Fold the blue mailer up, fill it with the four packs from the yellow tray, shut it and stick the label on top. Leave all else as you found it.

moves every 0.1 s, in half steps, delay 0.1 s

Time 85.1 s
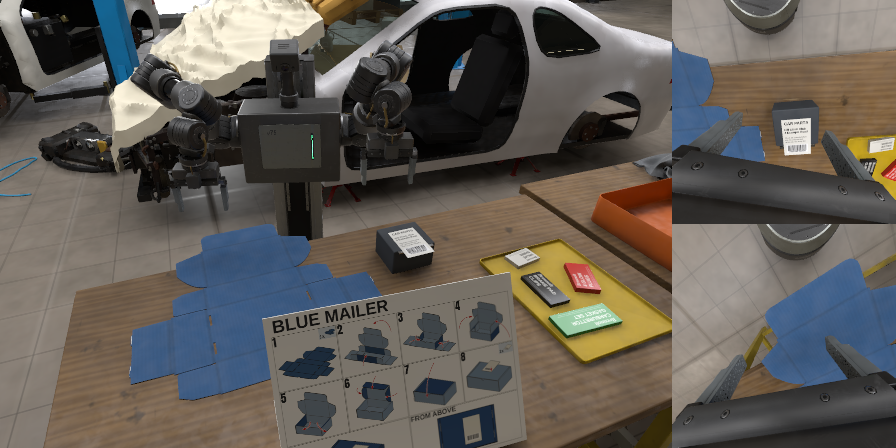C534 R411652493500600500600500504110e376579547 L535633494500600500600500504110e539573558

hold
R500496500 L500496500
R500488500e500488500 L500488500e500488500
R500476500e500476500 L500476500e502476501
R500464500e498464499 L499464502e504462500
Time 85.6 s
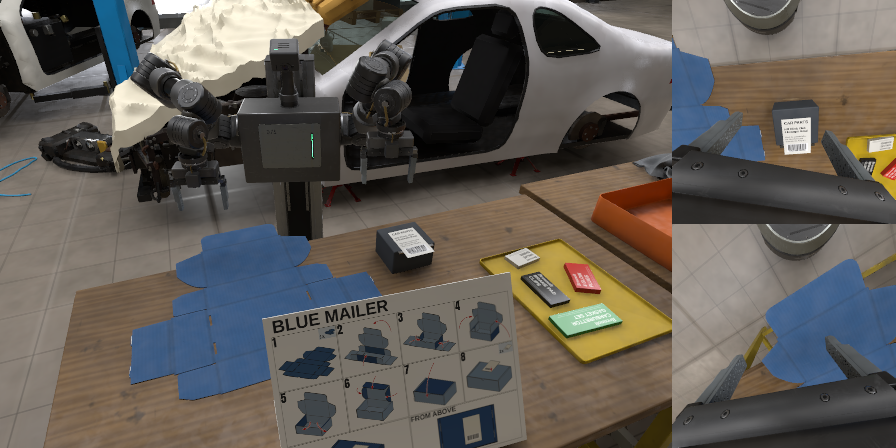C534 R411649493500600500600500504110e377576547 L535629494500600500600500504110e539571558

R499454502e500456500 L501454503e498456499
R500446500e503450503 L500446500e489452500
R500444500e505450504 L500444500e486454499
R500450500e504454501 L500448500e492456499
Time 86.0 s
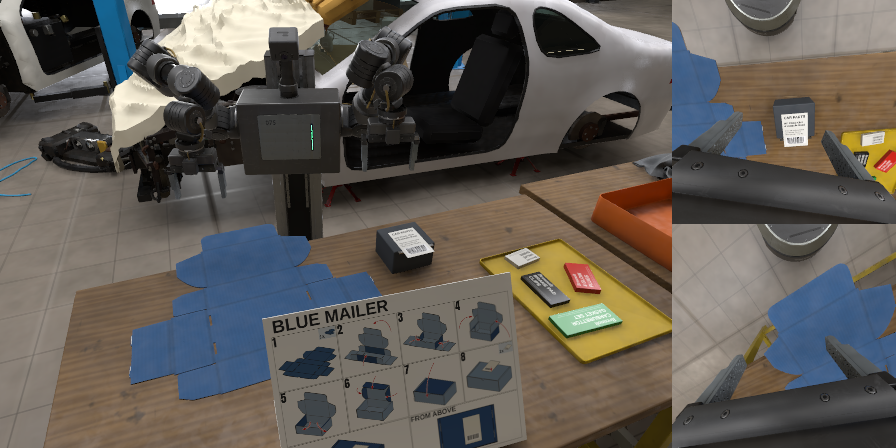C534 R411638493500600500600500505110e377567547 L535619495500600500600500504110e537561558

R500454500e500454500 L500452500e498456499
R502456501e500456500 L500456500e500456500
R500456500e498456499 L500458500e502456501
R499456502e500456500 L500456500e502456501
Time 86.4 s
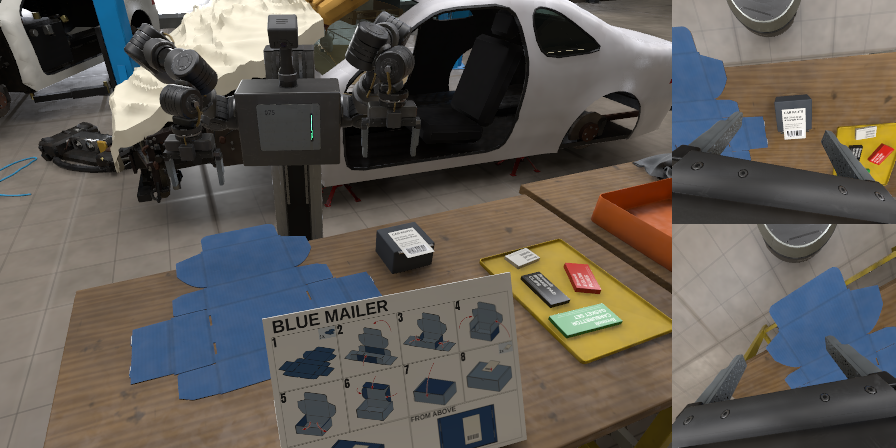C534 R411630493500600500600500505110e377558547 L535611494500600500600500504110e537552558

R499456502e500456500 L500454500e500456500
R500454500e500454500 L500454500e500454500
R500454500e500454500 L500454500e500454500
R500456500e500456500 L500456500e502454501
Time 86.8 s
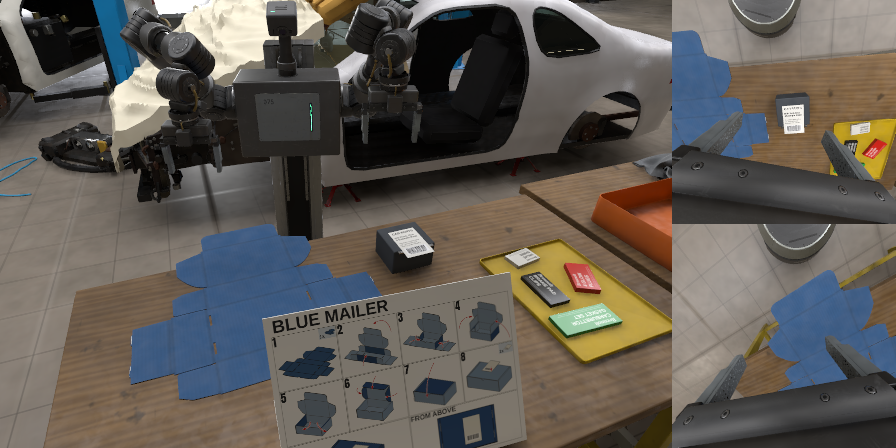C534 R411620493500600500600500504110e377549547 L535600494500600500600500504110e537543558

R500454500e500454500 L500454500e500456500
R500454500e500454500 L500454500e500454500
R500454500e500454500 L500454500e500454500
R500456500e498456499 L500456500e504454501
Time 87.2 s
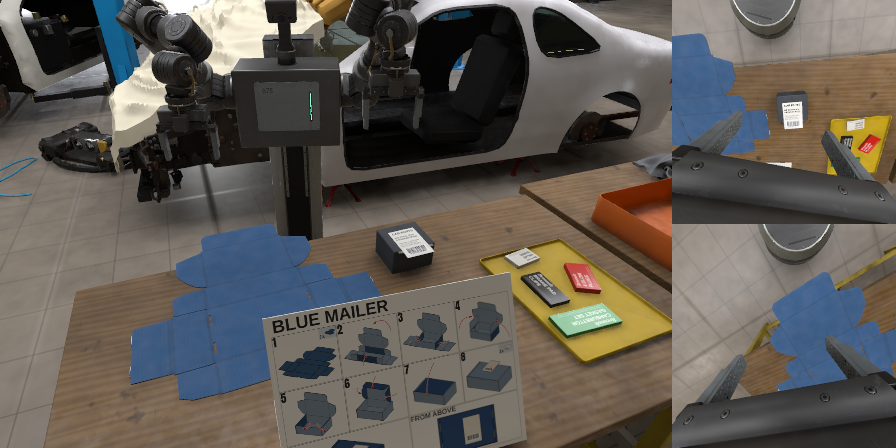C534 R411612493500600500600500504110e377539547 L535592494500600500600500504110e537534558

R500458500e498456499 L500458500e506454502
R500462500e494458498 L500462500e513456501
R499474502e495468496 L499474502e513466499
R502486501e496482499 L500486500e509480499
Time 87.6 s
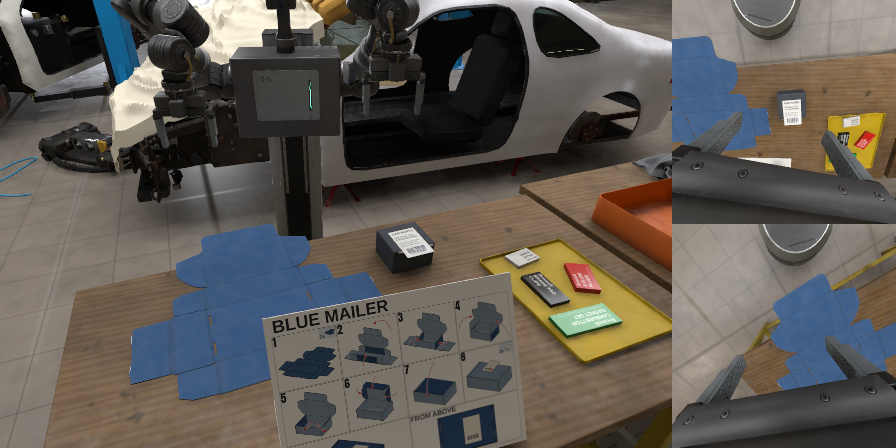C534 R411605493500600500600500504110e376531547 L535585494500600500600500504110e539525558

R500496500 L500496500
hold
hold
hold
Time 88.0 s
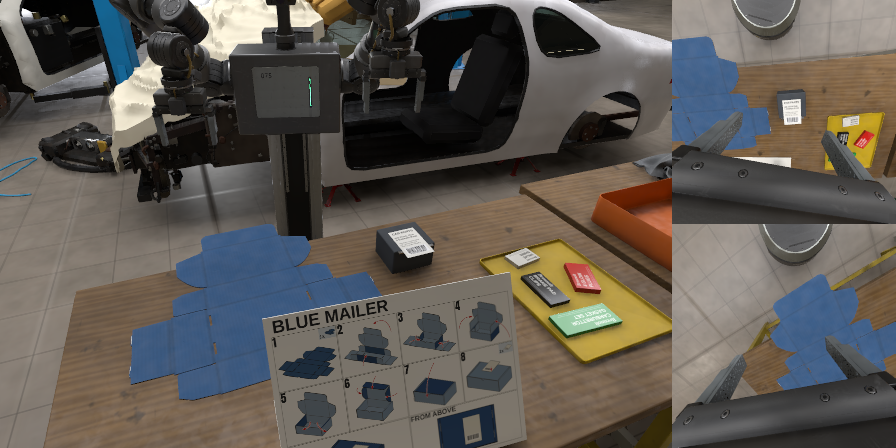C534 R411604493500600500600500504110e376530546 L535585494500600500600500504110e539525558

R501498503500498500497 L501500503500502500497
R501506507499486502500 L499510508502516501500e509494510
R500516511500470504500 L494524515504532500493e517492516
R499526519500454506494 L490540524506550500500e526494515
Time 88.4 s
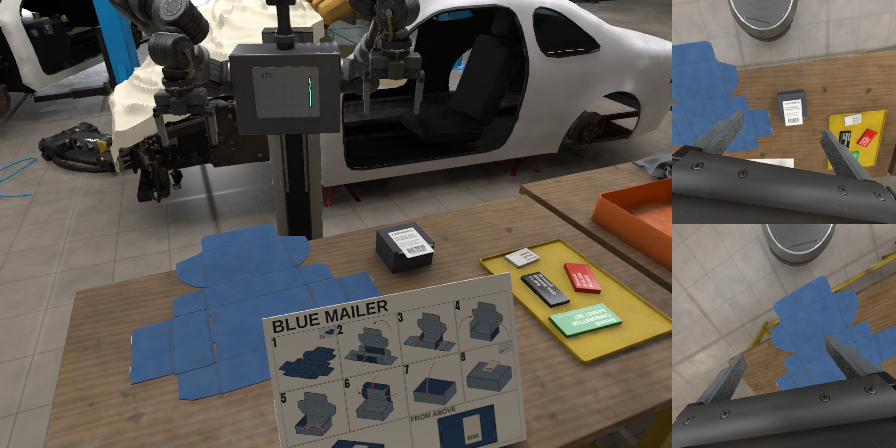C534 R411606494499600500599501514107e376530547 L534587496500600502600500494103e541524559

R499532523500444506492 L486548529508560501495
R499536525499436508500 L487554532508566501500
R499536523499436508496 L487552532508566501496
R497536523499438508500 L487552532508568501500
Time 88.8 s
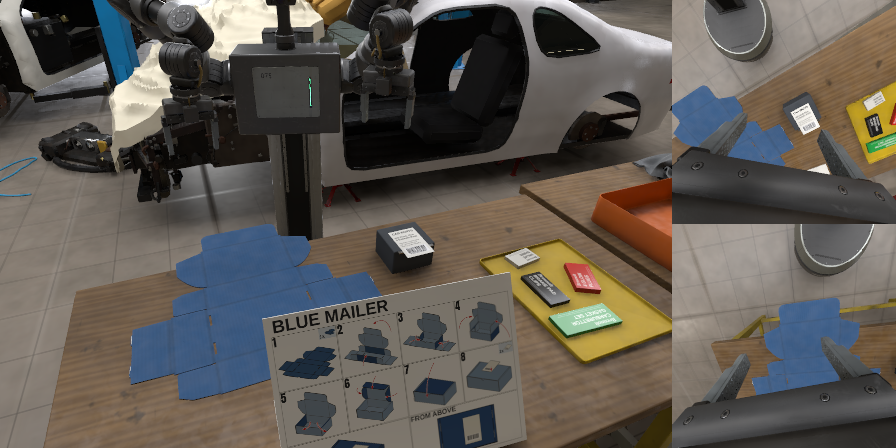C534 R411613499493600498584507553095e374530547 L532597502502600507588502452094e547524561

R499536523501438509496 L487552532508568501495e517510494
R499534523501438509500 L488552530509566499500e516512491
R501536524501436507495 L488554530509566499495e514516486
R500536522500438506500e481520488 L488554530510566502500e517520483
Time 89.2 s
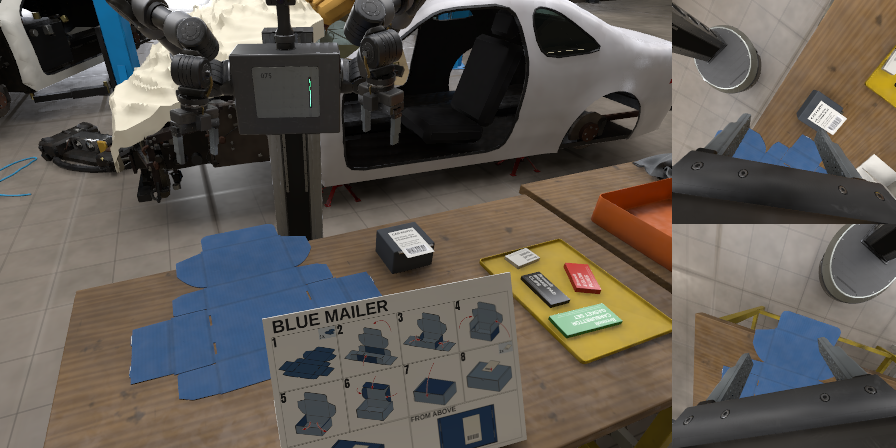C534 R411620503489599494552511584086e373530547 L529608508506599511556506417084e550526559

R499536523499438508496e480524486 L488552530510566502496e518524481
R500534522499438508500 L488552530508566501500
R500534522501438509496 L488552530509566499495
R501534524503438508500 L490552530509566499500e506522481
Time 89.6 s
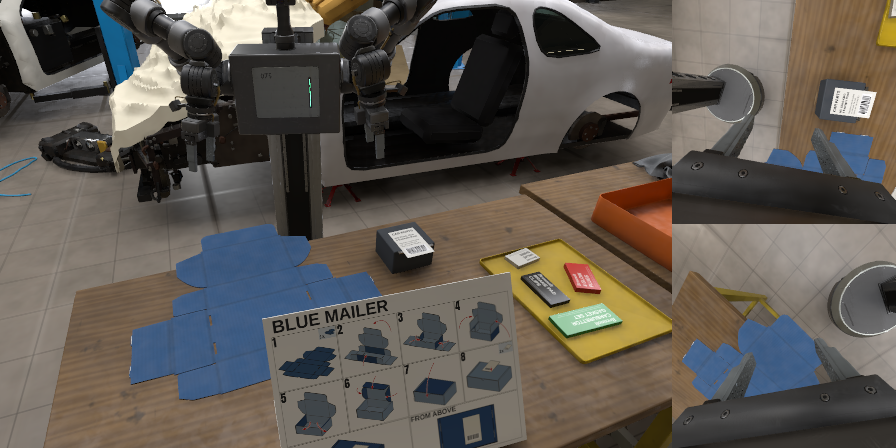C534 R411628508488599489511513599078e371534545 L527619514512598513512512401075e552530556

R500536526506438507495 L490552530508566501494
R500538526510438508500 L489554528508566501500
R500538526514438508495e509508488 L489554528510568502495
R500536526516440509500e512510486 L489552528509566499500e494520478
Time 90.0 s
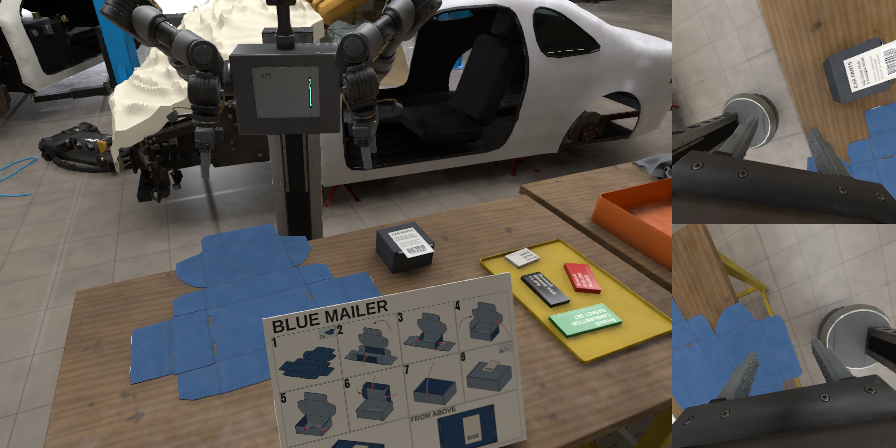C534 R411635513487599489467506594068e371536543 L525630520518598513466518408064e552534552

R499534525516440509495e503528477 L488552530509566499495e496526477
R500536528516440509500e504534474 L488554530508566501500e503538471
R500536526516440509495 L487554527510566502494e498536471
R500536526515440510500 L488552525508566501500
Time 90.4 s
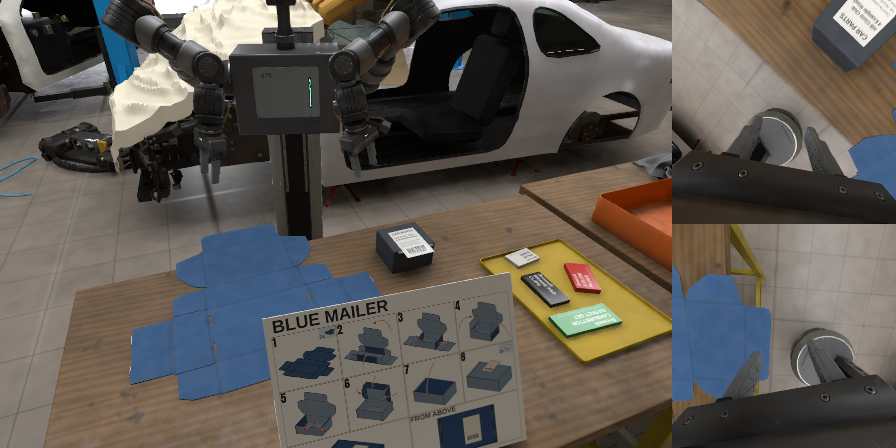C534 R411642518484599495431493572058e372541539 L522641525523597509428523434053e552541547

R500536526515440510495 L490552526508566501495
R498536527516438509500 L487552527508566501500
R499536525516438509495 L487552527509564499497
R499536525516440509500 L489546523506556500500
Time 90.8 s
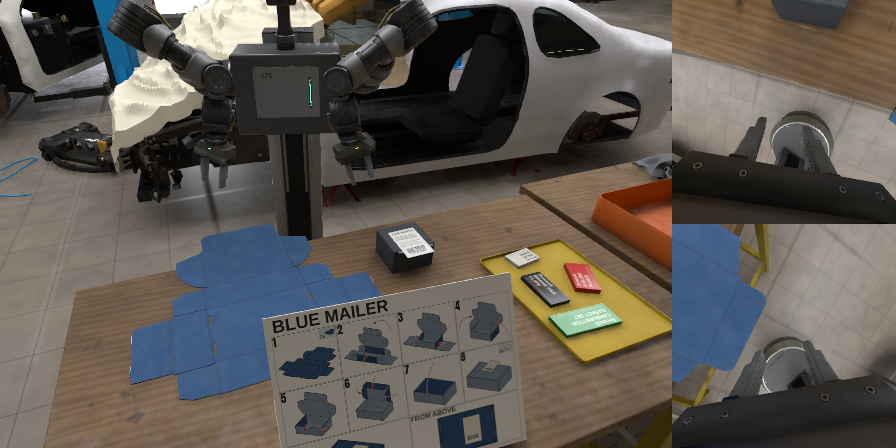C534 R411650523480598498408482536048e377544535 L520652531526597504407526474045e549546542

R499534525516442509497 L491536518506546500500
R499530523514450508500e531512487 L496520511504526501500
R500522517510458506500
R501512509505476504500
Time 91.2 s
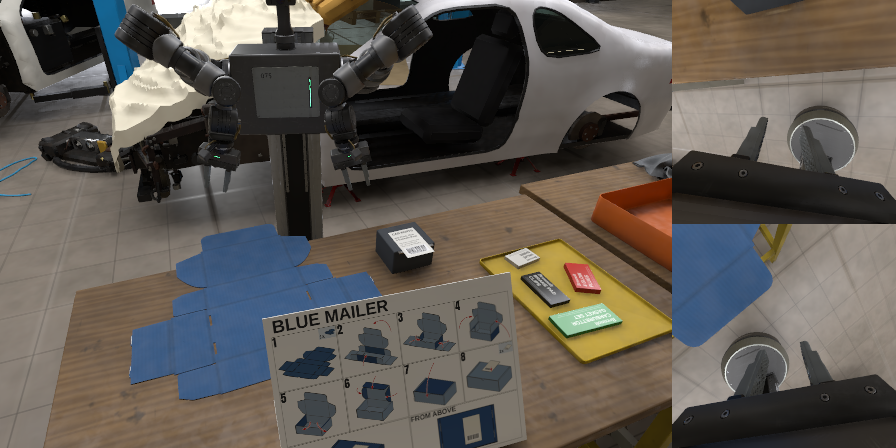C534 R411656528475597499403475499045e383547532 L519657533526597501403526496045e547549539

hold
hold
hold
R500500500 B504500498
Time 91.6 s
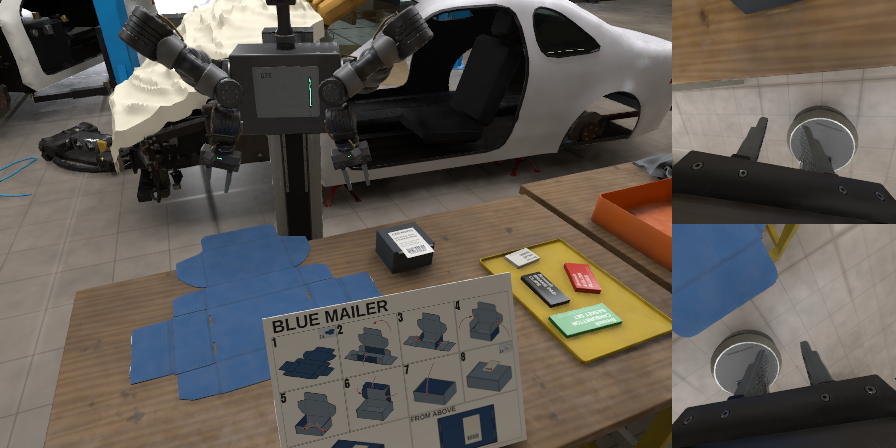C534 R411657528474597498404474496045e383548532 L519657533526597501403526495045e547549539

B516500492
B532500484
B545499477
R497506490 B552499473
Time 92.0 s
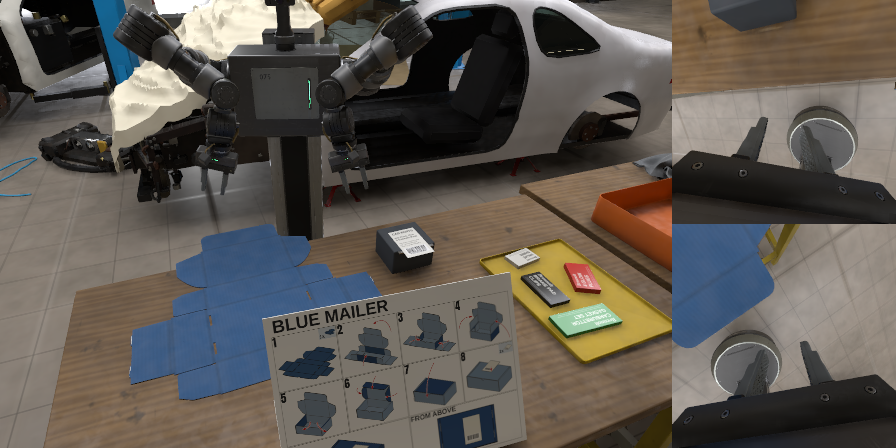C534 R407656519474597499403474500045e380548523 L515656520525597500403525499045e543549524

L497502492 B551499474
B545499477
R501496507500500500500 L500496506 B532499483
L501498507 B515500493
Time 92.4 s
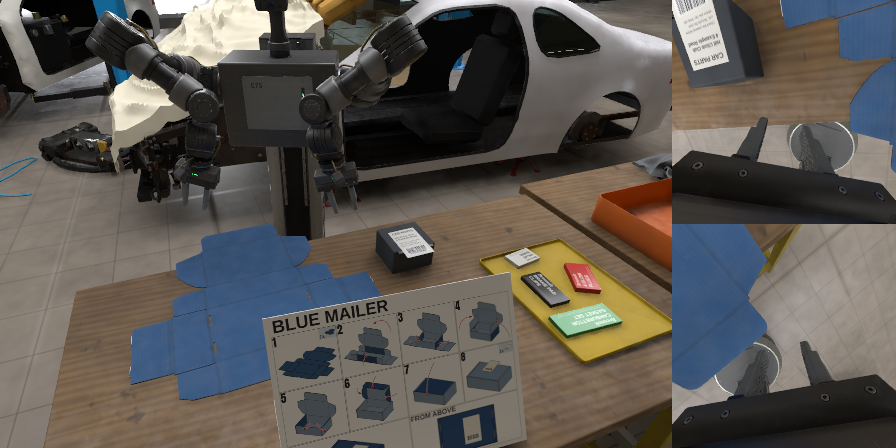C534 R399657503474597502404474506045e372548510 L507657496526597499404526506045e536549500

B511500501
B521500506
B538500510
B549500512
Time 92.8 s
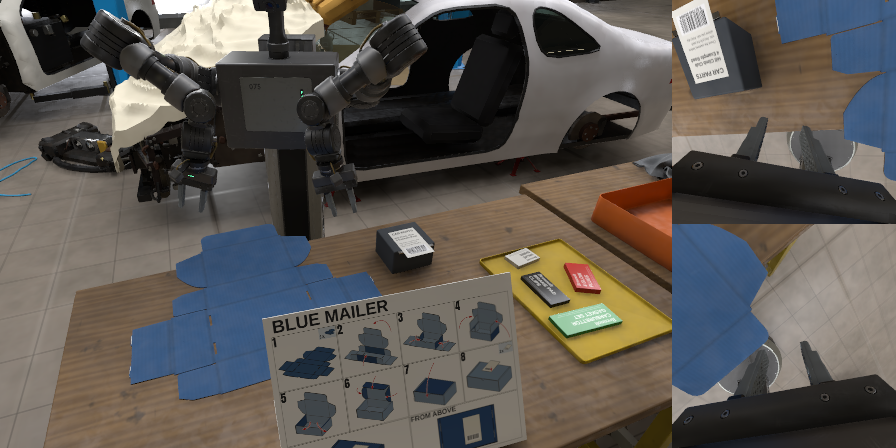C534 R400656496474597500404474505045e373548500 L508656490525597498403526505045e537549492

B554501514
B551501514
B542500510
B528500505
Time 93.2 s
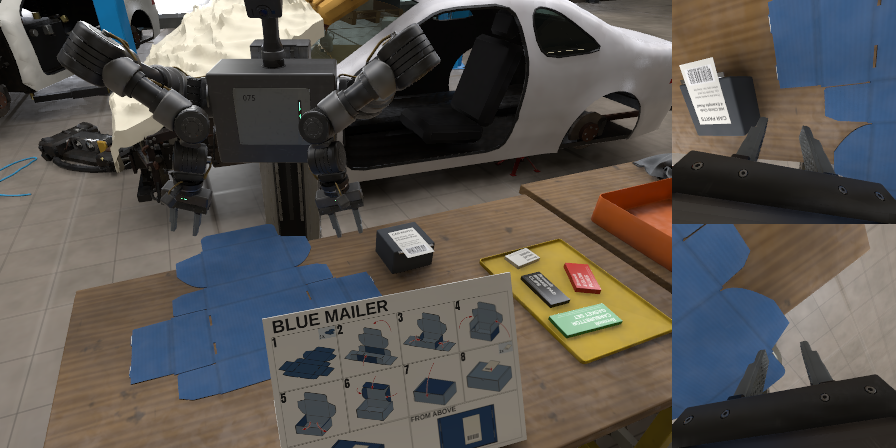C534 R403657470474597501403474501045e376548476 L511657468526597500403525501045e539549474

hold
R499498504
hold
hold
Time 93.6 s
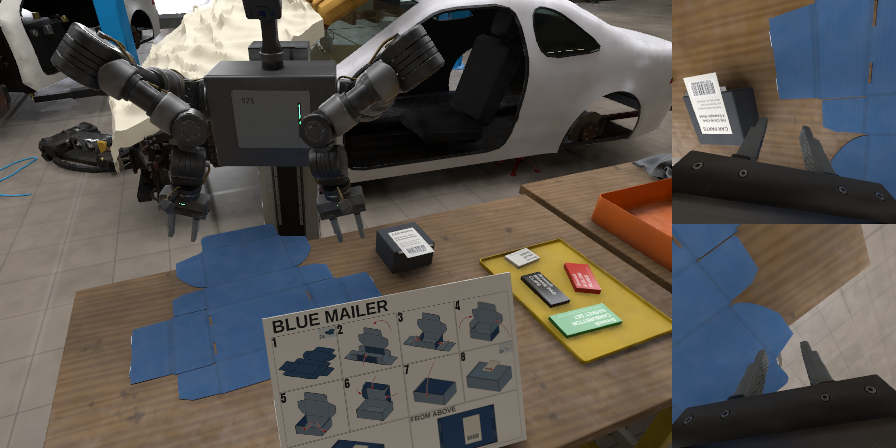C534 R403656468474597500403474501045e376548473 L512656467526597500403526501045e540549471

hold
hold
hold
hold
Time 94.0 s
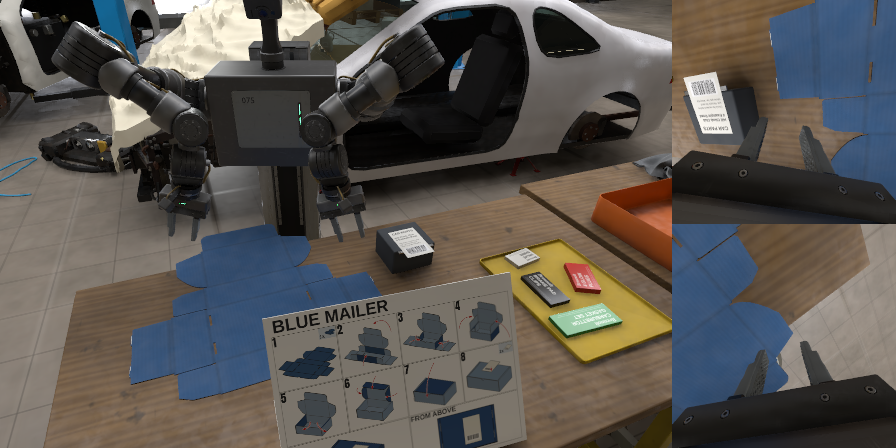C534 R403657467474597500403474501045e376548473 L511657466526597500403526501045e540549471

hold
hold
hold
R503508477500494494500e477522493 L487512499499492508500
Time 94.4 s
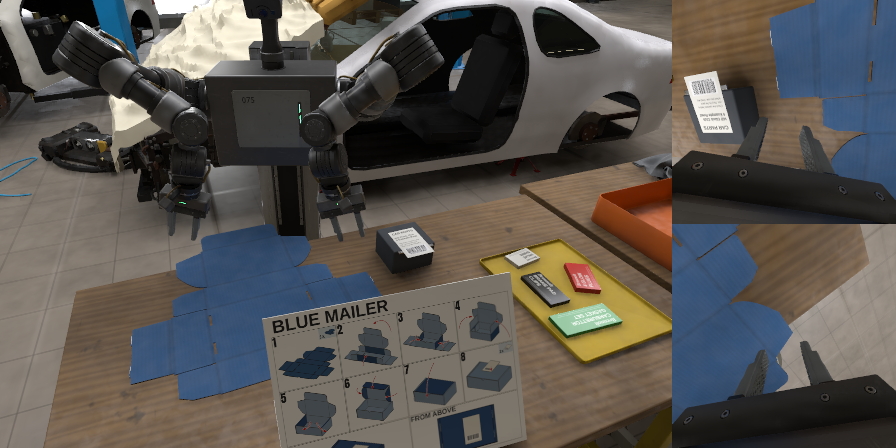C534 R403657467474597500403474501045e376548473 L511657467526597500403526501045e540549471

R505518455503486488500e458542486 L473524498498484516500
R508530432504480480500 L459538494497476525500
R509538418505476476500 L450548491495470528500
R510544411504476474500e449564486 L447560492494468532500
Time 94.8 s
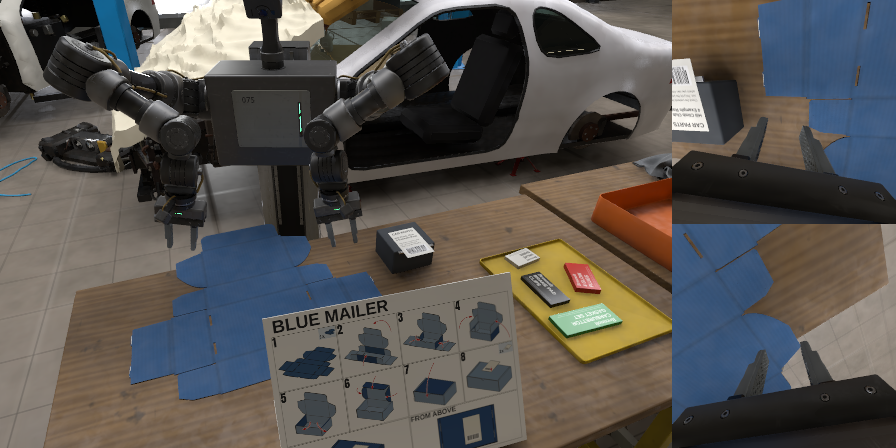C534 R405662456486599500402486488045e367557470 L504664466511599500402511485045e545556468

R511546414504476474500e454572486 L449562493494468532500
R509548418503476475500e465570486 L457556494495472528500
R508548419503476477500e482560486 L465544495496478522500
R508544430502480479500e494548487 L479526498
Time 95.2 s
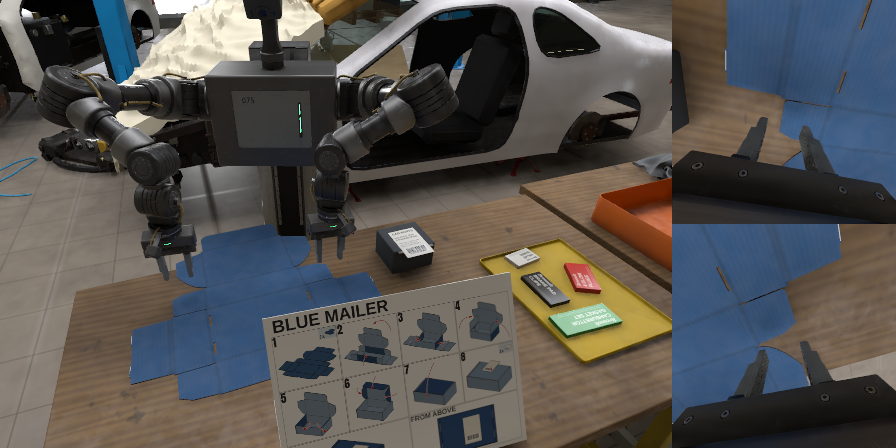C534 R407671439502600503404503472045e361570467 L495675464493600497406492466045e550569465

R506536447500484483500 L492510499498496506500
R506520470
hold
hold
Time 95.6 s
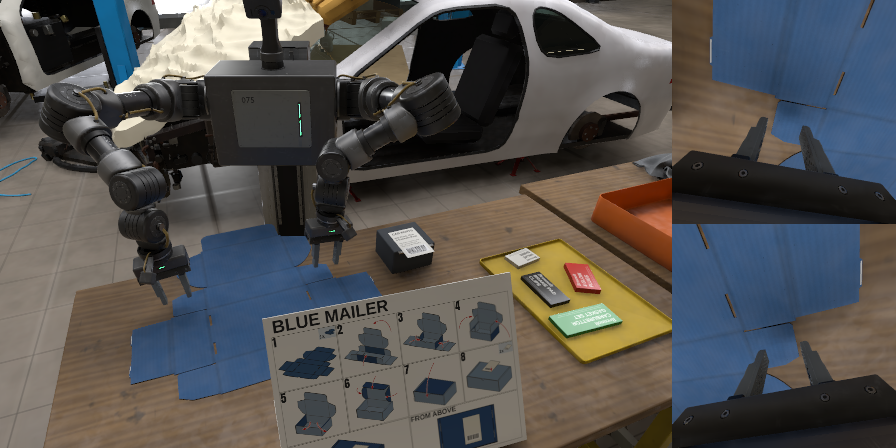C534 R407676431509599504407510465045e362575465 L494676464490599496407490465045e551571465

hold
hold
R498508499501500498500 L497508501
R497514501 L497514501
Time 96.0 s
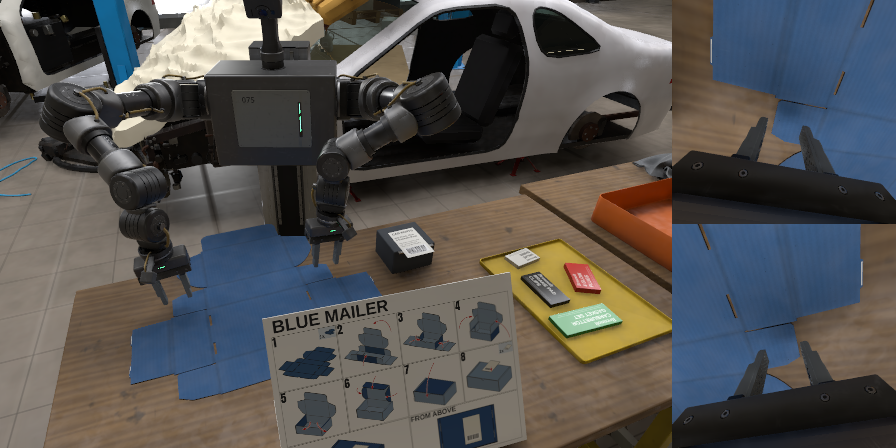C534 R408677431510599504407510465045e361576465 L494677464490599496407489465045e551571465

R499520502 L499520502
R499520502 L499520502
R500520500 L499520502
R500520500e494522498 L500520500
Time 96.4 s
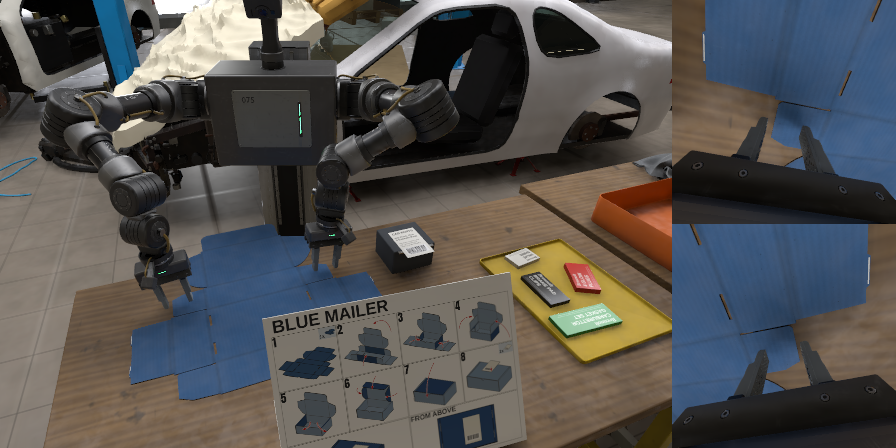C534 R407681432510599504407511465045e361579465 L494681464490599496407489465045e550575463

R500520500e494526498 L500520500
R500518500e494526498 L500518500
R500512500 L500512500
L500512500502500501500
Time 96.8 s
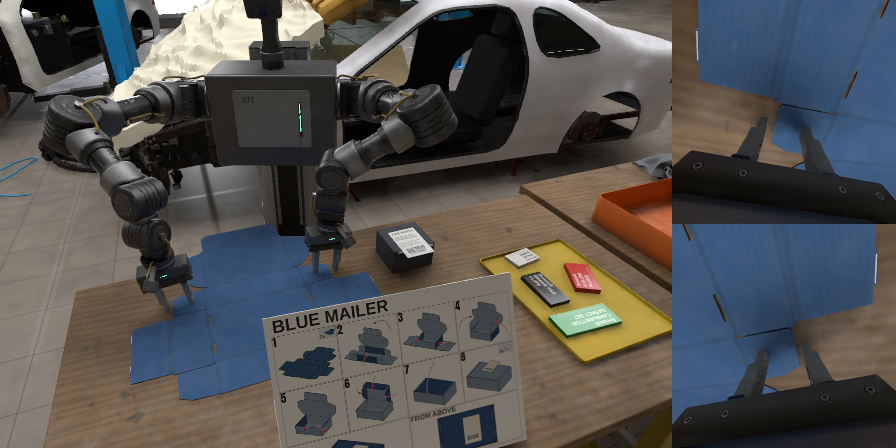C534 R407683432510599503407510465045e361582464 L494683464491599496407490465045e549576463

hold
hold
R509506504 L489508496
R517504507 L480504492
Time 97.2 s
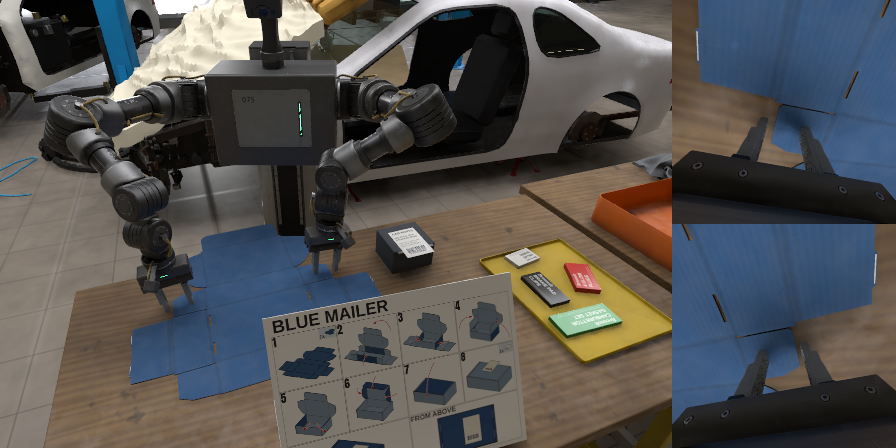C534 R407683432509600503407509465046e361582464 L494683464492600497407491465046e548576463

R520502508501498496500 L478502491
L485502494
R510502502
R509500504501500496500 L493500497
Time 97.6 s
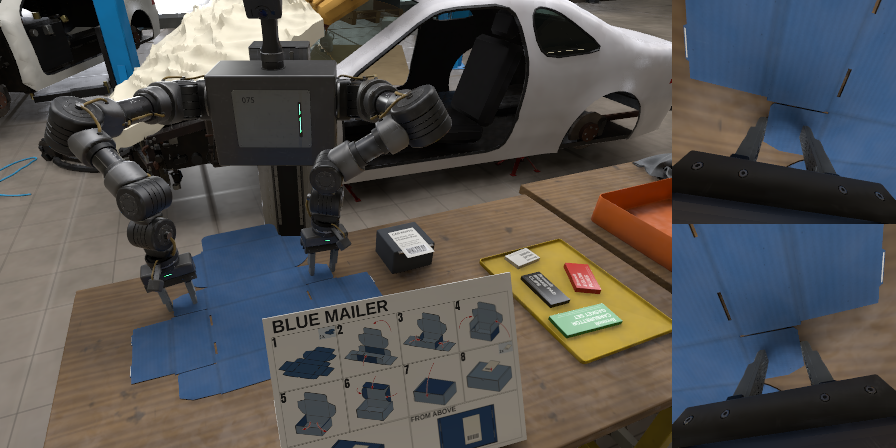C534 R409683432509600503407509465046e362582464 L492683463492600497407492465046e546576462

R510500508501502496500 L494500500499502504500
R509500516501504496500 L496500500499504504500
R507500531501506496500 L500500504499508504500
R509500547501510496500 L503500508499510504500
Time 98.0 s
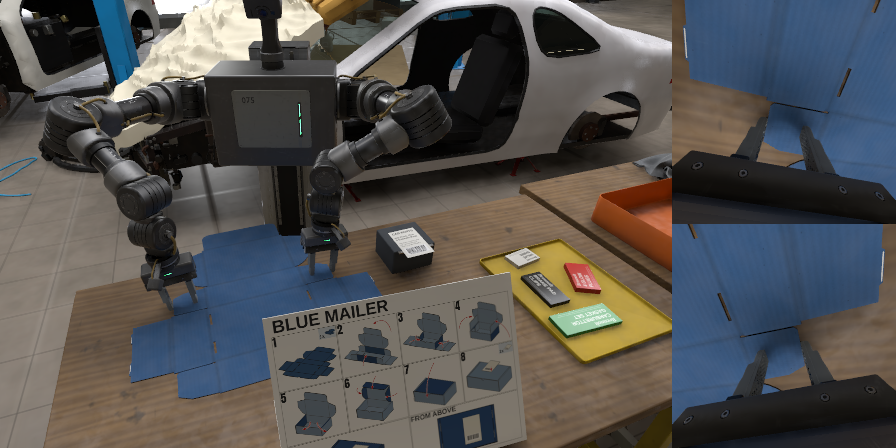C534 R409683435509600503406509467047e360582465 L492683464492600497406492467046e547576462

R509500558501512496500 L506500511499514504500
R510500566501516496500 L507500514499516504500
R512500572503518497500 L509500514499518504500
R513500576504518495500 L511500515500518504500
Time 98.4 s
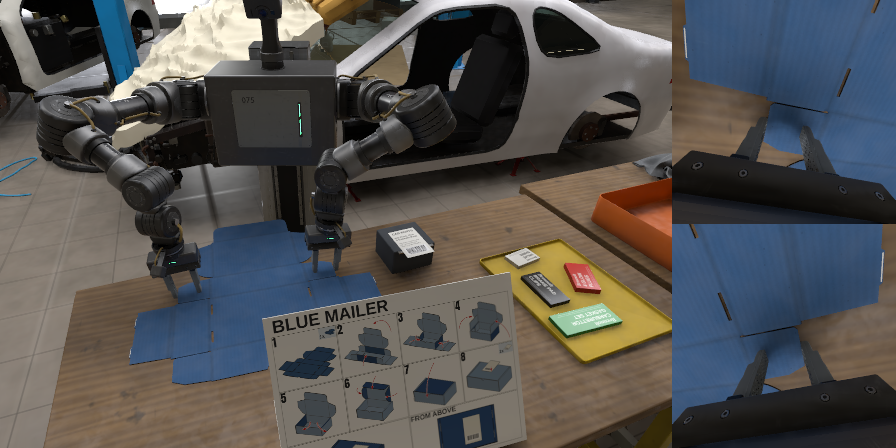C534 R409683446509600501403509478047e354582467 L495683467491600498403491478046e550576463

R515500577502518494500e481500510 L509500514500520504500e526514506
R515500577501518496500e486500507 L507500514500520504500e526518506
R516500573503518497500 L507500514499518502500e522514504
R516500567503518497500 L506500511499516502500
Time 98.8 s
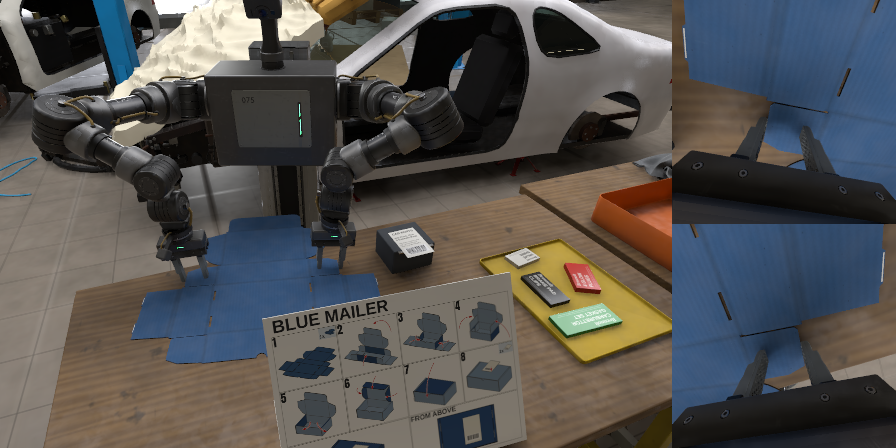C534 R410683461509600500401509490047e351582468 L498683469491600499401491490046e554578464

R515500560501516496500 L503500510500516504500
R515500549501512496500 L500500506500514504500
R514500536502508494500 L500500506
R514498525502506494500 L498498506499506502500
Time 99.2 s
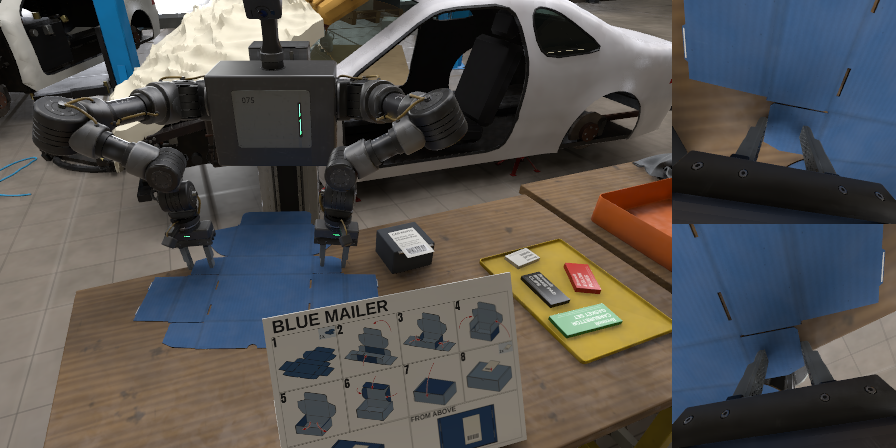C534 R411683470509600500400509499047e352583468 L499683471491600500400491499046e556579465

R511494515501504496500 L495494502
R510488506 L491486501
R512478503 L489478500
R513472501 L487472501500500504500
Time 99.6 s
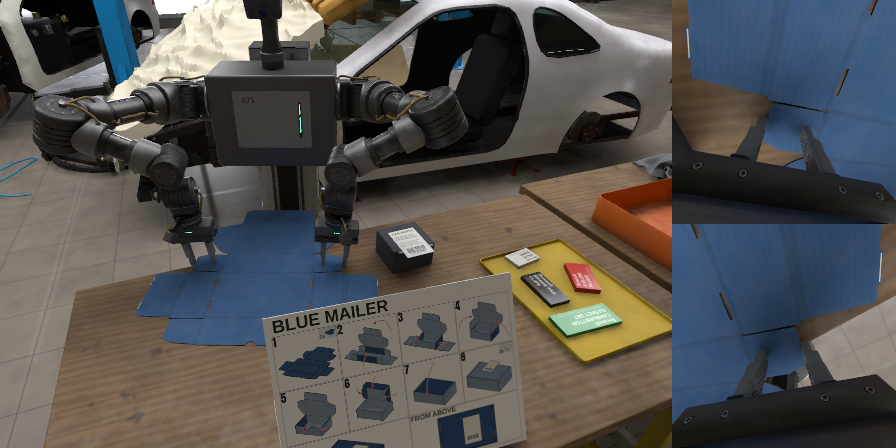C534 R412680472509600500400509501047e352582468 L499680471492600500400492501047e556577465

R517466500499500491500 L483466500501500509500
R522462500501500487500 L478462500499500513500
R528458500500500483500 L472458500500500517500
R535456499500500478500e471482519 L465456501500500522500
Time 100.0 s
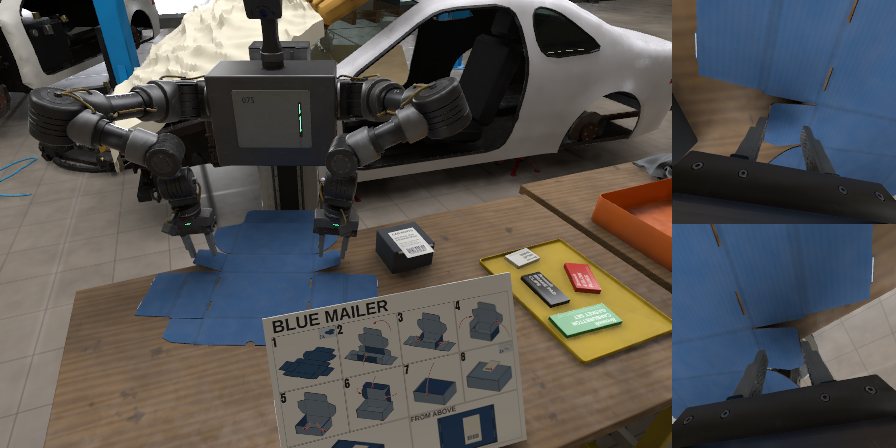C534 R414672472515599500401515501047e349577470 L497672471485599500401485501047e559572467

R543458500500500474500e467492519 L457458500500500526500
R549462500499498470500e468496520 L450462502502500529500
R556472501499498470500e473510513 L442470500501500530500
R560480500501500470500 L440480500501500530500
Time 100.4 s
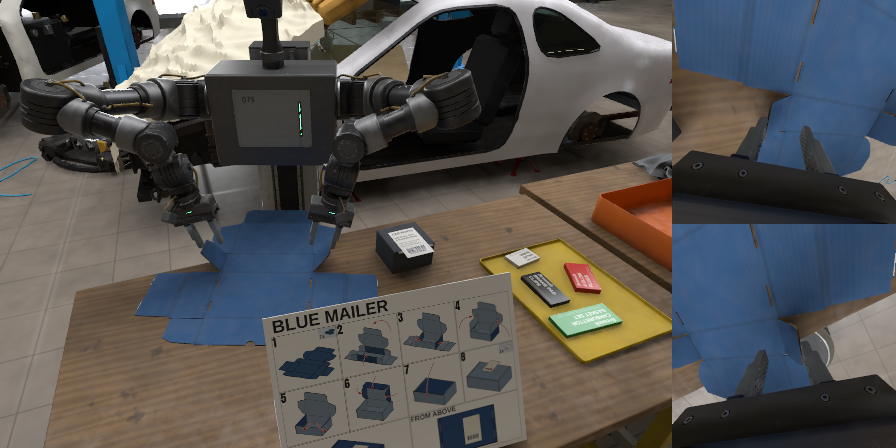C534 R422664472530595499405530501046e344574474 L489664471471596500404471501046e564570471

R565490500500500472500 L437492501502500529500e512526498
R563502499501500475500 L437504501503500525500
R560514500501500481500 L440516500501500520500
R554524500501500486500 L446526500500500515500
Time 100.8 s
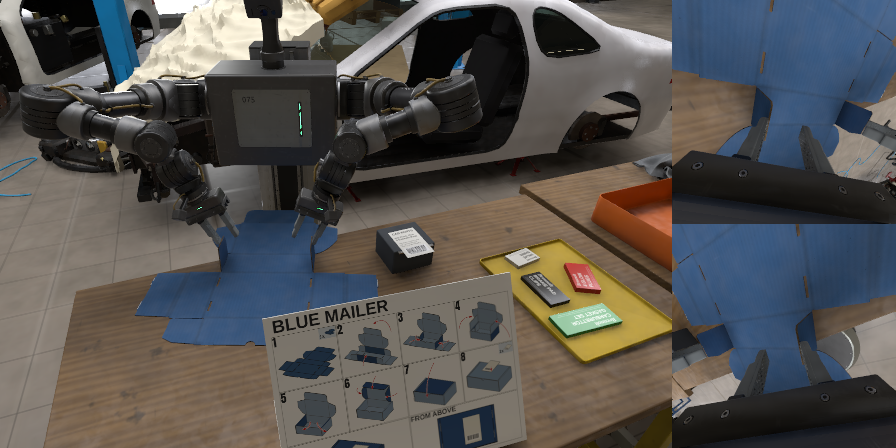C534 R433662472544590499410544501045e345579472 L477662471457590501410457501045e564574469

R548534498501500492500 L455534499
R537536500501500498500 L466536499499500502500
R523544503499500502500 L478544502
R513548501 L486548503501500498500
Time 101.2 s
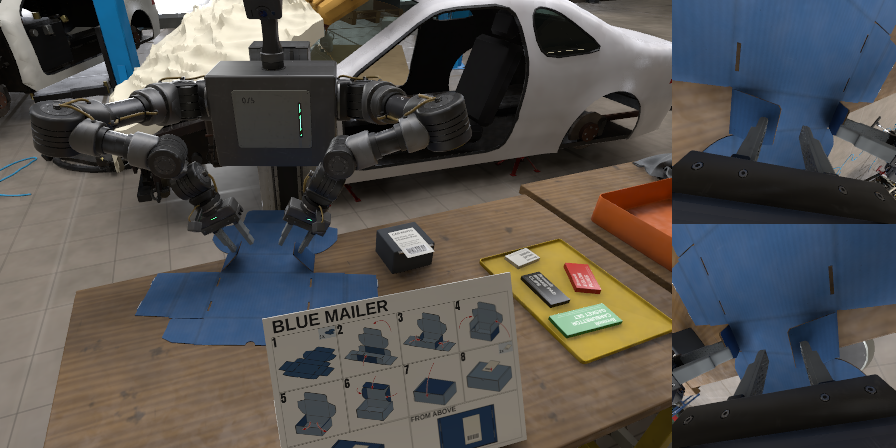C534 R441670472546589500411546501045e351587468 L470670471454589501411454501045e558582465

R506546500 L493544501e487534490
R504538500 L496538500e488524493
R504530501499500504500 L498530499499500497500e481514493
R503520499500500506500 L498520499499500493500e478506491
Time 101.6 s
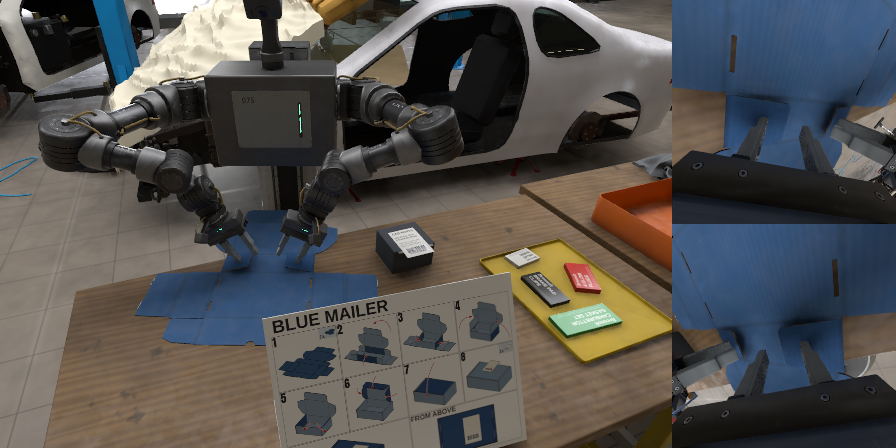C534 R442678472545589500411545501045e354593466 L469678471455589501411455501045e555587463

L498512499
R500504500 L500506500
R489480500501500496500 L511482500500500504500
R474454500e460464520 L526454500
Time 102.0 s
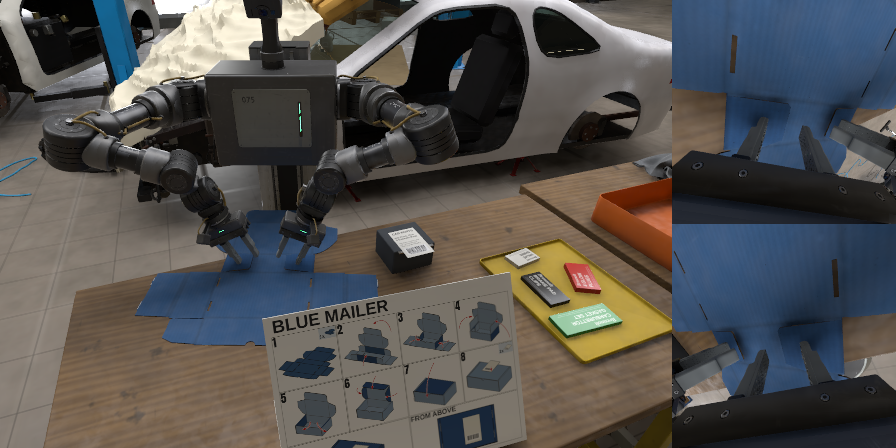C534 R442677472544590500410544501045e354592466 L469677471457590500410457501045e554586463

R454438501499500504500e464436525 L545438501501500498500
R443436503500500515500e478420522 L556436501500500485500
R441428496500500522500e489410522 L559428493500500478500
R445426480500500522500e495412524 L553426480501500477500
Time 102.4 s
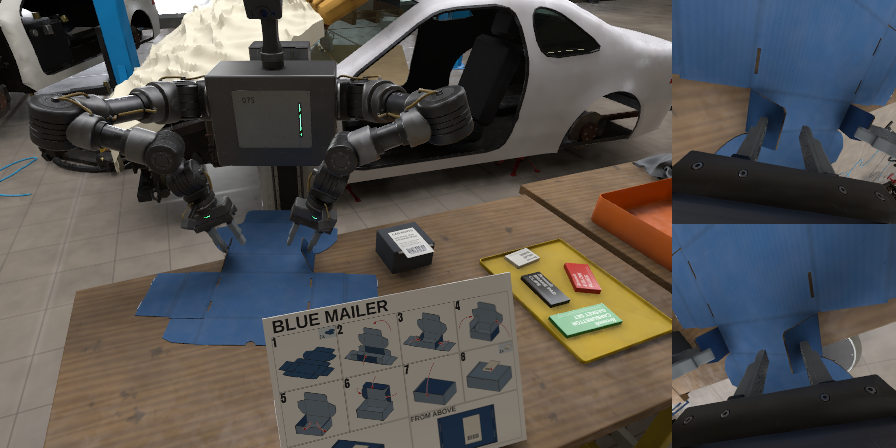C534 R431664471537593500407537501045e348577471 L479664471464593500407464501045e560572468

R455458450502500518500e496448516 L545458451501502481500
R461498420501500513500e505482504 L538496420501500486500
R464524402501500513500e514508491 L534524399501500487500
R468530397499500513500e521512485 L531532394500500489500
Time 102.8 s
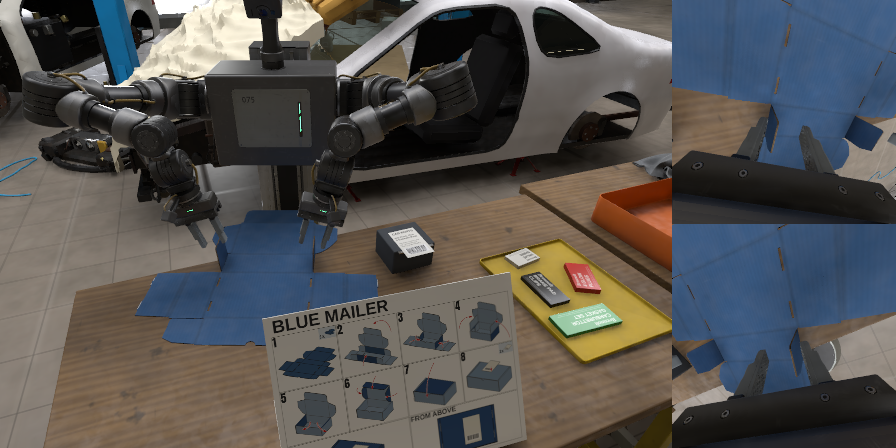C534 R422661455526597500403526501045e349571472 L488661454475597501403475501045e560567470

R467532399500500511500e529516481 L532534399500500489500
R468532401500500511500 L533530401498500488500
R468530403500500511500 L530530402498500488500
R468532401500500511500 L529532400498500488500
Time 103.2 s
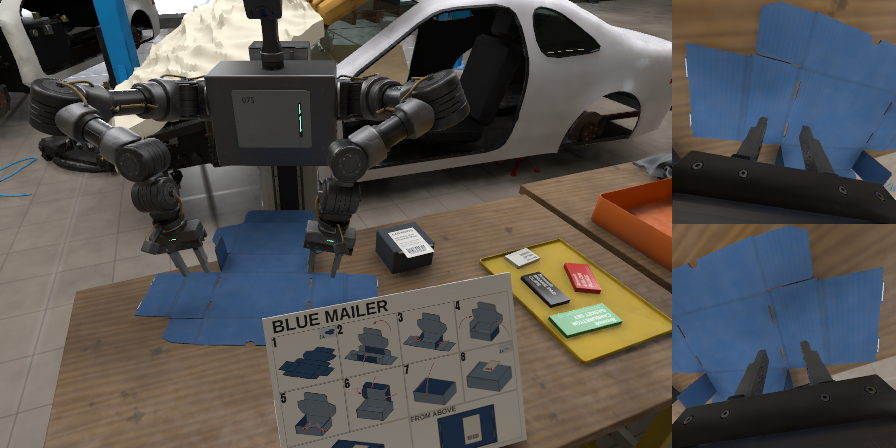C534 R416667438520598501402520501045e355574468 L494667437481598501402481501045e554571466

R467532399498500510500 L530532398498500488500e445520476
R470534402498500510500 L531532400498500488500e443530475
R474538421498500510500 L524538419e453544477
R482548443499500508500 L516548444498500495500e464550481
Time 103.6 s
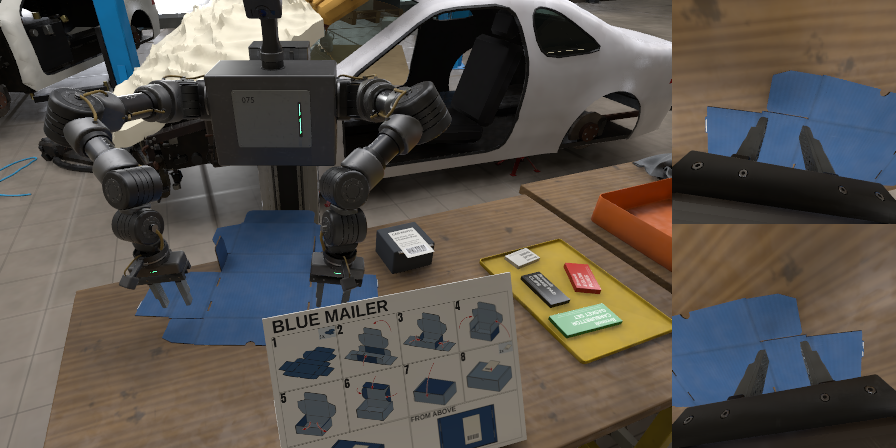C534 R410674419513599501401513501045e366579463 L500674418488599501401488501045e544577461

R491552468 L510554470
R498550488 L504550489499500497500
R500532500 L500532500
hold
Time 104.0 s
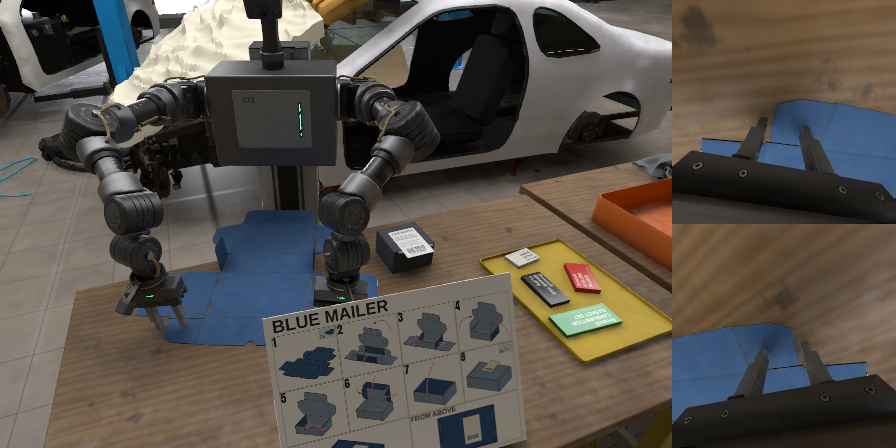C534 R409682414511599501401511501045e370585461 L501682414490599501401490501045e540584459

hold
R512504498 L490504498
R521504496 L482504497
R523504496 L480504496
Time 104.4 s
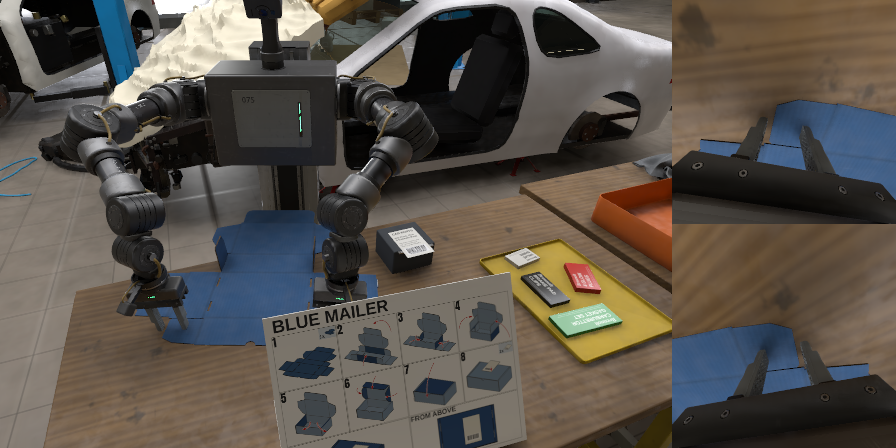C534 R410683414510599500401510501046e372586461 L500683413490600500400490501046e539584459

R514502497 L487504499
L490504498499500502500
L490502498
R507494499 L490496498
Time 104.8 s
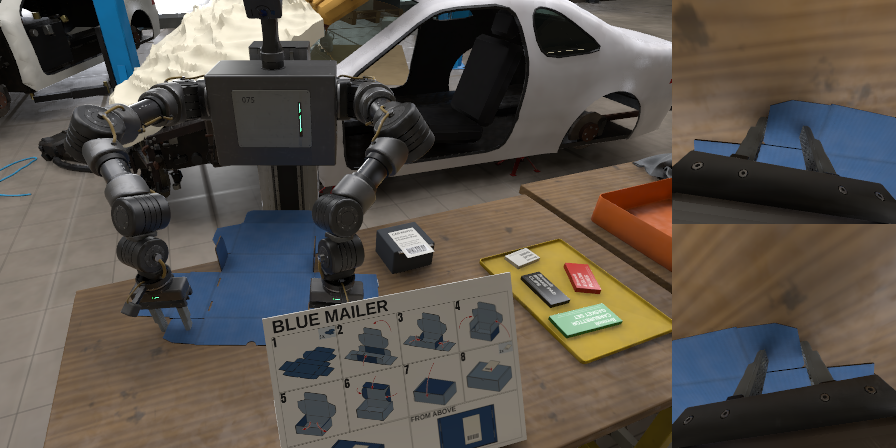C534 R411683414510600500400510501046e373586461 L499683413491600500400491501046e537584459

R509488499 L489488500
R512478498 L487478499
R513472501 L487470501
R517464500499500493500 L482464502499500508500
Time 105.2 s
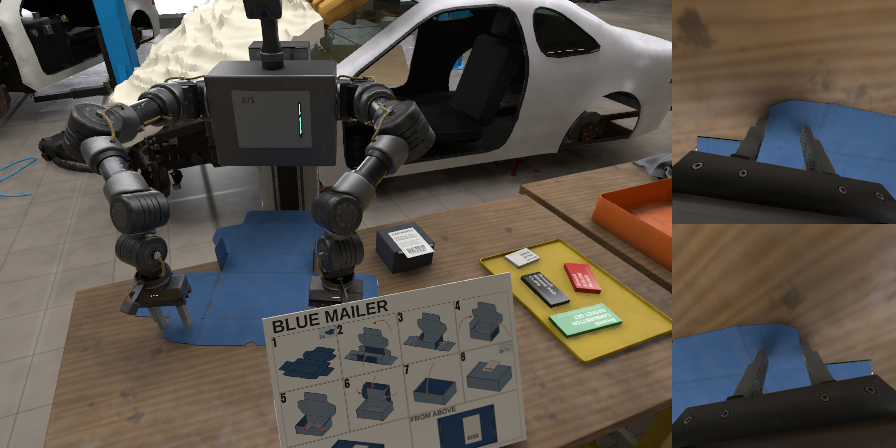C534 R411679414510600500400510501046e373583461 L499679413491600500400491501046e538582459

R522460500498500488500 L478462502499500513500
R530456499500500483500 L470458501502500518500
R537456500500498478500 L463456500502502522500
R543458500500498474500 L454460501500502526500
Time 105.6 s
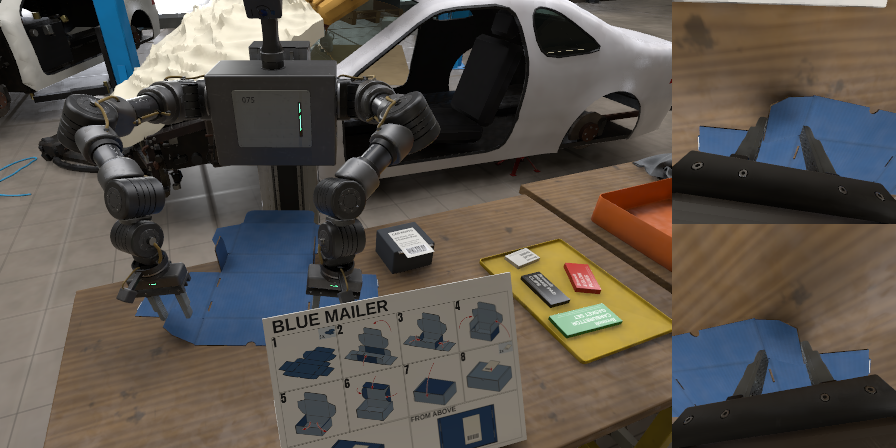C534 R415670414518598500402518501046e370579462 L496671413483599500401483500046e541578460

R549464500500498472500 L448464501500502528500
R556472499501500470500 L442472500502500529500
R558482500501500470500 L439482502502500529500
R561492498500500472500e489518500 L435494500502500529500
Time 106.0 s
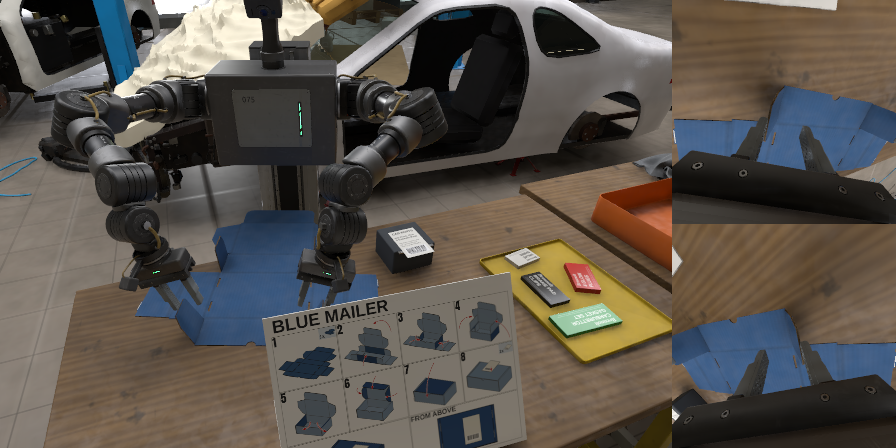C534 R424663414534594499406534501045e365579463 L486663413467594500406467500045e545578461

R561504498501500477500 L437506501501502524500
R561514498501500481500 L439518502501500520500
R556526499501500486500 L445528502501500513500
R546538499 L453538499
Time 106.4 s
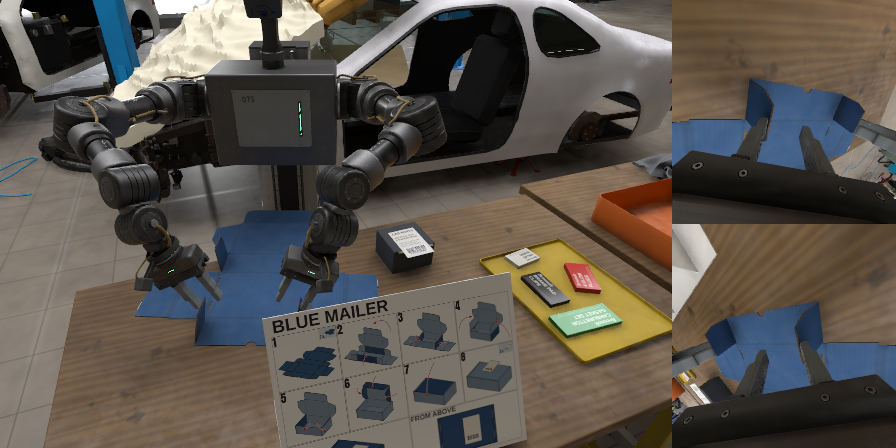C534 R436664414546589500411546501045e366584462 L474665414455589501411455501045e545583460

R537538500500500500500 L464536499499500502500
R523542503499500502500 L477542504
R514546501 L486546503500500500500
R507546499 L494546500
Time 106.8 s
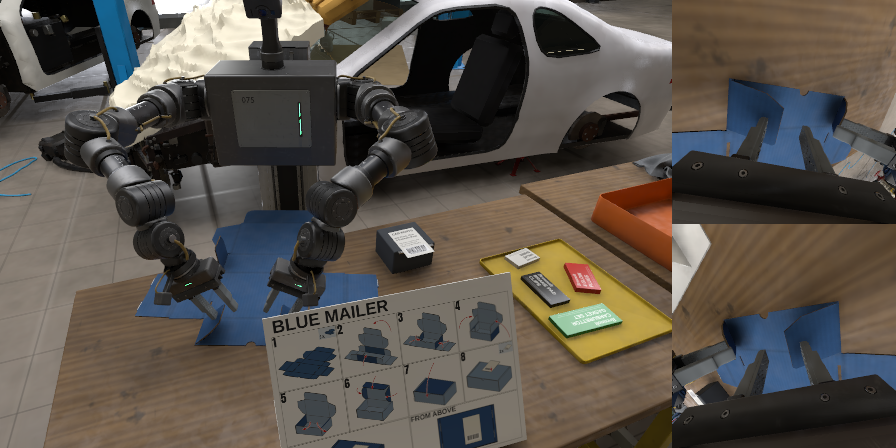C534 R441672414546589500411546501045e371590461 L469673414454589501411454501045e540589459

R505540498500500500500 L494540498501500498500
R502530501500500504500 L498530499500500496500
R502520501500500506500 L497520501499500493500
R502512501500500506500 L499514502
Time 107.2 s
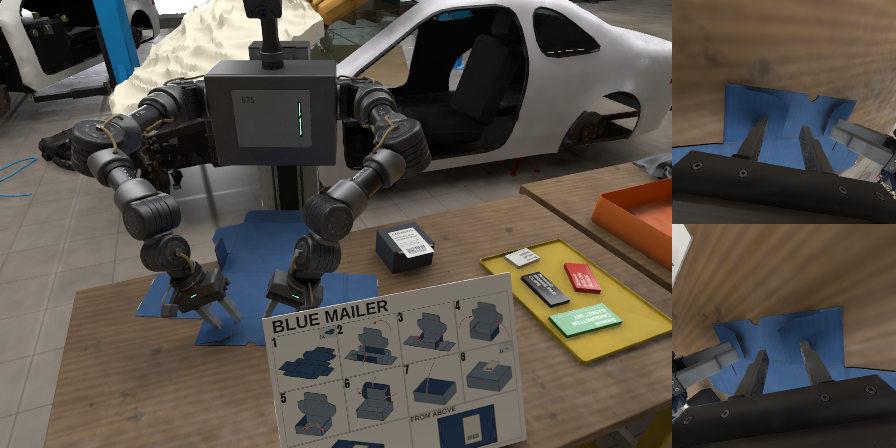C534 R442678414544590500410544500045e374593460 L468678413457590500410457501044e537592458

R500506500501500503500 L502508501
R488482502501500496500 L513484501503500503500
R474454500 L526456500502500505500e536468508
R452436500500500504500 L545438501501500496500e532444511
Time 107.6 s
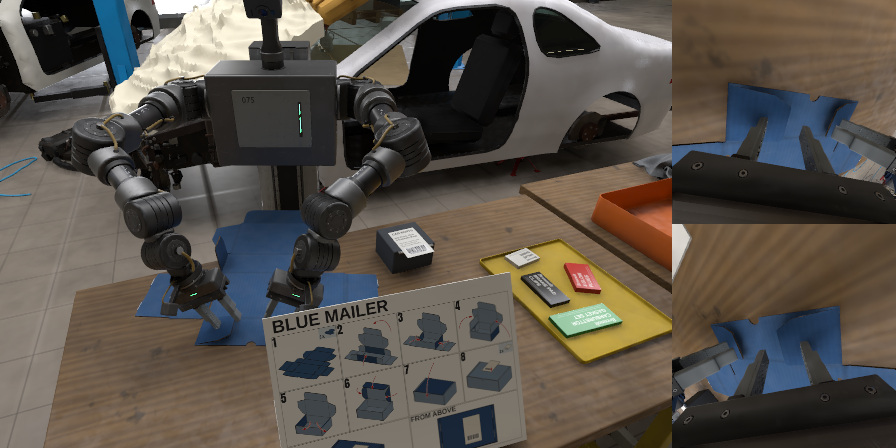C534 R440675413544590500410544501045e371590461 L470675413456590501410456500045e540590459

R443432503500500515500 L558432501500500485500
R438426505501500520500 L563426504500500478500
R435420506501500520500 L564420506499500480500
R425450526502500518500e465438523 L575450528501500481500
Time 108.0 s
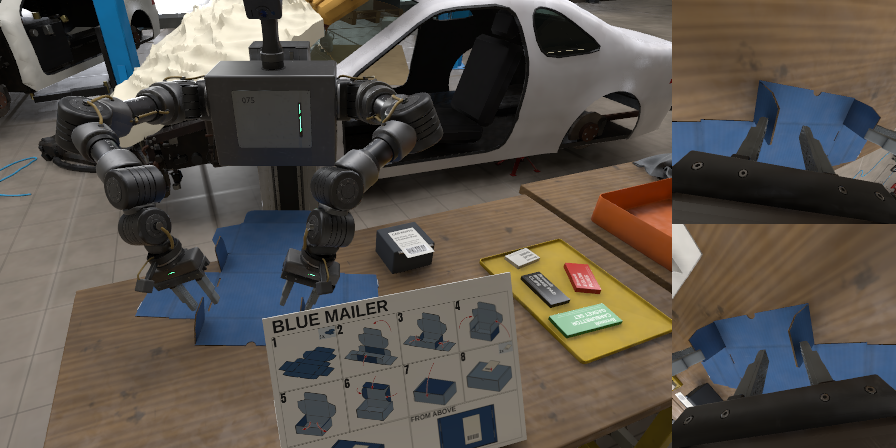C534 R426658415533594500406533501045e367577463 L484659414468595500405468501045e544576462

R415490552502500518500 L588490550500500483500
R407522566500500517500 L593520563500500483500
R409532567500500515500 L591530564501502486500
R409536565501500513500 L591534564501502486500
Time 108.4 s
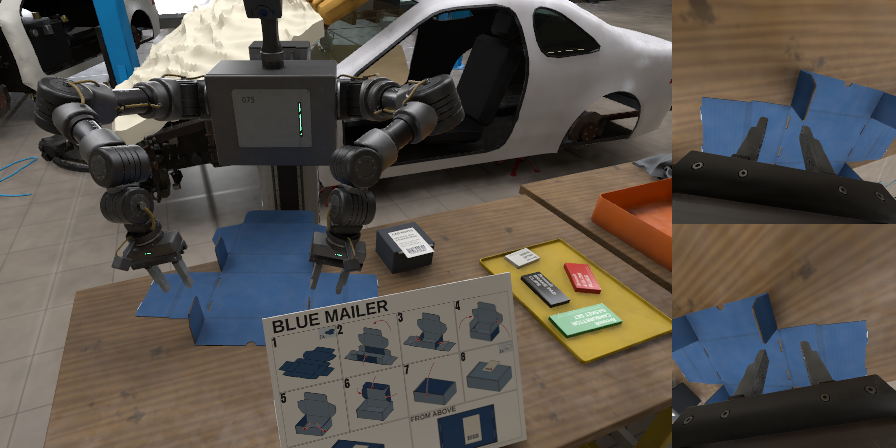C534 R410661426523597499403523501045e354573469 L500661425477597500403477501045e557571467

R409536565501500513500 L593536565501500486500
R411538566501500513500 L591536564501500487500
R417540564501500513500e446506532 L585540562501500487500e556506531
R435552549502498512500 L567550548500500489500
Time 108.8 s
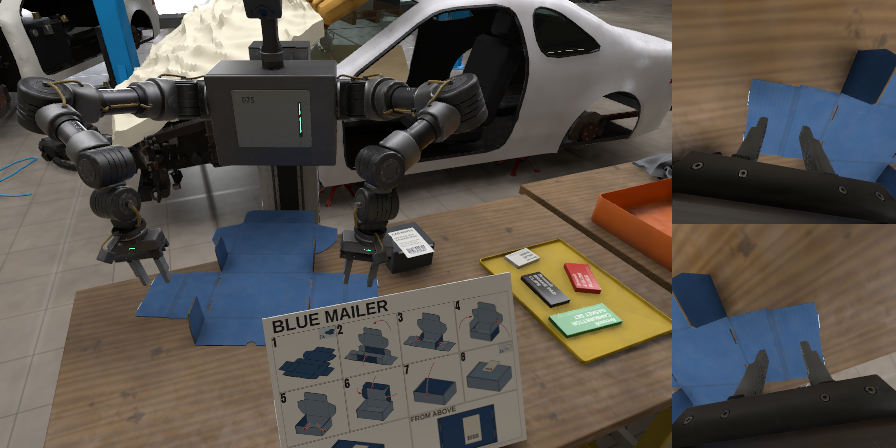C534 R392669439514599500401514501045e340574476 L518669438486599500401486501045e570573473

R460560529 L542558530
R481566514501500503500 L519566512501500496500
R493560501 L506562502
R498538499 L500540500
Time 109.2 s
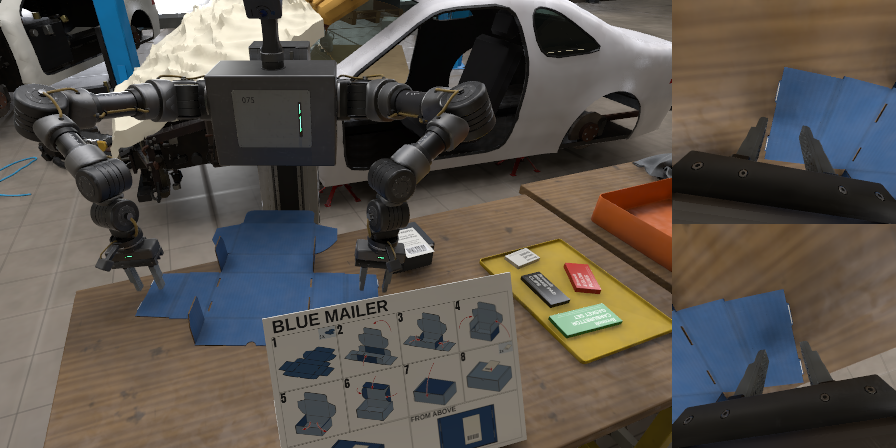C534 R387681443511599500401511501045e338581477 L524681441490599501401490501045e573580473

R500514500 L499514502
R501504503
hold
hold
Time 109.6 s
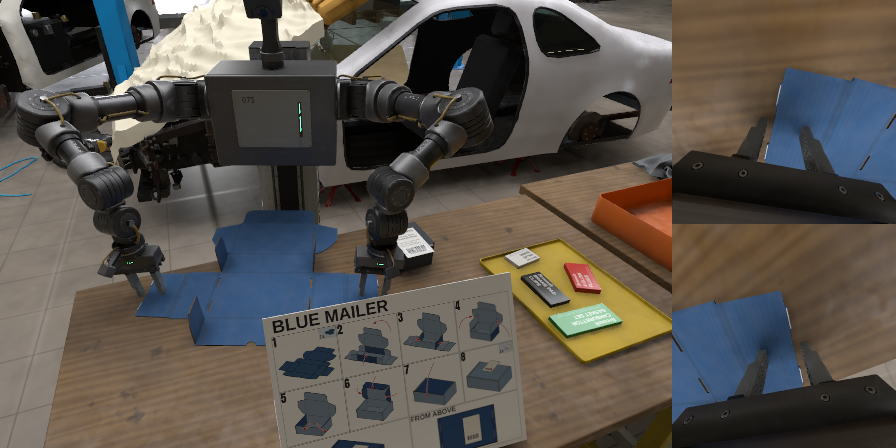C534 R387682442511599500401511501045e338582476 L524683441490600500400490501045e573581473

R511504500 L490502503
R522504500 L483502504
R524504499 L481502503
L488502502
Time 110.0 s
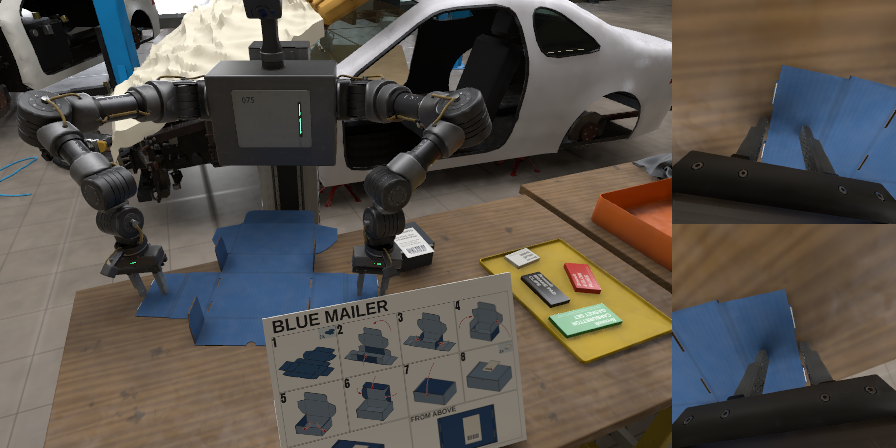C534 R389683443510599500401510501046e340582475 L522683442491600500400491501045e571581472

R509502499
R507500499 L494500500
R507494499500498496500 L494492500500500504500
R509484499499498491500 L494484500501500509500
R509470499500500485500 L494470500500500517500
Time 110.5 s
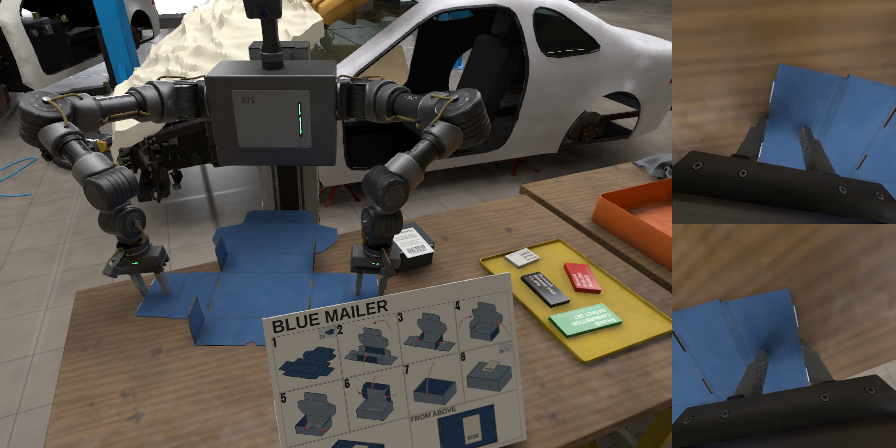C534 R389682442510599500401510500046e339582475 L522682442490600501400490501046e572581473

R511460500499500476500 L489462500499500523500
R515456500499498470500 L485456500499500530500
R522456500500498463500 L478454500499500534500e551498540
R526456500500500461500 L473454498500500539500e550502542
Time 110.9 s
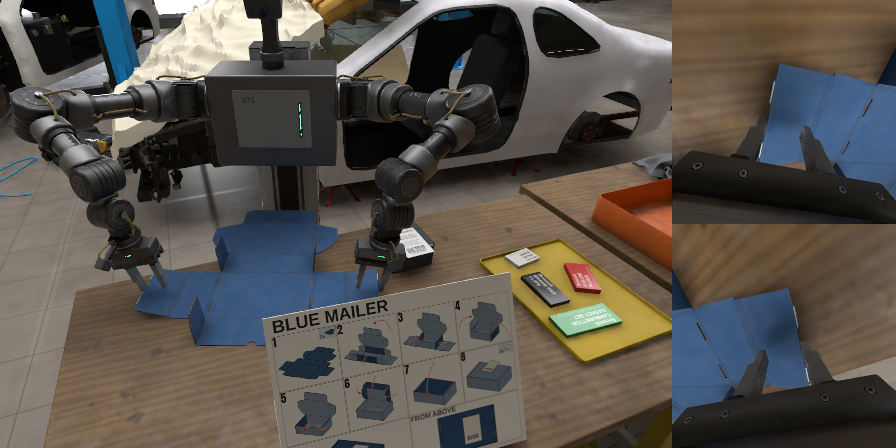C534 R390675442526597500403526500046e331581482 L521675442475597500403475500046e581580479

R530456499500500461500e460508536 L468456498502500539500
R537460500500500461500e466508532 L464460499502500539500
R541464499500498461500e467518528 L460466499500500539500
R543472500499498459500e470534527 L457474500499500540500
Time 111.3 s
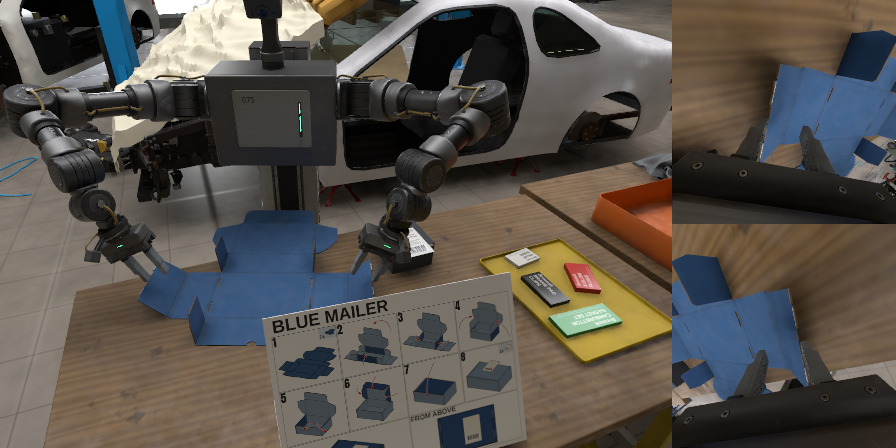C534 R395666442548588500412548501046e323583489 L516666442453588500412453499046e589581486

R546478499500500457500e476542523 L453478499500502543500
R546488499501500455500 L453488499501502546500
R543496500502500458500 L455496499500500543500
R532508500501500470500 L468510498501500530500
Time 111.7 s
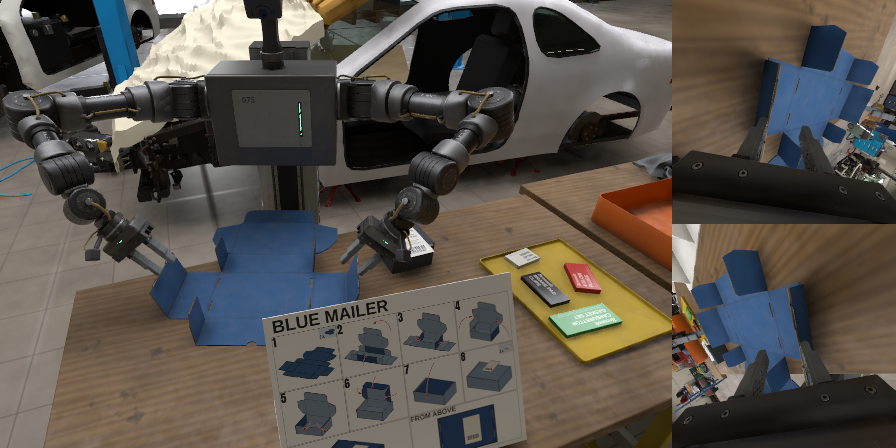C534 R403660442570571500429570500044e319590493 L508660442431572500428431500044e594589490

R524520499 L479522498501500513500
R512518496500500506500 L488518497500500494500
R504520501499500523487 L495518502499500476487
R495524502499500534500 L506524502499500465500
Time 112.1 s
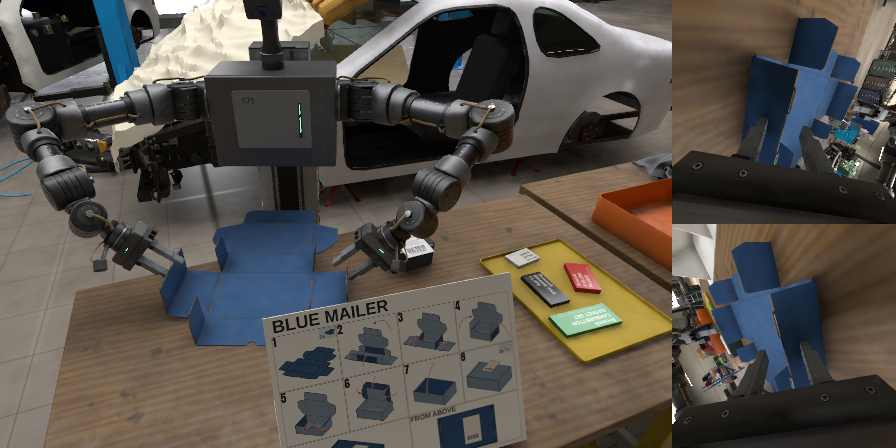C534 R407664442573568500432573500045e320592490 L504664442427569501431427500045e592591488

R487530501500500539473 L515530500500500461473
R481530499502500539500 L520530499500500461500
R478526500501500541486 L522526500501500460484
R474518500499500540500e546460465 L525520501499500459500
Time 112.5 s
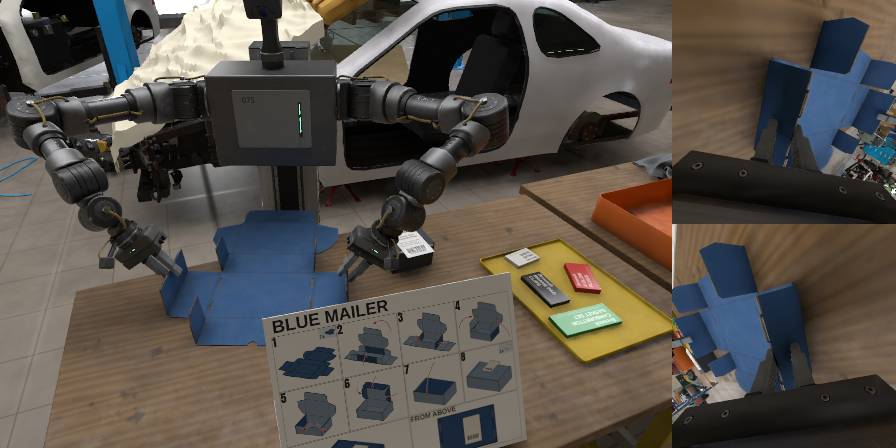C534 R403670442553585500415553501016e327586484 L508669442448585500415448500016e585584482

R476512501500498537494e545460468 L525516501500500461493
R485510500501498524500 L517514500501500477495
R496508500
R500508500499500502495
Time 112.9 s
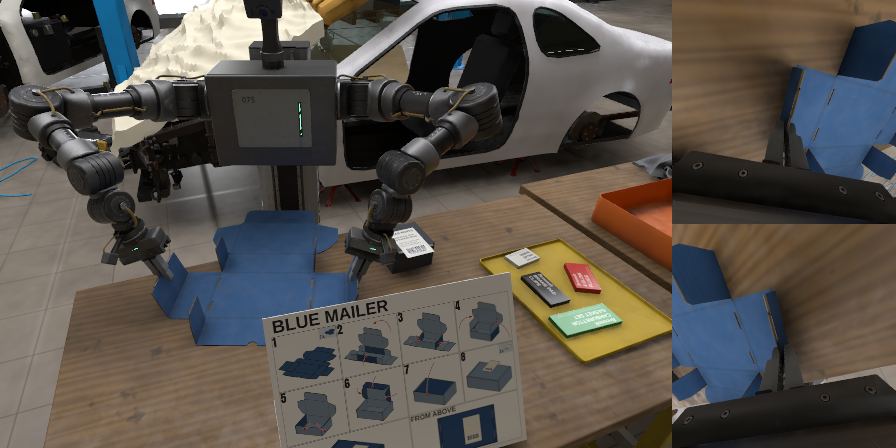C534 R399671442533594500406533500004e333580480 L513671442468595500405468500003e579579478

L493506501502500501500
R502506501
hold
hold
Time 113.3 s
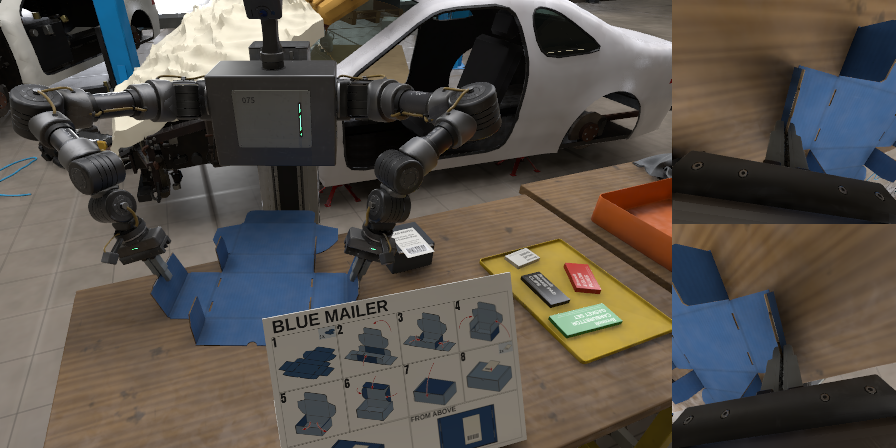C534 R399671442533595500405533500002e333580480 L513671442469595500405469500003e579579478

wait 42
R504504500502500501500 L493504501500500500500
R513490501501500513500 L485492500501500487500
R523472501502500529500 L474474500502500473500e428448465
R535450499501498535500 L463450500501500466500
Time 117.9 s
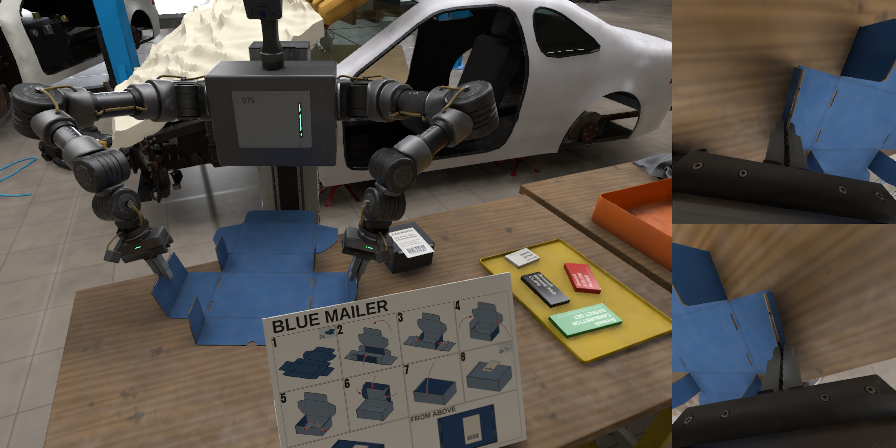C534 R400669442522597500403522501002e339576477 L511669442478598500402478500003e572575474

R546436499500498532500 L454436501500500468500
R558434501499498523500 L444434501499502476490
R568440501501500513500 L435442500500502485500
R575454500501500503500 L427456499
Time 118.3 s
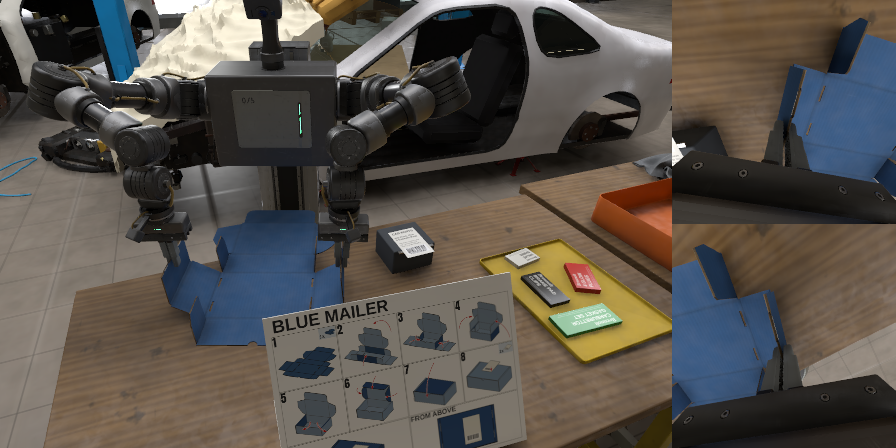C534 R409656442500600500400500501002e360563470 L502656442500600500400500500005e552561469

R582468498 L419468498
R582488500e548492489 L416488499
R572504498 L427504499
R530516499499498491500 L468516498500500511500
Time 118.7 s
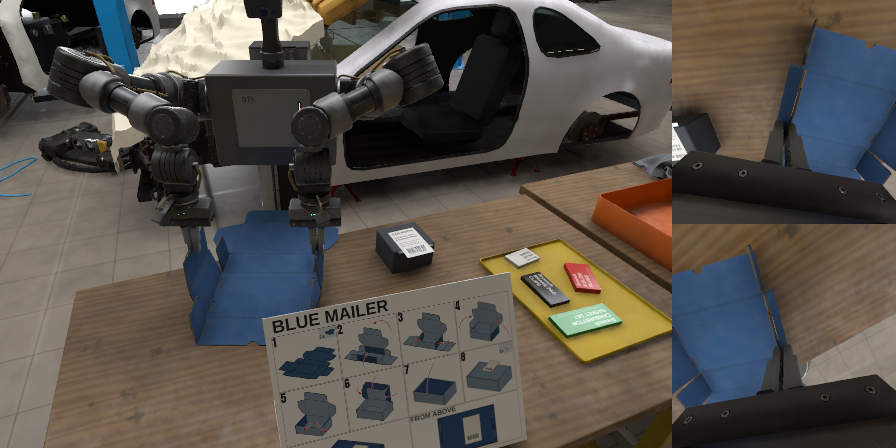C534 R423649442500600500400500501002e372558468 L488649442501600500400501500002e539557467

R486522499499498491518 L514524497500500511518
R449524499500498489500 L555526498502500512500
R435524500500500489532 L570526498502500512538
R437504496502500490500 L565516498501500509500e575510521
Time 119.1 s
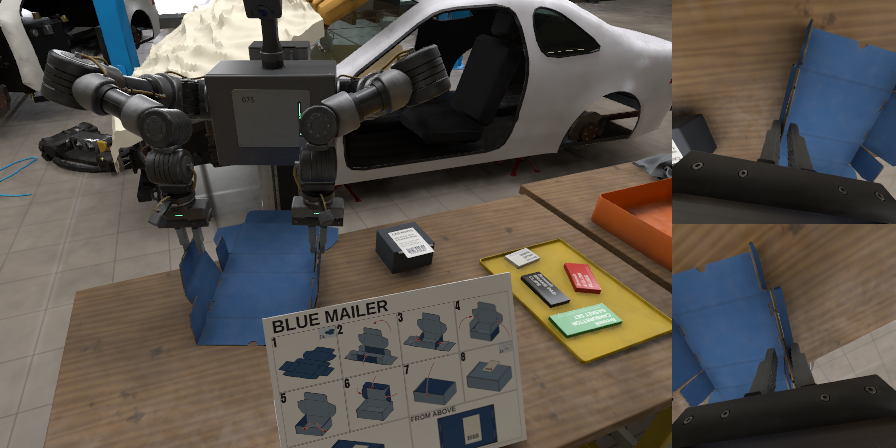C534 R416652443506600500400506500034e361561470 L495651442495600501400495501025e550560469

R447480498500500494511 L553484497499500508520e561490526
R462452504 L535452503e540470529
R478436506 L522436504
R491452501 L510452502
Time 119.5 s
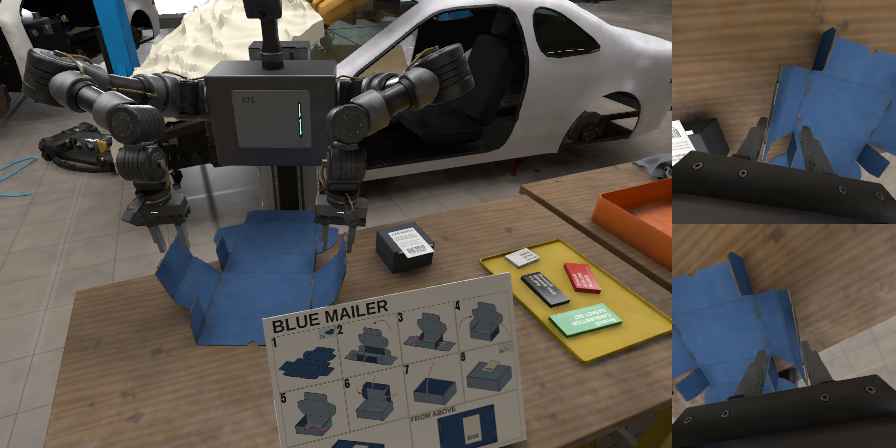C534 R408644443509600500400509500045e353557476 L503644442491600500400491501045e559555474

R497482497
hold
L499502497
hold
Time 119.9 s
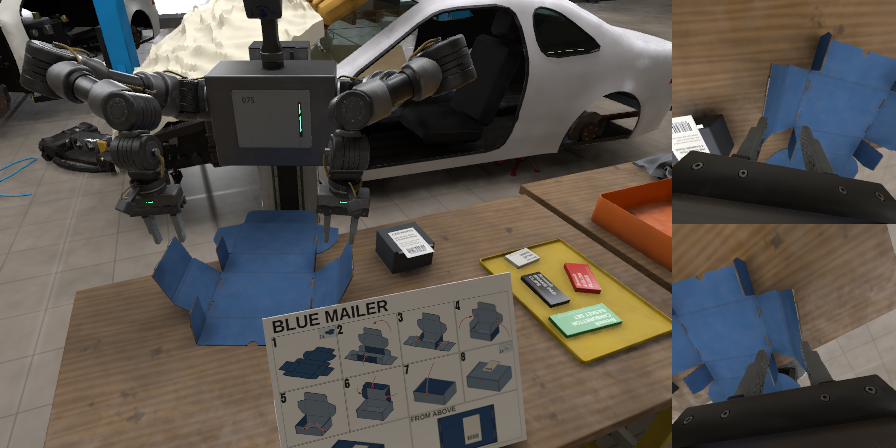C534 R408642442509600500400509500045e353556476 L503642442491600500400491501045e559554475

R503500499500508500504 L493500501502492501503
R509504488500520500500 L476504501505480504500
R514510475502534501509 L457510500510466506508
R520514465504546501500 L442512499513456510500
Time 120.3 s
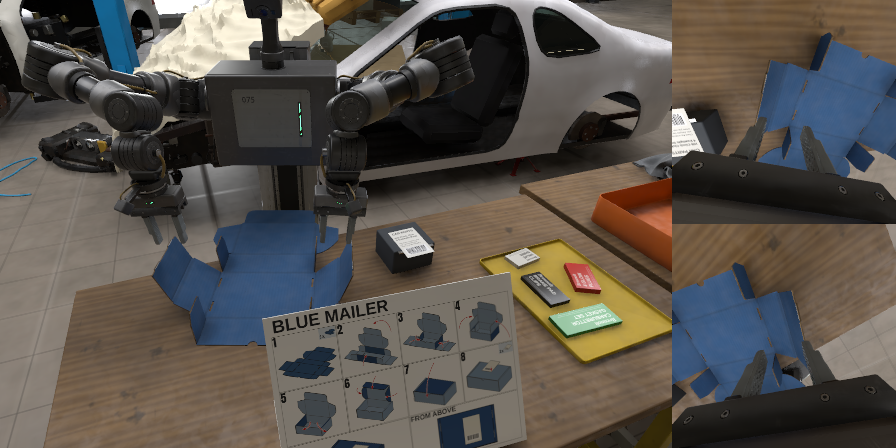C534 R409642440509600500401509513057e354557475 L499642442489599503401489488053e557556473

R523514459503554503507 L434512497515448510504
R524512460501556503500e541512478 L432512499515446510500
R524512462501554503507e540512480 L431512500517446511505
R522512461501554503500e542514480 L431512500516446513500
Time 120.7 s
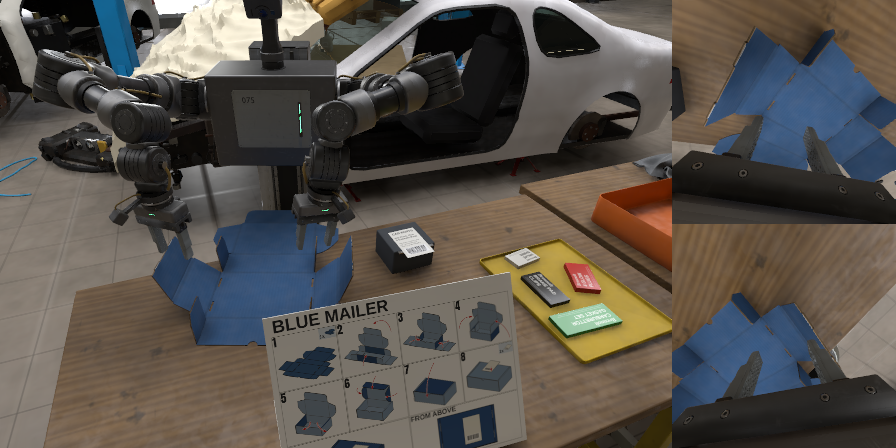C534 R414645431506600499415506553071e363560470 L483645442478597508416486447062e551562468

R522514461501556503507 L430512498514446512505
R522514461503556503500 L430512498514446512500
R523514464503556503507e546514482 L432514499515446510505
R520518467503556503500e548506487 L436518498517446511500
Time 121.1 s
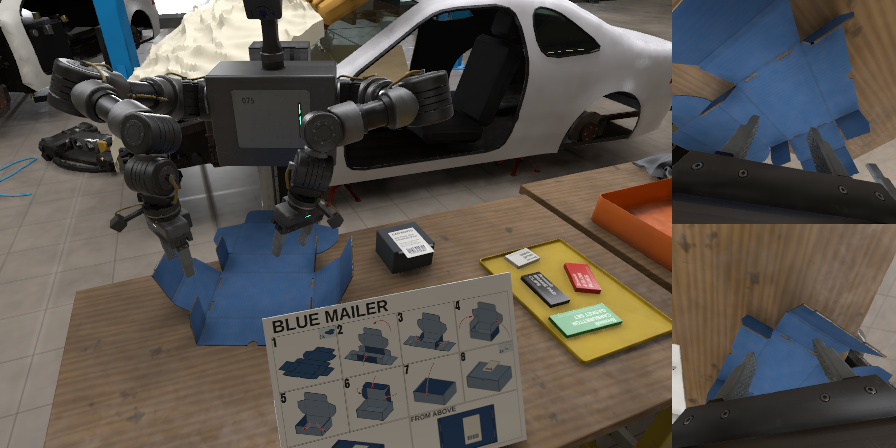C534 R419648423504600499442503582085e372563466 L469648441468594508443488419072e547570464

R519522469501554503506e544512487 L438526499516446513503
R518528471501552503500e540524486 L439534497514448512500
R518538471501548503500 L439550497513454510500
R517554468501540503500 L437574496512460509500
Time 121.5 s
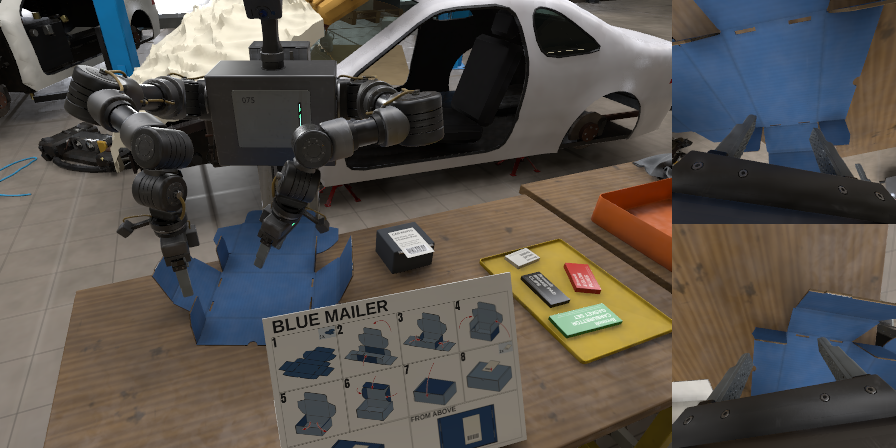C534 R422655417502600499474501597091e381568463 L457656441459591505475494403075e543580461

R514568471502534501500 L438594499510464508500e461578484
R512574475502532501500 L444606499508466507500
R509570482499530502500 L457598500506472507500
R507558488499524502500 L472582500505480504500
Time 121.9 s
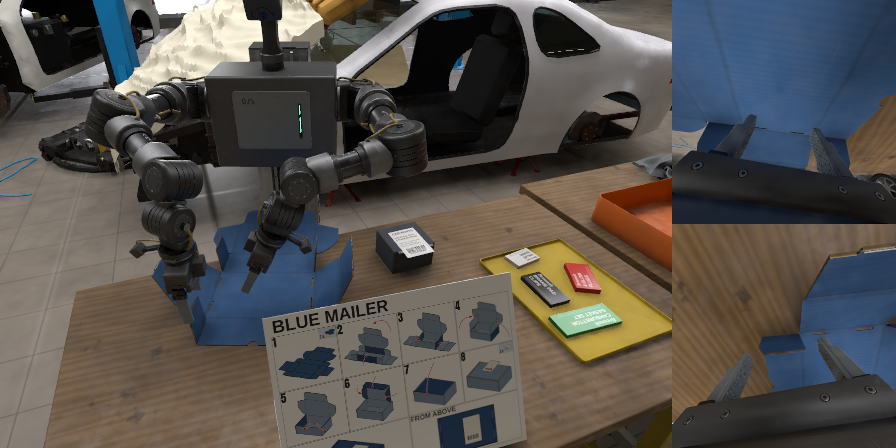C534 R424667413501600500493500600091e388579460 L447674440454589502494499400075e536596458

R505538493500516500500 L485558500503488503500
R503518497 L494536500
R501504498 L499522502
L499518502
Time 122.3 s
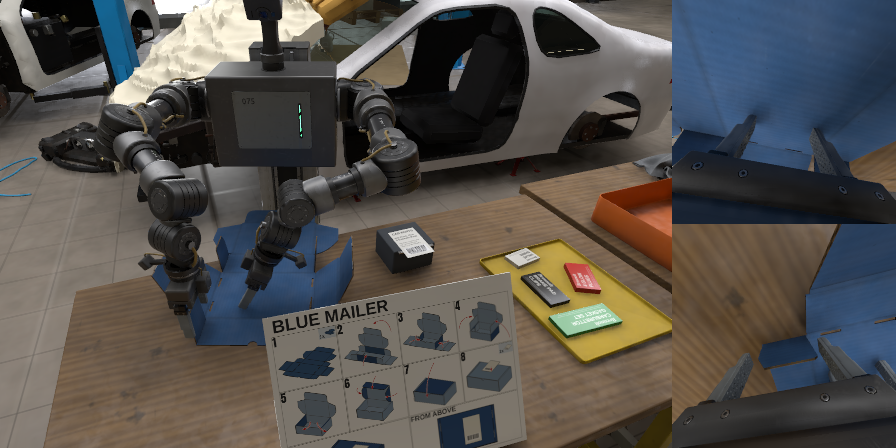C534 R425672412501600500501500600091e390584459 L445681440453588500500500400075e535603458

L501520503
hold
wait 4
R500502496
hold
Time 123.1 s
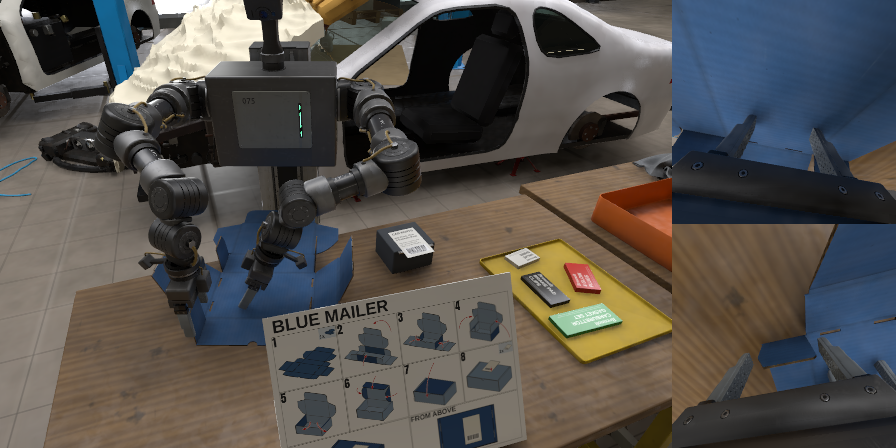C534 R425672412501600500500500600091e390584459 L445681440452588500500500400075e535603458

R499502497
hold
hold
R499502508
R499500519
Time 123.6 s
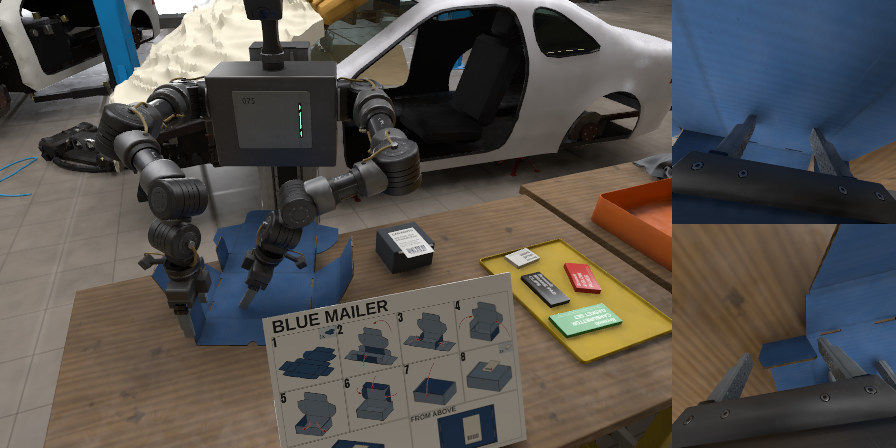C534 R425672413501600500500500600091e390584459 L445681440452588500500500400075e535603458

R499486525
R498472527
R499462536500500500500
R500462548e468454511
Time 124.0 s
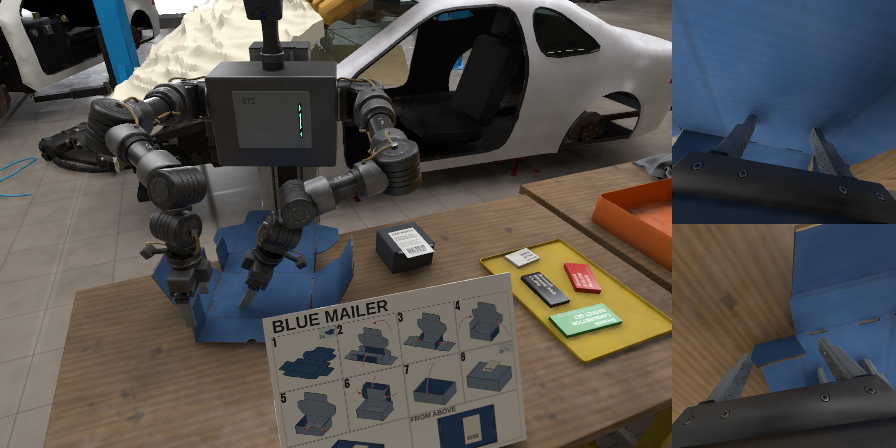C534 R425667418501600499500501600091e383580460 L445681440452588500500500400075e535603458

R502466561e469448513
R501476574e469458513
R503490579
R501504578
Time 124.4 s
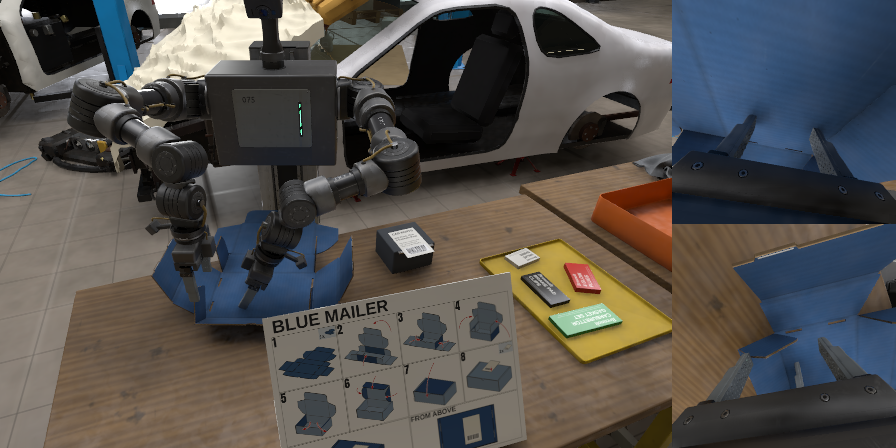C534 R426661433501600498500502600091e376571463 L445681440452588500500500400075e535603458

R502516572
R502524561
R501524541
R500514526
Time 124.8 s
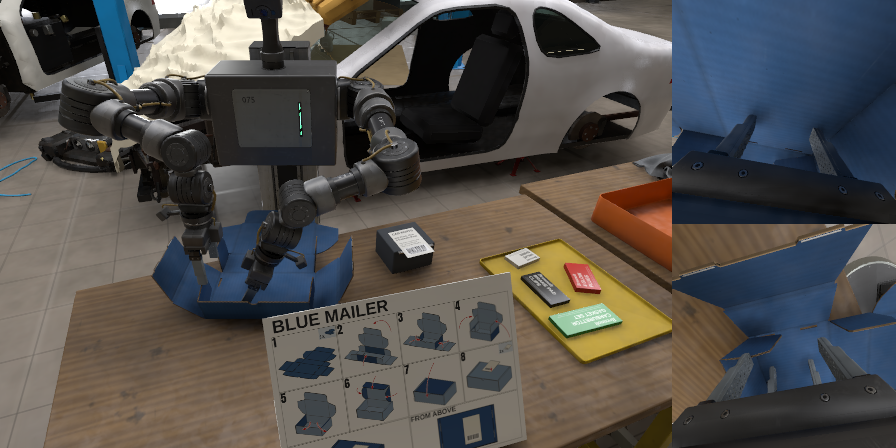C534 R426663443500600498500502600091e372572463 L445681440452588500500500400075e535603458

R500482528e495478507
R497452544e494442519
R496458576e489444522
R495490604e486472514
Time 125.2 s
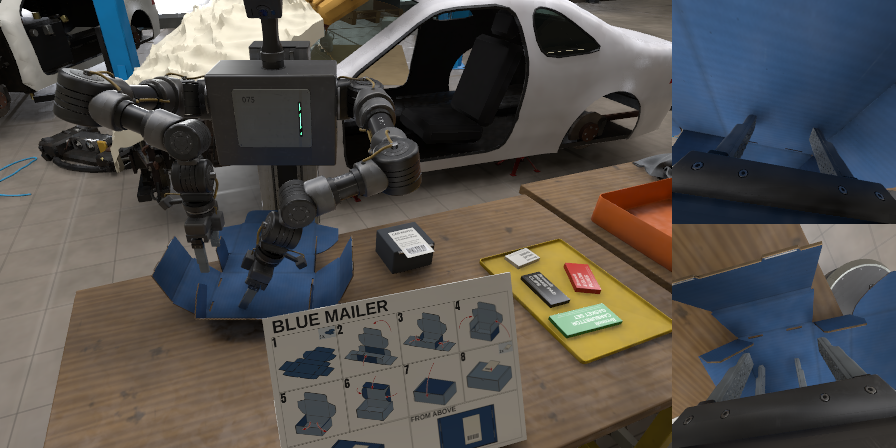C534 R426656455500600499500501600091e370564466 L445681440452588500500500400075e535603458

R496520613
R495538604
R498572570
R499596530
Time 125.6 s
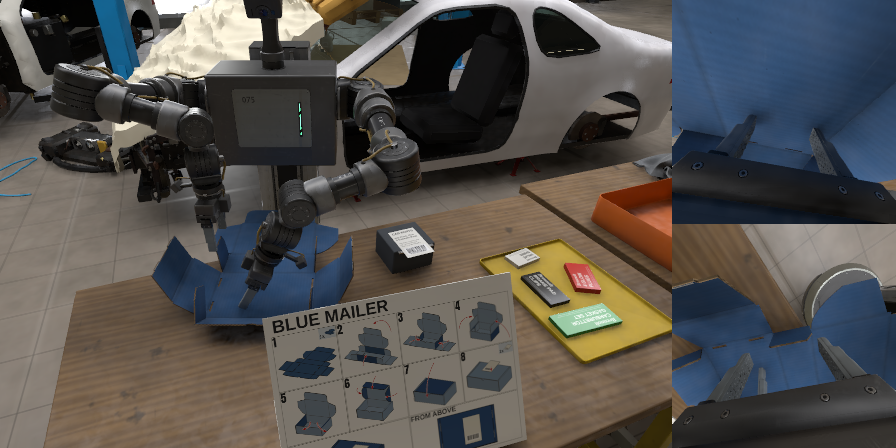C534 R425664472501600499500501600091e371568465 L445681440452588500500500400075e535603458

R499574497
R499530480
R500502478
R499494480
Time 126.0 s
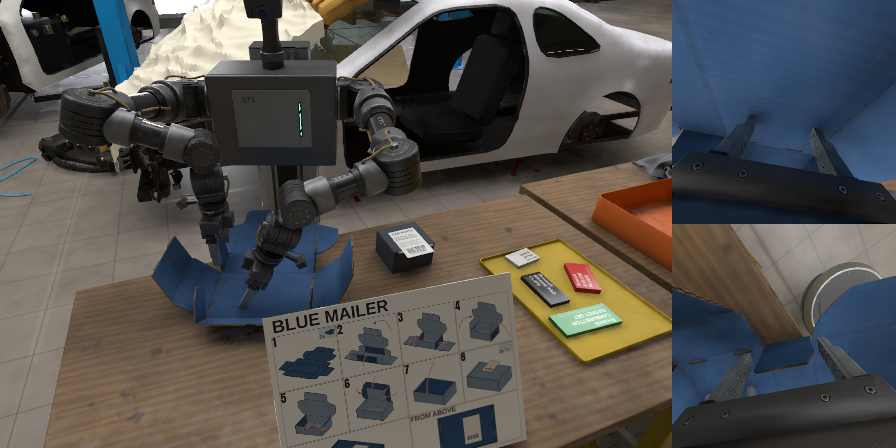C534 R425673471500600500500500600091e371576462 L445681440452588500500500400075e535603458

R500484478
R500474474
R500468468e496468509
R499466459
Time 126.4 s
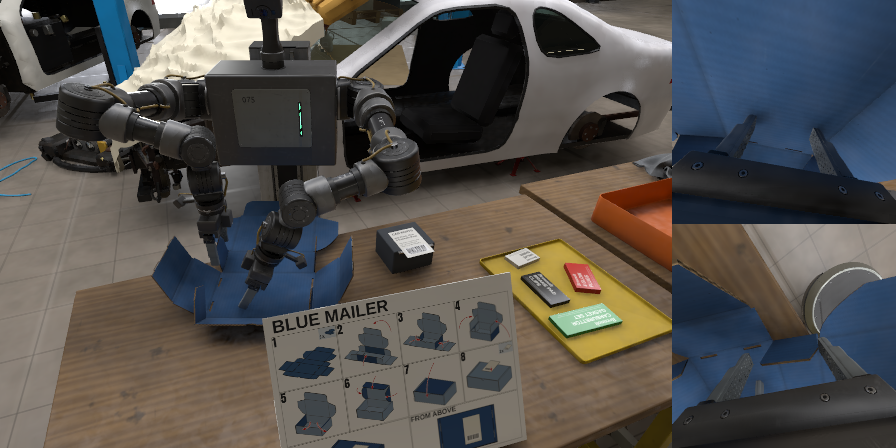C534 R425668467501600500500500600091e370572464 L445681440452588500500500400075e535603458

R500466446
R501468434
R504478426498494499500
R507488423498486499500
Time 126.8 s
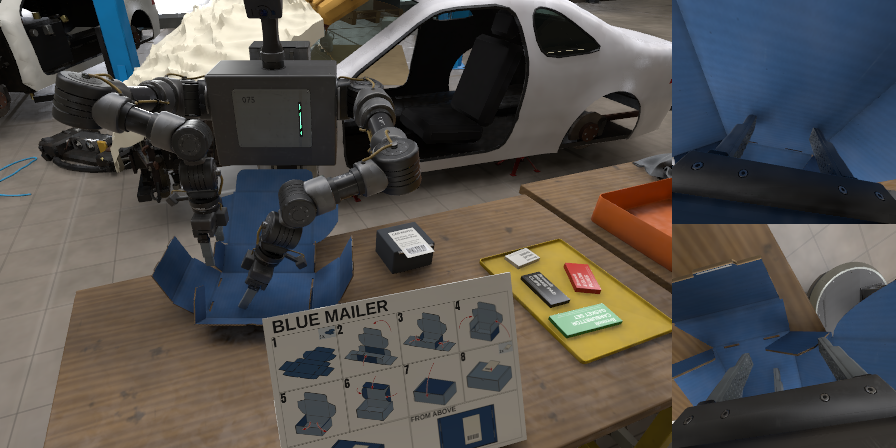C534 R426662454501600501497499600091e370568465 L445681440452588500500500400075e535603458

R510502426497478501500
R512512432497472501500
R513522441497472501500e533506492
R510526452498478499500
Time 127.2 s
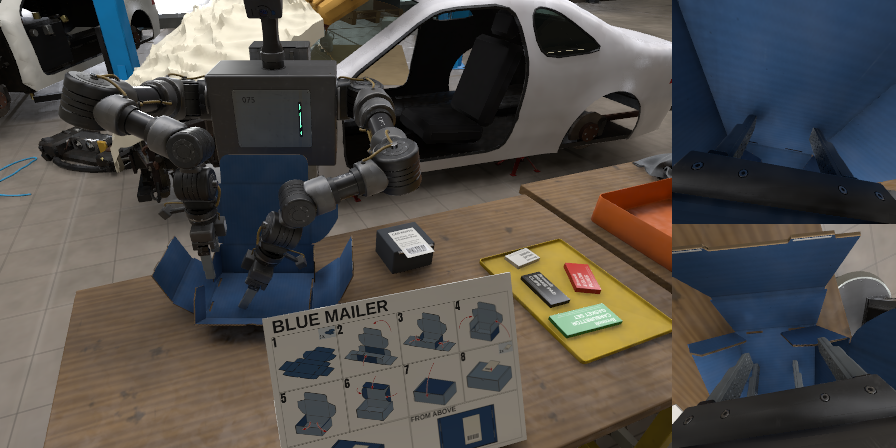C534 R428663443500600501482499598091e376569463 L445681440452588500500500400075e535603458

R505524472498488499500
R499522487
hold
hold
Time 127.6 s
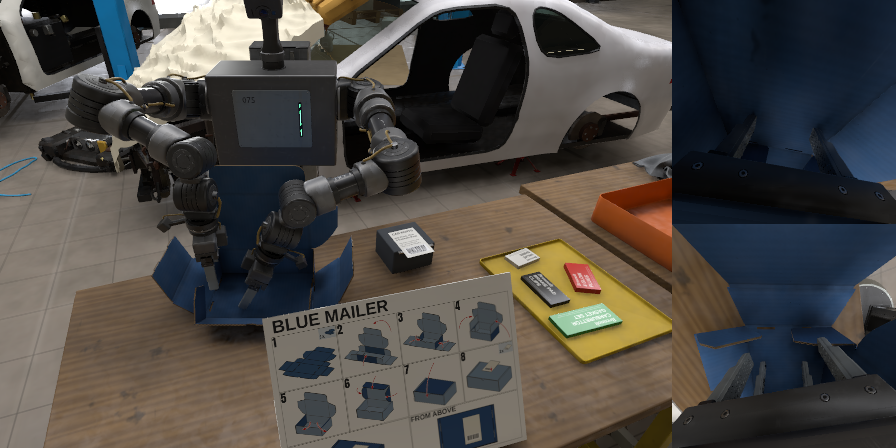C534 R429665440501600501477499597090e378570463 L445681440452588500500500400075e535603458

R498514499
hold
hold
L512498503500500489500
L524472499501500481500
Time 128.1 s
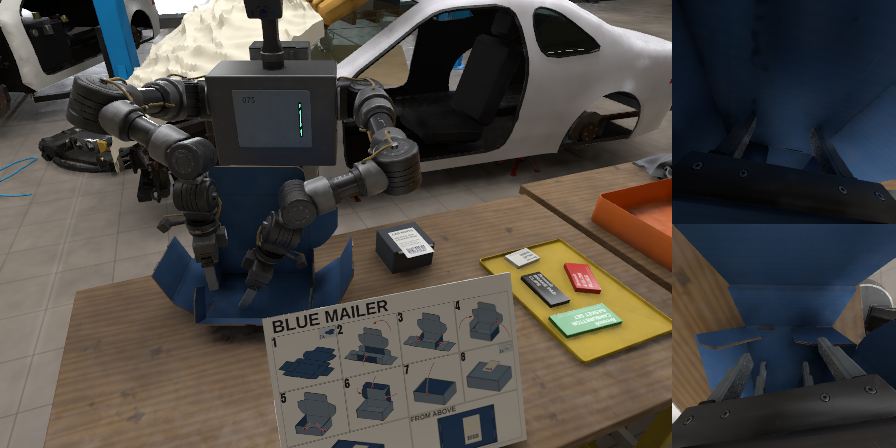C534 R429665440500600501477499597090e378570463 L446681441454589500500500400075e535602458

L541442488500500474500
L553422474501500470500e477406499
L564434452502502468500e473410502
L573452430502502468497e468426504
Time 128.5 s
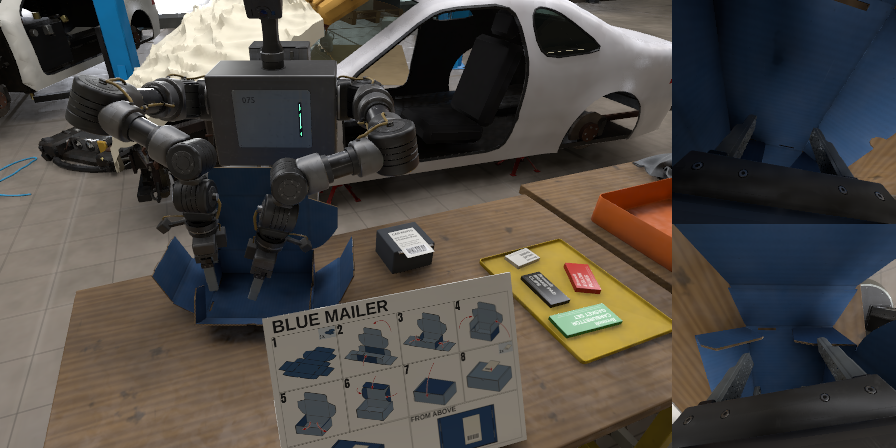C534 R429665440500600501477499597090e378570463 L456669436471596500500500400075e531587458

L579466422501500470500
L583468421499500470500
L591476439500500472500
L599482458501500477500
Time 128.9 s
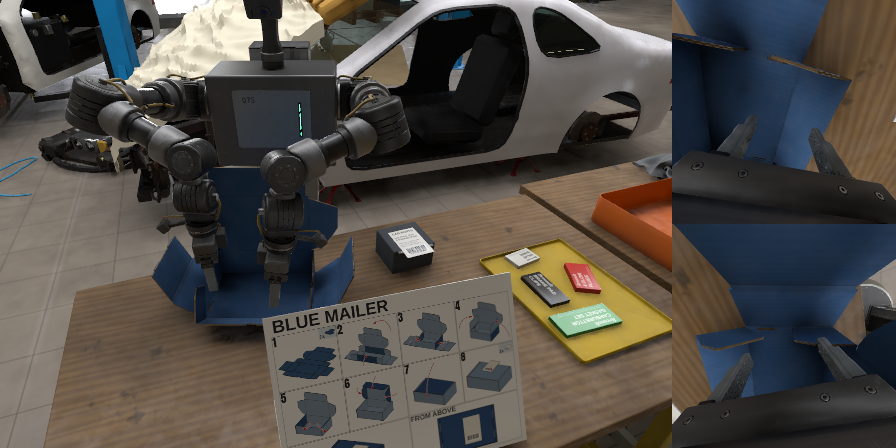C534 R429665439501600501477499597090e378570463 L472663421491600501500501400072e524578459

L595490478500500483500
L578498494499500487500
L545504516e531490504
L517506533e526484506
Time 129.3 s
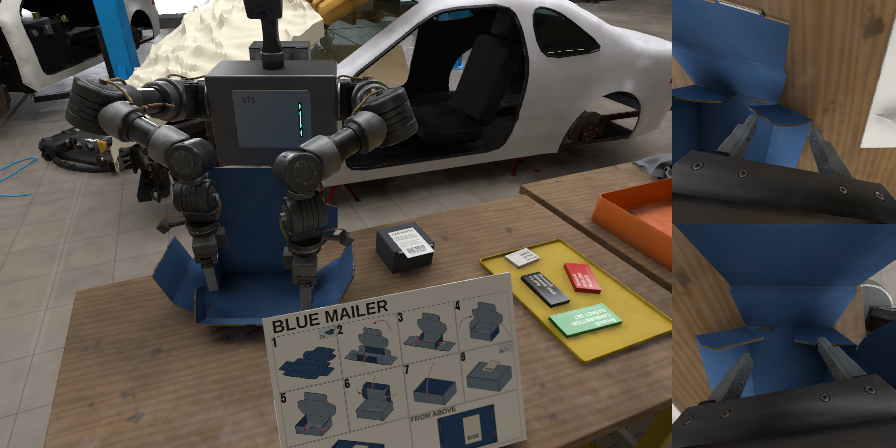C534 R429665439500600501476499597090e378570463 L488662419500600501500501400072e530575460

L500500548e525478508
L498494553e524474510
L496494559e527482509
L495502561
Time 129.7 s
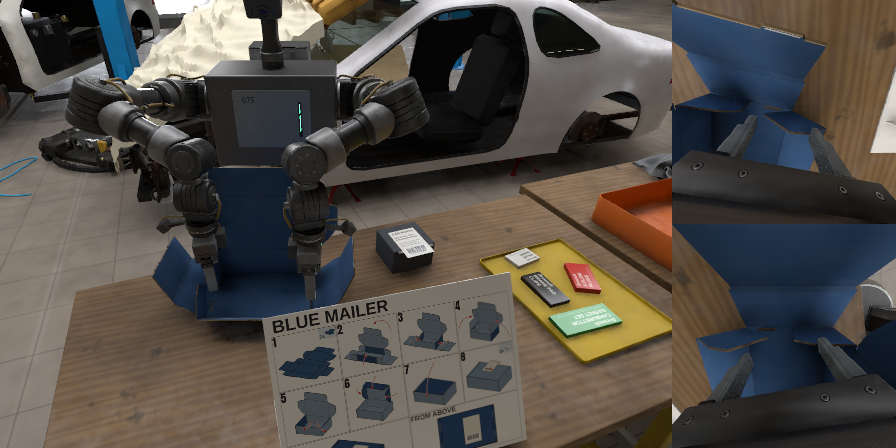C534 R429665439500600501476499597090e378570463 L488661430500600500500500400072e536570461

L495510561
L496518559
L497522546
L497522529
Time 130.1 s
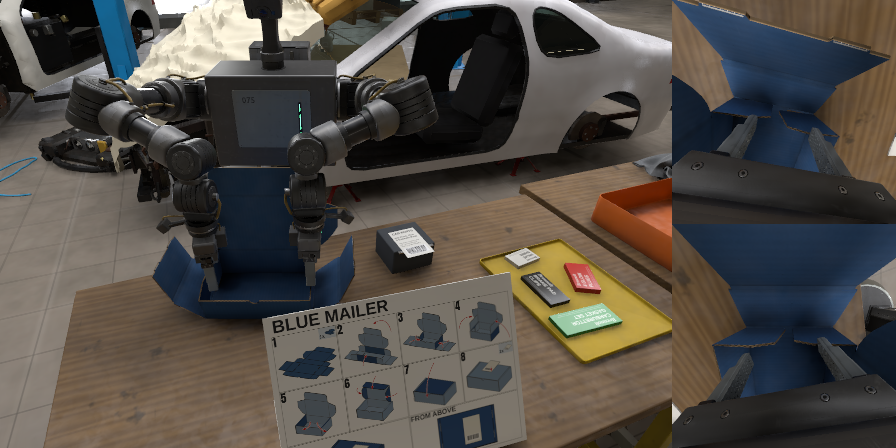C534 R429665439500600501476499597090e378570463 L487663441500600499500499400072e540571462

L499520513
L500520504
L500520500
L499522497
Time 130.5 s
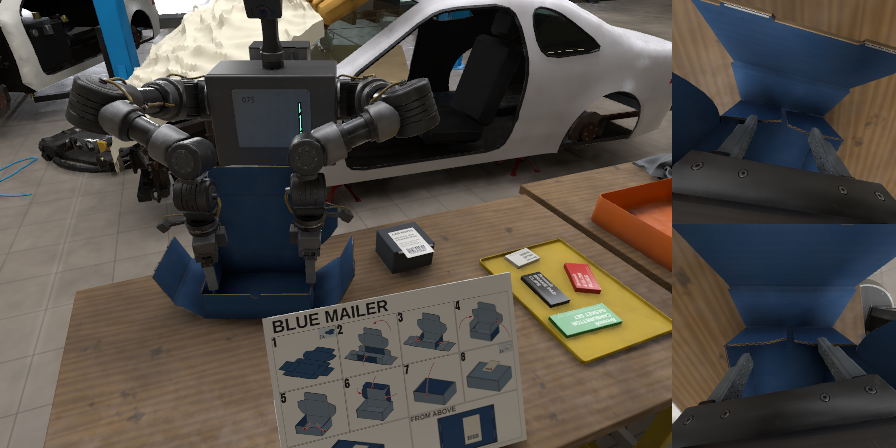C534 R429665440500600501476499597090e378570463 L487664443500600499500499400071e540572462

hold
L500520496
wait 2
R499490487
R496466473498498499493
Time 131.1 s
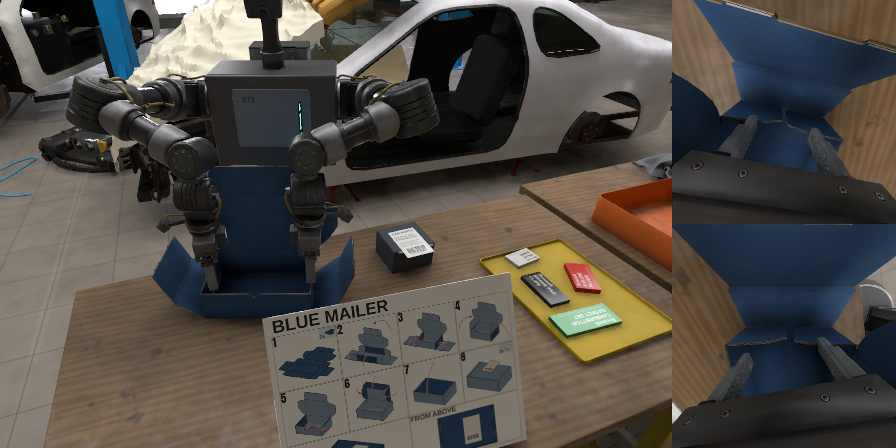C534 R429664440500600501476499597091e378570463 L487664443500600499500499400071e540572462

R484440464493490495500
R465426464490480492479
R441428476489468485500
R422438486486458481483
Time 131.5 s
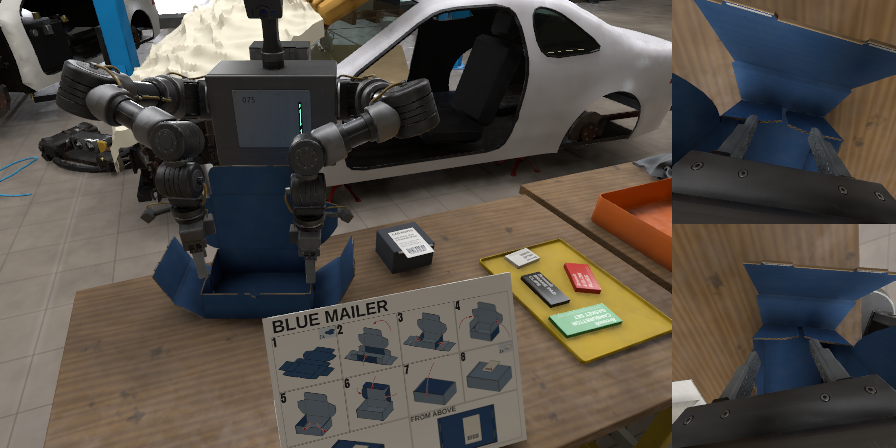C534 R422650434506600496464506593067e368562468 L487664443500600499500499400071e540572462

R415446492485454479500e375472560
R414444494485452479484
R418454495485454479500
R423468499484454481500
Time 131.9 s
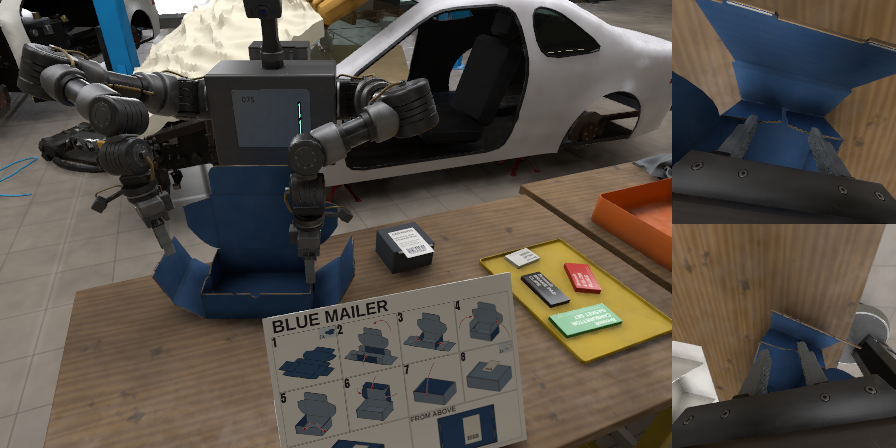C534 R405639433523597489438523575037e344558481 L487664443500600499500499400071e540572462

R433492501484452481500
R447514503485452479500
R459536505487452480500
R463548507485454479500
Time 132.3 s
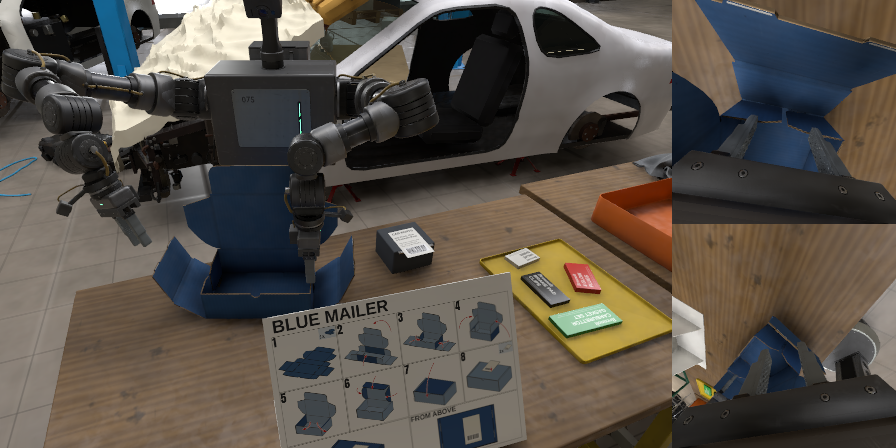C534 R393640435540591489422540548037e327565491 L487664443500600499500499400071e540572462

R462554509485452479500e451548532
R464556509484454481500
R470556512484452481500
R480556512485454479500
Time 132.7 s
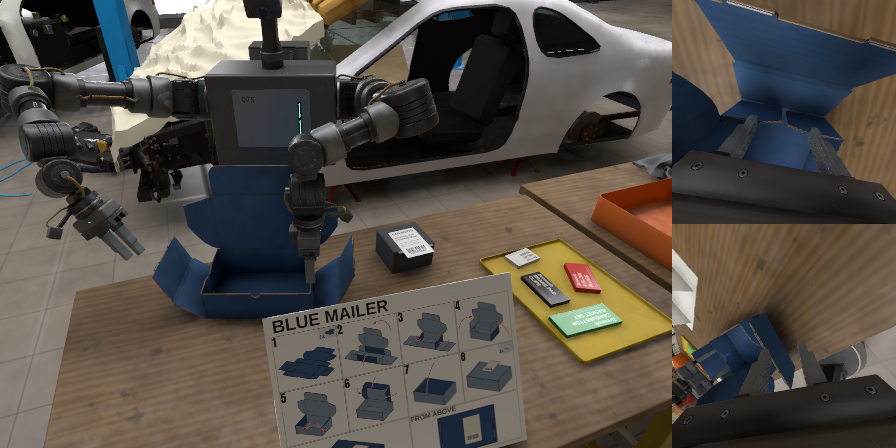C534 R386652438557582497419557512037e319574496 L487664443500600499500499400071e540572462

R506564513488466482500
R533570513493482486500
R551564512497492492500
R553548508500498496500
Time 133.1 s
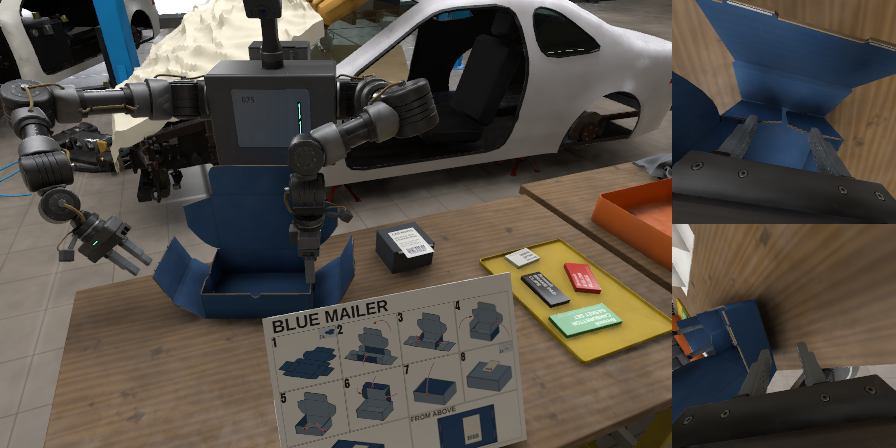C534 R391663441564577500423564499037e319584494 L487664443500600499500499400071e540572462

R535526503
R513512499
hold
hold
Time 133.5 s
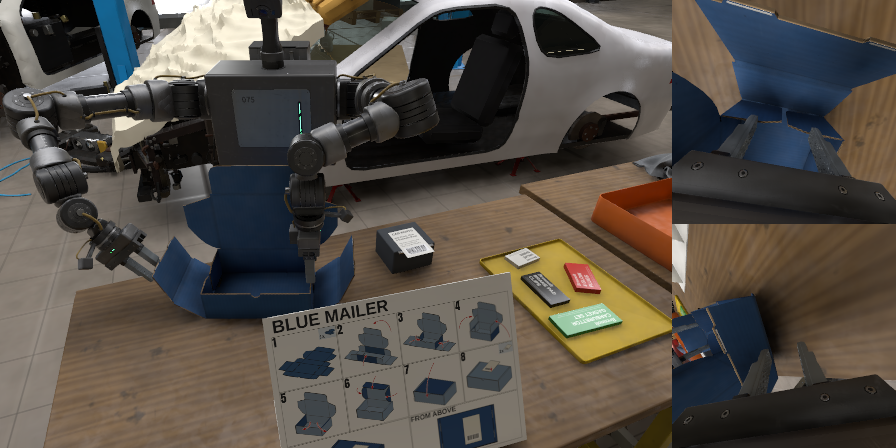C534 R395667442564577500423564499037e320586492 L487664443500600499500499400071e540572462

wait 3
R500504494
hold
hold
R501502496
hold
hold
R529504497e511498487
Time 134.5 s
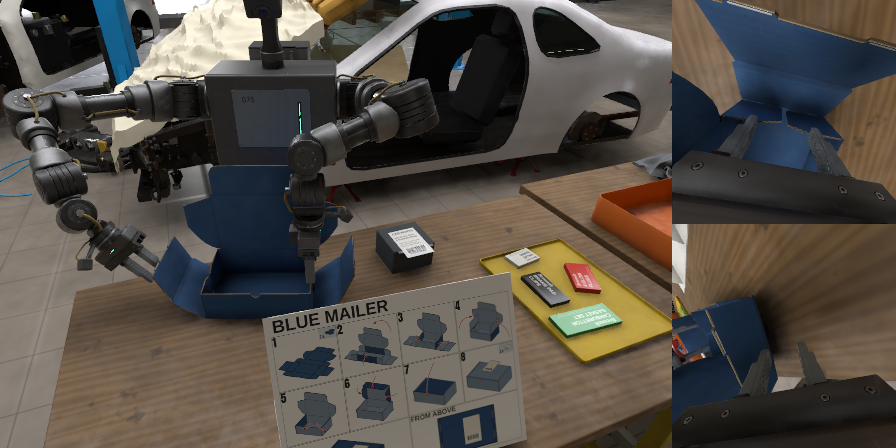C534 R395667442564577500423564499037e320586492 L487664443500600499500499400071e540572462

R559504498e524498473
R578504499e534498464
R576502498
R574498497
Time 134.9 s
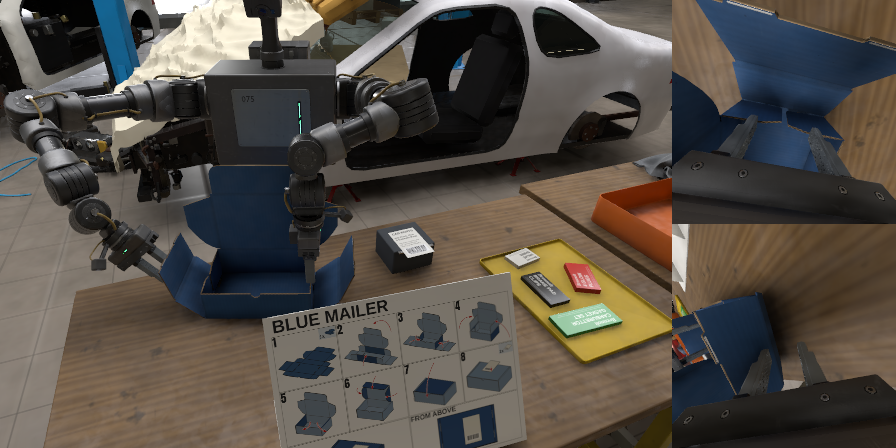C534 R406667442564577500423564499037e326586486 L487664443500600499500499400071e540572461

R572492497
R572488497
R570484498
R557484497501500503500
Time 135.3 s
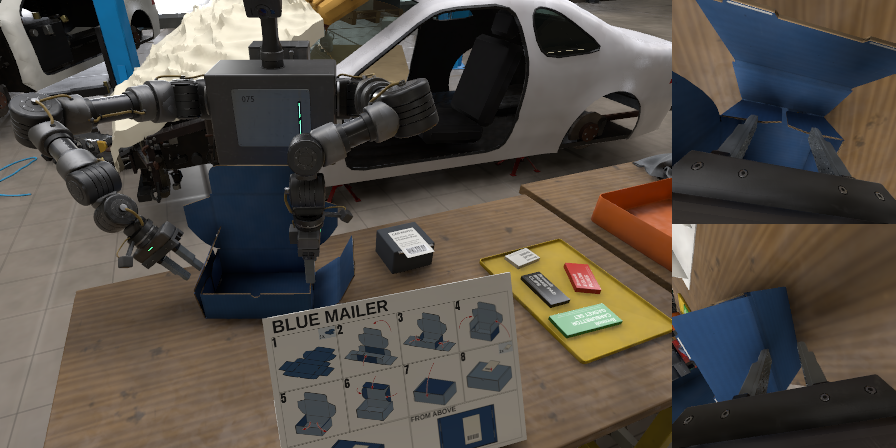C534 R422664442564577500423564499036e333585480 L487664443500600500500500400071e540572462

R545492496500498506500
R536500497500498515500
R527502498501498524495
R518506498500500532500e566452468
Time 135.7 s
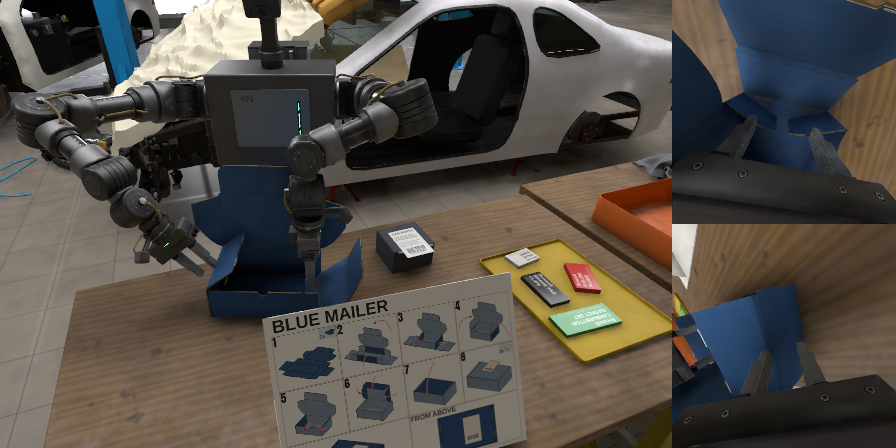C534 R427663442559581501419559499037e340581475 L487665443501600501500501400072e540572461

R507512499500500537491
R501520498503498540500
R496526499508496540497
R496532500514496540500
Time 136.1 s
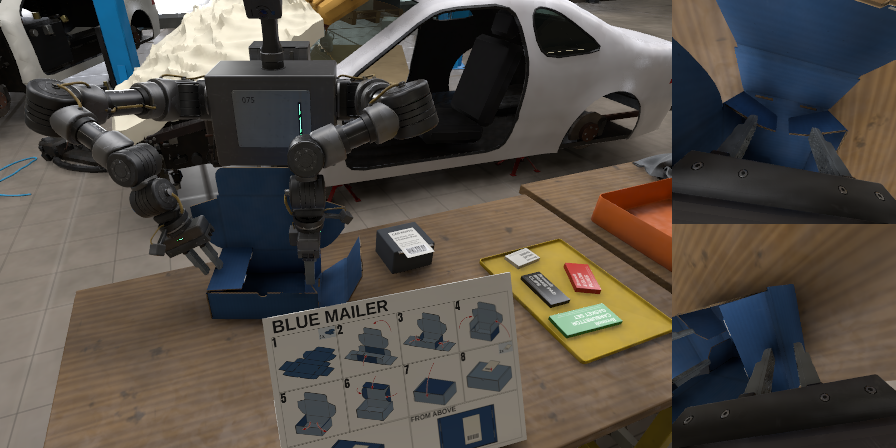C534 R429663442538593502407538499026e356572469 L487665443500600500500500400072e540573461

R494536504519496540497
R494536504521496539500
R488544508524496537500
R486554514527498535500
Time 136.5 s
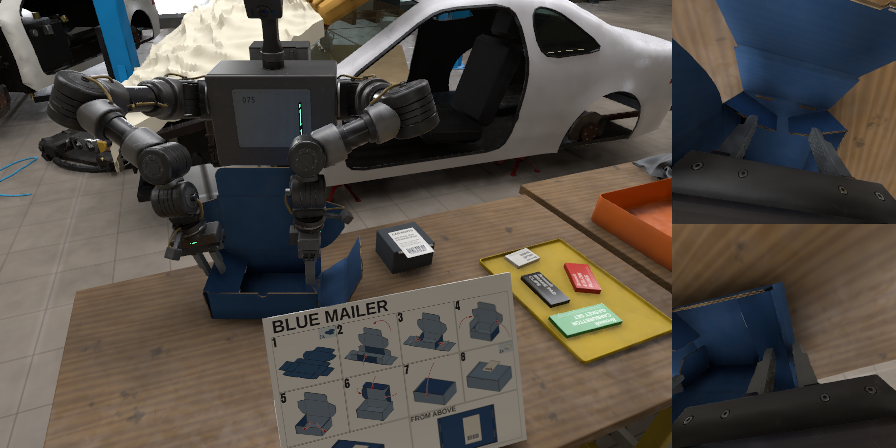C534 R430665442515598512401516499025e374568464 L487665443500600500500500400071e540573461

R484564519529498529497
R477564525534500522500
R487540521532500506500
R488536525531500504500
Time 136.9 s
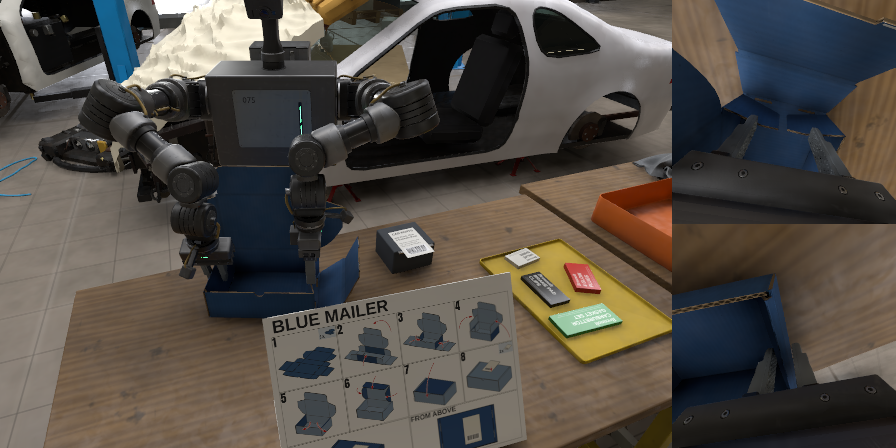C534 R429674446501595531400501498023e388576460 L487665443500600500500500400071e540572462

R489532523527500502500e519544490
R489524517e511536494
R489514506508500501487
R487506501503500503500
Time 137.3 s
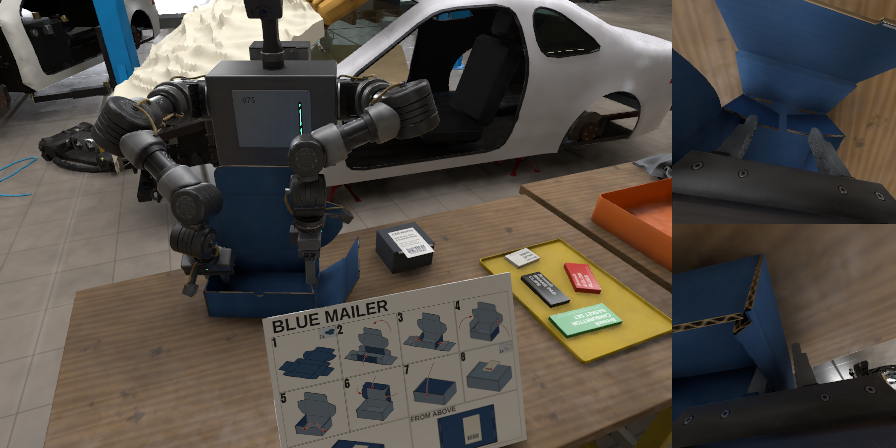C534 R428678450501589545400502499023e390582459 L487665443500600500500500400071e540572462

R485506500503500503478
R503502497501500498500 L499502497502500501500
hold
hold
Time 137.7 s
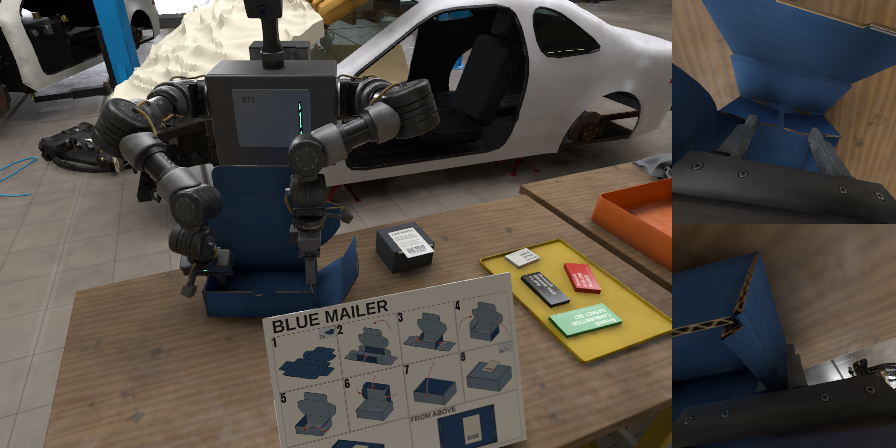C534 R428678450501589545400501499009e390582459 L487664443500600500500500400072e540572462

hold
hold
hold
hold
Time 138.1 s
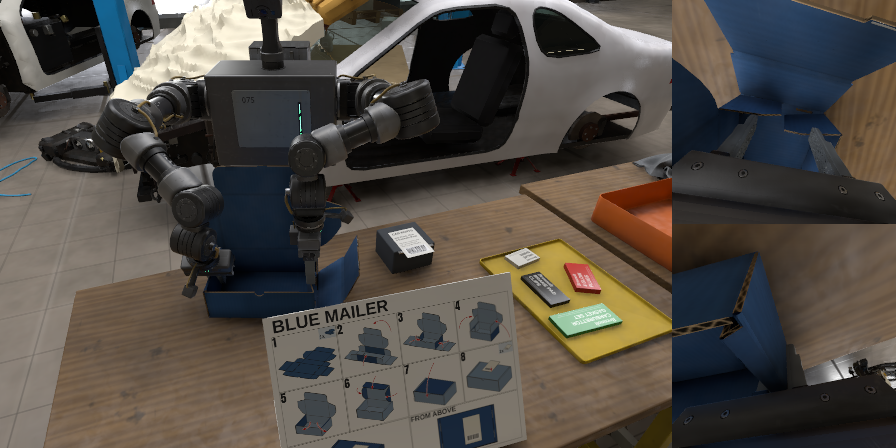C534 R428678450500589545400500499009e391582459 L487664442500600500500500400072e540572462

hold
R501508507501498496508 L500506500500500500500
R502516512503498497500 L500510500
R502522512 L500512500
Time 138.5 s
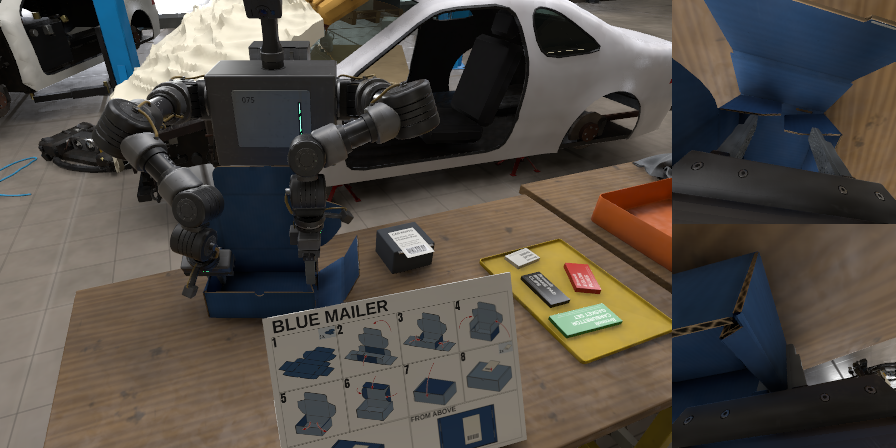C534 R428678450500590545400500499009e391582459 L487665442500600500500500400072e540572462

R500528511
R501532509503500499508
R501536509
hold
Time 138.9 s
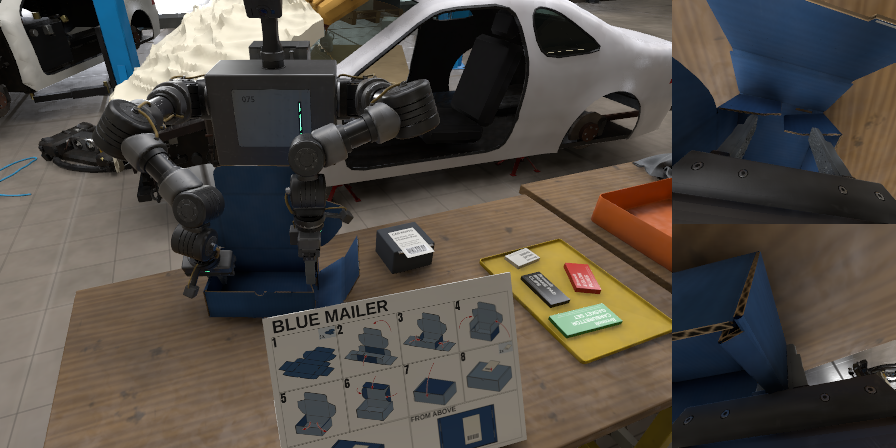C534 R428680450500590543400500499010e390583459 L487665443500600499501499400072e540573461

R500530511
hold
hold
R497528512507500503524
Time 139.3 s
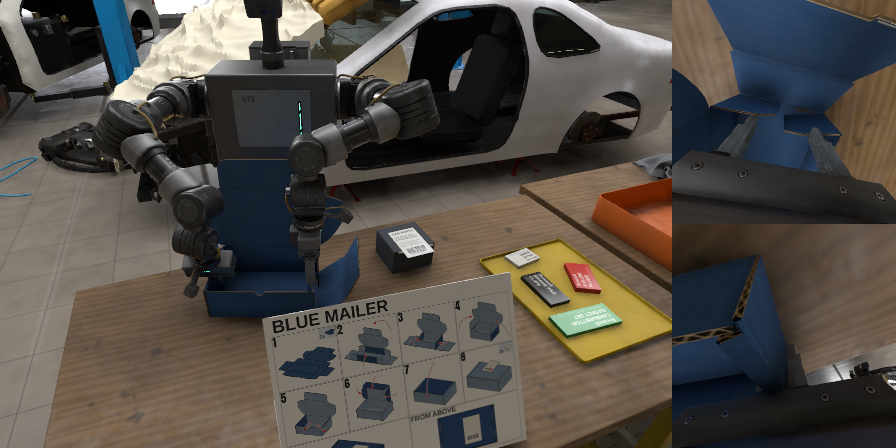C534 R428680450500591542400501499010e390583459 L487665443500600498501498400072e540573461

R496528511508500507500
R491526512510500513500
R489524513510500517500
R485524511509500521500
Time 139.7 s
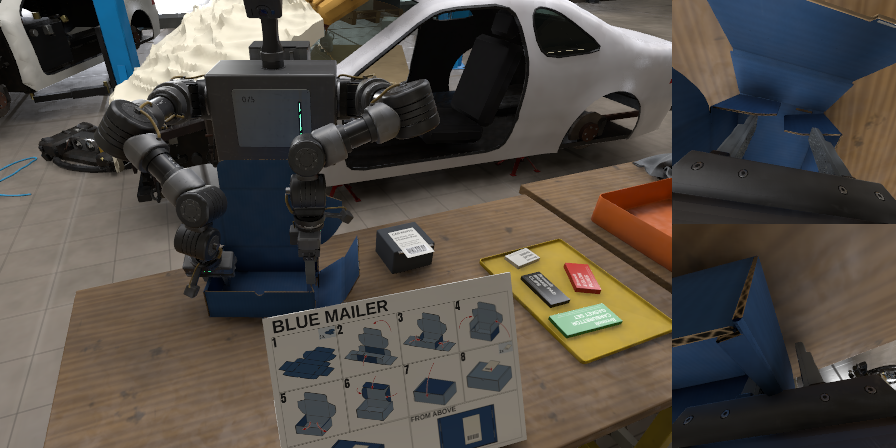C534 R427680450495591542400495499034e394583459 L487665443500600498501498400072e541573462

R485526511509498521500
R489528513509498514500
R493530512
hold
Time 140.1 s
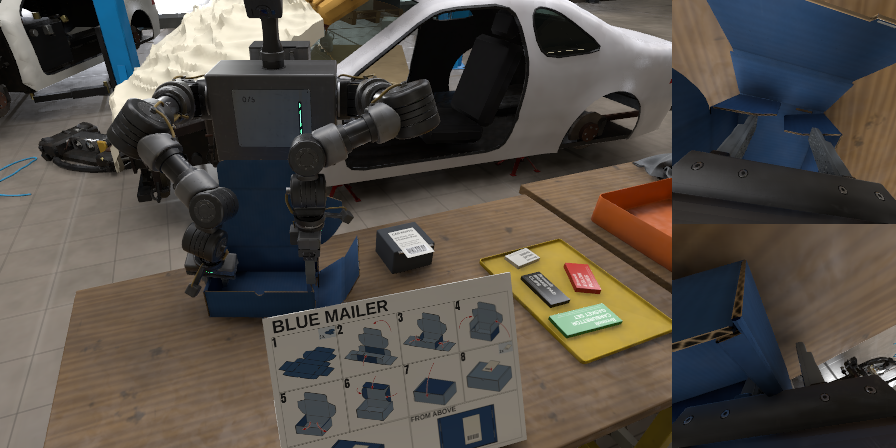C534 R426680450486590541401485500034e399582459 L487665443499600498500498400072e540573461

R495530513
hold
hold
hold
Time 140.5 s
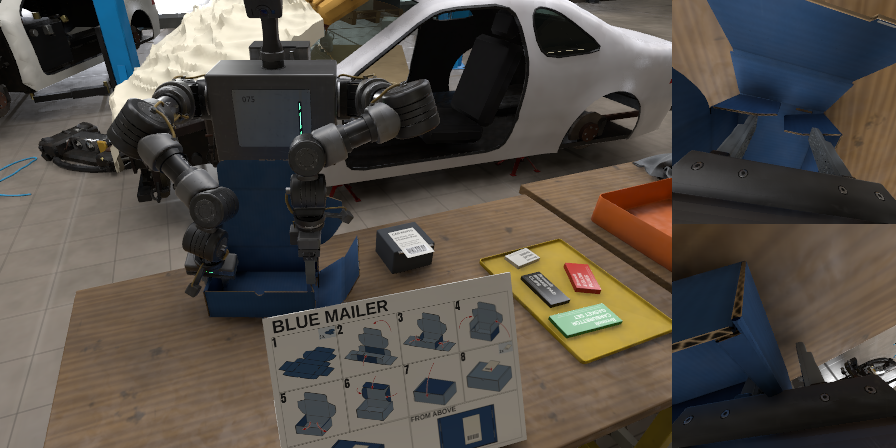C534 R426680450486590541401485500034e398582459 L487665443499600498500498400072e540573461

R503524508509498493500 L499502497
R512518503507498481500 L500490496
R516516502508498475500 L498470484
R516514502509498478486 L501452470502502501495
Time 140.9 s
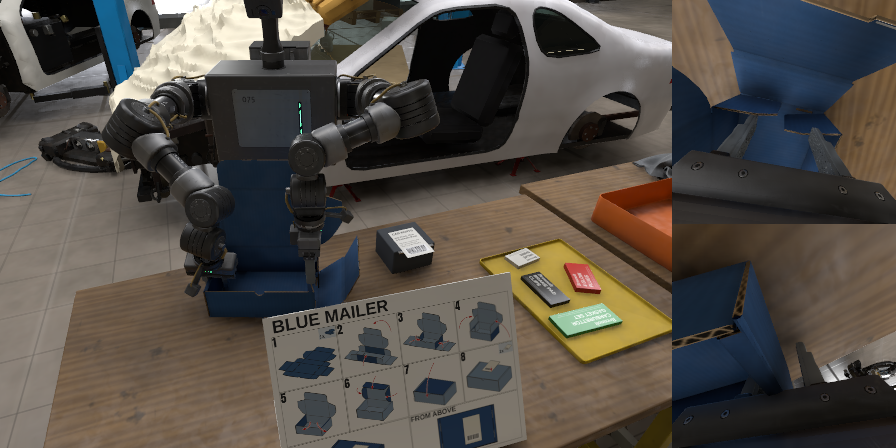C534 R427681449494592539400494499034e391583459 L487663443500600499500499400072e540571462

R509514504510500487500 L517438464499510504500
R505514504509500495466 L536434465493520506490
L556438473489534511500
L571448485485544516491e602466547
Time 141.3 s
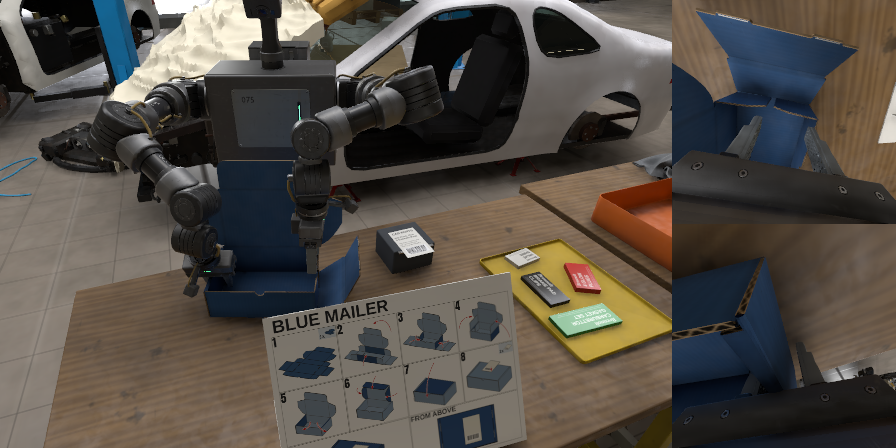C534 R429680449503592540400503499034e387583459 L491651436497600497491496400058e548563466

L578456492484548517500
L578456492484548517492
R501516503508498501500 L578458492484550517500
L573464495483550517495
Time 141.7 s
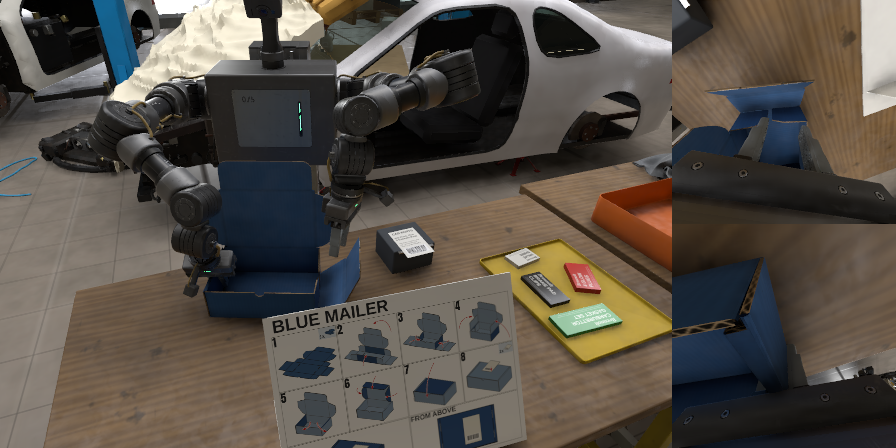C534 R429680449502592540400502500010e388583459 L506641435482598489460483410041e571560478

L567482499483550517500
L558500500484550517500
L549520502485550516500
L540532503483550515500
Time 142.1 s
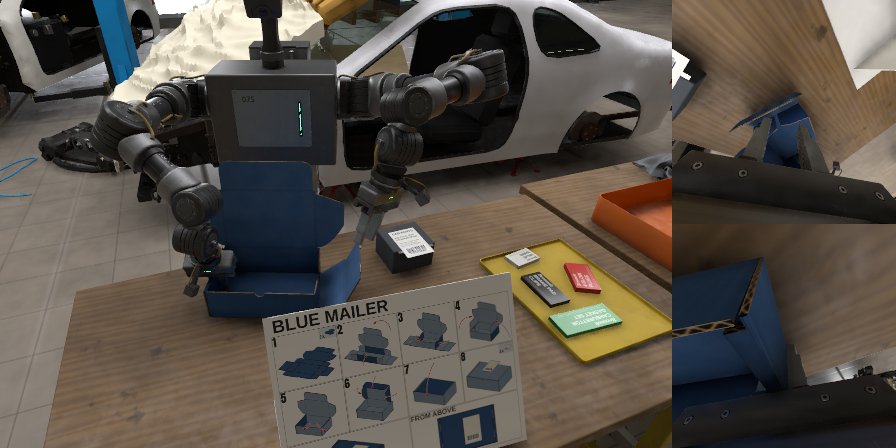C534 R429680449502592540400502500009e388583459 L519637436466593487435467432036e587566489

L534540507483548517500e546542536
L533546509484548517500e542542534
L535550510484550517500e538542530
L533550509484550517500e528538522
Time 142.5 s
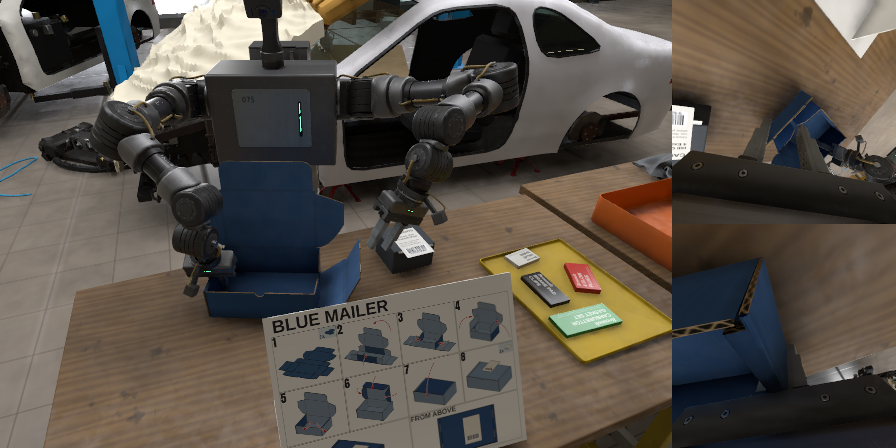C534 R429680449502592540400502500009e388583459 L526645438452587490421452462036e596575496

L526550510483548517500
L516550513484546517500
L490560513488536514500
L467568513494520510500
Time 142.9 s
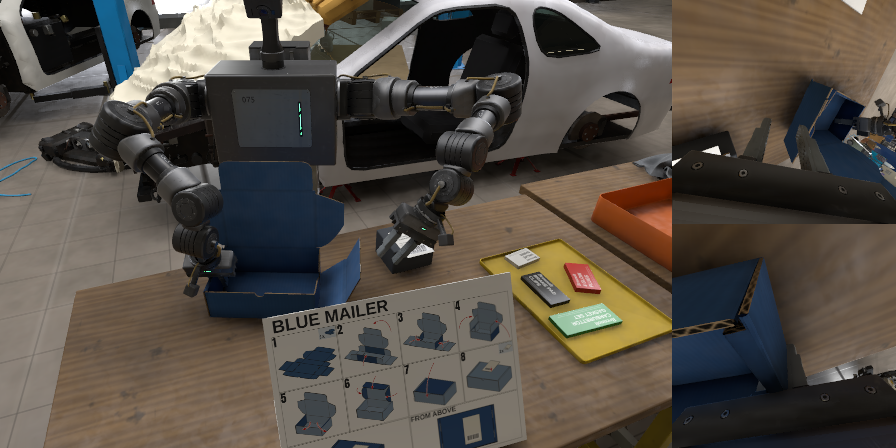C534 R429680449501592540400502500009e388583459 L531655441440580499420440494036e598582497

L450564512497508507500
L451550509
L468528504
L487512501501500503500
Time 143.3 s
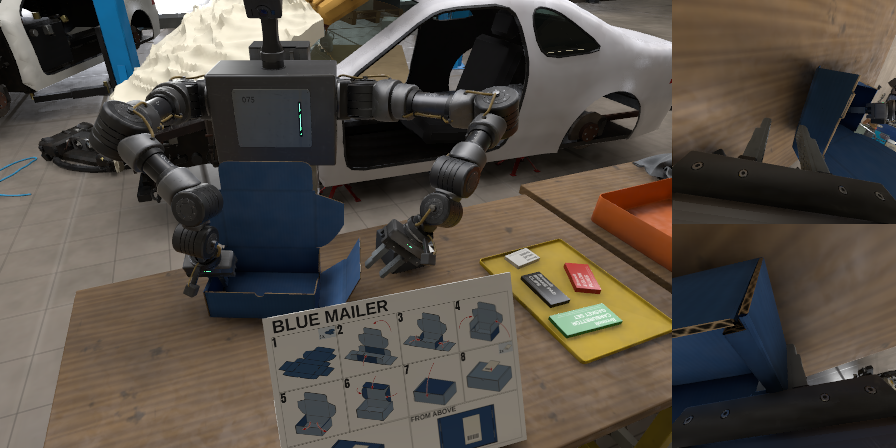C534 R429680449501592540400502500009e388583459 L521666444437577501423437501036e597588494

hold
hold
hold
L500504496
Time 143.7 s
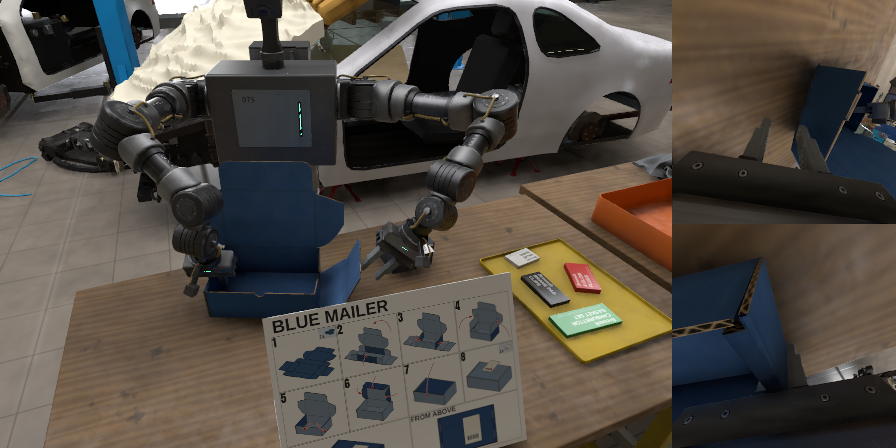C534 R429680449501592540400502500009e388583459 L521666444436576501424436501036e597588494

L495504496
L471506491
L445506487501502498500
L429506484501504498500
L425502487500504500500e461494457
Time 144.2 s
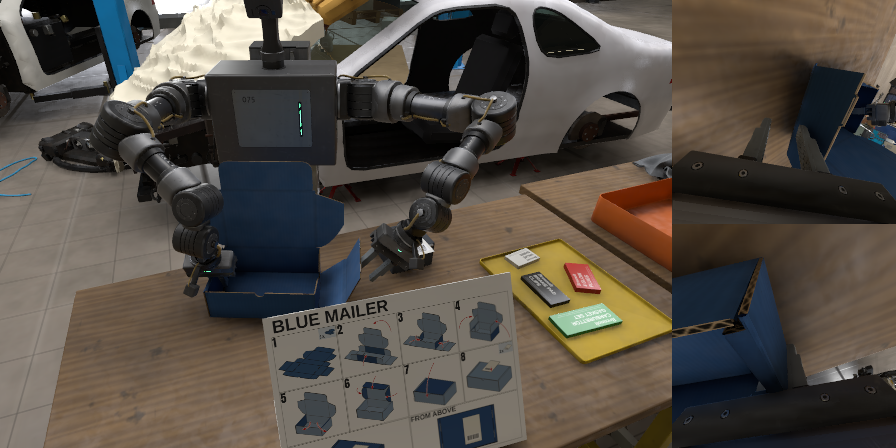C534 R429680449501592540400502500009e388583459 L514667442436577501423436501036e592589488

L428498493
L429492495
L428486497
L429484500
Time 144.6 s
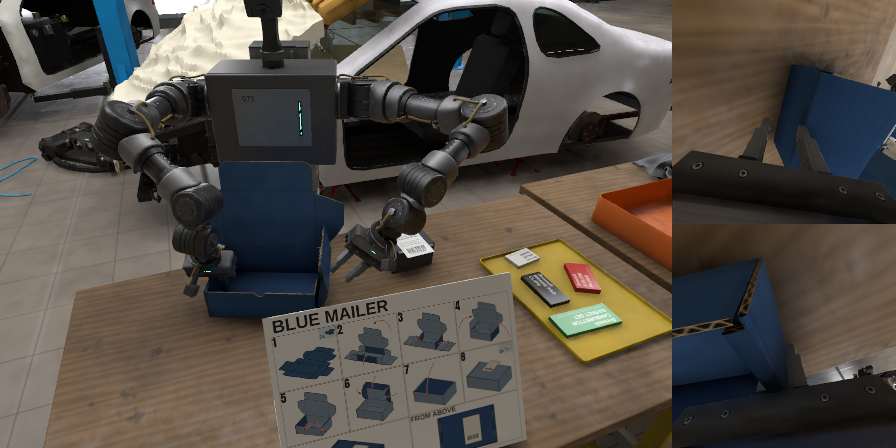C534 R429680449501592540400502500009e389583459 L500666442436577502423436502036e585588481

L442486499500500496500
L456492497499500493500
L464502499500502485500
L479508498501502475496
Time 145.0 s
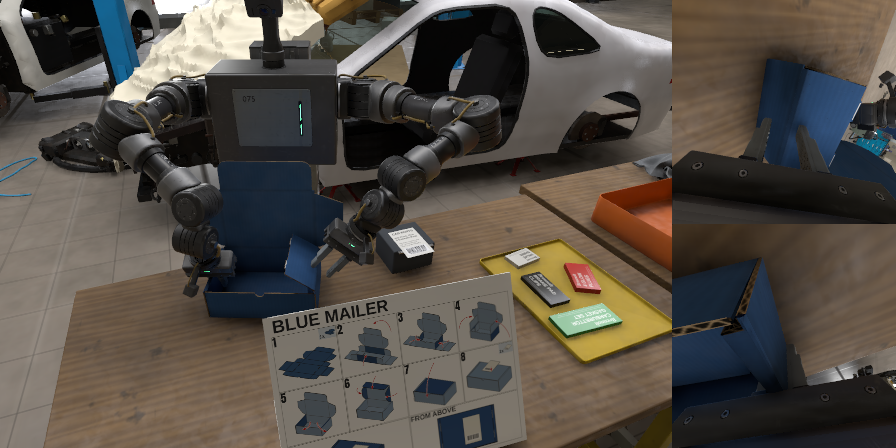C534 R429680449501592540400501500009e389583459 L489663442440580502420440502036e578585476

L491512496501500466500
L499516497500500461492
L503518497503502460500e419452466
L505522498507504460497
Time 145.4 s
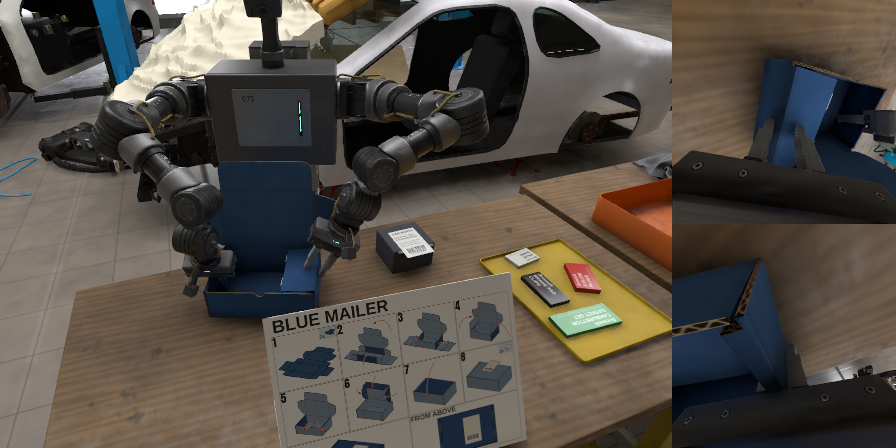C534 R429680449501592540400501500009e389583459 L488664442461592502408461503028e565577469

L504524500511504461500
L504528500517504464497
L507530503521504463500
L507532505522502466500
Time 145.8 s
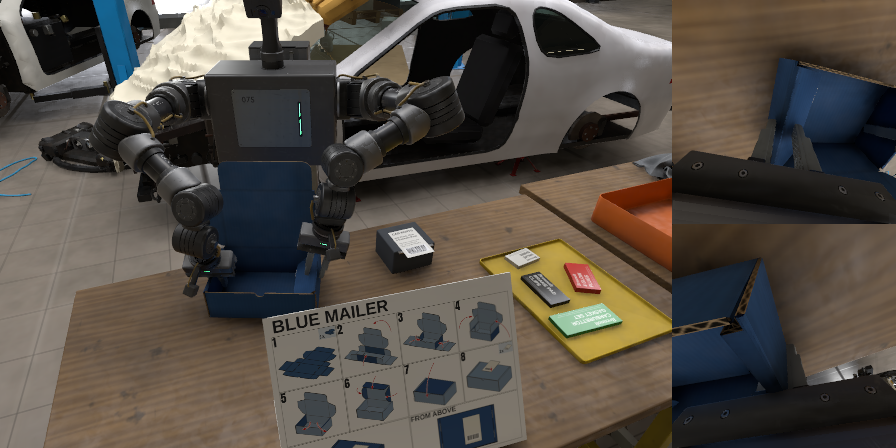C534 R429680449501592540400501500009e389583459 L488668442482598511402482503023e547572463

L505532509524502471497
L506534513527502476500
L507540520529502486500
L507542525531500493500
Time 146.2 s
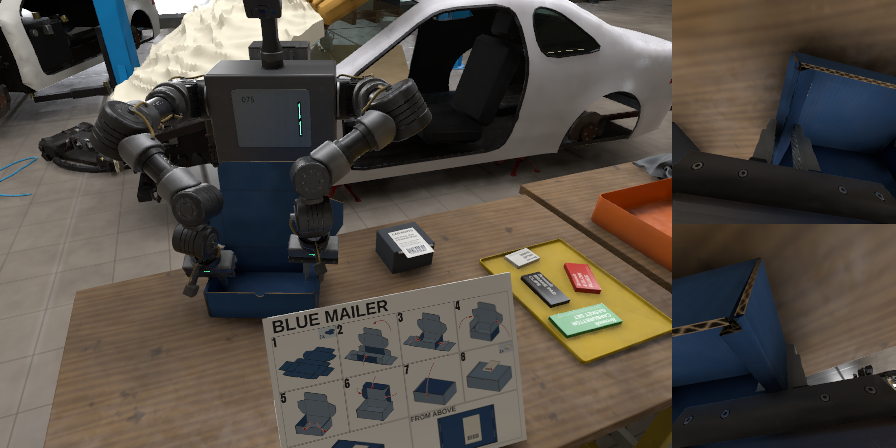C534 R429680449501592540400501500009e389583459 L488672444500597526400500503022e531575459

L509542527531500497500
L509540527529500498500
L508526518520500499500
L509514506509500499489
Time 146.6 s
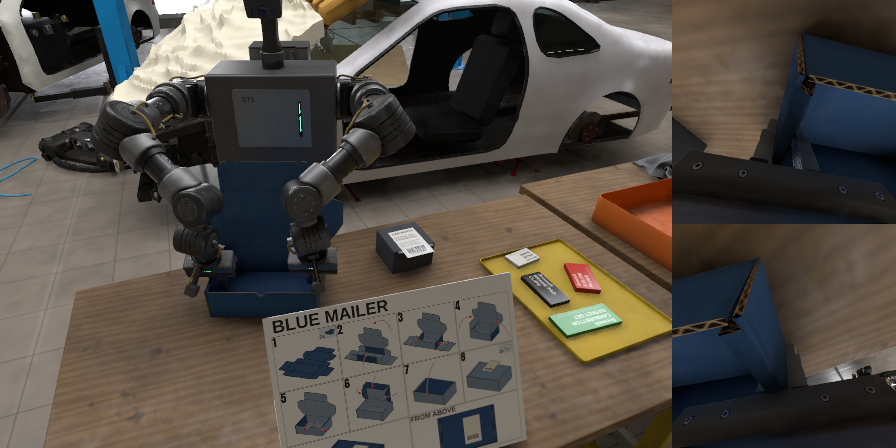C534 R429680449501592540400501499009e389583459 L489678450501590544400500503021e526582458

L513508501
L513508501503500499490
L508508501503500499493
L508508501503500497494
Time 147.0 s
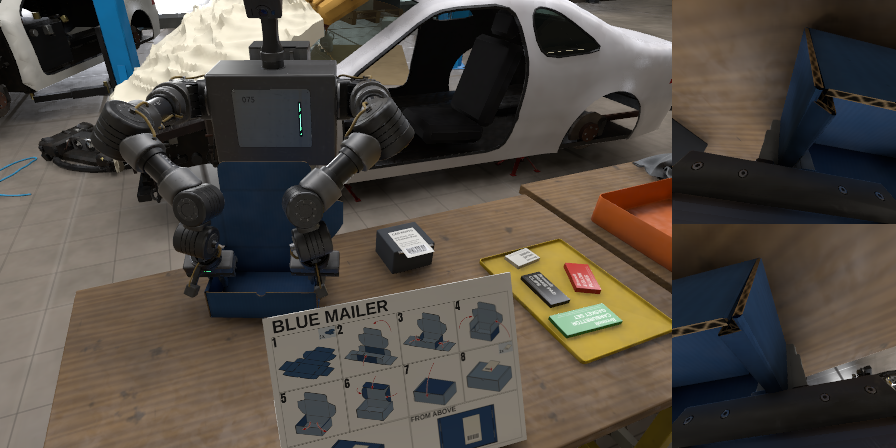C534 R429680449501592540400501499009e389583459 L490678450501590545400500503010e527582458

L504506500503502497495
hold
L504506501
hold
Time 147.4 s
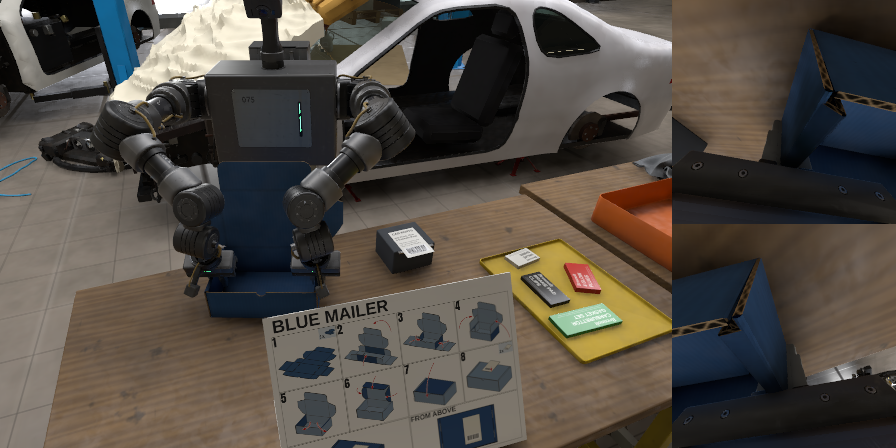C534 R429680449501592540400501499009e389583459 L490678450501590544400500502008e527582458

hold
R500516504508498497508 L503514503503504499508
L501522507
L501528507
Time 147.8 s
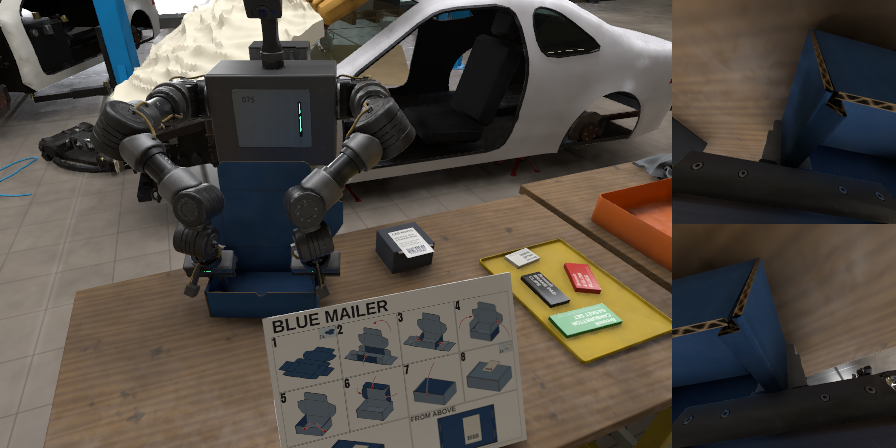C534 R429680449501592540400501499010e389583459 L490679450501590544400500502009e527582458

L501534507
L501534507505502498508
L501536509
L501534509507502499500
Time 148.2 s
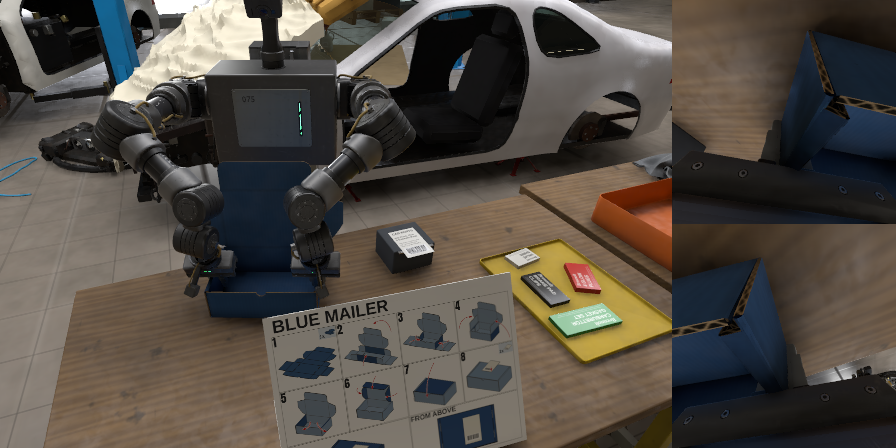C534 R429680449501592540400502499010e389583459 L490680449501590543400500502010e527583458

hold
hold
L504530510510502496524
L506530511510502491500
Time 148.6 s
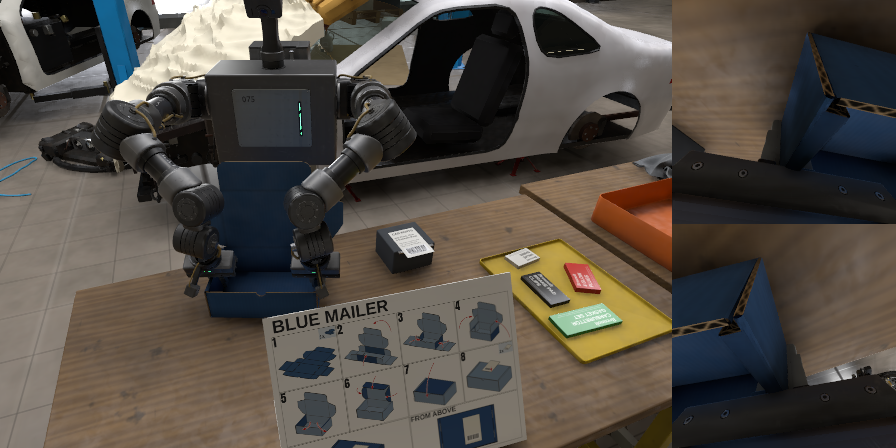C534 R429680449501592540400502499010e389583459 L490680449501591541400500502017e528583458

L511528511510502485500
L513526511510502480500
L515526510511502478500
L514526512511500478500
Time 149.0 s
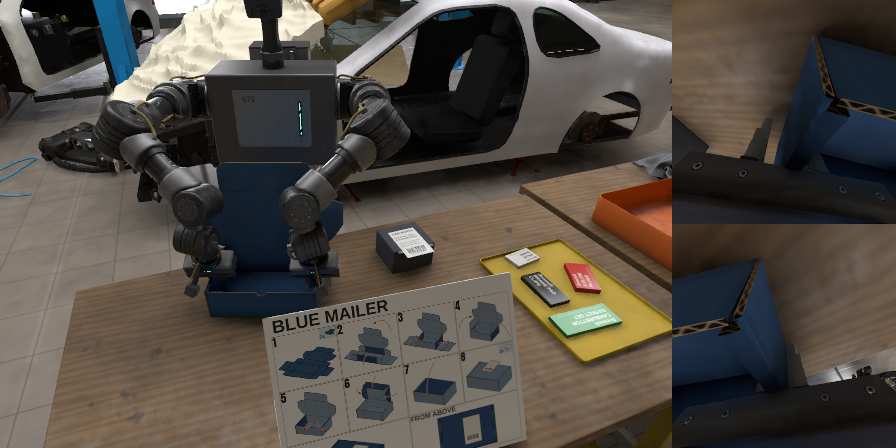C534 R429680449501592540400502499010e389583459 L492680449510591541401510502034e522582458

L511528511
L506532511512502492500
hold
hold
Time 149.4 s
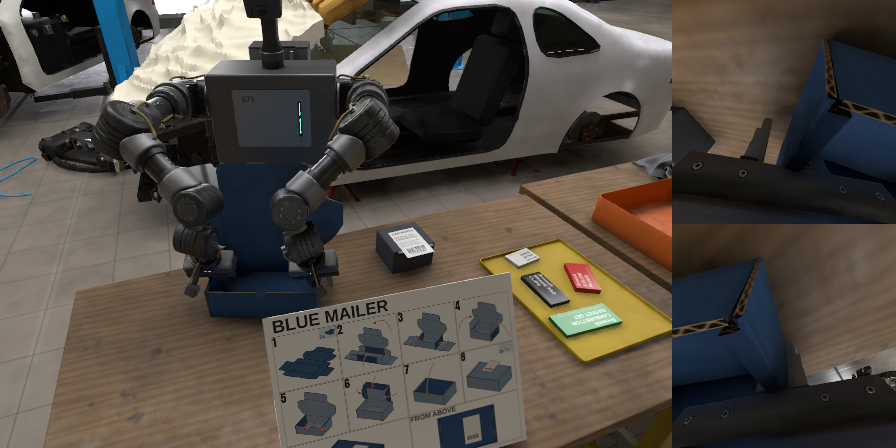C534 R429680449501592540400502499010e389583459 L493681449516590540401517501034e519583458

R501512503505500498524 L502522505510502497500
R503504499 L500508496507500499500
R501476486503498497500 L494478483
R500444472503498497525 L491446468507502499503
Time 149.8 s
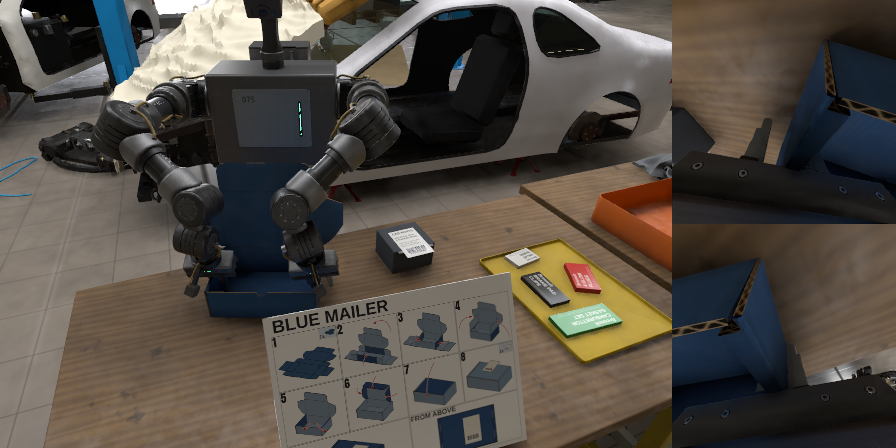C534 R429679449501591540400502498027e389582459 L492679448515590540401516501034e518582458

R498422467498500499500 L487422467500500506500
R497414475491502501503 L486416475490500515506
R499412480486502503500 L488416480485500522500
R497414481484502502504 L492418482482500523504e570436519
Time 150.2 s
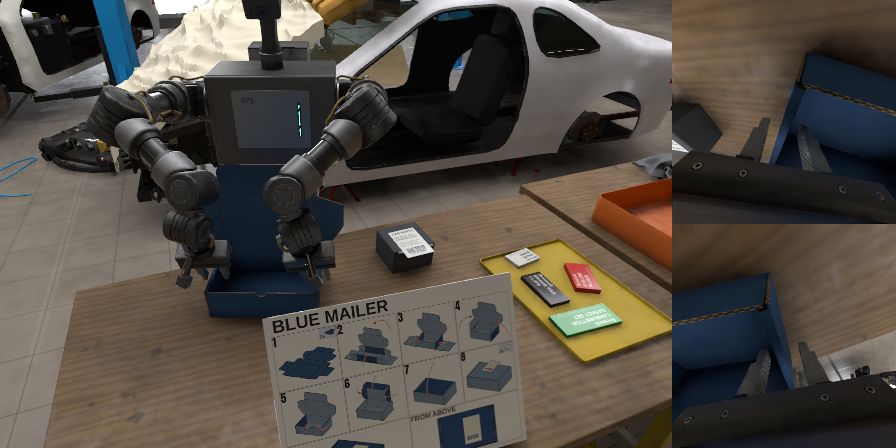C534 R429665443502593537400502499040e389570462 L490665442510593537400510501040e522570460

R484420487480502501500 L508418490480500518500e580430527
R465426501478500500504 L525416503475500507506
R452420511476500501500e425426541 L538404513471500502500
R448412516472502500505e422424549 L543394515468500500505
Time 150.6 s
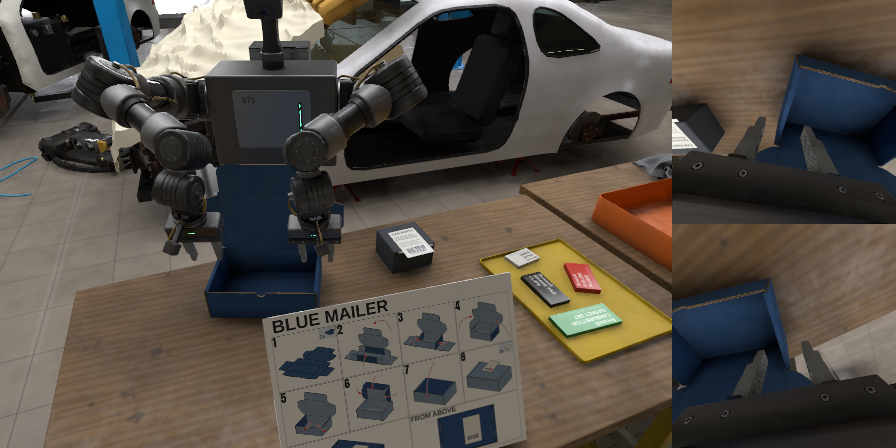C534 R425649441501597524400501499048e378556468 L492648441501598522400500500050e538555467

R451410515472502500500e424428556 L547392517468500500500
R450410512472500500504 L548390515468500500506
R448410512471500502500 L547390512466500499500
R447410513472500500505 L544390513466500499505
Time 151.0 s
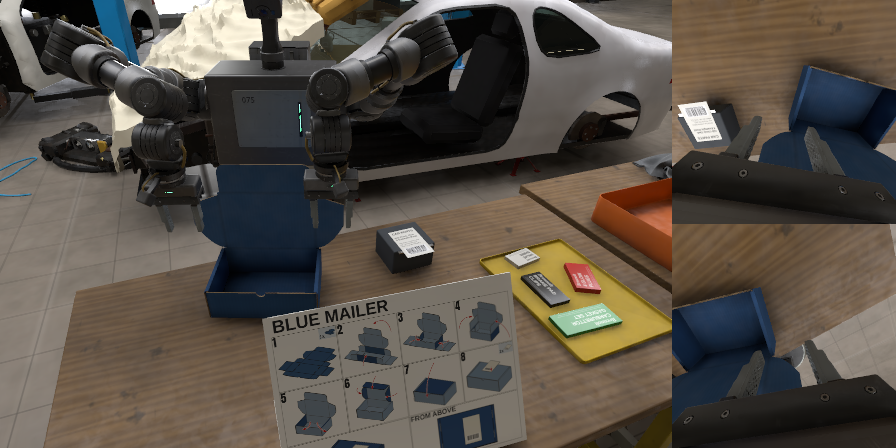C534 R414630444501600504400501500057e363542480 L502626444500600499400500500061e553540482

R449408514472502500500 L546390514468502500500e554430592
R450410512472502500504 L545392516468500500504e544430601
R450410512473500502500 L542398513470500499500e540444594
R450410512473500502504 L537412510474500500500e536466577
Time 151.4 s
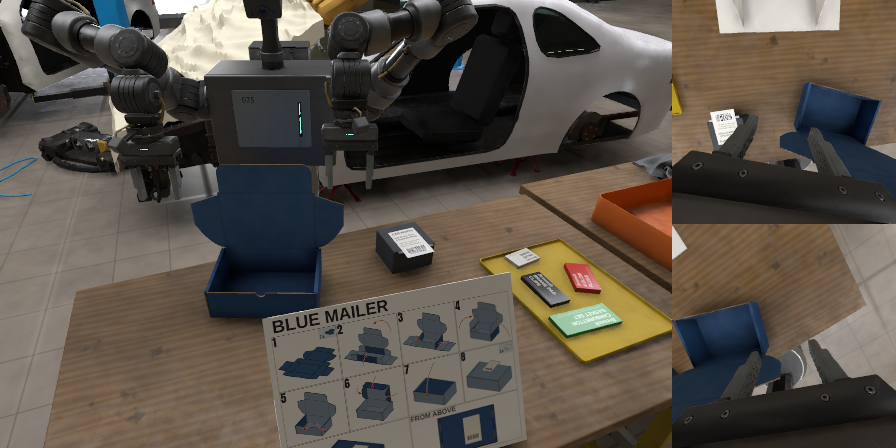C534 R404612447502599483400502500066e351533495 L511604447500597475400500500070e563527501

R452414511474500500500 L524446505485500500500
R460428508478500500500 L510482502
R473456504487500501500 L501500498
hold
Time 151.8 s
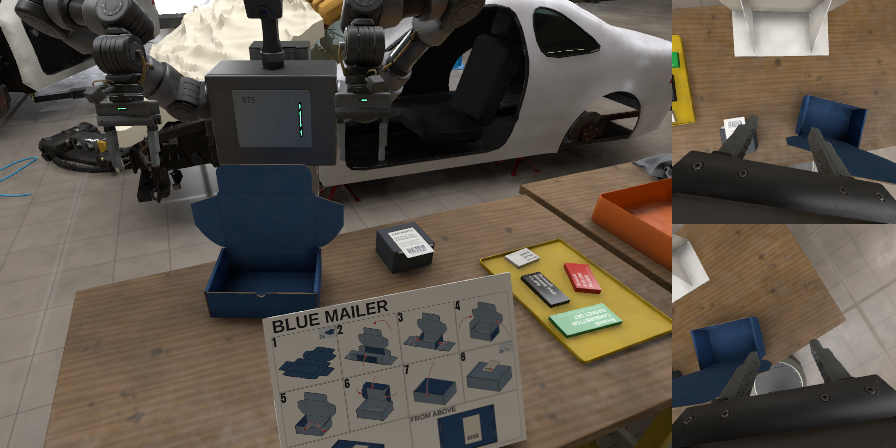C534 R395595449501594467400501500070e343529507 L515594448500594466400500501070e566525507

hold
hold
R502500501
hold
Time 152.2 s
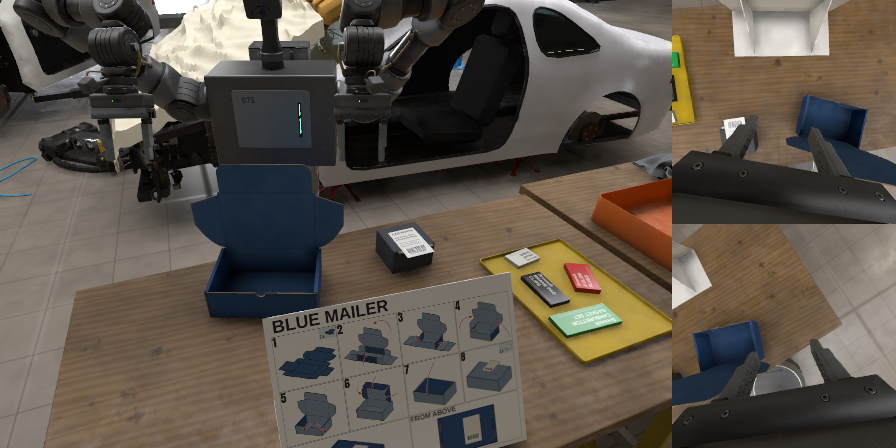C534 R395595449501594466400501500070e343528507 L515595447500594466400500501070e566525506

hold
R499500504 L497500501
R499498504
hold
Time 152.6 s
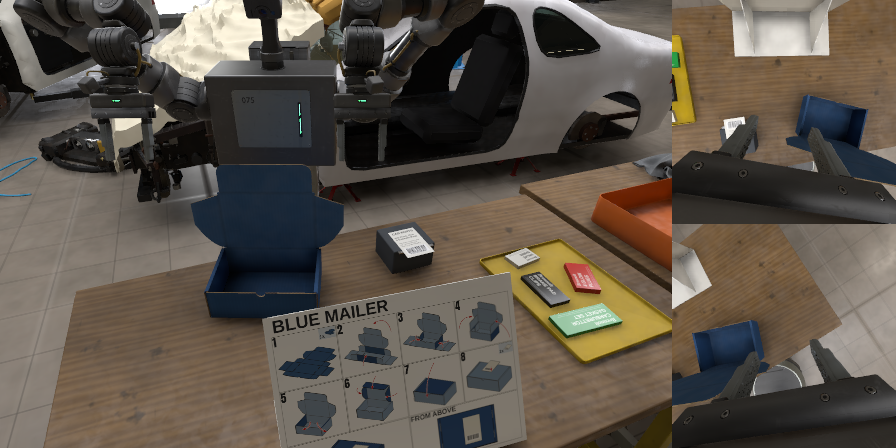C534 R394594449501594466400501500070e343528508 L515594448500594466400500501070e566525506

hold
hold
hold
B500500496
B500500484
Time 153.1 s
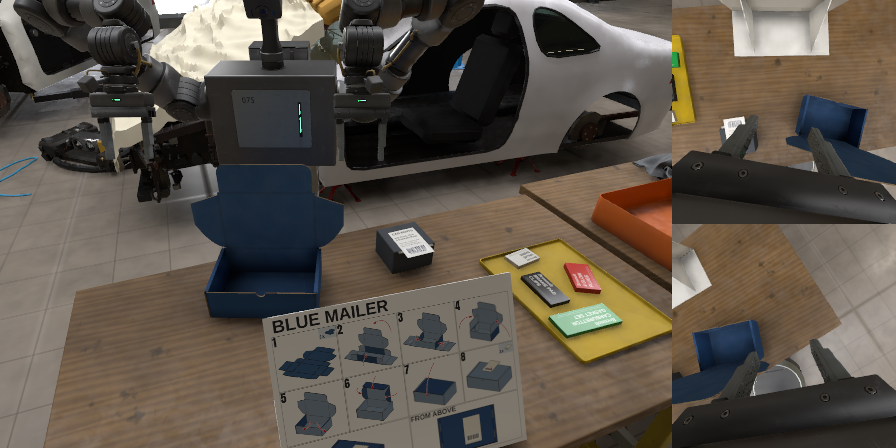C534 R394594449501594466400501500070e343528508 L515594448500594466400500501070e566525506

B500500468
R495500502 L496500500 B500500452
R493500501501502498500 B500500441
R495500502e500496506 L494500500498502499500 B500500431
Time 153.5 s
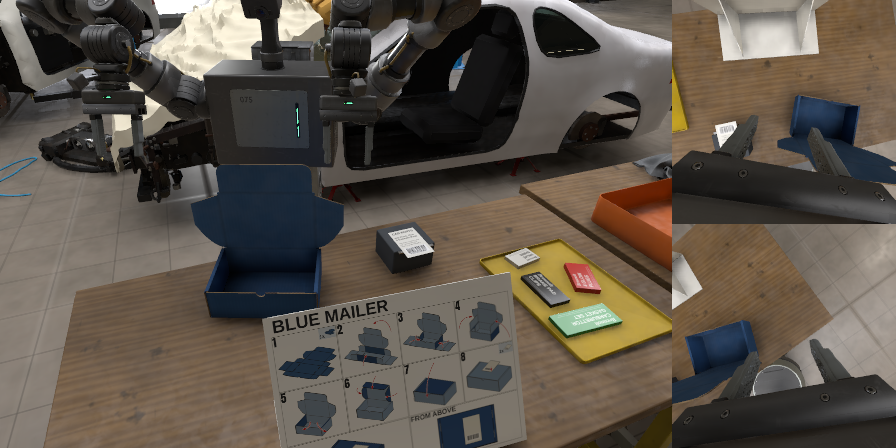C534 R382594457497594466401501510070e336528523 L502595442496594466401500511070e557525493

B500500427
B500500427
B500500431
B500500438
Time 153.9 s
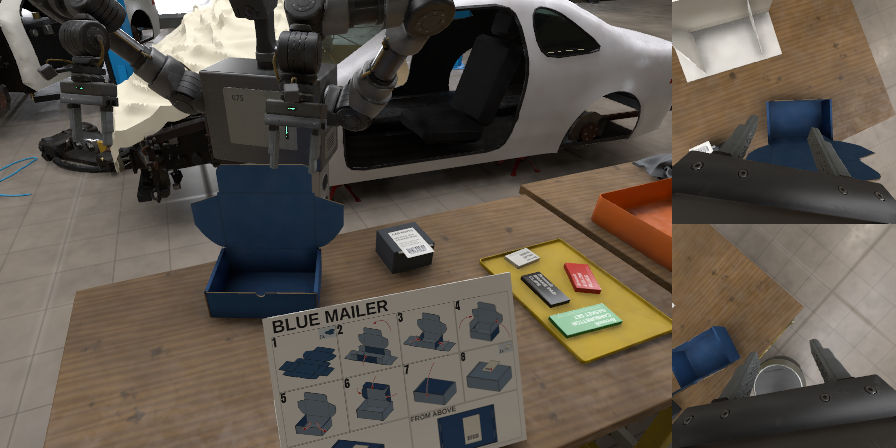C534 R360594475491594468405501532070e329528550 L473595436489594467405500533070e538525473

B500500450
R503500499 L503500499 B499500463
L504500500 B499500479
L506500500
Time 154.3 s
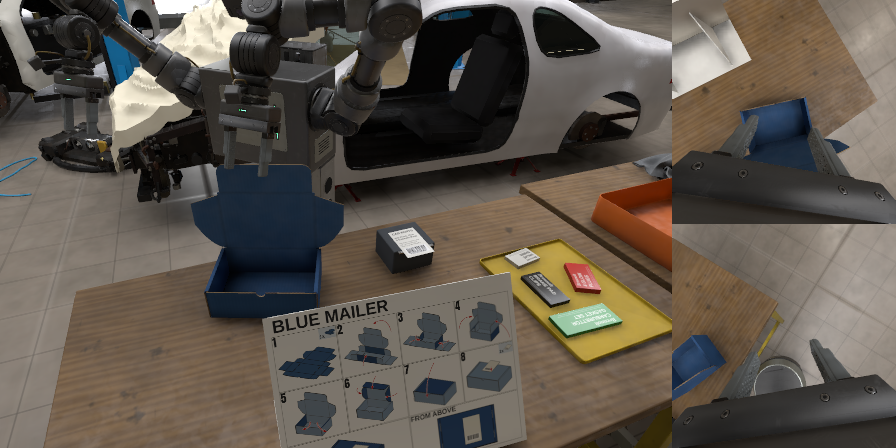C534 R347594489487594469410502544070e327528565 L455595435485594469411501545070e527525465

R505498498 L506500500
R503500497 L503500497
hold
hold
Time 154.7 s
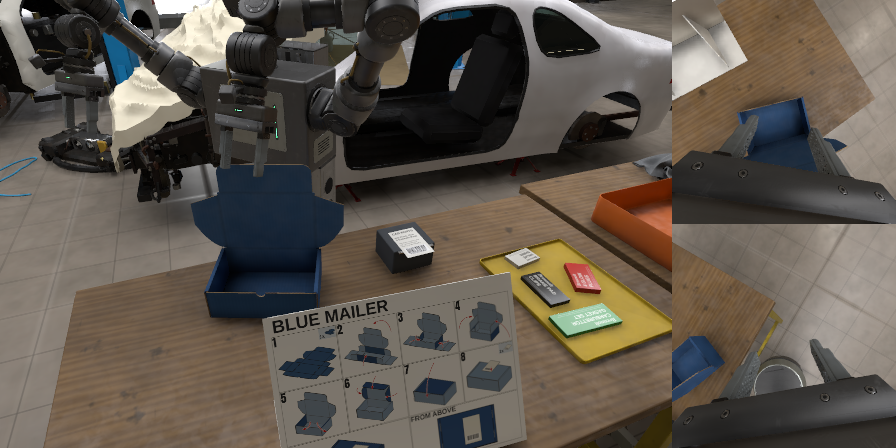C534 R348594490486594470411501545070e328528565 L455594435485594469411500545070e527525465

hold
hold
hold
L522516489503494503503
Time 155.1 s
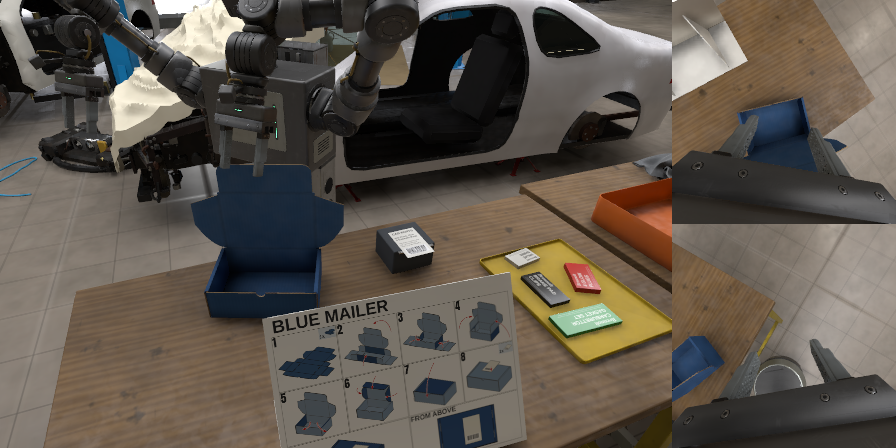C534 R348594490486594470411501545070e328528565 L455594435485594469411500545070e527525465

L543532478503490508507
L567550467506484513500
L581558459507480516509
L589564456506478517500e599574484
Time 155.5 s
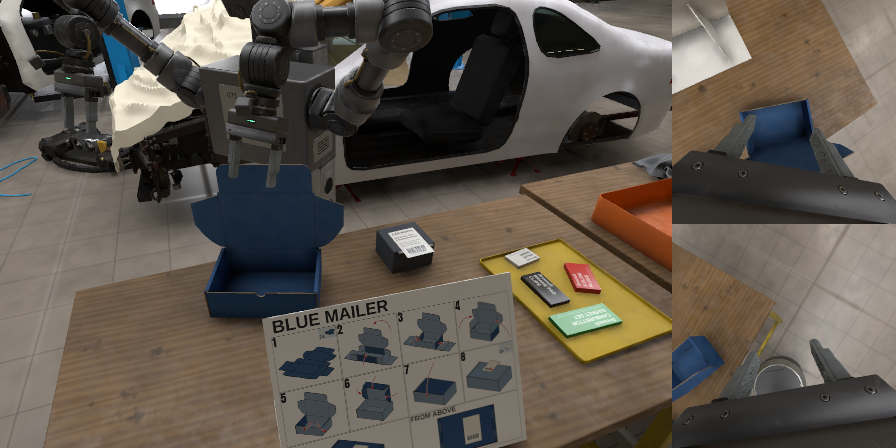C534 R348594490486594470411502545070e328528565 L464601430481594470408494538079e541535461

L588564458506476517500e600578492
L587564459506476517500e597584500
L585562461504476517500e592588507
L587562459502474518500e591594515
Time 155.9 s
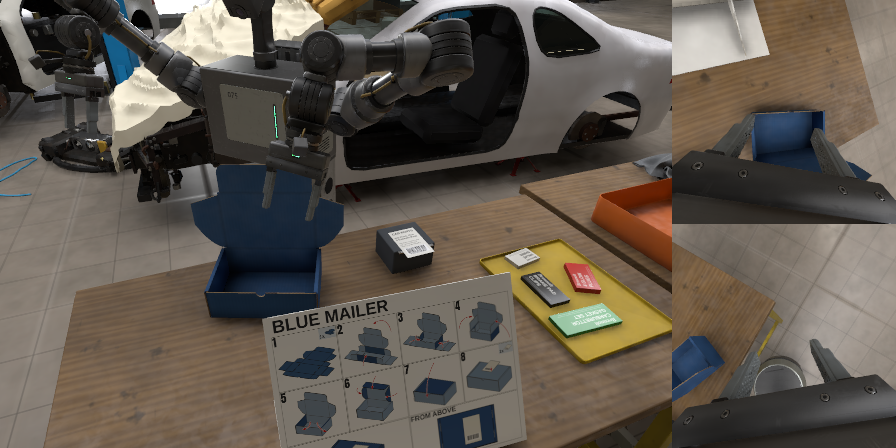C534 R348594490486594470411501545070e328528565 L482614421475592471404481522079e560551460

L591562461502472518500e588596522
L593562462502472518500e582606526
L593560462502470518500e577610533
L596558465500470515500e566604539
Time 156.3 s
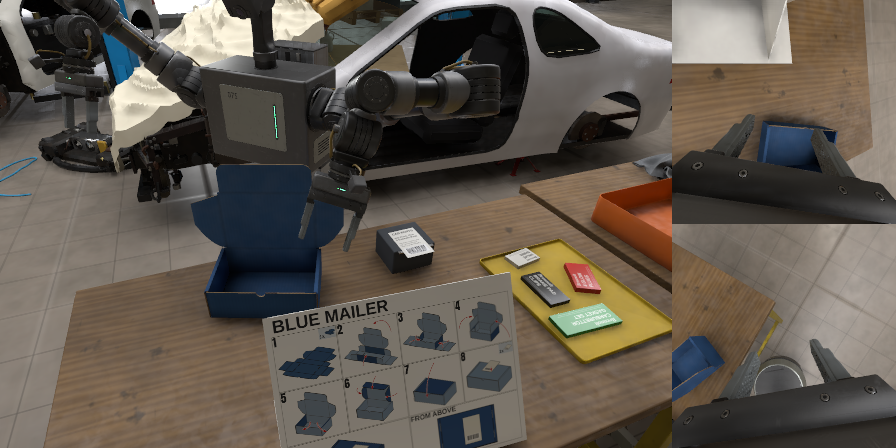C534 R348594490486594470411501545070e328528565 L500627413469589467405468503079e577573465

L597556468499468513500e558596545
L600556471498468510500e549594545
L599554473499468508500
L605550475502466505500
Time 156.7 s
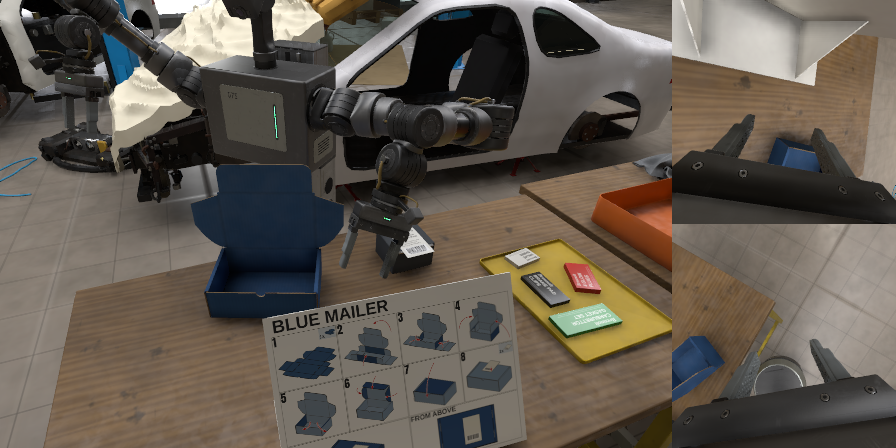C534 R348594490486594470411501545070e328528565 L520639407468586460410459483079e587591474

L608548478503466503500
L609546481502466501500e523540539
L612544484503466499500
L615540486506464496500
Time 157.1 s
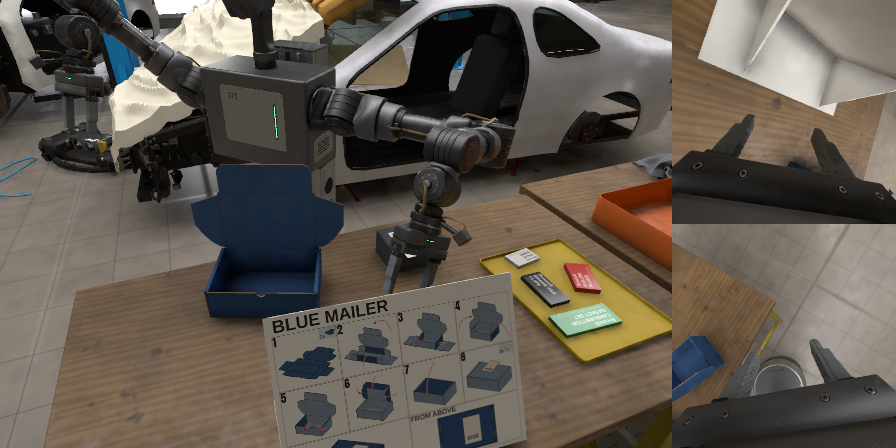C534 R348594490486594470411501545070e327527565 L542649403476586455418458462079e592601483

L617536487507464494500
L617534488507464494500
L618532489507464494500
L618530491507460492500
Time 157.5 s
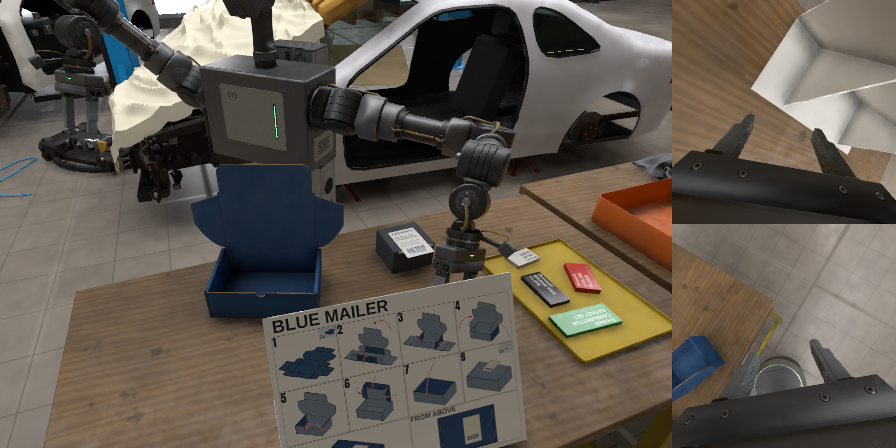C534 R348594490486594470411501545070e327528565 L565656400489589455429462441079e594603487

L620526492508458490500
L620522492511456489500
L619520494511456489500
L620518501511456487500
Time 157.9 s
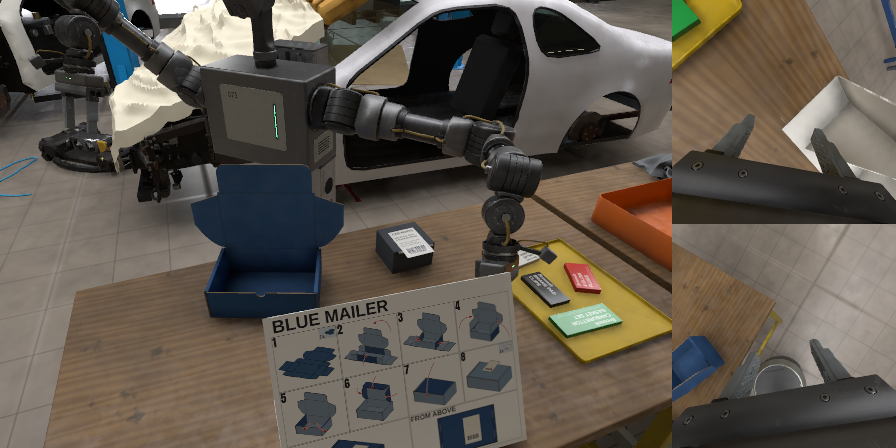C534 R348594490486594470411501545070e327528565 L590662399507592461447470420079e593601485

L622516508514454486500
L619512515517450483500
L611510523518450481500
L608510532521448480500
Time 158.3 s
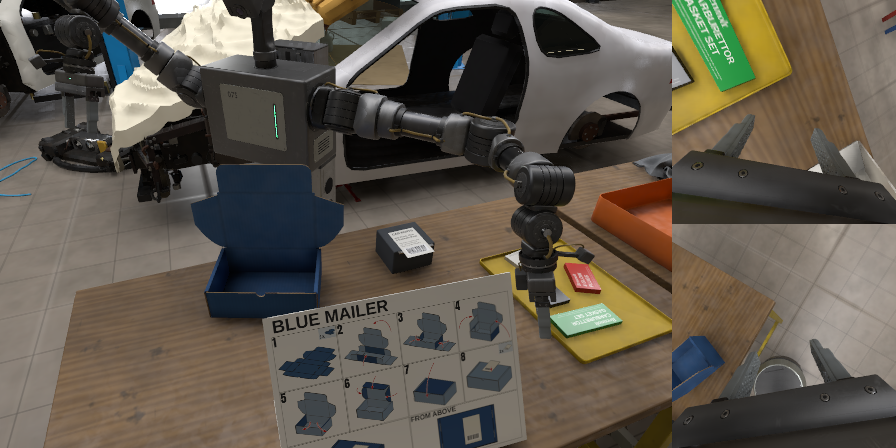C534 R348594490486594469411501545070e327528565 L615666402525594477474483405079e588595476

L604508541521448480500
L597502554519446475500
L587500563513448473500
L572500561510454476500
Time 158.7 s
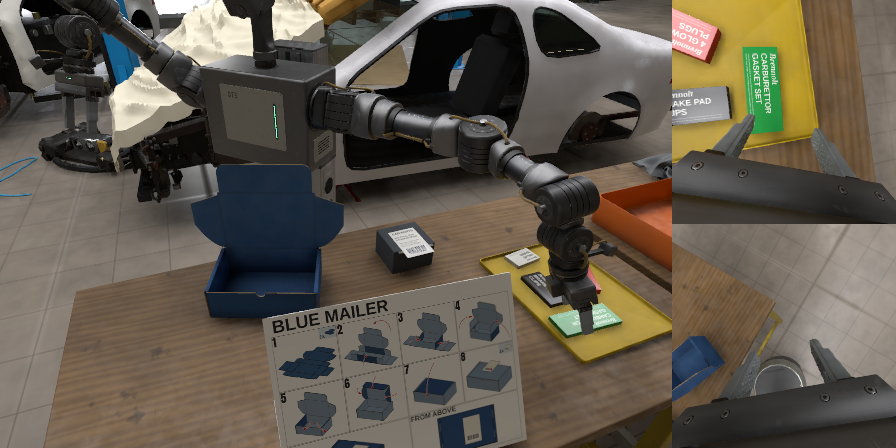C534 R348594489486594470411501545070e327528565 L635668412543590502509498400079e579594462

L556502548507464481500
L529500524505480487500
Le484514485
hold
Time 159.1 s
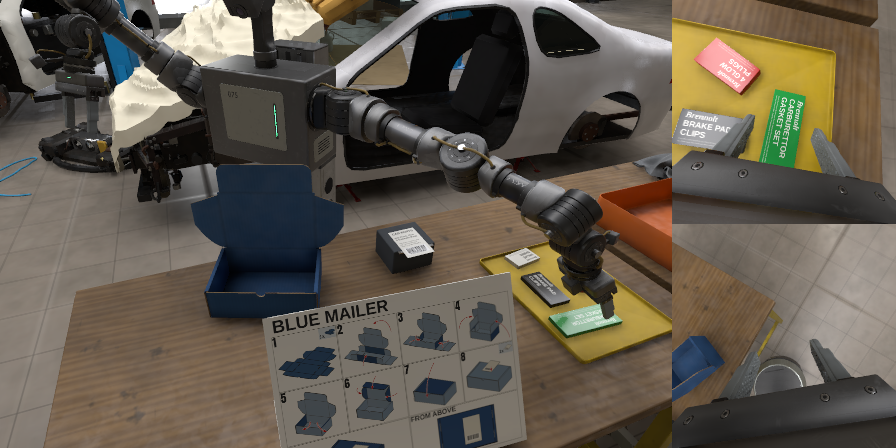C534 R348594489486594470411501545070e328528565 L645668421551585516529500404079e571600455

hold
hold
hold
hold
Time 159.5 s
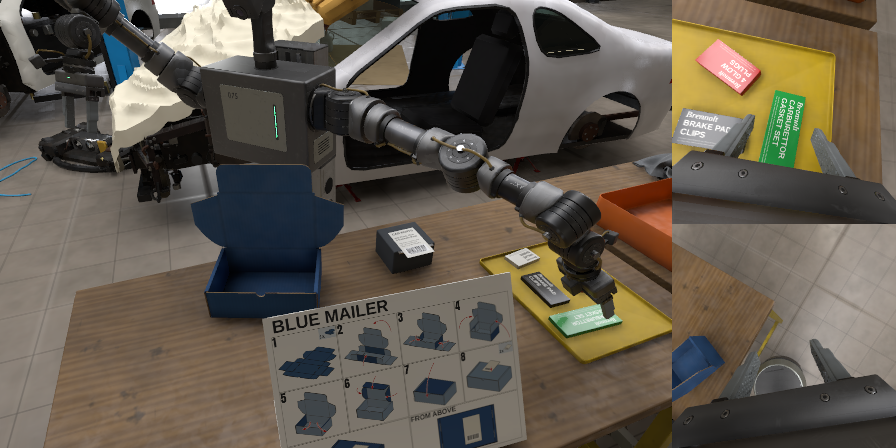C534 R348594490486594469411501545070e328528565 L645668421551585516529500404079e571600455

R499502497
hold
R500500500
hold
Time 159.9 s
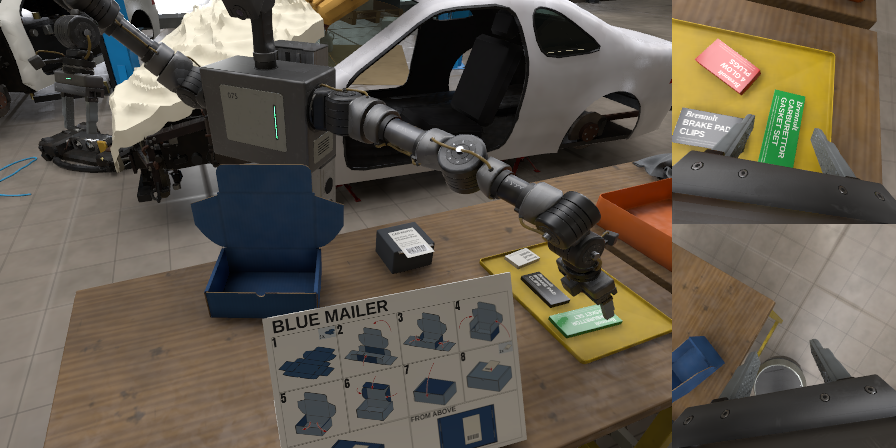C534 R348594489486594470411501545070e328528565 L645668420551585516529500404079e571600454

hold
L497520497
L495540496499502502503
L494554493500502500503
L495550496498500499503
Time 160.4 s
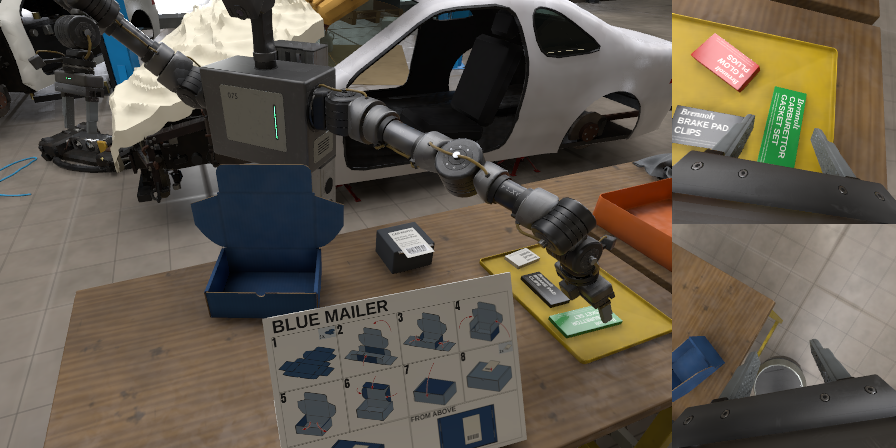C534 R348594489486594470411501545070e328528565 L644675420551585515528500404080e569605454

L497538497
L500522500499500502500
hold
hold
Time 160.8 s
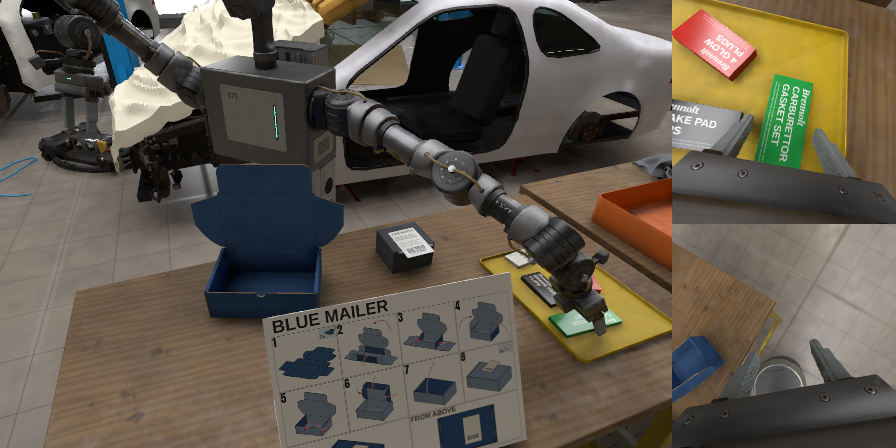C534 R348594489486594470411501545070e328528565 L644680419550585515528500404082e567609453

hold
L500500500500500500466
hold
hold
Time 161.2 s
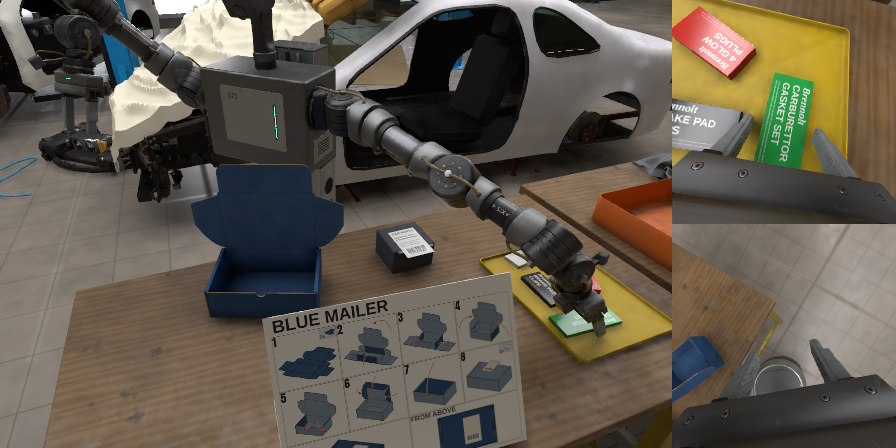C534 R348594489486594470411501545070e328528565 L644680419550585515528500404076e567610453

hold
hold
hold
hold
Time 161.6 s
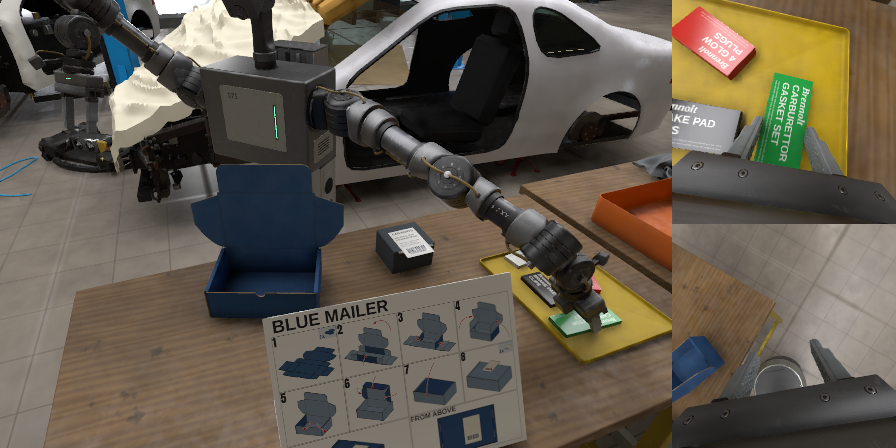C534 R348594489486594470411501545070e328528565 L644680419550585515528500404057e567610453

hold
hold
hold
R499498502 L500498500
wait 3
L498482499
L493464501e523458513
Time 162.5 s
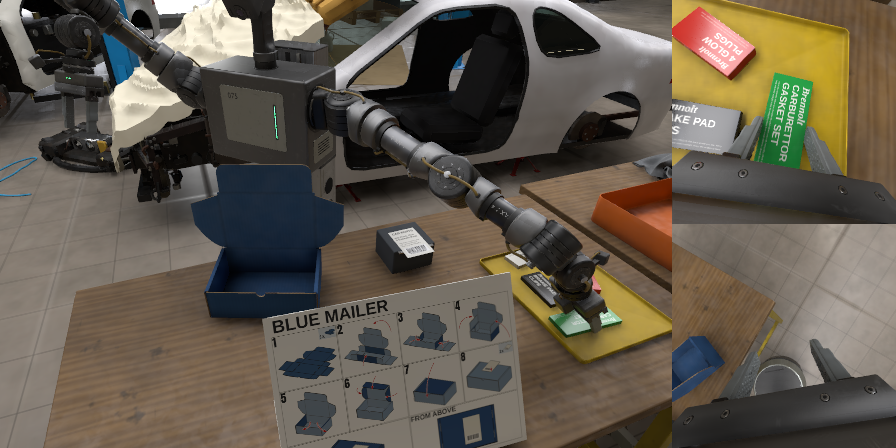C534 R348594489486594470411501545070e328528565 L644680419550585515528500404057e567609453

L488454504e542442530
Re498500499 L483442500499508502500e569440560
R501500503 L476434490497518503500
L475442481494532504500
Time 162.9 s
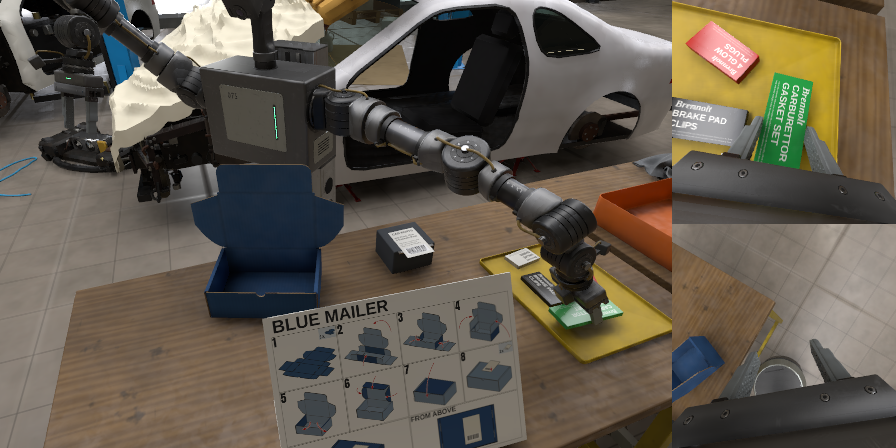C534 R348594489486594470411501545070e328528565 L641670419550585513525500403057e579598462

L474470474491548507500
L467492474491558507500
L455500473493562508500
L435500479494562509500
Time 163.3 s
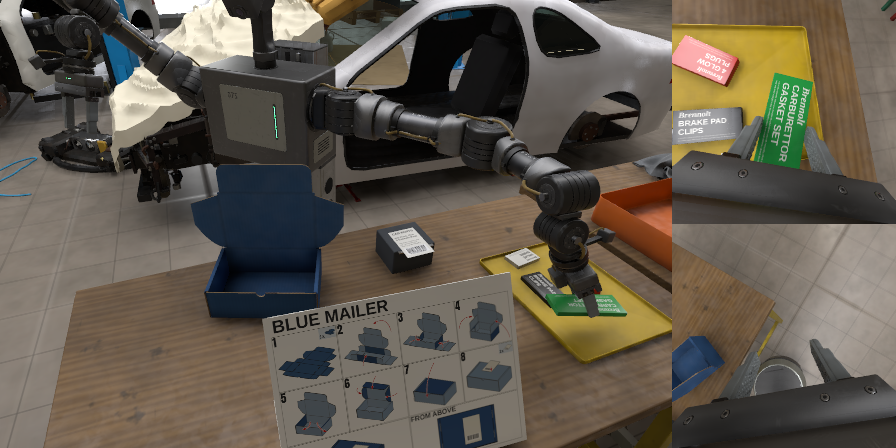C534 R348594489486594470411501545070e327528565 L635664414548587492492495400057e591596479

L417498486499564508500
L401498495501564507500
L394498501503562508500
L386498506503562510500
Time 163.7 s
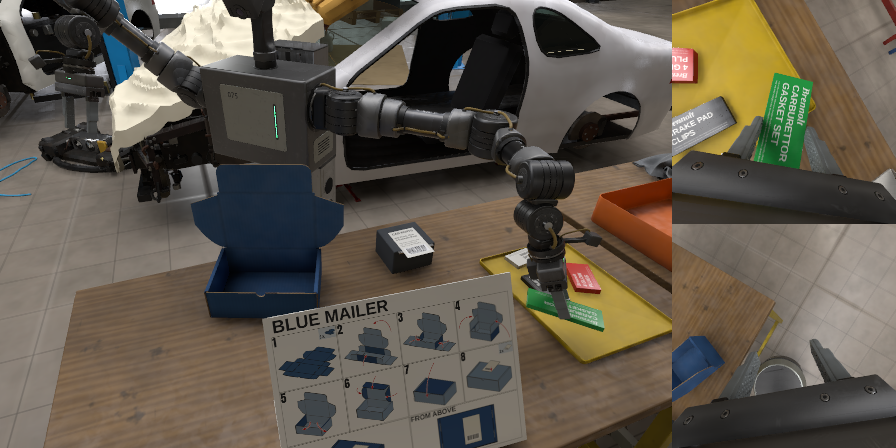C534 R348594489486594470411501545070e328528565 L618663411536589472451493413057e596596491

Re499500502 L383496512504562510500e513490537
Re499500502 L377490516504562510500e511482532
L375484521506562511500e506478524
L370484524506562511500
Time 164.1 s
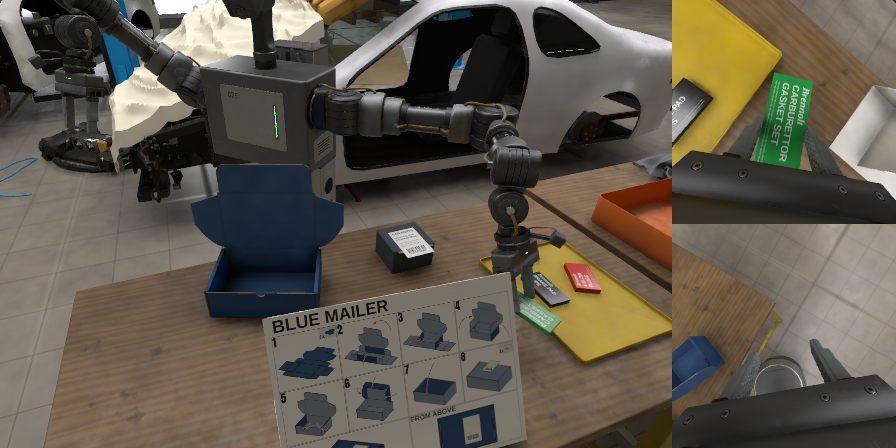C534 R348594489486594470411501545070e328528565 L595661413517591463420491441057e598594498

L370488524506562511500e501484507
L367492525507562509500
L367496525507562509500
L366498522505562509500
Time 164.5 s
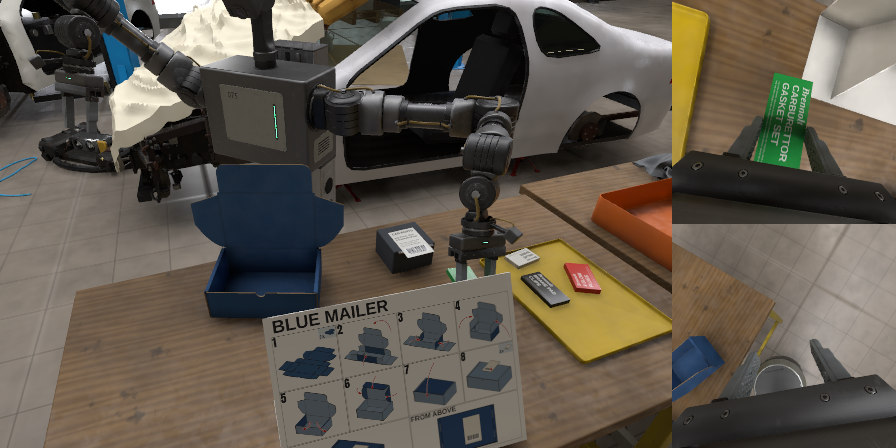C534 R348594490486594470411501545070e328528565 L570658418497593463403488478057e598591497

L368498518501562507500
L367496516500564506500
L369494515498562506500
L367494516498564506500
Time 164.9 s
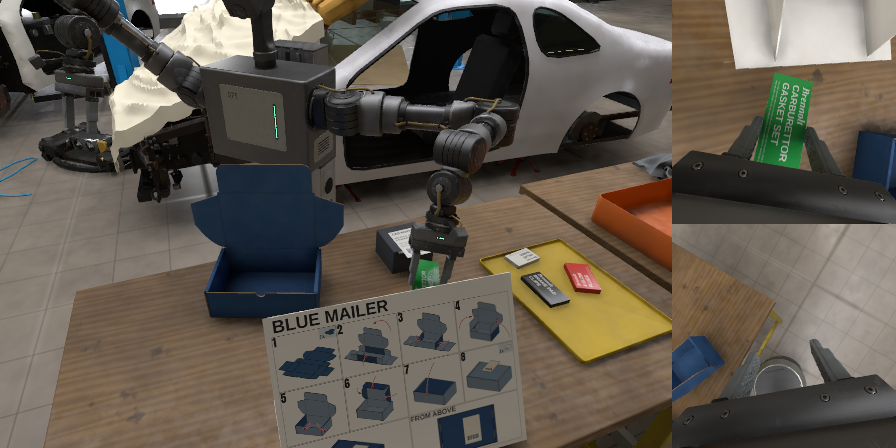C534 R348594490486594470411501545070e328528565 L544656421478592468403484520057e595592490

L367492516496564505500
L371490515496562505500
L373490516494560504500
L372488520493562506500
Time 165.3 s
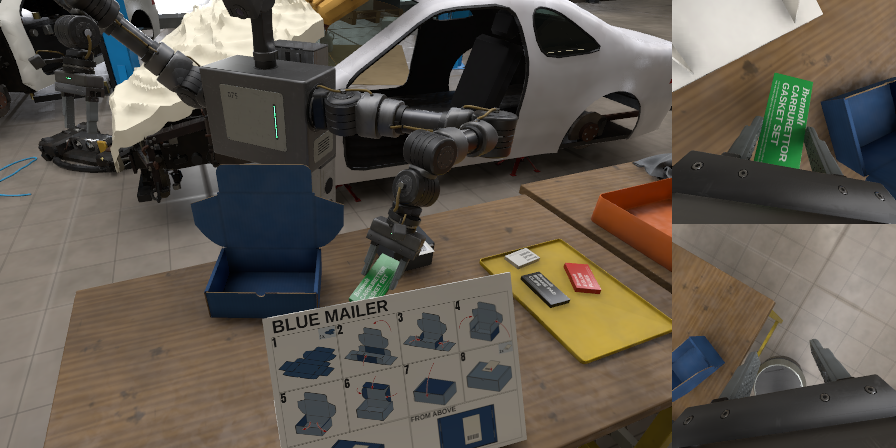C534 R348594489486594470411501545070e328528565 L518654424464590477421484560057e589594476

L375488521493560506500
L376486526493562506500e443504426
L378488531491560505500e437500425
L380486536490558504500e432500428
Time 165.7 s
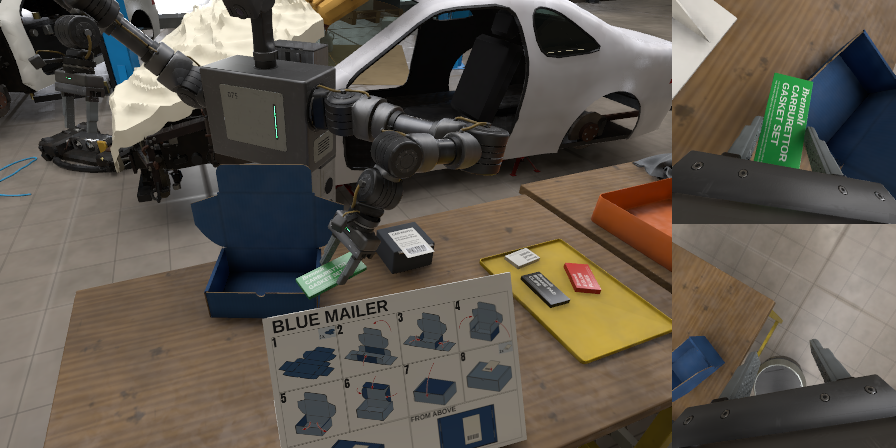C534 R348594489486594470411501545070e328528565 L493652428454588490454485588057e577596461

R499500502e501502503 L382490543487554506500e430504433
L386492547483548506500
L389496551482546508500
L419518541484534507500
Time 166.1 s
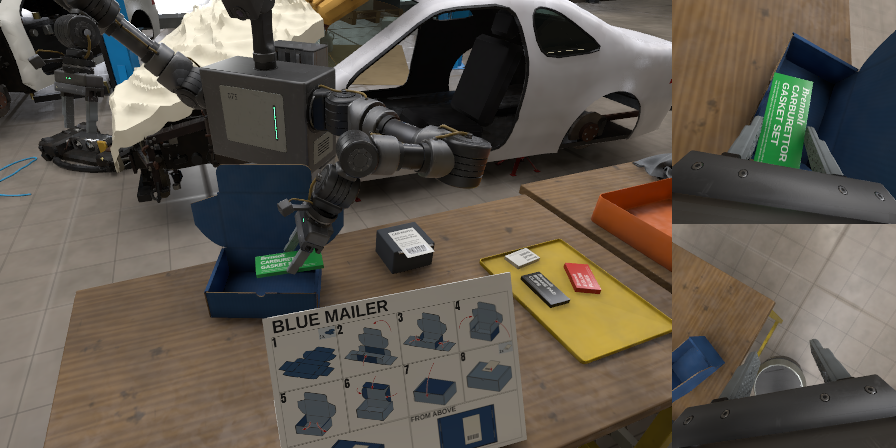C534 R348594490486594470411501545070e328528565 L469650437449586499489495599057e562597448

L452538524491518505500
L481538510497506503500
hold
hold
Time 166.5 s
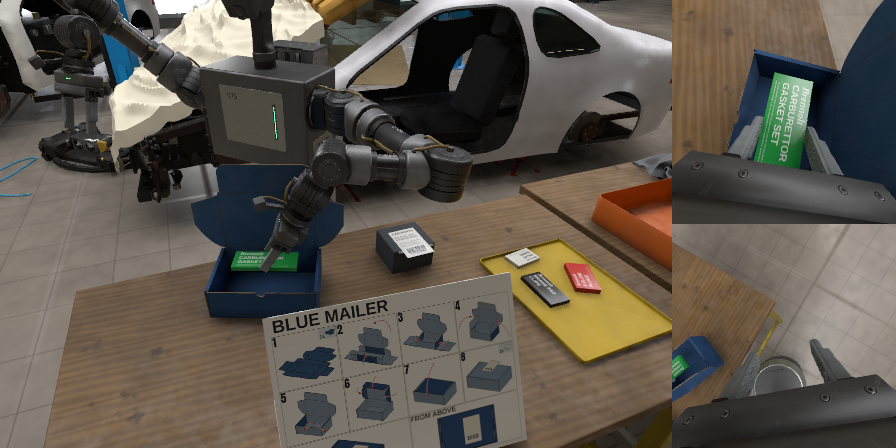C534 R348594489486594470411501545070e328528565 L460656441447585501502500600057e558601445

hold
hold
L500524500
L502552501
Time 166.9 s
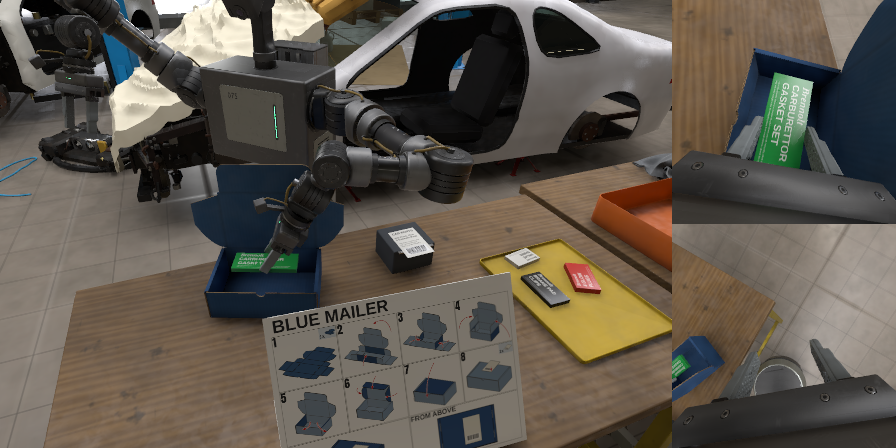C534 R348594490486594470411501545070e328528565 L460657441447585501502500600057e558601445

L502582501
L503592499
L502588501500498500500
L502570501
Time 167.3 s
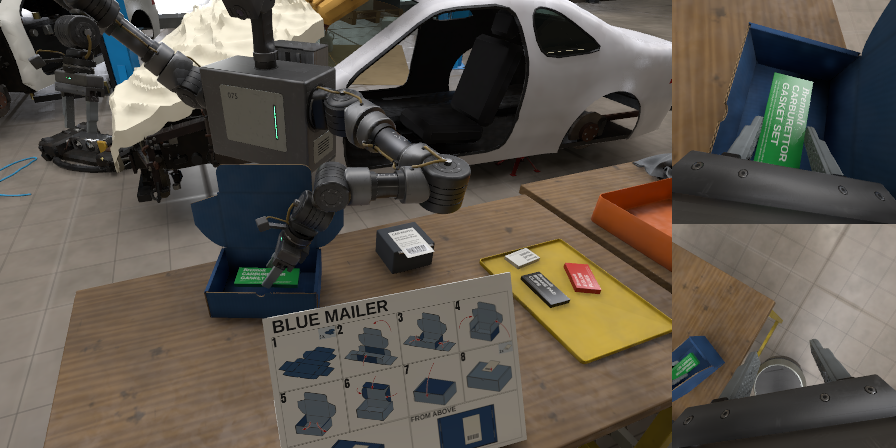C534 R348594490486594470411501545070e328528565 L460674441447585501501500600057e558610446

L502546501
L502526501e499506502
L500510500
hold
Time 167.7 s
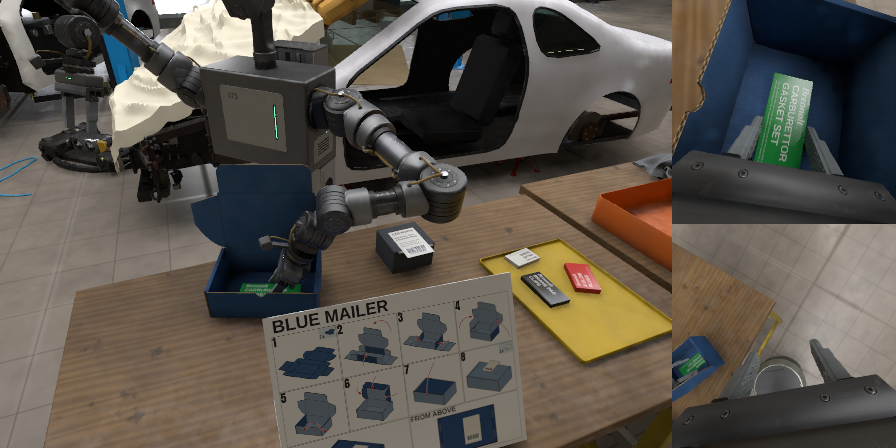C534 R348594490486594470411501545070e328528565 L461680441447585501501500600057e558613447

hold
hold
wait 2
L500506500498500499514
hold
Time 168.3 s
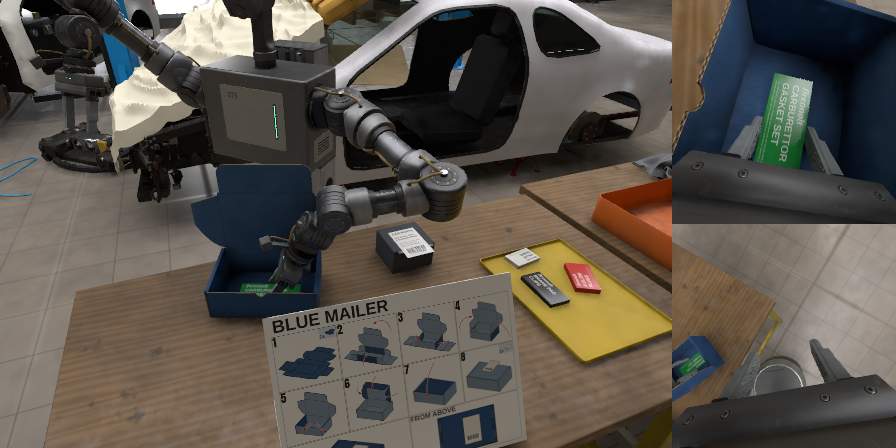C534 R348594490486594470411501545070e328528565 L461680441447585500501500600057e558613447

hold
hold
L499500502500500500500
hold
L500480500
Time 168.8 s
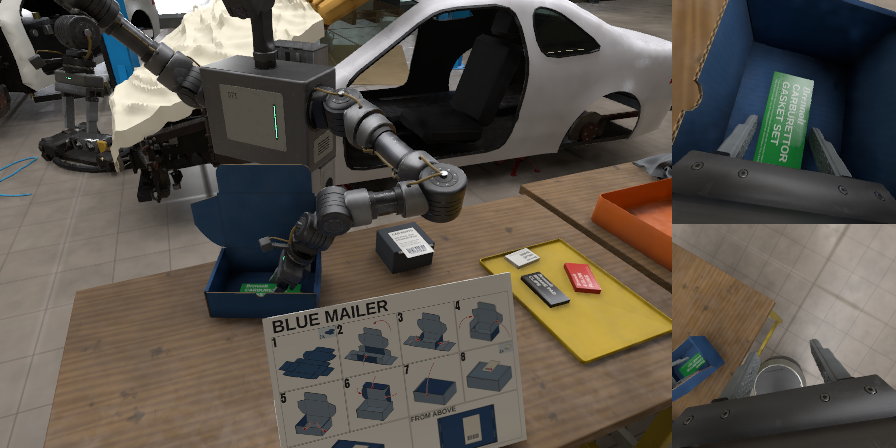C534 R348594490486594470411501545070e328528565 L461681442447585500501500600071e558613447

L500446500
L500418500
L500408500
L500406500
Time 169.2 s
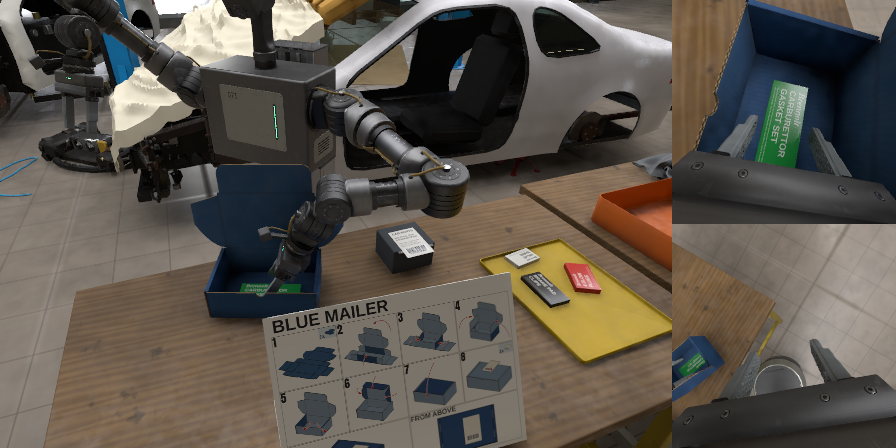C534 R348594490486594470411501545070e328528565 L461670441447585500501501600071e559607446

L500406500
L498414495501494498500
L495426485503484497500
L494428476504472495500
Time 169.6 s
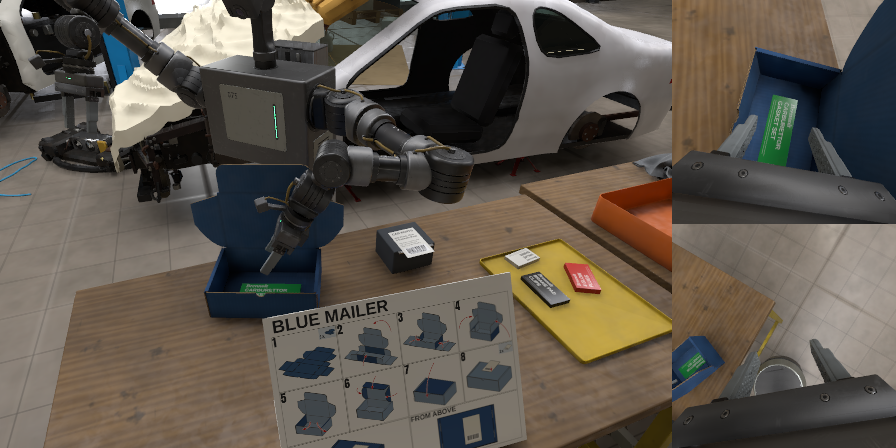C534 R348594490486594470411501545070e328528565 L461652441447585499498500600071e557598444

L492414467505462493500e470428484
L493402465505456493500e468402489
L493394465506452491500e461382495
L492394471504450491500e458376503
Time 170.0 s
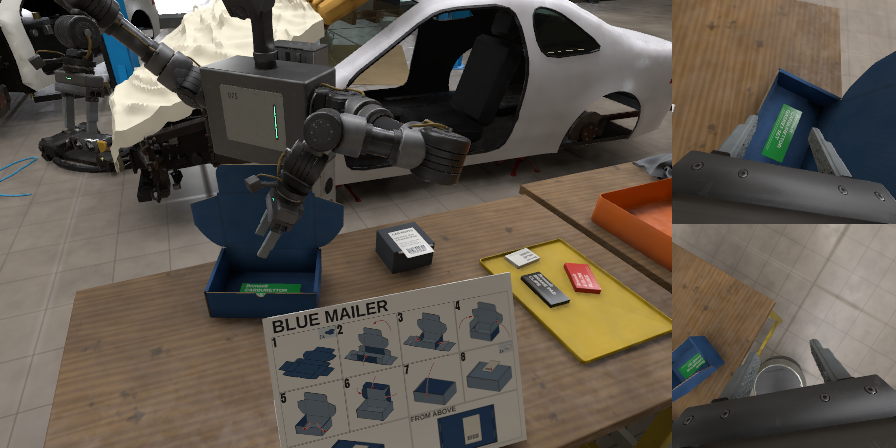C534 R348594489486594470411501545070e328528565 L459634434452587488471497596071e551580442

L493398480504450491500e455370515
L496402490506450491500e453372526
L496408500506448490500e450374534
L496414511506446490500e444378542
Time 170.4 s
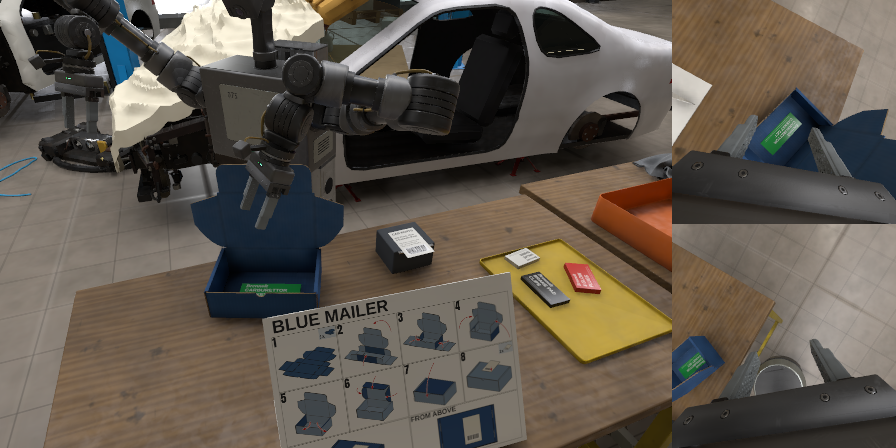C534 R348594490486594470411501545070e328528565 L458614431464591477440497580071e542555447

L494414519504444491500e442378554
L496420522504448491500e446390560
L497434523505458493500e454412557
L499456514504472495500e468442543
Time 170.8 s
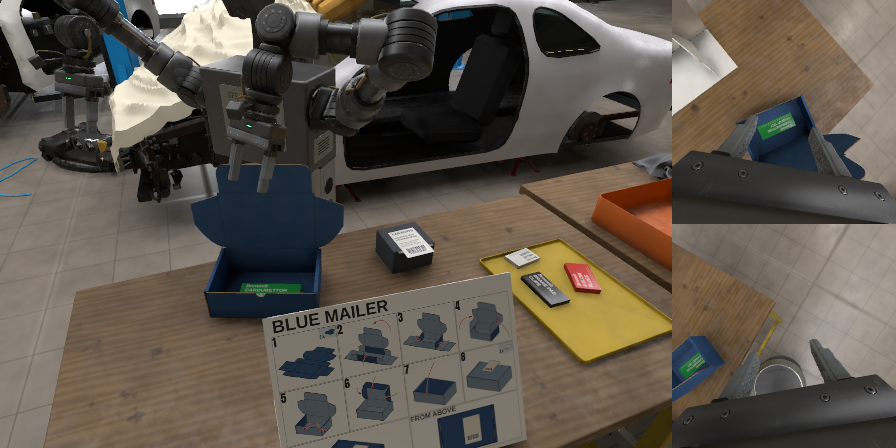C534 R348594490486594470411501545070e328528565 L457598434480593470415499553071e531533458

L500480506
hold
L501500498500500500500
hold
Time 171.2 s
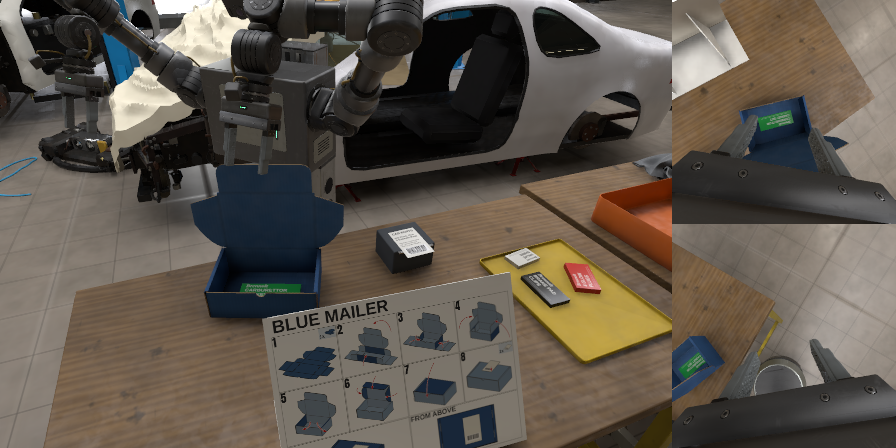C534 R348594490486594470411501545070e328528565 L457594436484594469411500545071e529530460

B500500501
B496500510
B490500526
R504498500 L506500500 B483499543
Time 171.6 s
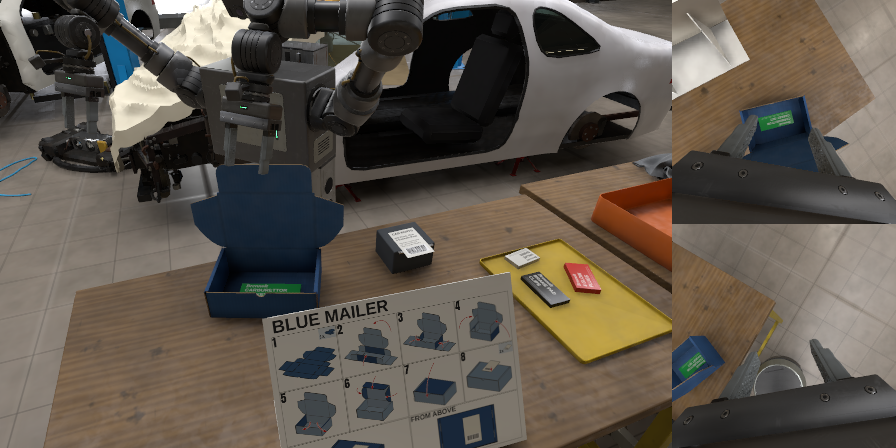C534 R349595488487594469410502543070e329528563 L459594436485594469410500544071e533530464

R508496501 B477499557
L511498504 B474499564
B475499564
B477499560
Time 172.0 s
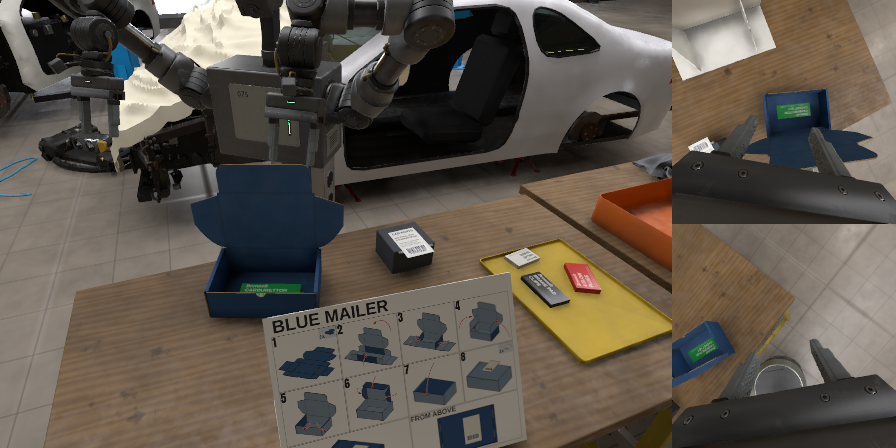C534 R369594481492594468404501527070e336528549 L487594448490594467404500528071e555530489

R496502499 B481499547
B488500530
L494500498 B495500515
R496502499 B501500513
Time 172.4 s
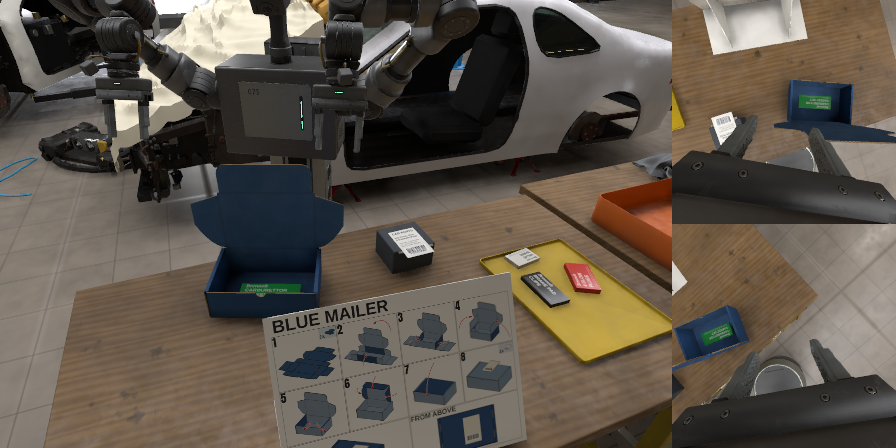C534 R384594477496594467401501515070e341528542 L504593459494594466401500516071e565530505

B506500527
B509500545
L507502499 B511500559
R510498497 B512500564
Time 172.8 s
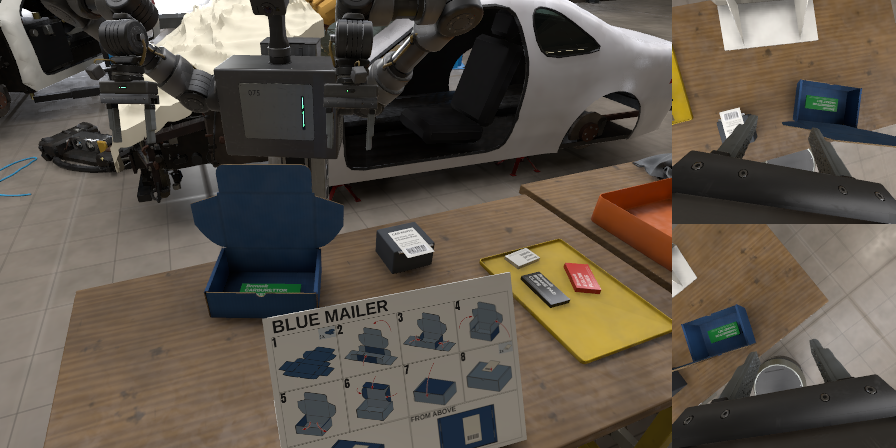C534 R393594467500594467400502506070e346528525 L514593461498594465400500507071e573530513

B512500562
B510500554
B507500539
R495500502 B504500520
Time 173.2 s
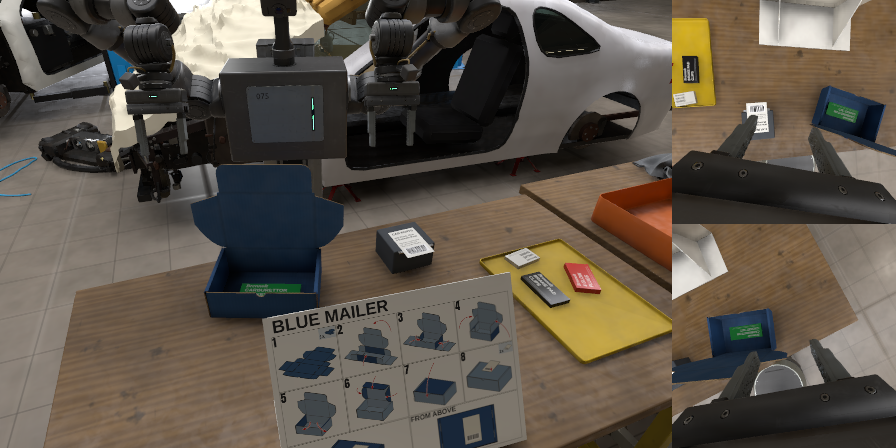C534 R415594452505594467401501489070e358528503 L536594467503594466401500490071e583530528

R496498505 L497498501
R494498504 L496498500
hold
hold
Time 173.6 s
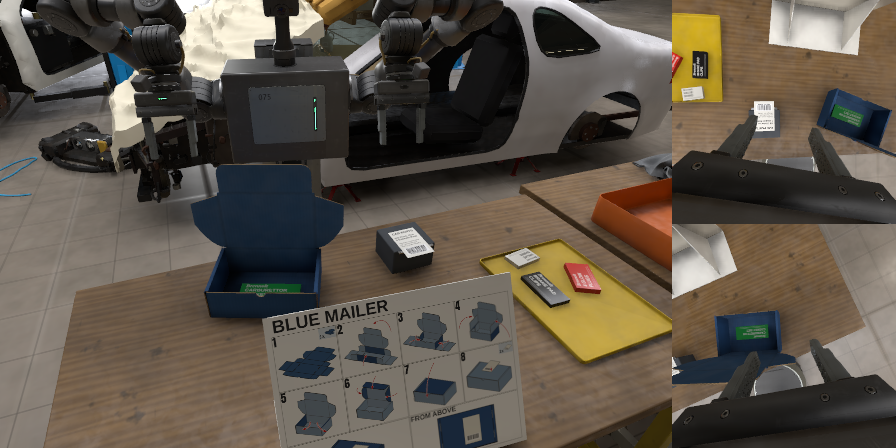C534 R416594451506594467401501487070e358528502 L537593468504594466401500488071e583530528

hold
hold
R500500500
hold
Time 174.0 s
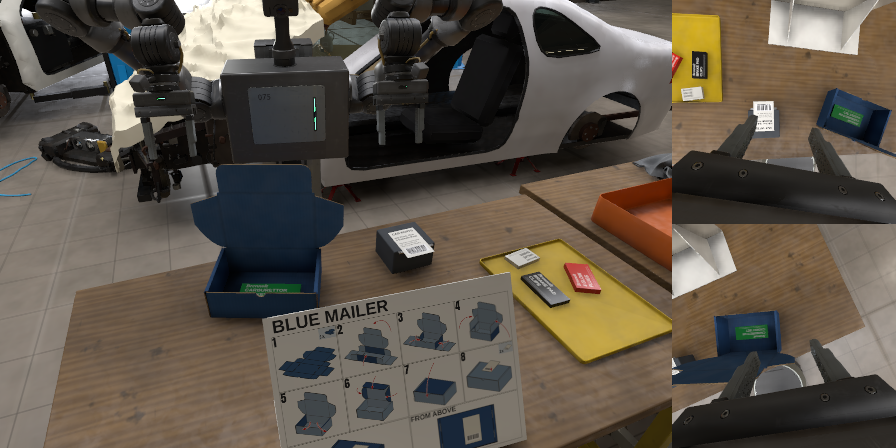C534 R417594451506594467401501487070e358528503 L537594467504594466401500488071e583530528

hold
hold
L498518478498498499500e488496493
L497538454496496499503e477494482
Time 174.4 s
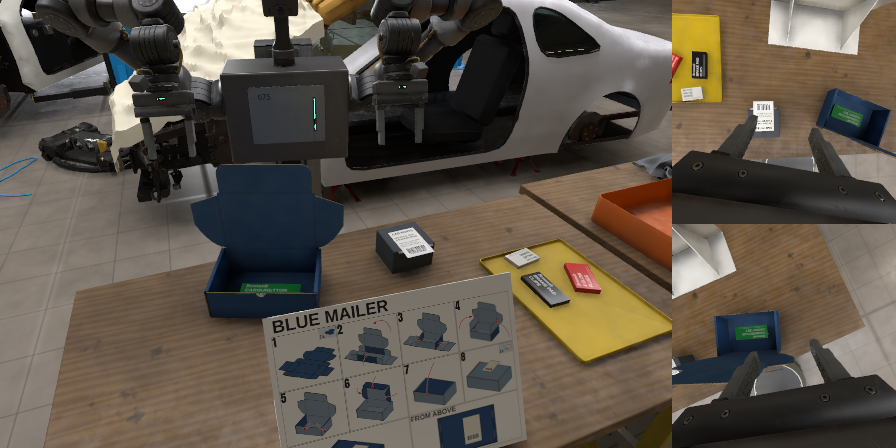C534 R416594451506594467401501487070e358528502 L537594467504594465401500488071e583530528

L495558427494494498500e472506457
L492570413494494500504e474524436
L493578405492494499500
L499580405490492498503
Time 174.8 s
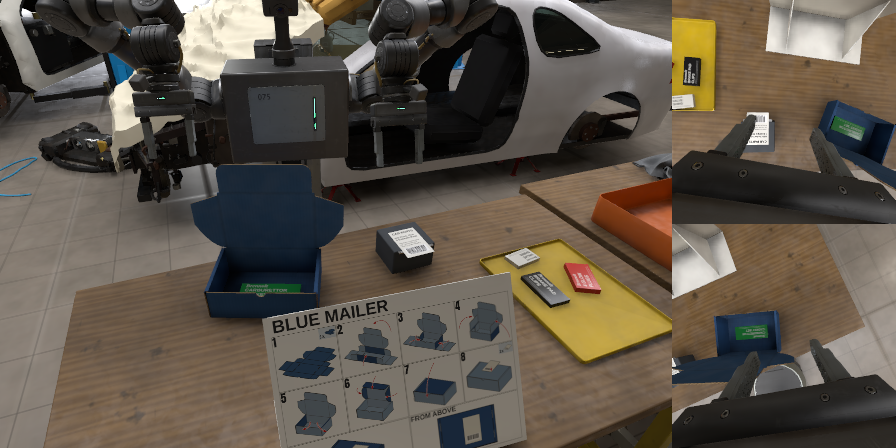C534 R416594451506594467401501487070e358528502 L536606452506593463401500484075e577533516

L516580412490492498500
L537580424490492498500
L564576448492494499500
L587570472492494499500e552552499
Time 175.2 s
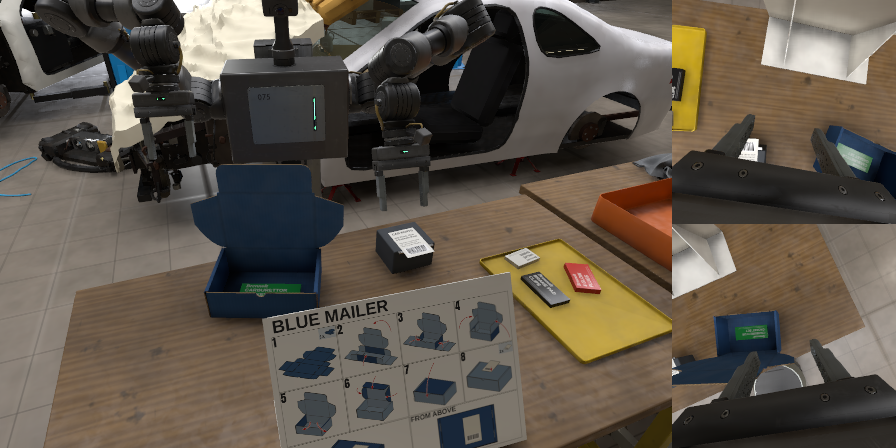C534 R416594451506594467401501487070e358528502 L540622436510590458402501479078e577545506

L604558494e574556521
L613550508494496500500e587562535
L616544516
L616544516496496499500e581562550
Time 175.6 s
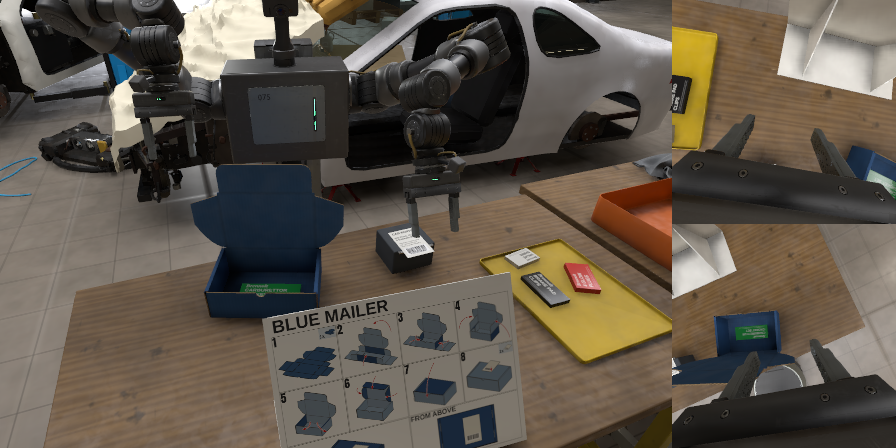C534 R416594451506594467401501487070e358528502 L564634435511588455403500476078e593556512

L614544515496496499500e574566551
L613544515496496499500
L614544517496496499500
L611542518496496499500
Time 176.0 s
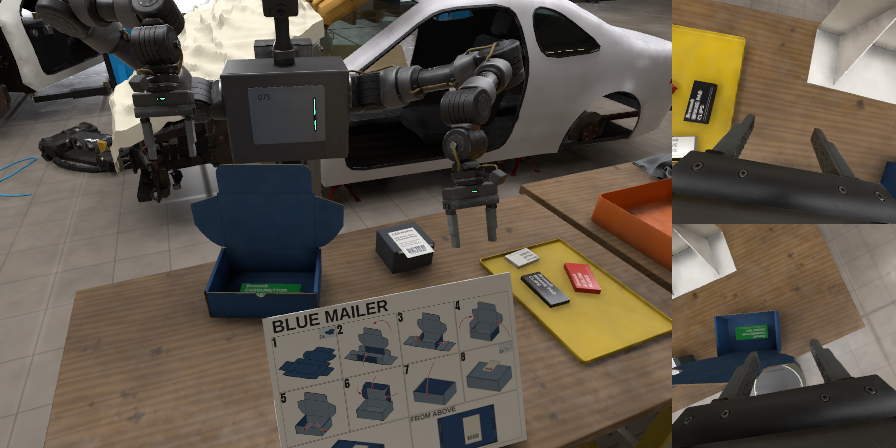C534 R416594451506594467401501487070e358528503 L584642437513588453404500473078e606568522

L614542517496496499500e547554555
L613542515496498499500e541556553
L614544515496498499500e535552548
L614544517496496499500e527540545
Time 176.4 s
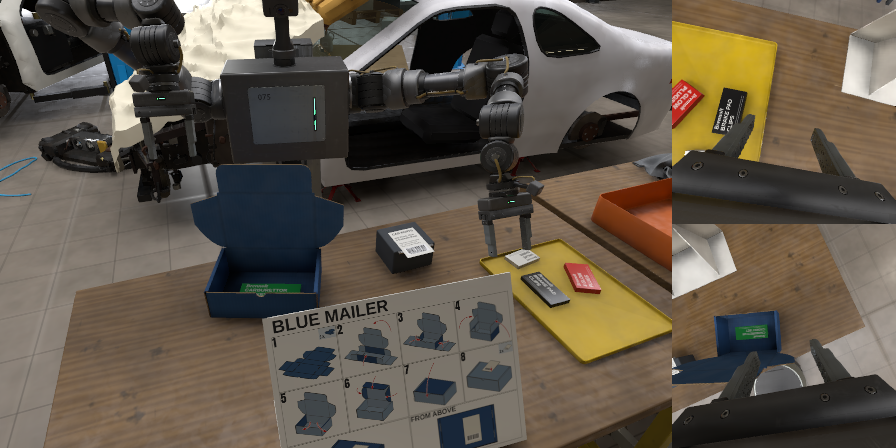C534 R416594451506594467401501487070e358528503 L607651441515586452404500472078e615579533

L610546516496496500500e520532536
L602552515496496499500e517542528
L574560510496498499500e512546518
L541560506
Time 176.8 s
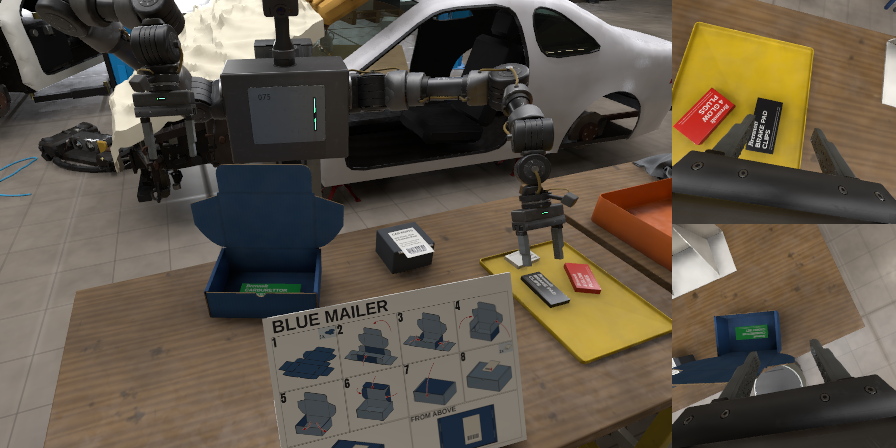C534 R416594451506594467401501487070e358528502 L628661444516585450405500469078e618587538

L513540501
L502514501
hold
hold
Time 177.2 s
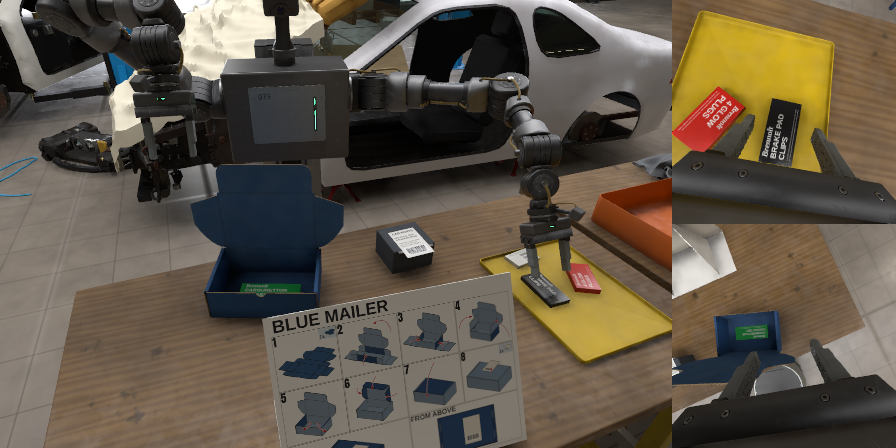C534 R416594451506594467401501487070e358528502 L632668444516585450405500469078e618589538

hold
L499522502
L497542503500498500500
L496554505
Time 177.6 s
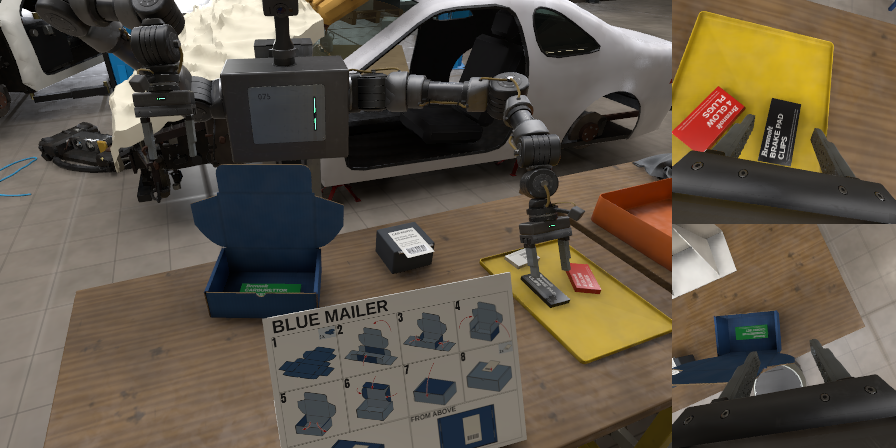C534 R416594451506594467401501487070e358528502 L631670445516585450405500469078e618591538

L497550503
L499538504
L499524502
hold
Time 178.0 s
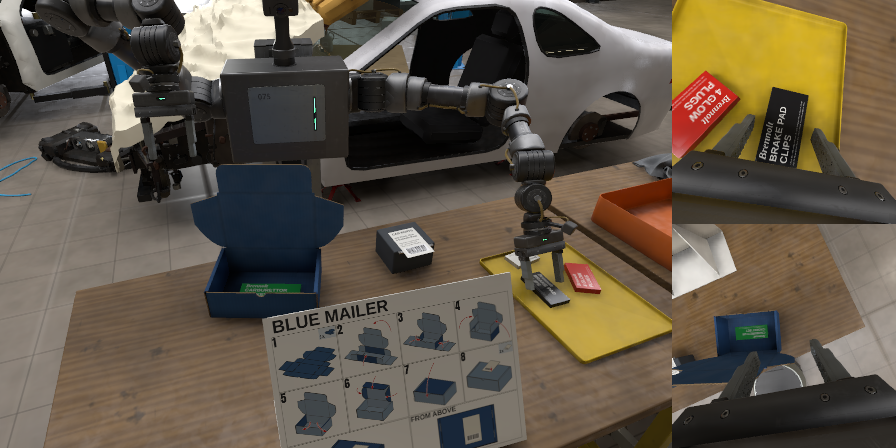C534 R417594451506594467401501487070e358528502 L631680445517585450405500468078e618594537

L498502499
hold
L500500500500500500466
hold
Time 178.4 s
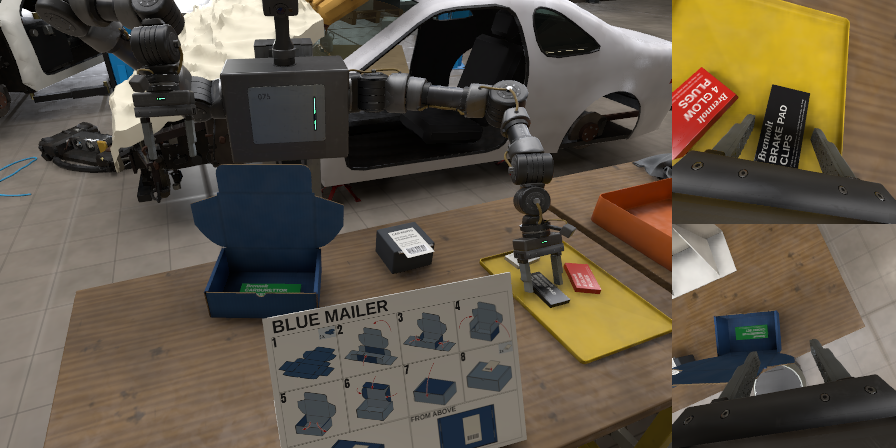C534 R416594451506594467401501487070e358528502 L631680445517585450405500468078e618595536

hold
hold
hold
hold
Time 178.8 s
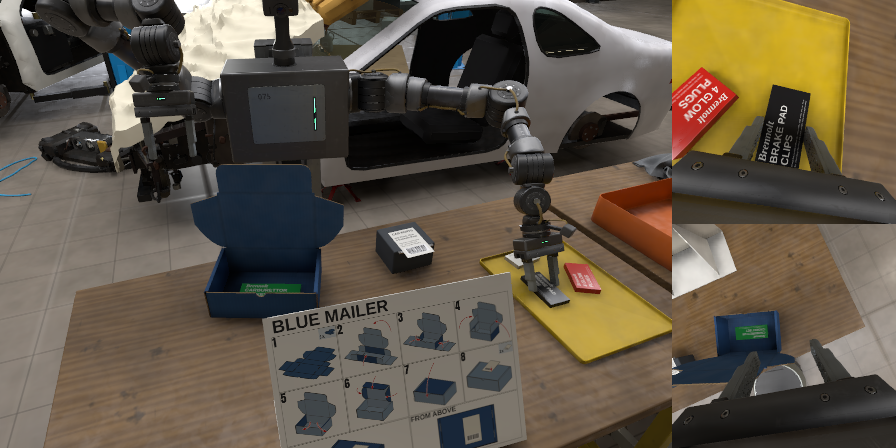C534 R416594451506594467401501487070e358528502 L631680445517585450405500468055e618595536

hold
hold
L500470500
L496440500
L477412497500506500500
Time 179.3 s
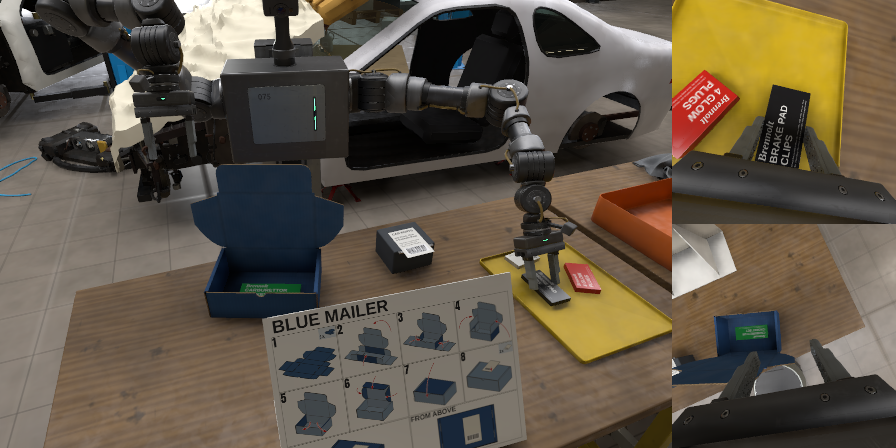C534 R417594451506594467401501487070e358528502 L631675445517585450405500468055e619593538

L455406495500512500500
L421426488500526500500e497464501
L393454481502540501500
L379476480502546501500
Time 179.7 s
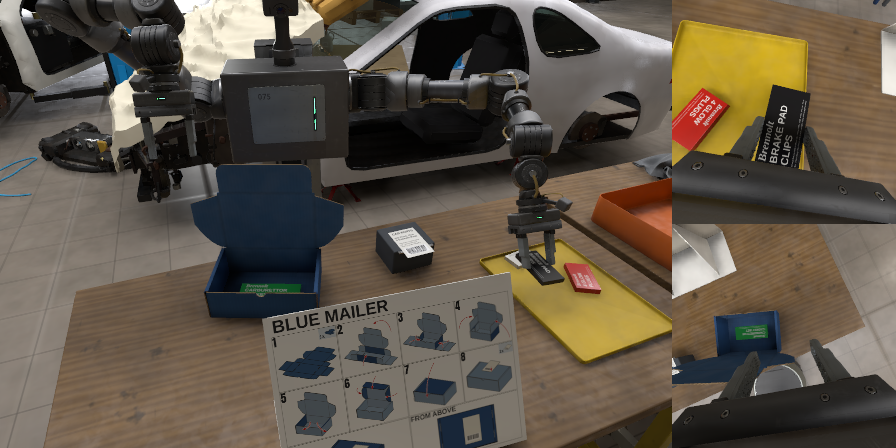C534 R416594451506594467401501487070e358528503 L616660443508585447401500485055e618586539

L376484481500546500500
L374488482500544500500
L376488483499544502500e483482463
L374488482499546502500
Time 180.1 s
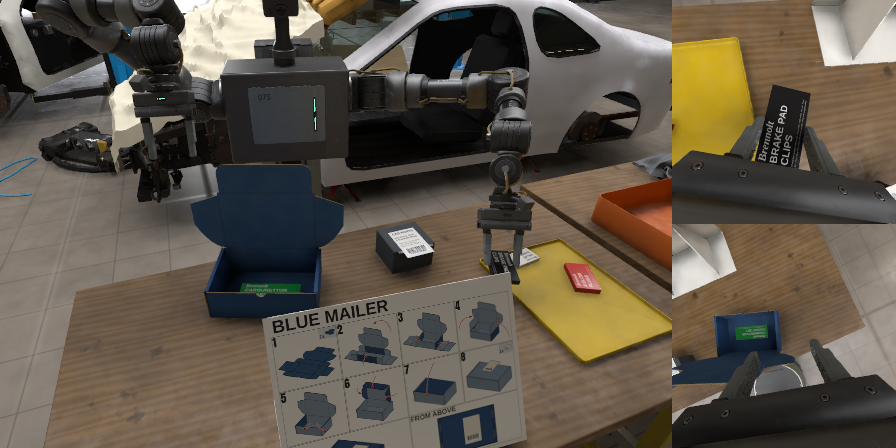C534 R417594451505594467401501487070e358528503 L592658439492585448401500516055e616584533

L374486482500546500500
L376486483500544500500
L374484482500544500500
L377486485501544503500
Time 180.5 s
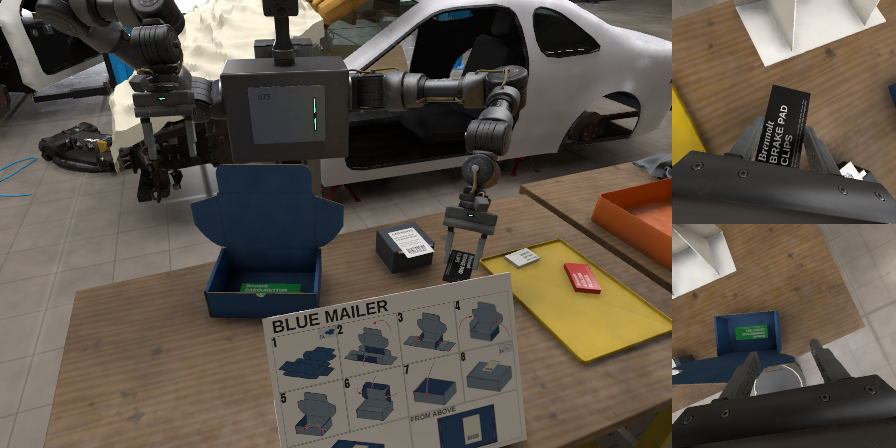C534 R416594451506594467401501487070e358528502 L566655436476585453411501545055e610581522

L375486485501544503500e454482437
L377488485500544500500
L378488488498544499500
L377490494500542500500
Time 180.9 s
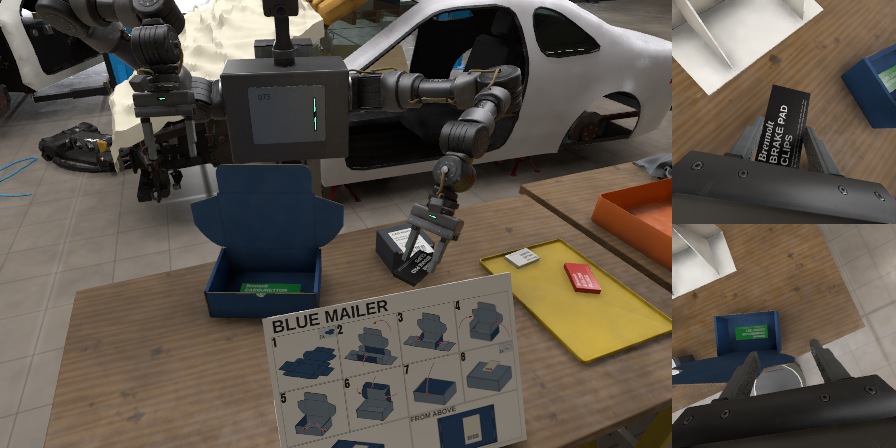C534 R416594451506594467401501487070e358528502 L541652433463585462429500570055e600578509

L378490499500540500500
L377494505500538500500
L378498509499536502500e435490446
L378498514499532502500
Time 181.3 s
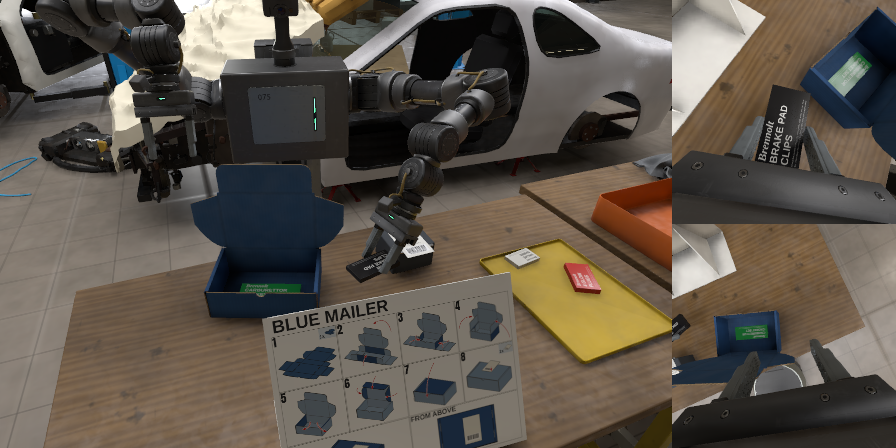C534 R416594451506594467401501487070e358528502 L516651433454585474451500587055e588576498

L379498516500532500500
L377500518500532500500
L377500516500534500500
L379500516500532500500
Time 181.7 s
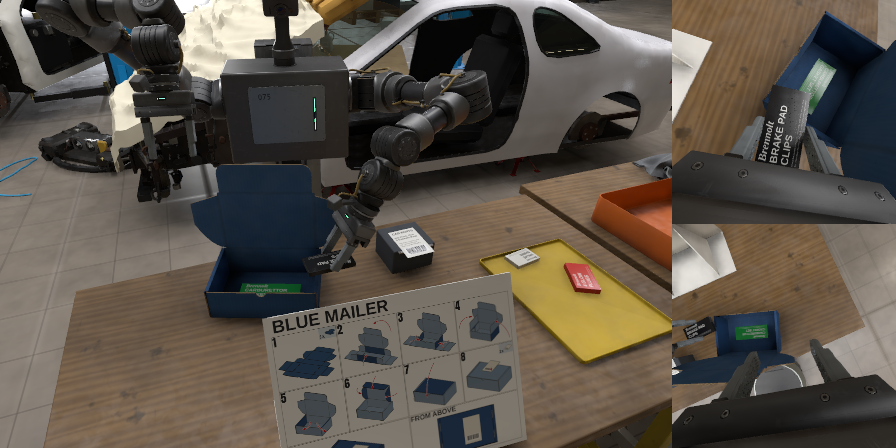C534 R416594451506594467401501487070e358528502 L492651436450585485472500596055e572575488

L379498518499532502500
L379500518499534502500
L386504517500532500500
L411518512500524500500
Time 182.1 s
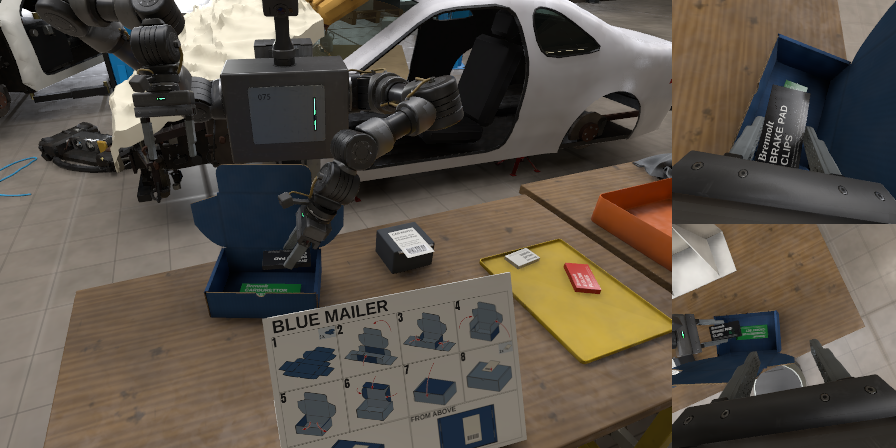C534 R416594451506594467401501487070e358528502 L465652440447585498497500600055e553576480

L441532509500516500500
L474528505
hold
L503500499
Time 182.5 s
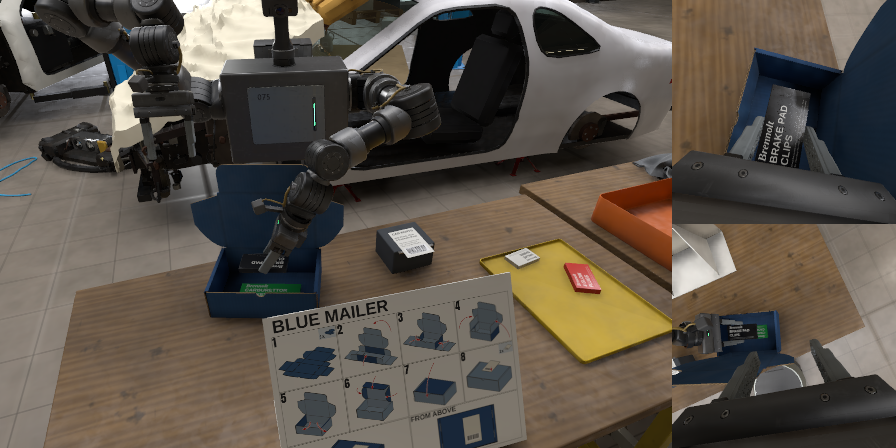C534 R416594451506594467401501487070e358528502 L460657441447585501501500600055e546579478

hold
hold
L500522500
L502546501e500526496
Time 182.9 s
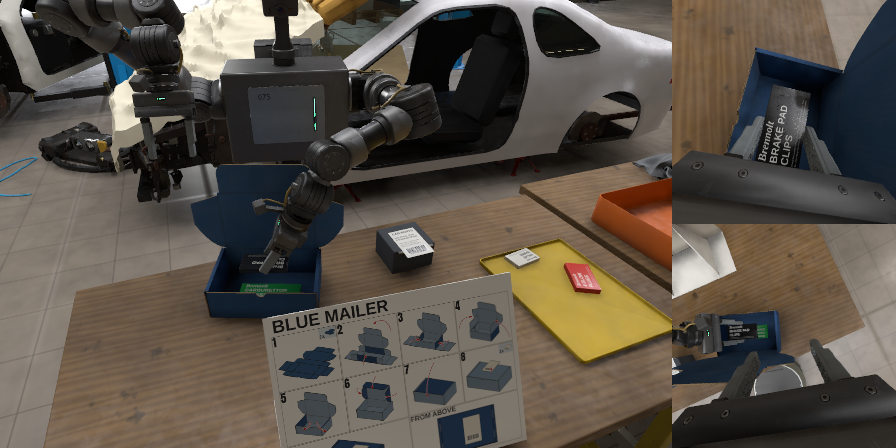C534 R416594451506594467401501487070e358528502 L460658441447585501501500600055e545579477

L502574501e492542493
L502582501
L502574501
L502556501
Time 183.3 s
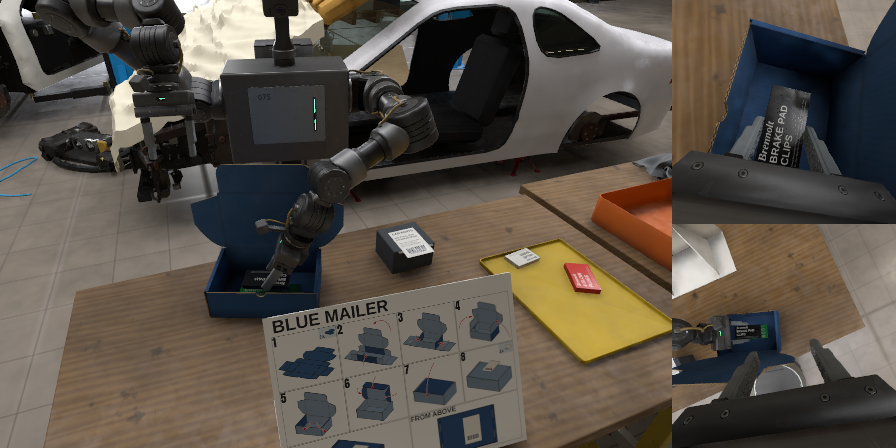C534 R416594451506594467401501487070e358528503 L460673441447585501501500600055e544589476

L500534500
L501520503
L502508501
hold
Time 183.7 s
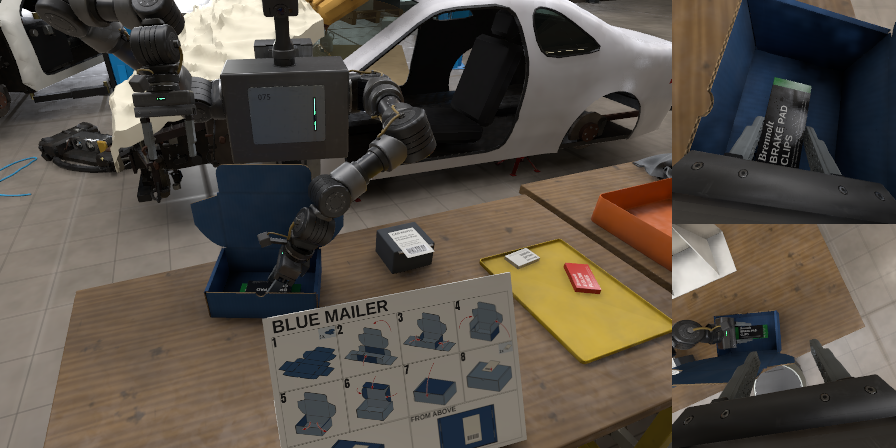C534 R416594451506594467401501487070e358528503 L460678441447585501501500600055e543592476

L500500500
hold
hold
L500500500500500500514
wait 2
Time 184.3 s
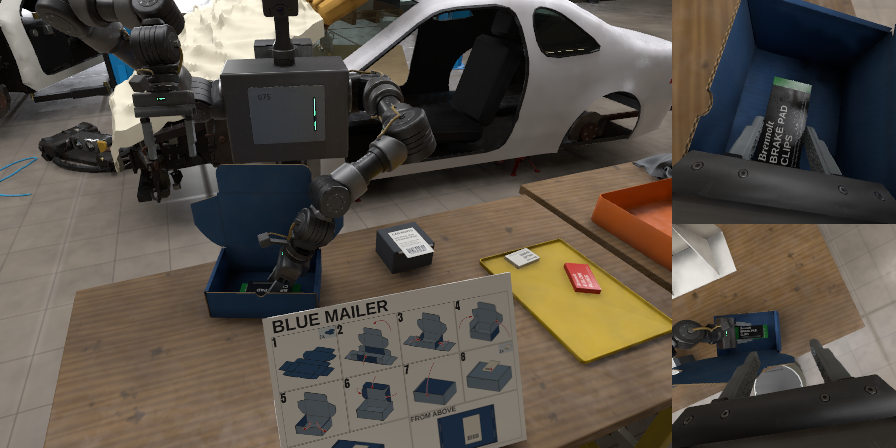C534 R416594451506594467401501487070e358528503 L460678441447585501501500600069e543592476

hold
L499474502
L500428500
L500390500
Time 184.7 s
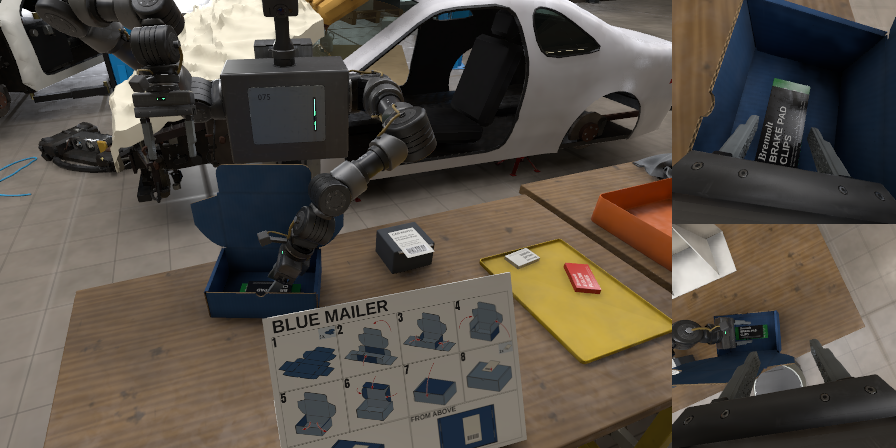C534 R416594451506594467401501487070e358528503 L460672441447585501501500600069e544588476

L500378500
L513404501500494500504
L535450494500480500500
L563488488502462501510
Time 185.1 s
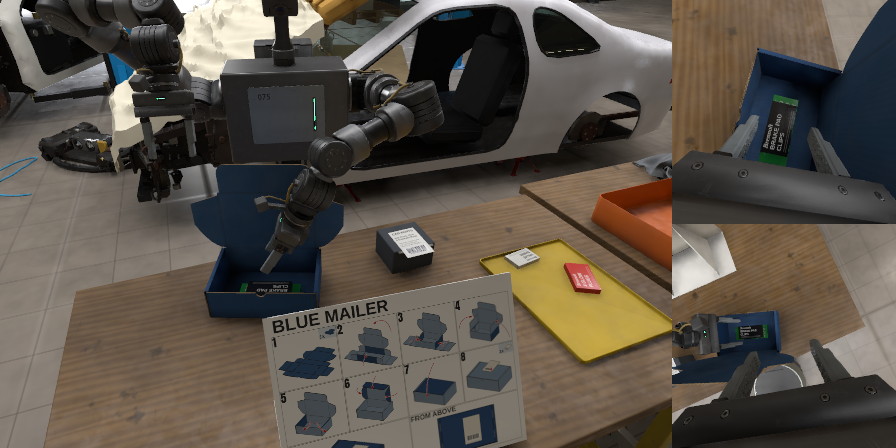C534 R416594451506594467401502487070e358528503 L463653441447585497496500600069e549576479

L588500484502448501500
L600498482500440500506
L604498483500438500500e582496533
L606498482500436500506e575494534
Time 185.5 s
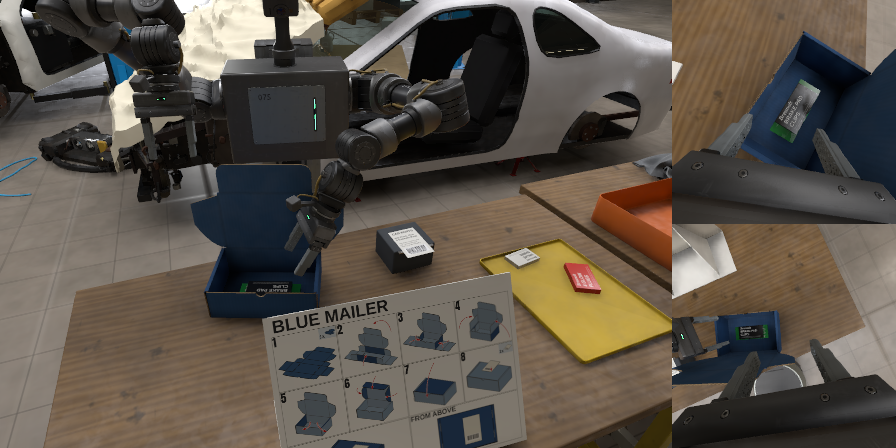C534 R417594451506594467401501487070e358528502 L485653437453585475452500588091e566577484

L606498482500438500500e566492535
L606498482500438500506
L608498483500438500500
L605498484500438500506
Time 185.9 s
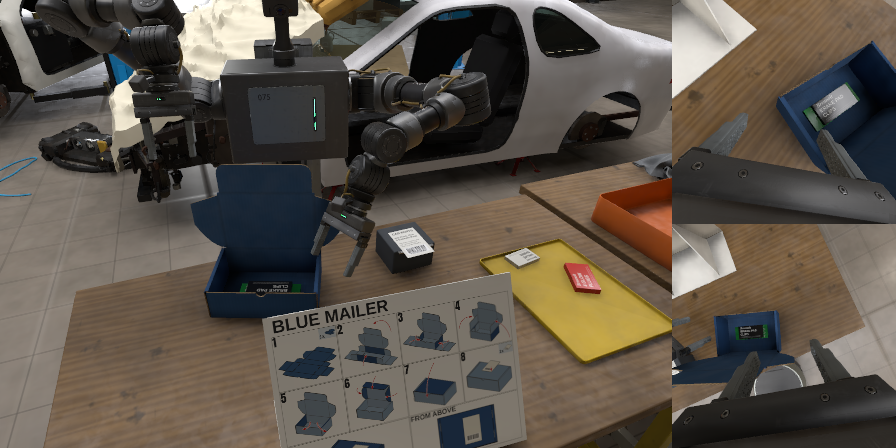C534 R416594451506594467401501487070e358528503 L503653433466585459423499564097e579576491

L607498487501438498500
L608498489501438498506e524488520
L609500492501438498500e520486519
L611502497501440498500e525486523
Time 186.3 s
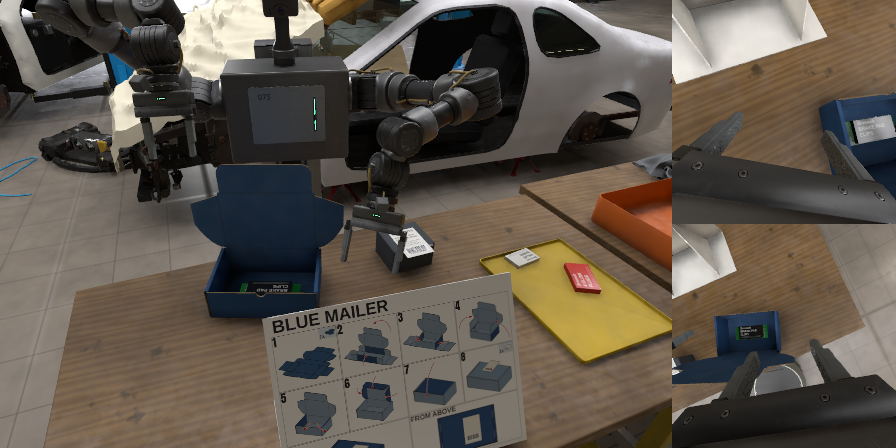C534 R416594451506594467401501487070e358528502 L525652431486585449403499525109e585574496

L618502502500444500500
L624504508500450500500
L628506514501454498500
L630508520501456498500
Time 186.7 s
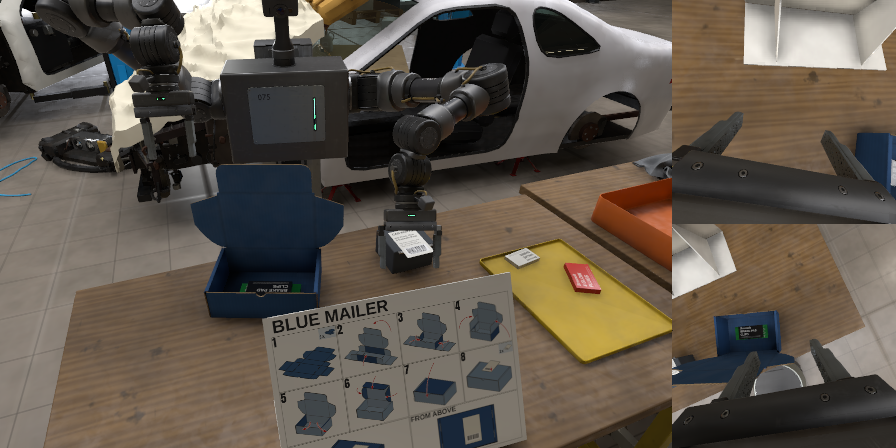C534 R416594451506594467401501487070e358528502 L549653432505585448401499490109e593574503

L629508521501456498500e541500542
L627508523501456498500
L626506524499456497500
L626508524500456500500
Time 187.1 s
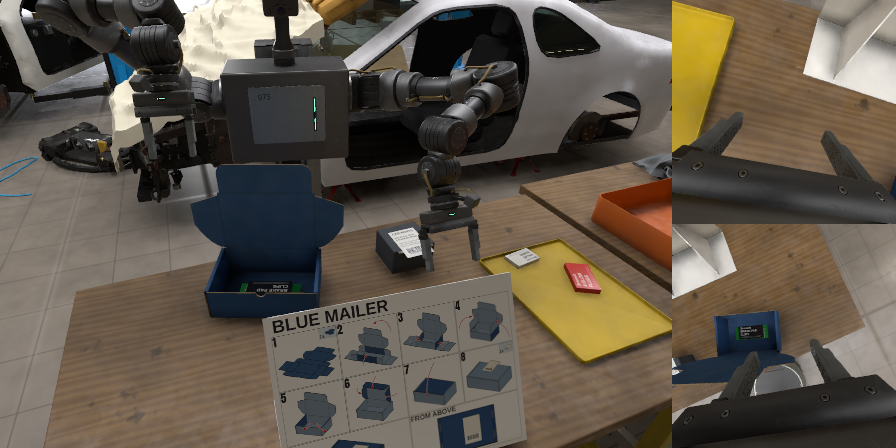C534 R416594451506594467401501487070e358528502 L575655437521585451408500460109e601575511

L626508524500456500500
L628508525500456500500e527510535
L625508526501458498500e521508528
L623508525501458498500e516504524
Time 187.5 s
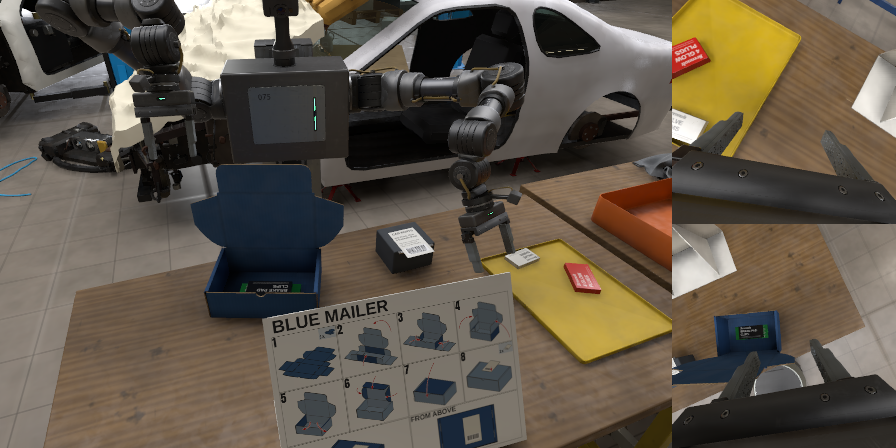C534 R417594451506594467401501487070e358528502 L601656442534585460425499434109e607578518

L623508527501456498500
L623506525500456500500
L625508526500456500500
L625508526500456500500
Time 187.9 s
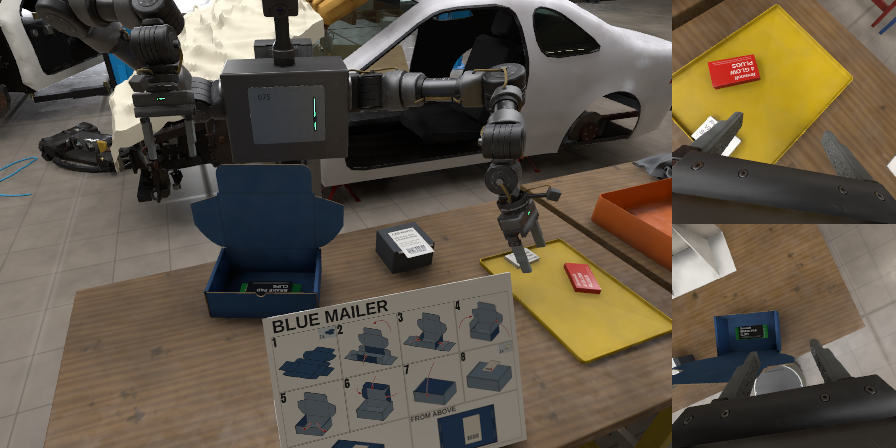C534 R416594451506594467401501487070e358528503 L629658448545585474451500413109e610580522

L623508527499458497500
L621508527499456497500
L619512526501456498500
L601526523501462498500
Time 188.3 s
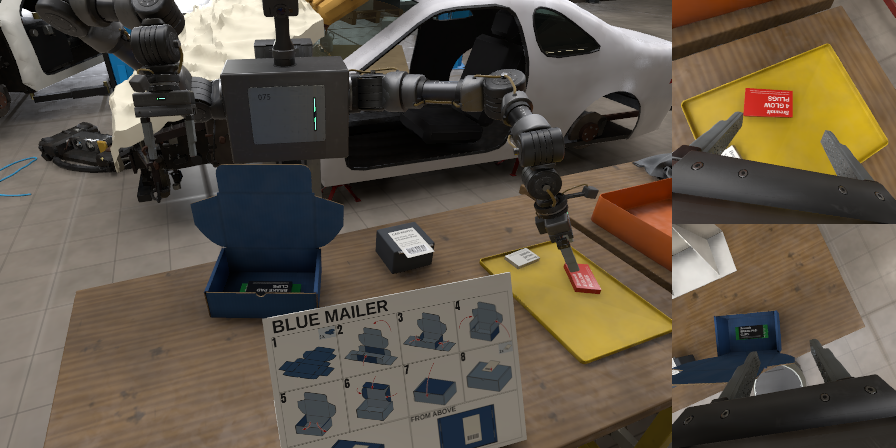C534 R416594451506594467401501487070e358528503 L651660453551585488476500403109e608584519

L562546512501478498500
L530546506
L509526499
L502506501498500499500
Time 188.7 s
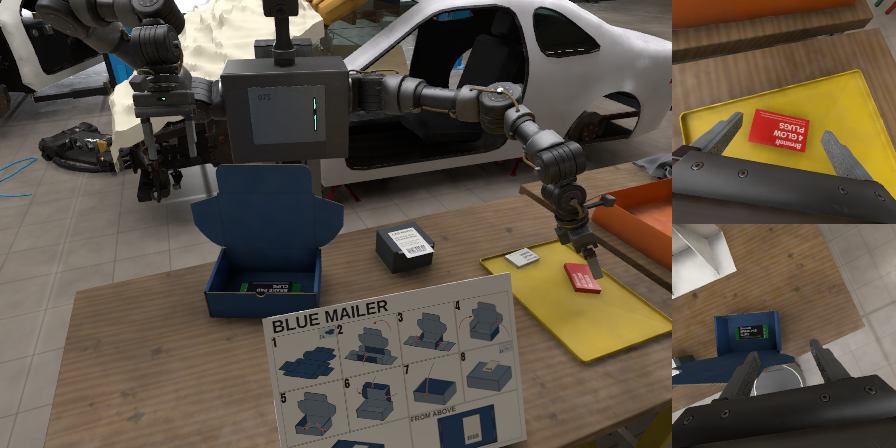C534 R417594451506594467401501487070e358528503 L660668455552585493486501401109e606590515

L498498499
hold
hold
hold
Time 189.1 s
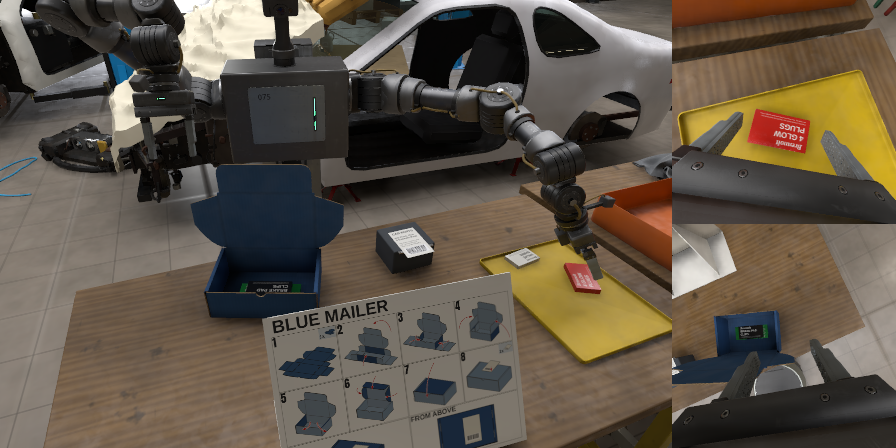C534 R416594451506594467401501487070e358528503 L660668455552585493486500401109e606590515

L498520499
L496542500
L495556502
L495552502
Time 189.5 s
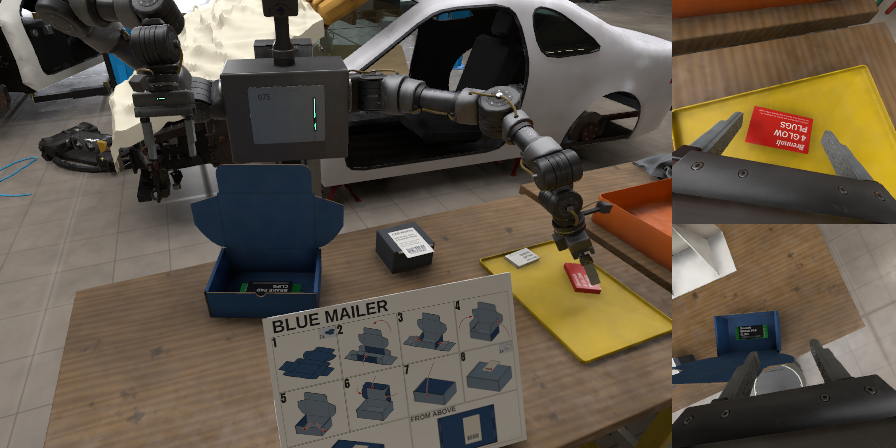C534 R416594451506594467401501487070e358528503 L659675455552585493486500401109e606594514

L497538501
L497524501
hold
hold
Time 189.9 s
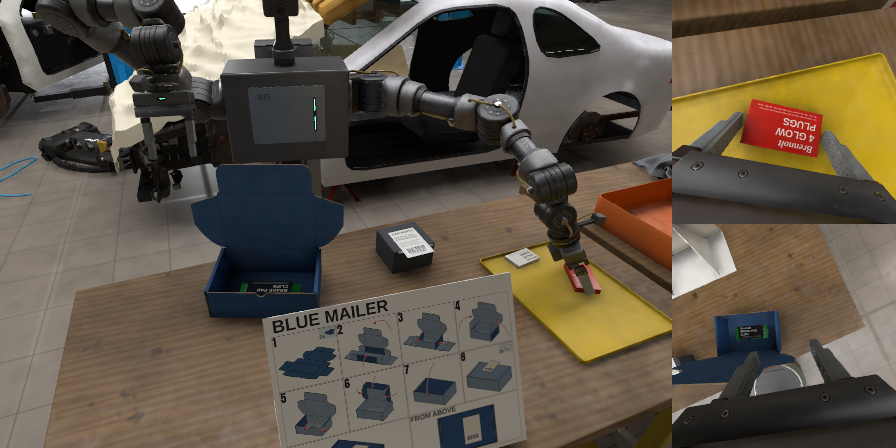C534 R416594451506594467401501487070e358528503 L659680455552585493486500401109e606597514

L500500500
L500500500500500500481
hold
hold
hold
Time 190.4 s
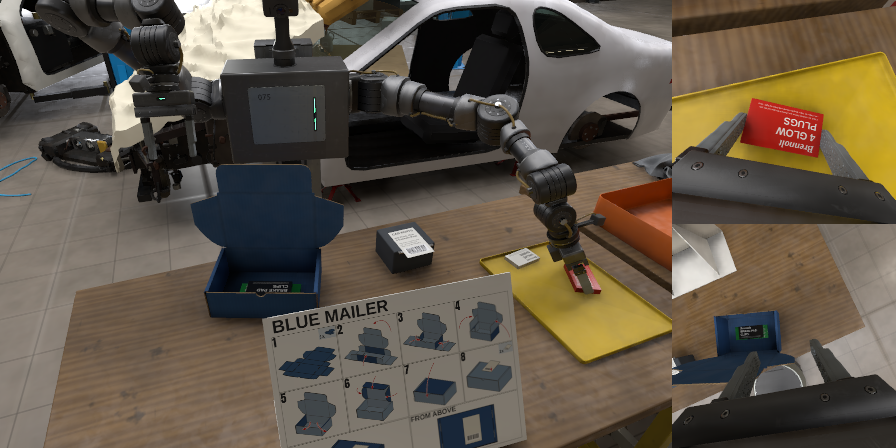C534 R416594451506594467401501487070e358528503 L659680455552585493486500401099e606597514

hold
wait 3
L500470500
L496440499500502500500
L480412496500506500500
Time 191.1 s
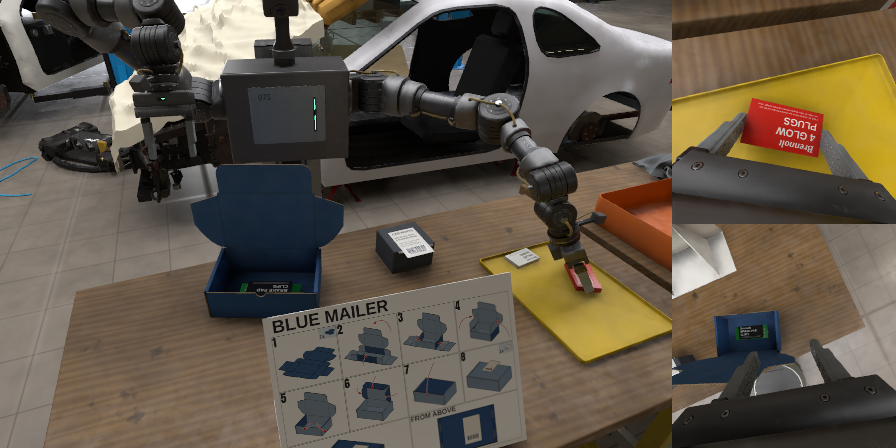C534 R417594451505594467401501487070e358528503 L659675455552585492486500401099e607594515

L458406492500514500500
L427426484500532500500e518442535
L402456476500548500500e520460540
L384478473500556500500e518476535
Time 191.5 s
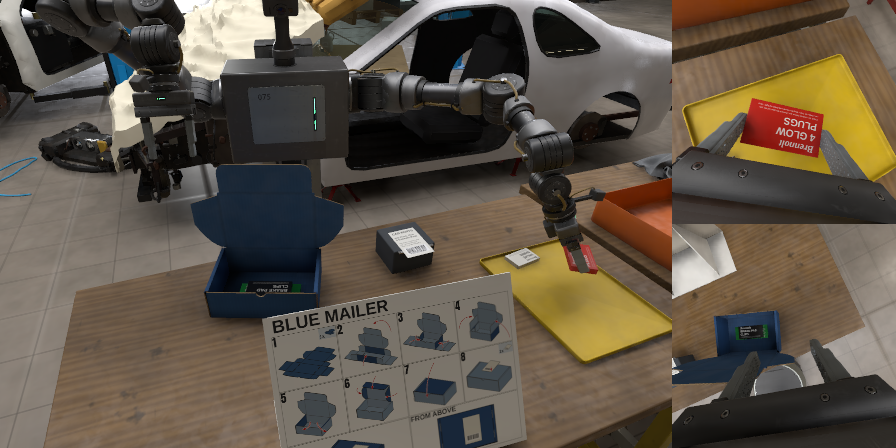C534 R416594451506594467401501487070e358528502 L645661452550585482466500406099e610584522

L378486471500558500500
L374490471502558501500
L373490473502556501500
L371488472499556502500
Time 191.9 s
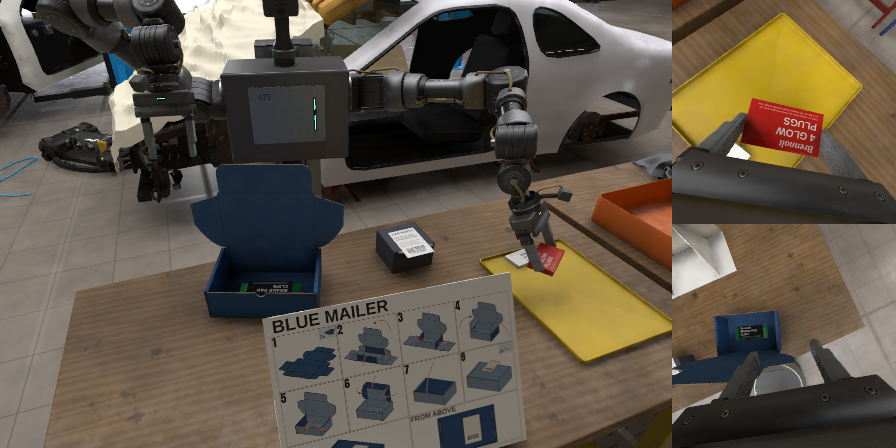C534 R417594451506594467401501487070e358528503 L621658446540585465433501426099e612581525

L371488472499558502500e497492497
L373490473499558502500e492488488
L371490472500558500500e488488482
L370490474499556502500e485492477
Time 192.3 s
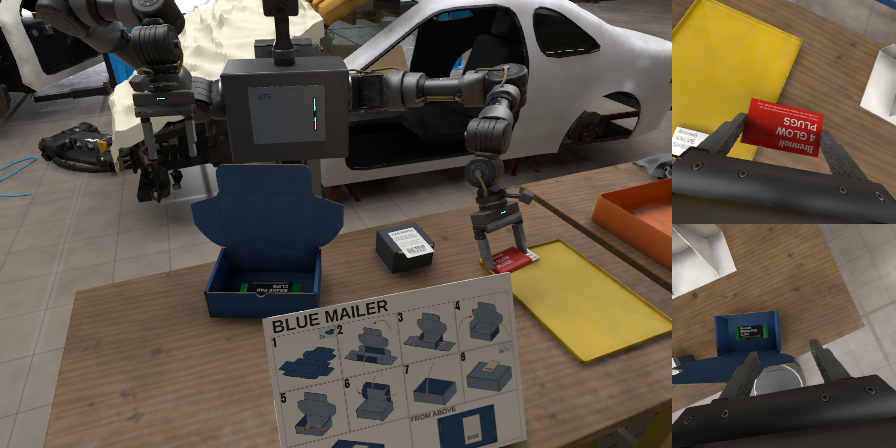C534 R417594451506594467401501487070e358528502 L595656441523585452409501458099e610579524

L370490474499556502500e483492474
L370490476499558502500
L371488477500558500500
L371488479500556500500
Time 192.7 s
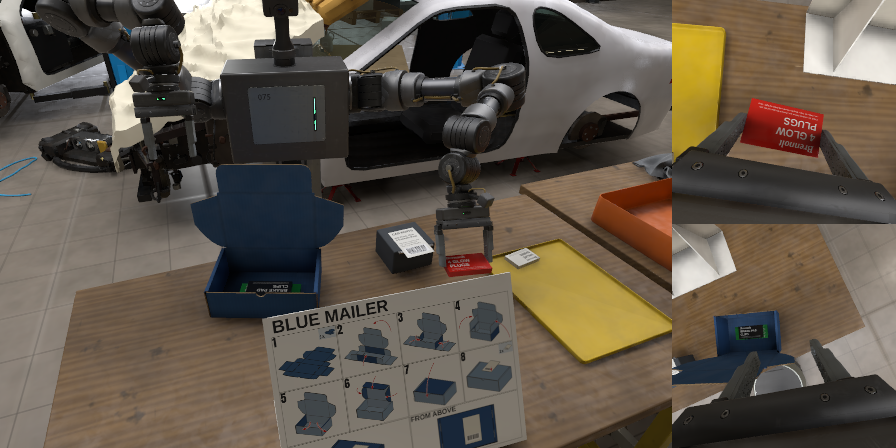C534 R417594451506594467401501487070e358528502 L566654436500585447400501501099e606578518

L371490479500556500500
L370490480499556502500e462490455
L370490485501558503500
L373490490499556502500
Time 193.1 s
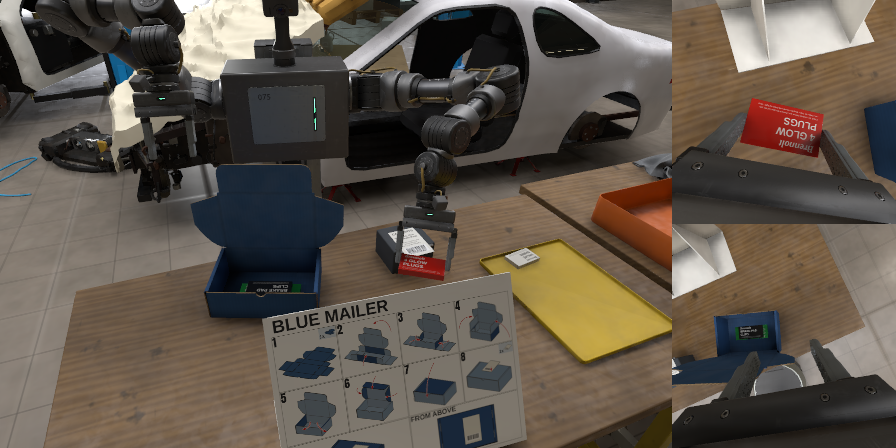C534 R416594451506594467401501487070e358528502 L544652432482585450406500535099e599576508

L372494496500556500500
L369494504500554500500
L369496510500554500500e444492452
L373498516499552502500e439496452
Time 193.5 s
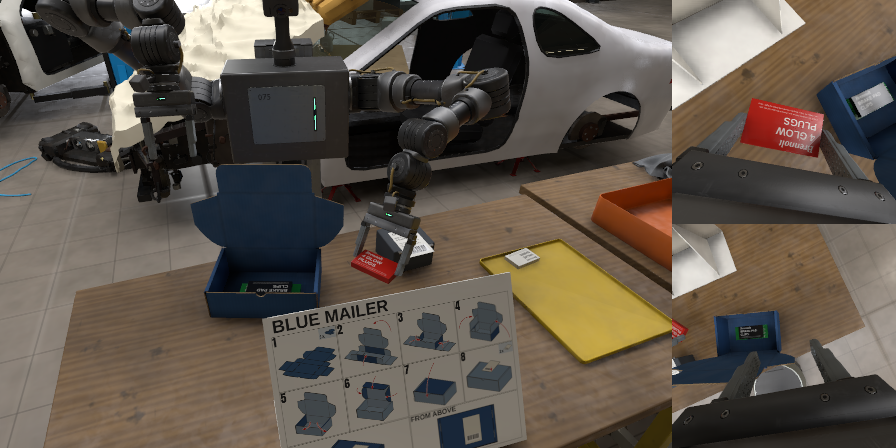C534 R417594451505594467401501487070e358528502 L518651433465585461426500567099e588576498

L373498521499554502500e435500453
L375500521499554502500e429502452
L377500522500552500500e422498454
L375500521500552500500e411496454
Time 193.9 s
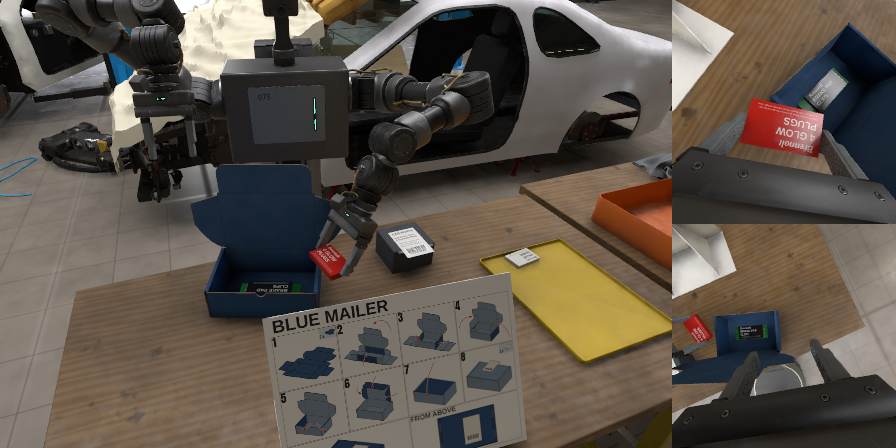C534 R417594451505594467401501487070e358528502 L493652437453585476456500590099e574575488

L374498523500552500500
L379500523500552500500
L383504522499550502500
L409518518499538502500
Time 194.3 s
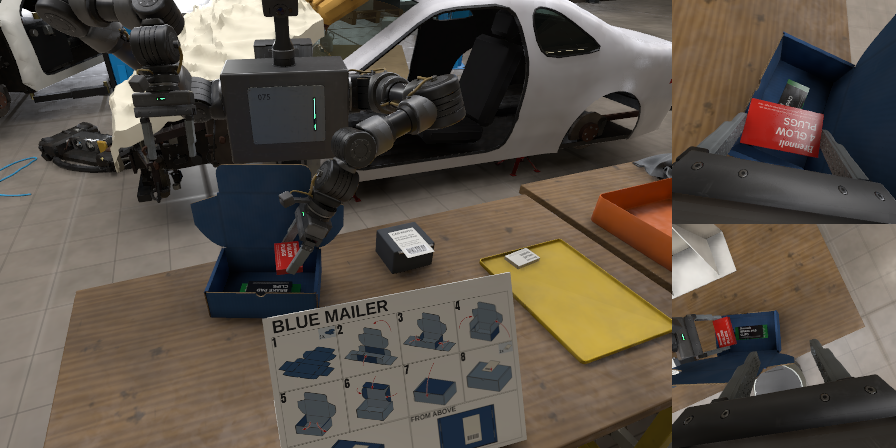C534 R416594451506594467401501487070e358528502 L468652441448585495491500600099e554575480

L444532510499524502500
L477526504500512500500
L495512502
hold
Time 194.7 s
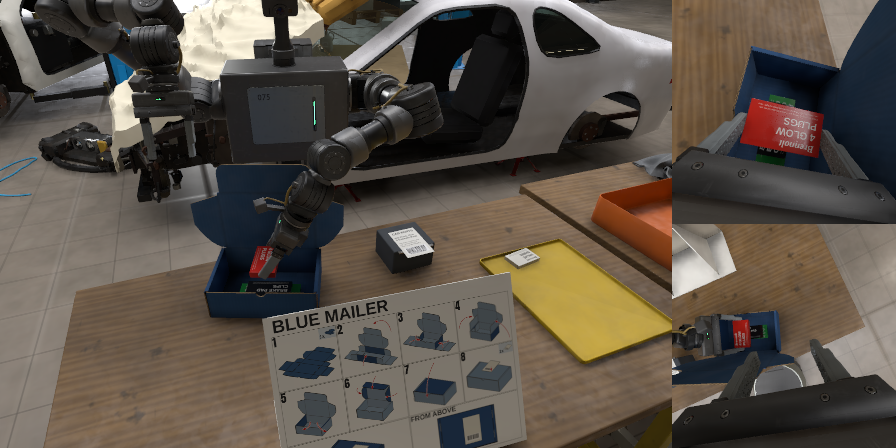C534 R416594451506594467401501487070e358528503 L460657442447585501502500600099e546578478

hold
hold
L500518500
L502540501
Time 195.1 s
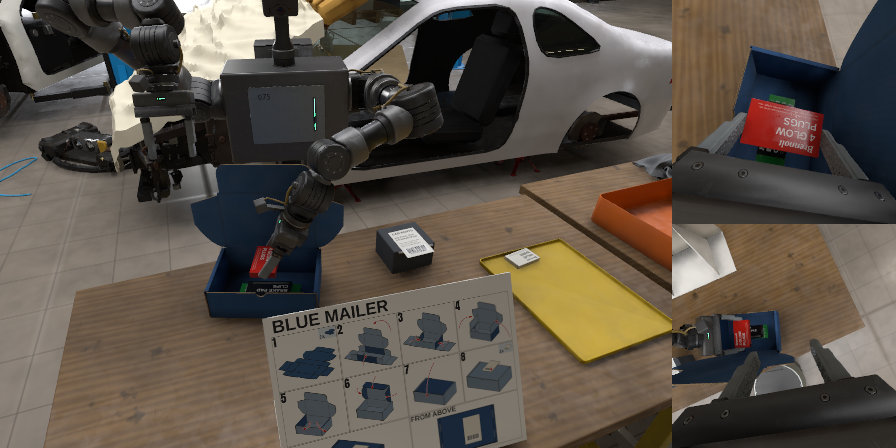C534 R416594451506594467401501487070e358528502 L460659443447585501502500600099e546579478

L502564501
L502574501499498502500
L500564500
L500542500
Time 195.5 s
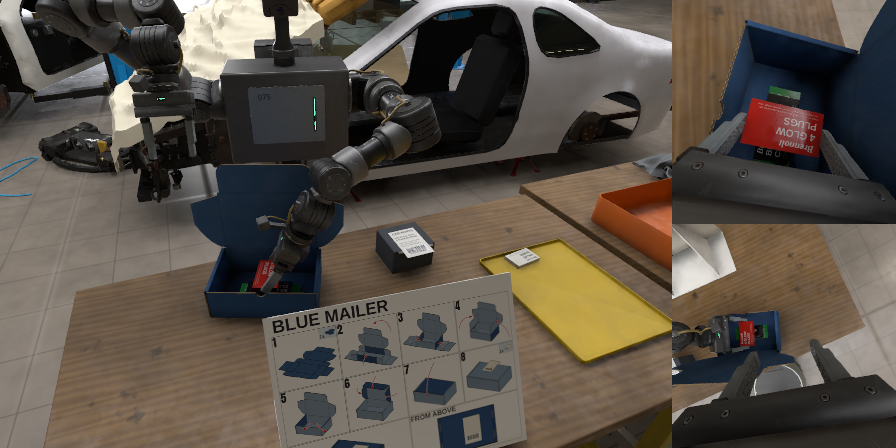C534 R416594451506594467401501487070e358528503 L460671443447585501501500600099e546588476

L500522500
L501516503
hold
hold
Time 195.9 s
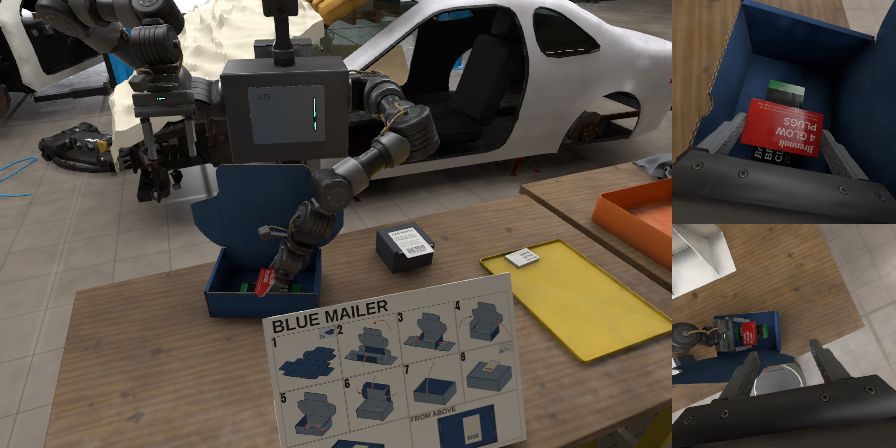C534 R416594451506594467401501487070e358528503 L460675443447585501501500600099e545591476

hold
L500500500500500500511
hold
hold
hold
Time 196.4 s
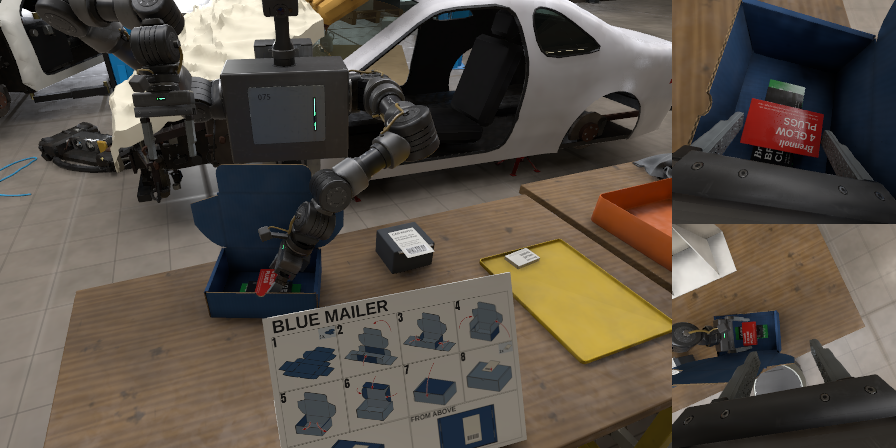C534 R416594451506594467401501487070e358528503 L460675443447585501501500600110e545591476

L500494500
L500458500
L500420500
L500396500
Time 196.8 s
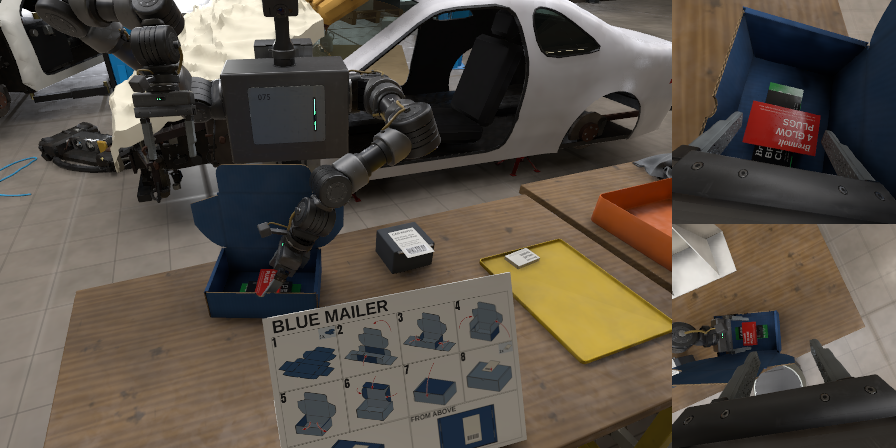C534 R416594451506594467401501487070e358528502 L461667442447585500501500600110e546586477

L504400501500498500500
L527434496501488498500
L556474490501478498494e553478517
L586496485502466501500e575490523
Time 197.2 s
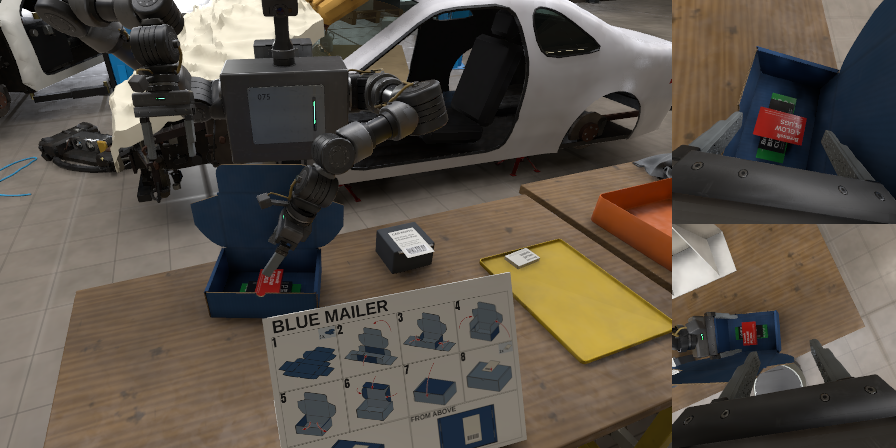C534 R416594451506594467401502487070e358528502 L466653442448585496493500600110e552577479

L606498482501456503489e595498531
L618498480500452500500
L620498481500452500496
L618498480500452500500
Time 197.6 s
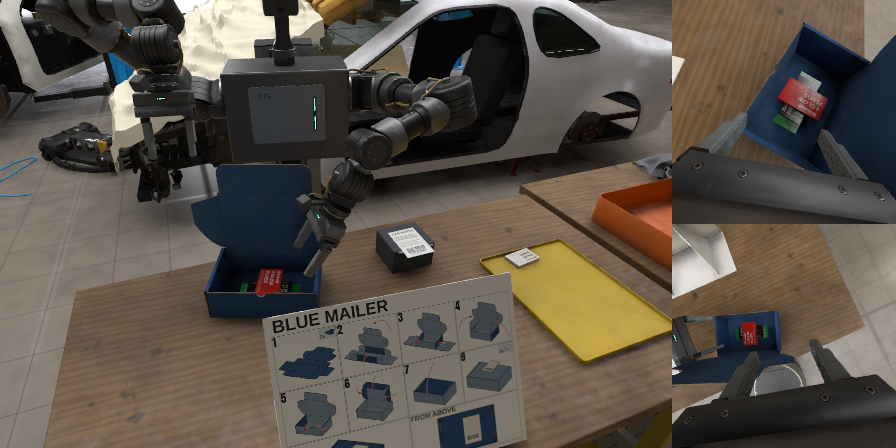C534 R417594451506594467401501487070e358528502 L488653438451585480463500593095e571577487

L616498479500452500496
L618498480501452498500
L619498483501452498496e561494546
L618498489500450500500e560494550
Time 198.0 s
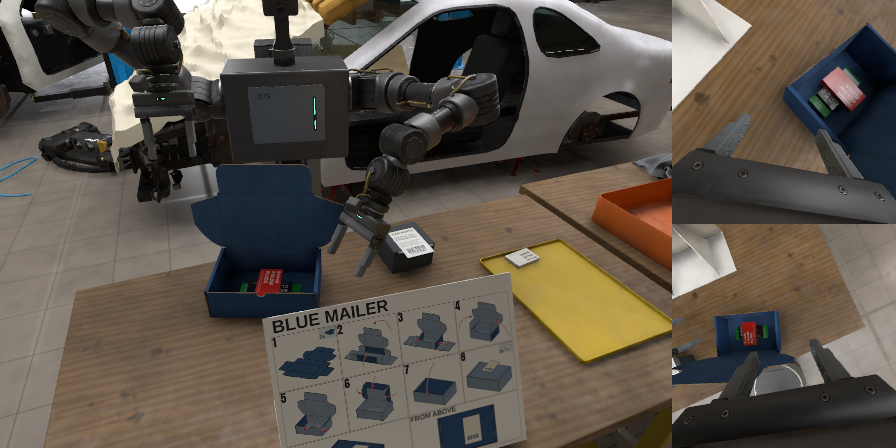C534 R416594451506594467401501487070e358528502 L512653434460585465434500575087e586577496

L618500495500450500500
L619502504500454500500
L617504514501458498500
L616506527501462498500
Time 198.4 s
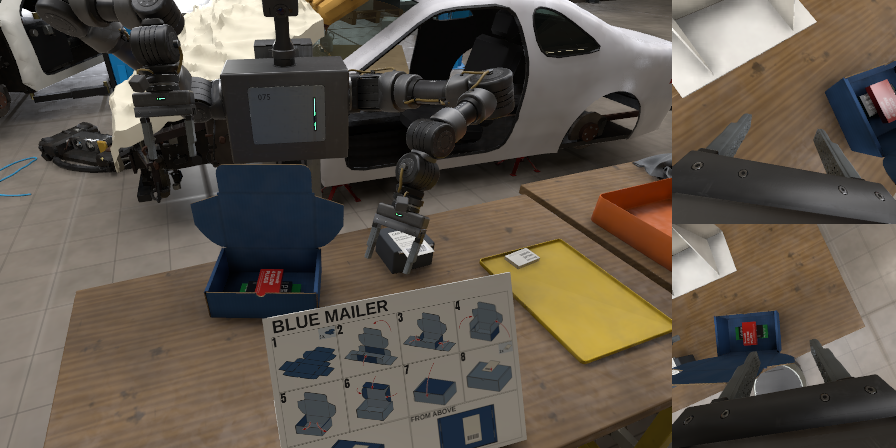C534 R416594451506594467401501487070e358528503 L536653434473585454413500549087e598578507

L613506536500466500500e555504567
L610508542500468500500
L609508546500468500500
L607510549501466498500
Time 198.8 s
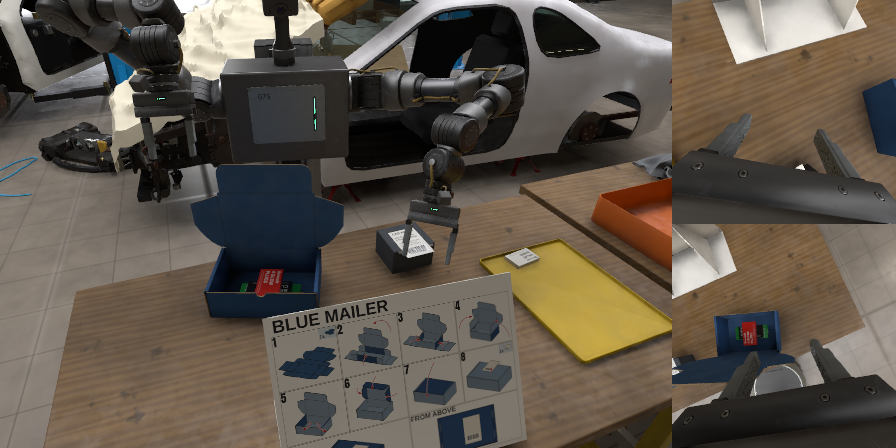C534 R416594451506594467401501487070e358528502 L559654442485585449404499528087e609580522

L607510549501466498500
L607510549500466500500
L609508550500468500500e534516578
L607508549500468500500e528514576
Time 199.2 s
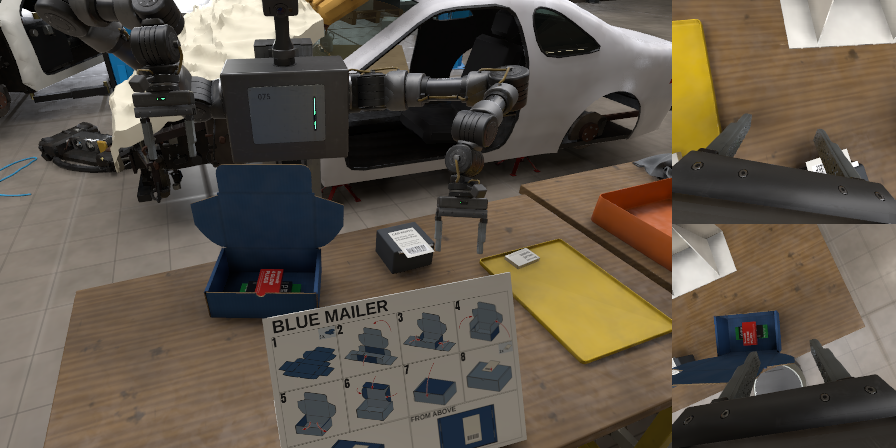C534 R416594451506594467401501487070e358528502 L581656452497585447400499504087e618583538

L607508549501466498500
L607510549501466498500
L607510551500468500500
L610510553500466500500
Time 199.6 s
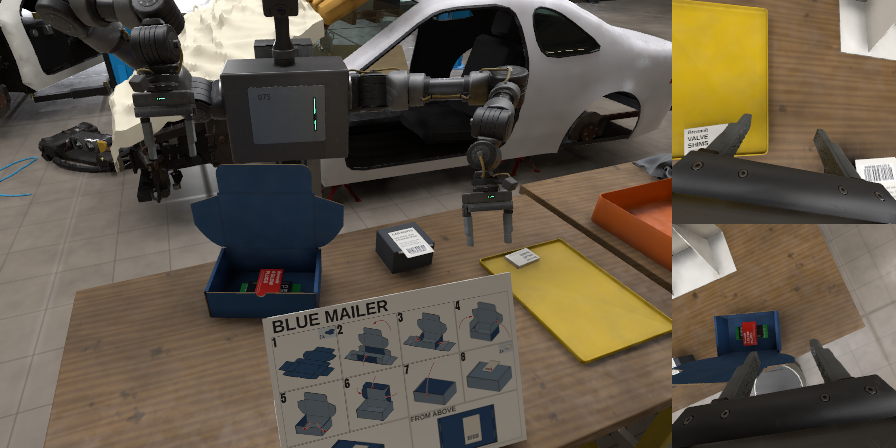C534 R416594451506594467401501487070e358528503 L602658462509585448402500482087e622588553

L610510553500466500500
L607512551500466500500
L599520548501466498500
L572538535501476498500
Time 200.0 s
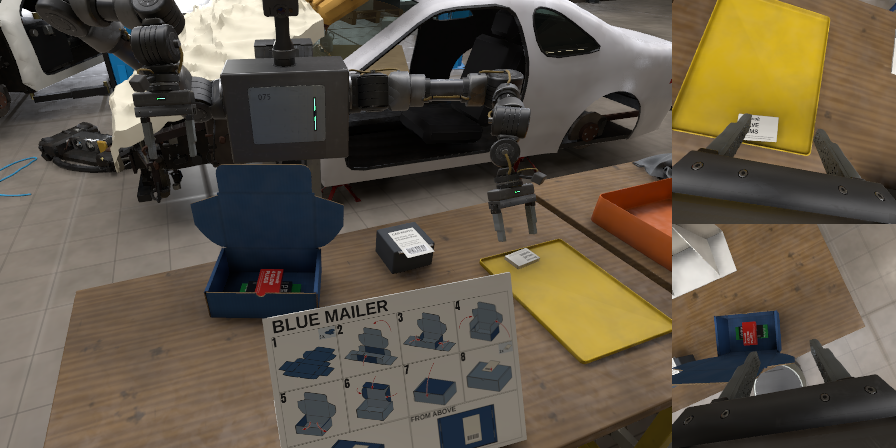C534 R416594451506594467401501487070e358528502 L624661473521585451409499459087e624593565

L540550518
L517536507
L506514502500498500500
hold
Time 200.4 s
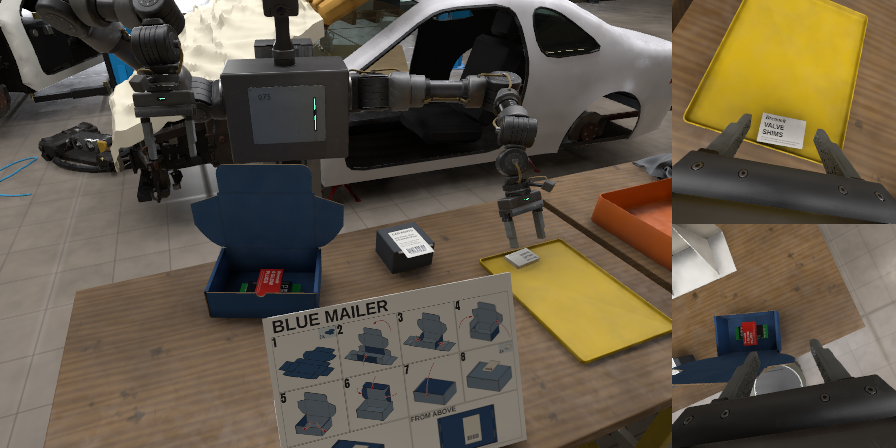C534 R417594451506594467401501487070e358528502 L629668475524585453411500455087e624595567

hold
hold
L497522501
L495544502
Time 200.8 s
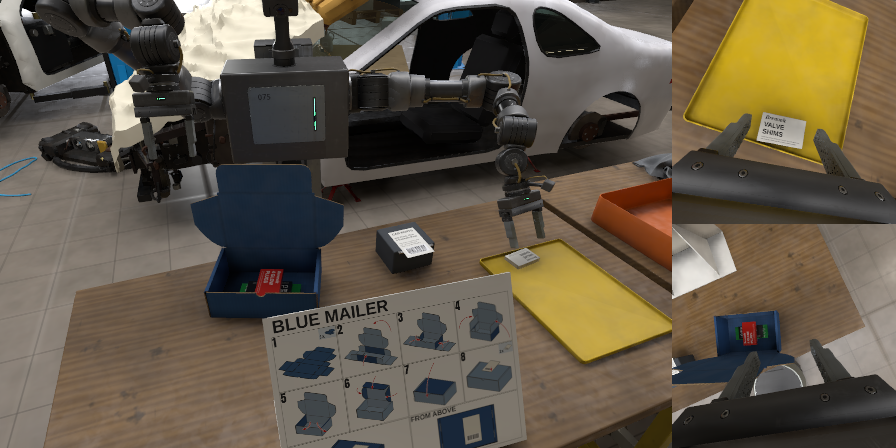C534 R416594451506594467401501487070e358528503 L629669475524585453411500454087e624595567

L495554502501498498500
L497550503
L497538501
L499524502
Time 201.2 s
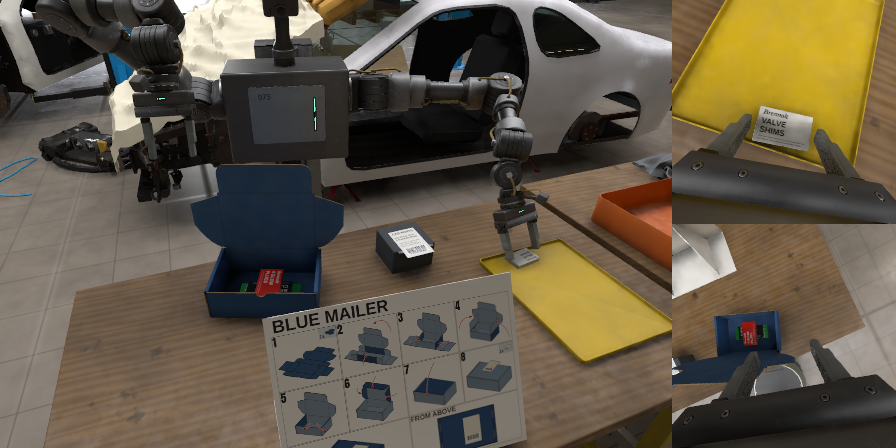C534 R416594451506594467401501487070e358528503 L628680476525585453412500453087e624597565

L500510500
hold
hold
L500498500500500500480
hold
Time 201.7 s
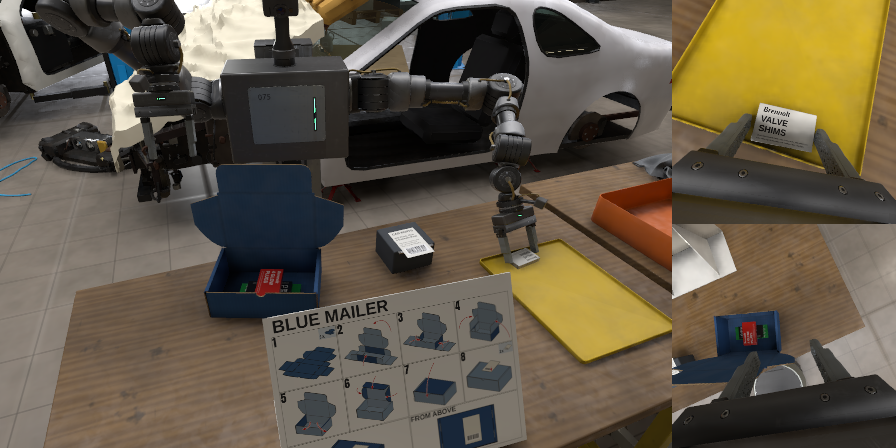C534 R416594451506594467401501487070e358528503 L628680476525585453411500453087e624597564

hold
hold
hold
hold
L498472499
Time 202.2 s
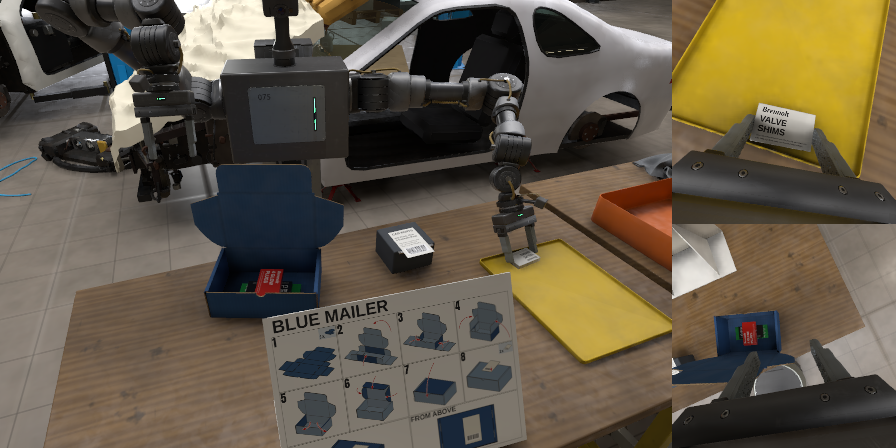C534 R416594451506594467401501487070e358528503 L628680476525585453411500453079e624597564

L496444499
L482416491500504500500
L462408483500510500500
L432424466500526500500
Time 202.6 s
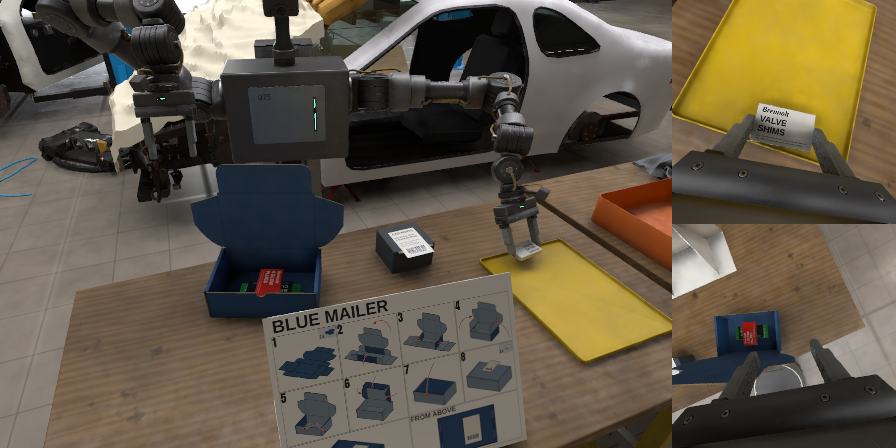C534 R417594451506594467401501487070e358528502 L626668475524585452411500455079e624595566

L408454455500540500500
L393476449502546501500e494478450
L390484447500546500500e491474441
L390486447500544500500
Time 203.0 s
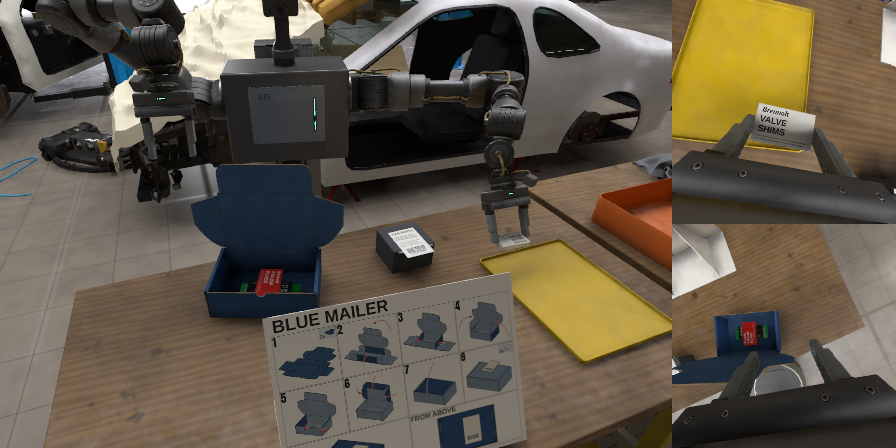C534 R417594451505594467401501487070e358528503 L608660466511585448402500480079e623590556

L387486448499544502500
L387486448499544502500
L391488450500544500500
L391488450500544500500e473478422
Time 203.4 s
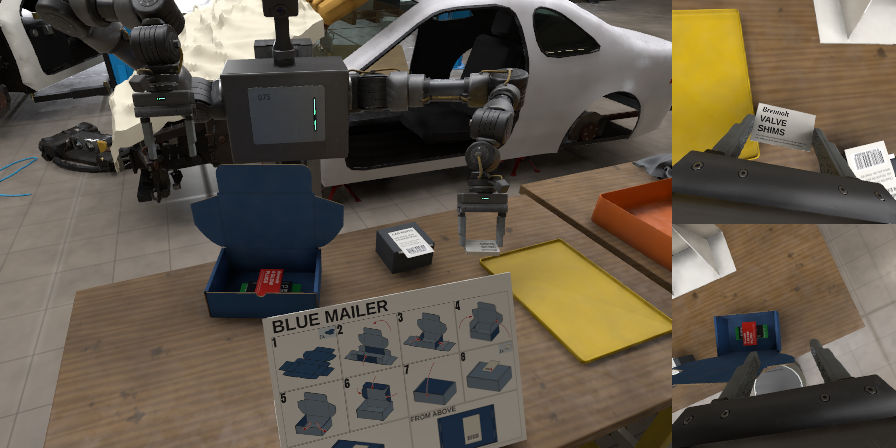C534 R416594451506594467401501487070e358528503 L585657456495585447401500510079e619586542

L390488452500544500500e471478426
L390486452499544502500e466480424
L391486454499544502500e461484424
L392486453500542500500e456482422
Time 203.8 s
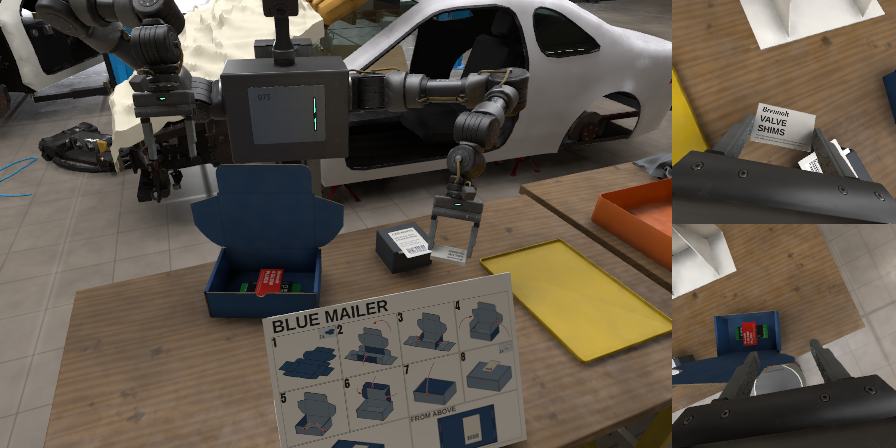C534 R416594451505594467401501487070e358528502 L563655445479585452409500540079e612582526

L391488454500542500500
L388488457500544500500
L386490463499544502500
L386492474499542502500
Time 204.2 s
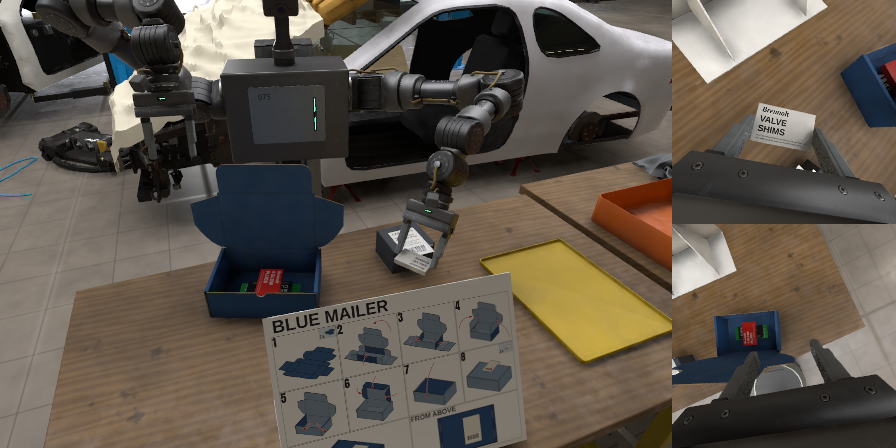C534 R416594451505594467401501487070e358528502 L541653437465585461425500566079e601580510

L386492485500540500500e437488436
L384494499500538500500e437486443
L383496507500536500500e435488446
L383500513500534500500
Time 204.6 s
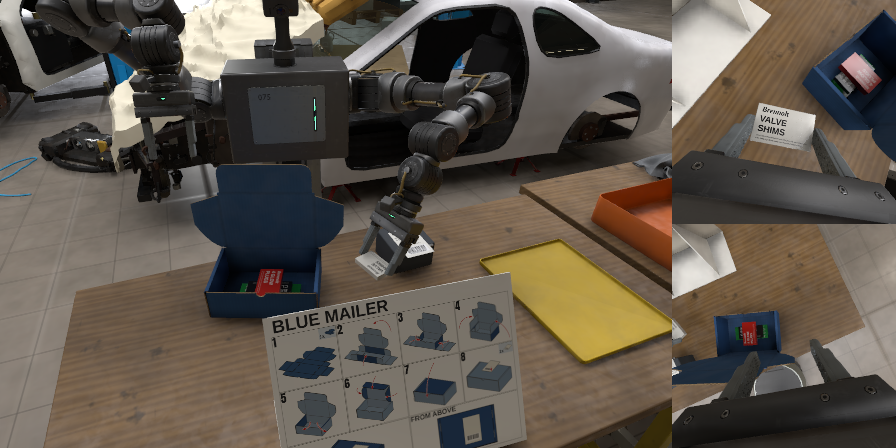C534 R416594451506594467401501487070e358528503 L517652434456585472446500584079e588578497

L383500518500534500500
L382500522499534502500
L383498518499534502500
L385500519500534500500
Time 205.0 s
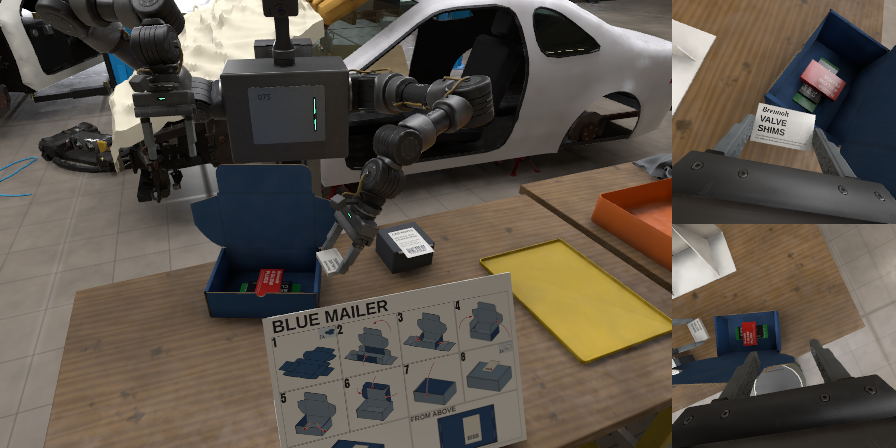C534 R416594451506594467401501487070e358528503 L494652438450585483468500595079e573578487

L382500520500534500500
L384500521500534500500
L391504519499534502500
L414518515499526502500
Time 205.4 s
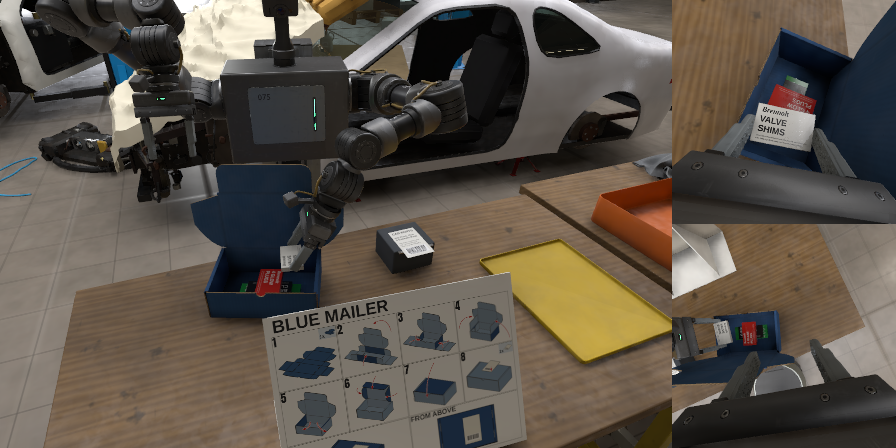C534 R416594451506594467401501487070e358528503 L470652441448585496492499600079e554578480

L447534509500516500500
L477528504
hold
hold
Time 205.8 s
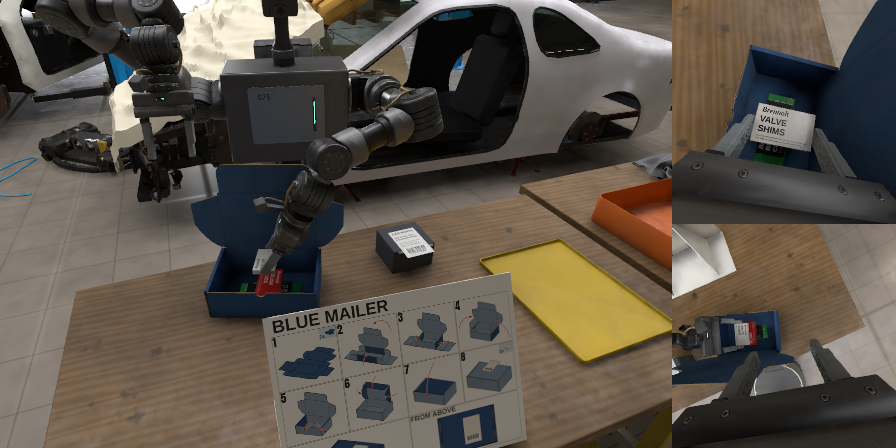C534 R416594451506594467401501487070e358528503 L460657443447585502502499600079e547581477

hold
hold
L500524500
L500552500499500502500e500530496
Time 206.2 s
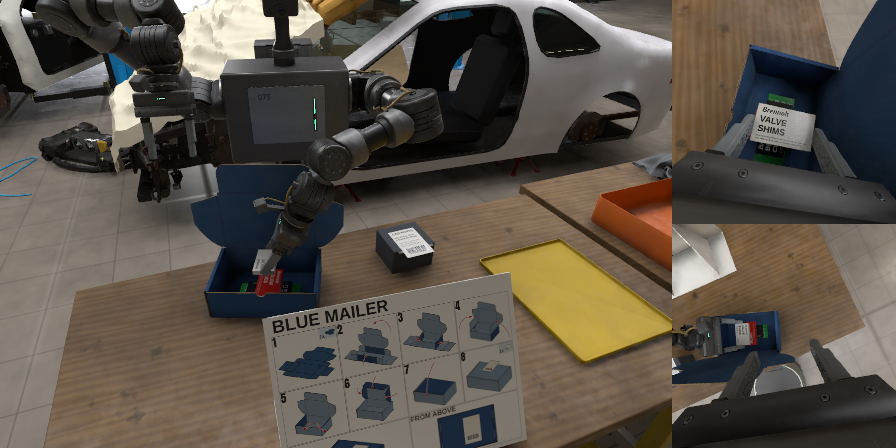C534 R416594451506594467401501487070e358528503 L460657443447585501502500600079e547582477

L500570500
L503566499
L502548501
L499528502
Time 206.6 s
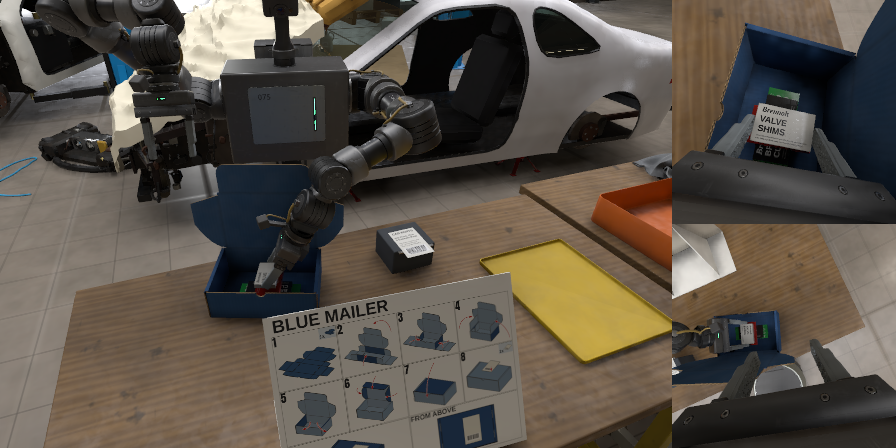C534 R416594451506594467401501487070e358528503 L461670443447585501502500600079e546590476

L499510502
hold
hold
hold
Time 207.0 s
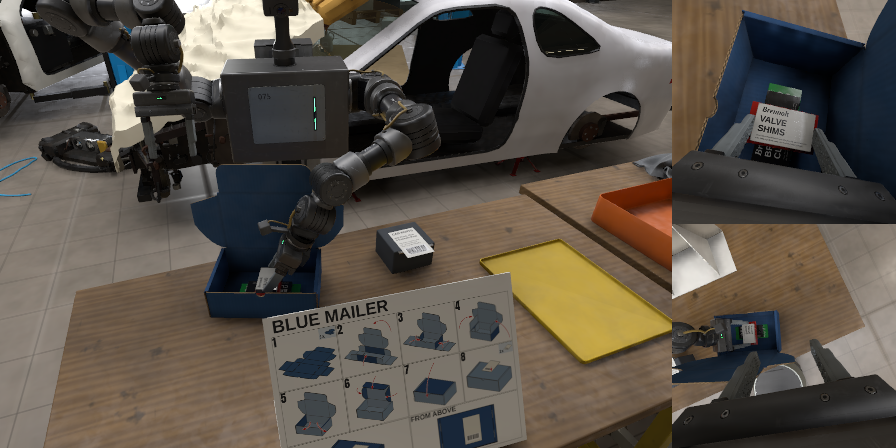C534 R416594451506594467401501487070e358528502 L460671443447584500502501600079e547590476

hold
hold
R501500496
hold
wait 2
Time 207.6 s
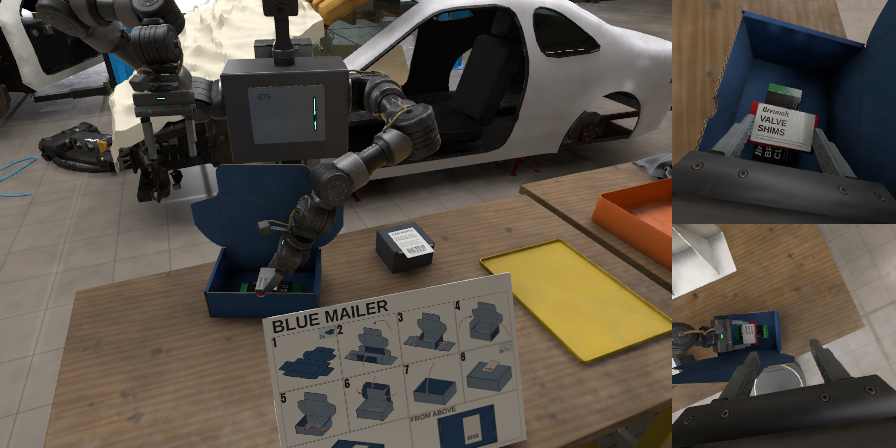C534 R417594451506594467401501487070e358528502 L460671443446584500502501600079e547590476

L500512500501500498514
hold
hold
L498508499
L500500500
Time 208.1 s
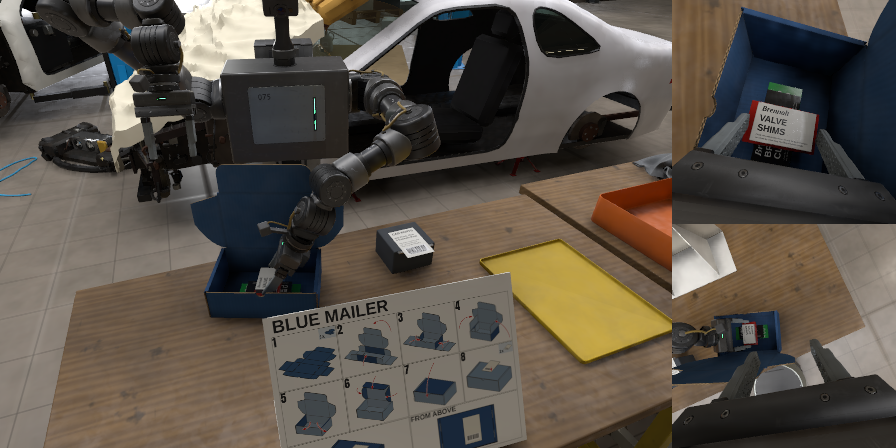C534 R417594451506594467401501487070e358528502 L460672443447585501502500600093e546590476

L500470500
L500432500
L498406499
L504410501500498500500
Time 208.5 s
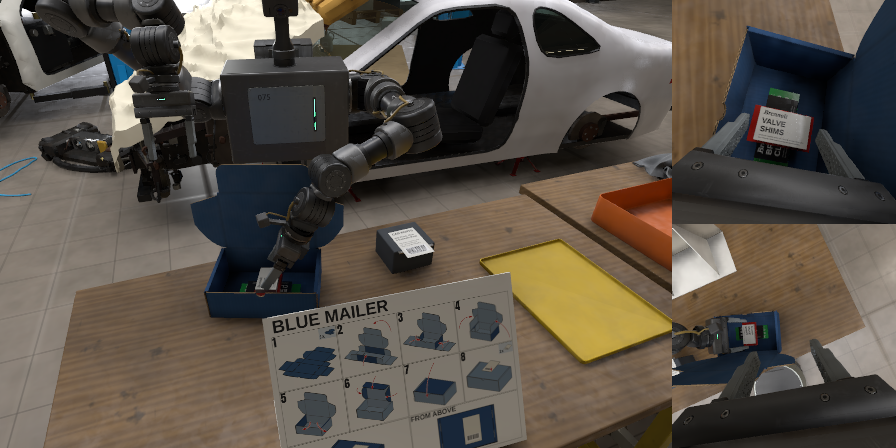C534 R417594451506594467401501487070e358528502 L460661443447585501502500600093e547583477

L517432494505488498500
L539458483512476496500
L559472472517464494500
L572468466520456493500
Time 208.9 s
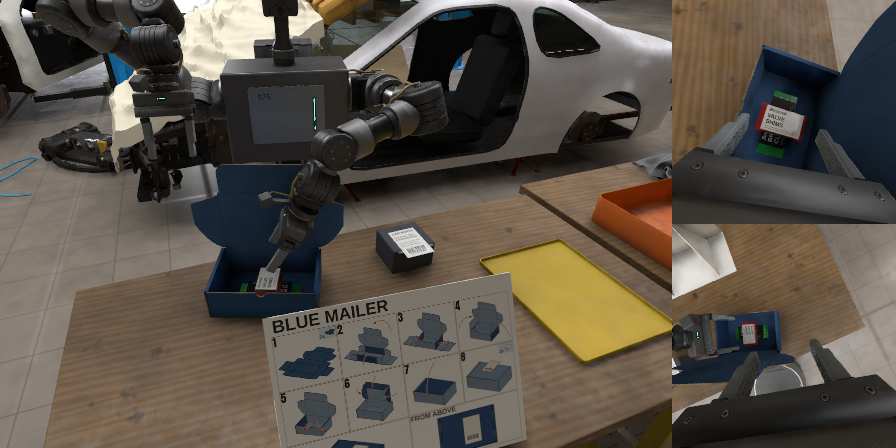C534 R417594451506594467401501487070e358528502 L469650439450586498483492598093e551577479

L579464465521452491500
L580462467521450491500
L579464469521450491500
L582468472521450491497
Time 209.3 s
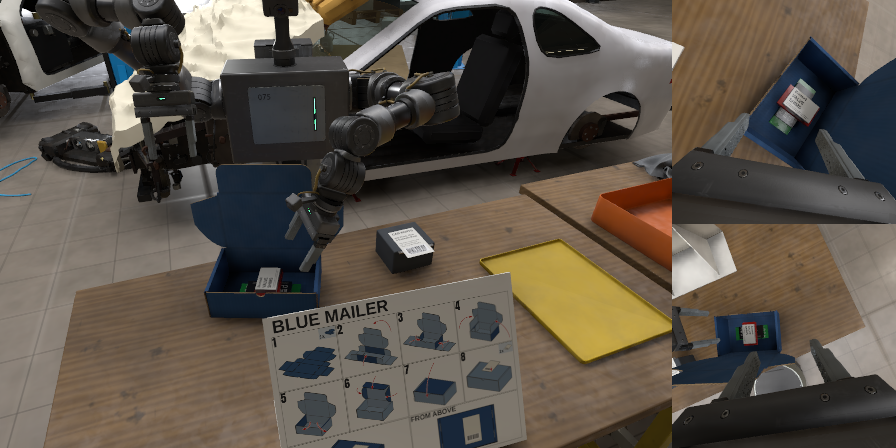C534 R417594451506594467401501487070e358528502 L483643433455589495453482586093e557572482

L581472481523450492500
L582476490523450492492
L579478497521452491500
L579482501521452491494
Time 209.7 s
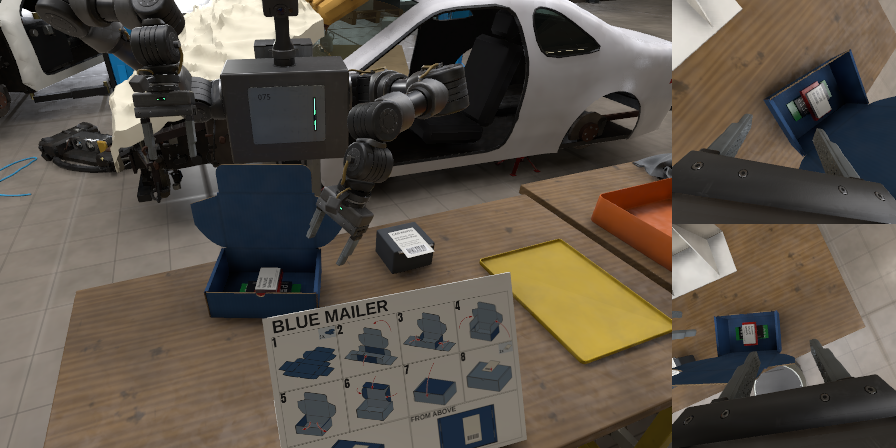C534 R417594451506594467401501487070e358528502 L500638430462592494426473561085e563568485

L577486507521450491500
L579486512523450490494
L580486515523450490500e520476519
L578488514521452491497e519466523
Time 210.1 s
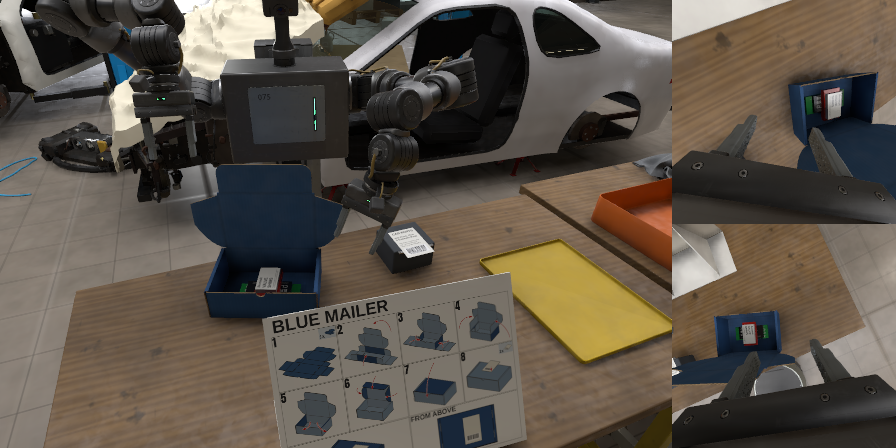C534 R417594451506594467401501487070e358528502 L516635432469595497408471527073e568565488

L568490514518458492500e513466520
L553490513516468493500e507472516
L529494507508482497500e503484508
L510498502503494499500
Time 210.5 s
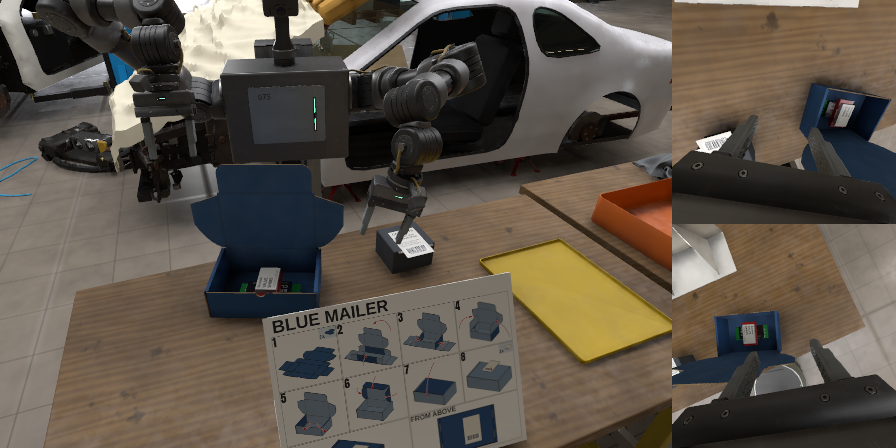C534 R417594451506594467401501487070e358528502 L527633434474596500404474502070e570560492

hold
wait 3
R499500502
hold
hold
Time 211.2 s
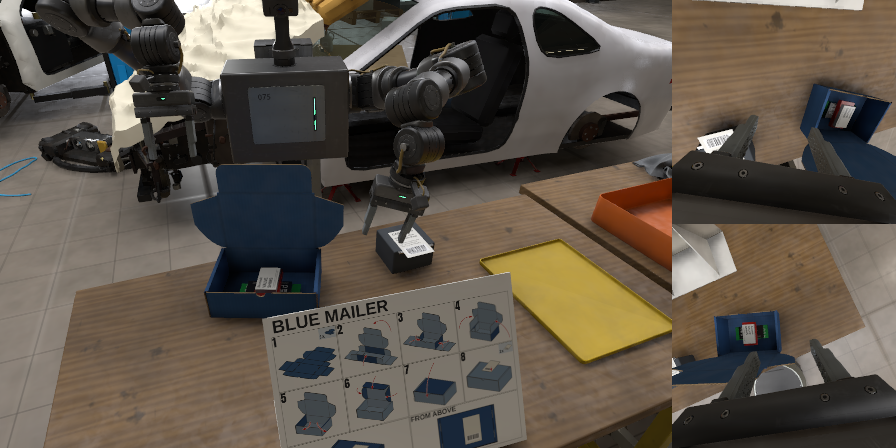C534 R417594451506594467401501487070e358528502 L527633434474596500404474502070e570560492

hold
R496510509507508492495e491502505 L490492509507488503497
R491524518517518485486e479508509 L477482519515476506494
R485536526526528478500e462524502 L465472529520464510500e500488506
R482544529533534472479e449542493 L456466534525456512491e506482511
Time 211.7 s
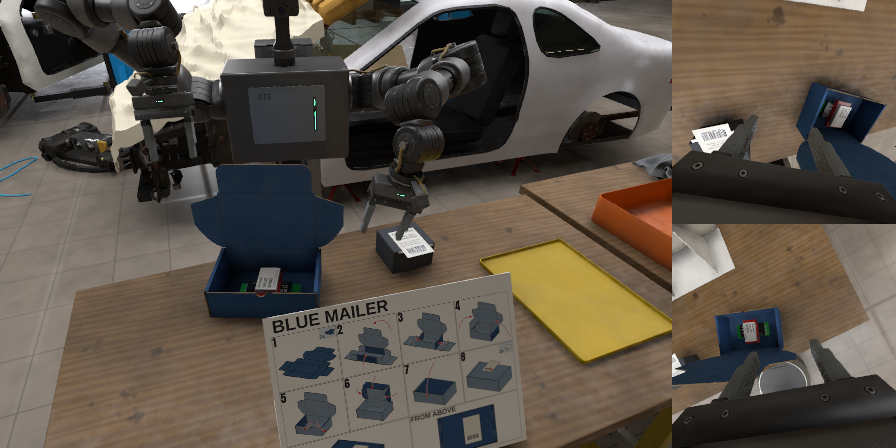C534 R416597453509596473400508496062e354530503 L524631437471596503405471490070e570559492

R481546531533538470500 L455464538527454513500e511490511
R483548532533538470491 L453462537528454516500
R485546533533538470500 L455464536528452516495
R485544533536538469491 L455462536529452514492
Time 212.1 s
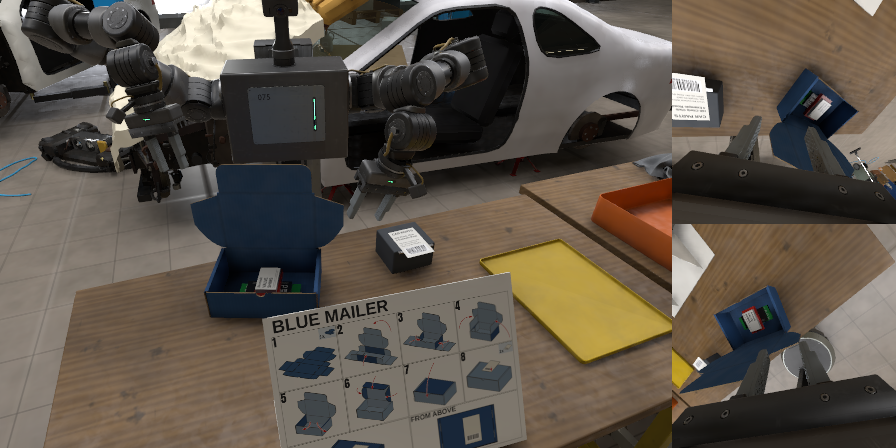C534 R412607460525597491407526525039e341542502 L515624444460591509417468455057e574559494

R486544531536538469500 L455462538529452514500
R484544530536538469492 L453462537529452514497
R484542530533536470500 L454462535528454516500
R484542530533538470491 L454462535528452516496
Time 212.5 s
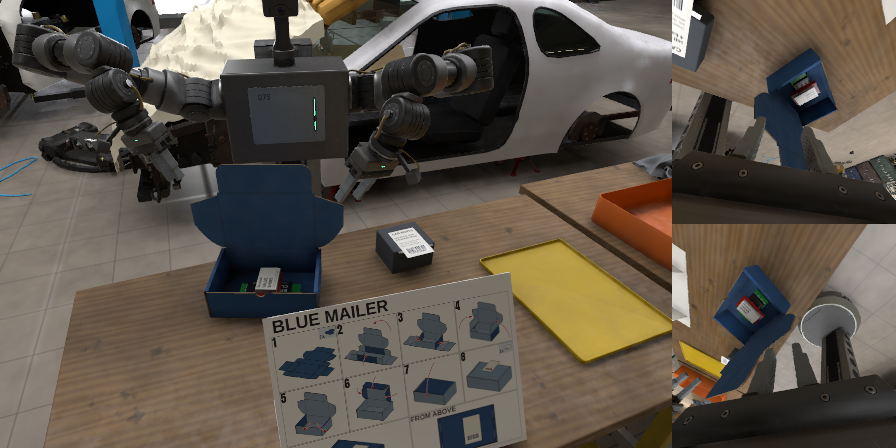C534 R409616466544589505424534556022e328558505 L505616451448585511440473424050e579564496

R486542529533538470500 L454462533528452516500
R485542526534538468494 L454462533528452516496
R488538525534536468500 L455462532528452516500
R491538522534538468495 L455462532529454514500
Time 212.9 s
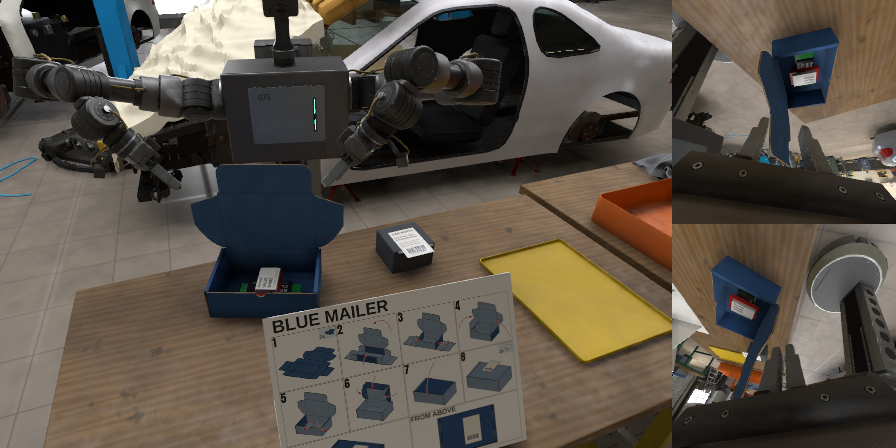C534 R406624471564576510450532580005e316576514 L496609458437577507471485405042e585571497

R505532519533538470500 L463466528525460512500e515516506
R520528514533538470500 L471474523520468510500e513512505
R542518508533536470500 L484486513510482506500e507506503
R558512500533536470500 L494496504505492504497
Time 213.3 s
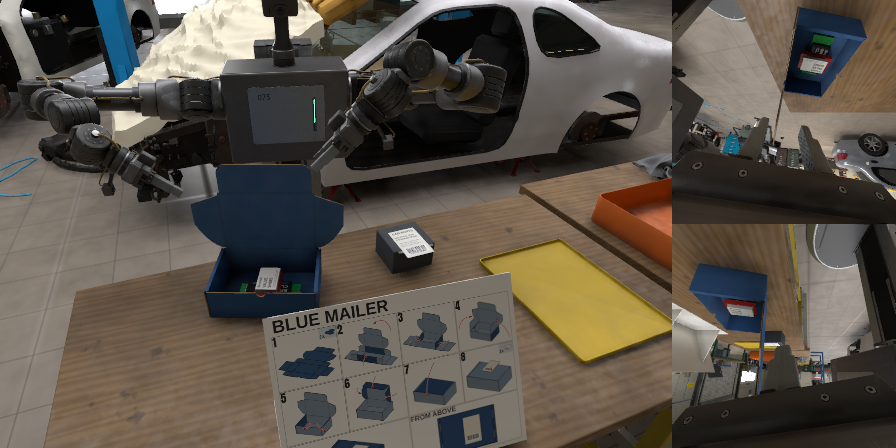C534 R408630475581558507479518596000e311588522 L489602463430571501497499400042e587573497

R560506496530532473500 L501500498501498503497
R549504496523526479500
R529500498514516486500
hold
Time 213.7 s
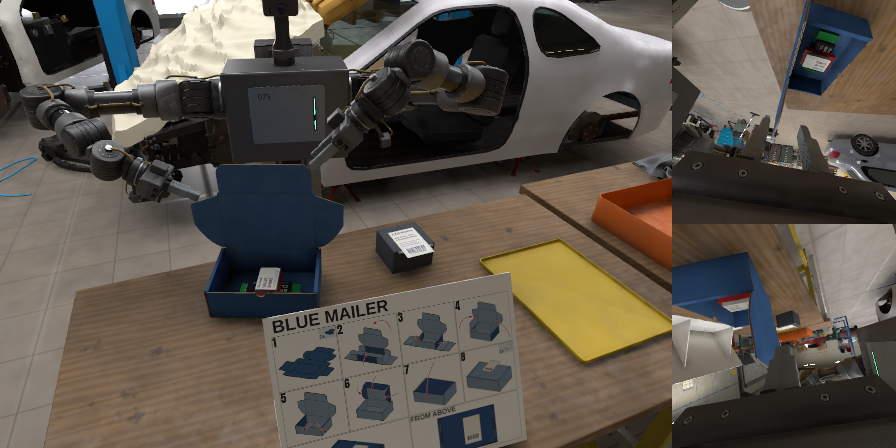C534 R419632474590544500500500600000e311591521 L489602463429570501499500400039e587574498

R503498499
hold
L500500500
R500500500
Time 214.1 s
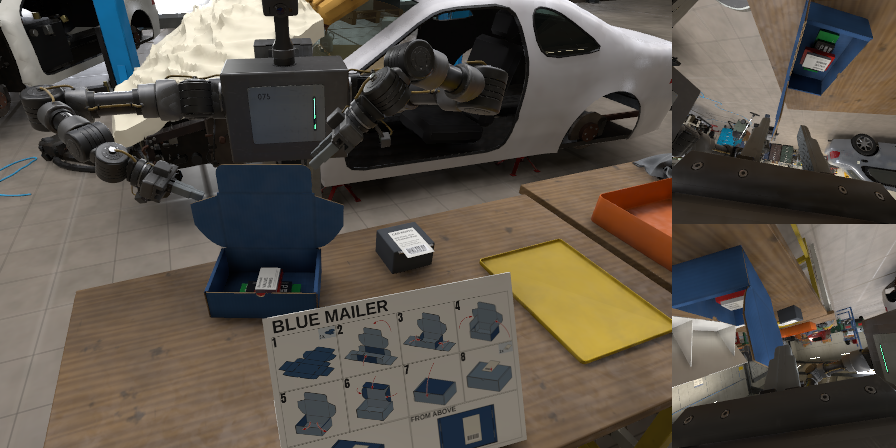C534 R419632474591542499502499600000e311591521 L489602463429570501499500400039e587574498

hold
hold
R499516491 L487512499501502498500
R500530483 L475526499
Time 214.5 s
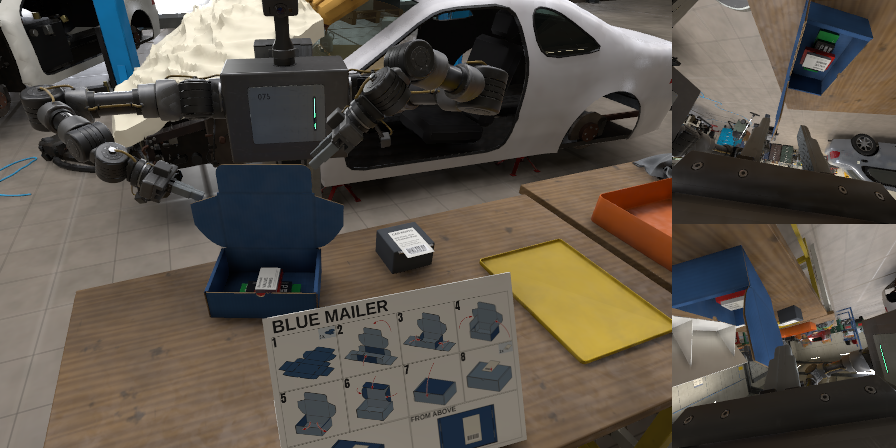C534 R419632474591542499502500600000e311591521 L488603463429571501498500400039e586574497

R500538478497500501500 L466536499
R498536478 L463538500
R499522487 L462538502
R500508496 L464536503
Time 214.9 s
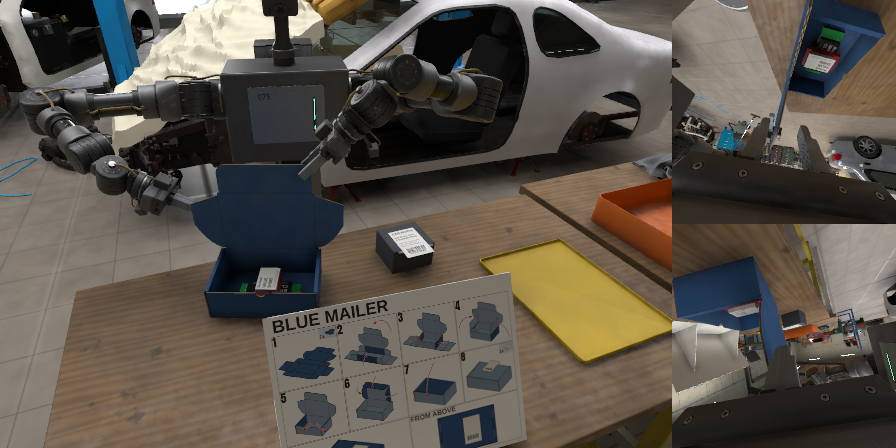C534 R419639470591542498501501600000e313591517 L480611463430571502498500400039e582578493

L470530501
L476524501
L485514500
L496506500
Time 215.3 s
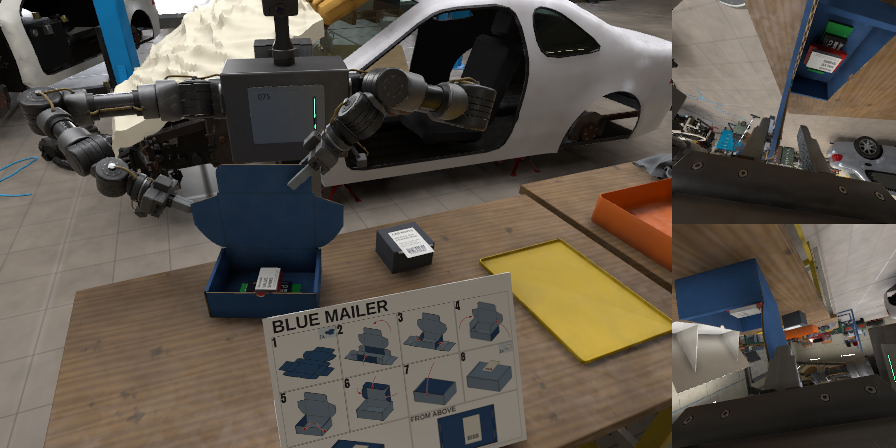C534 R419639470590543498502501600000e313592517 L475616463430571502498500400039e579581490

hold
L502500501500500500461
hold
hold
hold
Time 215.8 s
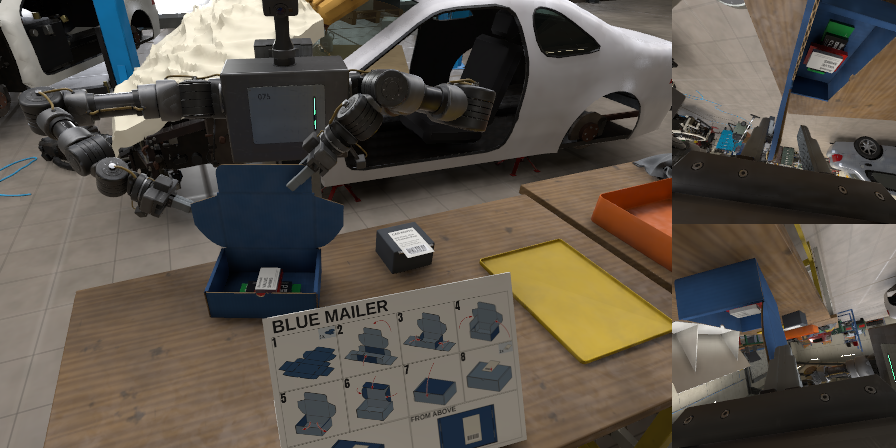C534 R419639470590543498502501600000e313592517 L475616463430571502498500400039e579581490

hold
hold
hold
hold
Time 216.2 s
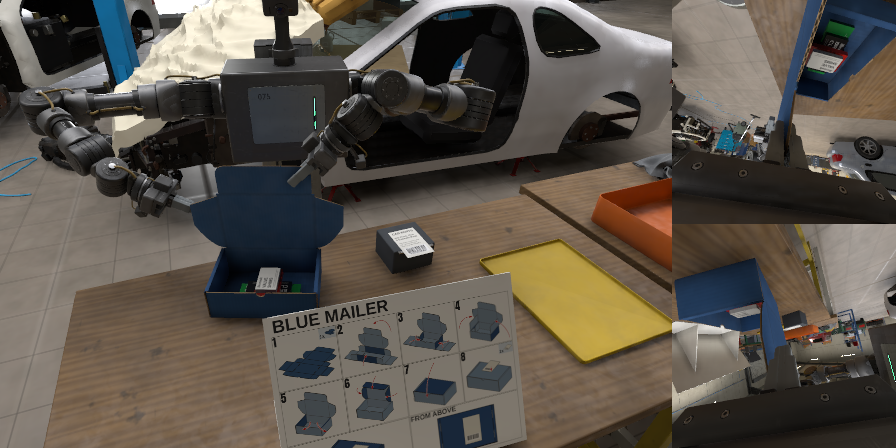C534 R419639470590543498502501600000e313592517 L476616463430571502498500400003e579581490

R501500496
R503500477 L500502500
R505498455
R514500443
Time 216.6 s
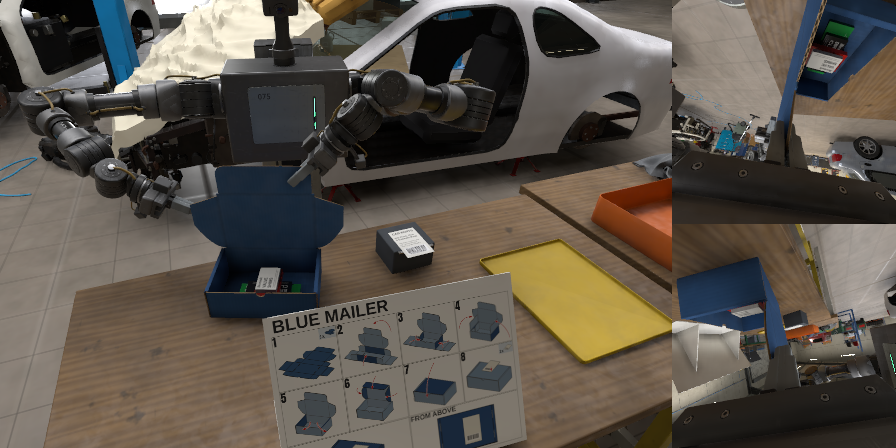C534 R419639466590543498501501600000e314591513 L476616463430571501498500400002e579581490

R526500446
R541500452
R549498459500502500500
R552498462
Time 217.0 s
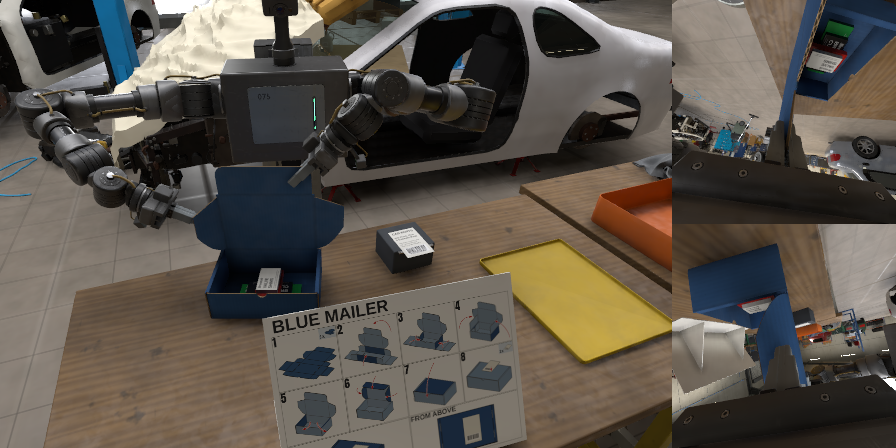C534 R426639456590543498502500600000e320589503 L476616463430571501499500400002e579581490

R553498465
R553500480e536492454 L499504504500504500500
R554500504
R551500524
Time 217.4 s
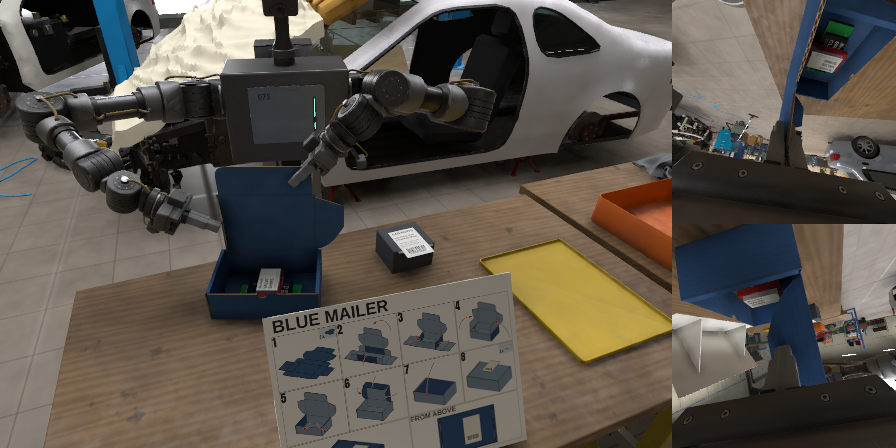C534 R436639452590543498502500600000e326588494 L476616463430571500499500400002e579581490

R545500539
R530500542
R517500539
R507500525
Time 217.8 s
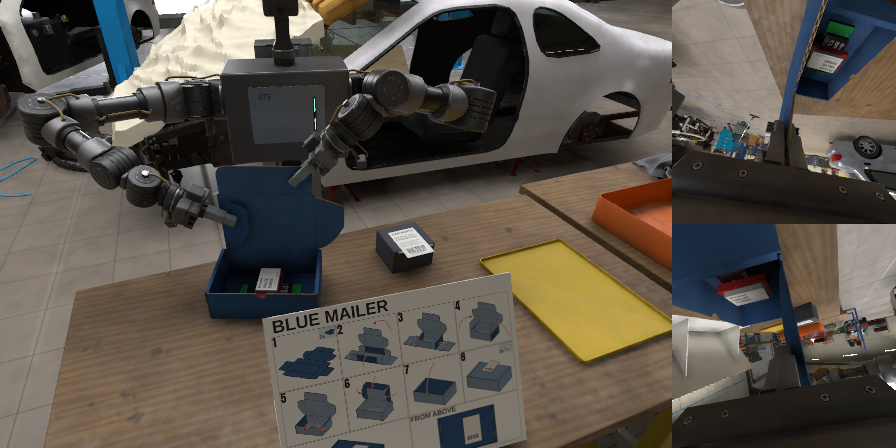C534 R442639459590543497502501600000e327589493 L476616464429571502498500400002e579581490

R499498513500498500510
R480488501500498500509
R458472492500500500520
R431454485e461482555
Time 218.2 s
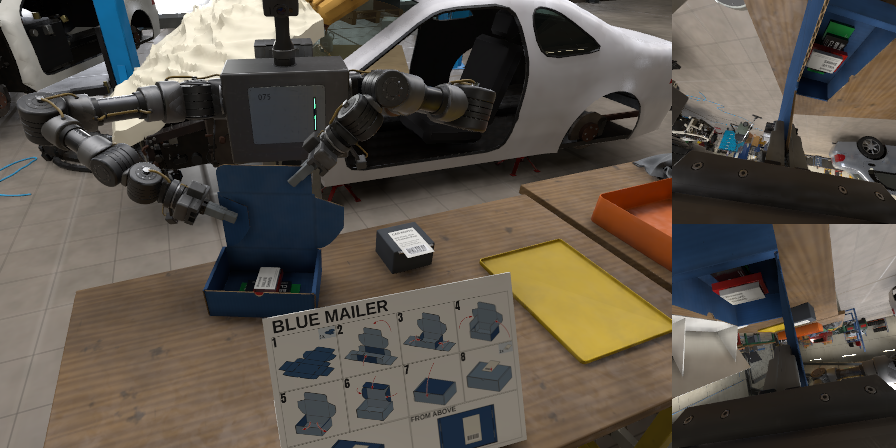C534 R439637460590543498502501600008e325588496 L476616464430571503496500400002e579581490

R421440488501500503519e460478562
R444424499501498513500e479460543
R478410511500498526507e499436519
R505402519502498533500e518418498
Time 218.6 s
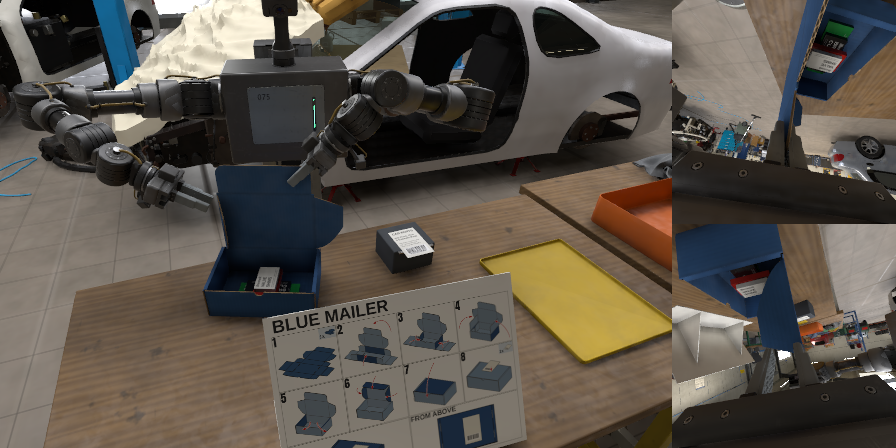C534 R428623459587550498502501600034e320580505 L475616464429571502497500400002e579582490

R517402522501500535506e532406491
R523416522501500535500
R529438518500500532500
R540478512501500520500
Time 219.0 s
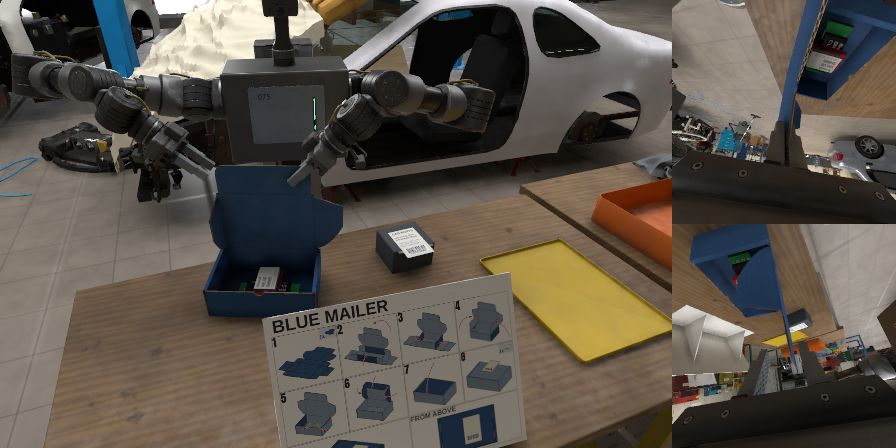C534 R432606464573568498502501600040e328562502 L475616464429571502497500400002e579582490

R548516504
R550542498
R546546497
R541540499
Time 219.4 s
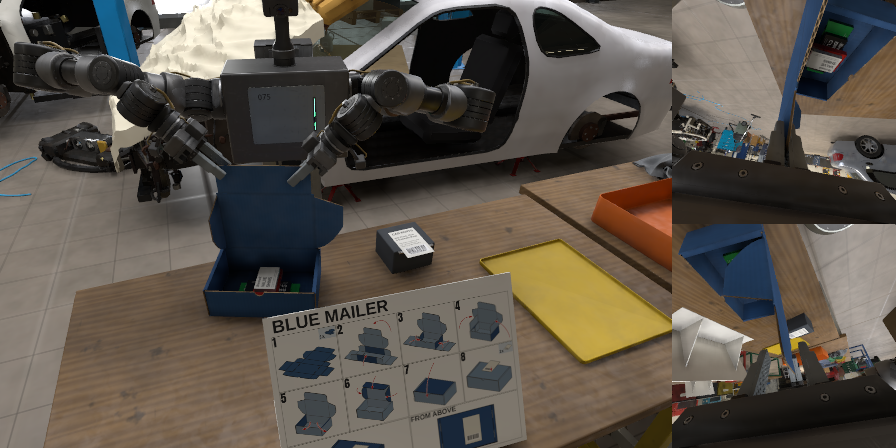C534 R442613464571571498502500600040e335560494 L475616463429571502497500400002e579581490

R532530500
R519518501
R506508500
hold
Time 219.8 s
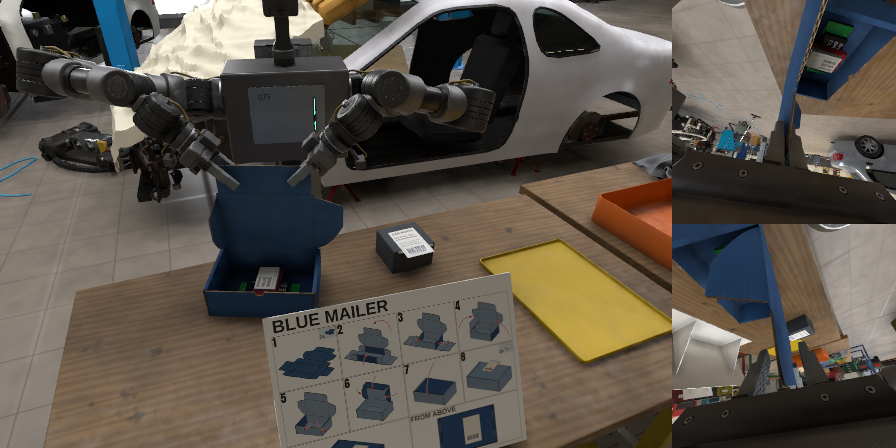C534 R446616464571571498502500600040e338561491 L475616464429571502497500400002e579582490

hold
R500498500500500500460
hold
hold
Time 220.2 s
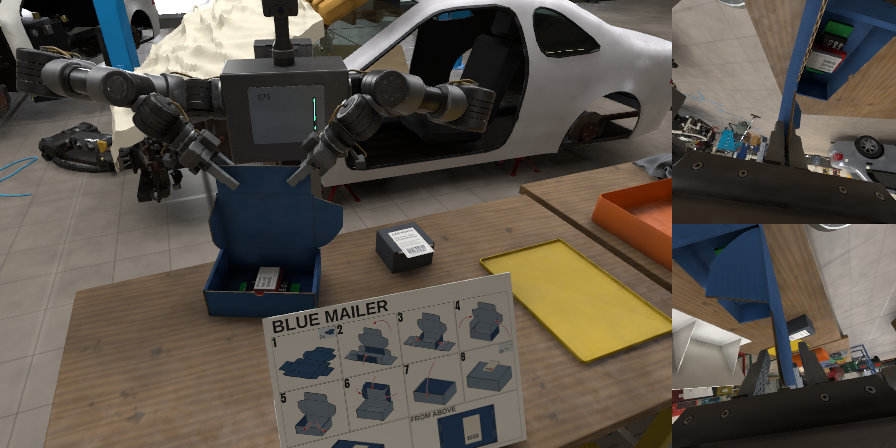C534 R446616464571571498502501600019e338561491 L475616464429571502497500400002e579582490

hold
hold
hold
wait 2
R503502499 L503504499500500500523
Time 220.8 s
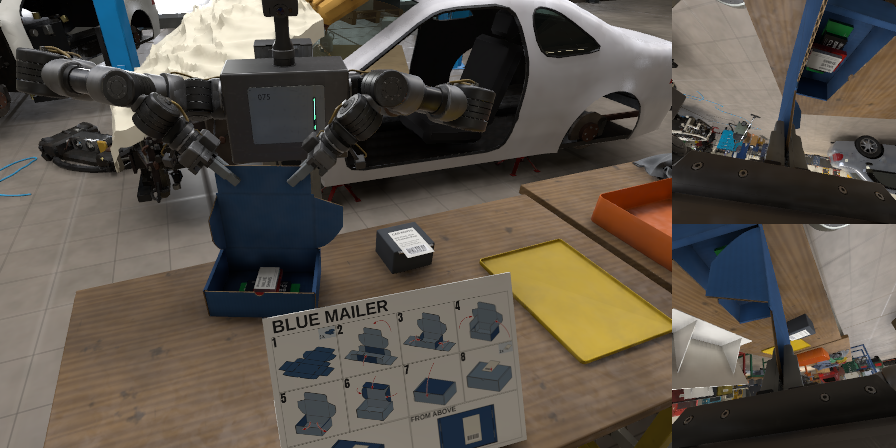C534 R445616464571571498502500600002e338561491 L475616464429571502497500400002e579581490

R503504499 L505500498
L522484498
L541464499500498500505
L564454502501500503500
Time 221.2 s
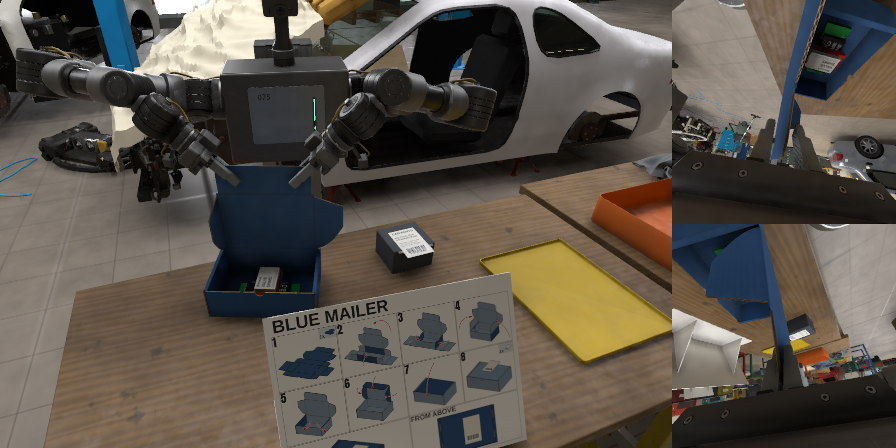C534 R446616464571571498502500600002e338561491 L479613463429571501498500400025e581580492

L576460504501500509488e561492548
L574500510501502520500
L564544517501502530493
L556572520502502538500
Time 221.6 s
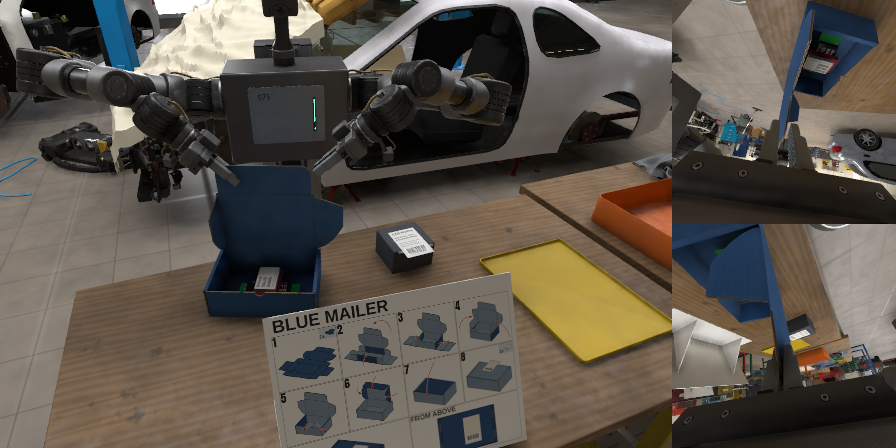C534 R446616464571571498502501600002e338561491 L493612465421562502497500400002e596587503

L552578521502502539495
L543590517501502530500
L529596509501502520500
L513588501501500509500
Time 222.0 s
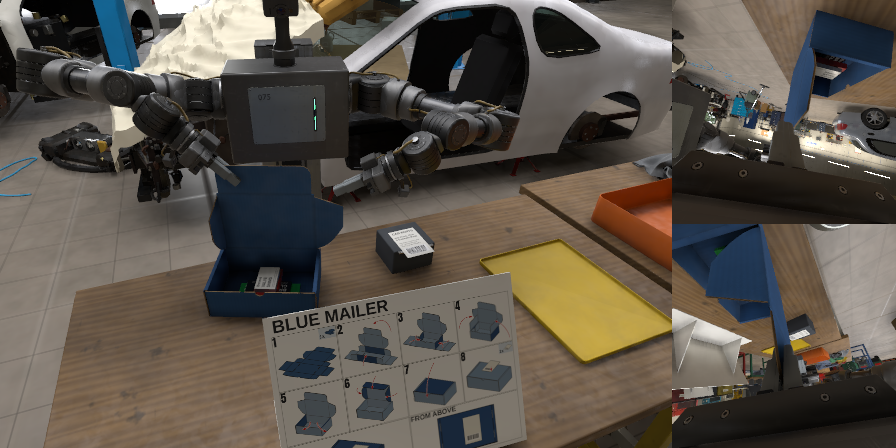C534 R446616464571571498502501600002e338561491 L502629469410544504496500400000e606606515

L504574491
L498544473e487514484
L493516454e477494465
L484502444
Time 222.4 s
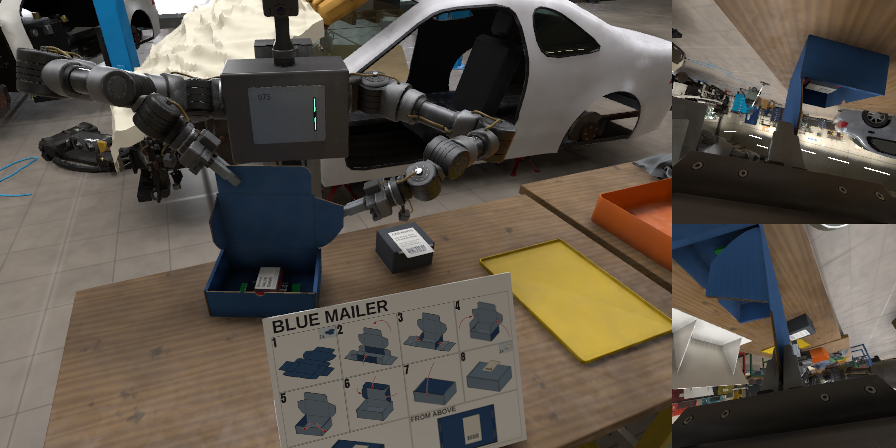C534 R446616464571570498502501600002e338561491 L502639464410542504496500400000e604610513

L473500444
L459500451
L449500460
L445500465
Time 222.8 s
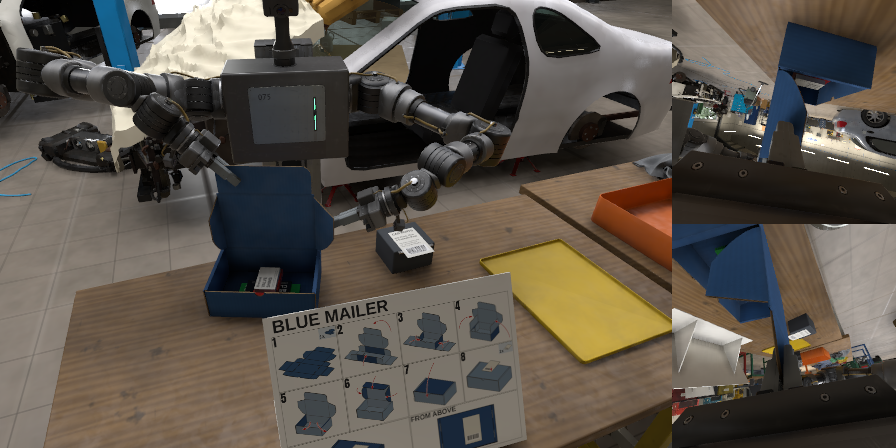C534 R446616464571570498503501600002e338561491 L495639454410543503496500400000e597610505

L444500469
L445500482
L445500504
L450498528
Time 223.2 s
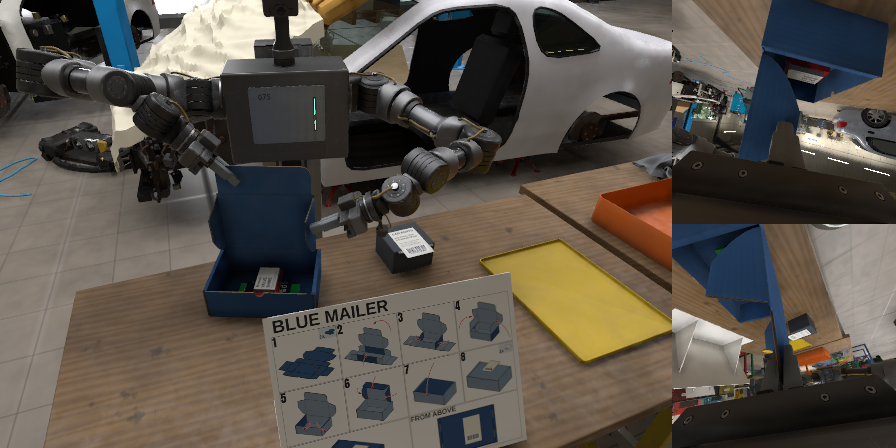C534 R446616464571571497503501600002e338561491 L485639451410543504496500400000e589611498

L458498541
L471500545
L484500539
L494500526
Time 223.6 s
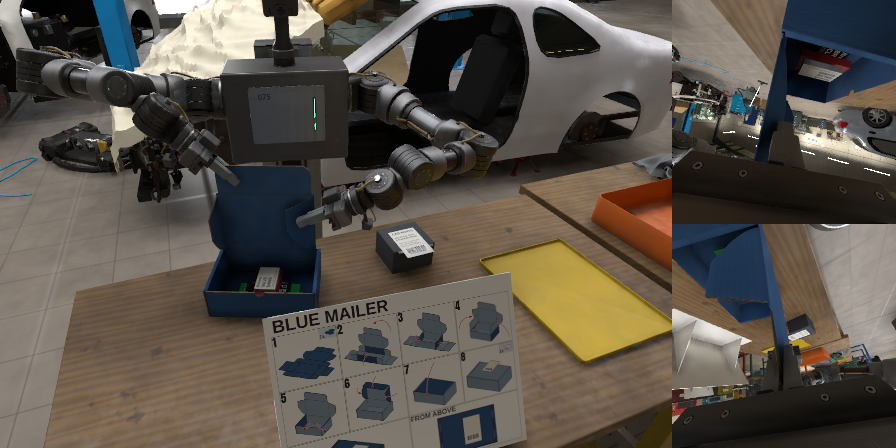C534 R446616464571571498502500600002e338561491 L478639459410543503497500400000e589614498

L503498510
R501504498 L521486496
L545472485500502500510
L568462469500500496507
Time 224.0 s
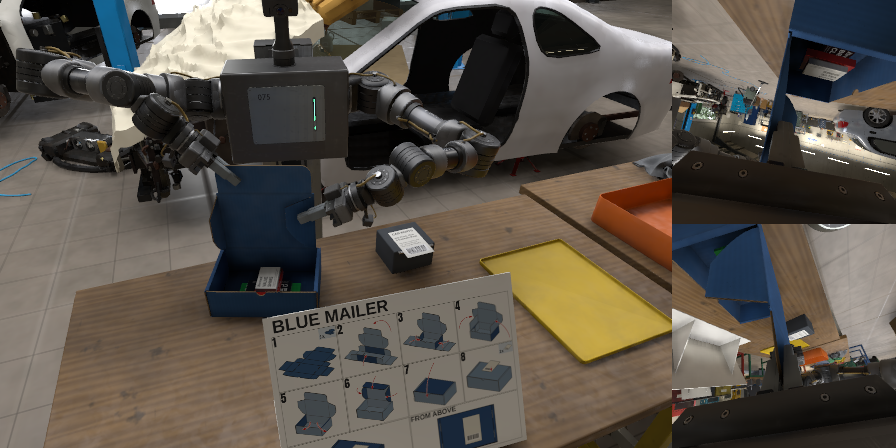C534 R446616464571571499501500600002e338561491 L482637459410543503496500400000e592612500

L576460455499500491519e519438506
L565472433499500480500
L546494422500500468533
L528518425500500461500
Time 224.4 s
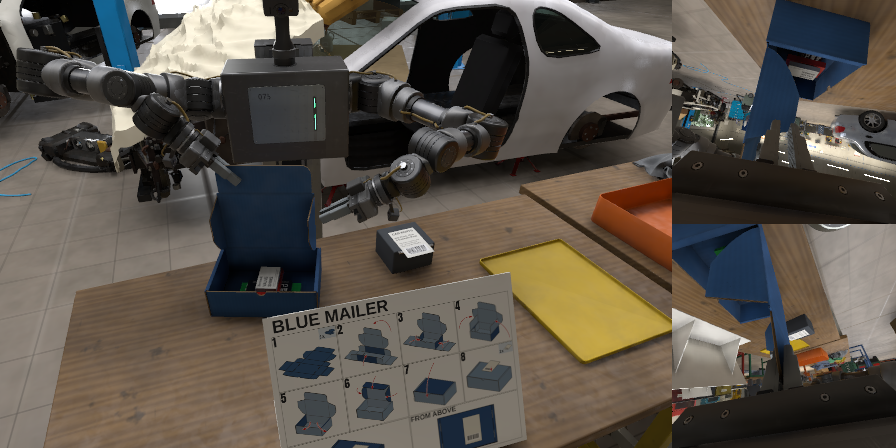C534 R446616464571571499501501600002e338561491 L496632445418556503496500400034e591599498

L518536438500500457535
L504558467497500458500
L494574489497500458535
L485590505497500458500
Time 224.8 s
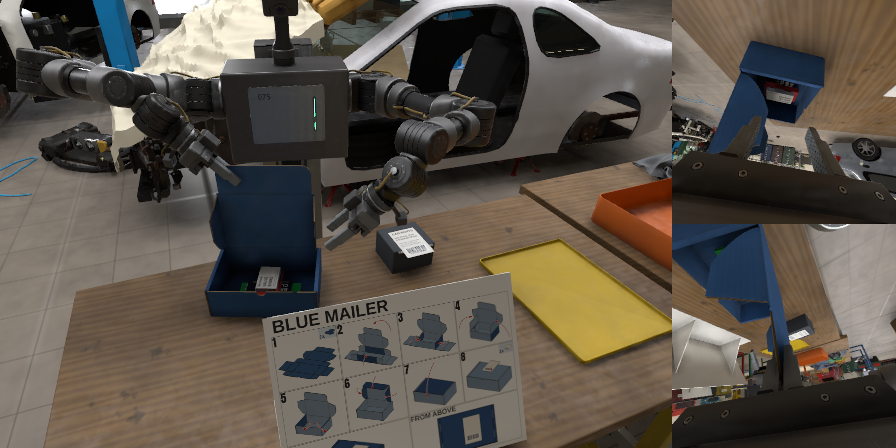C534 R446616464571571499501501600002e338561491 L497641439434575503496500400076e579589489

L482592508497500458524
L484580509498500462500
L489562506498500471500
L494534504500500485500
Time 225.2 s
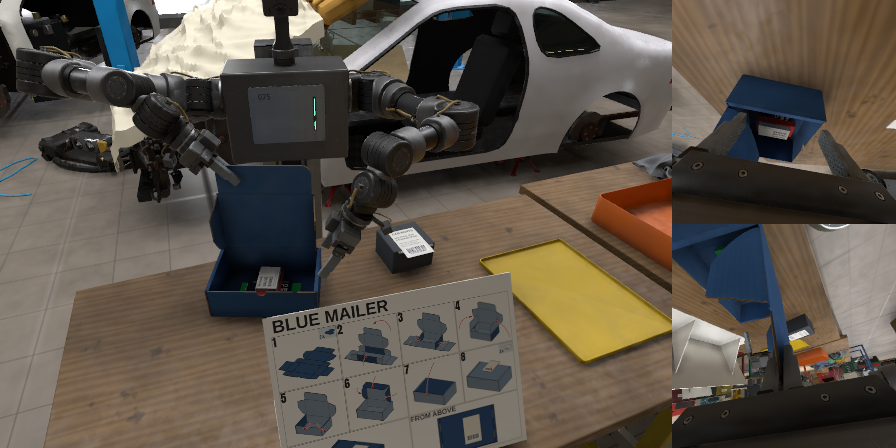C534 R446616464571571499501501600002e338561491 L493658441455589502496500400100e569590483

hold
L500502500
hold
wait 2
R497504501 L494508504500496500500
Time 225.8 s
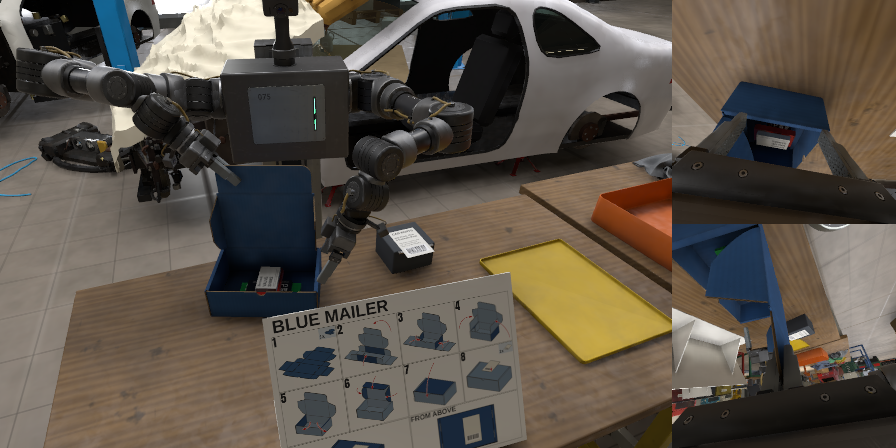C534 R446616464571571499501501600002e338561491 L493659441456590502496500400100e567590483

R495504502499498502500 L490516509500494500500e506506500
L492520510500494500500
R496504500504500501500 L497516503
R495506496521500502500 L498516499
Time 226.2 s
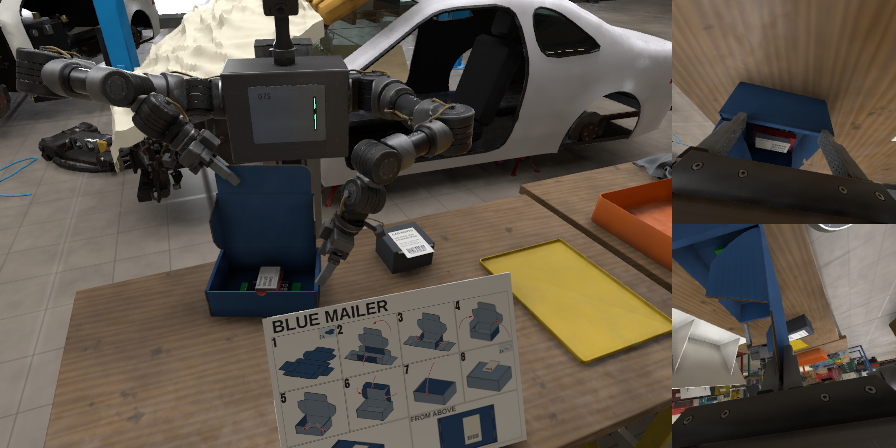C534 R445616465571570499500500600002e337561491 L492662442456590500499500400100e568592483

R497506490539500500500e515504484 L498516499
R497508486547502501500 L496518499
R497508486549502500500 L496520500
R497510486551502501500 L496522500
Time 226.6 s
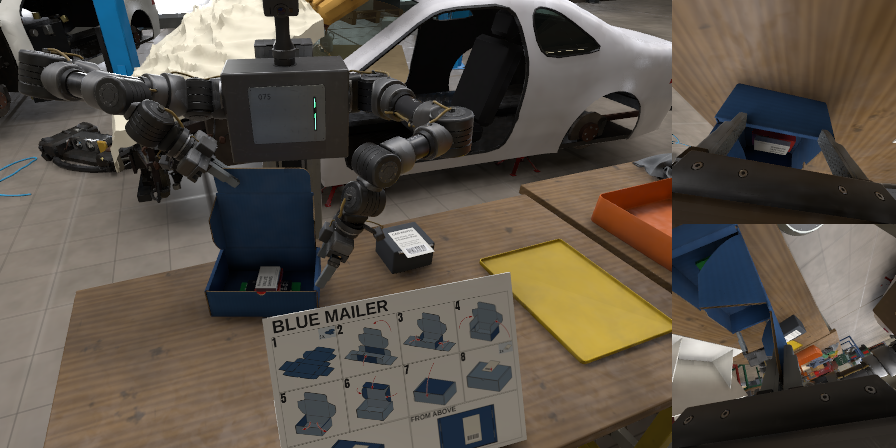C534 R445616463571568519500473596002e341563487 L492664442455589500499500400099e568593483

R499510487554500500500
R499512487552502499500
R499512487552502499500 L498522499
R501514487552502499500
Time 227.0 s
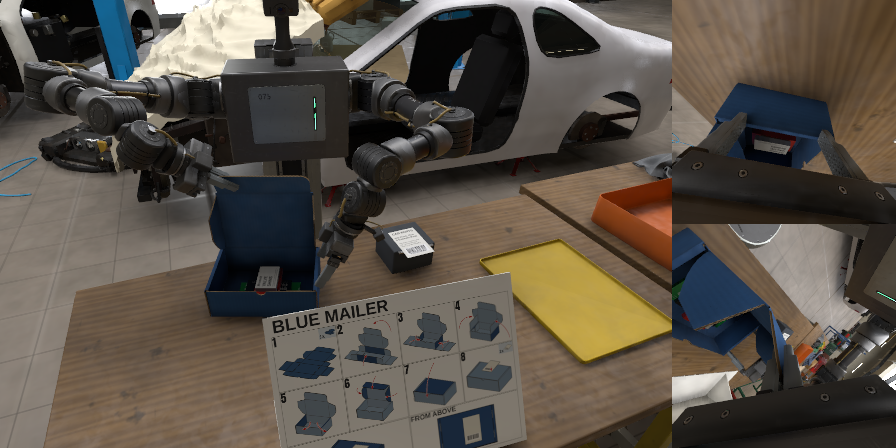C534 R445617461570558541500442581002e346569480 L492664442455589500499500400100e568593483

R500514489552502499500
R500514489550502498500
R500514489550502498500
R500516489550502498500
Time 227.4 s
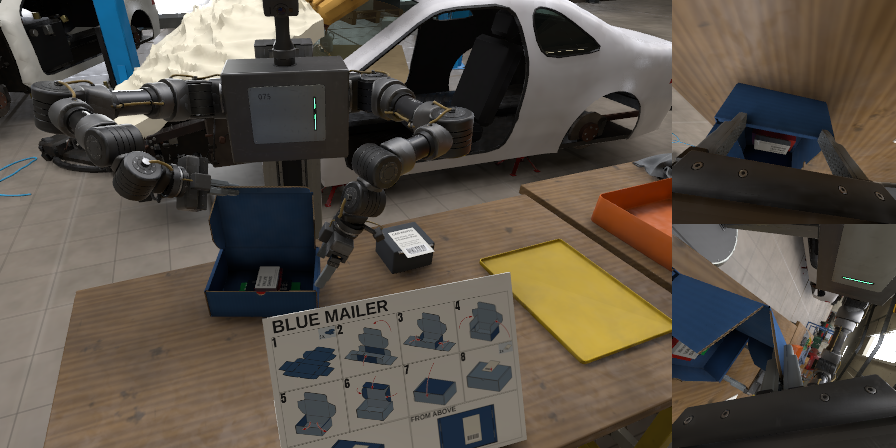C534 R445619459570540559500418557002e351578474 L491664442455589500499500400100e568594483

R499516491550502498500
R499516491548502500500
R499516493549504500500
R500516494549504500500
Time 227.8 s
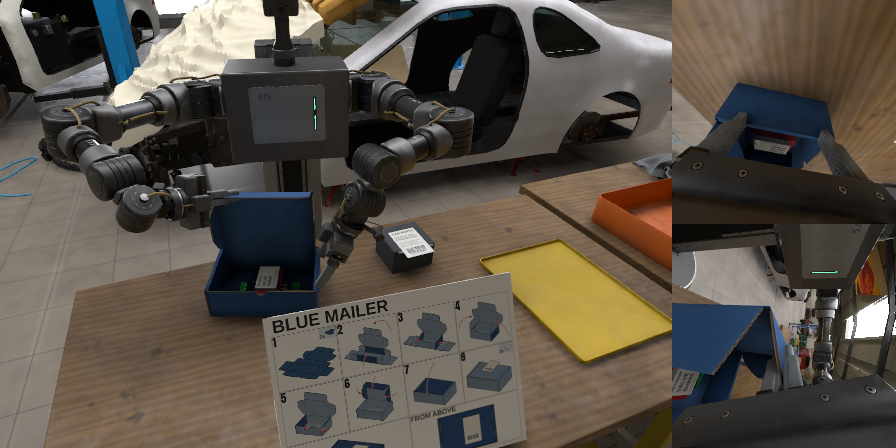C534 R445621458570519569500403526002e354592471 L491664442455589500499500400100e568594483

R500516494550502498500
R500516494548502500500
R500514496543502500518
R500506496515502500500
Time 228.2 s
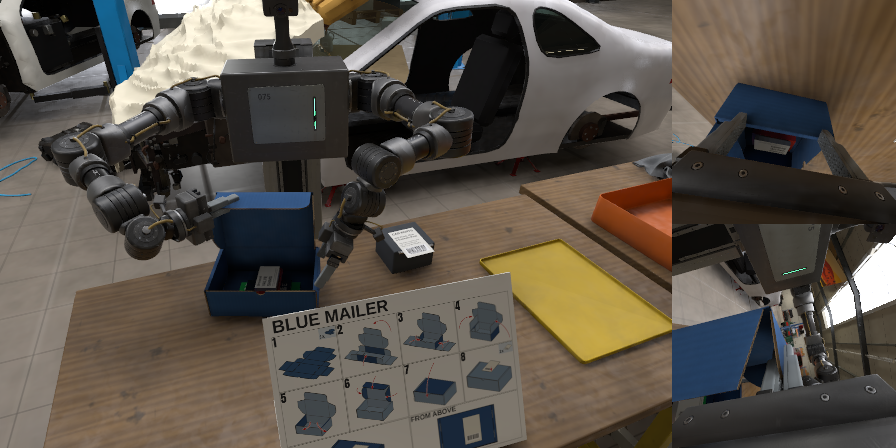C534 R445624458571495570500400493007e355608471 L491664442455589500499500400100e568593483

R497498492483502500536
R476482473458500503500
R458472455448496505517
R455458452444492512500
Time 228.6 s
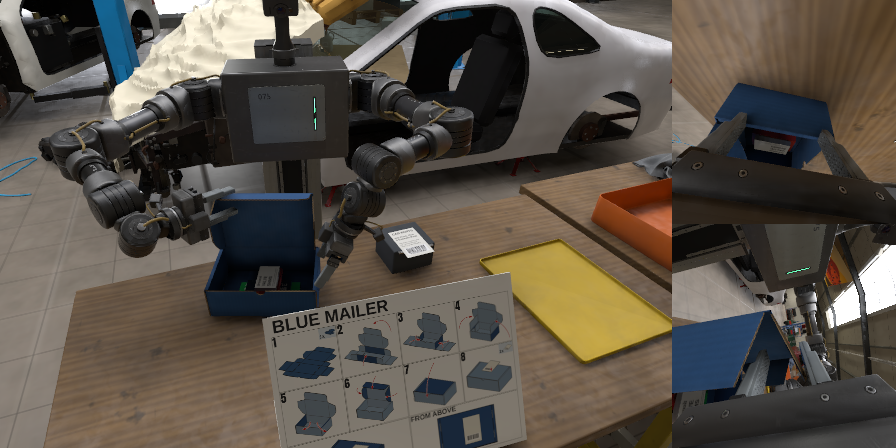C534 R441621454571511570502401515052e355593470 L491664442455589500499500400100e568593483

R467452465444490516508
R478448474445490519500
R486452481445490519503
R501460492444490521500
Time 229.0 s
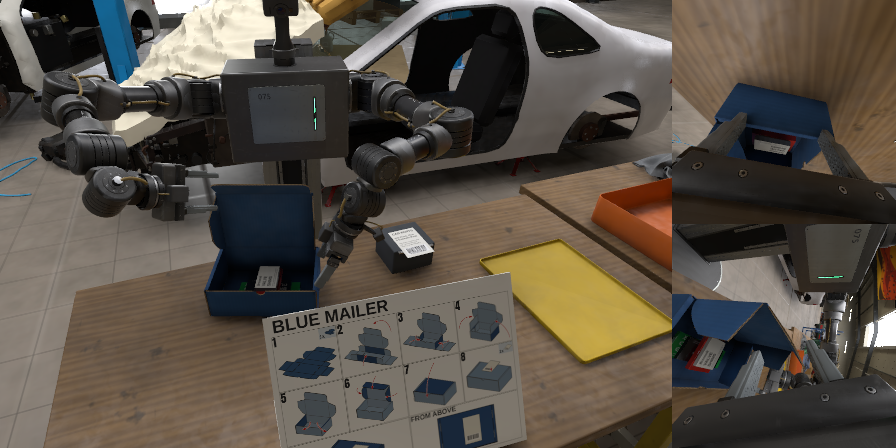C534 R435611448563545563510415551063e360564473 L491664442455589500499500400100e568593483

R516468502446488522504
R530476512446488522500
R535478516444490521503
R536478517445490519500
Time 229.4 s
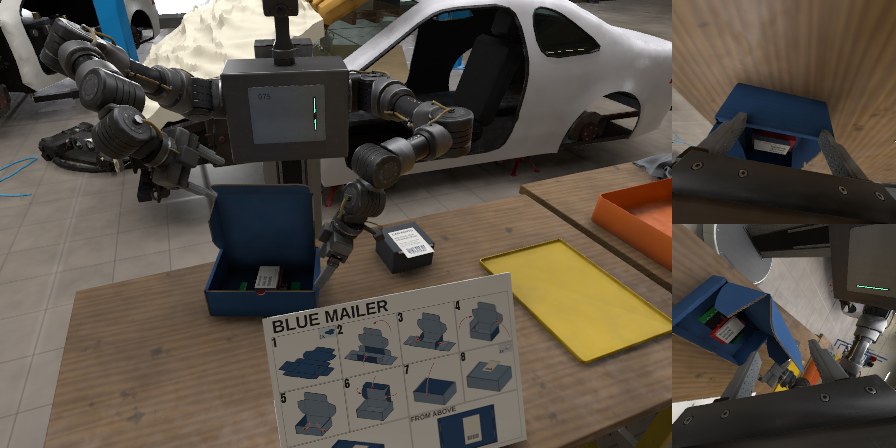C534 R440605451550574544516442580070e367543482 L491664442455589500499500400100e568593483

R536476517445490519503e527430545
R535476514447490520500e530438544
R537478515446490522500
R541486516447490520500
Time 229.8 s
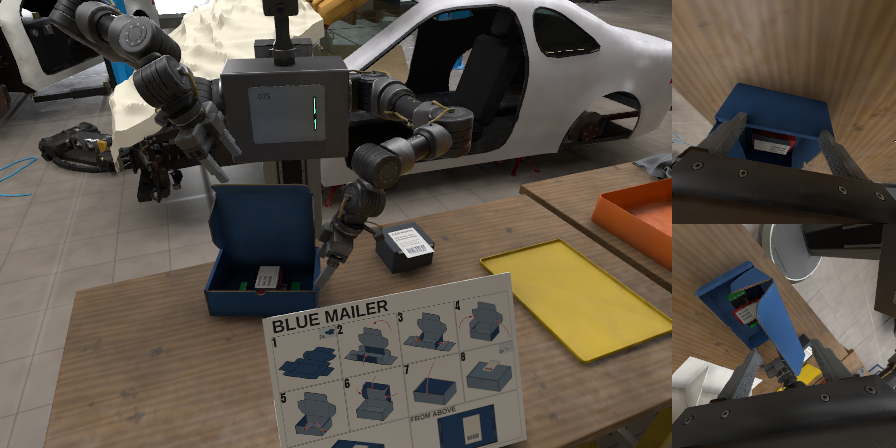C534 R447600455536592515515478596073e373529492 L491664442455589500499500400100e568593483

R546496520445488519500e543452539
R552516525445488519500e554462528
R558532527447490520503e576462526
R565544532447490520500e604460531
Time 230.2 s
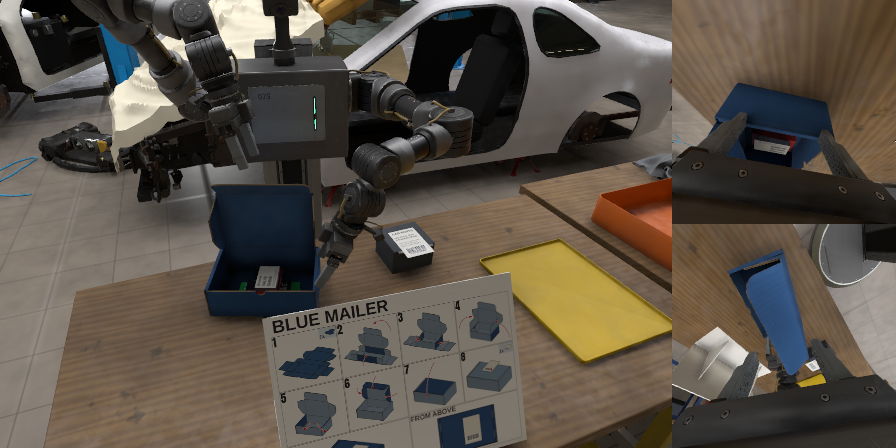C534 R458602460523595481508518598073e384520499 L491664442455589500499500400100e568593483

R563542532450490519500e617464536
R540528518468494511500e580478526
R516512504
hold
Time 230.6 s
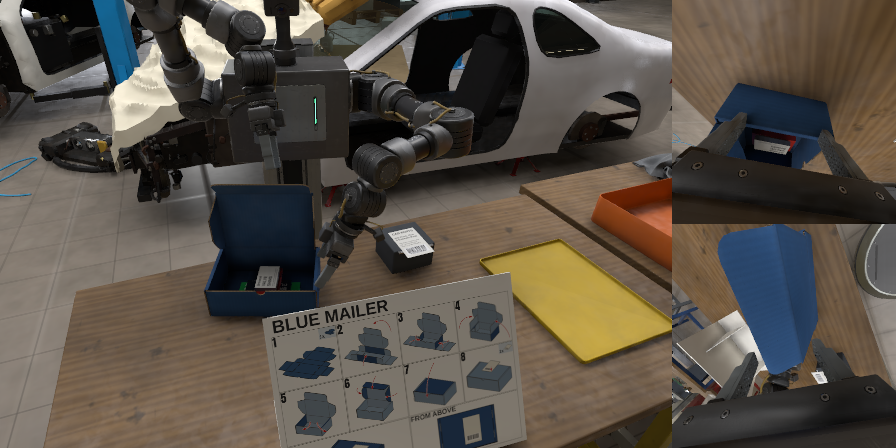C534 R466608465516590459501541591076e401515504 L491664442455589500499500400100e568594483

hold
hold
hold
hold
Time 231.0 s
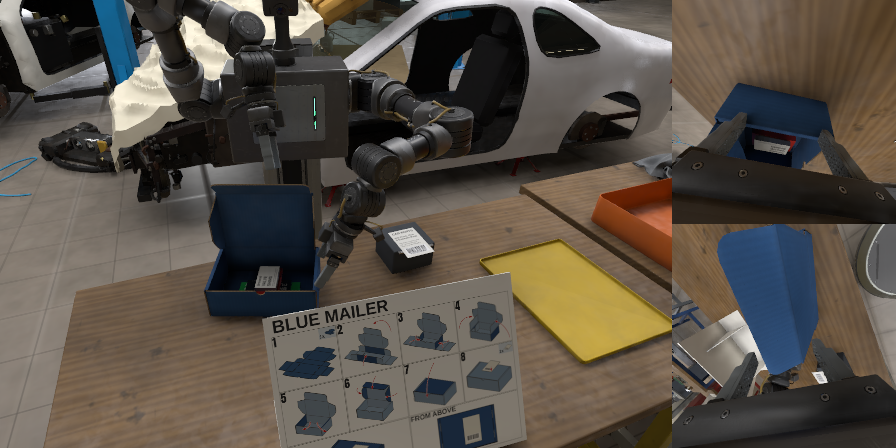C534 R466608465517590459501541591076e401515504 L491664442455589500499500400100e568593483

hold
hold
hold
R500502494
R499504491
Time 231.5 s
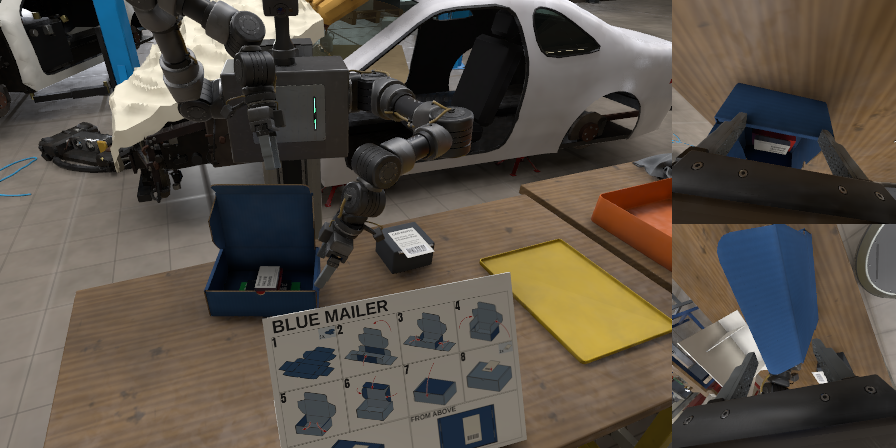C534 R466608465517590459501541591076e401515503 L491664442455589500499500400100e568593483

hold
hold
hold
R497524501
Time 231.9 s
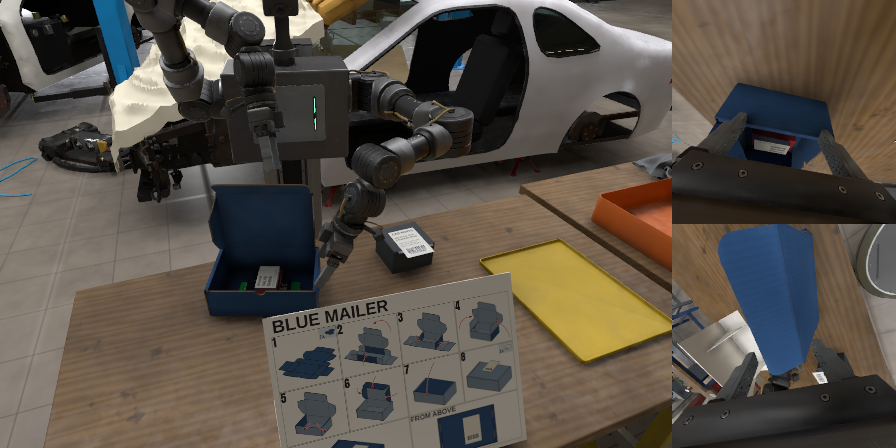C534 R466608464517590459501541591076e400515503 L491664442455589500499500400100e568593483

R496544500500498500500 L500524500
R494550483
R497540460
R499534444
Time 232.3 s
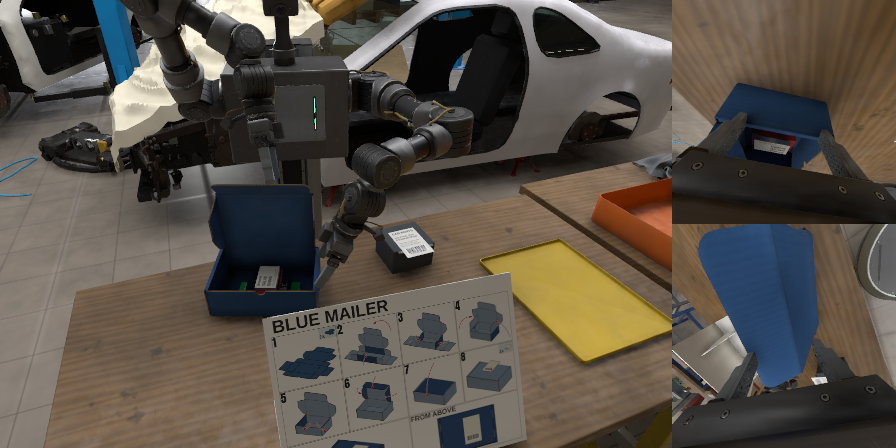C534 R465616462517590459500541591076e402519497 L491664442455589500499500400100e568594483

R500532440e505528465
R500534442502500501500e507528466
R500538446506500500500e504532463
R498544456518500498500
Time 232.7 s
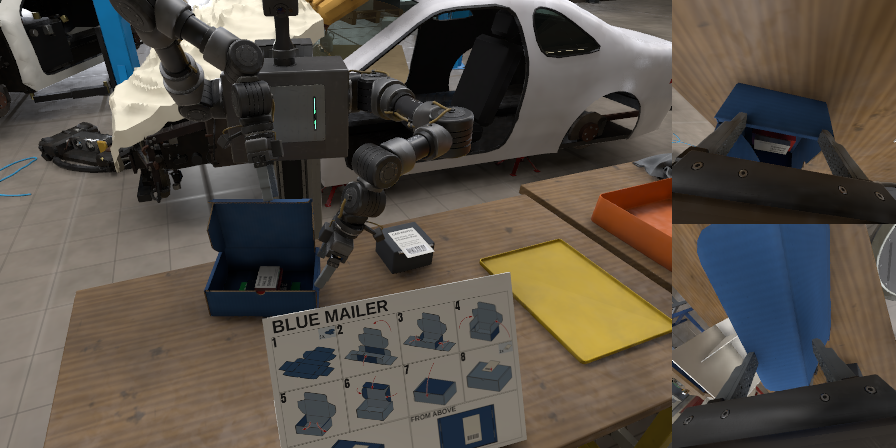C534 R465622451517590461500540592076e403525490 L491664442455589500499500400100e568594483

R498550467530502499493
R499548480539502500500
R500546489540500501490
R500546489537500500500
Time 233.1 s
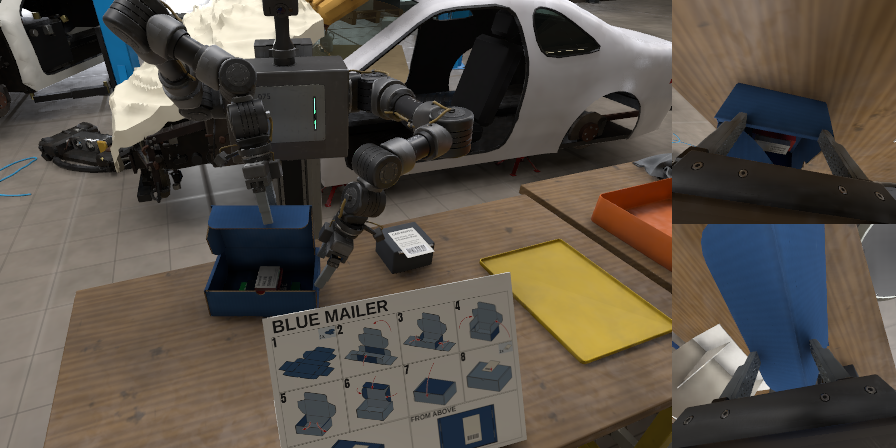C534 R465631447517597483500517599066e401535480 L491664442455589500499500400100e568594483

R500548485532500500500
R499548480526500500500e504560458
R501548477522500500500
R501548477520500499500
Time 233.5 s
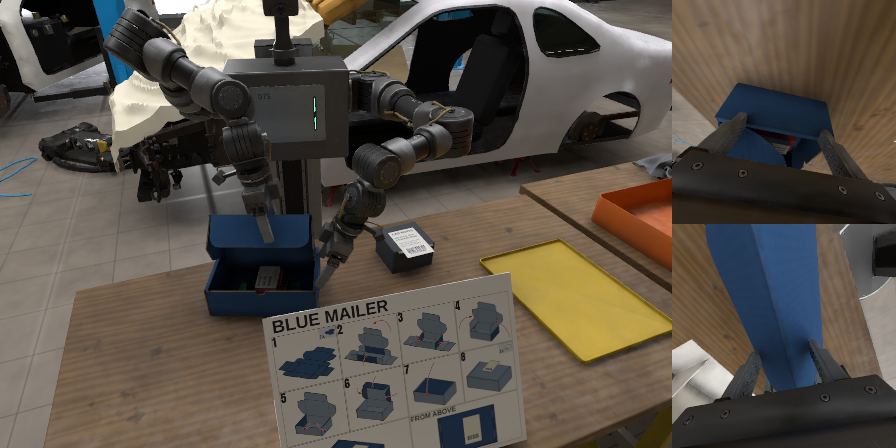C534 R465639444517598504500496600068e402546473 L491664442455589500499500400100e568594483

R498550473515500500500
R498562467513502501500
R500570463508502501500
R501558475509500499500
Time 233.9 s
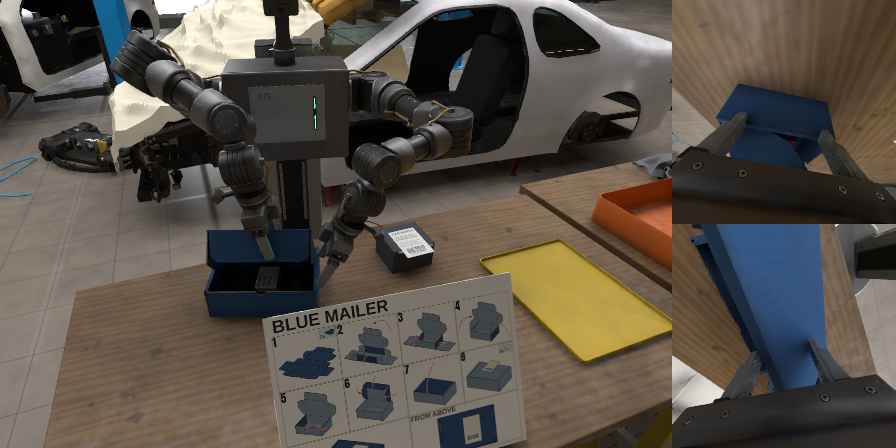C534 R465649439517598514500486599067e406554468 L491664443455589500499499400100e569594483

R501542487e507540481
R499524491502500501500
R500510494
hold
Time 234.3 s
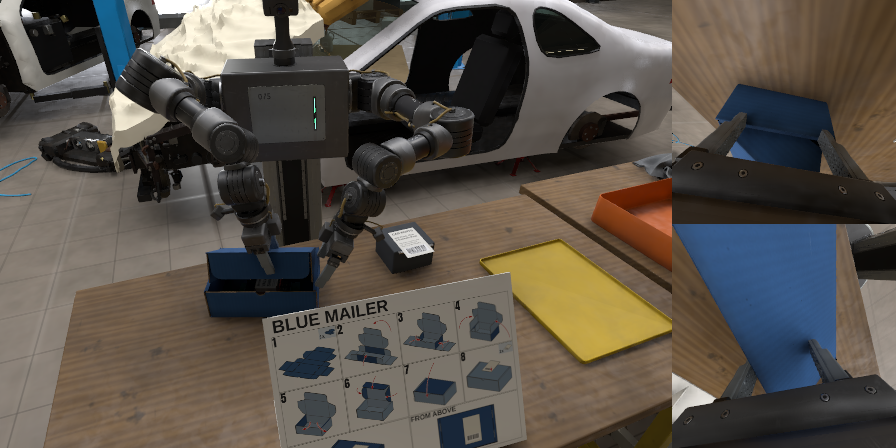C534 R465652438517597516500484599067e407559466 L491664443455589500499499400100e569594483

hold
R500502496500500500500 L500502496500500500500
hold
R500502496500500500500
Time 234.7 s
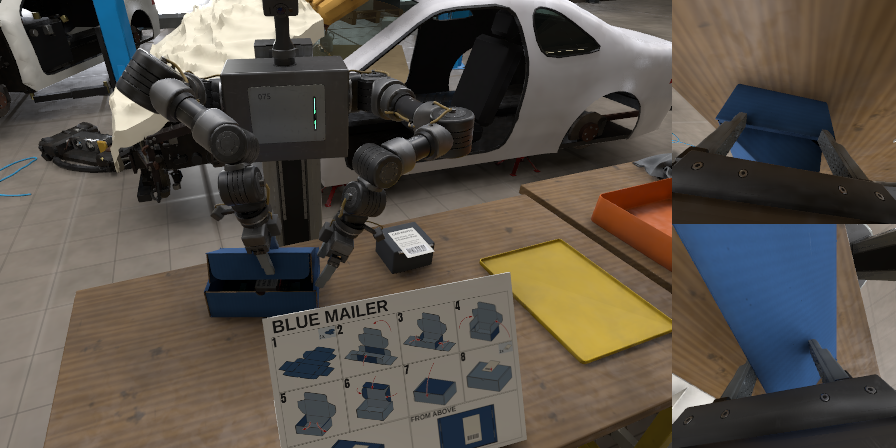C534 R465653438517597517500483598067e407560466 L491664442454589500499499400099e569594483

hold
hold
R500512496 L500510500
R499522493498498499509 L500514500
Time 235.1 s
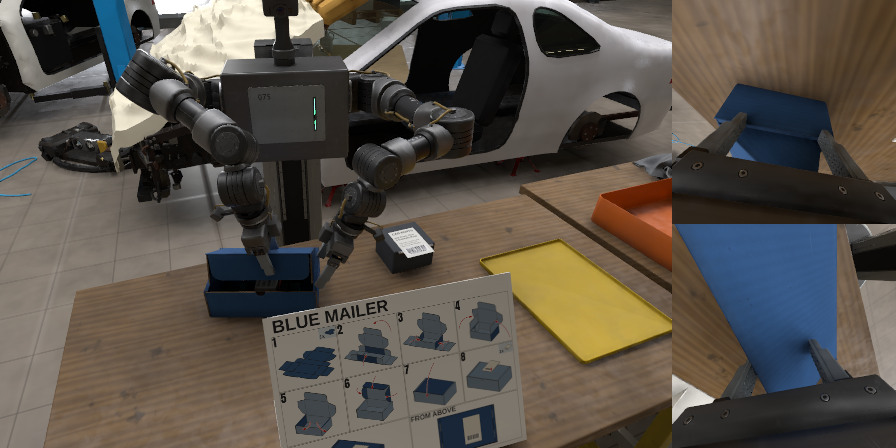C534 R465653438517597517500483599067e407560466 L491664442454589499499499400100e569594483

R499528493 L500518500
R499528497 L500522500
R499520502
hold
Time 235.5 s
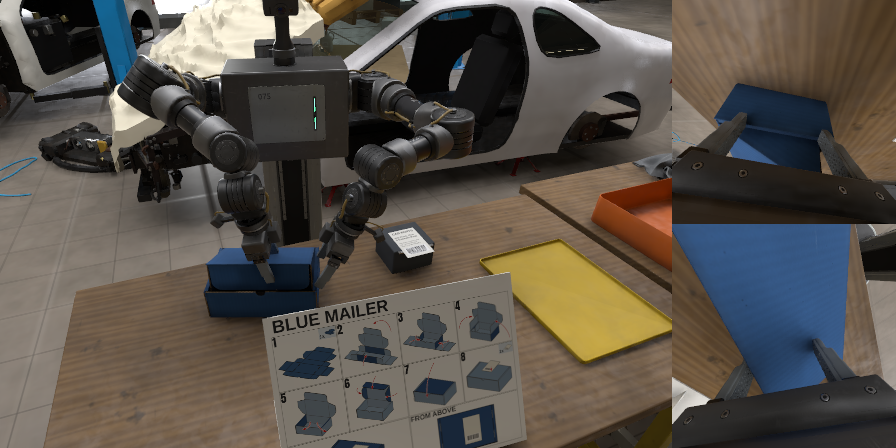C534 R465656437517597516499483599077e408562465 L491664442453588499499499400099e569594483

hold
hold
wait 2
R501510492497500501500
R501514481494500500503
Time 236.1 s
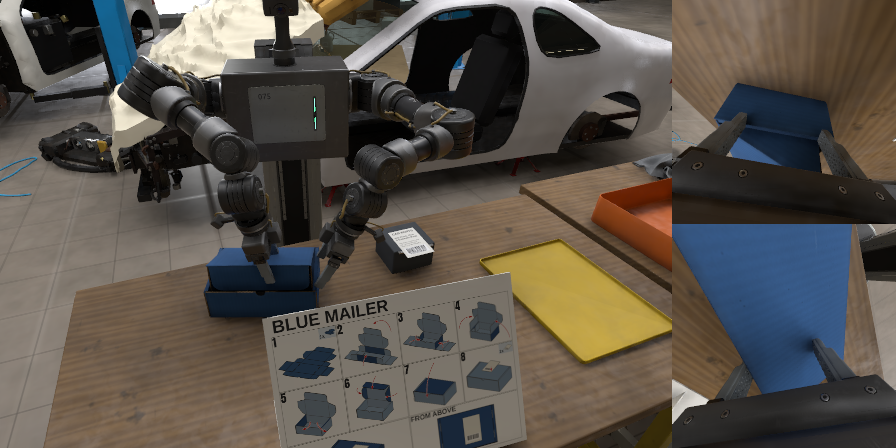C534 R465657436517597516499484599077e408563465 L491664442453588499499499400099e569594483

R501520470487500499500
R501524466483500500500e494518493
R502528468478500500500e490522492
R500528478480500501500e486520492
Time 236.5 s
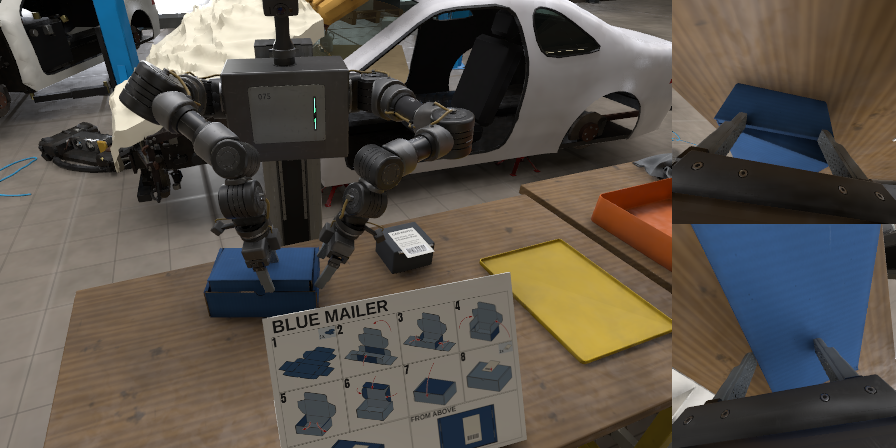C534 R465661431517598507499493600080e407566464 L491664442453588499499499400099e569594483

R501524487485500500500
R500518494492500499500
hold
R500508496498500499500
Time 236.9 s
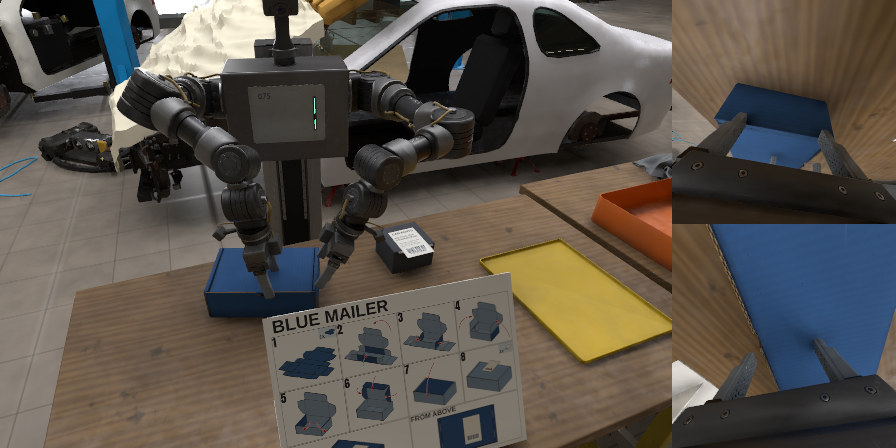C534 R465663430518598500499500600080e406568463 L491664442453588499499499400099e569594483

hold
L500522500
hold
R500496496 L500508500
R499470497 L500482500
R483450504498500499491 L507452499496504499496
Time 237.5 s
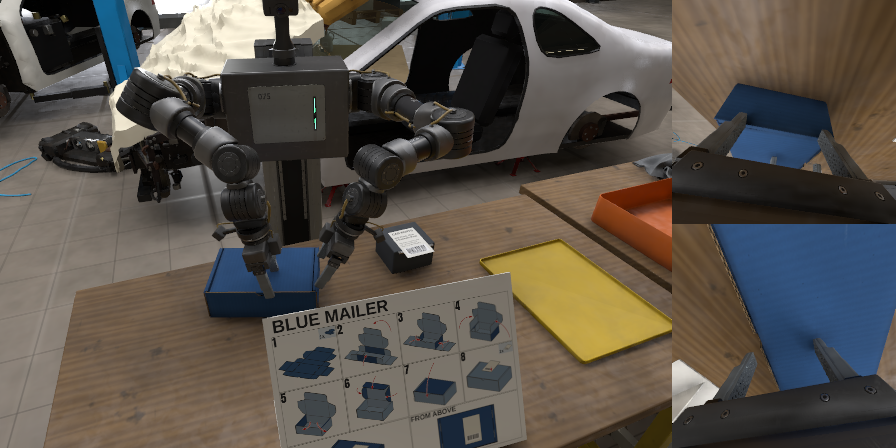C534 R465661430518598500499500600080e405566463 L492663442454589500499500400100e569594483

R453440520499500497500 L520424497489510500500
R424450534500500496480 L537424500480518503485
R409466539502500494500e392468522 L543444495467528506500
R403478539504500495489e390474527 L552462488460536510490
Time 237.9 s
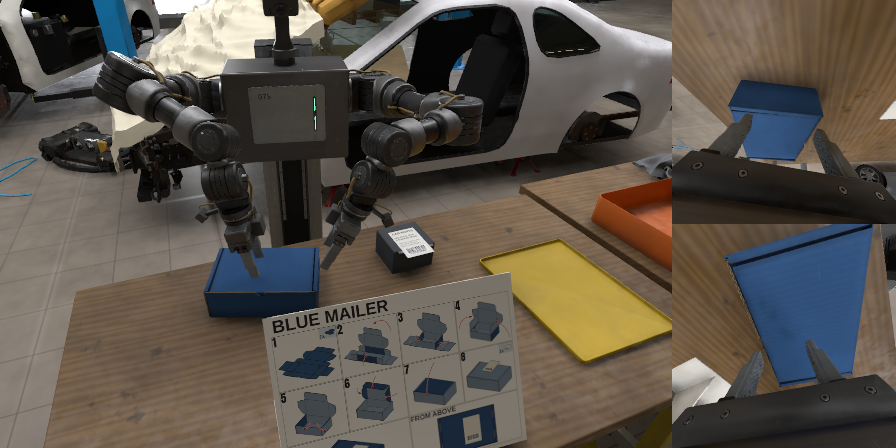C534 R452651435520598499499501600060e389559467 L497649441452587493488485402085e576586488

R403482539504500495500e390480532 L559472487457538511500
R400480540504500495490 L565472489457538511490
R401480542502500494500 L562474495457538511500
R409482539502500494493 L560476496458538509489
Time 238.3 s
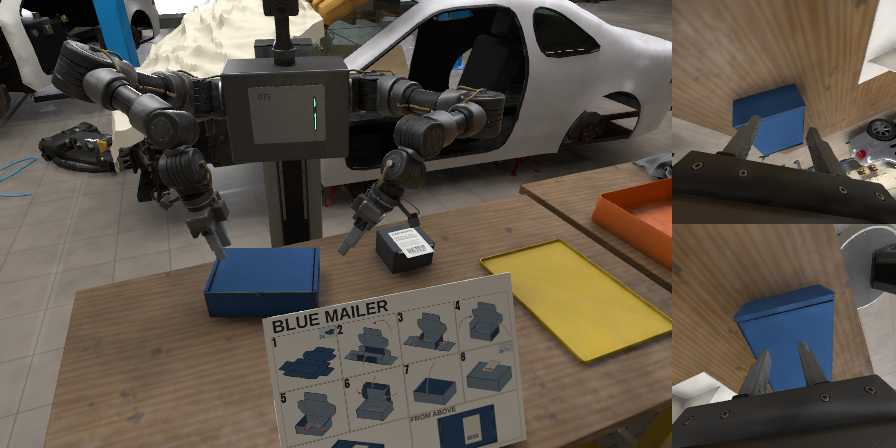C534 R433647443524597501499499600038e367555474 L510644439442580482465456417064e591587498

R423486532 L560480496458538509500
R450490519 L559484498457538511490e555512556
R477498508 L559488502457538511500
R495500502502500501500 L560492507457538511497
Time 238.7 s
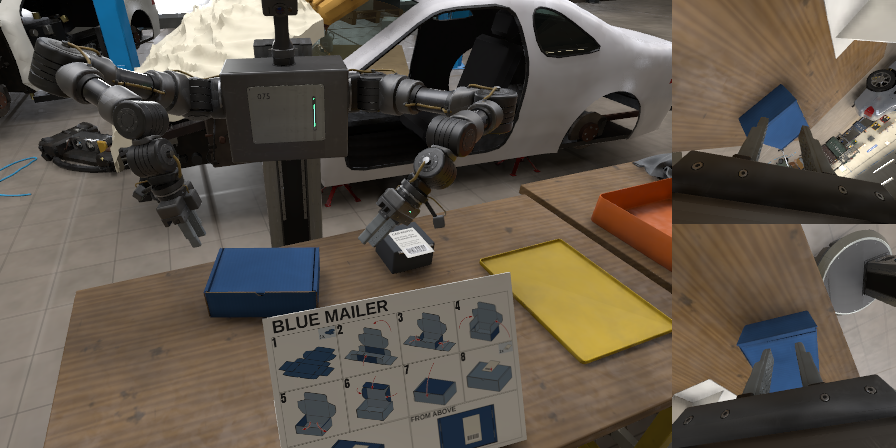C534 R421645448526597502499499600031e355555480 L521640439432569476450432446043e602589509

L557496508457538511500
L554498511457538511500
L553504517455538510500
L552508521455538510500
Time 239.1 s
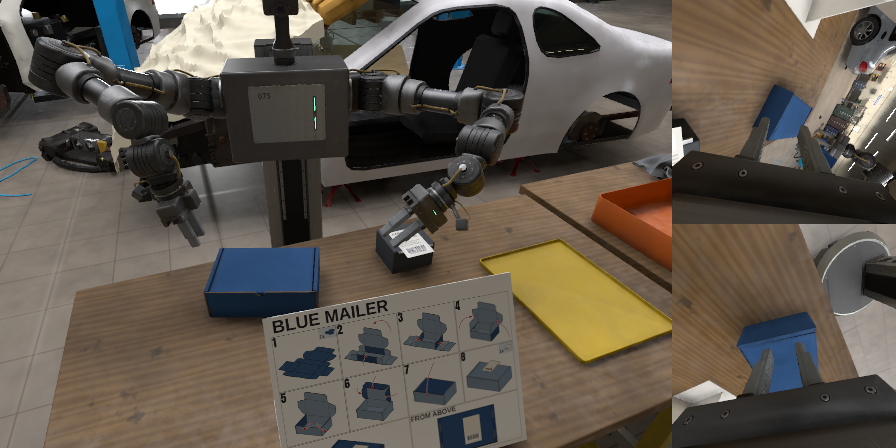C534 R421645448526597502499498600031e355555480 L533639441421556477446417483040e609593519

L553514523458538509500
L552516525458538509500
L551520529458538509500
L548520530457538511500
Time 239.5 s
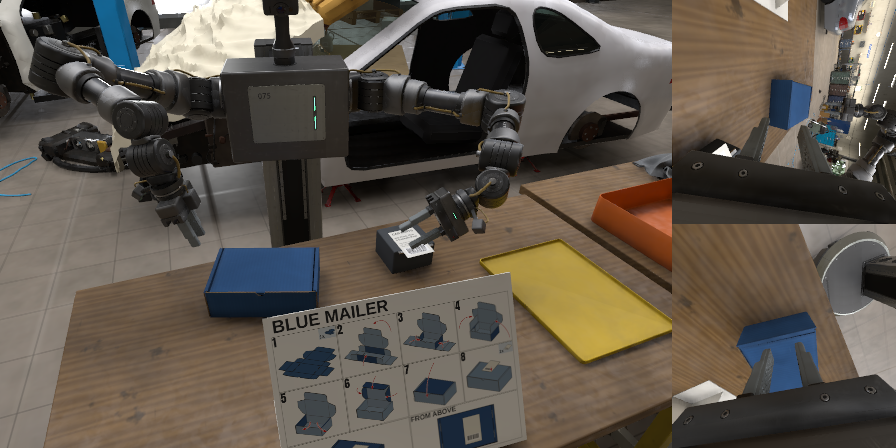C534 R421645448526597502499498600031e355555480 L543642446412545484452415522040e612596524

L550522531457540511500
L548524530455540510500
L543528528456538508500
L532538522467530508500
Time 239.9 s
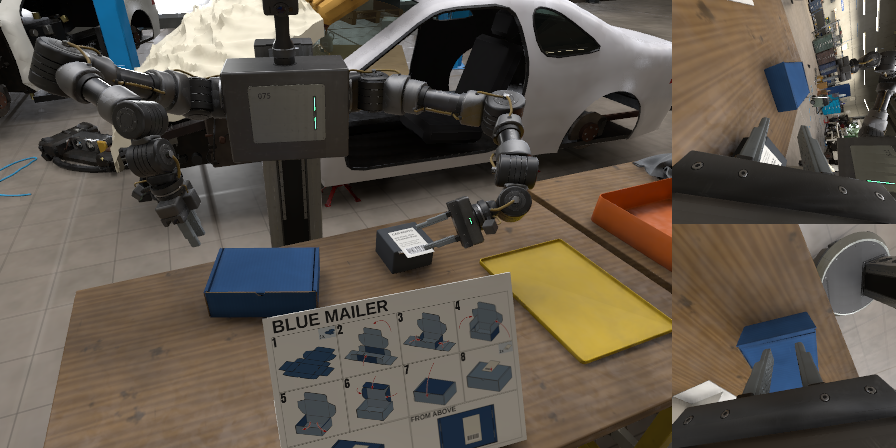C534 R421645448526597502499498600031e355555480 L553647452407536496469425558040e612597523

L523552513483516504500
L514548508
L507528505
hold
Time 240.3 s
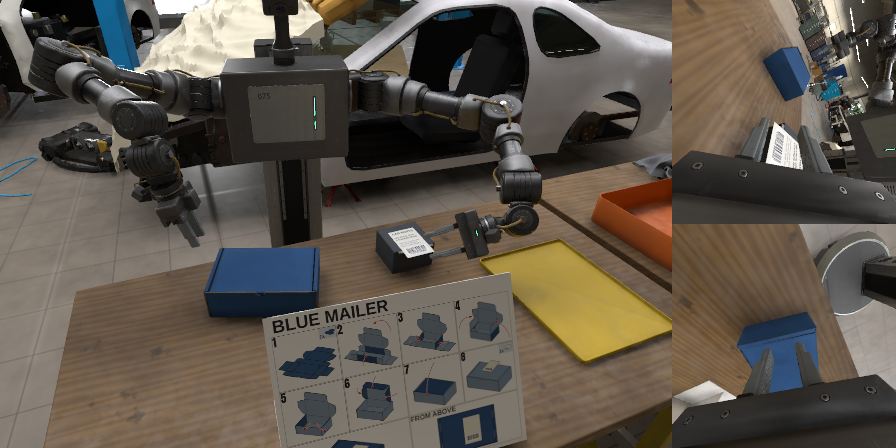C534 R421645447526597502499498600031e355555480 L557656454406533500475429566040e610600521

hold
hold
hold
hold
R501500503
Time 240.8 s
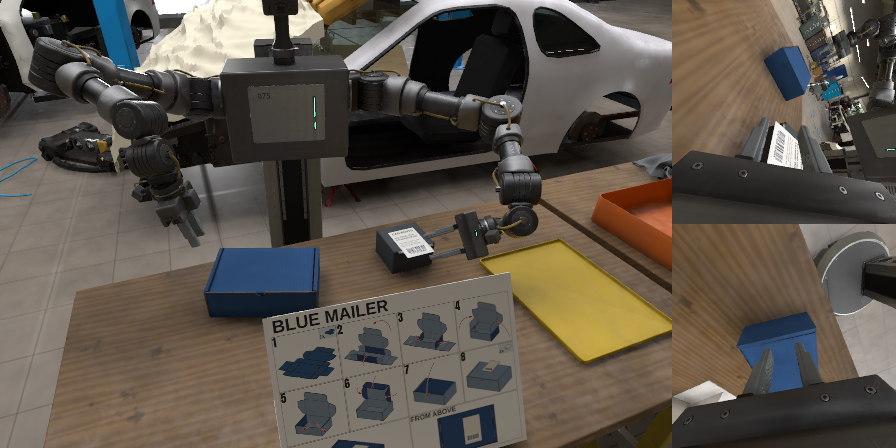C534 R421645448526597502499498600031e355555480 L557656454406534500475429566040e610600521

R500498504
hold
hold
hold
L497508507
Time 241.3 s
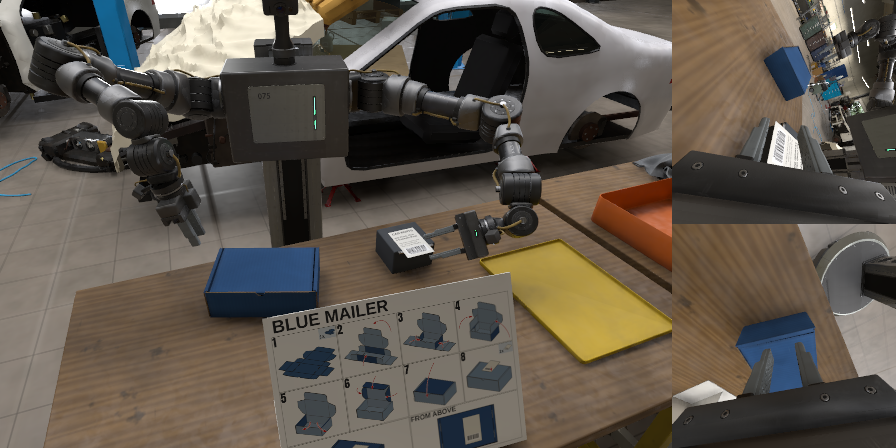C534 R421645448526597502499498600031e355555480 L557656454406534500475429566040e610600521

L494514515500500500497
L493522523
L492526525497502501500
L492526525
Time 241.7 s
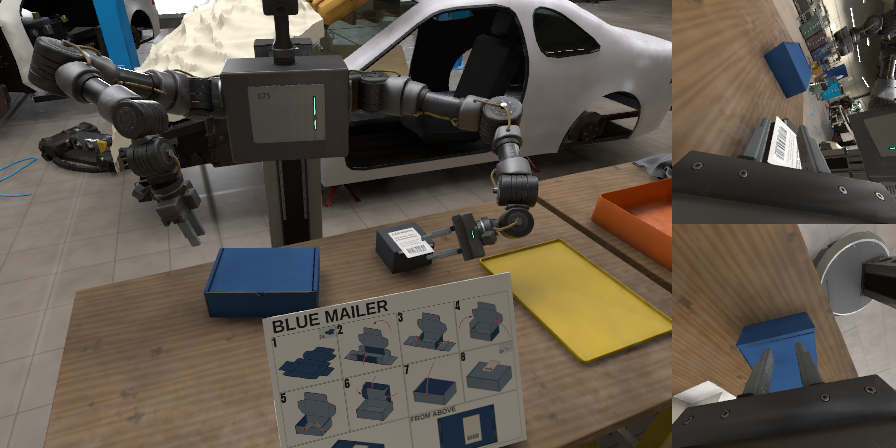C534 R421645448526597502499498600031e355555480 L555660458406534500475429566037e612602523

L492520520500500500487
L495502513500500500500
L495490513500500500488
L495484513
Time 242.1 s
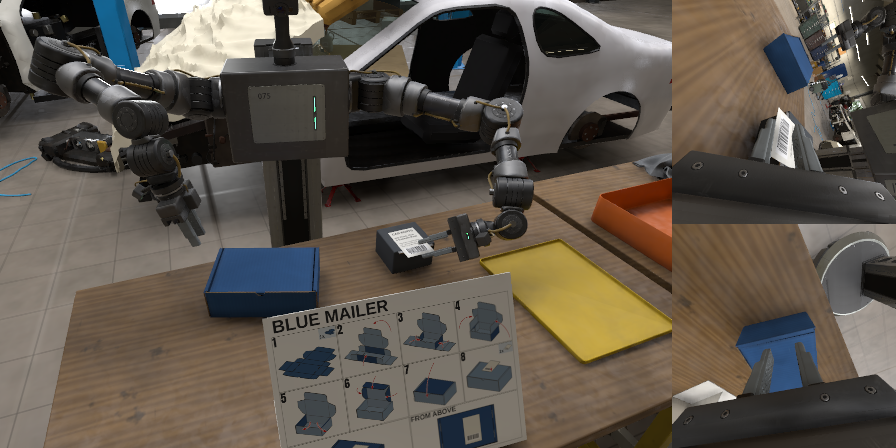C534 R421645448526597502499498600031e355555480 L554661461406533500475429566012e613602525

L493486519502502501488
L497486507
hold
hold
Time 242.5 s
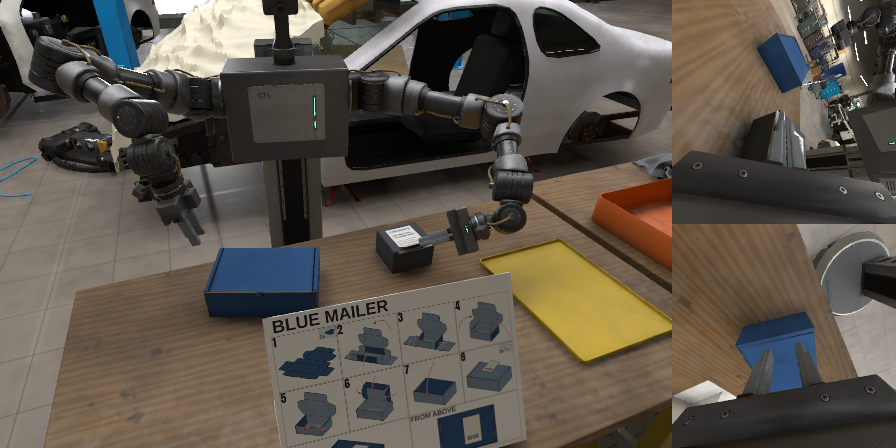C534 R421645448526597502499498600031e355555480 L554658463405533501476429567000e614601527

hold
hold
hold
L500496500
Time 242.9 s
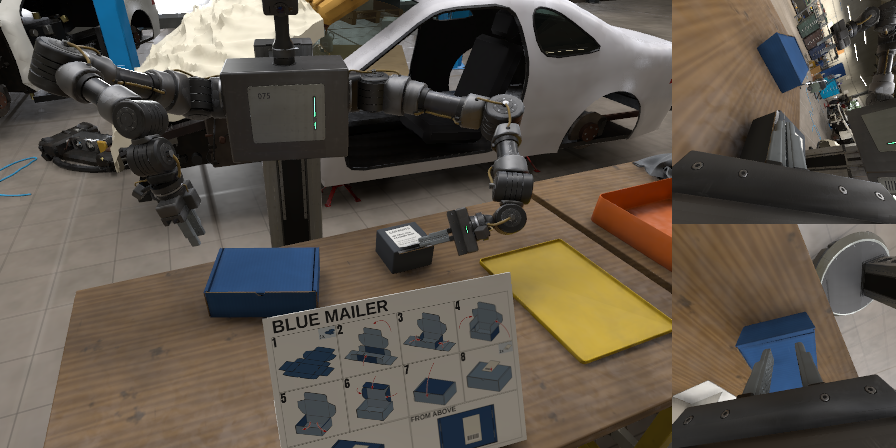C534 R421645448526597502499498600031e355555480 L553658463405533501476429566000e614601527

L500486500
L499474502
L499464504
L497452507
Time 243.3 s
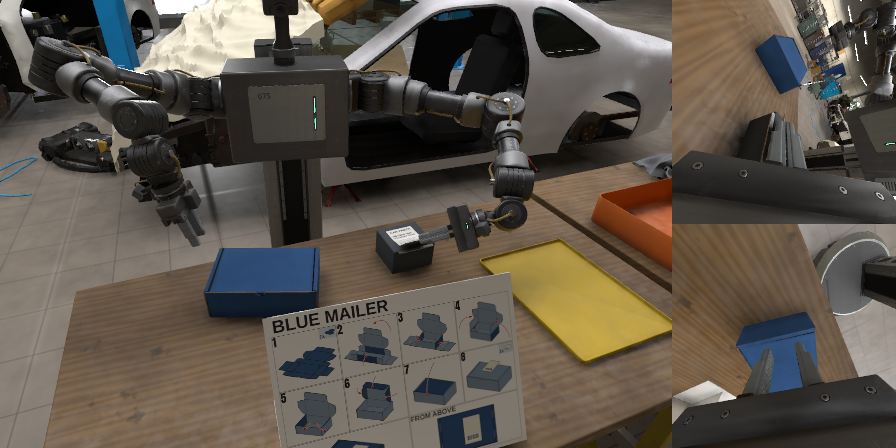C534 R421645448526597502499498600031e355555480 L553654463406533501476429566000e615599529

L496442511
L496434516
L490434515
L467438506500502500500
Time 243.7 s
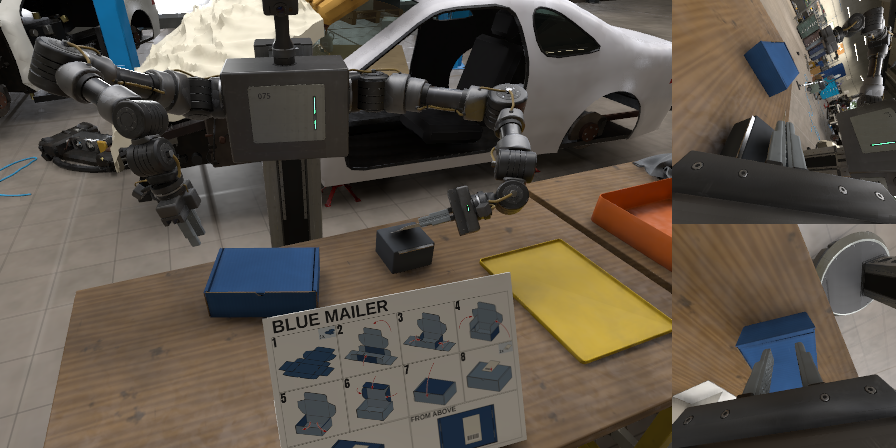C534 R421645448526597502499498600031e355555480 L552640466406533501476430567000e617594534

L439446495500506500500
L410464482500510500500
L393478472500512500500e469498438
L385486469500512500500e464498428
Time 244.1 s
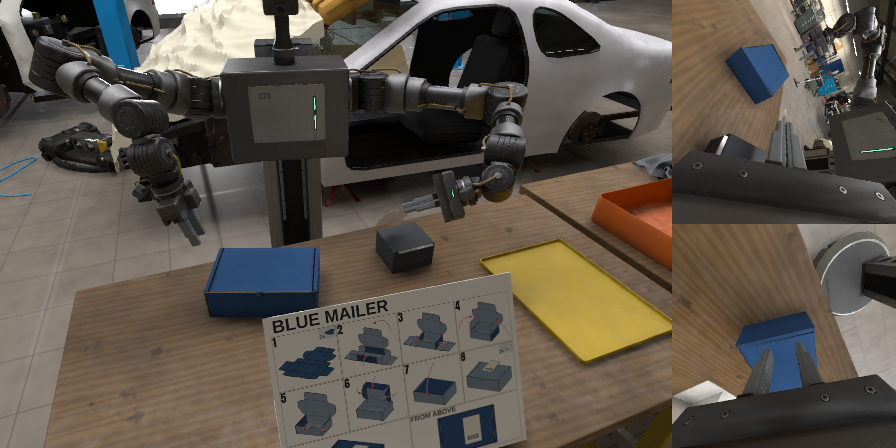C534 R421645448526597502499498600031e355555480 L536634463406533506479430568000e614593527

L385488469500512500500
L383488469500512500500
L383490469499512502500
L383494469500512500500
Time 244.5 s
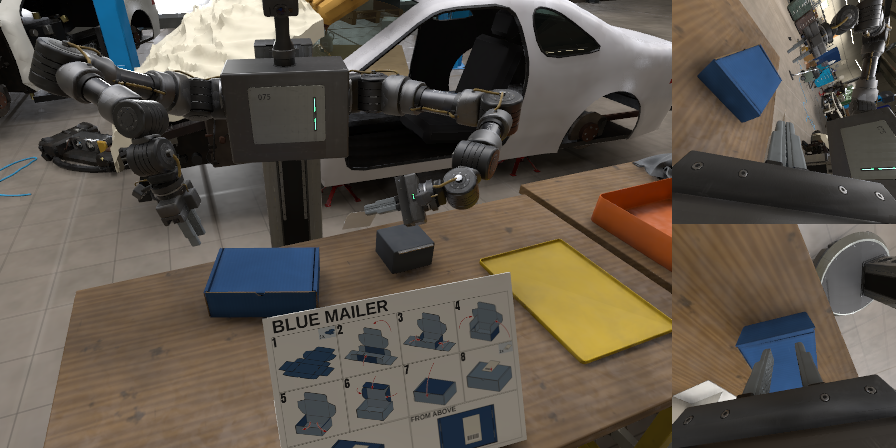C534 R421645448526597502499498600031e355555480 L513631457407533515486429569000e604594511

L383498469500512500500
L384502467500512500500
L383506469499512502500
L385508469500510500500
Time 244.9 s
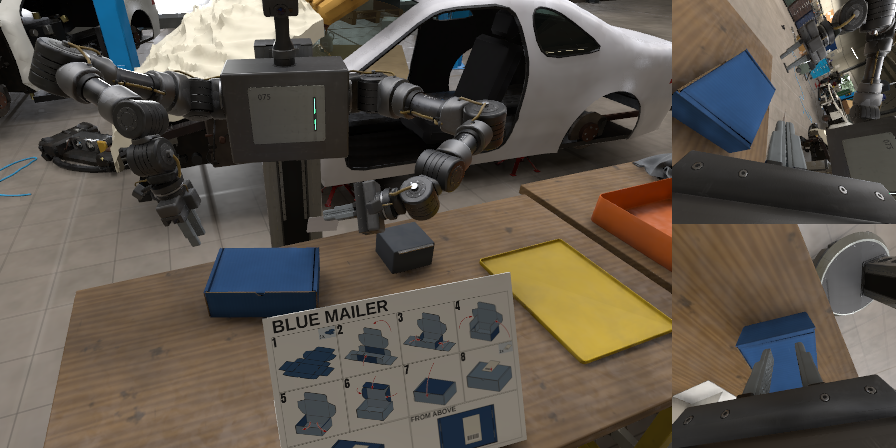C534 R421645448526597502499498600031e355556480 L489631450409533523492429570000e587595495

L385508469500510500500
L386510467500512500500
L390512469500512500500
L413526476498508499500
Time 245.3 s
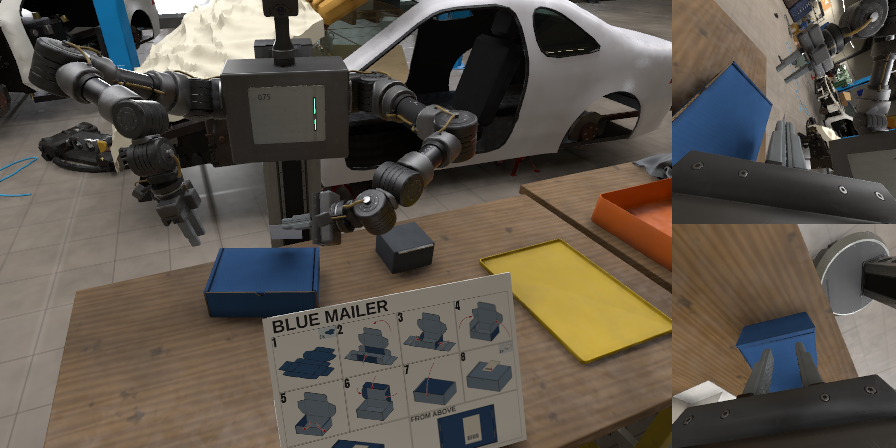C534 R421645448526597502499498600031e355555480 L466633444411533531498429570000e565597482

L446540485498504499500
L479532494
hold
hold
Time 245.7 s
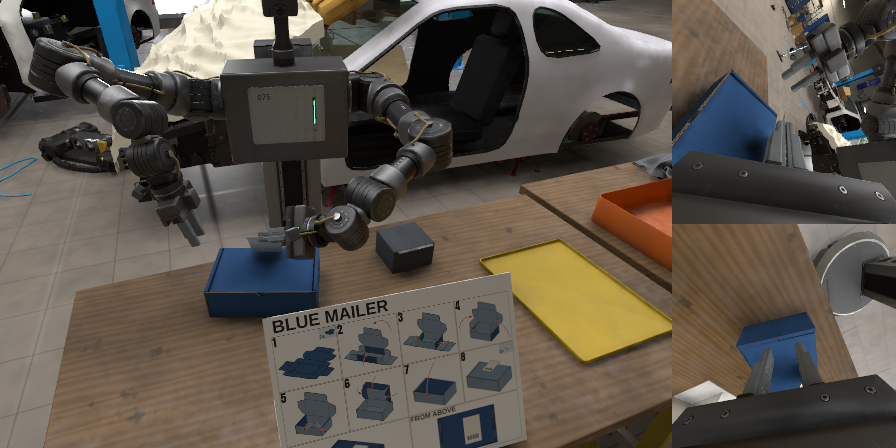C534 R421645448526597502499498600031e355556480 L459639442412533533500429571000e557599479

L500500500
hold
L499506497
L501518496
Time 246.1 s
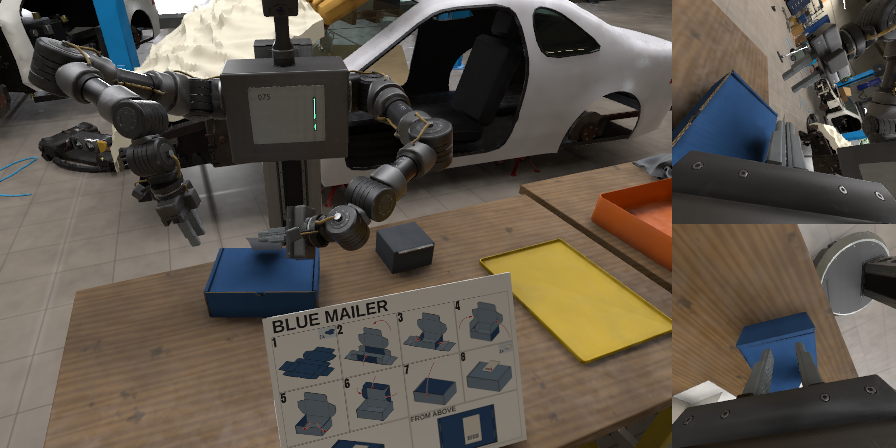C534 R421645448526597502499498600031e355556480 L459639442412534533499430571000e557599479

R514504501 L502528490
R540514501 L501536481
R571526500 L500538474493500501500
R600534499 L501538477480500501500
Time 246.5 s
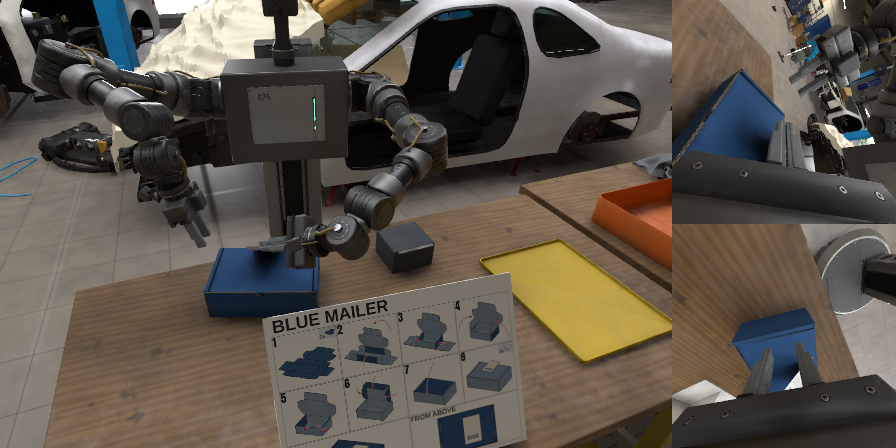C534 R429648448526597502499498600031e361557476 L459646438412534532500431572000e553603478

R610542501 L503534482468498500500
R613552502496500499500 L502534490461498500500
R592554502494500498500e579532463 L501532496464500499500
R561550503494500498500 L500530500470500499500
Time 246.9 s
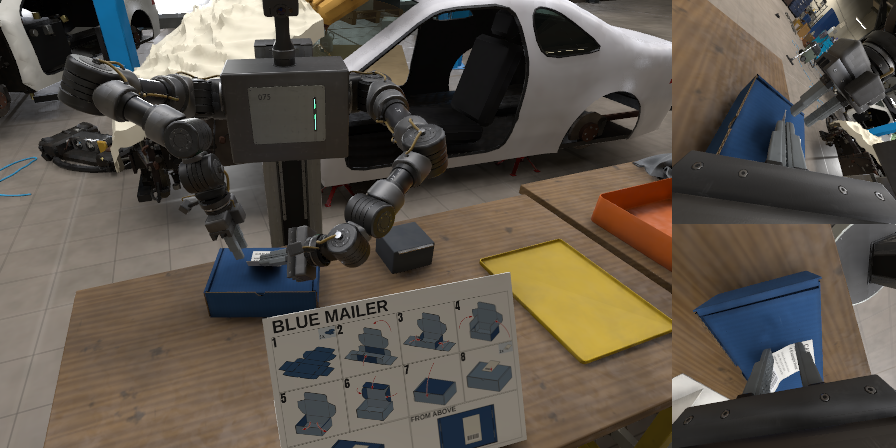C534 R450658448526597501499499600031e379563467 L459653436411540523500449586000e554603478

R530538499 L500520500478500500500
R509526499498500499500 L499510502489500500500
R502514501 L499510502496500499513
R498510499 L501508503501500498500
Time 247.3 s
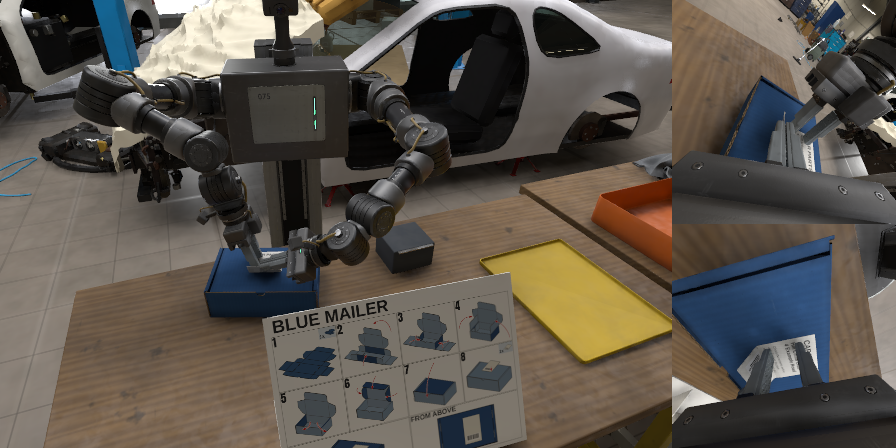C534 R454662449526596500499501600031e383566465 L459654436411542519500459591000e556602479

hold
hold
hold
hold
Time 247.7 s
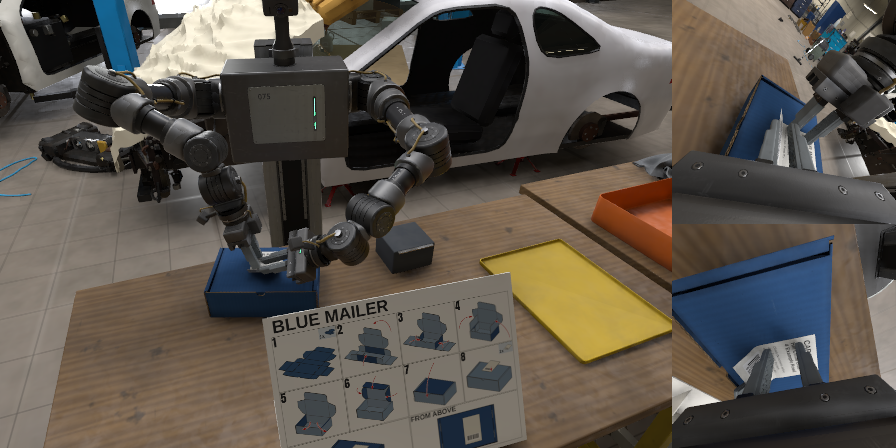C534 R454662449526596500499500600031e383566465 L459655436411542519499459591013e556603479

R499510497502500501500 L501500498
R499510497511500500500 L500488494
R499510497513500501500 L505472487503500499505
R500508500508500501500 L512456481
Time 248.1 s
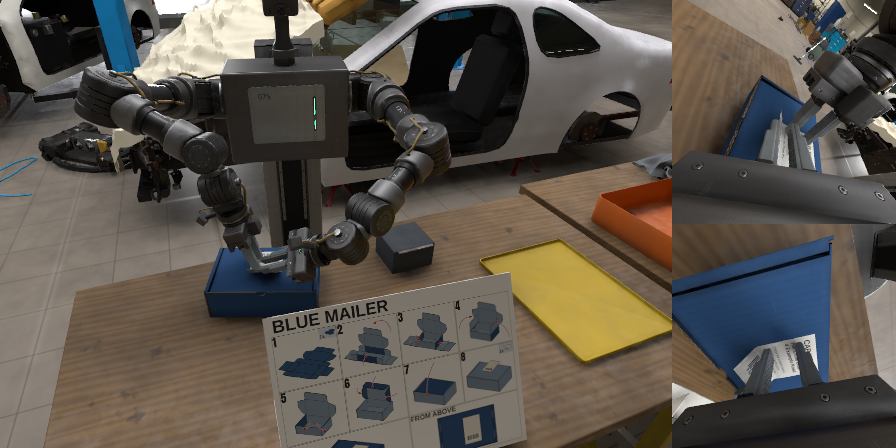C534 R454662448526596505499495600031e383567464 L459652435412543519499458591013e556601478

L532450480500500500514
L561448483
L582444488500500500509
L588446490
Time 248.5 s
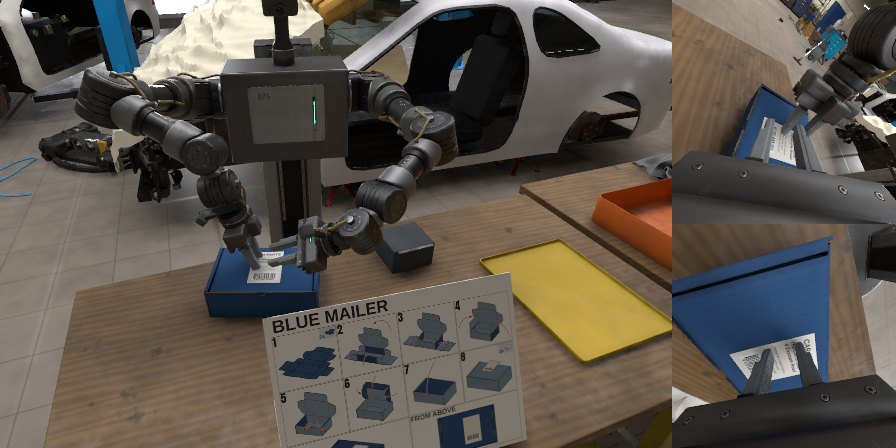C534 R454662448526596506499494600031e384567464 L470642432412543519499458591036e562594480

R501502498500500500500 L588446490500500500509
R502488494496500499500 L589446488
R511482477 L582448490502502501505
R529484449502500501500 L568456492
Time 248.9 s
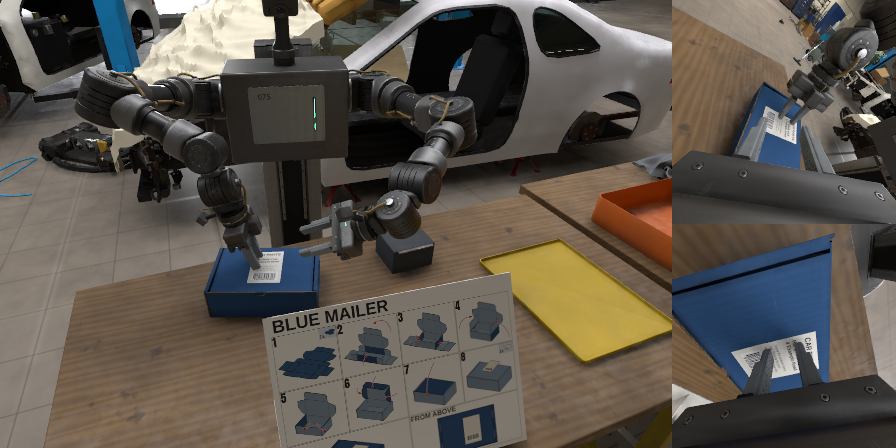C534 R455661446526596504499496600031e384566465 L487631430412543519499458591050e571587485

R534498442506500500500 L545470496
R522512461 L520488497500500500500
R506518485
R499520497e508508497 L497500501
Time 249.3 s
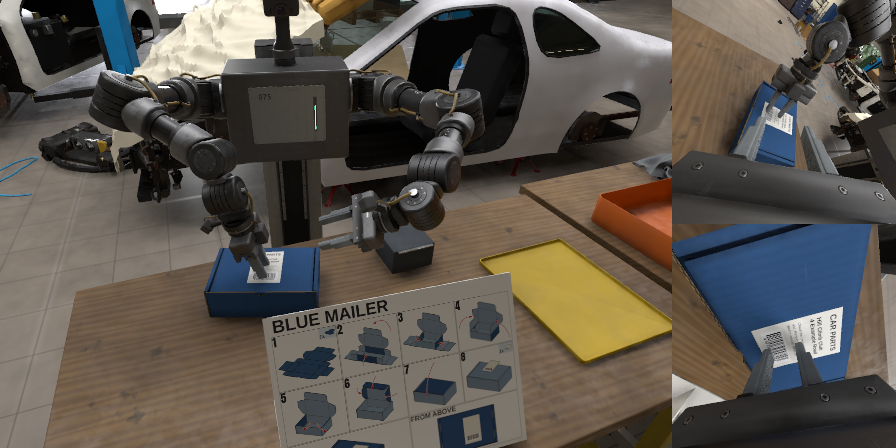C534 R460662438526596507499493600031e391569463 L494627429411542519499458591050e573584486

R497514501
hold
hold
L499502497
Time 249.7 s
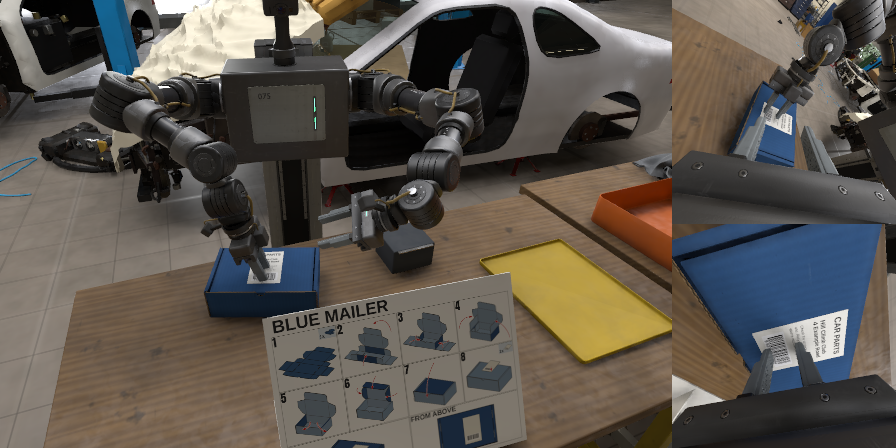C534 R460663438526596506499494600031e391569463 L493627429411542519499458591050e573584486

hold
R499506502
R499484502499500502500
R495454502497500501505
R480424503496500500500
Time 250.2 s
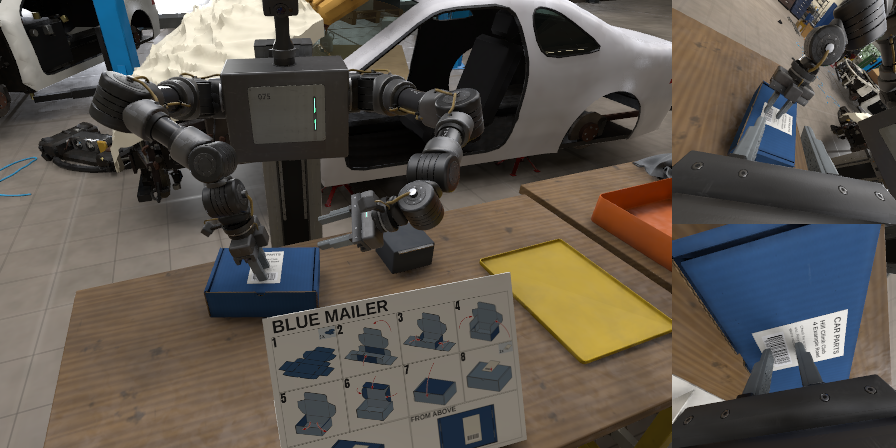C534 R459659438526596505499495600031e391566464 L493627429411542519499457591050e573584486

R455412504496500500514
R428422502e435446534
R409440500500500500524e422456538
R399452499e417466540
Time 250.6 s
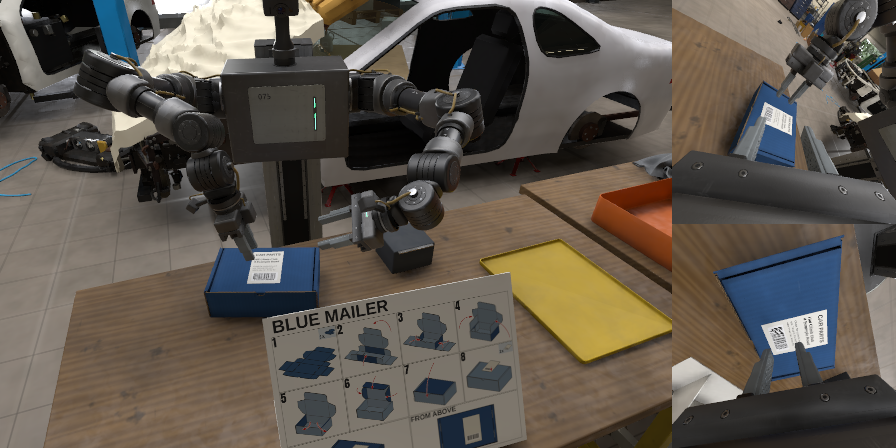C534 R447644439526597503499497600039e378556470 L493627429411542519499458591050e573585486

R396452497500500500525e416472542
R396450497e422474544
R400454501500500500506e433476544
R414460500e444486538
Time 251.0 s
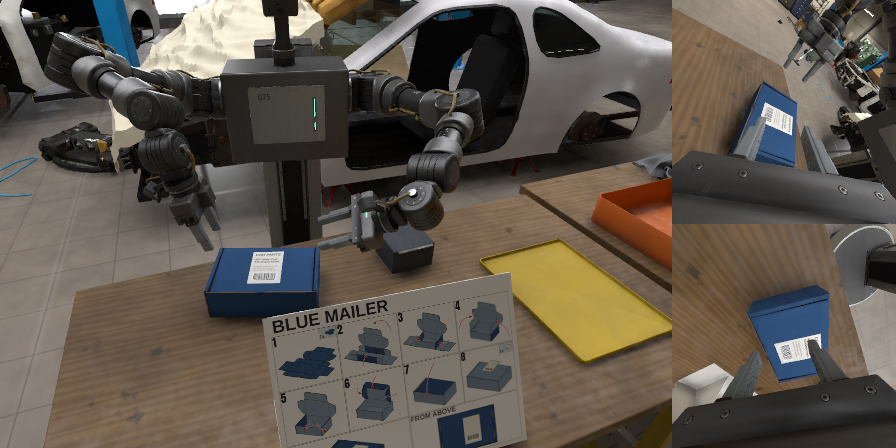C534 R429635438526596502499498600070e362550479 L493627429411542519499458591050e573584486

R432468499e454502525
R462482498e474508511
R486494499
hold
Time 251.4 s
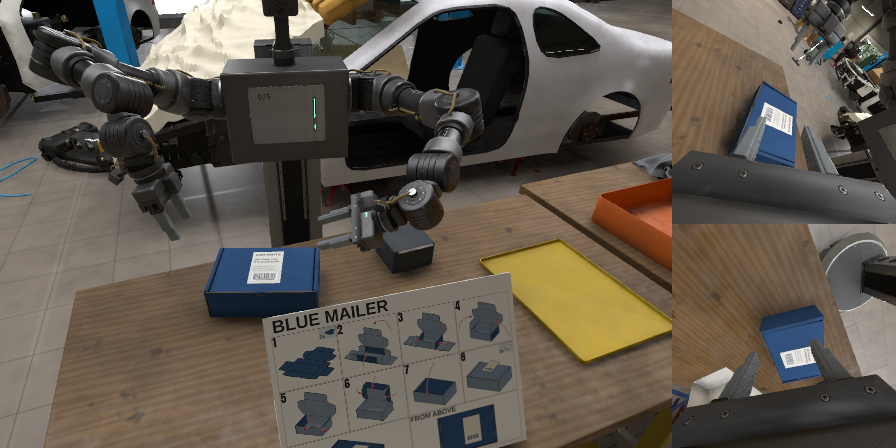C534 R417630438527596502499498600071e356551483 L493627429412542519499458591050e573585486

hold
hold
hold
hold
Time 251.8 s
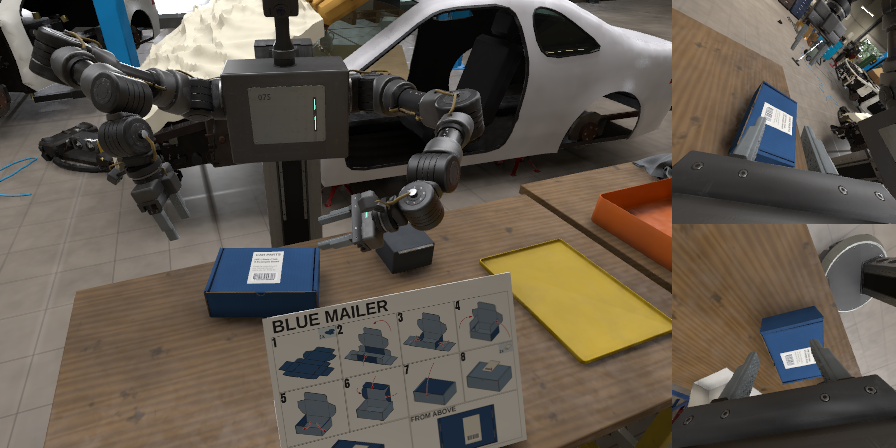C534 R417630438526596503499498600071e356551483 L493627429411542519499458591050e573585486

hold
hold
hold
hold
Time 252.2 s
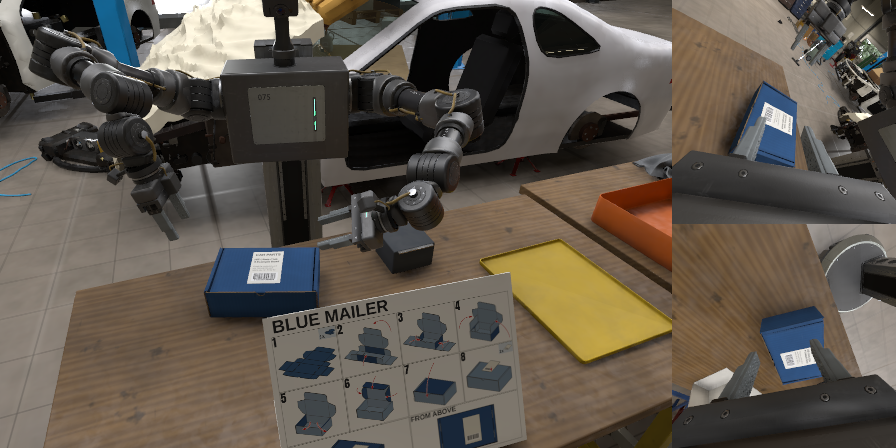C534 R417630438526596503499498600071e356551483 L493627429411542519499458591050e573585486

hold
hold
hold
hold
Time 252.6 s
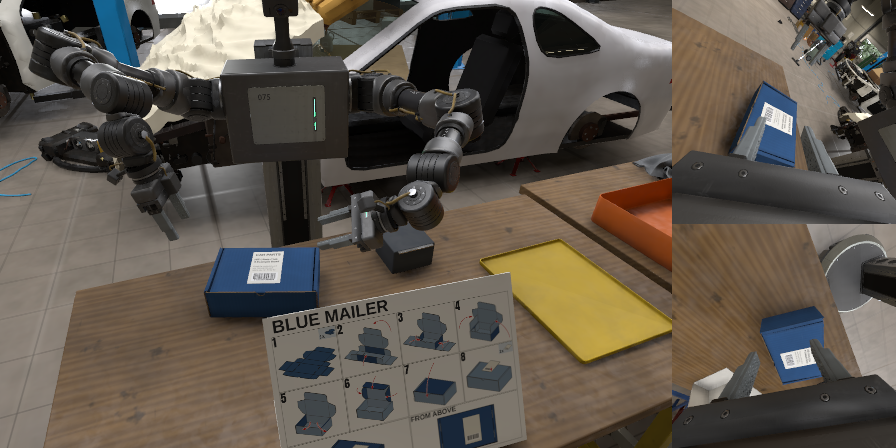C534 R417630438526596503499498600071e356551483 L493627429412542519499458591050e573585486

done
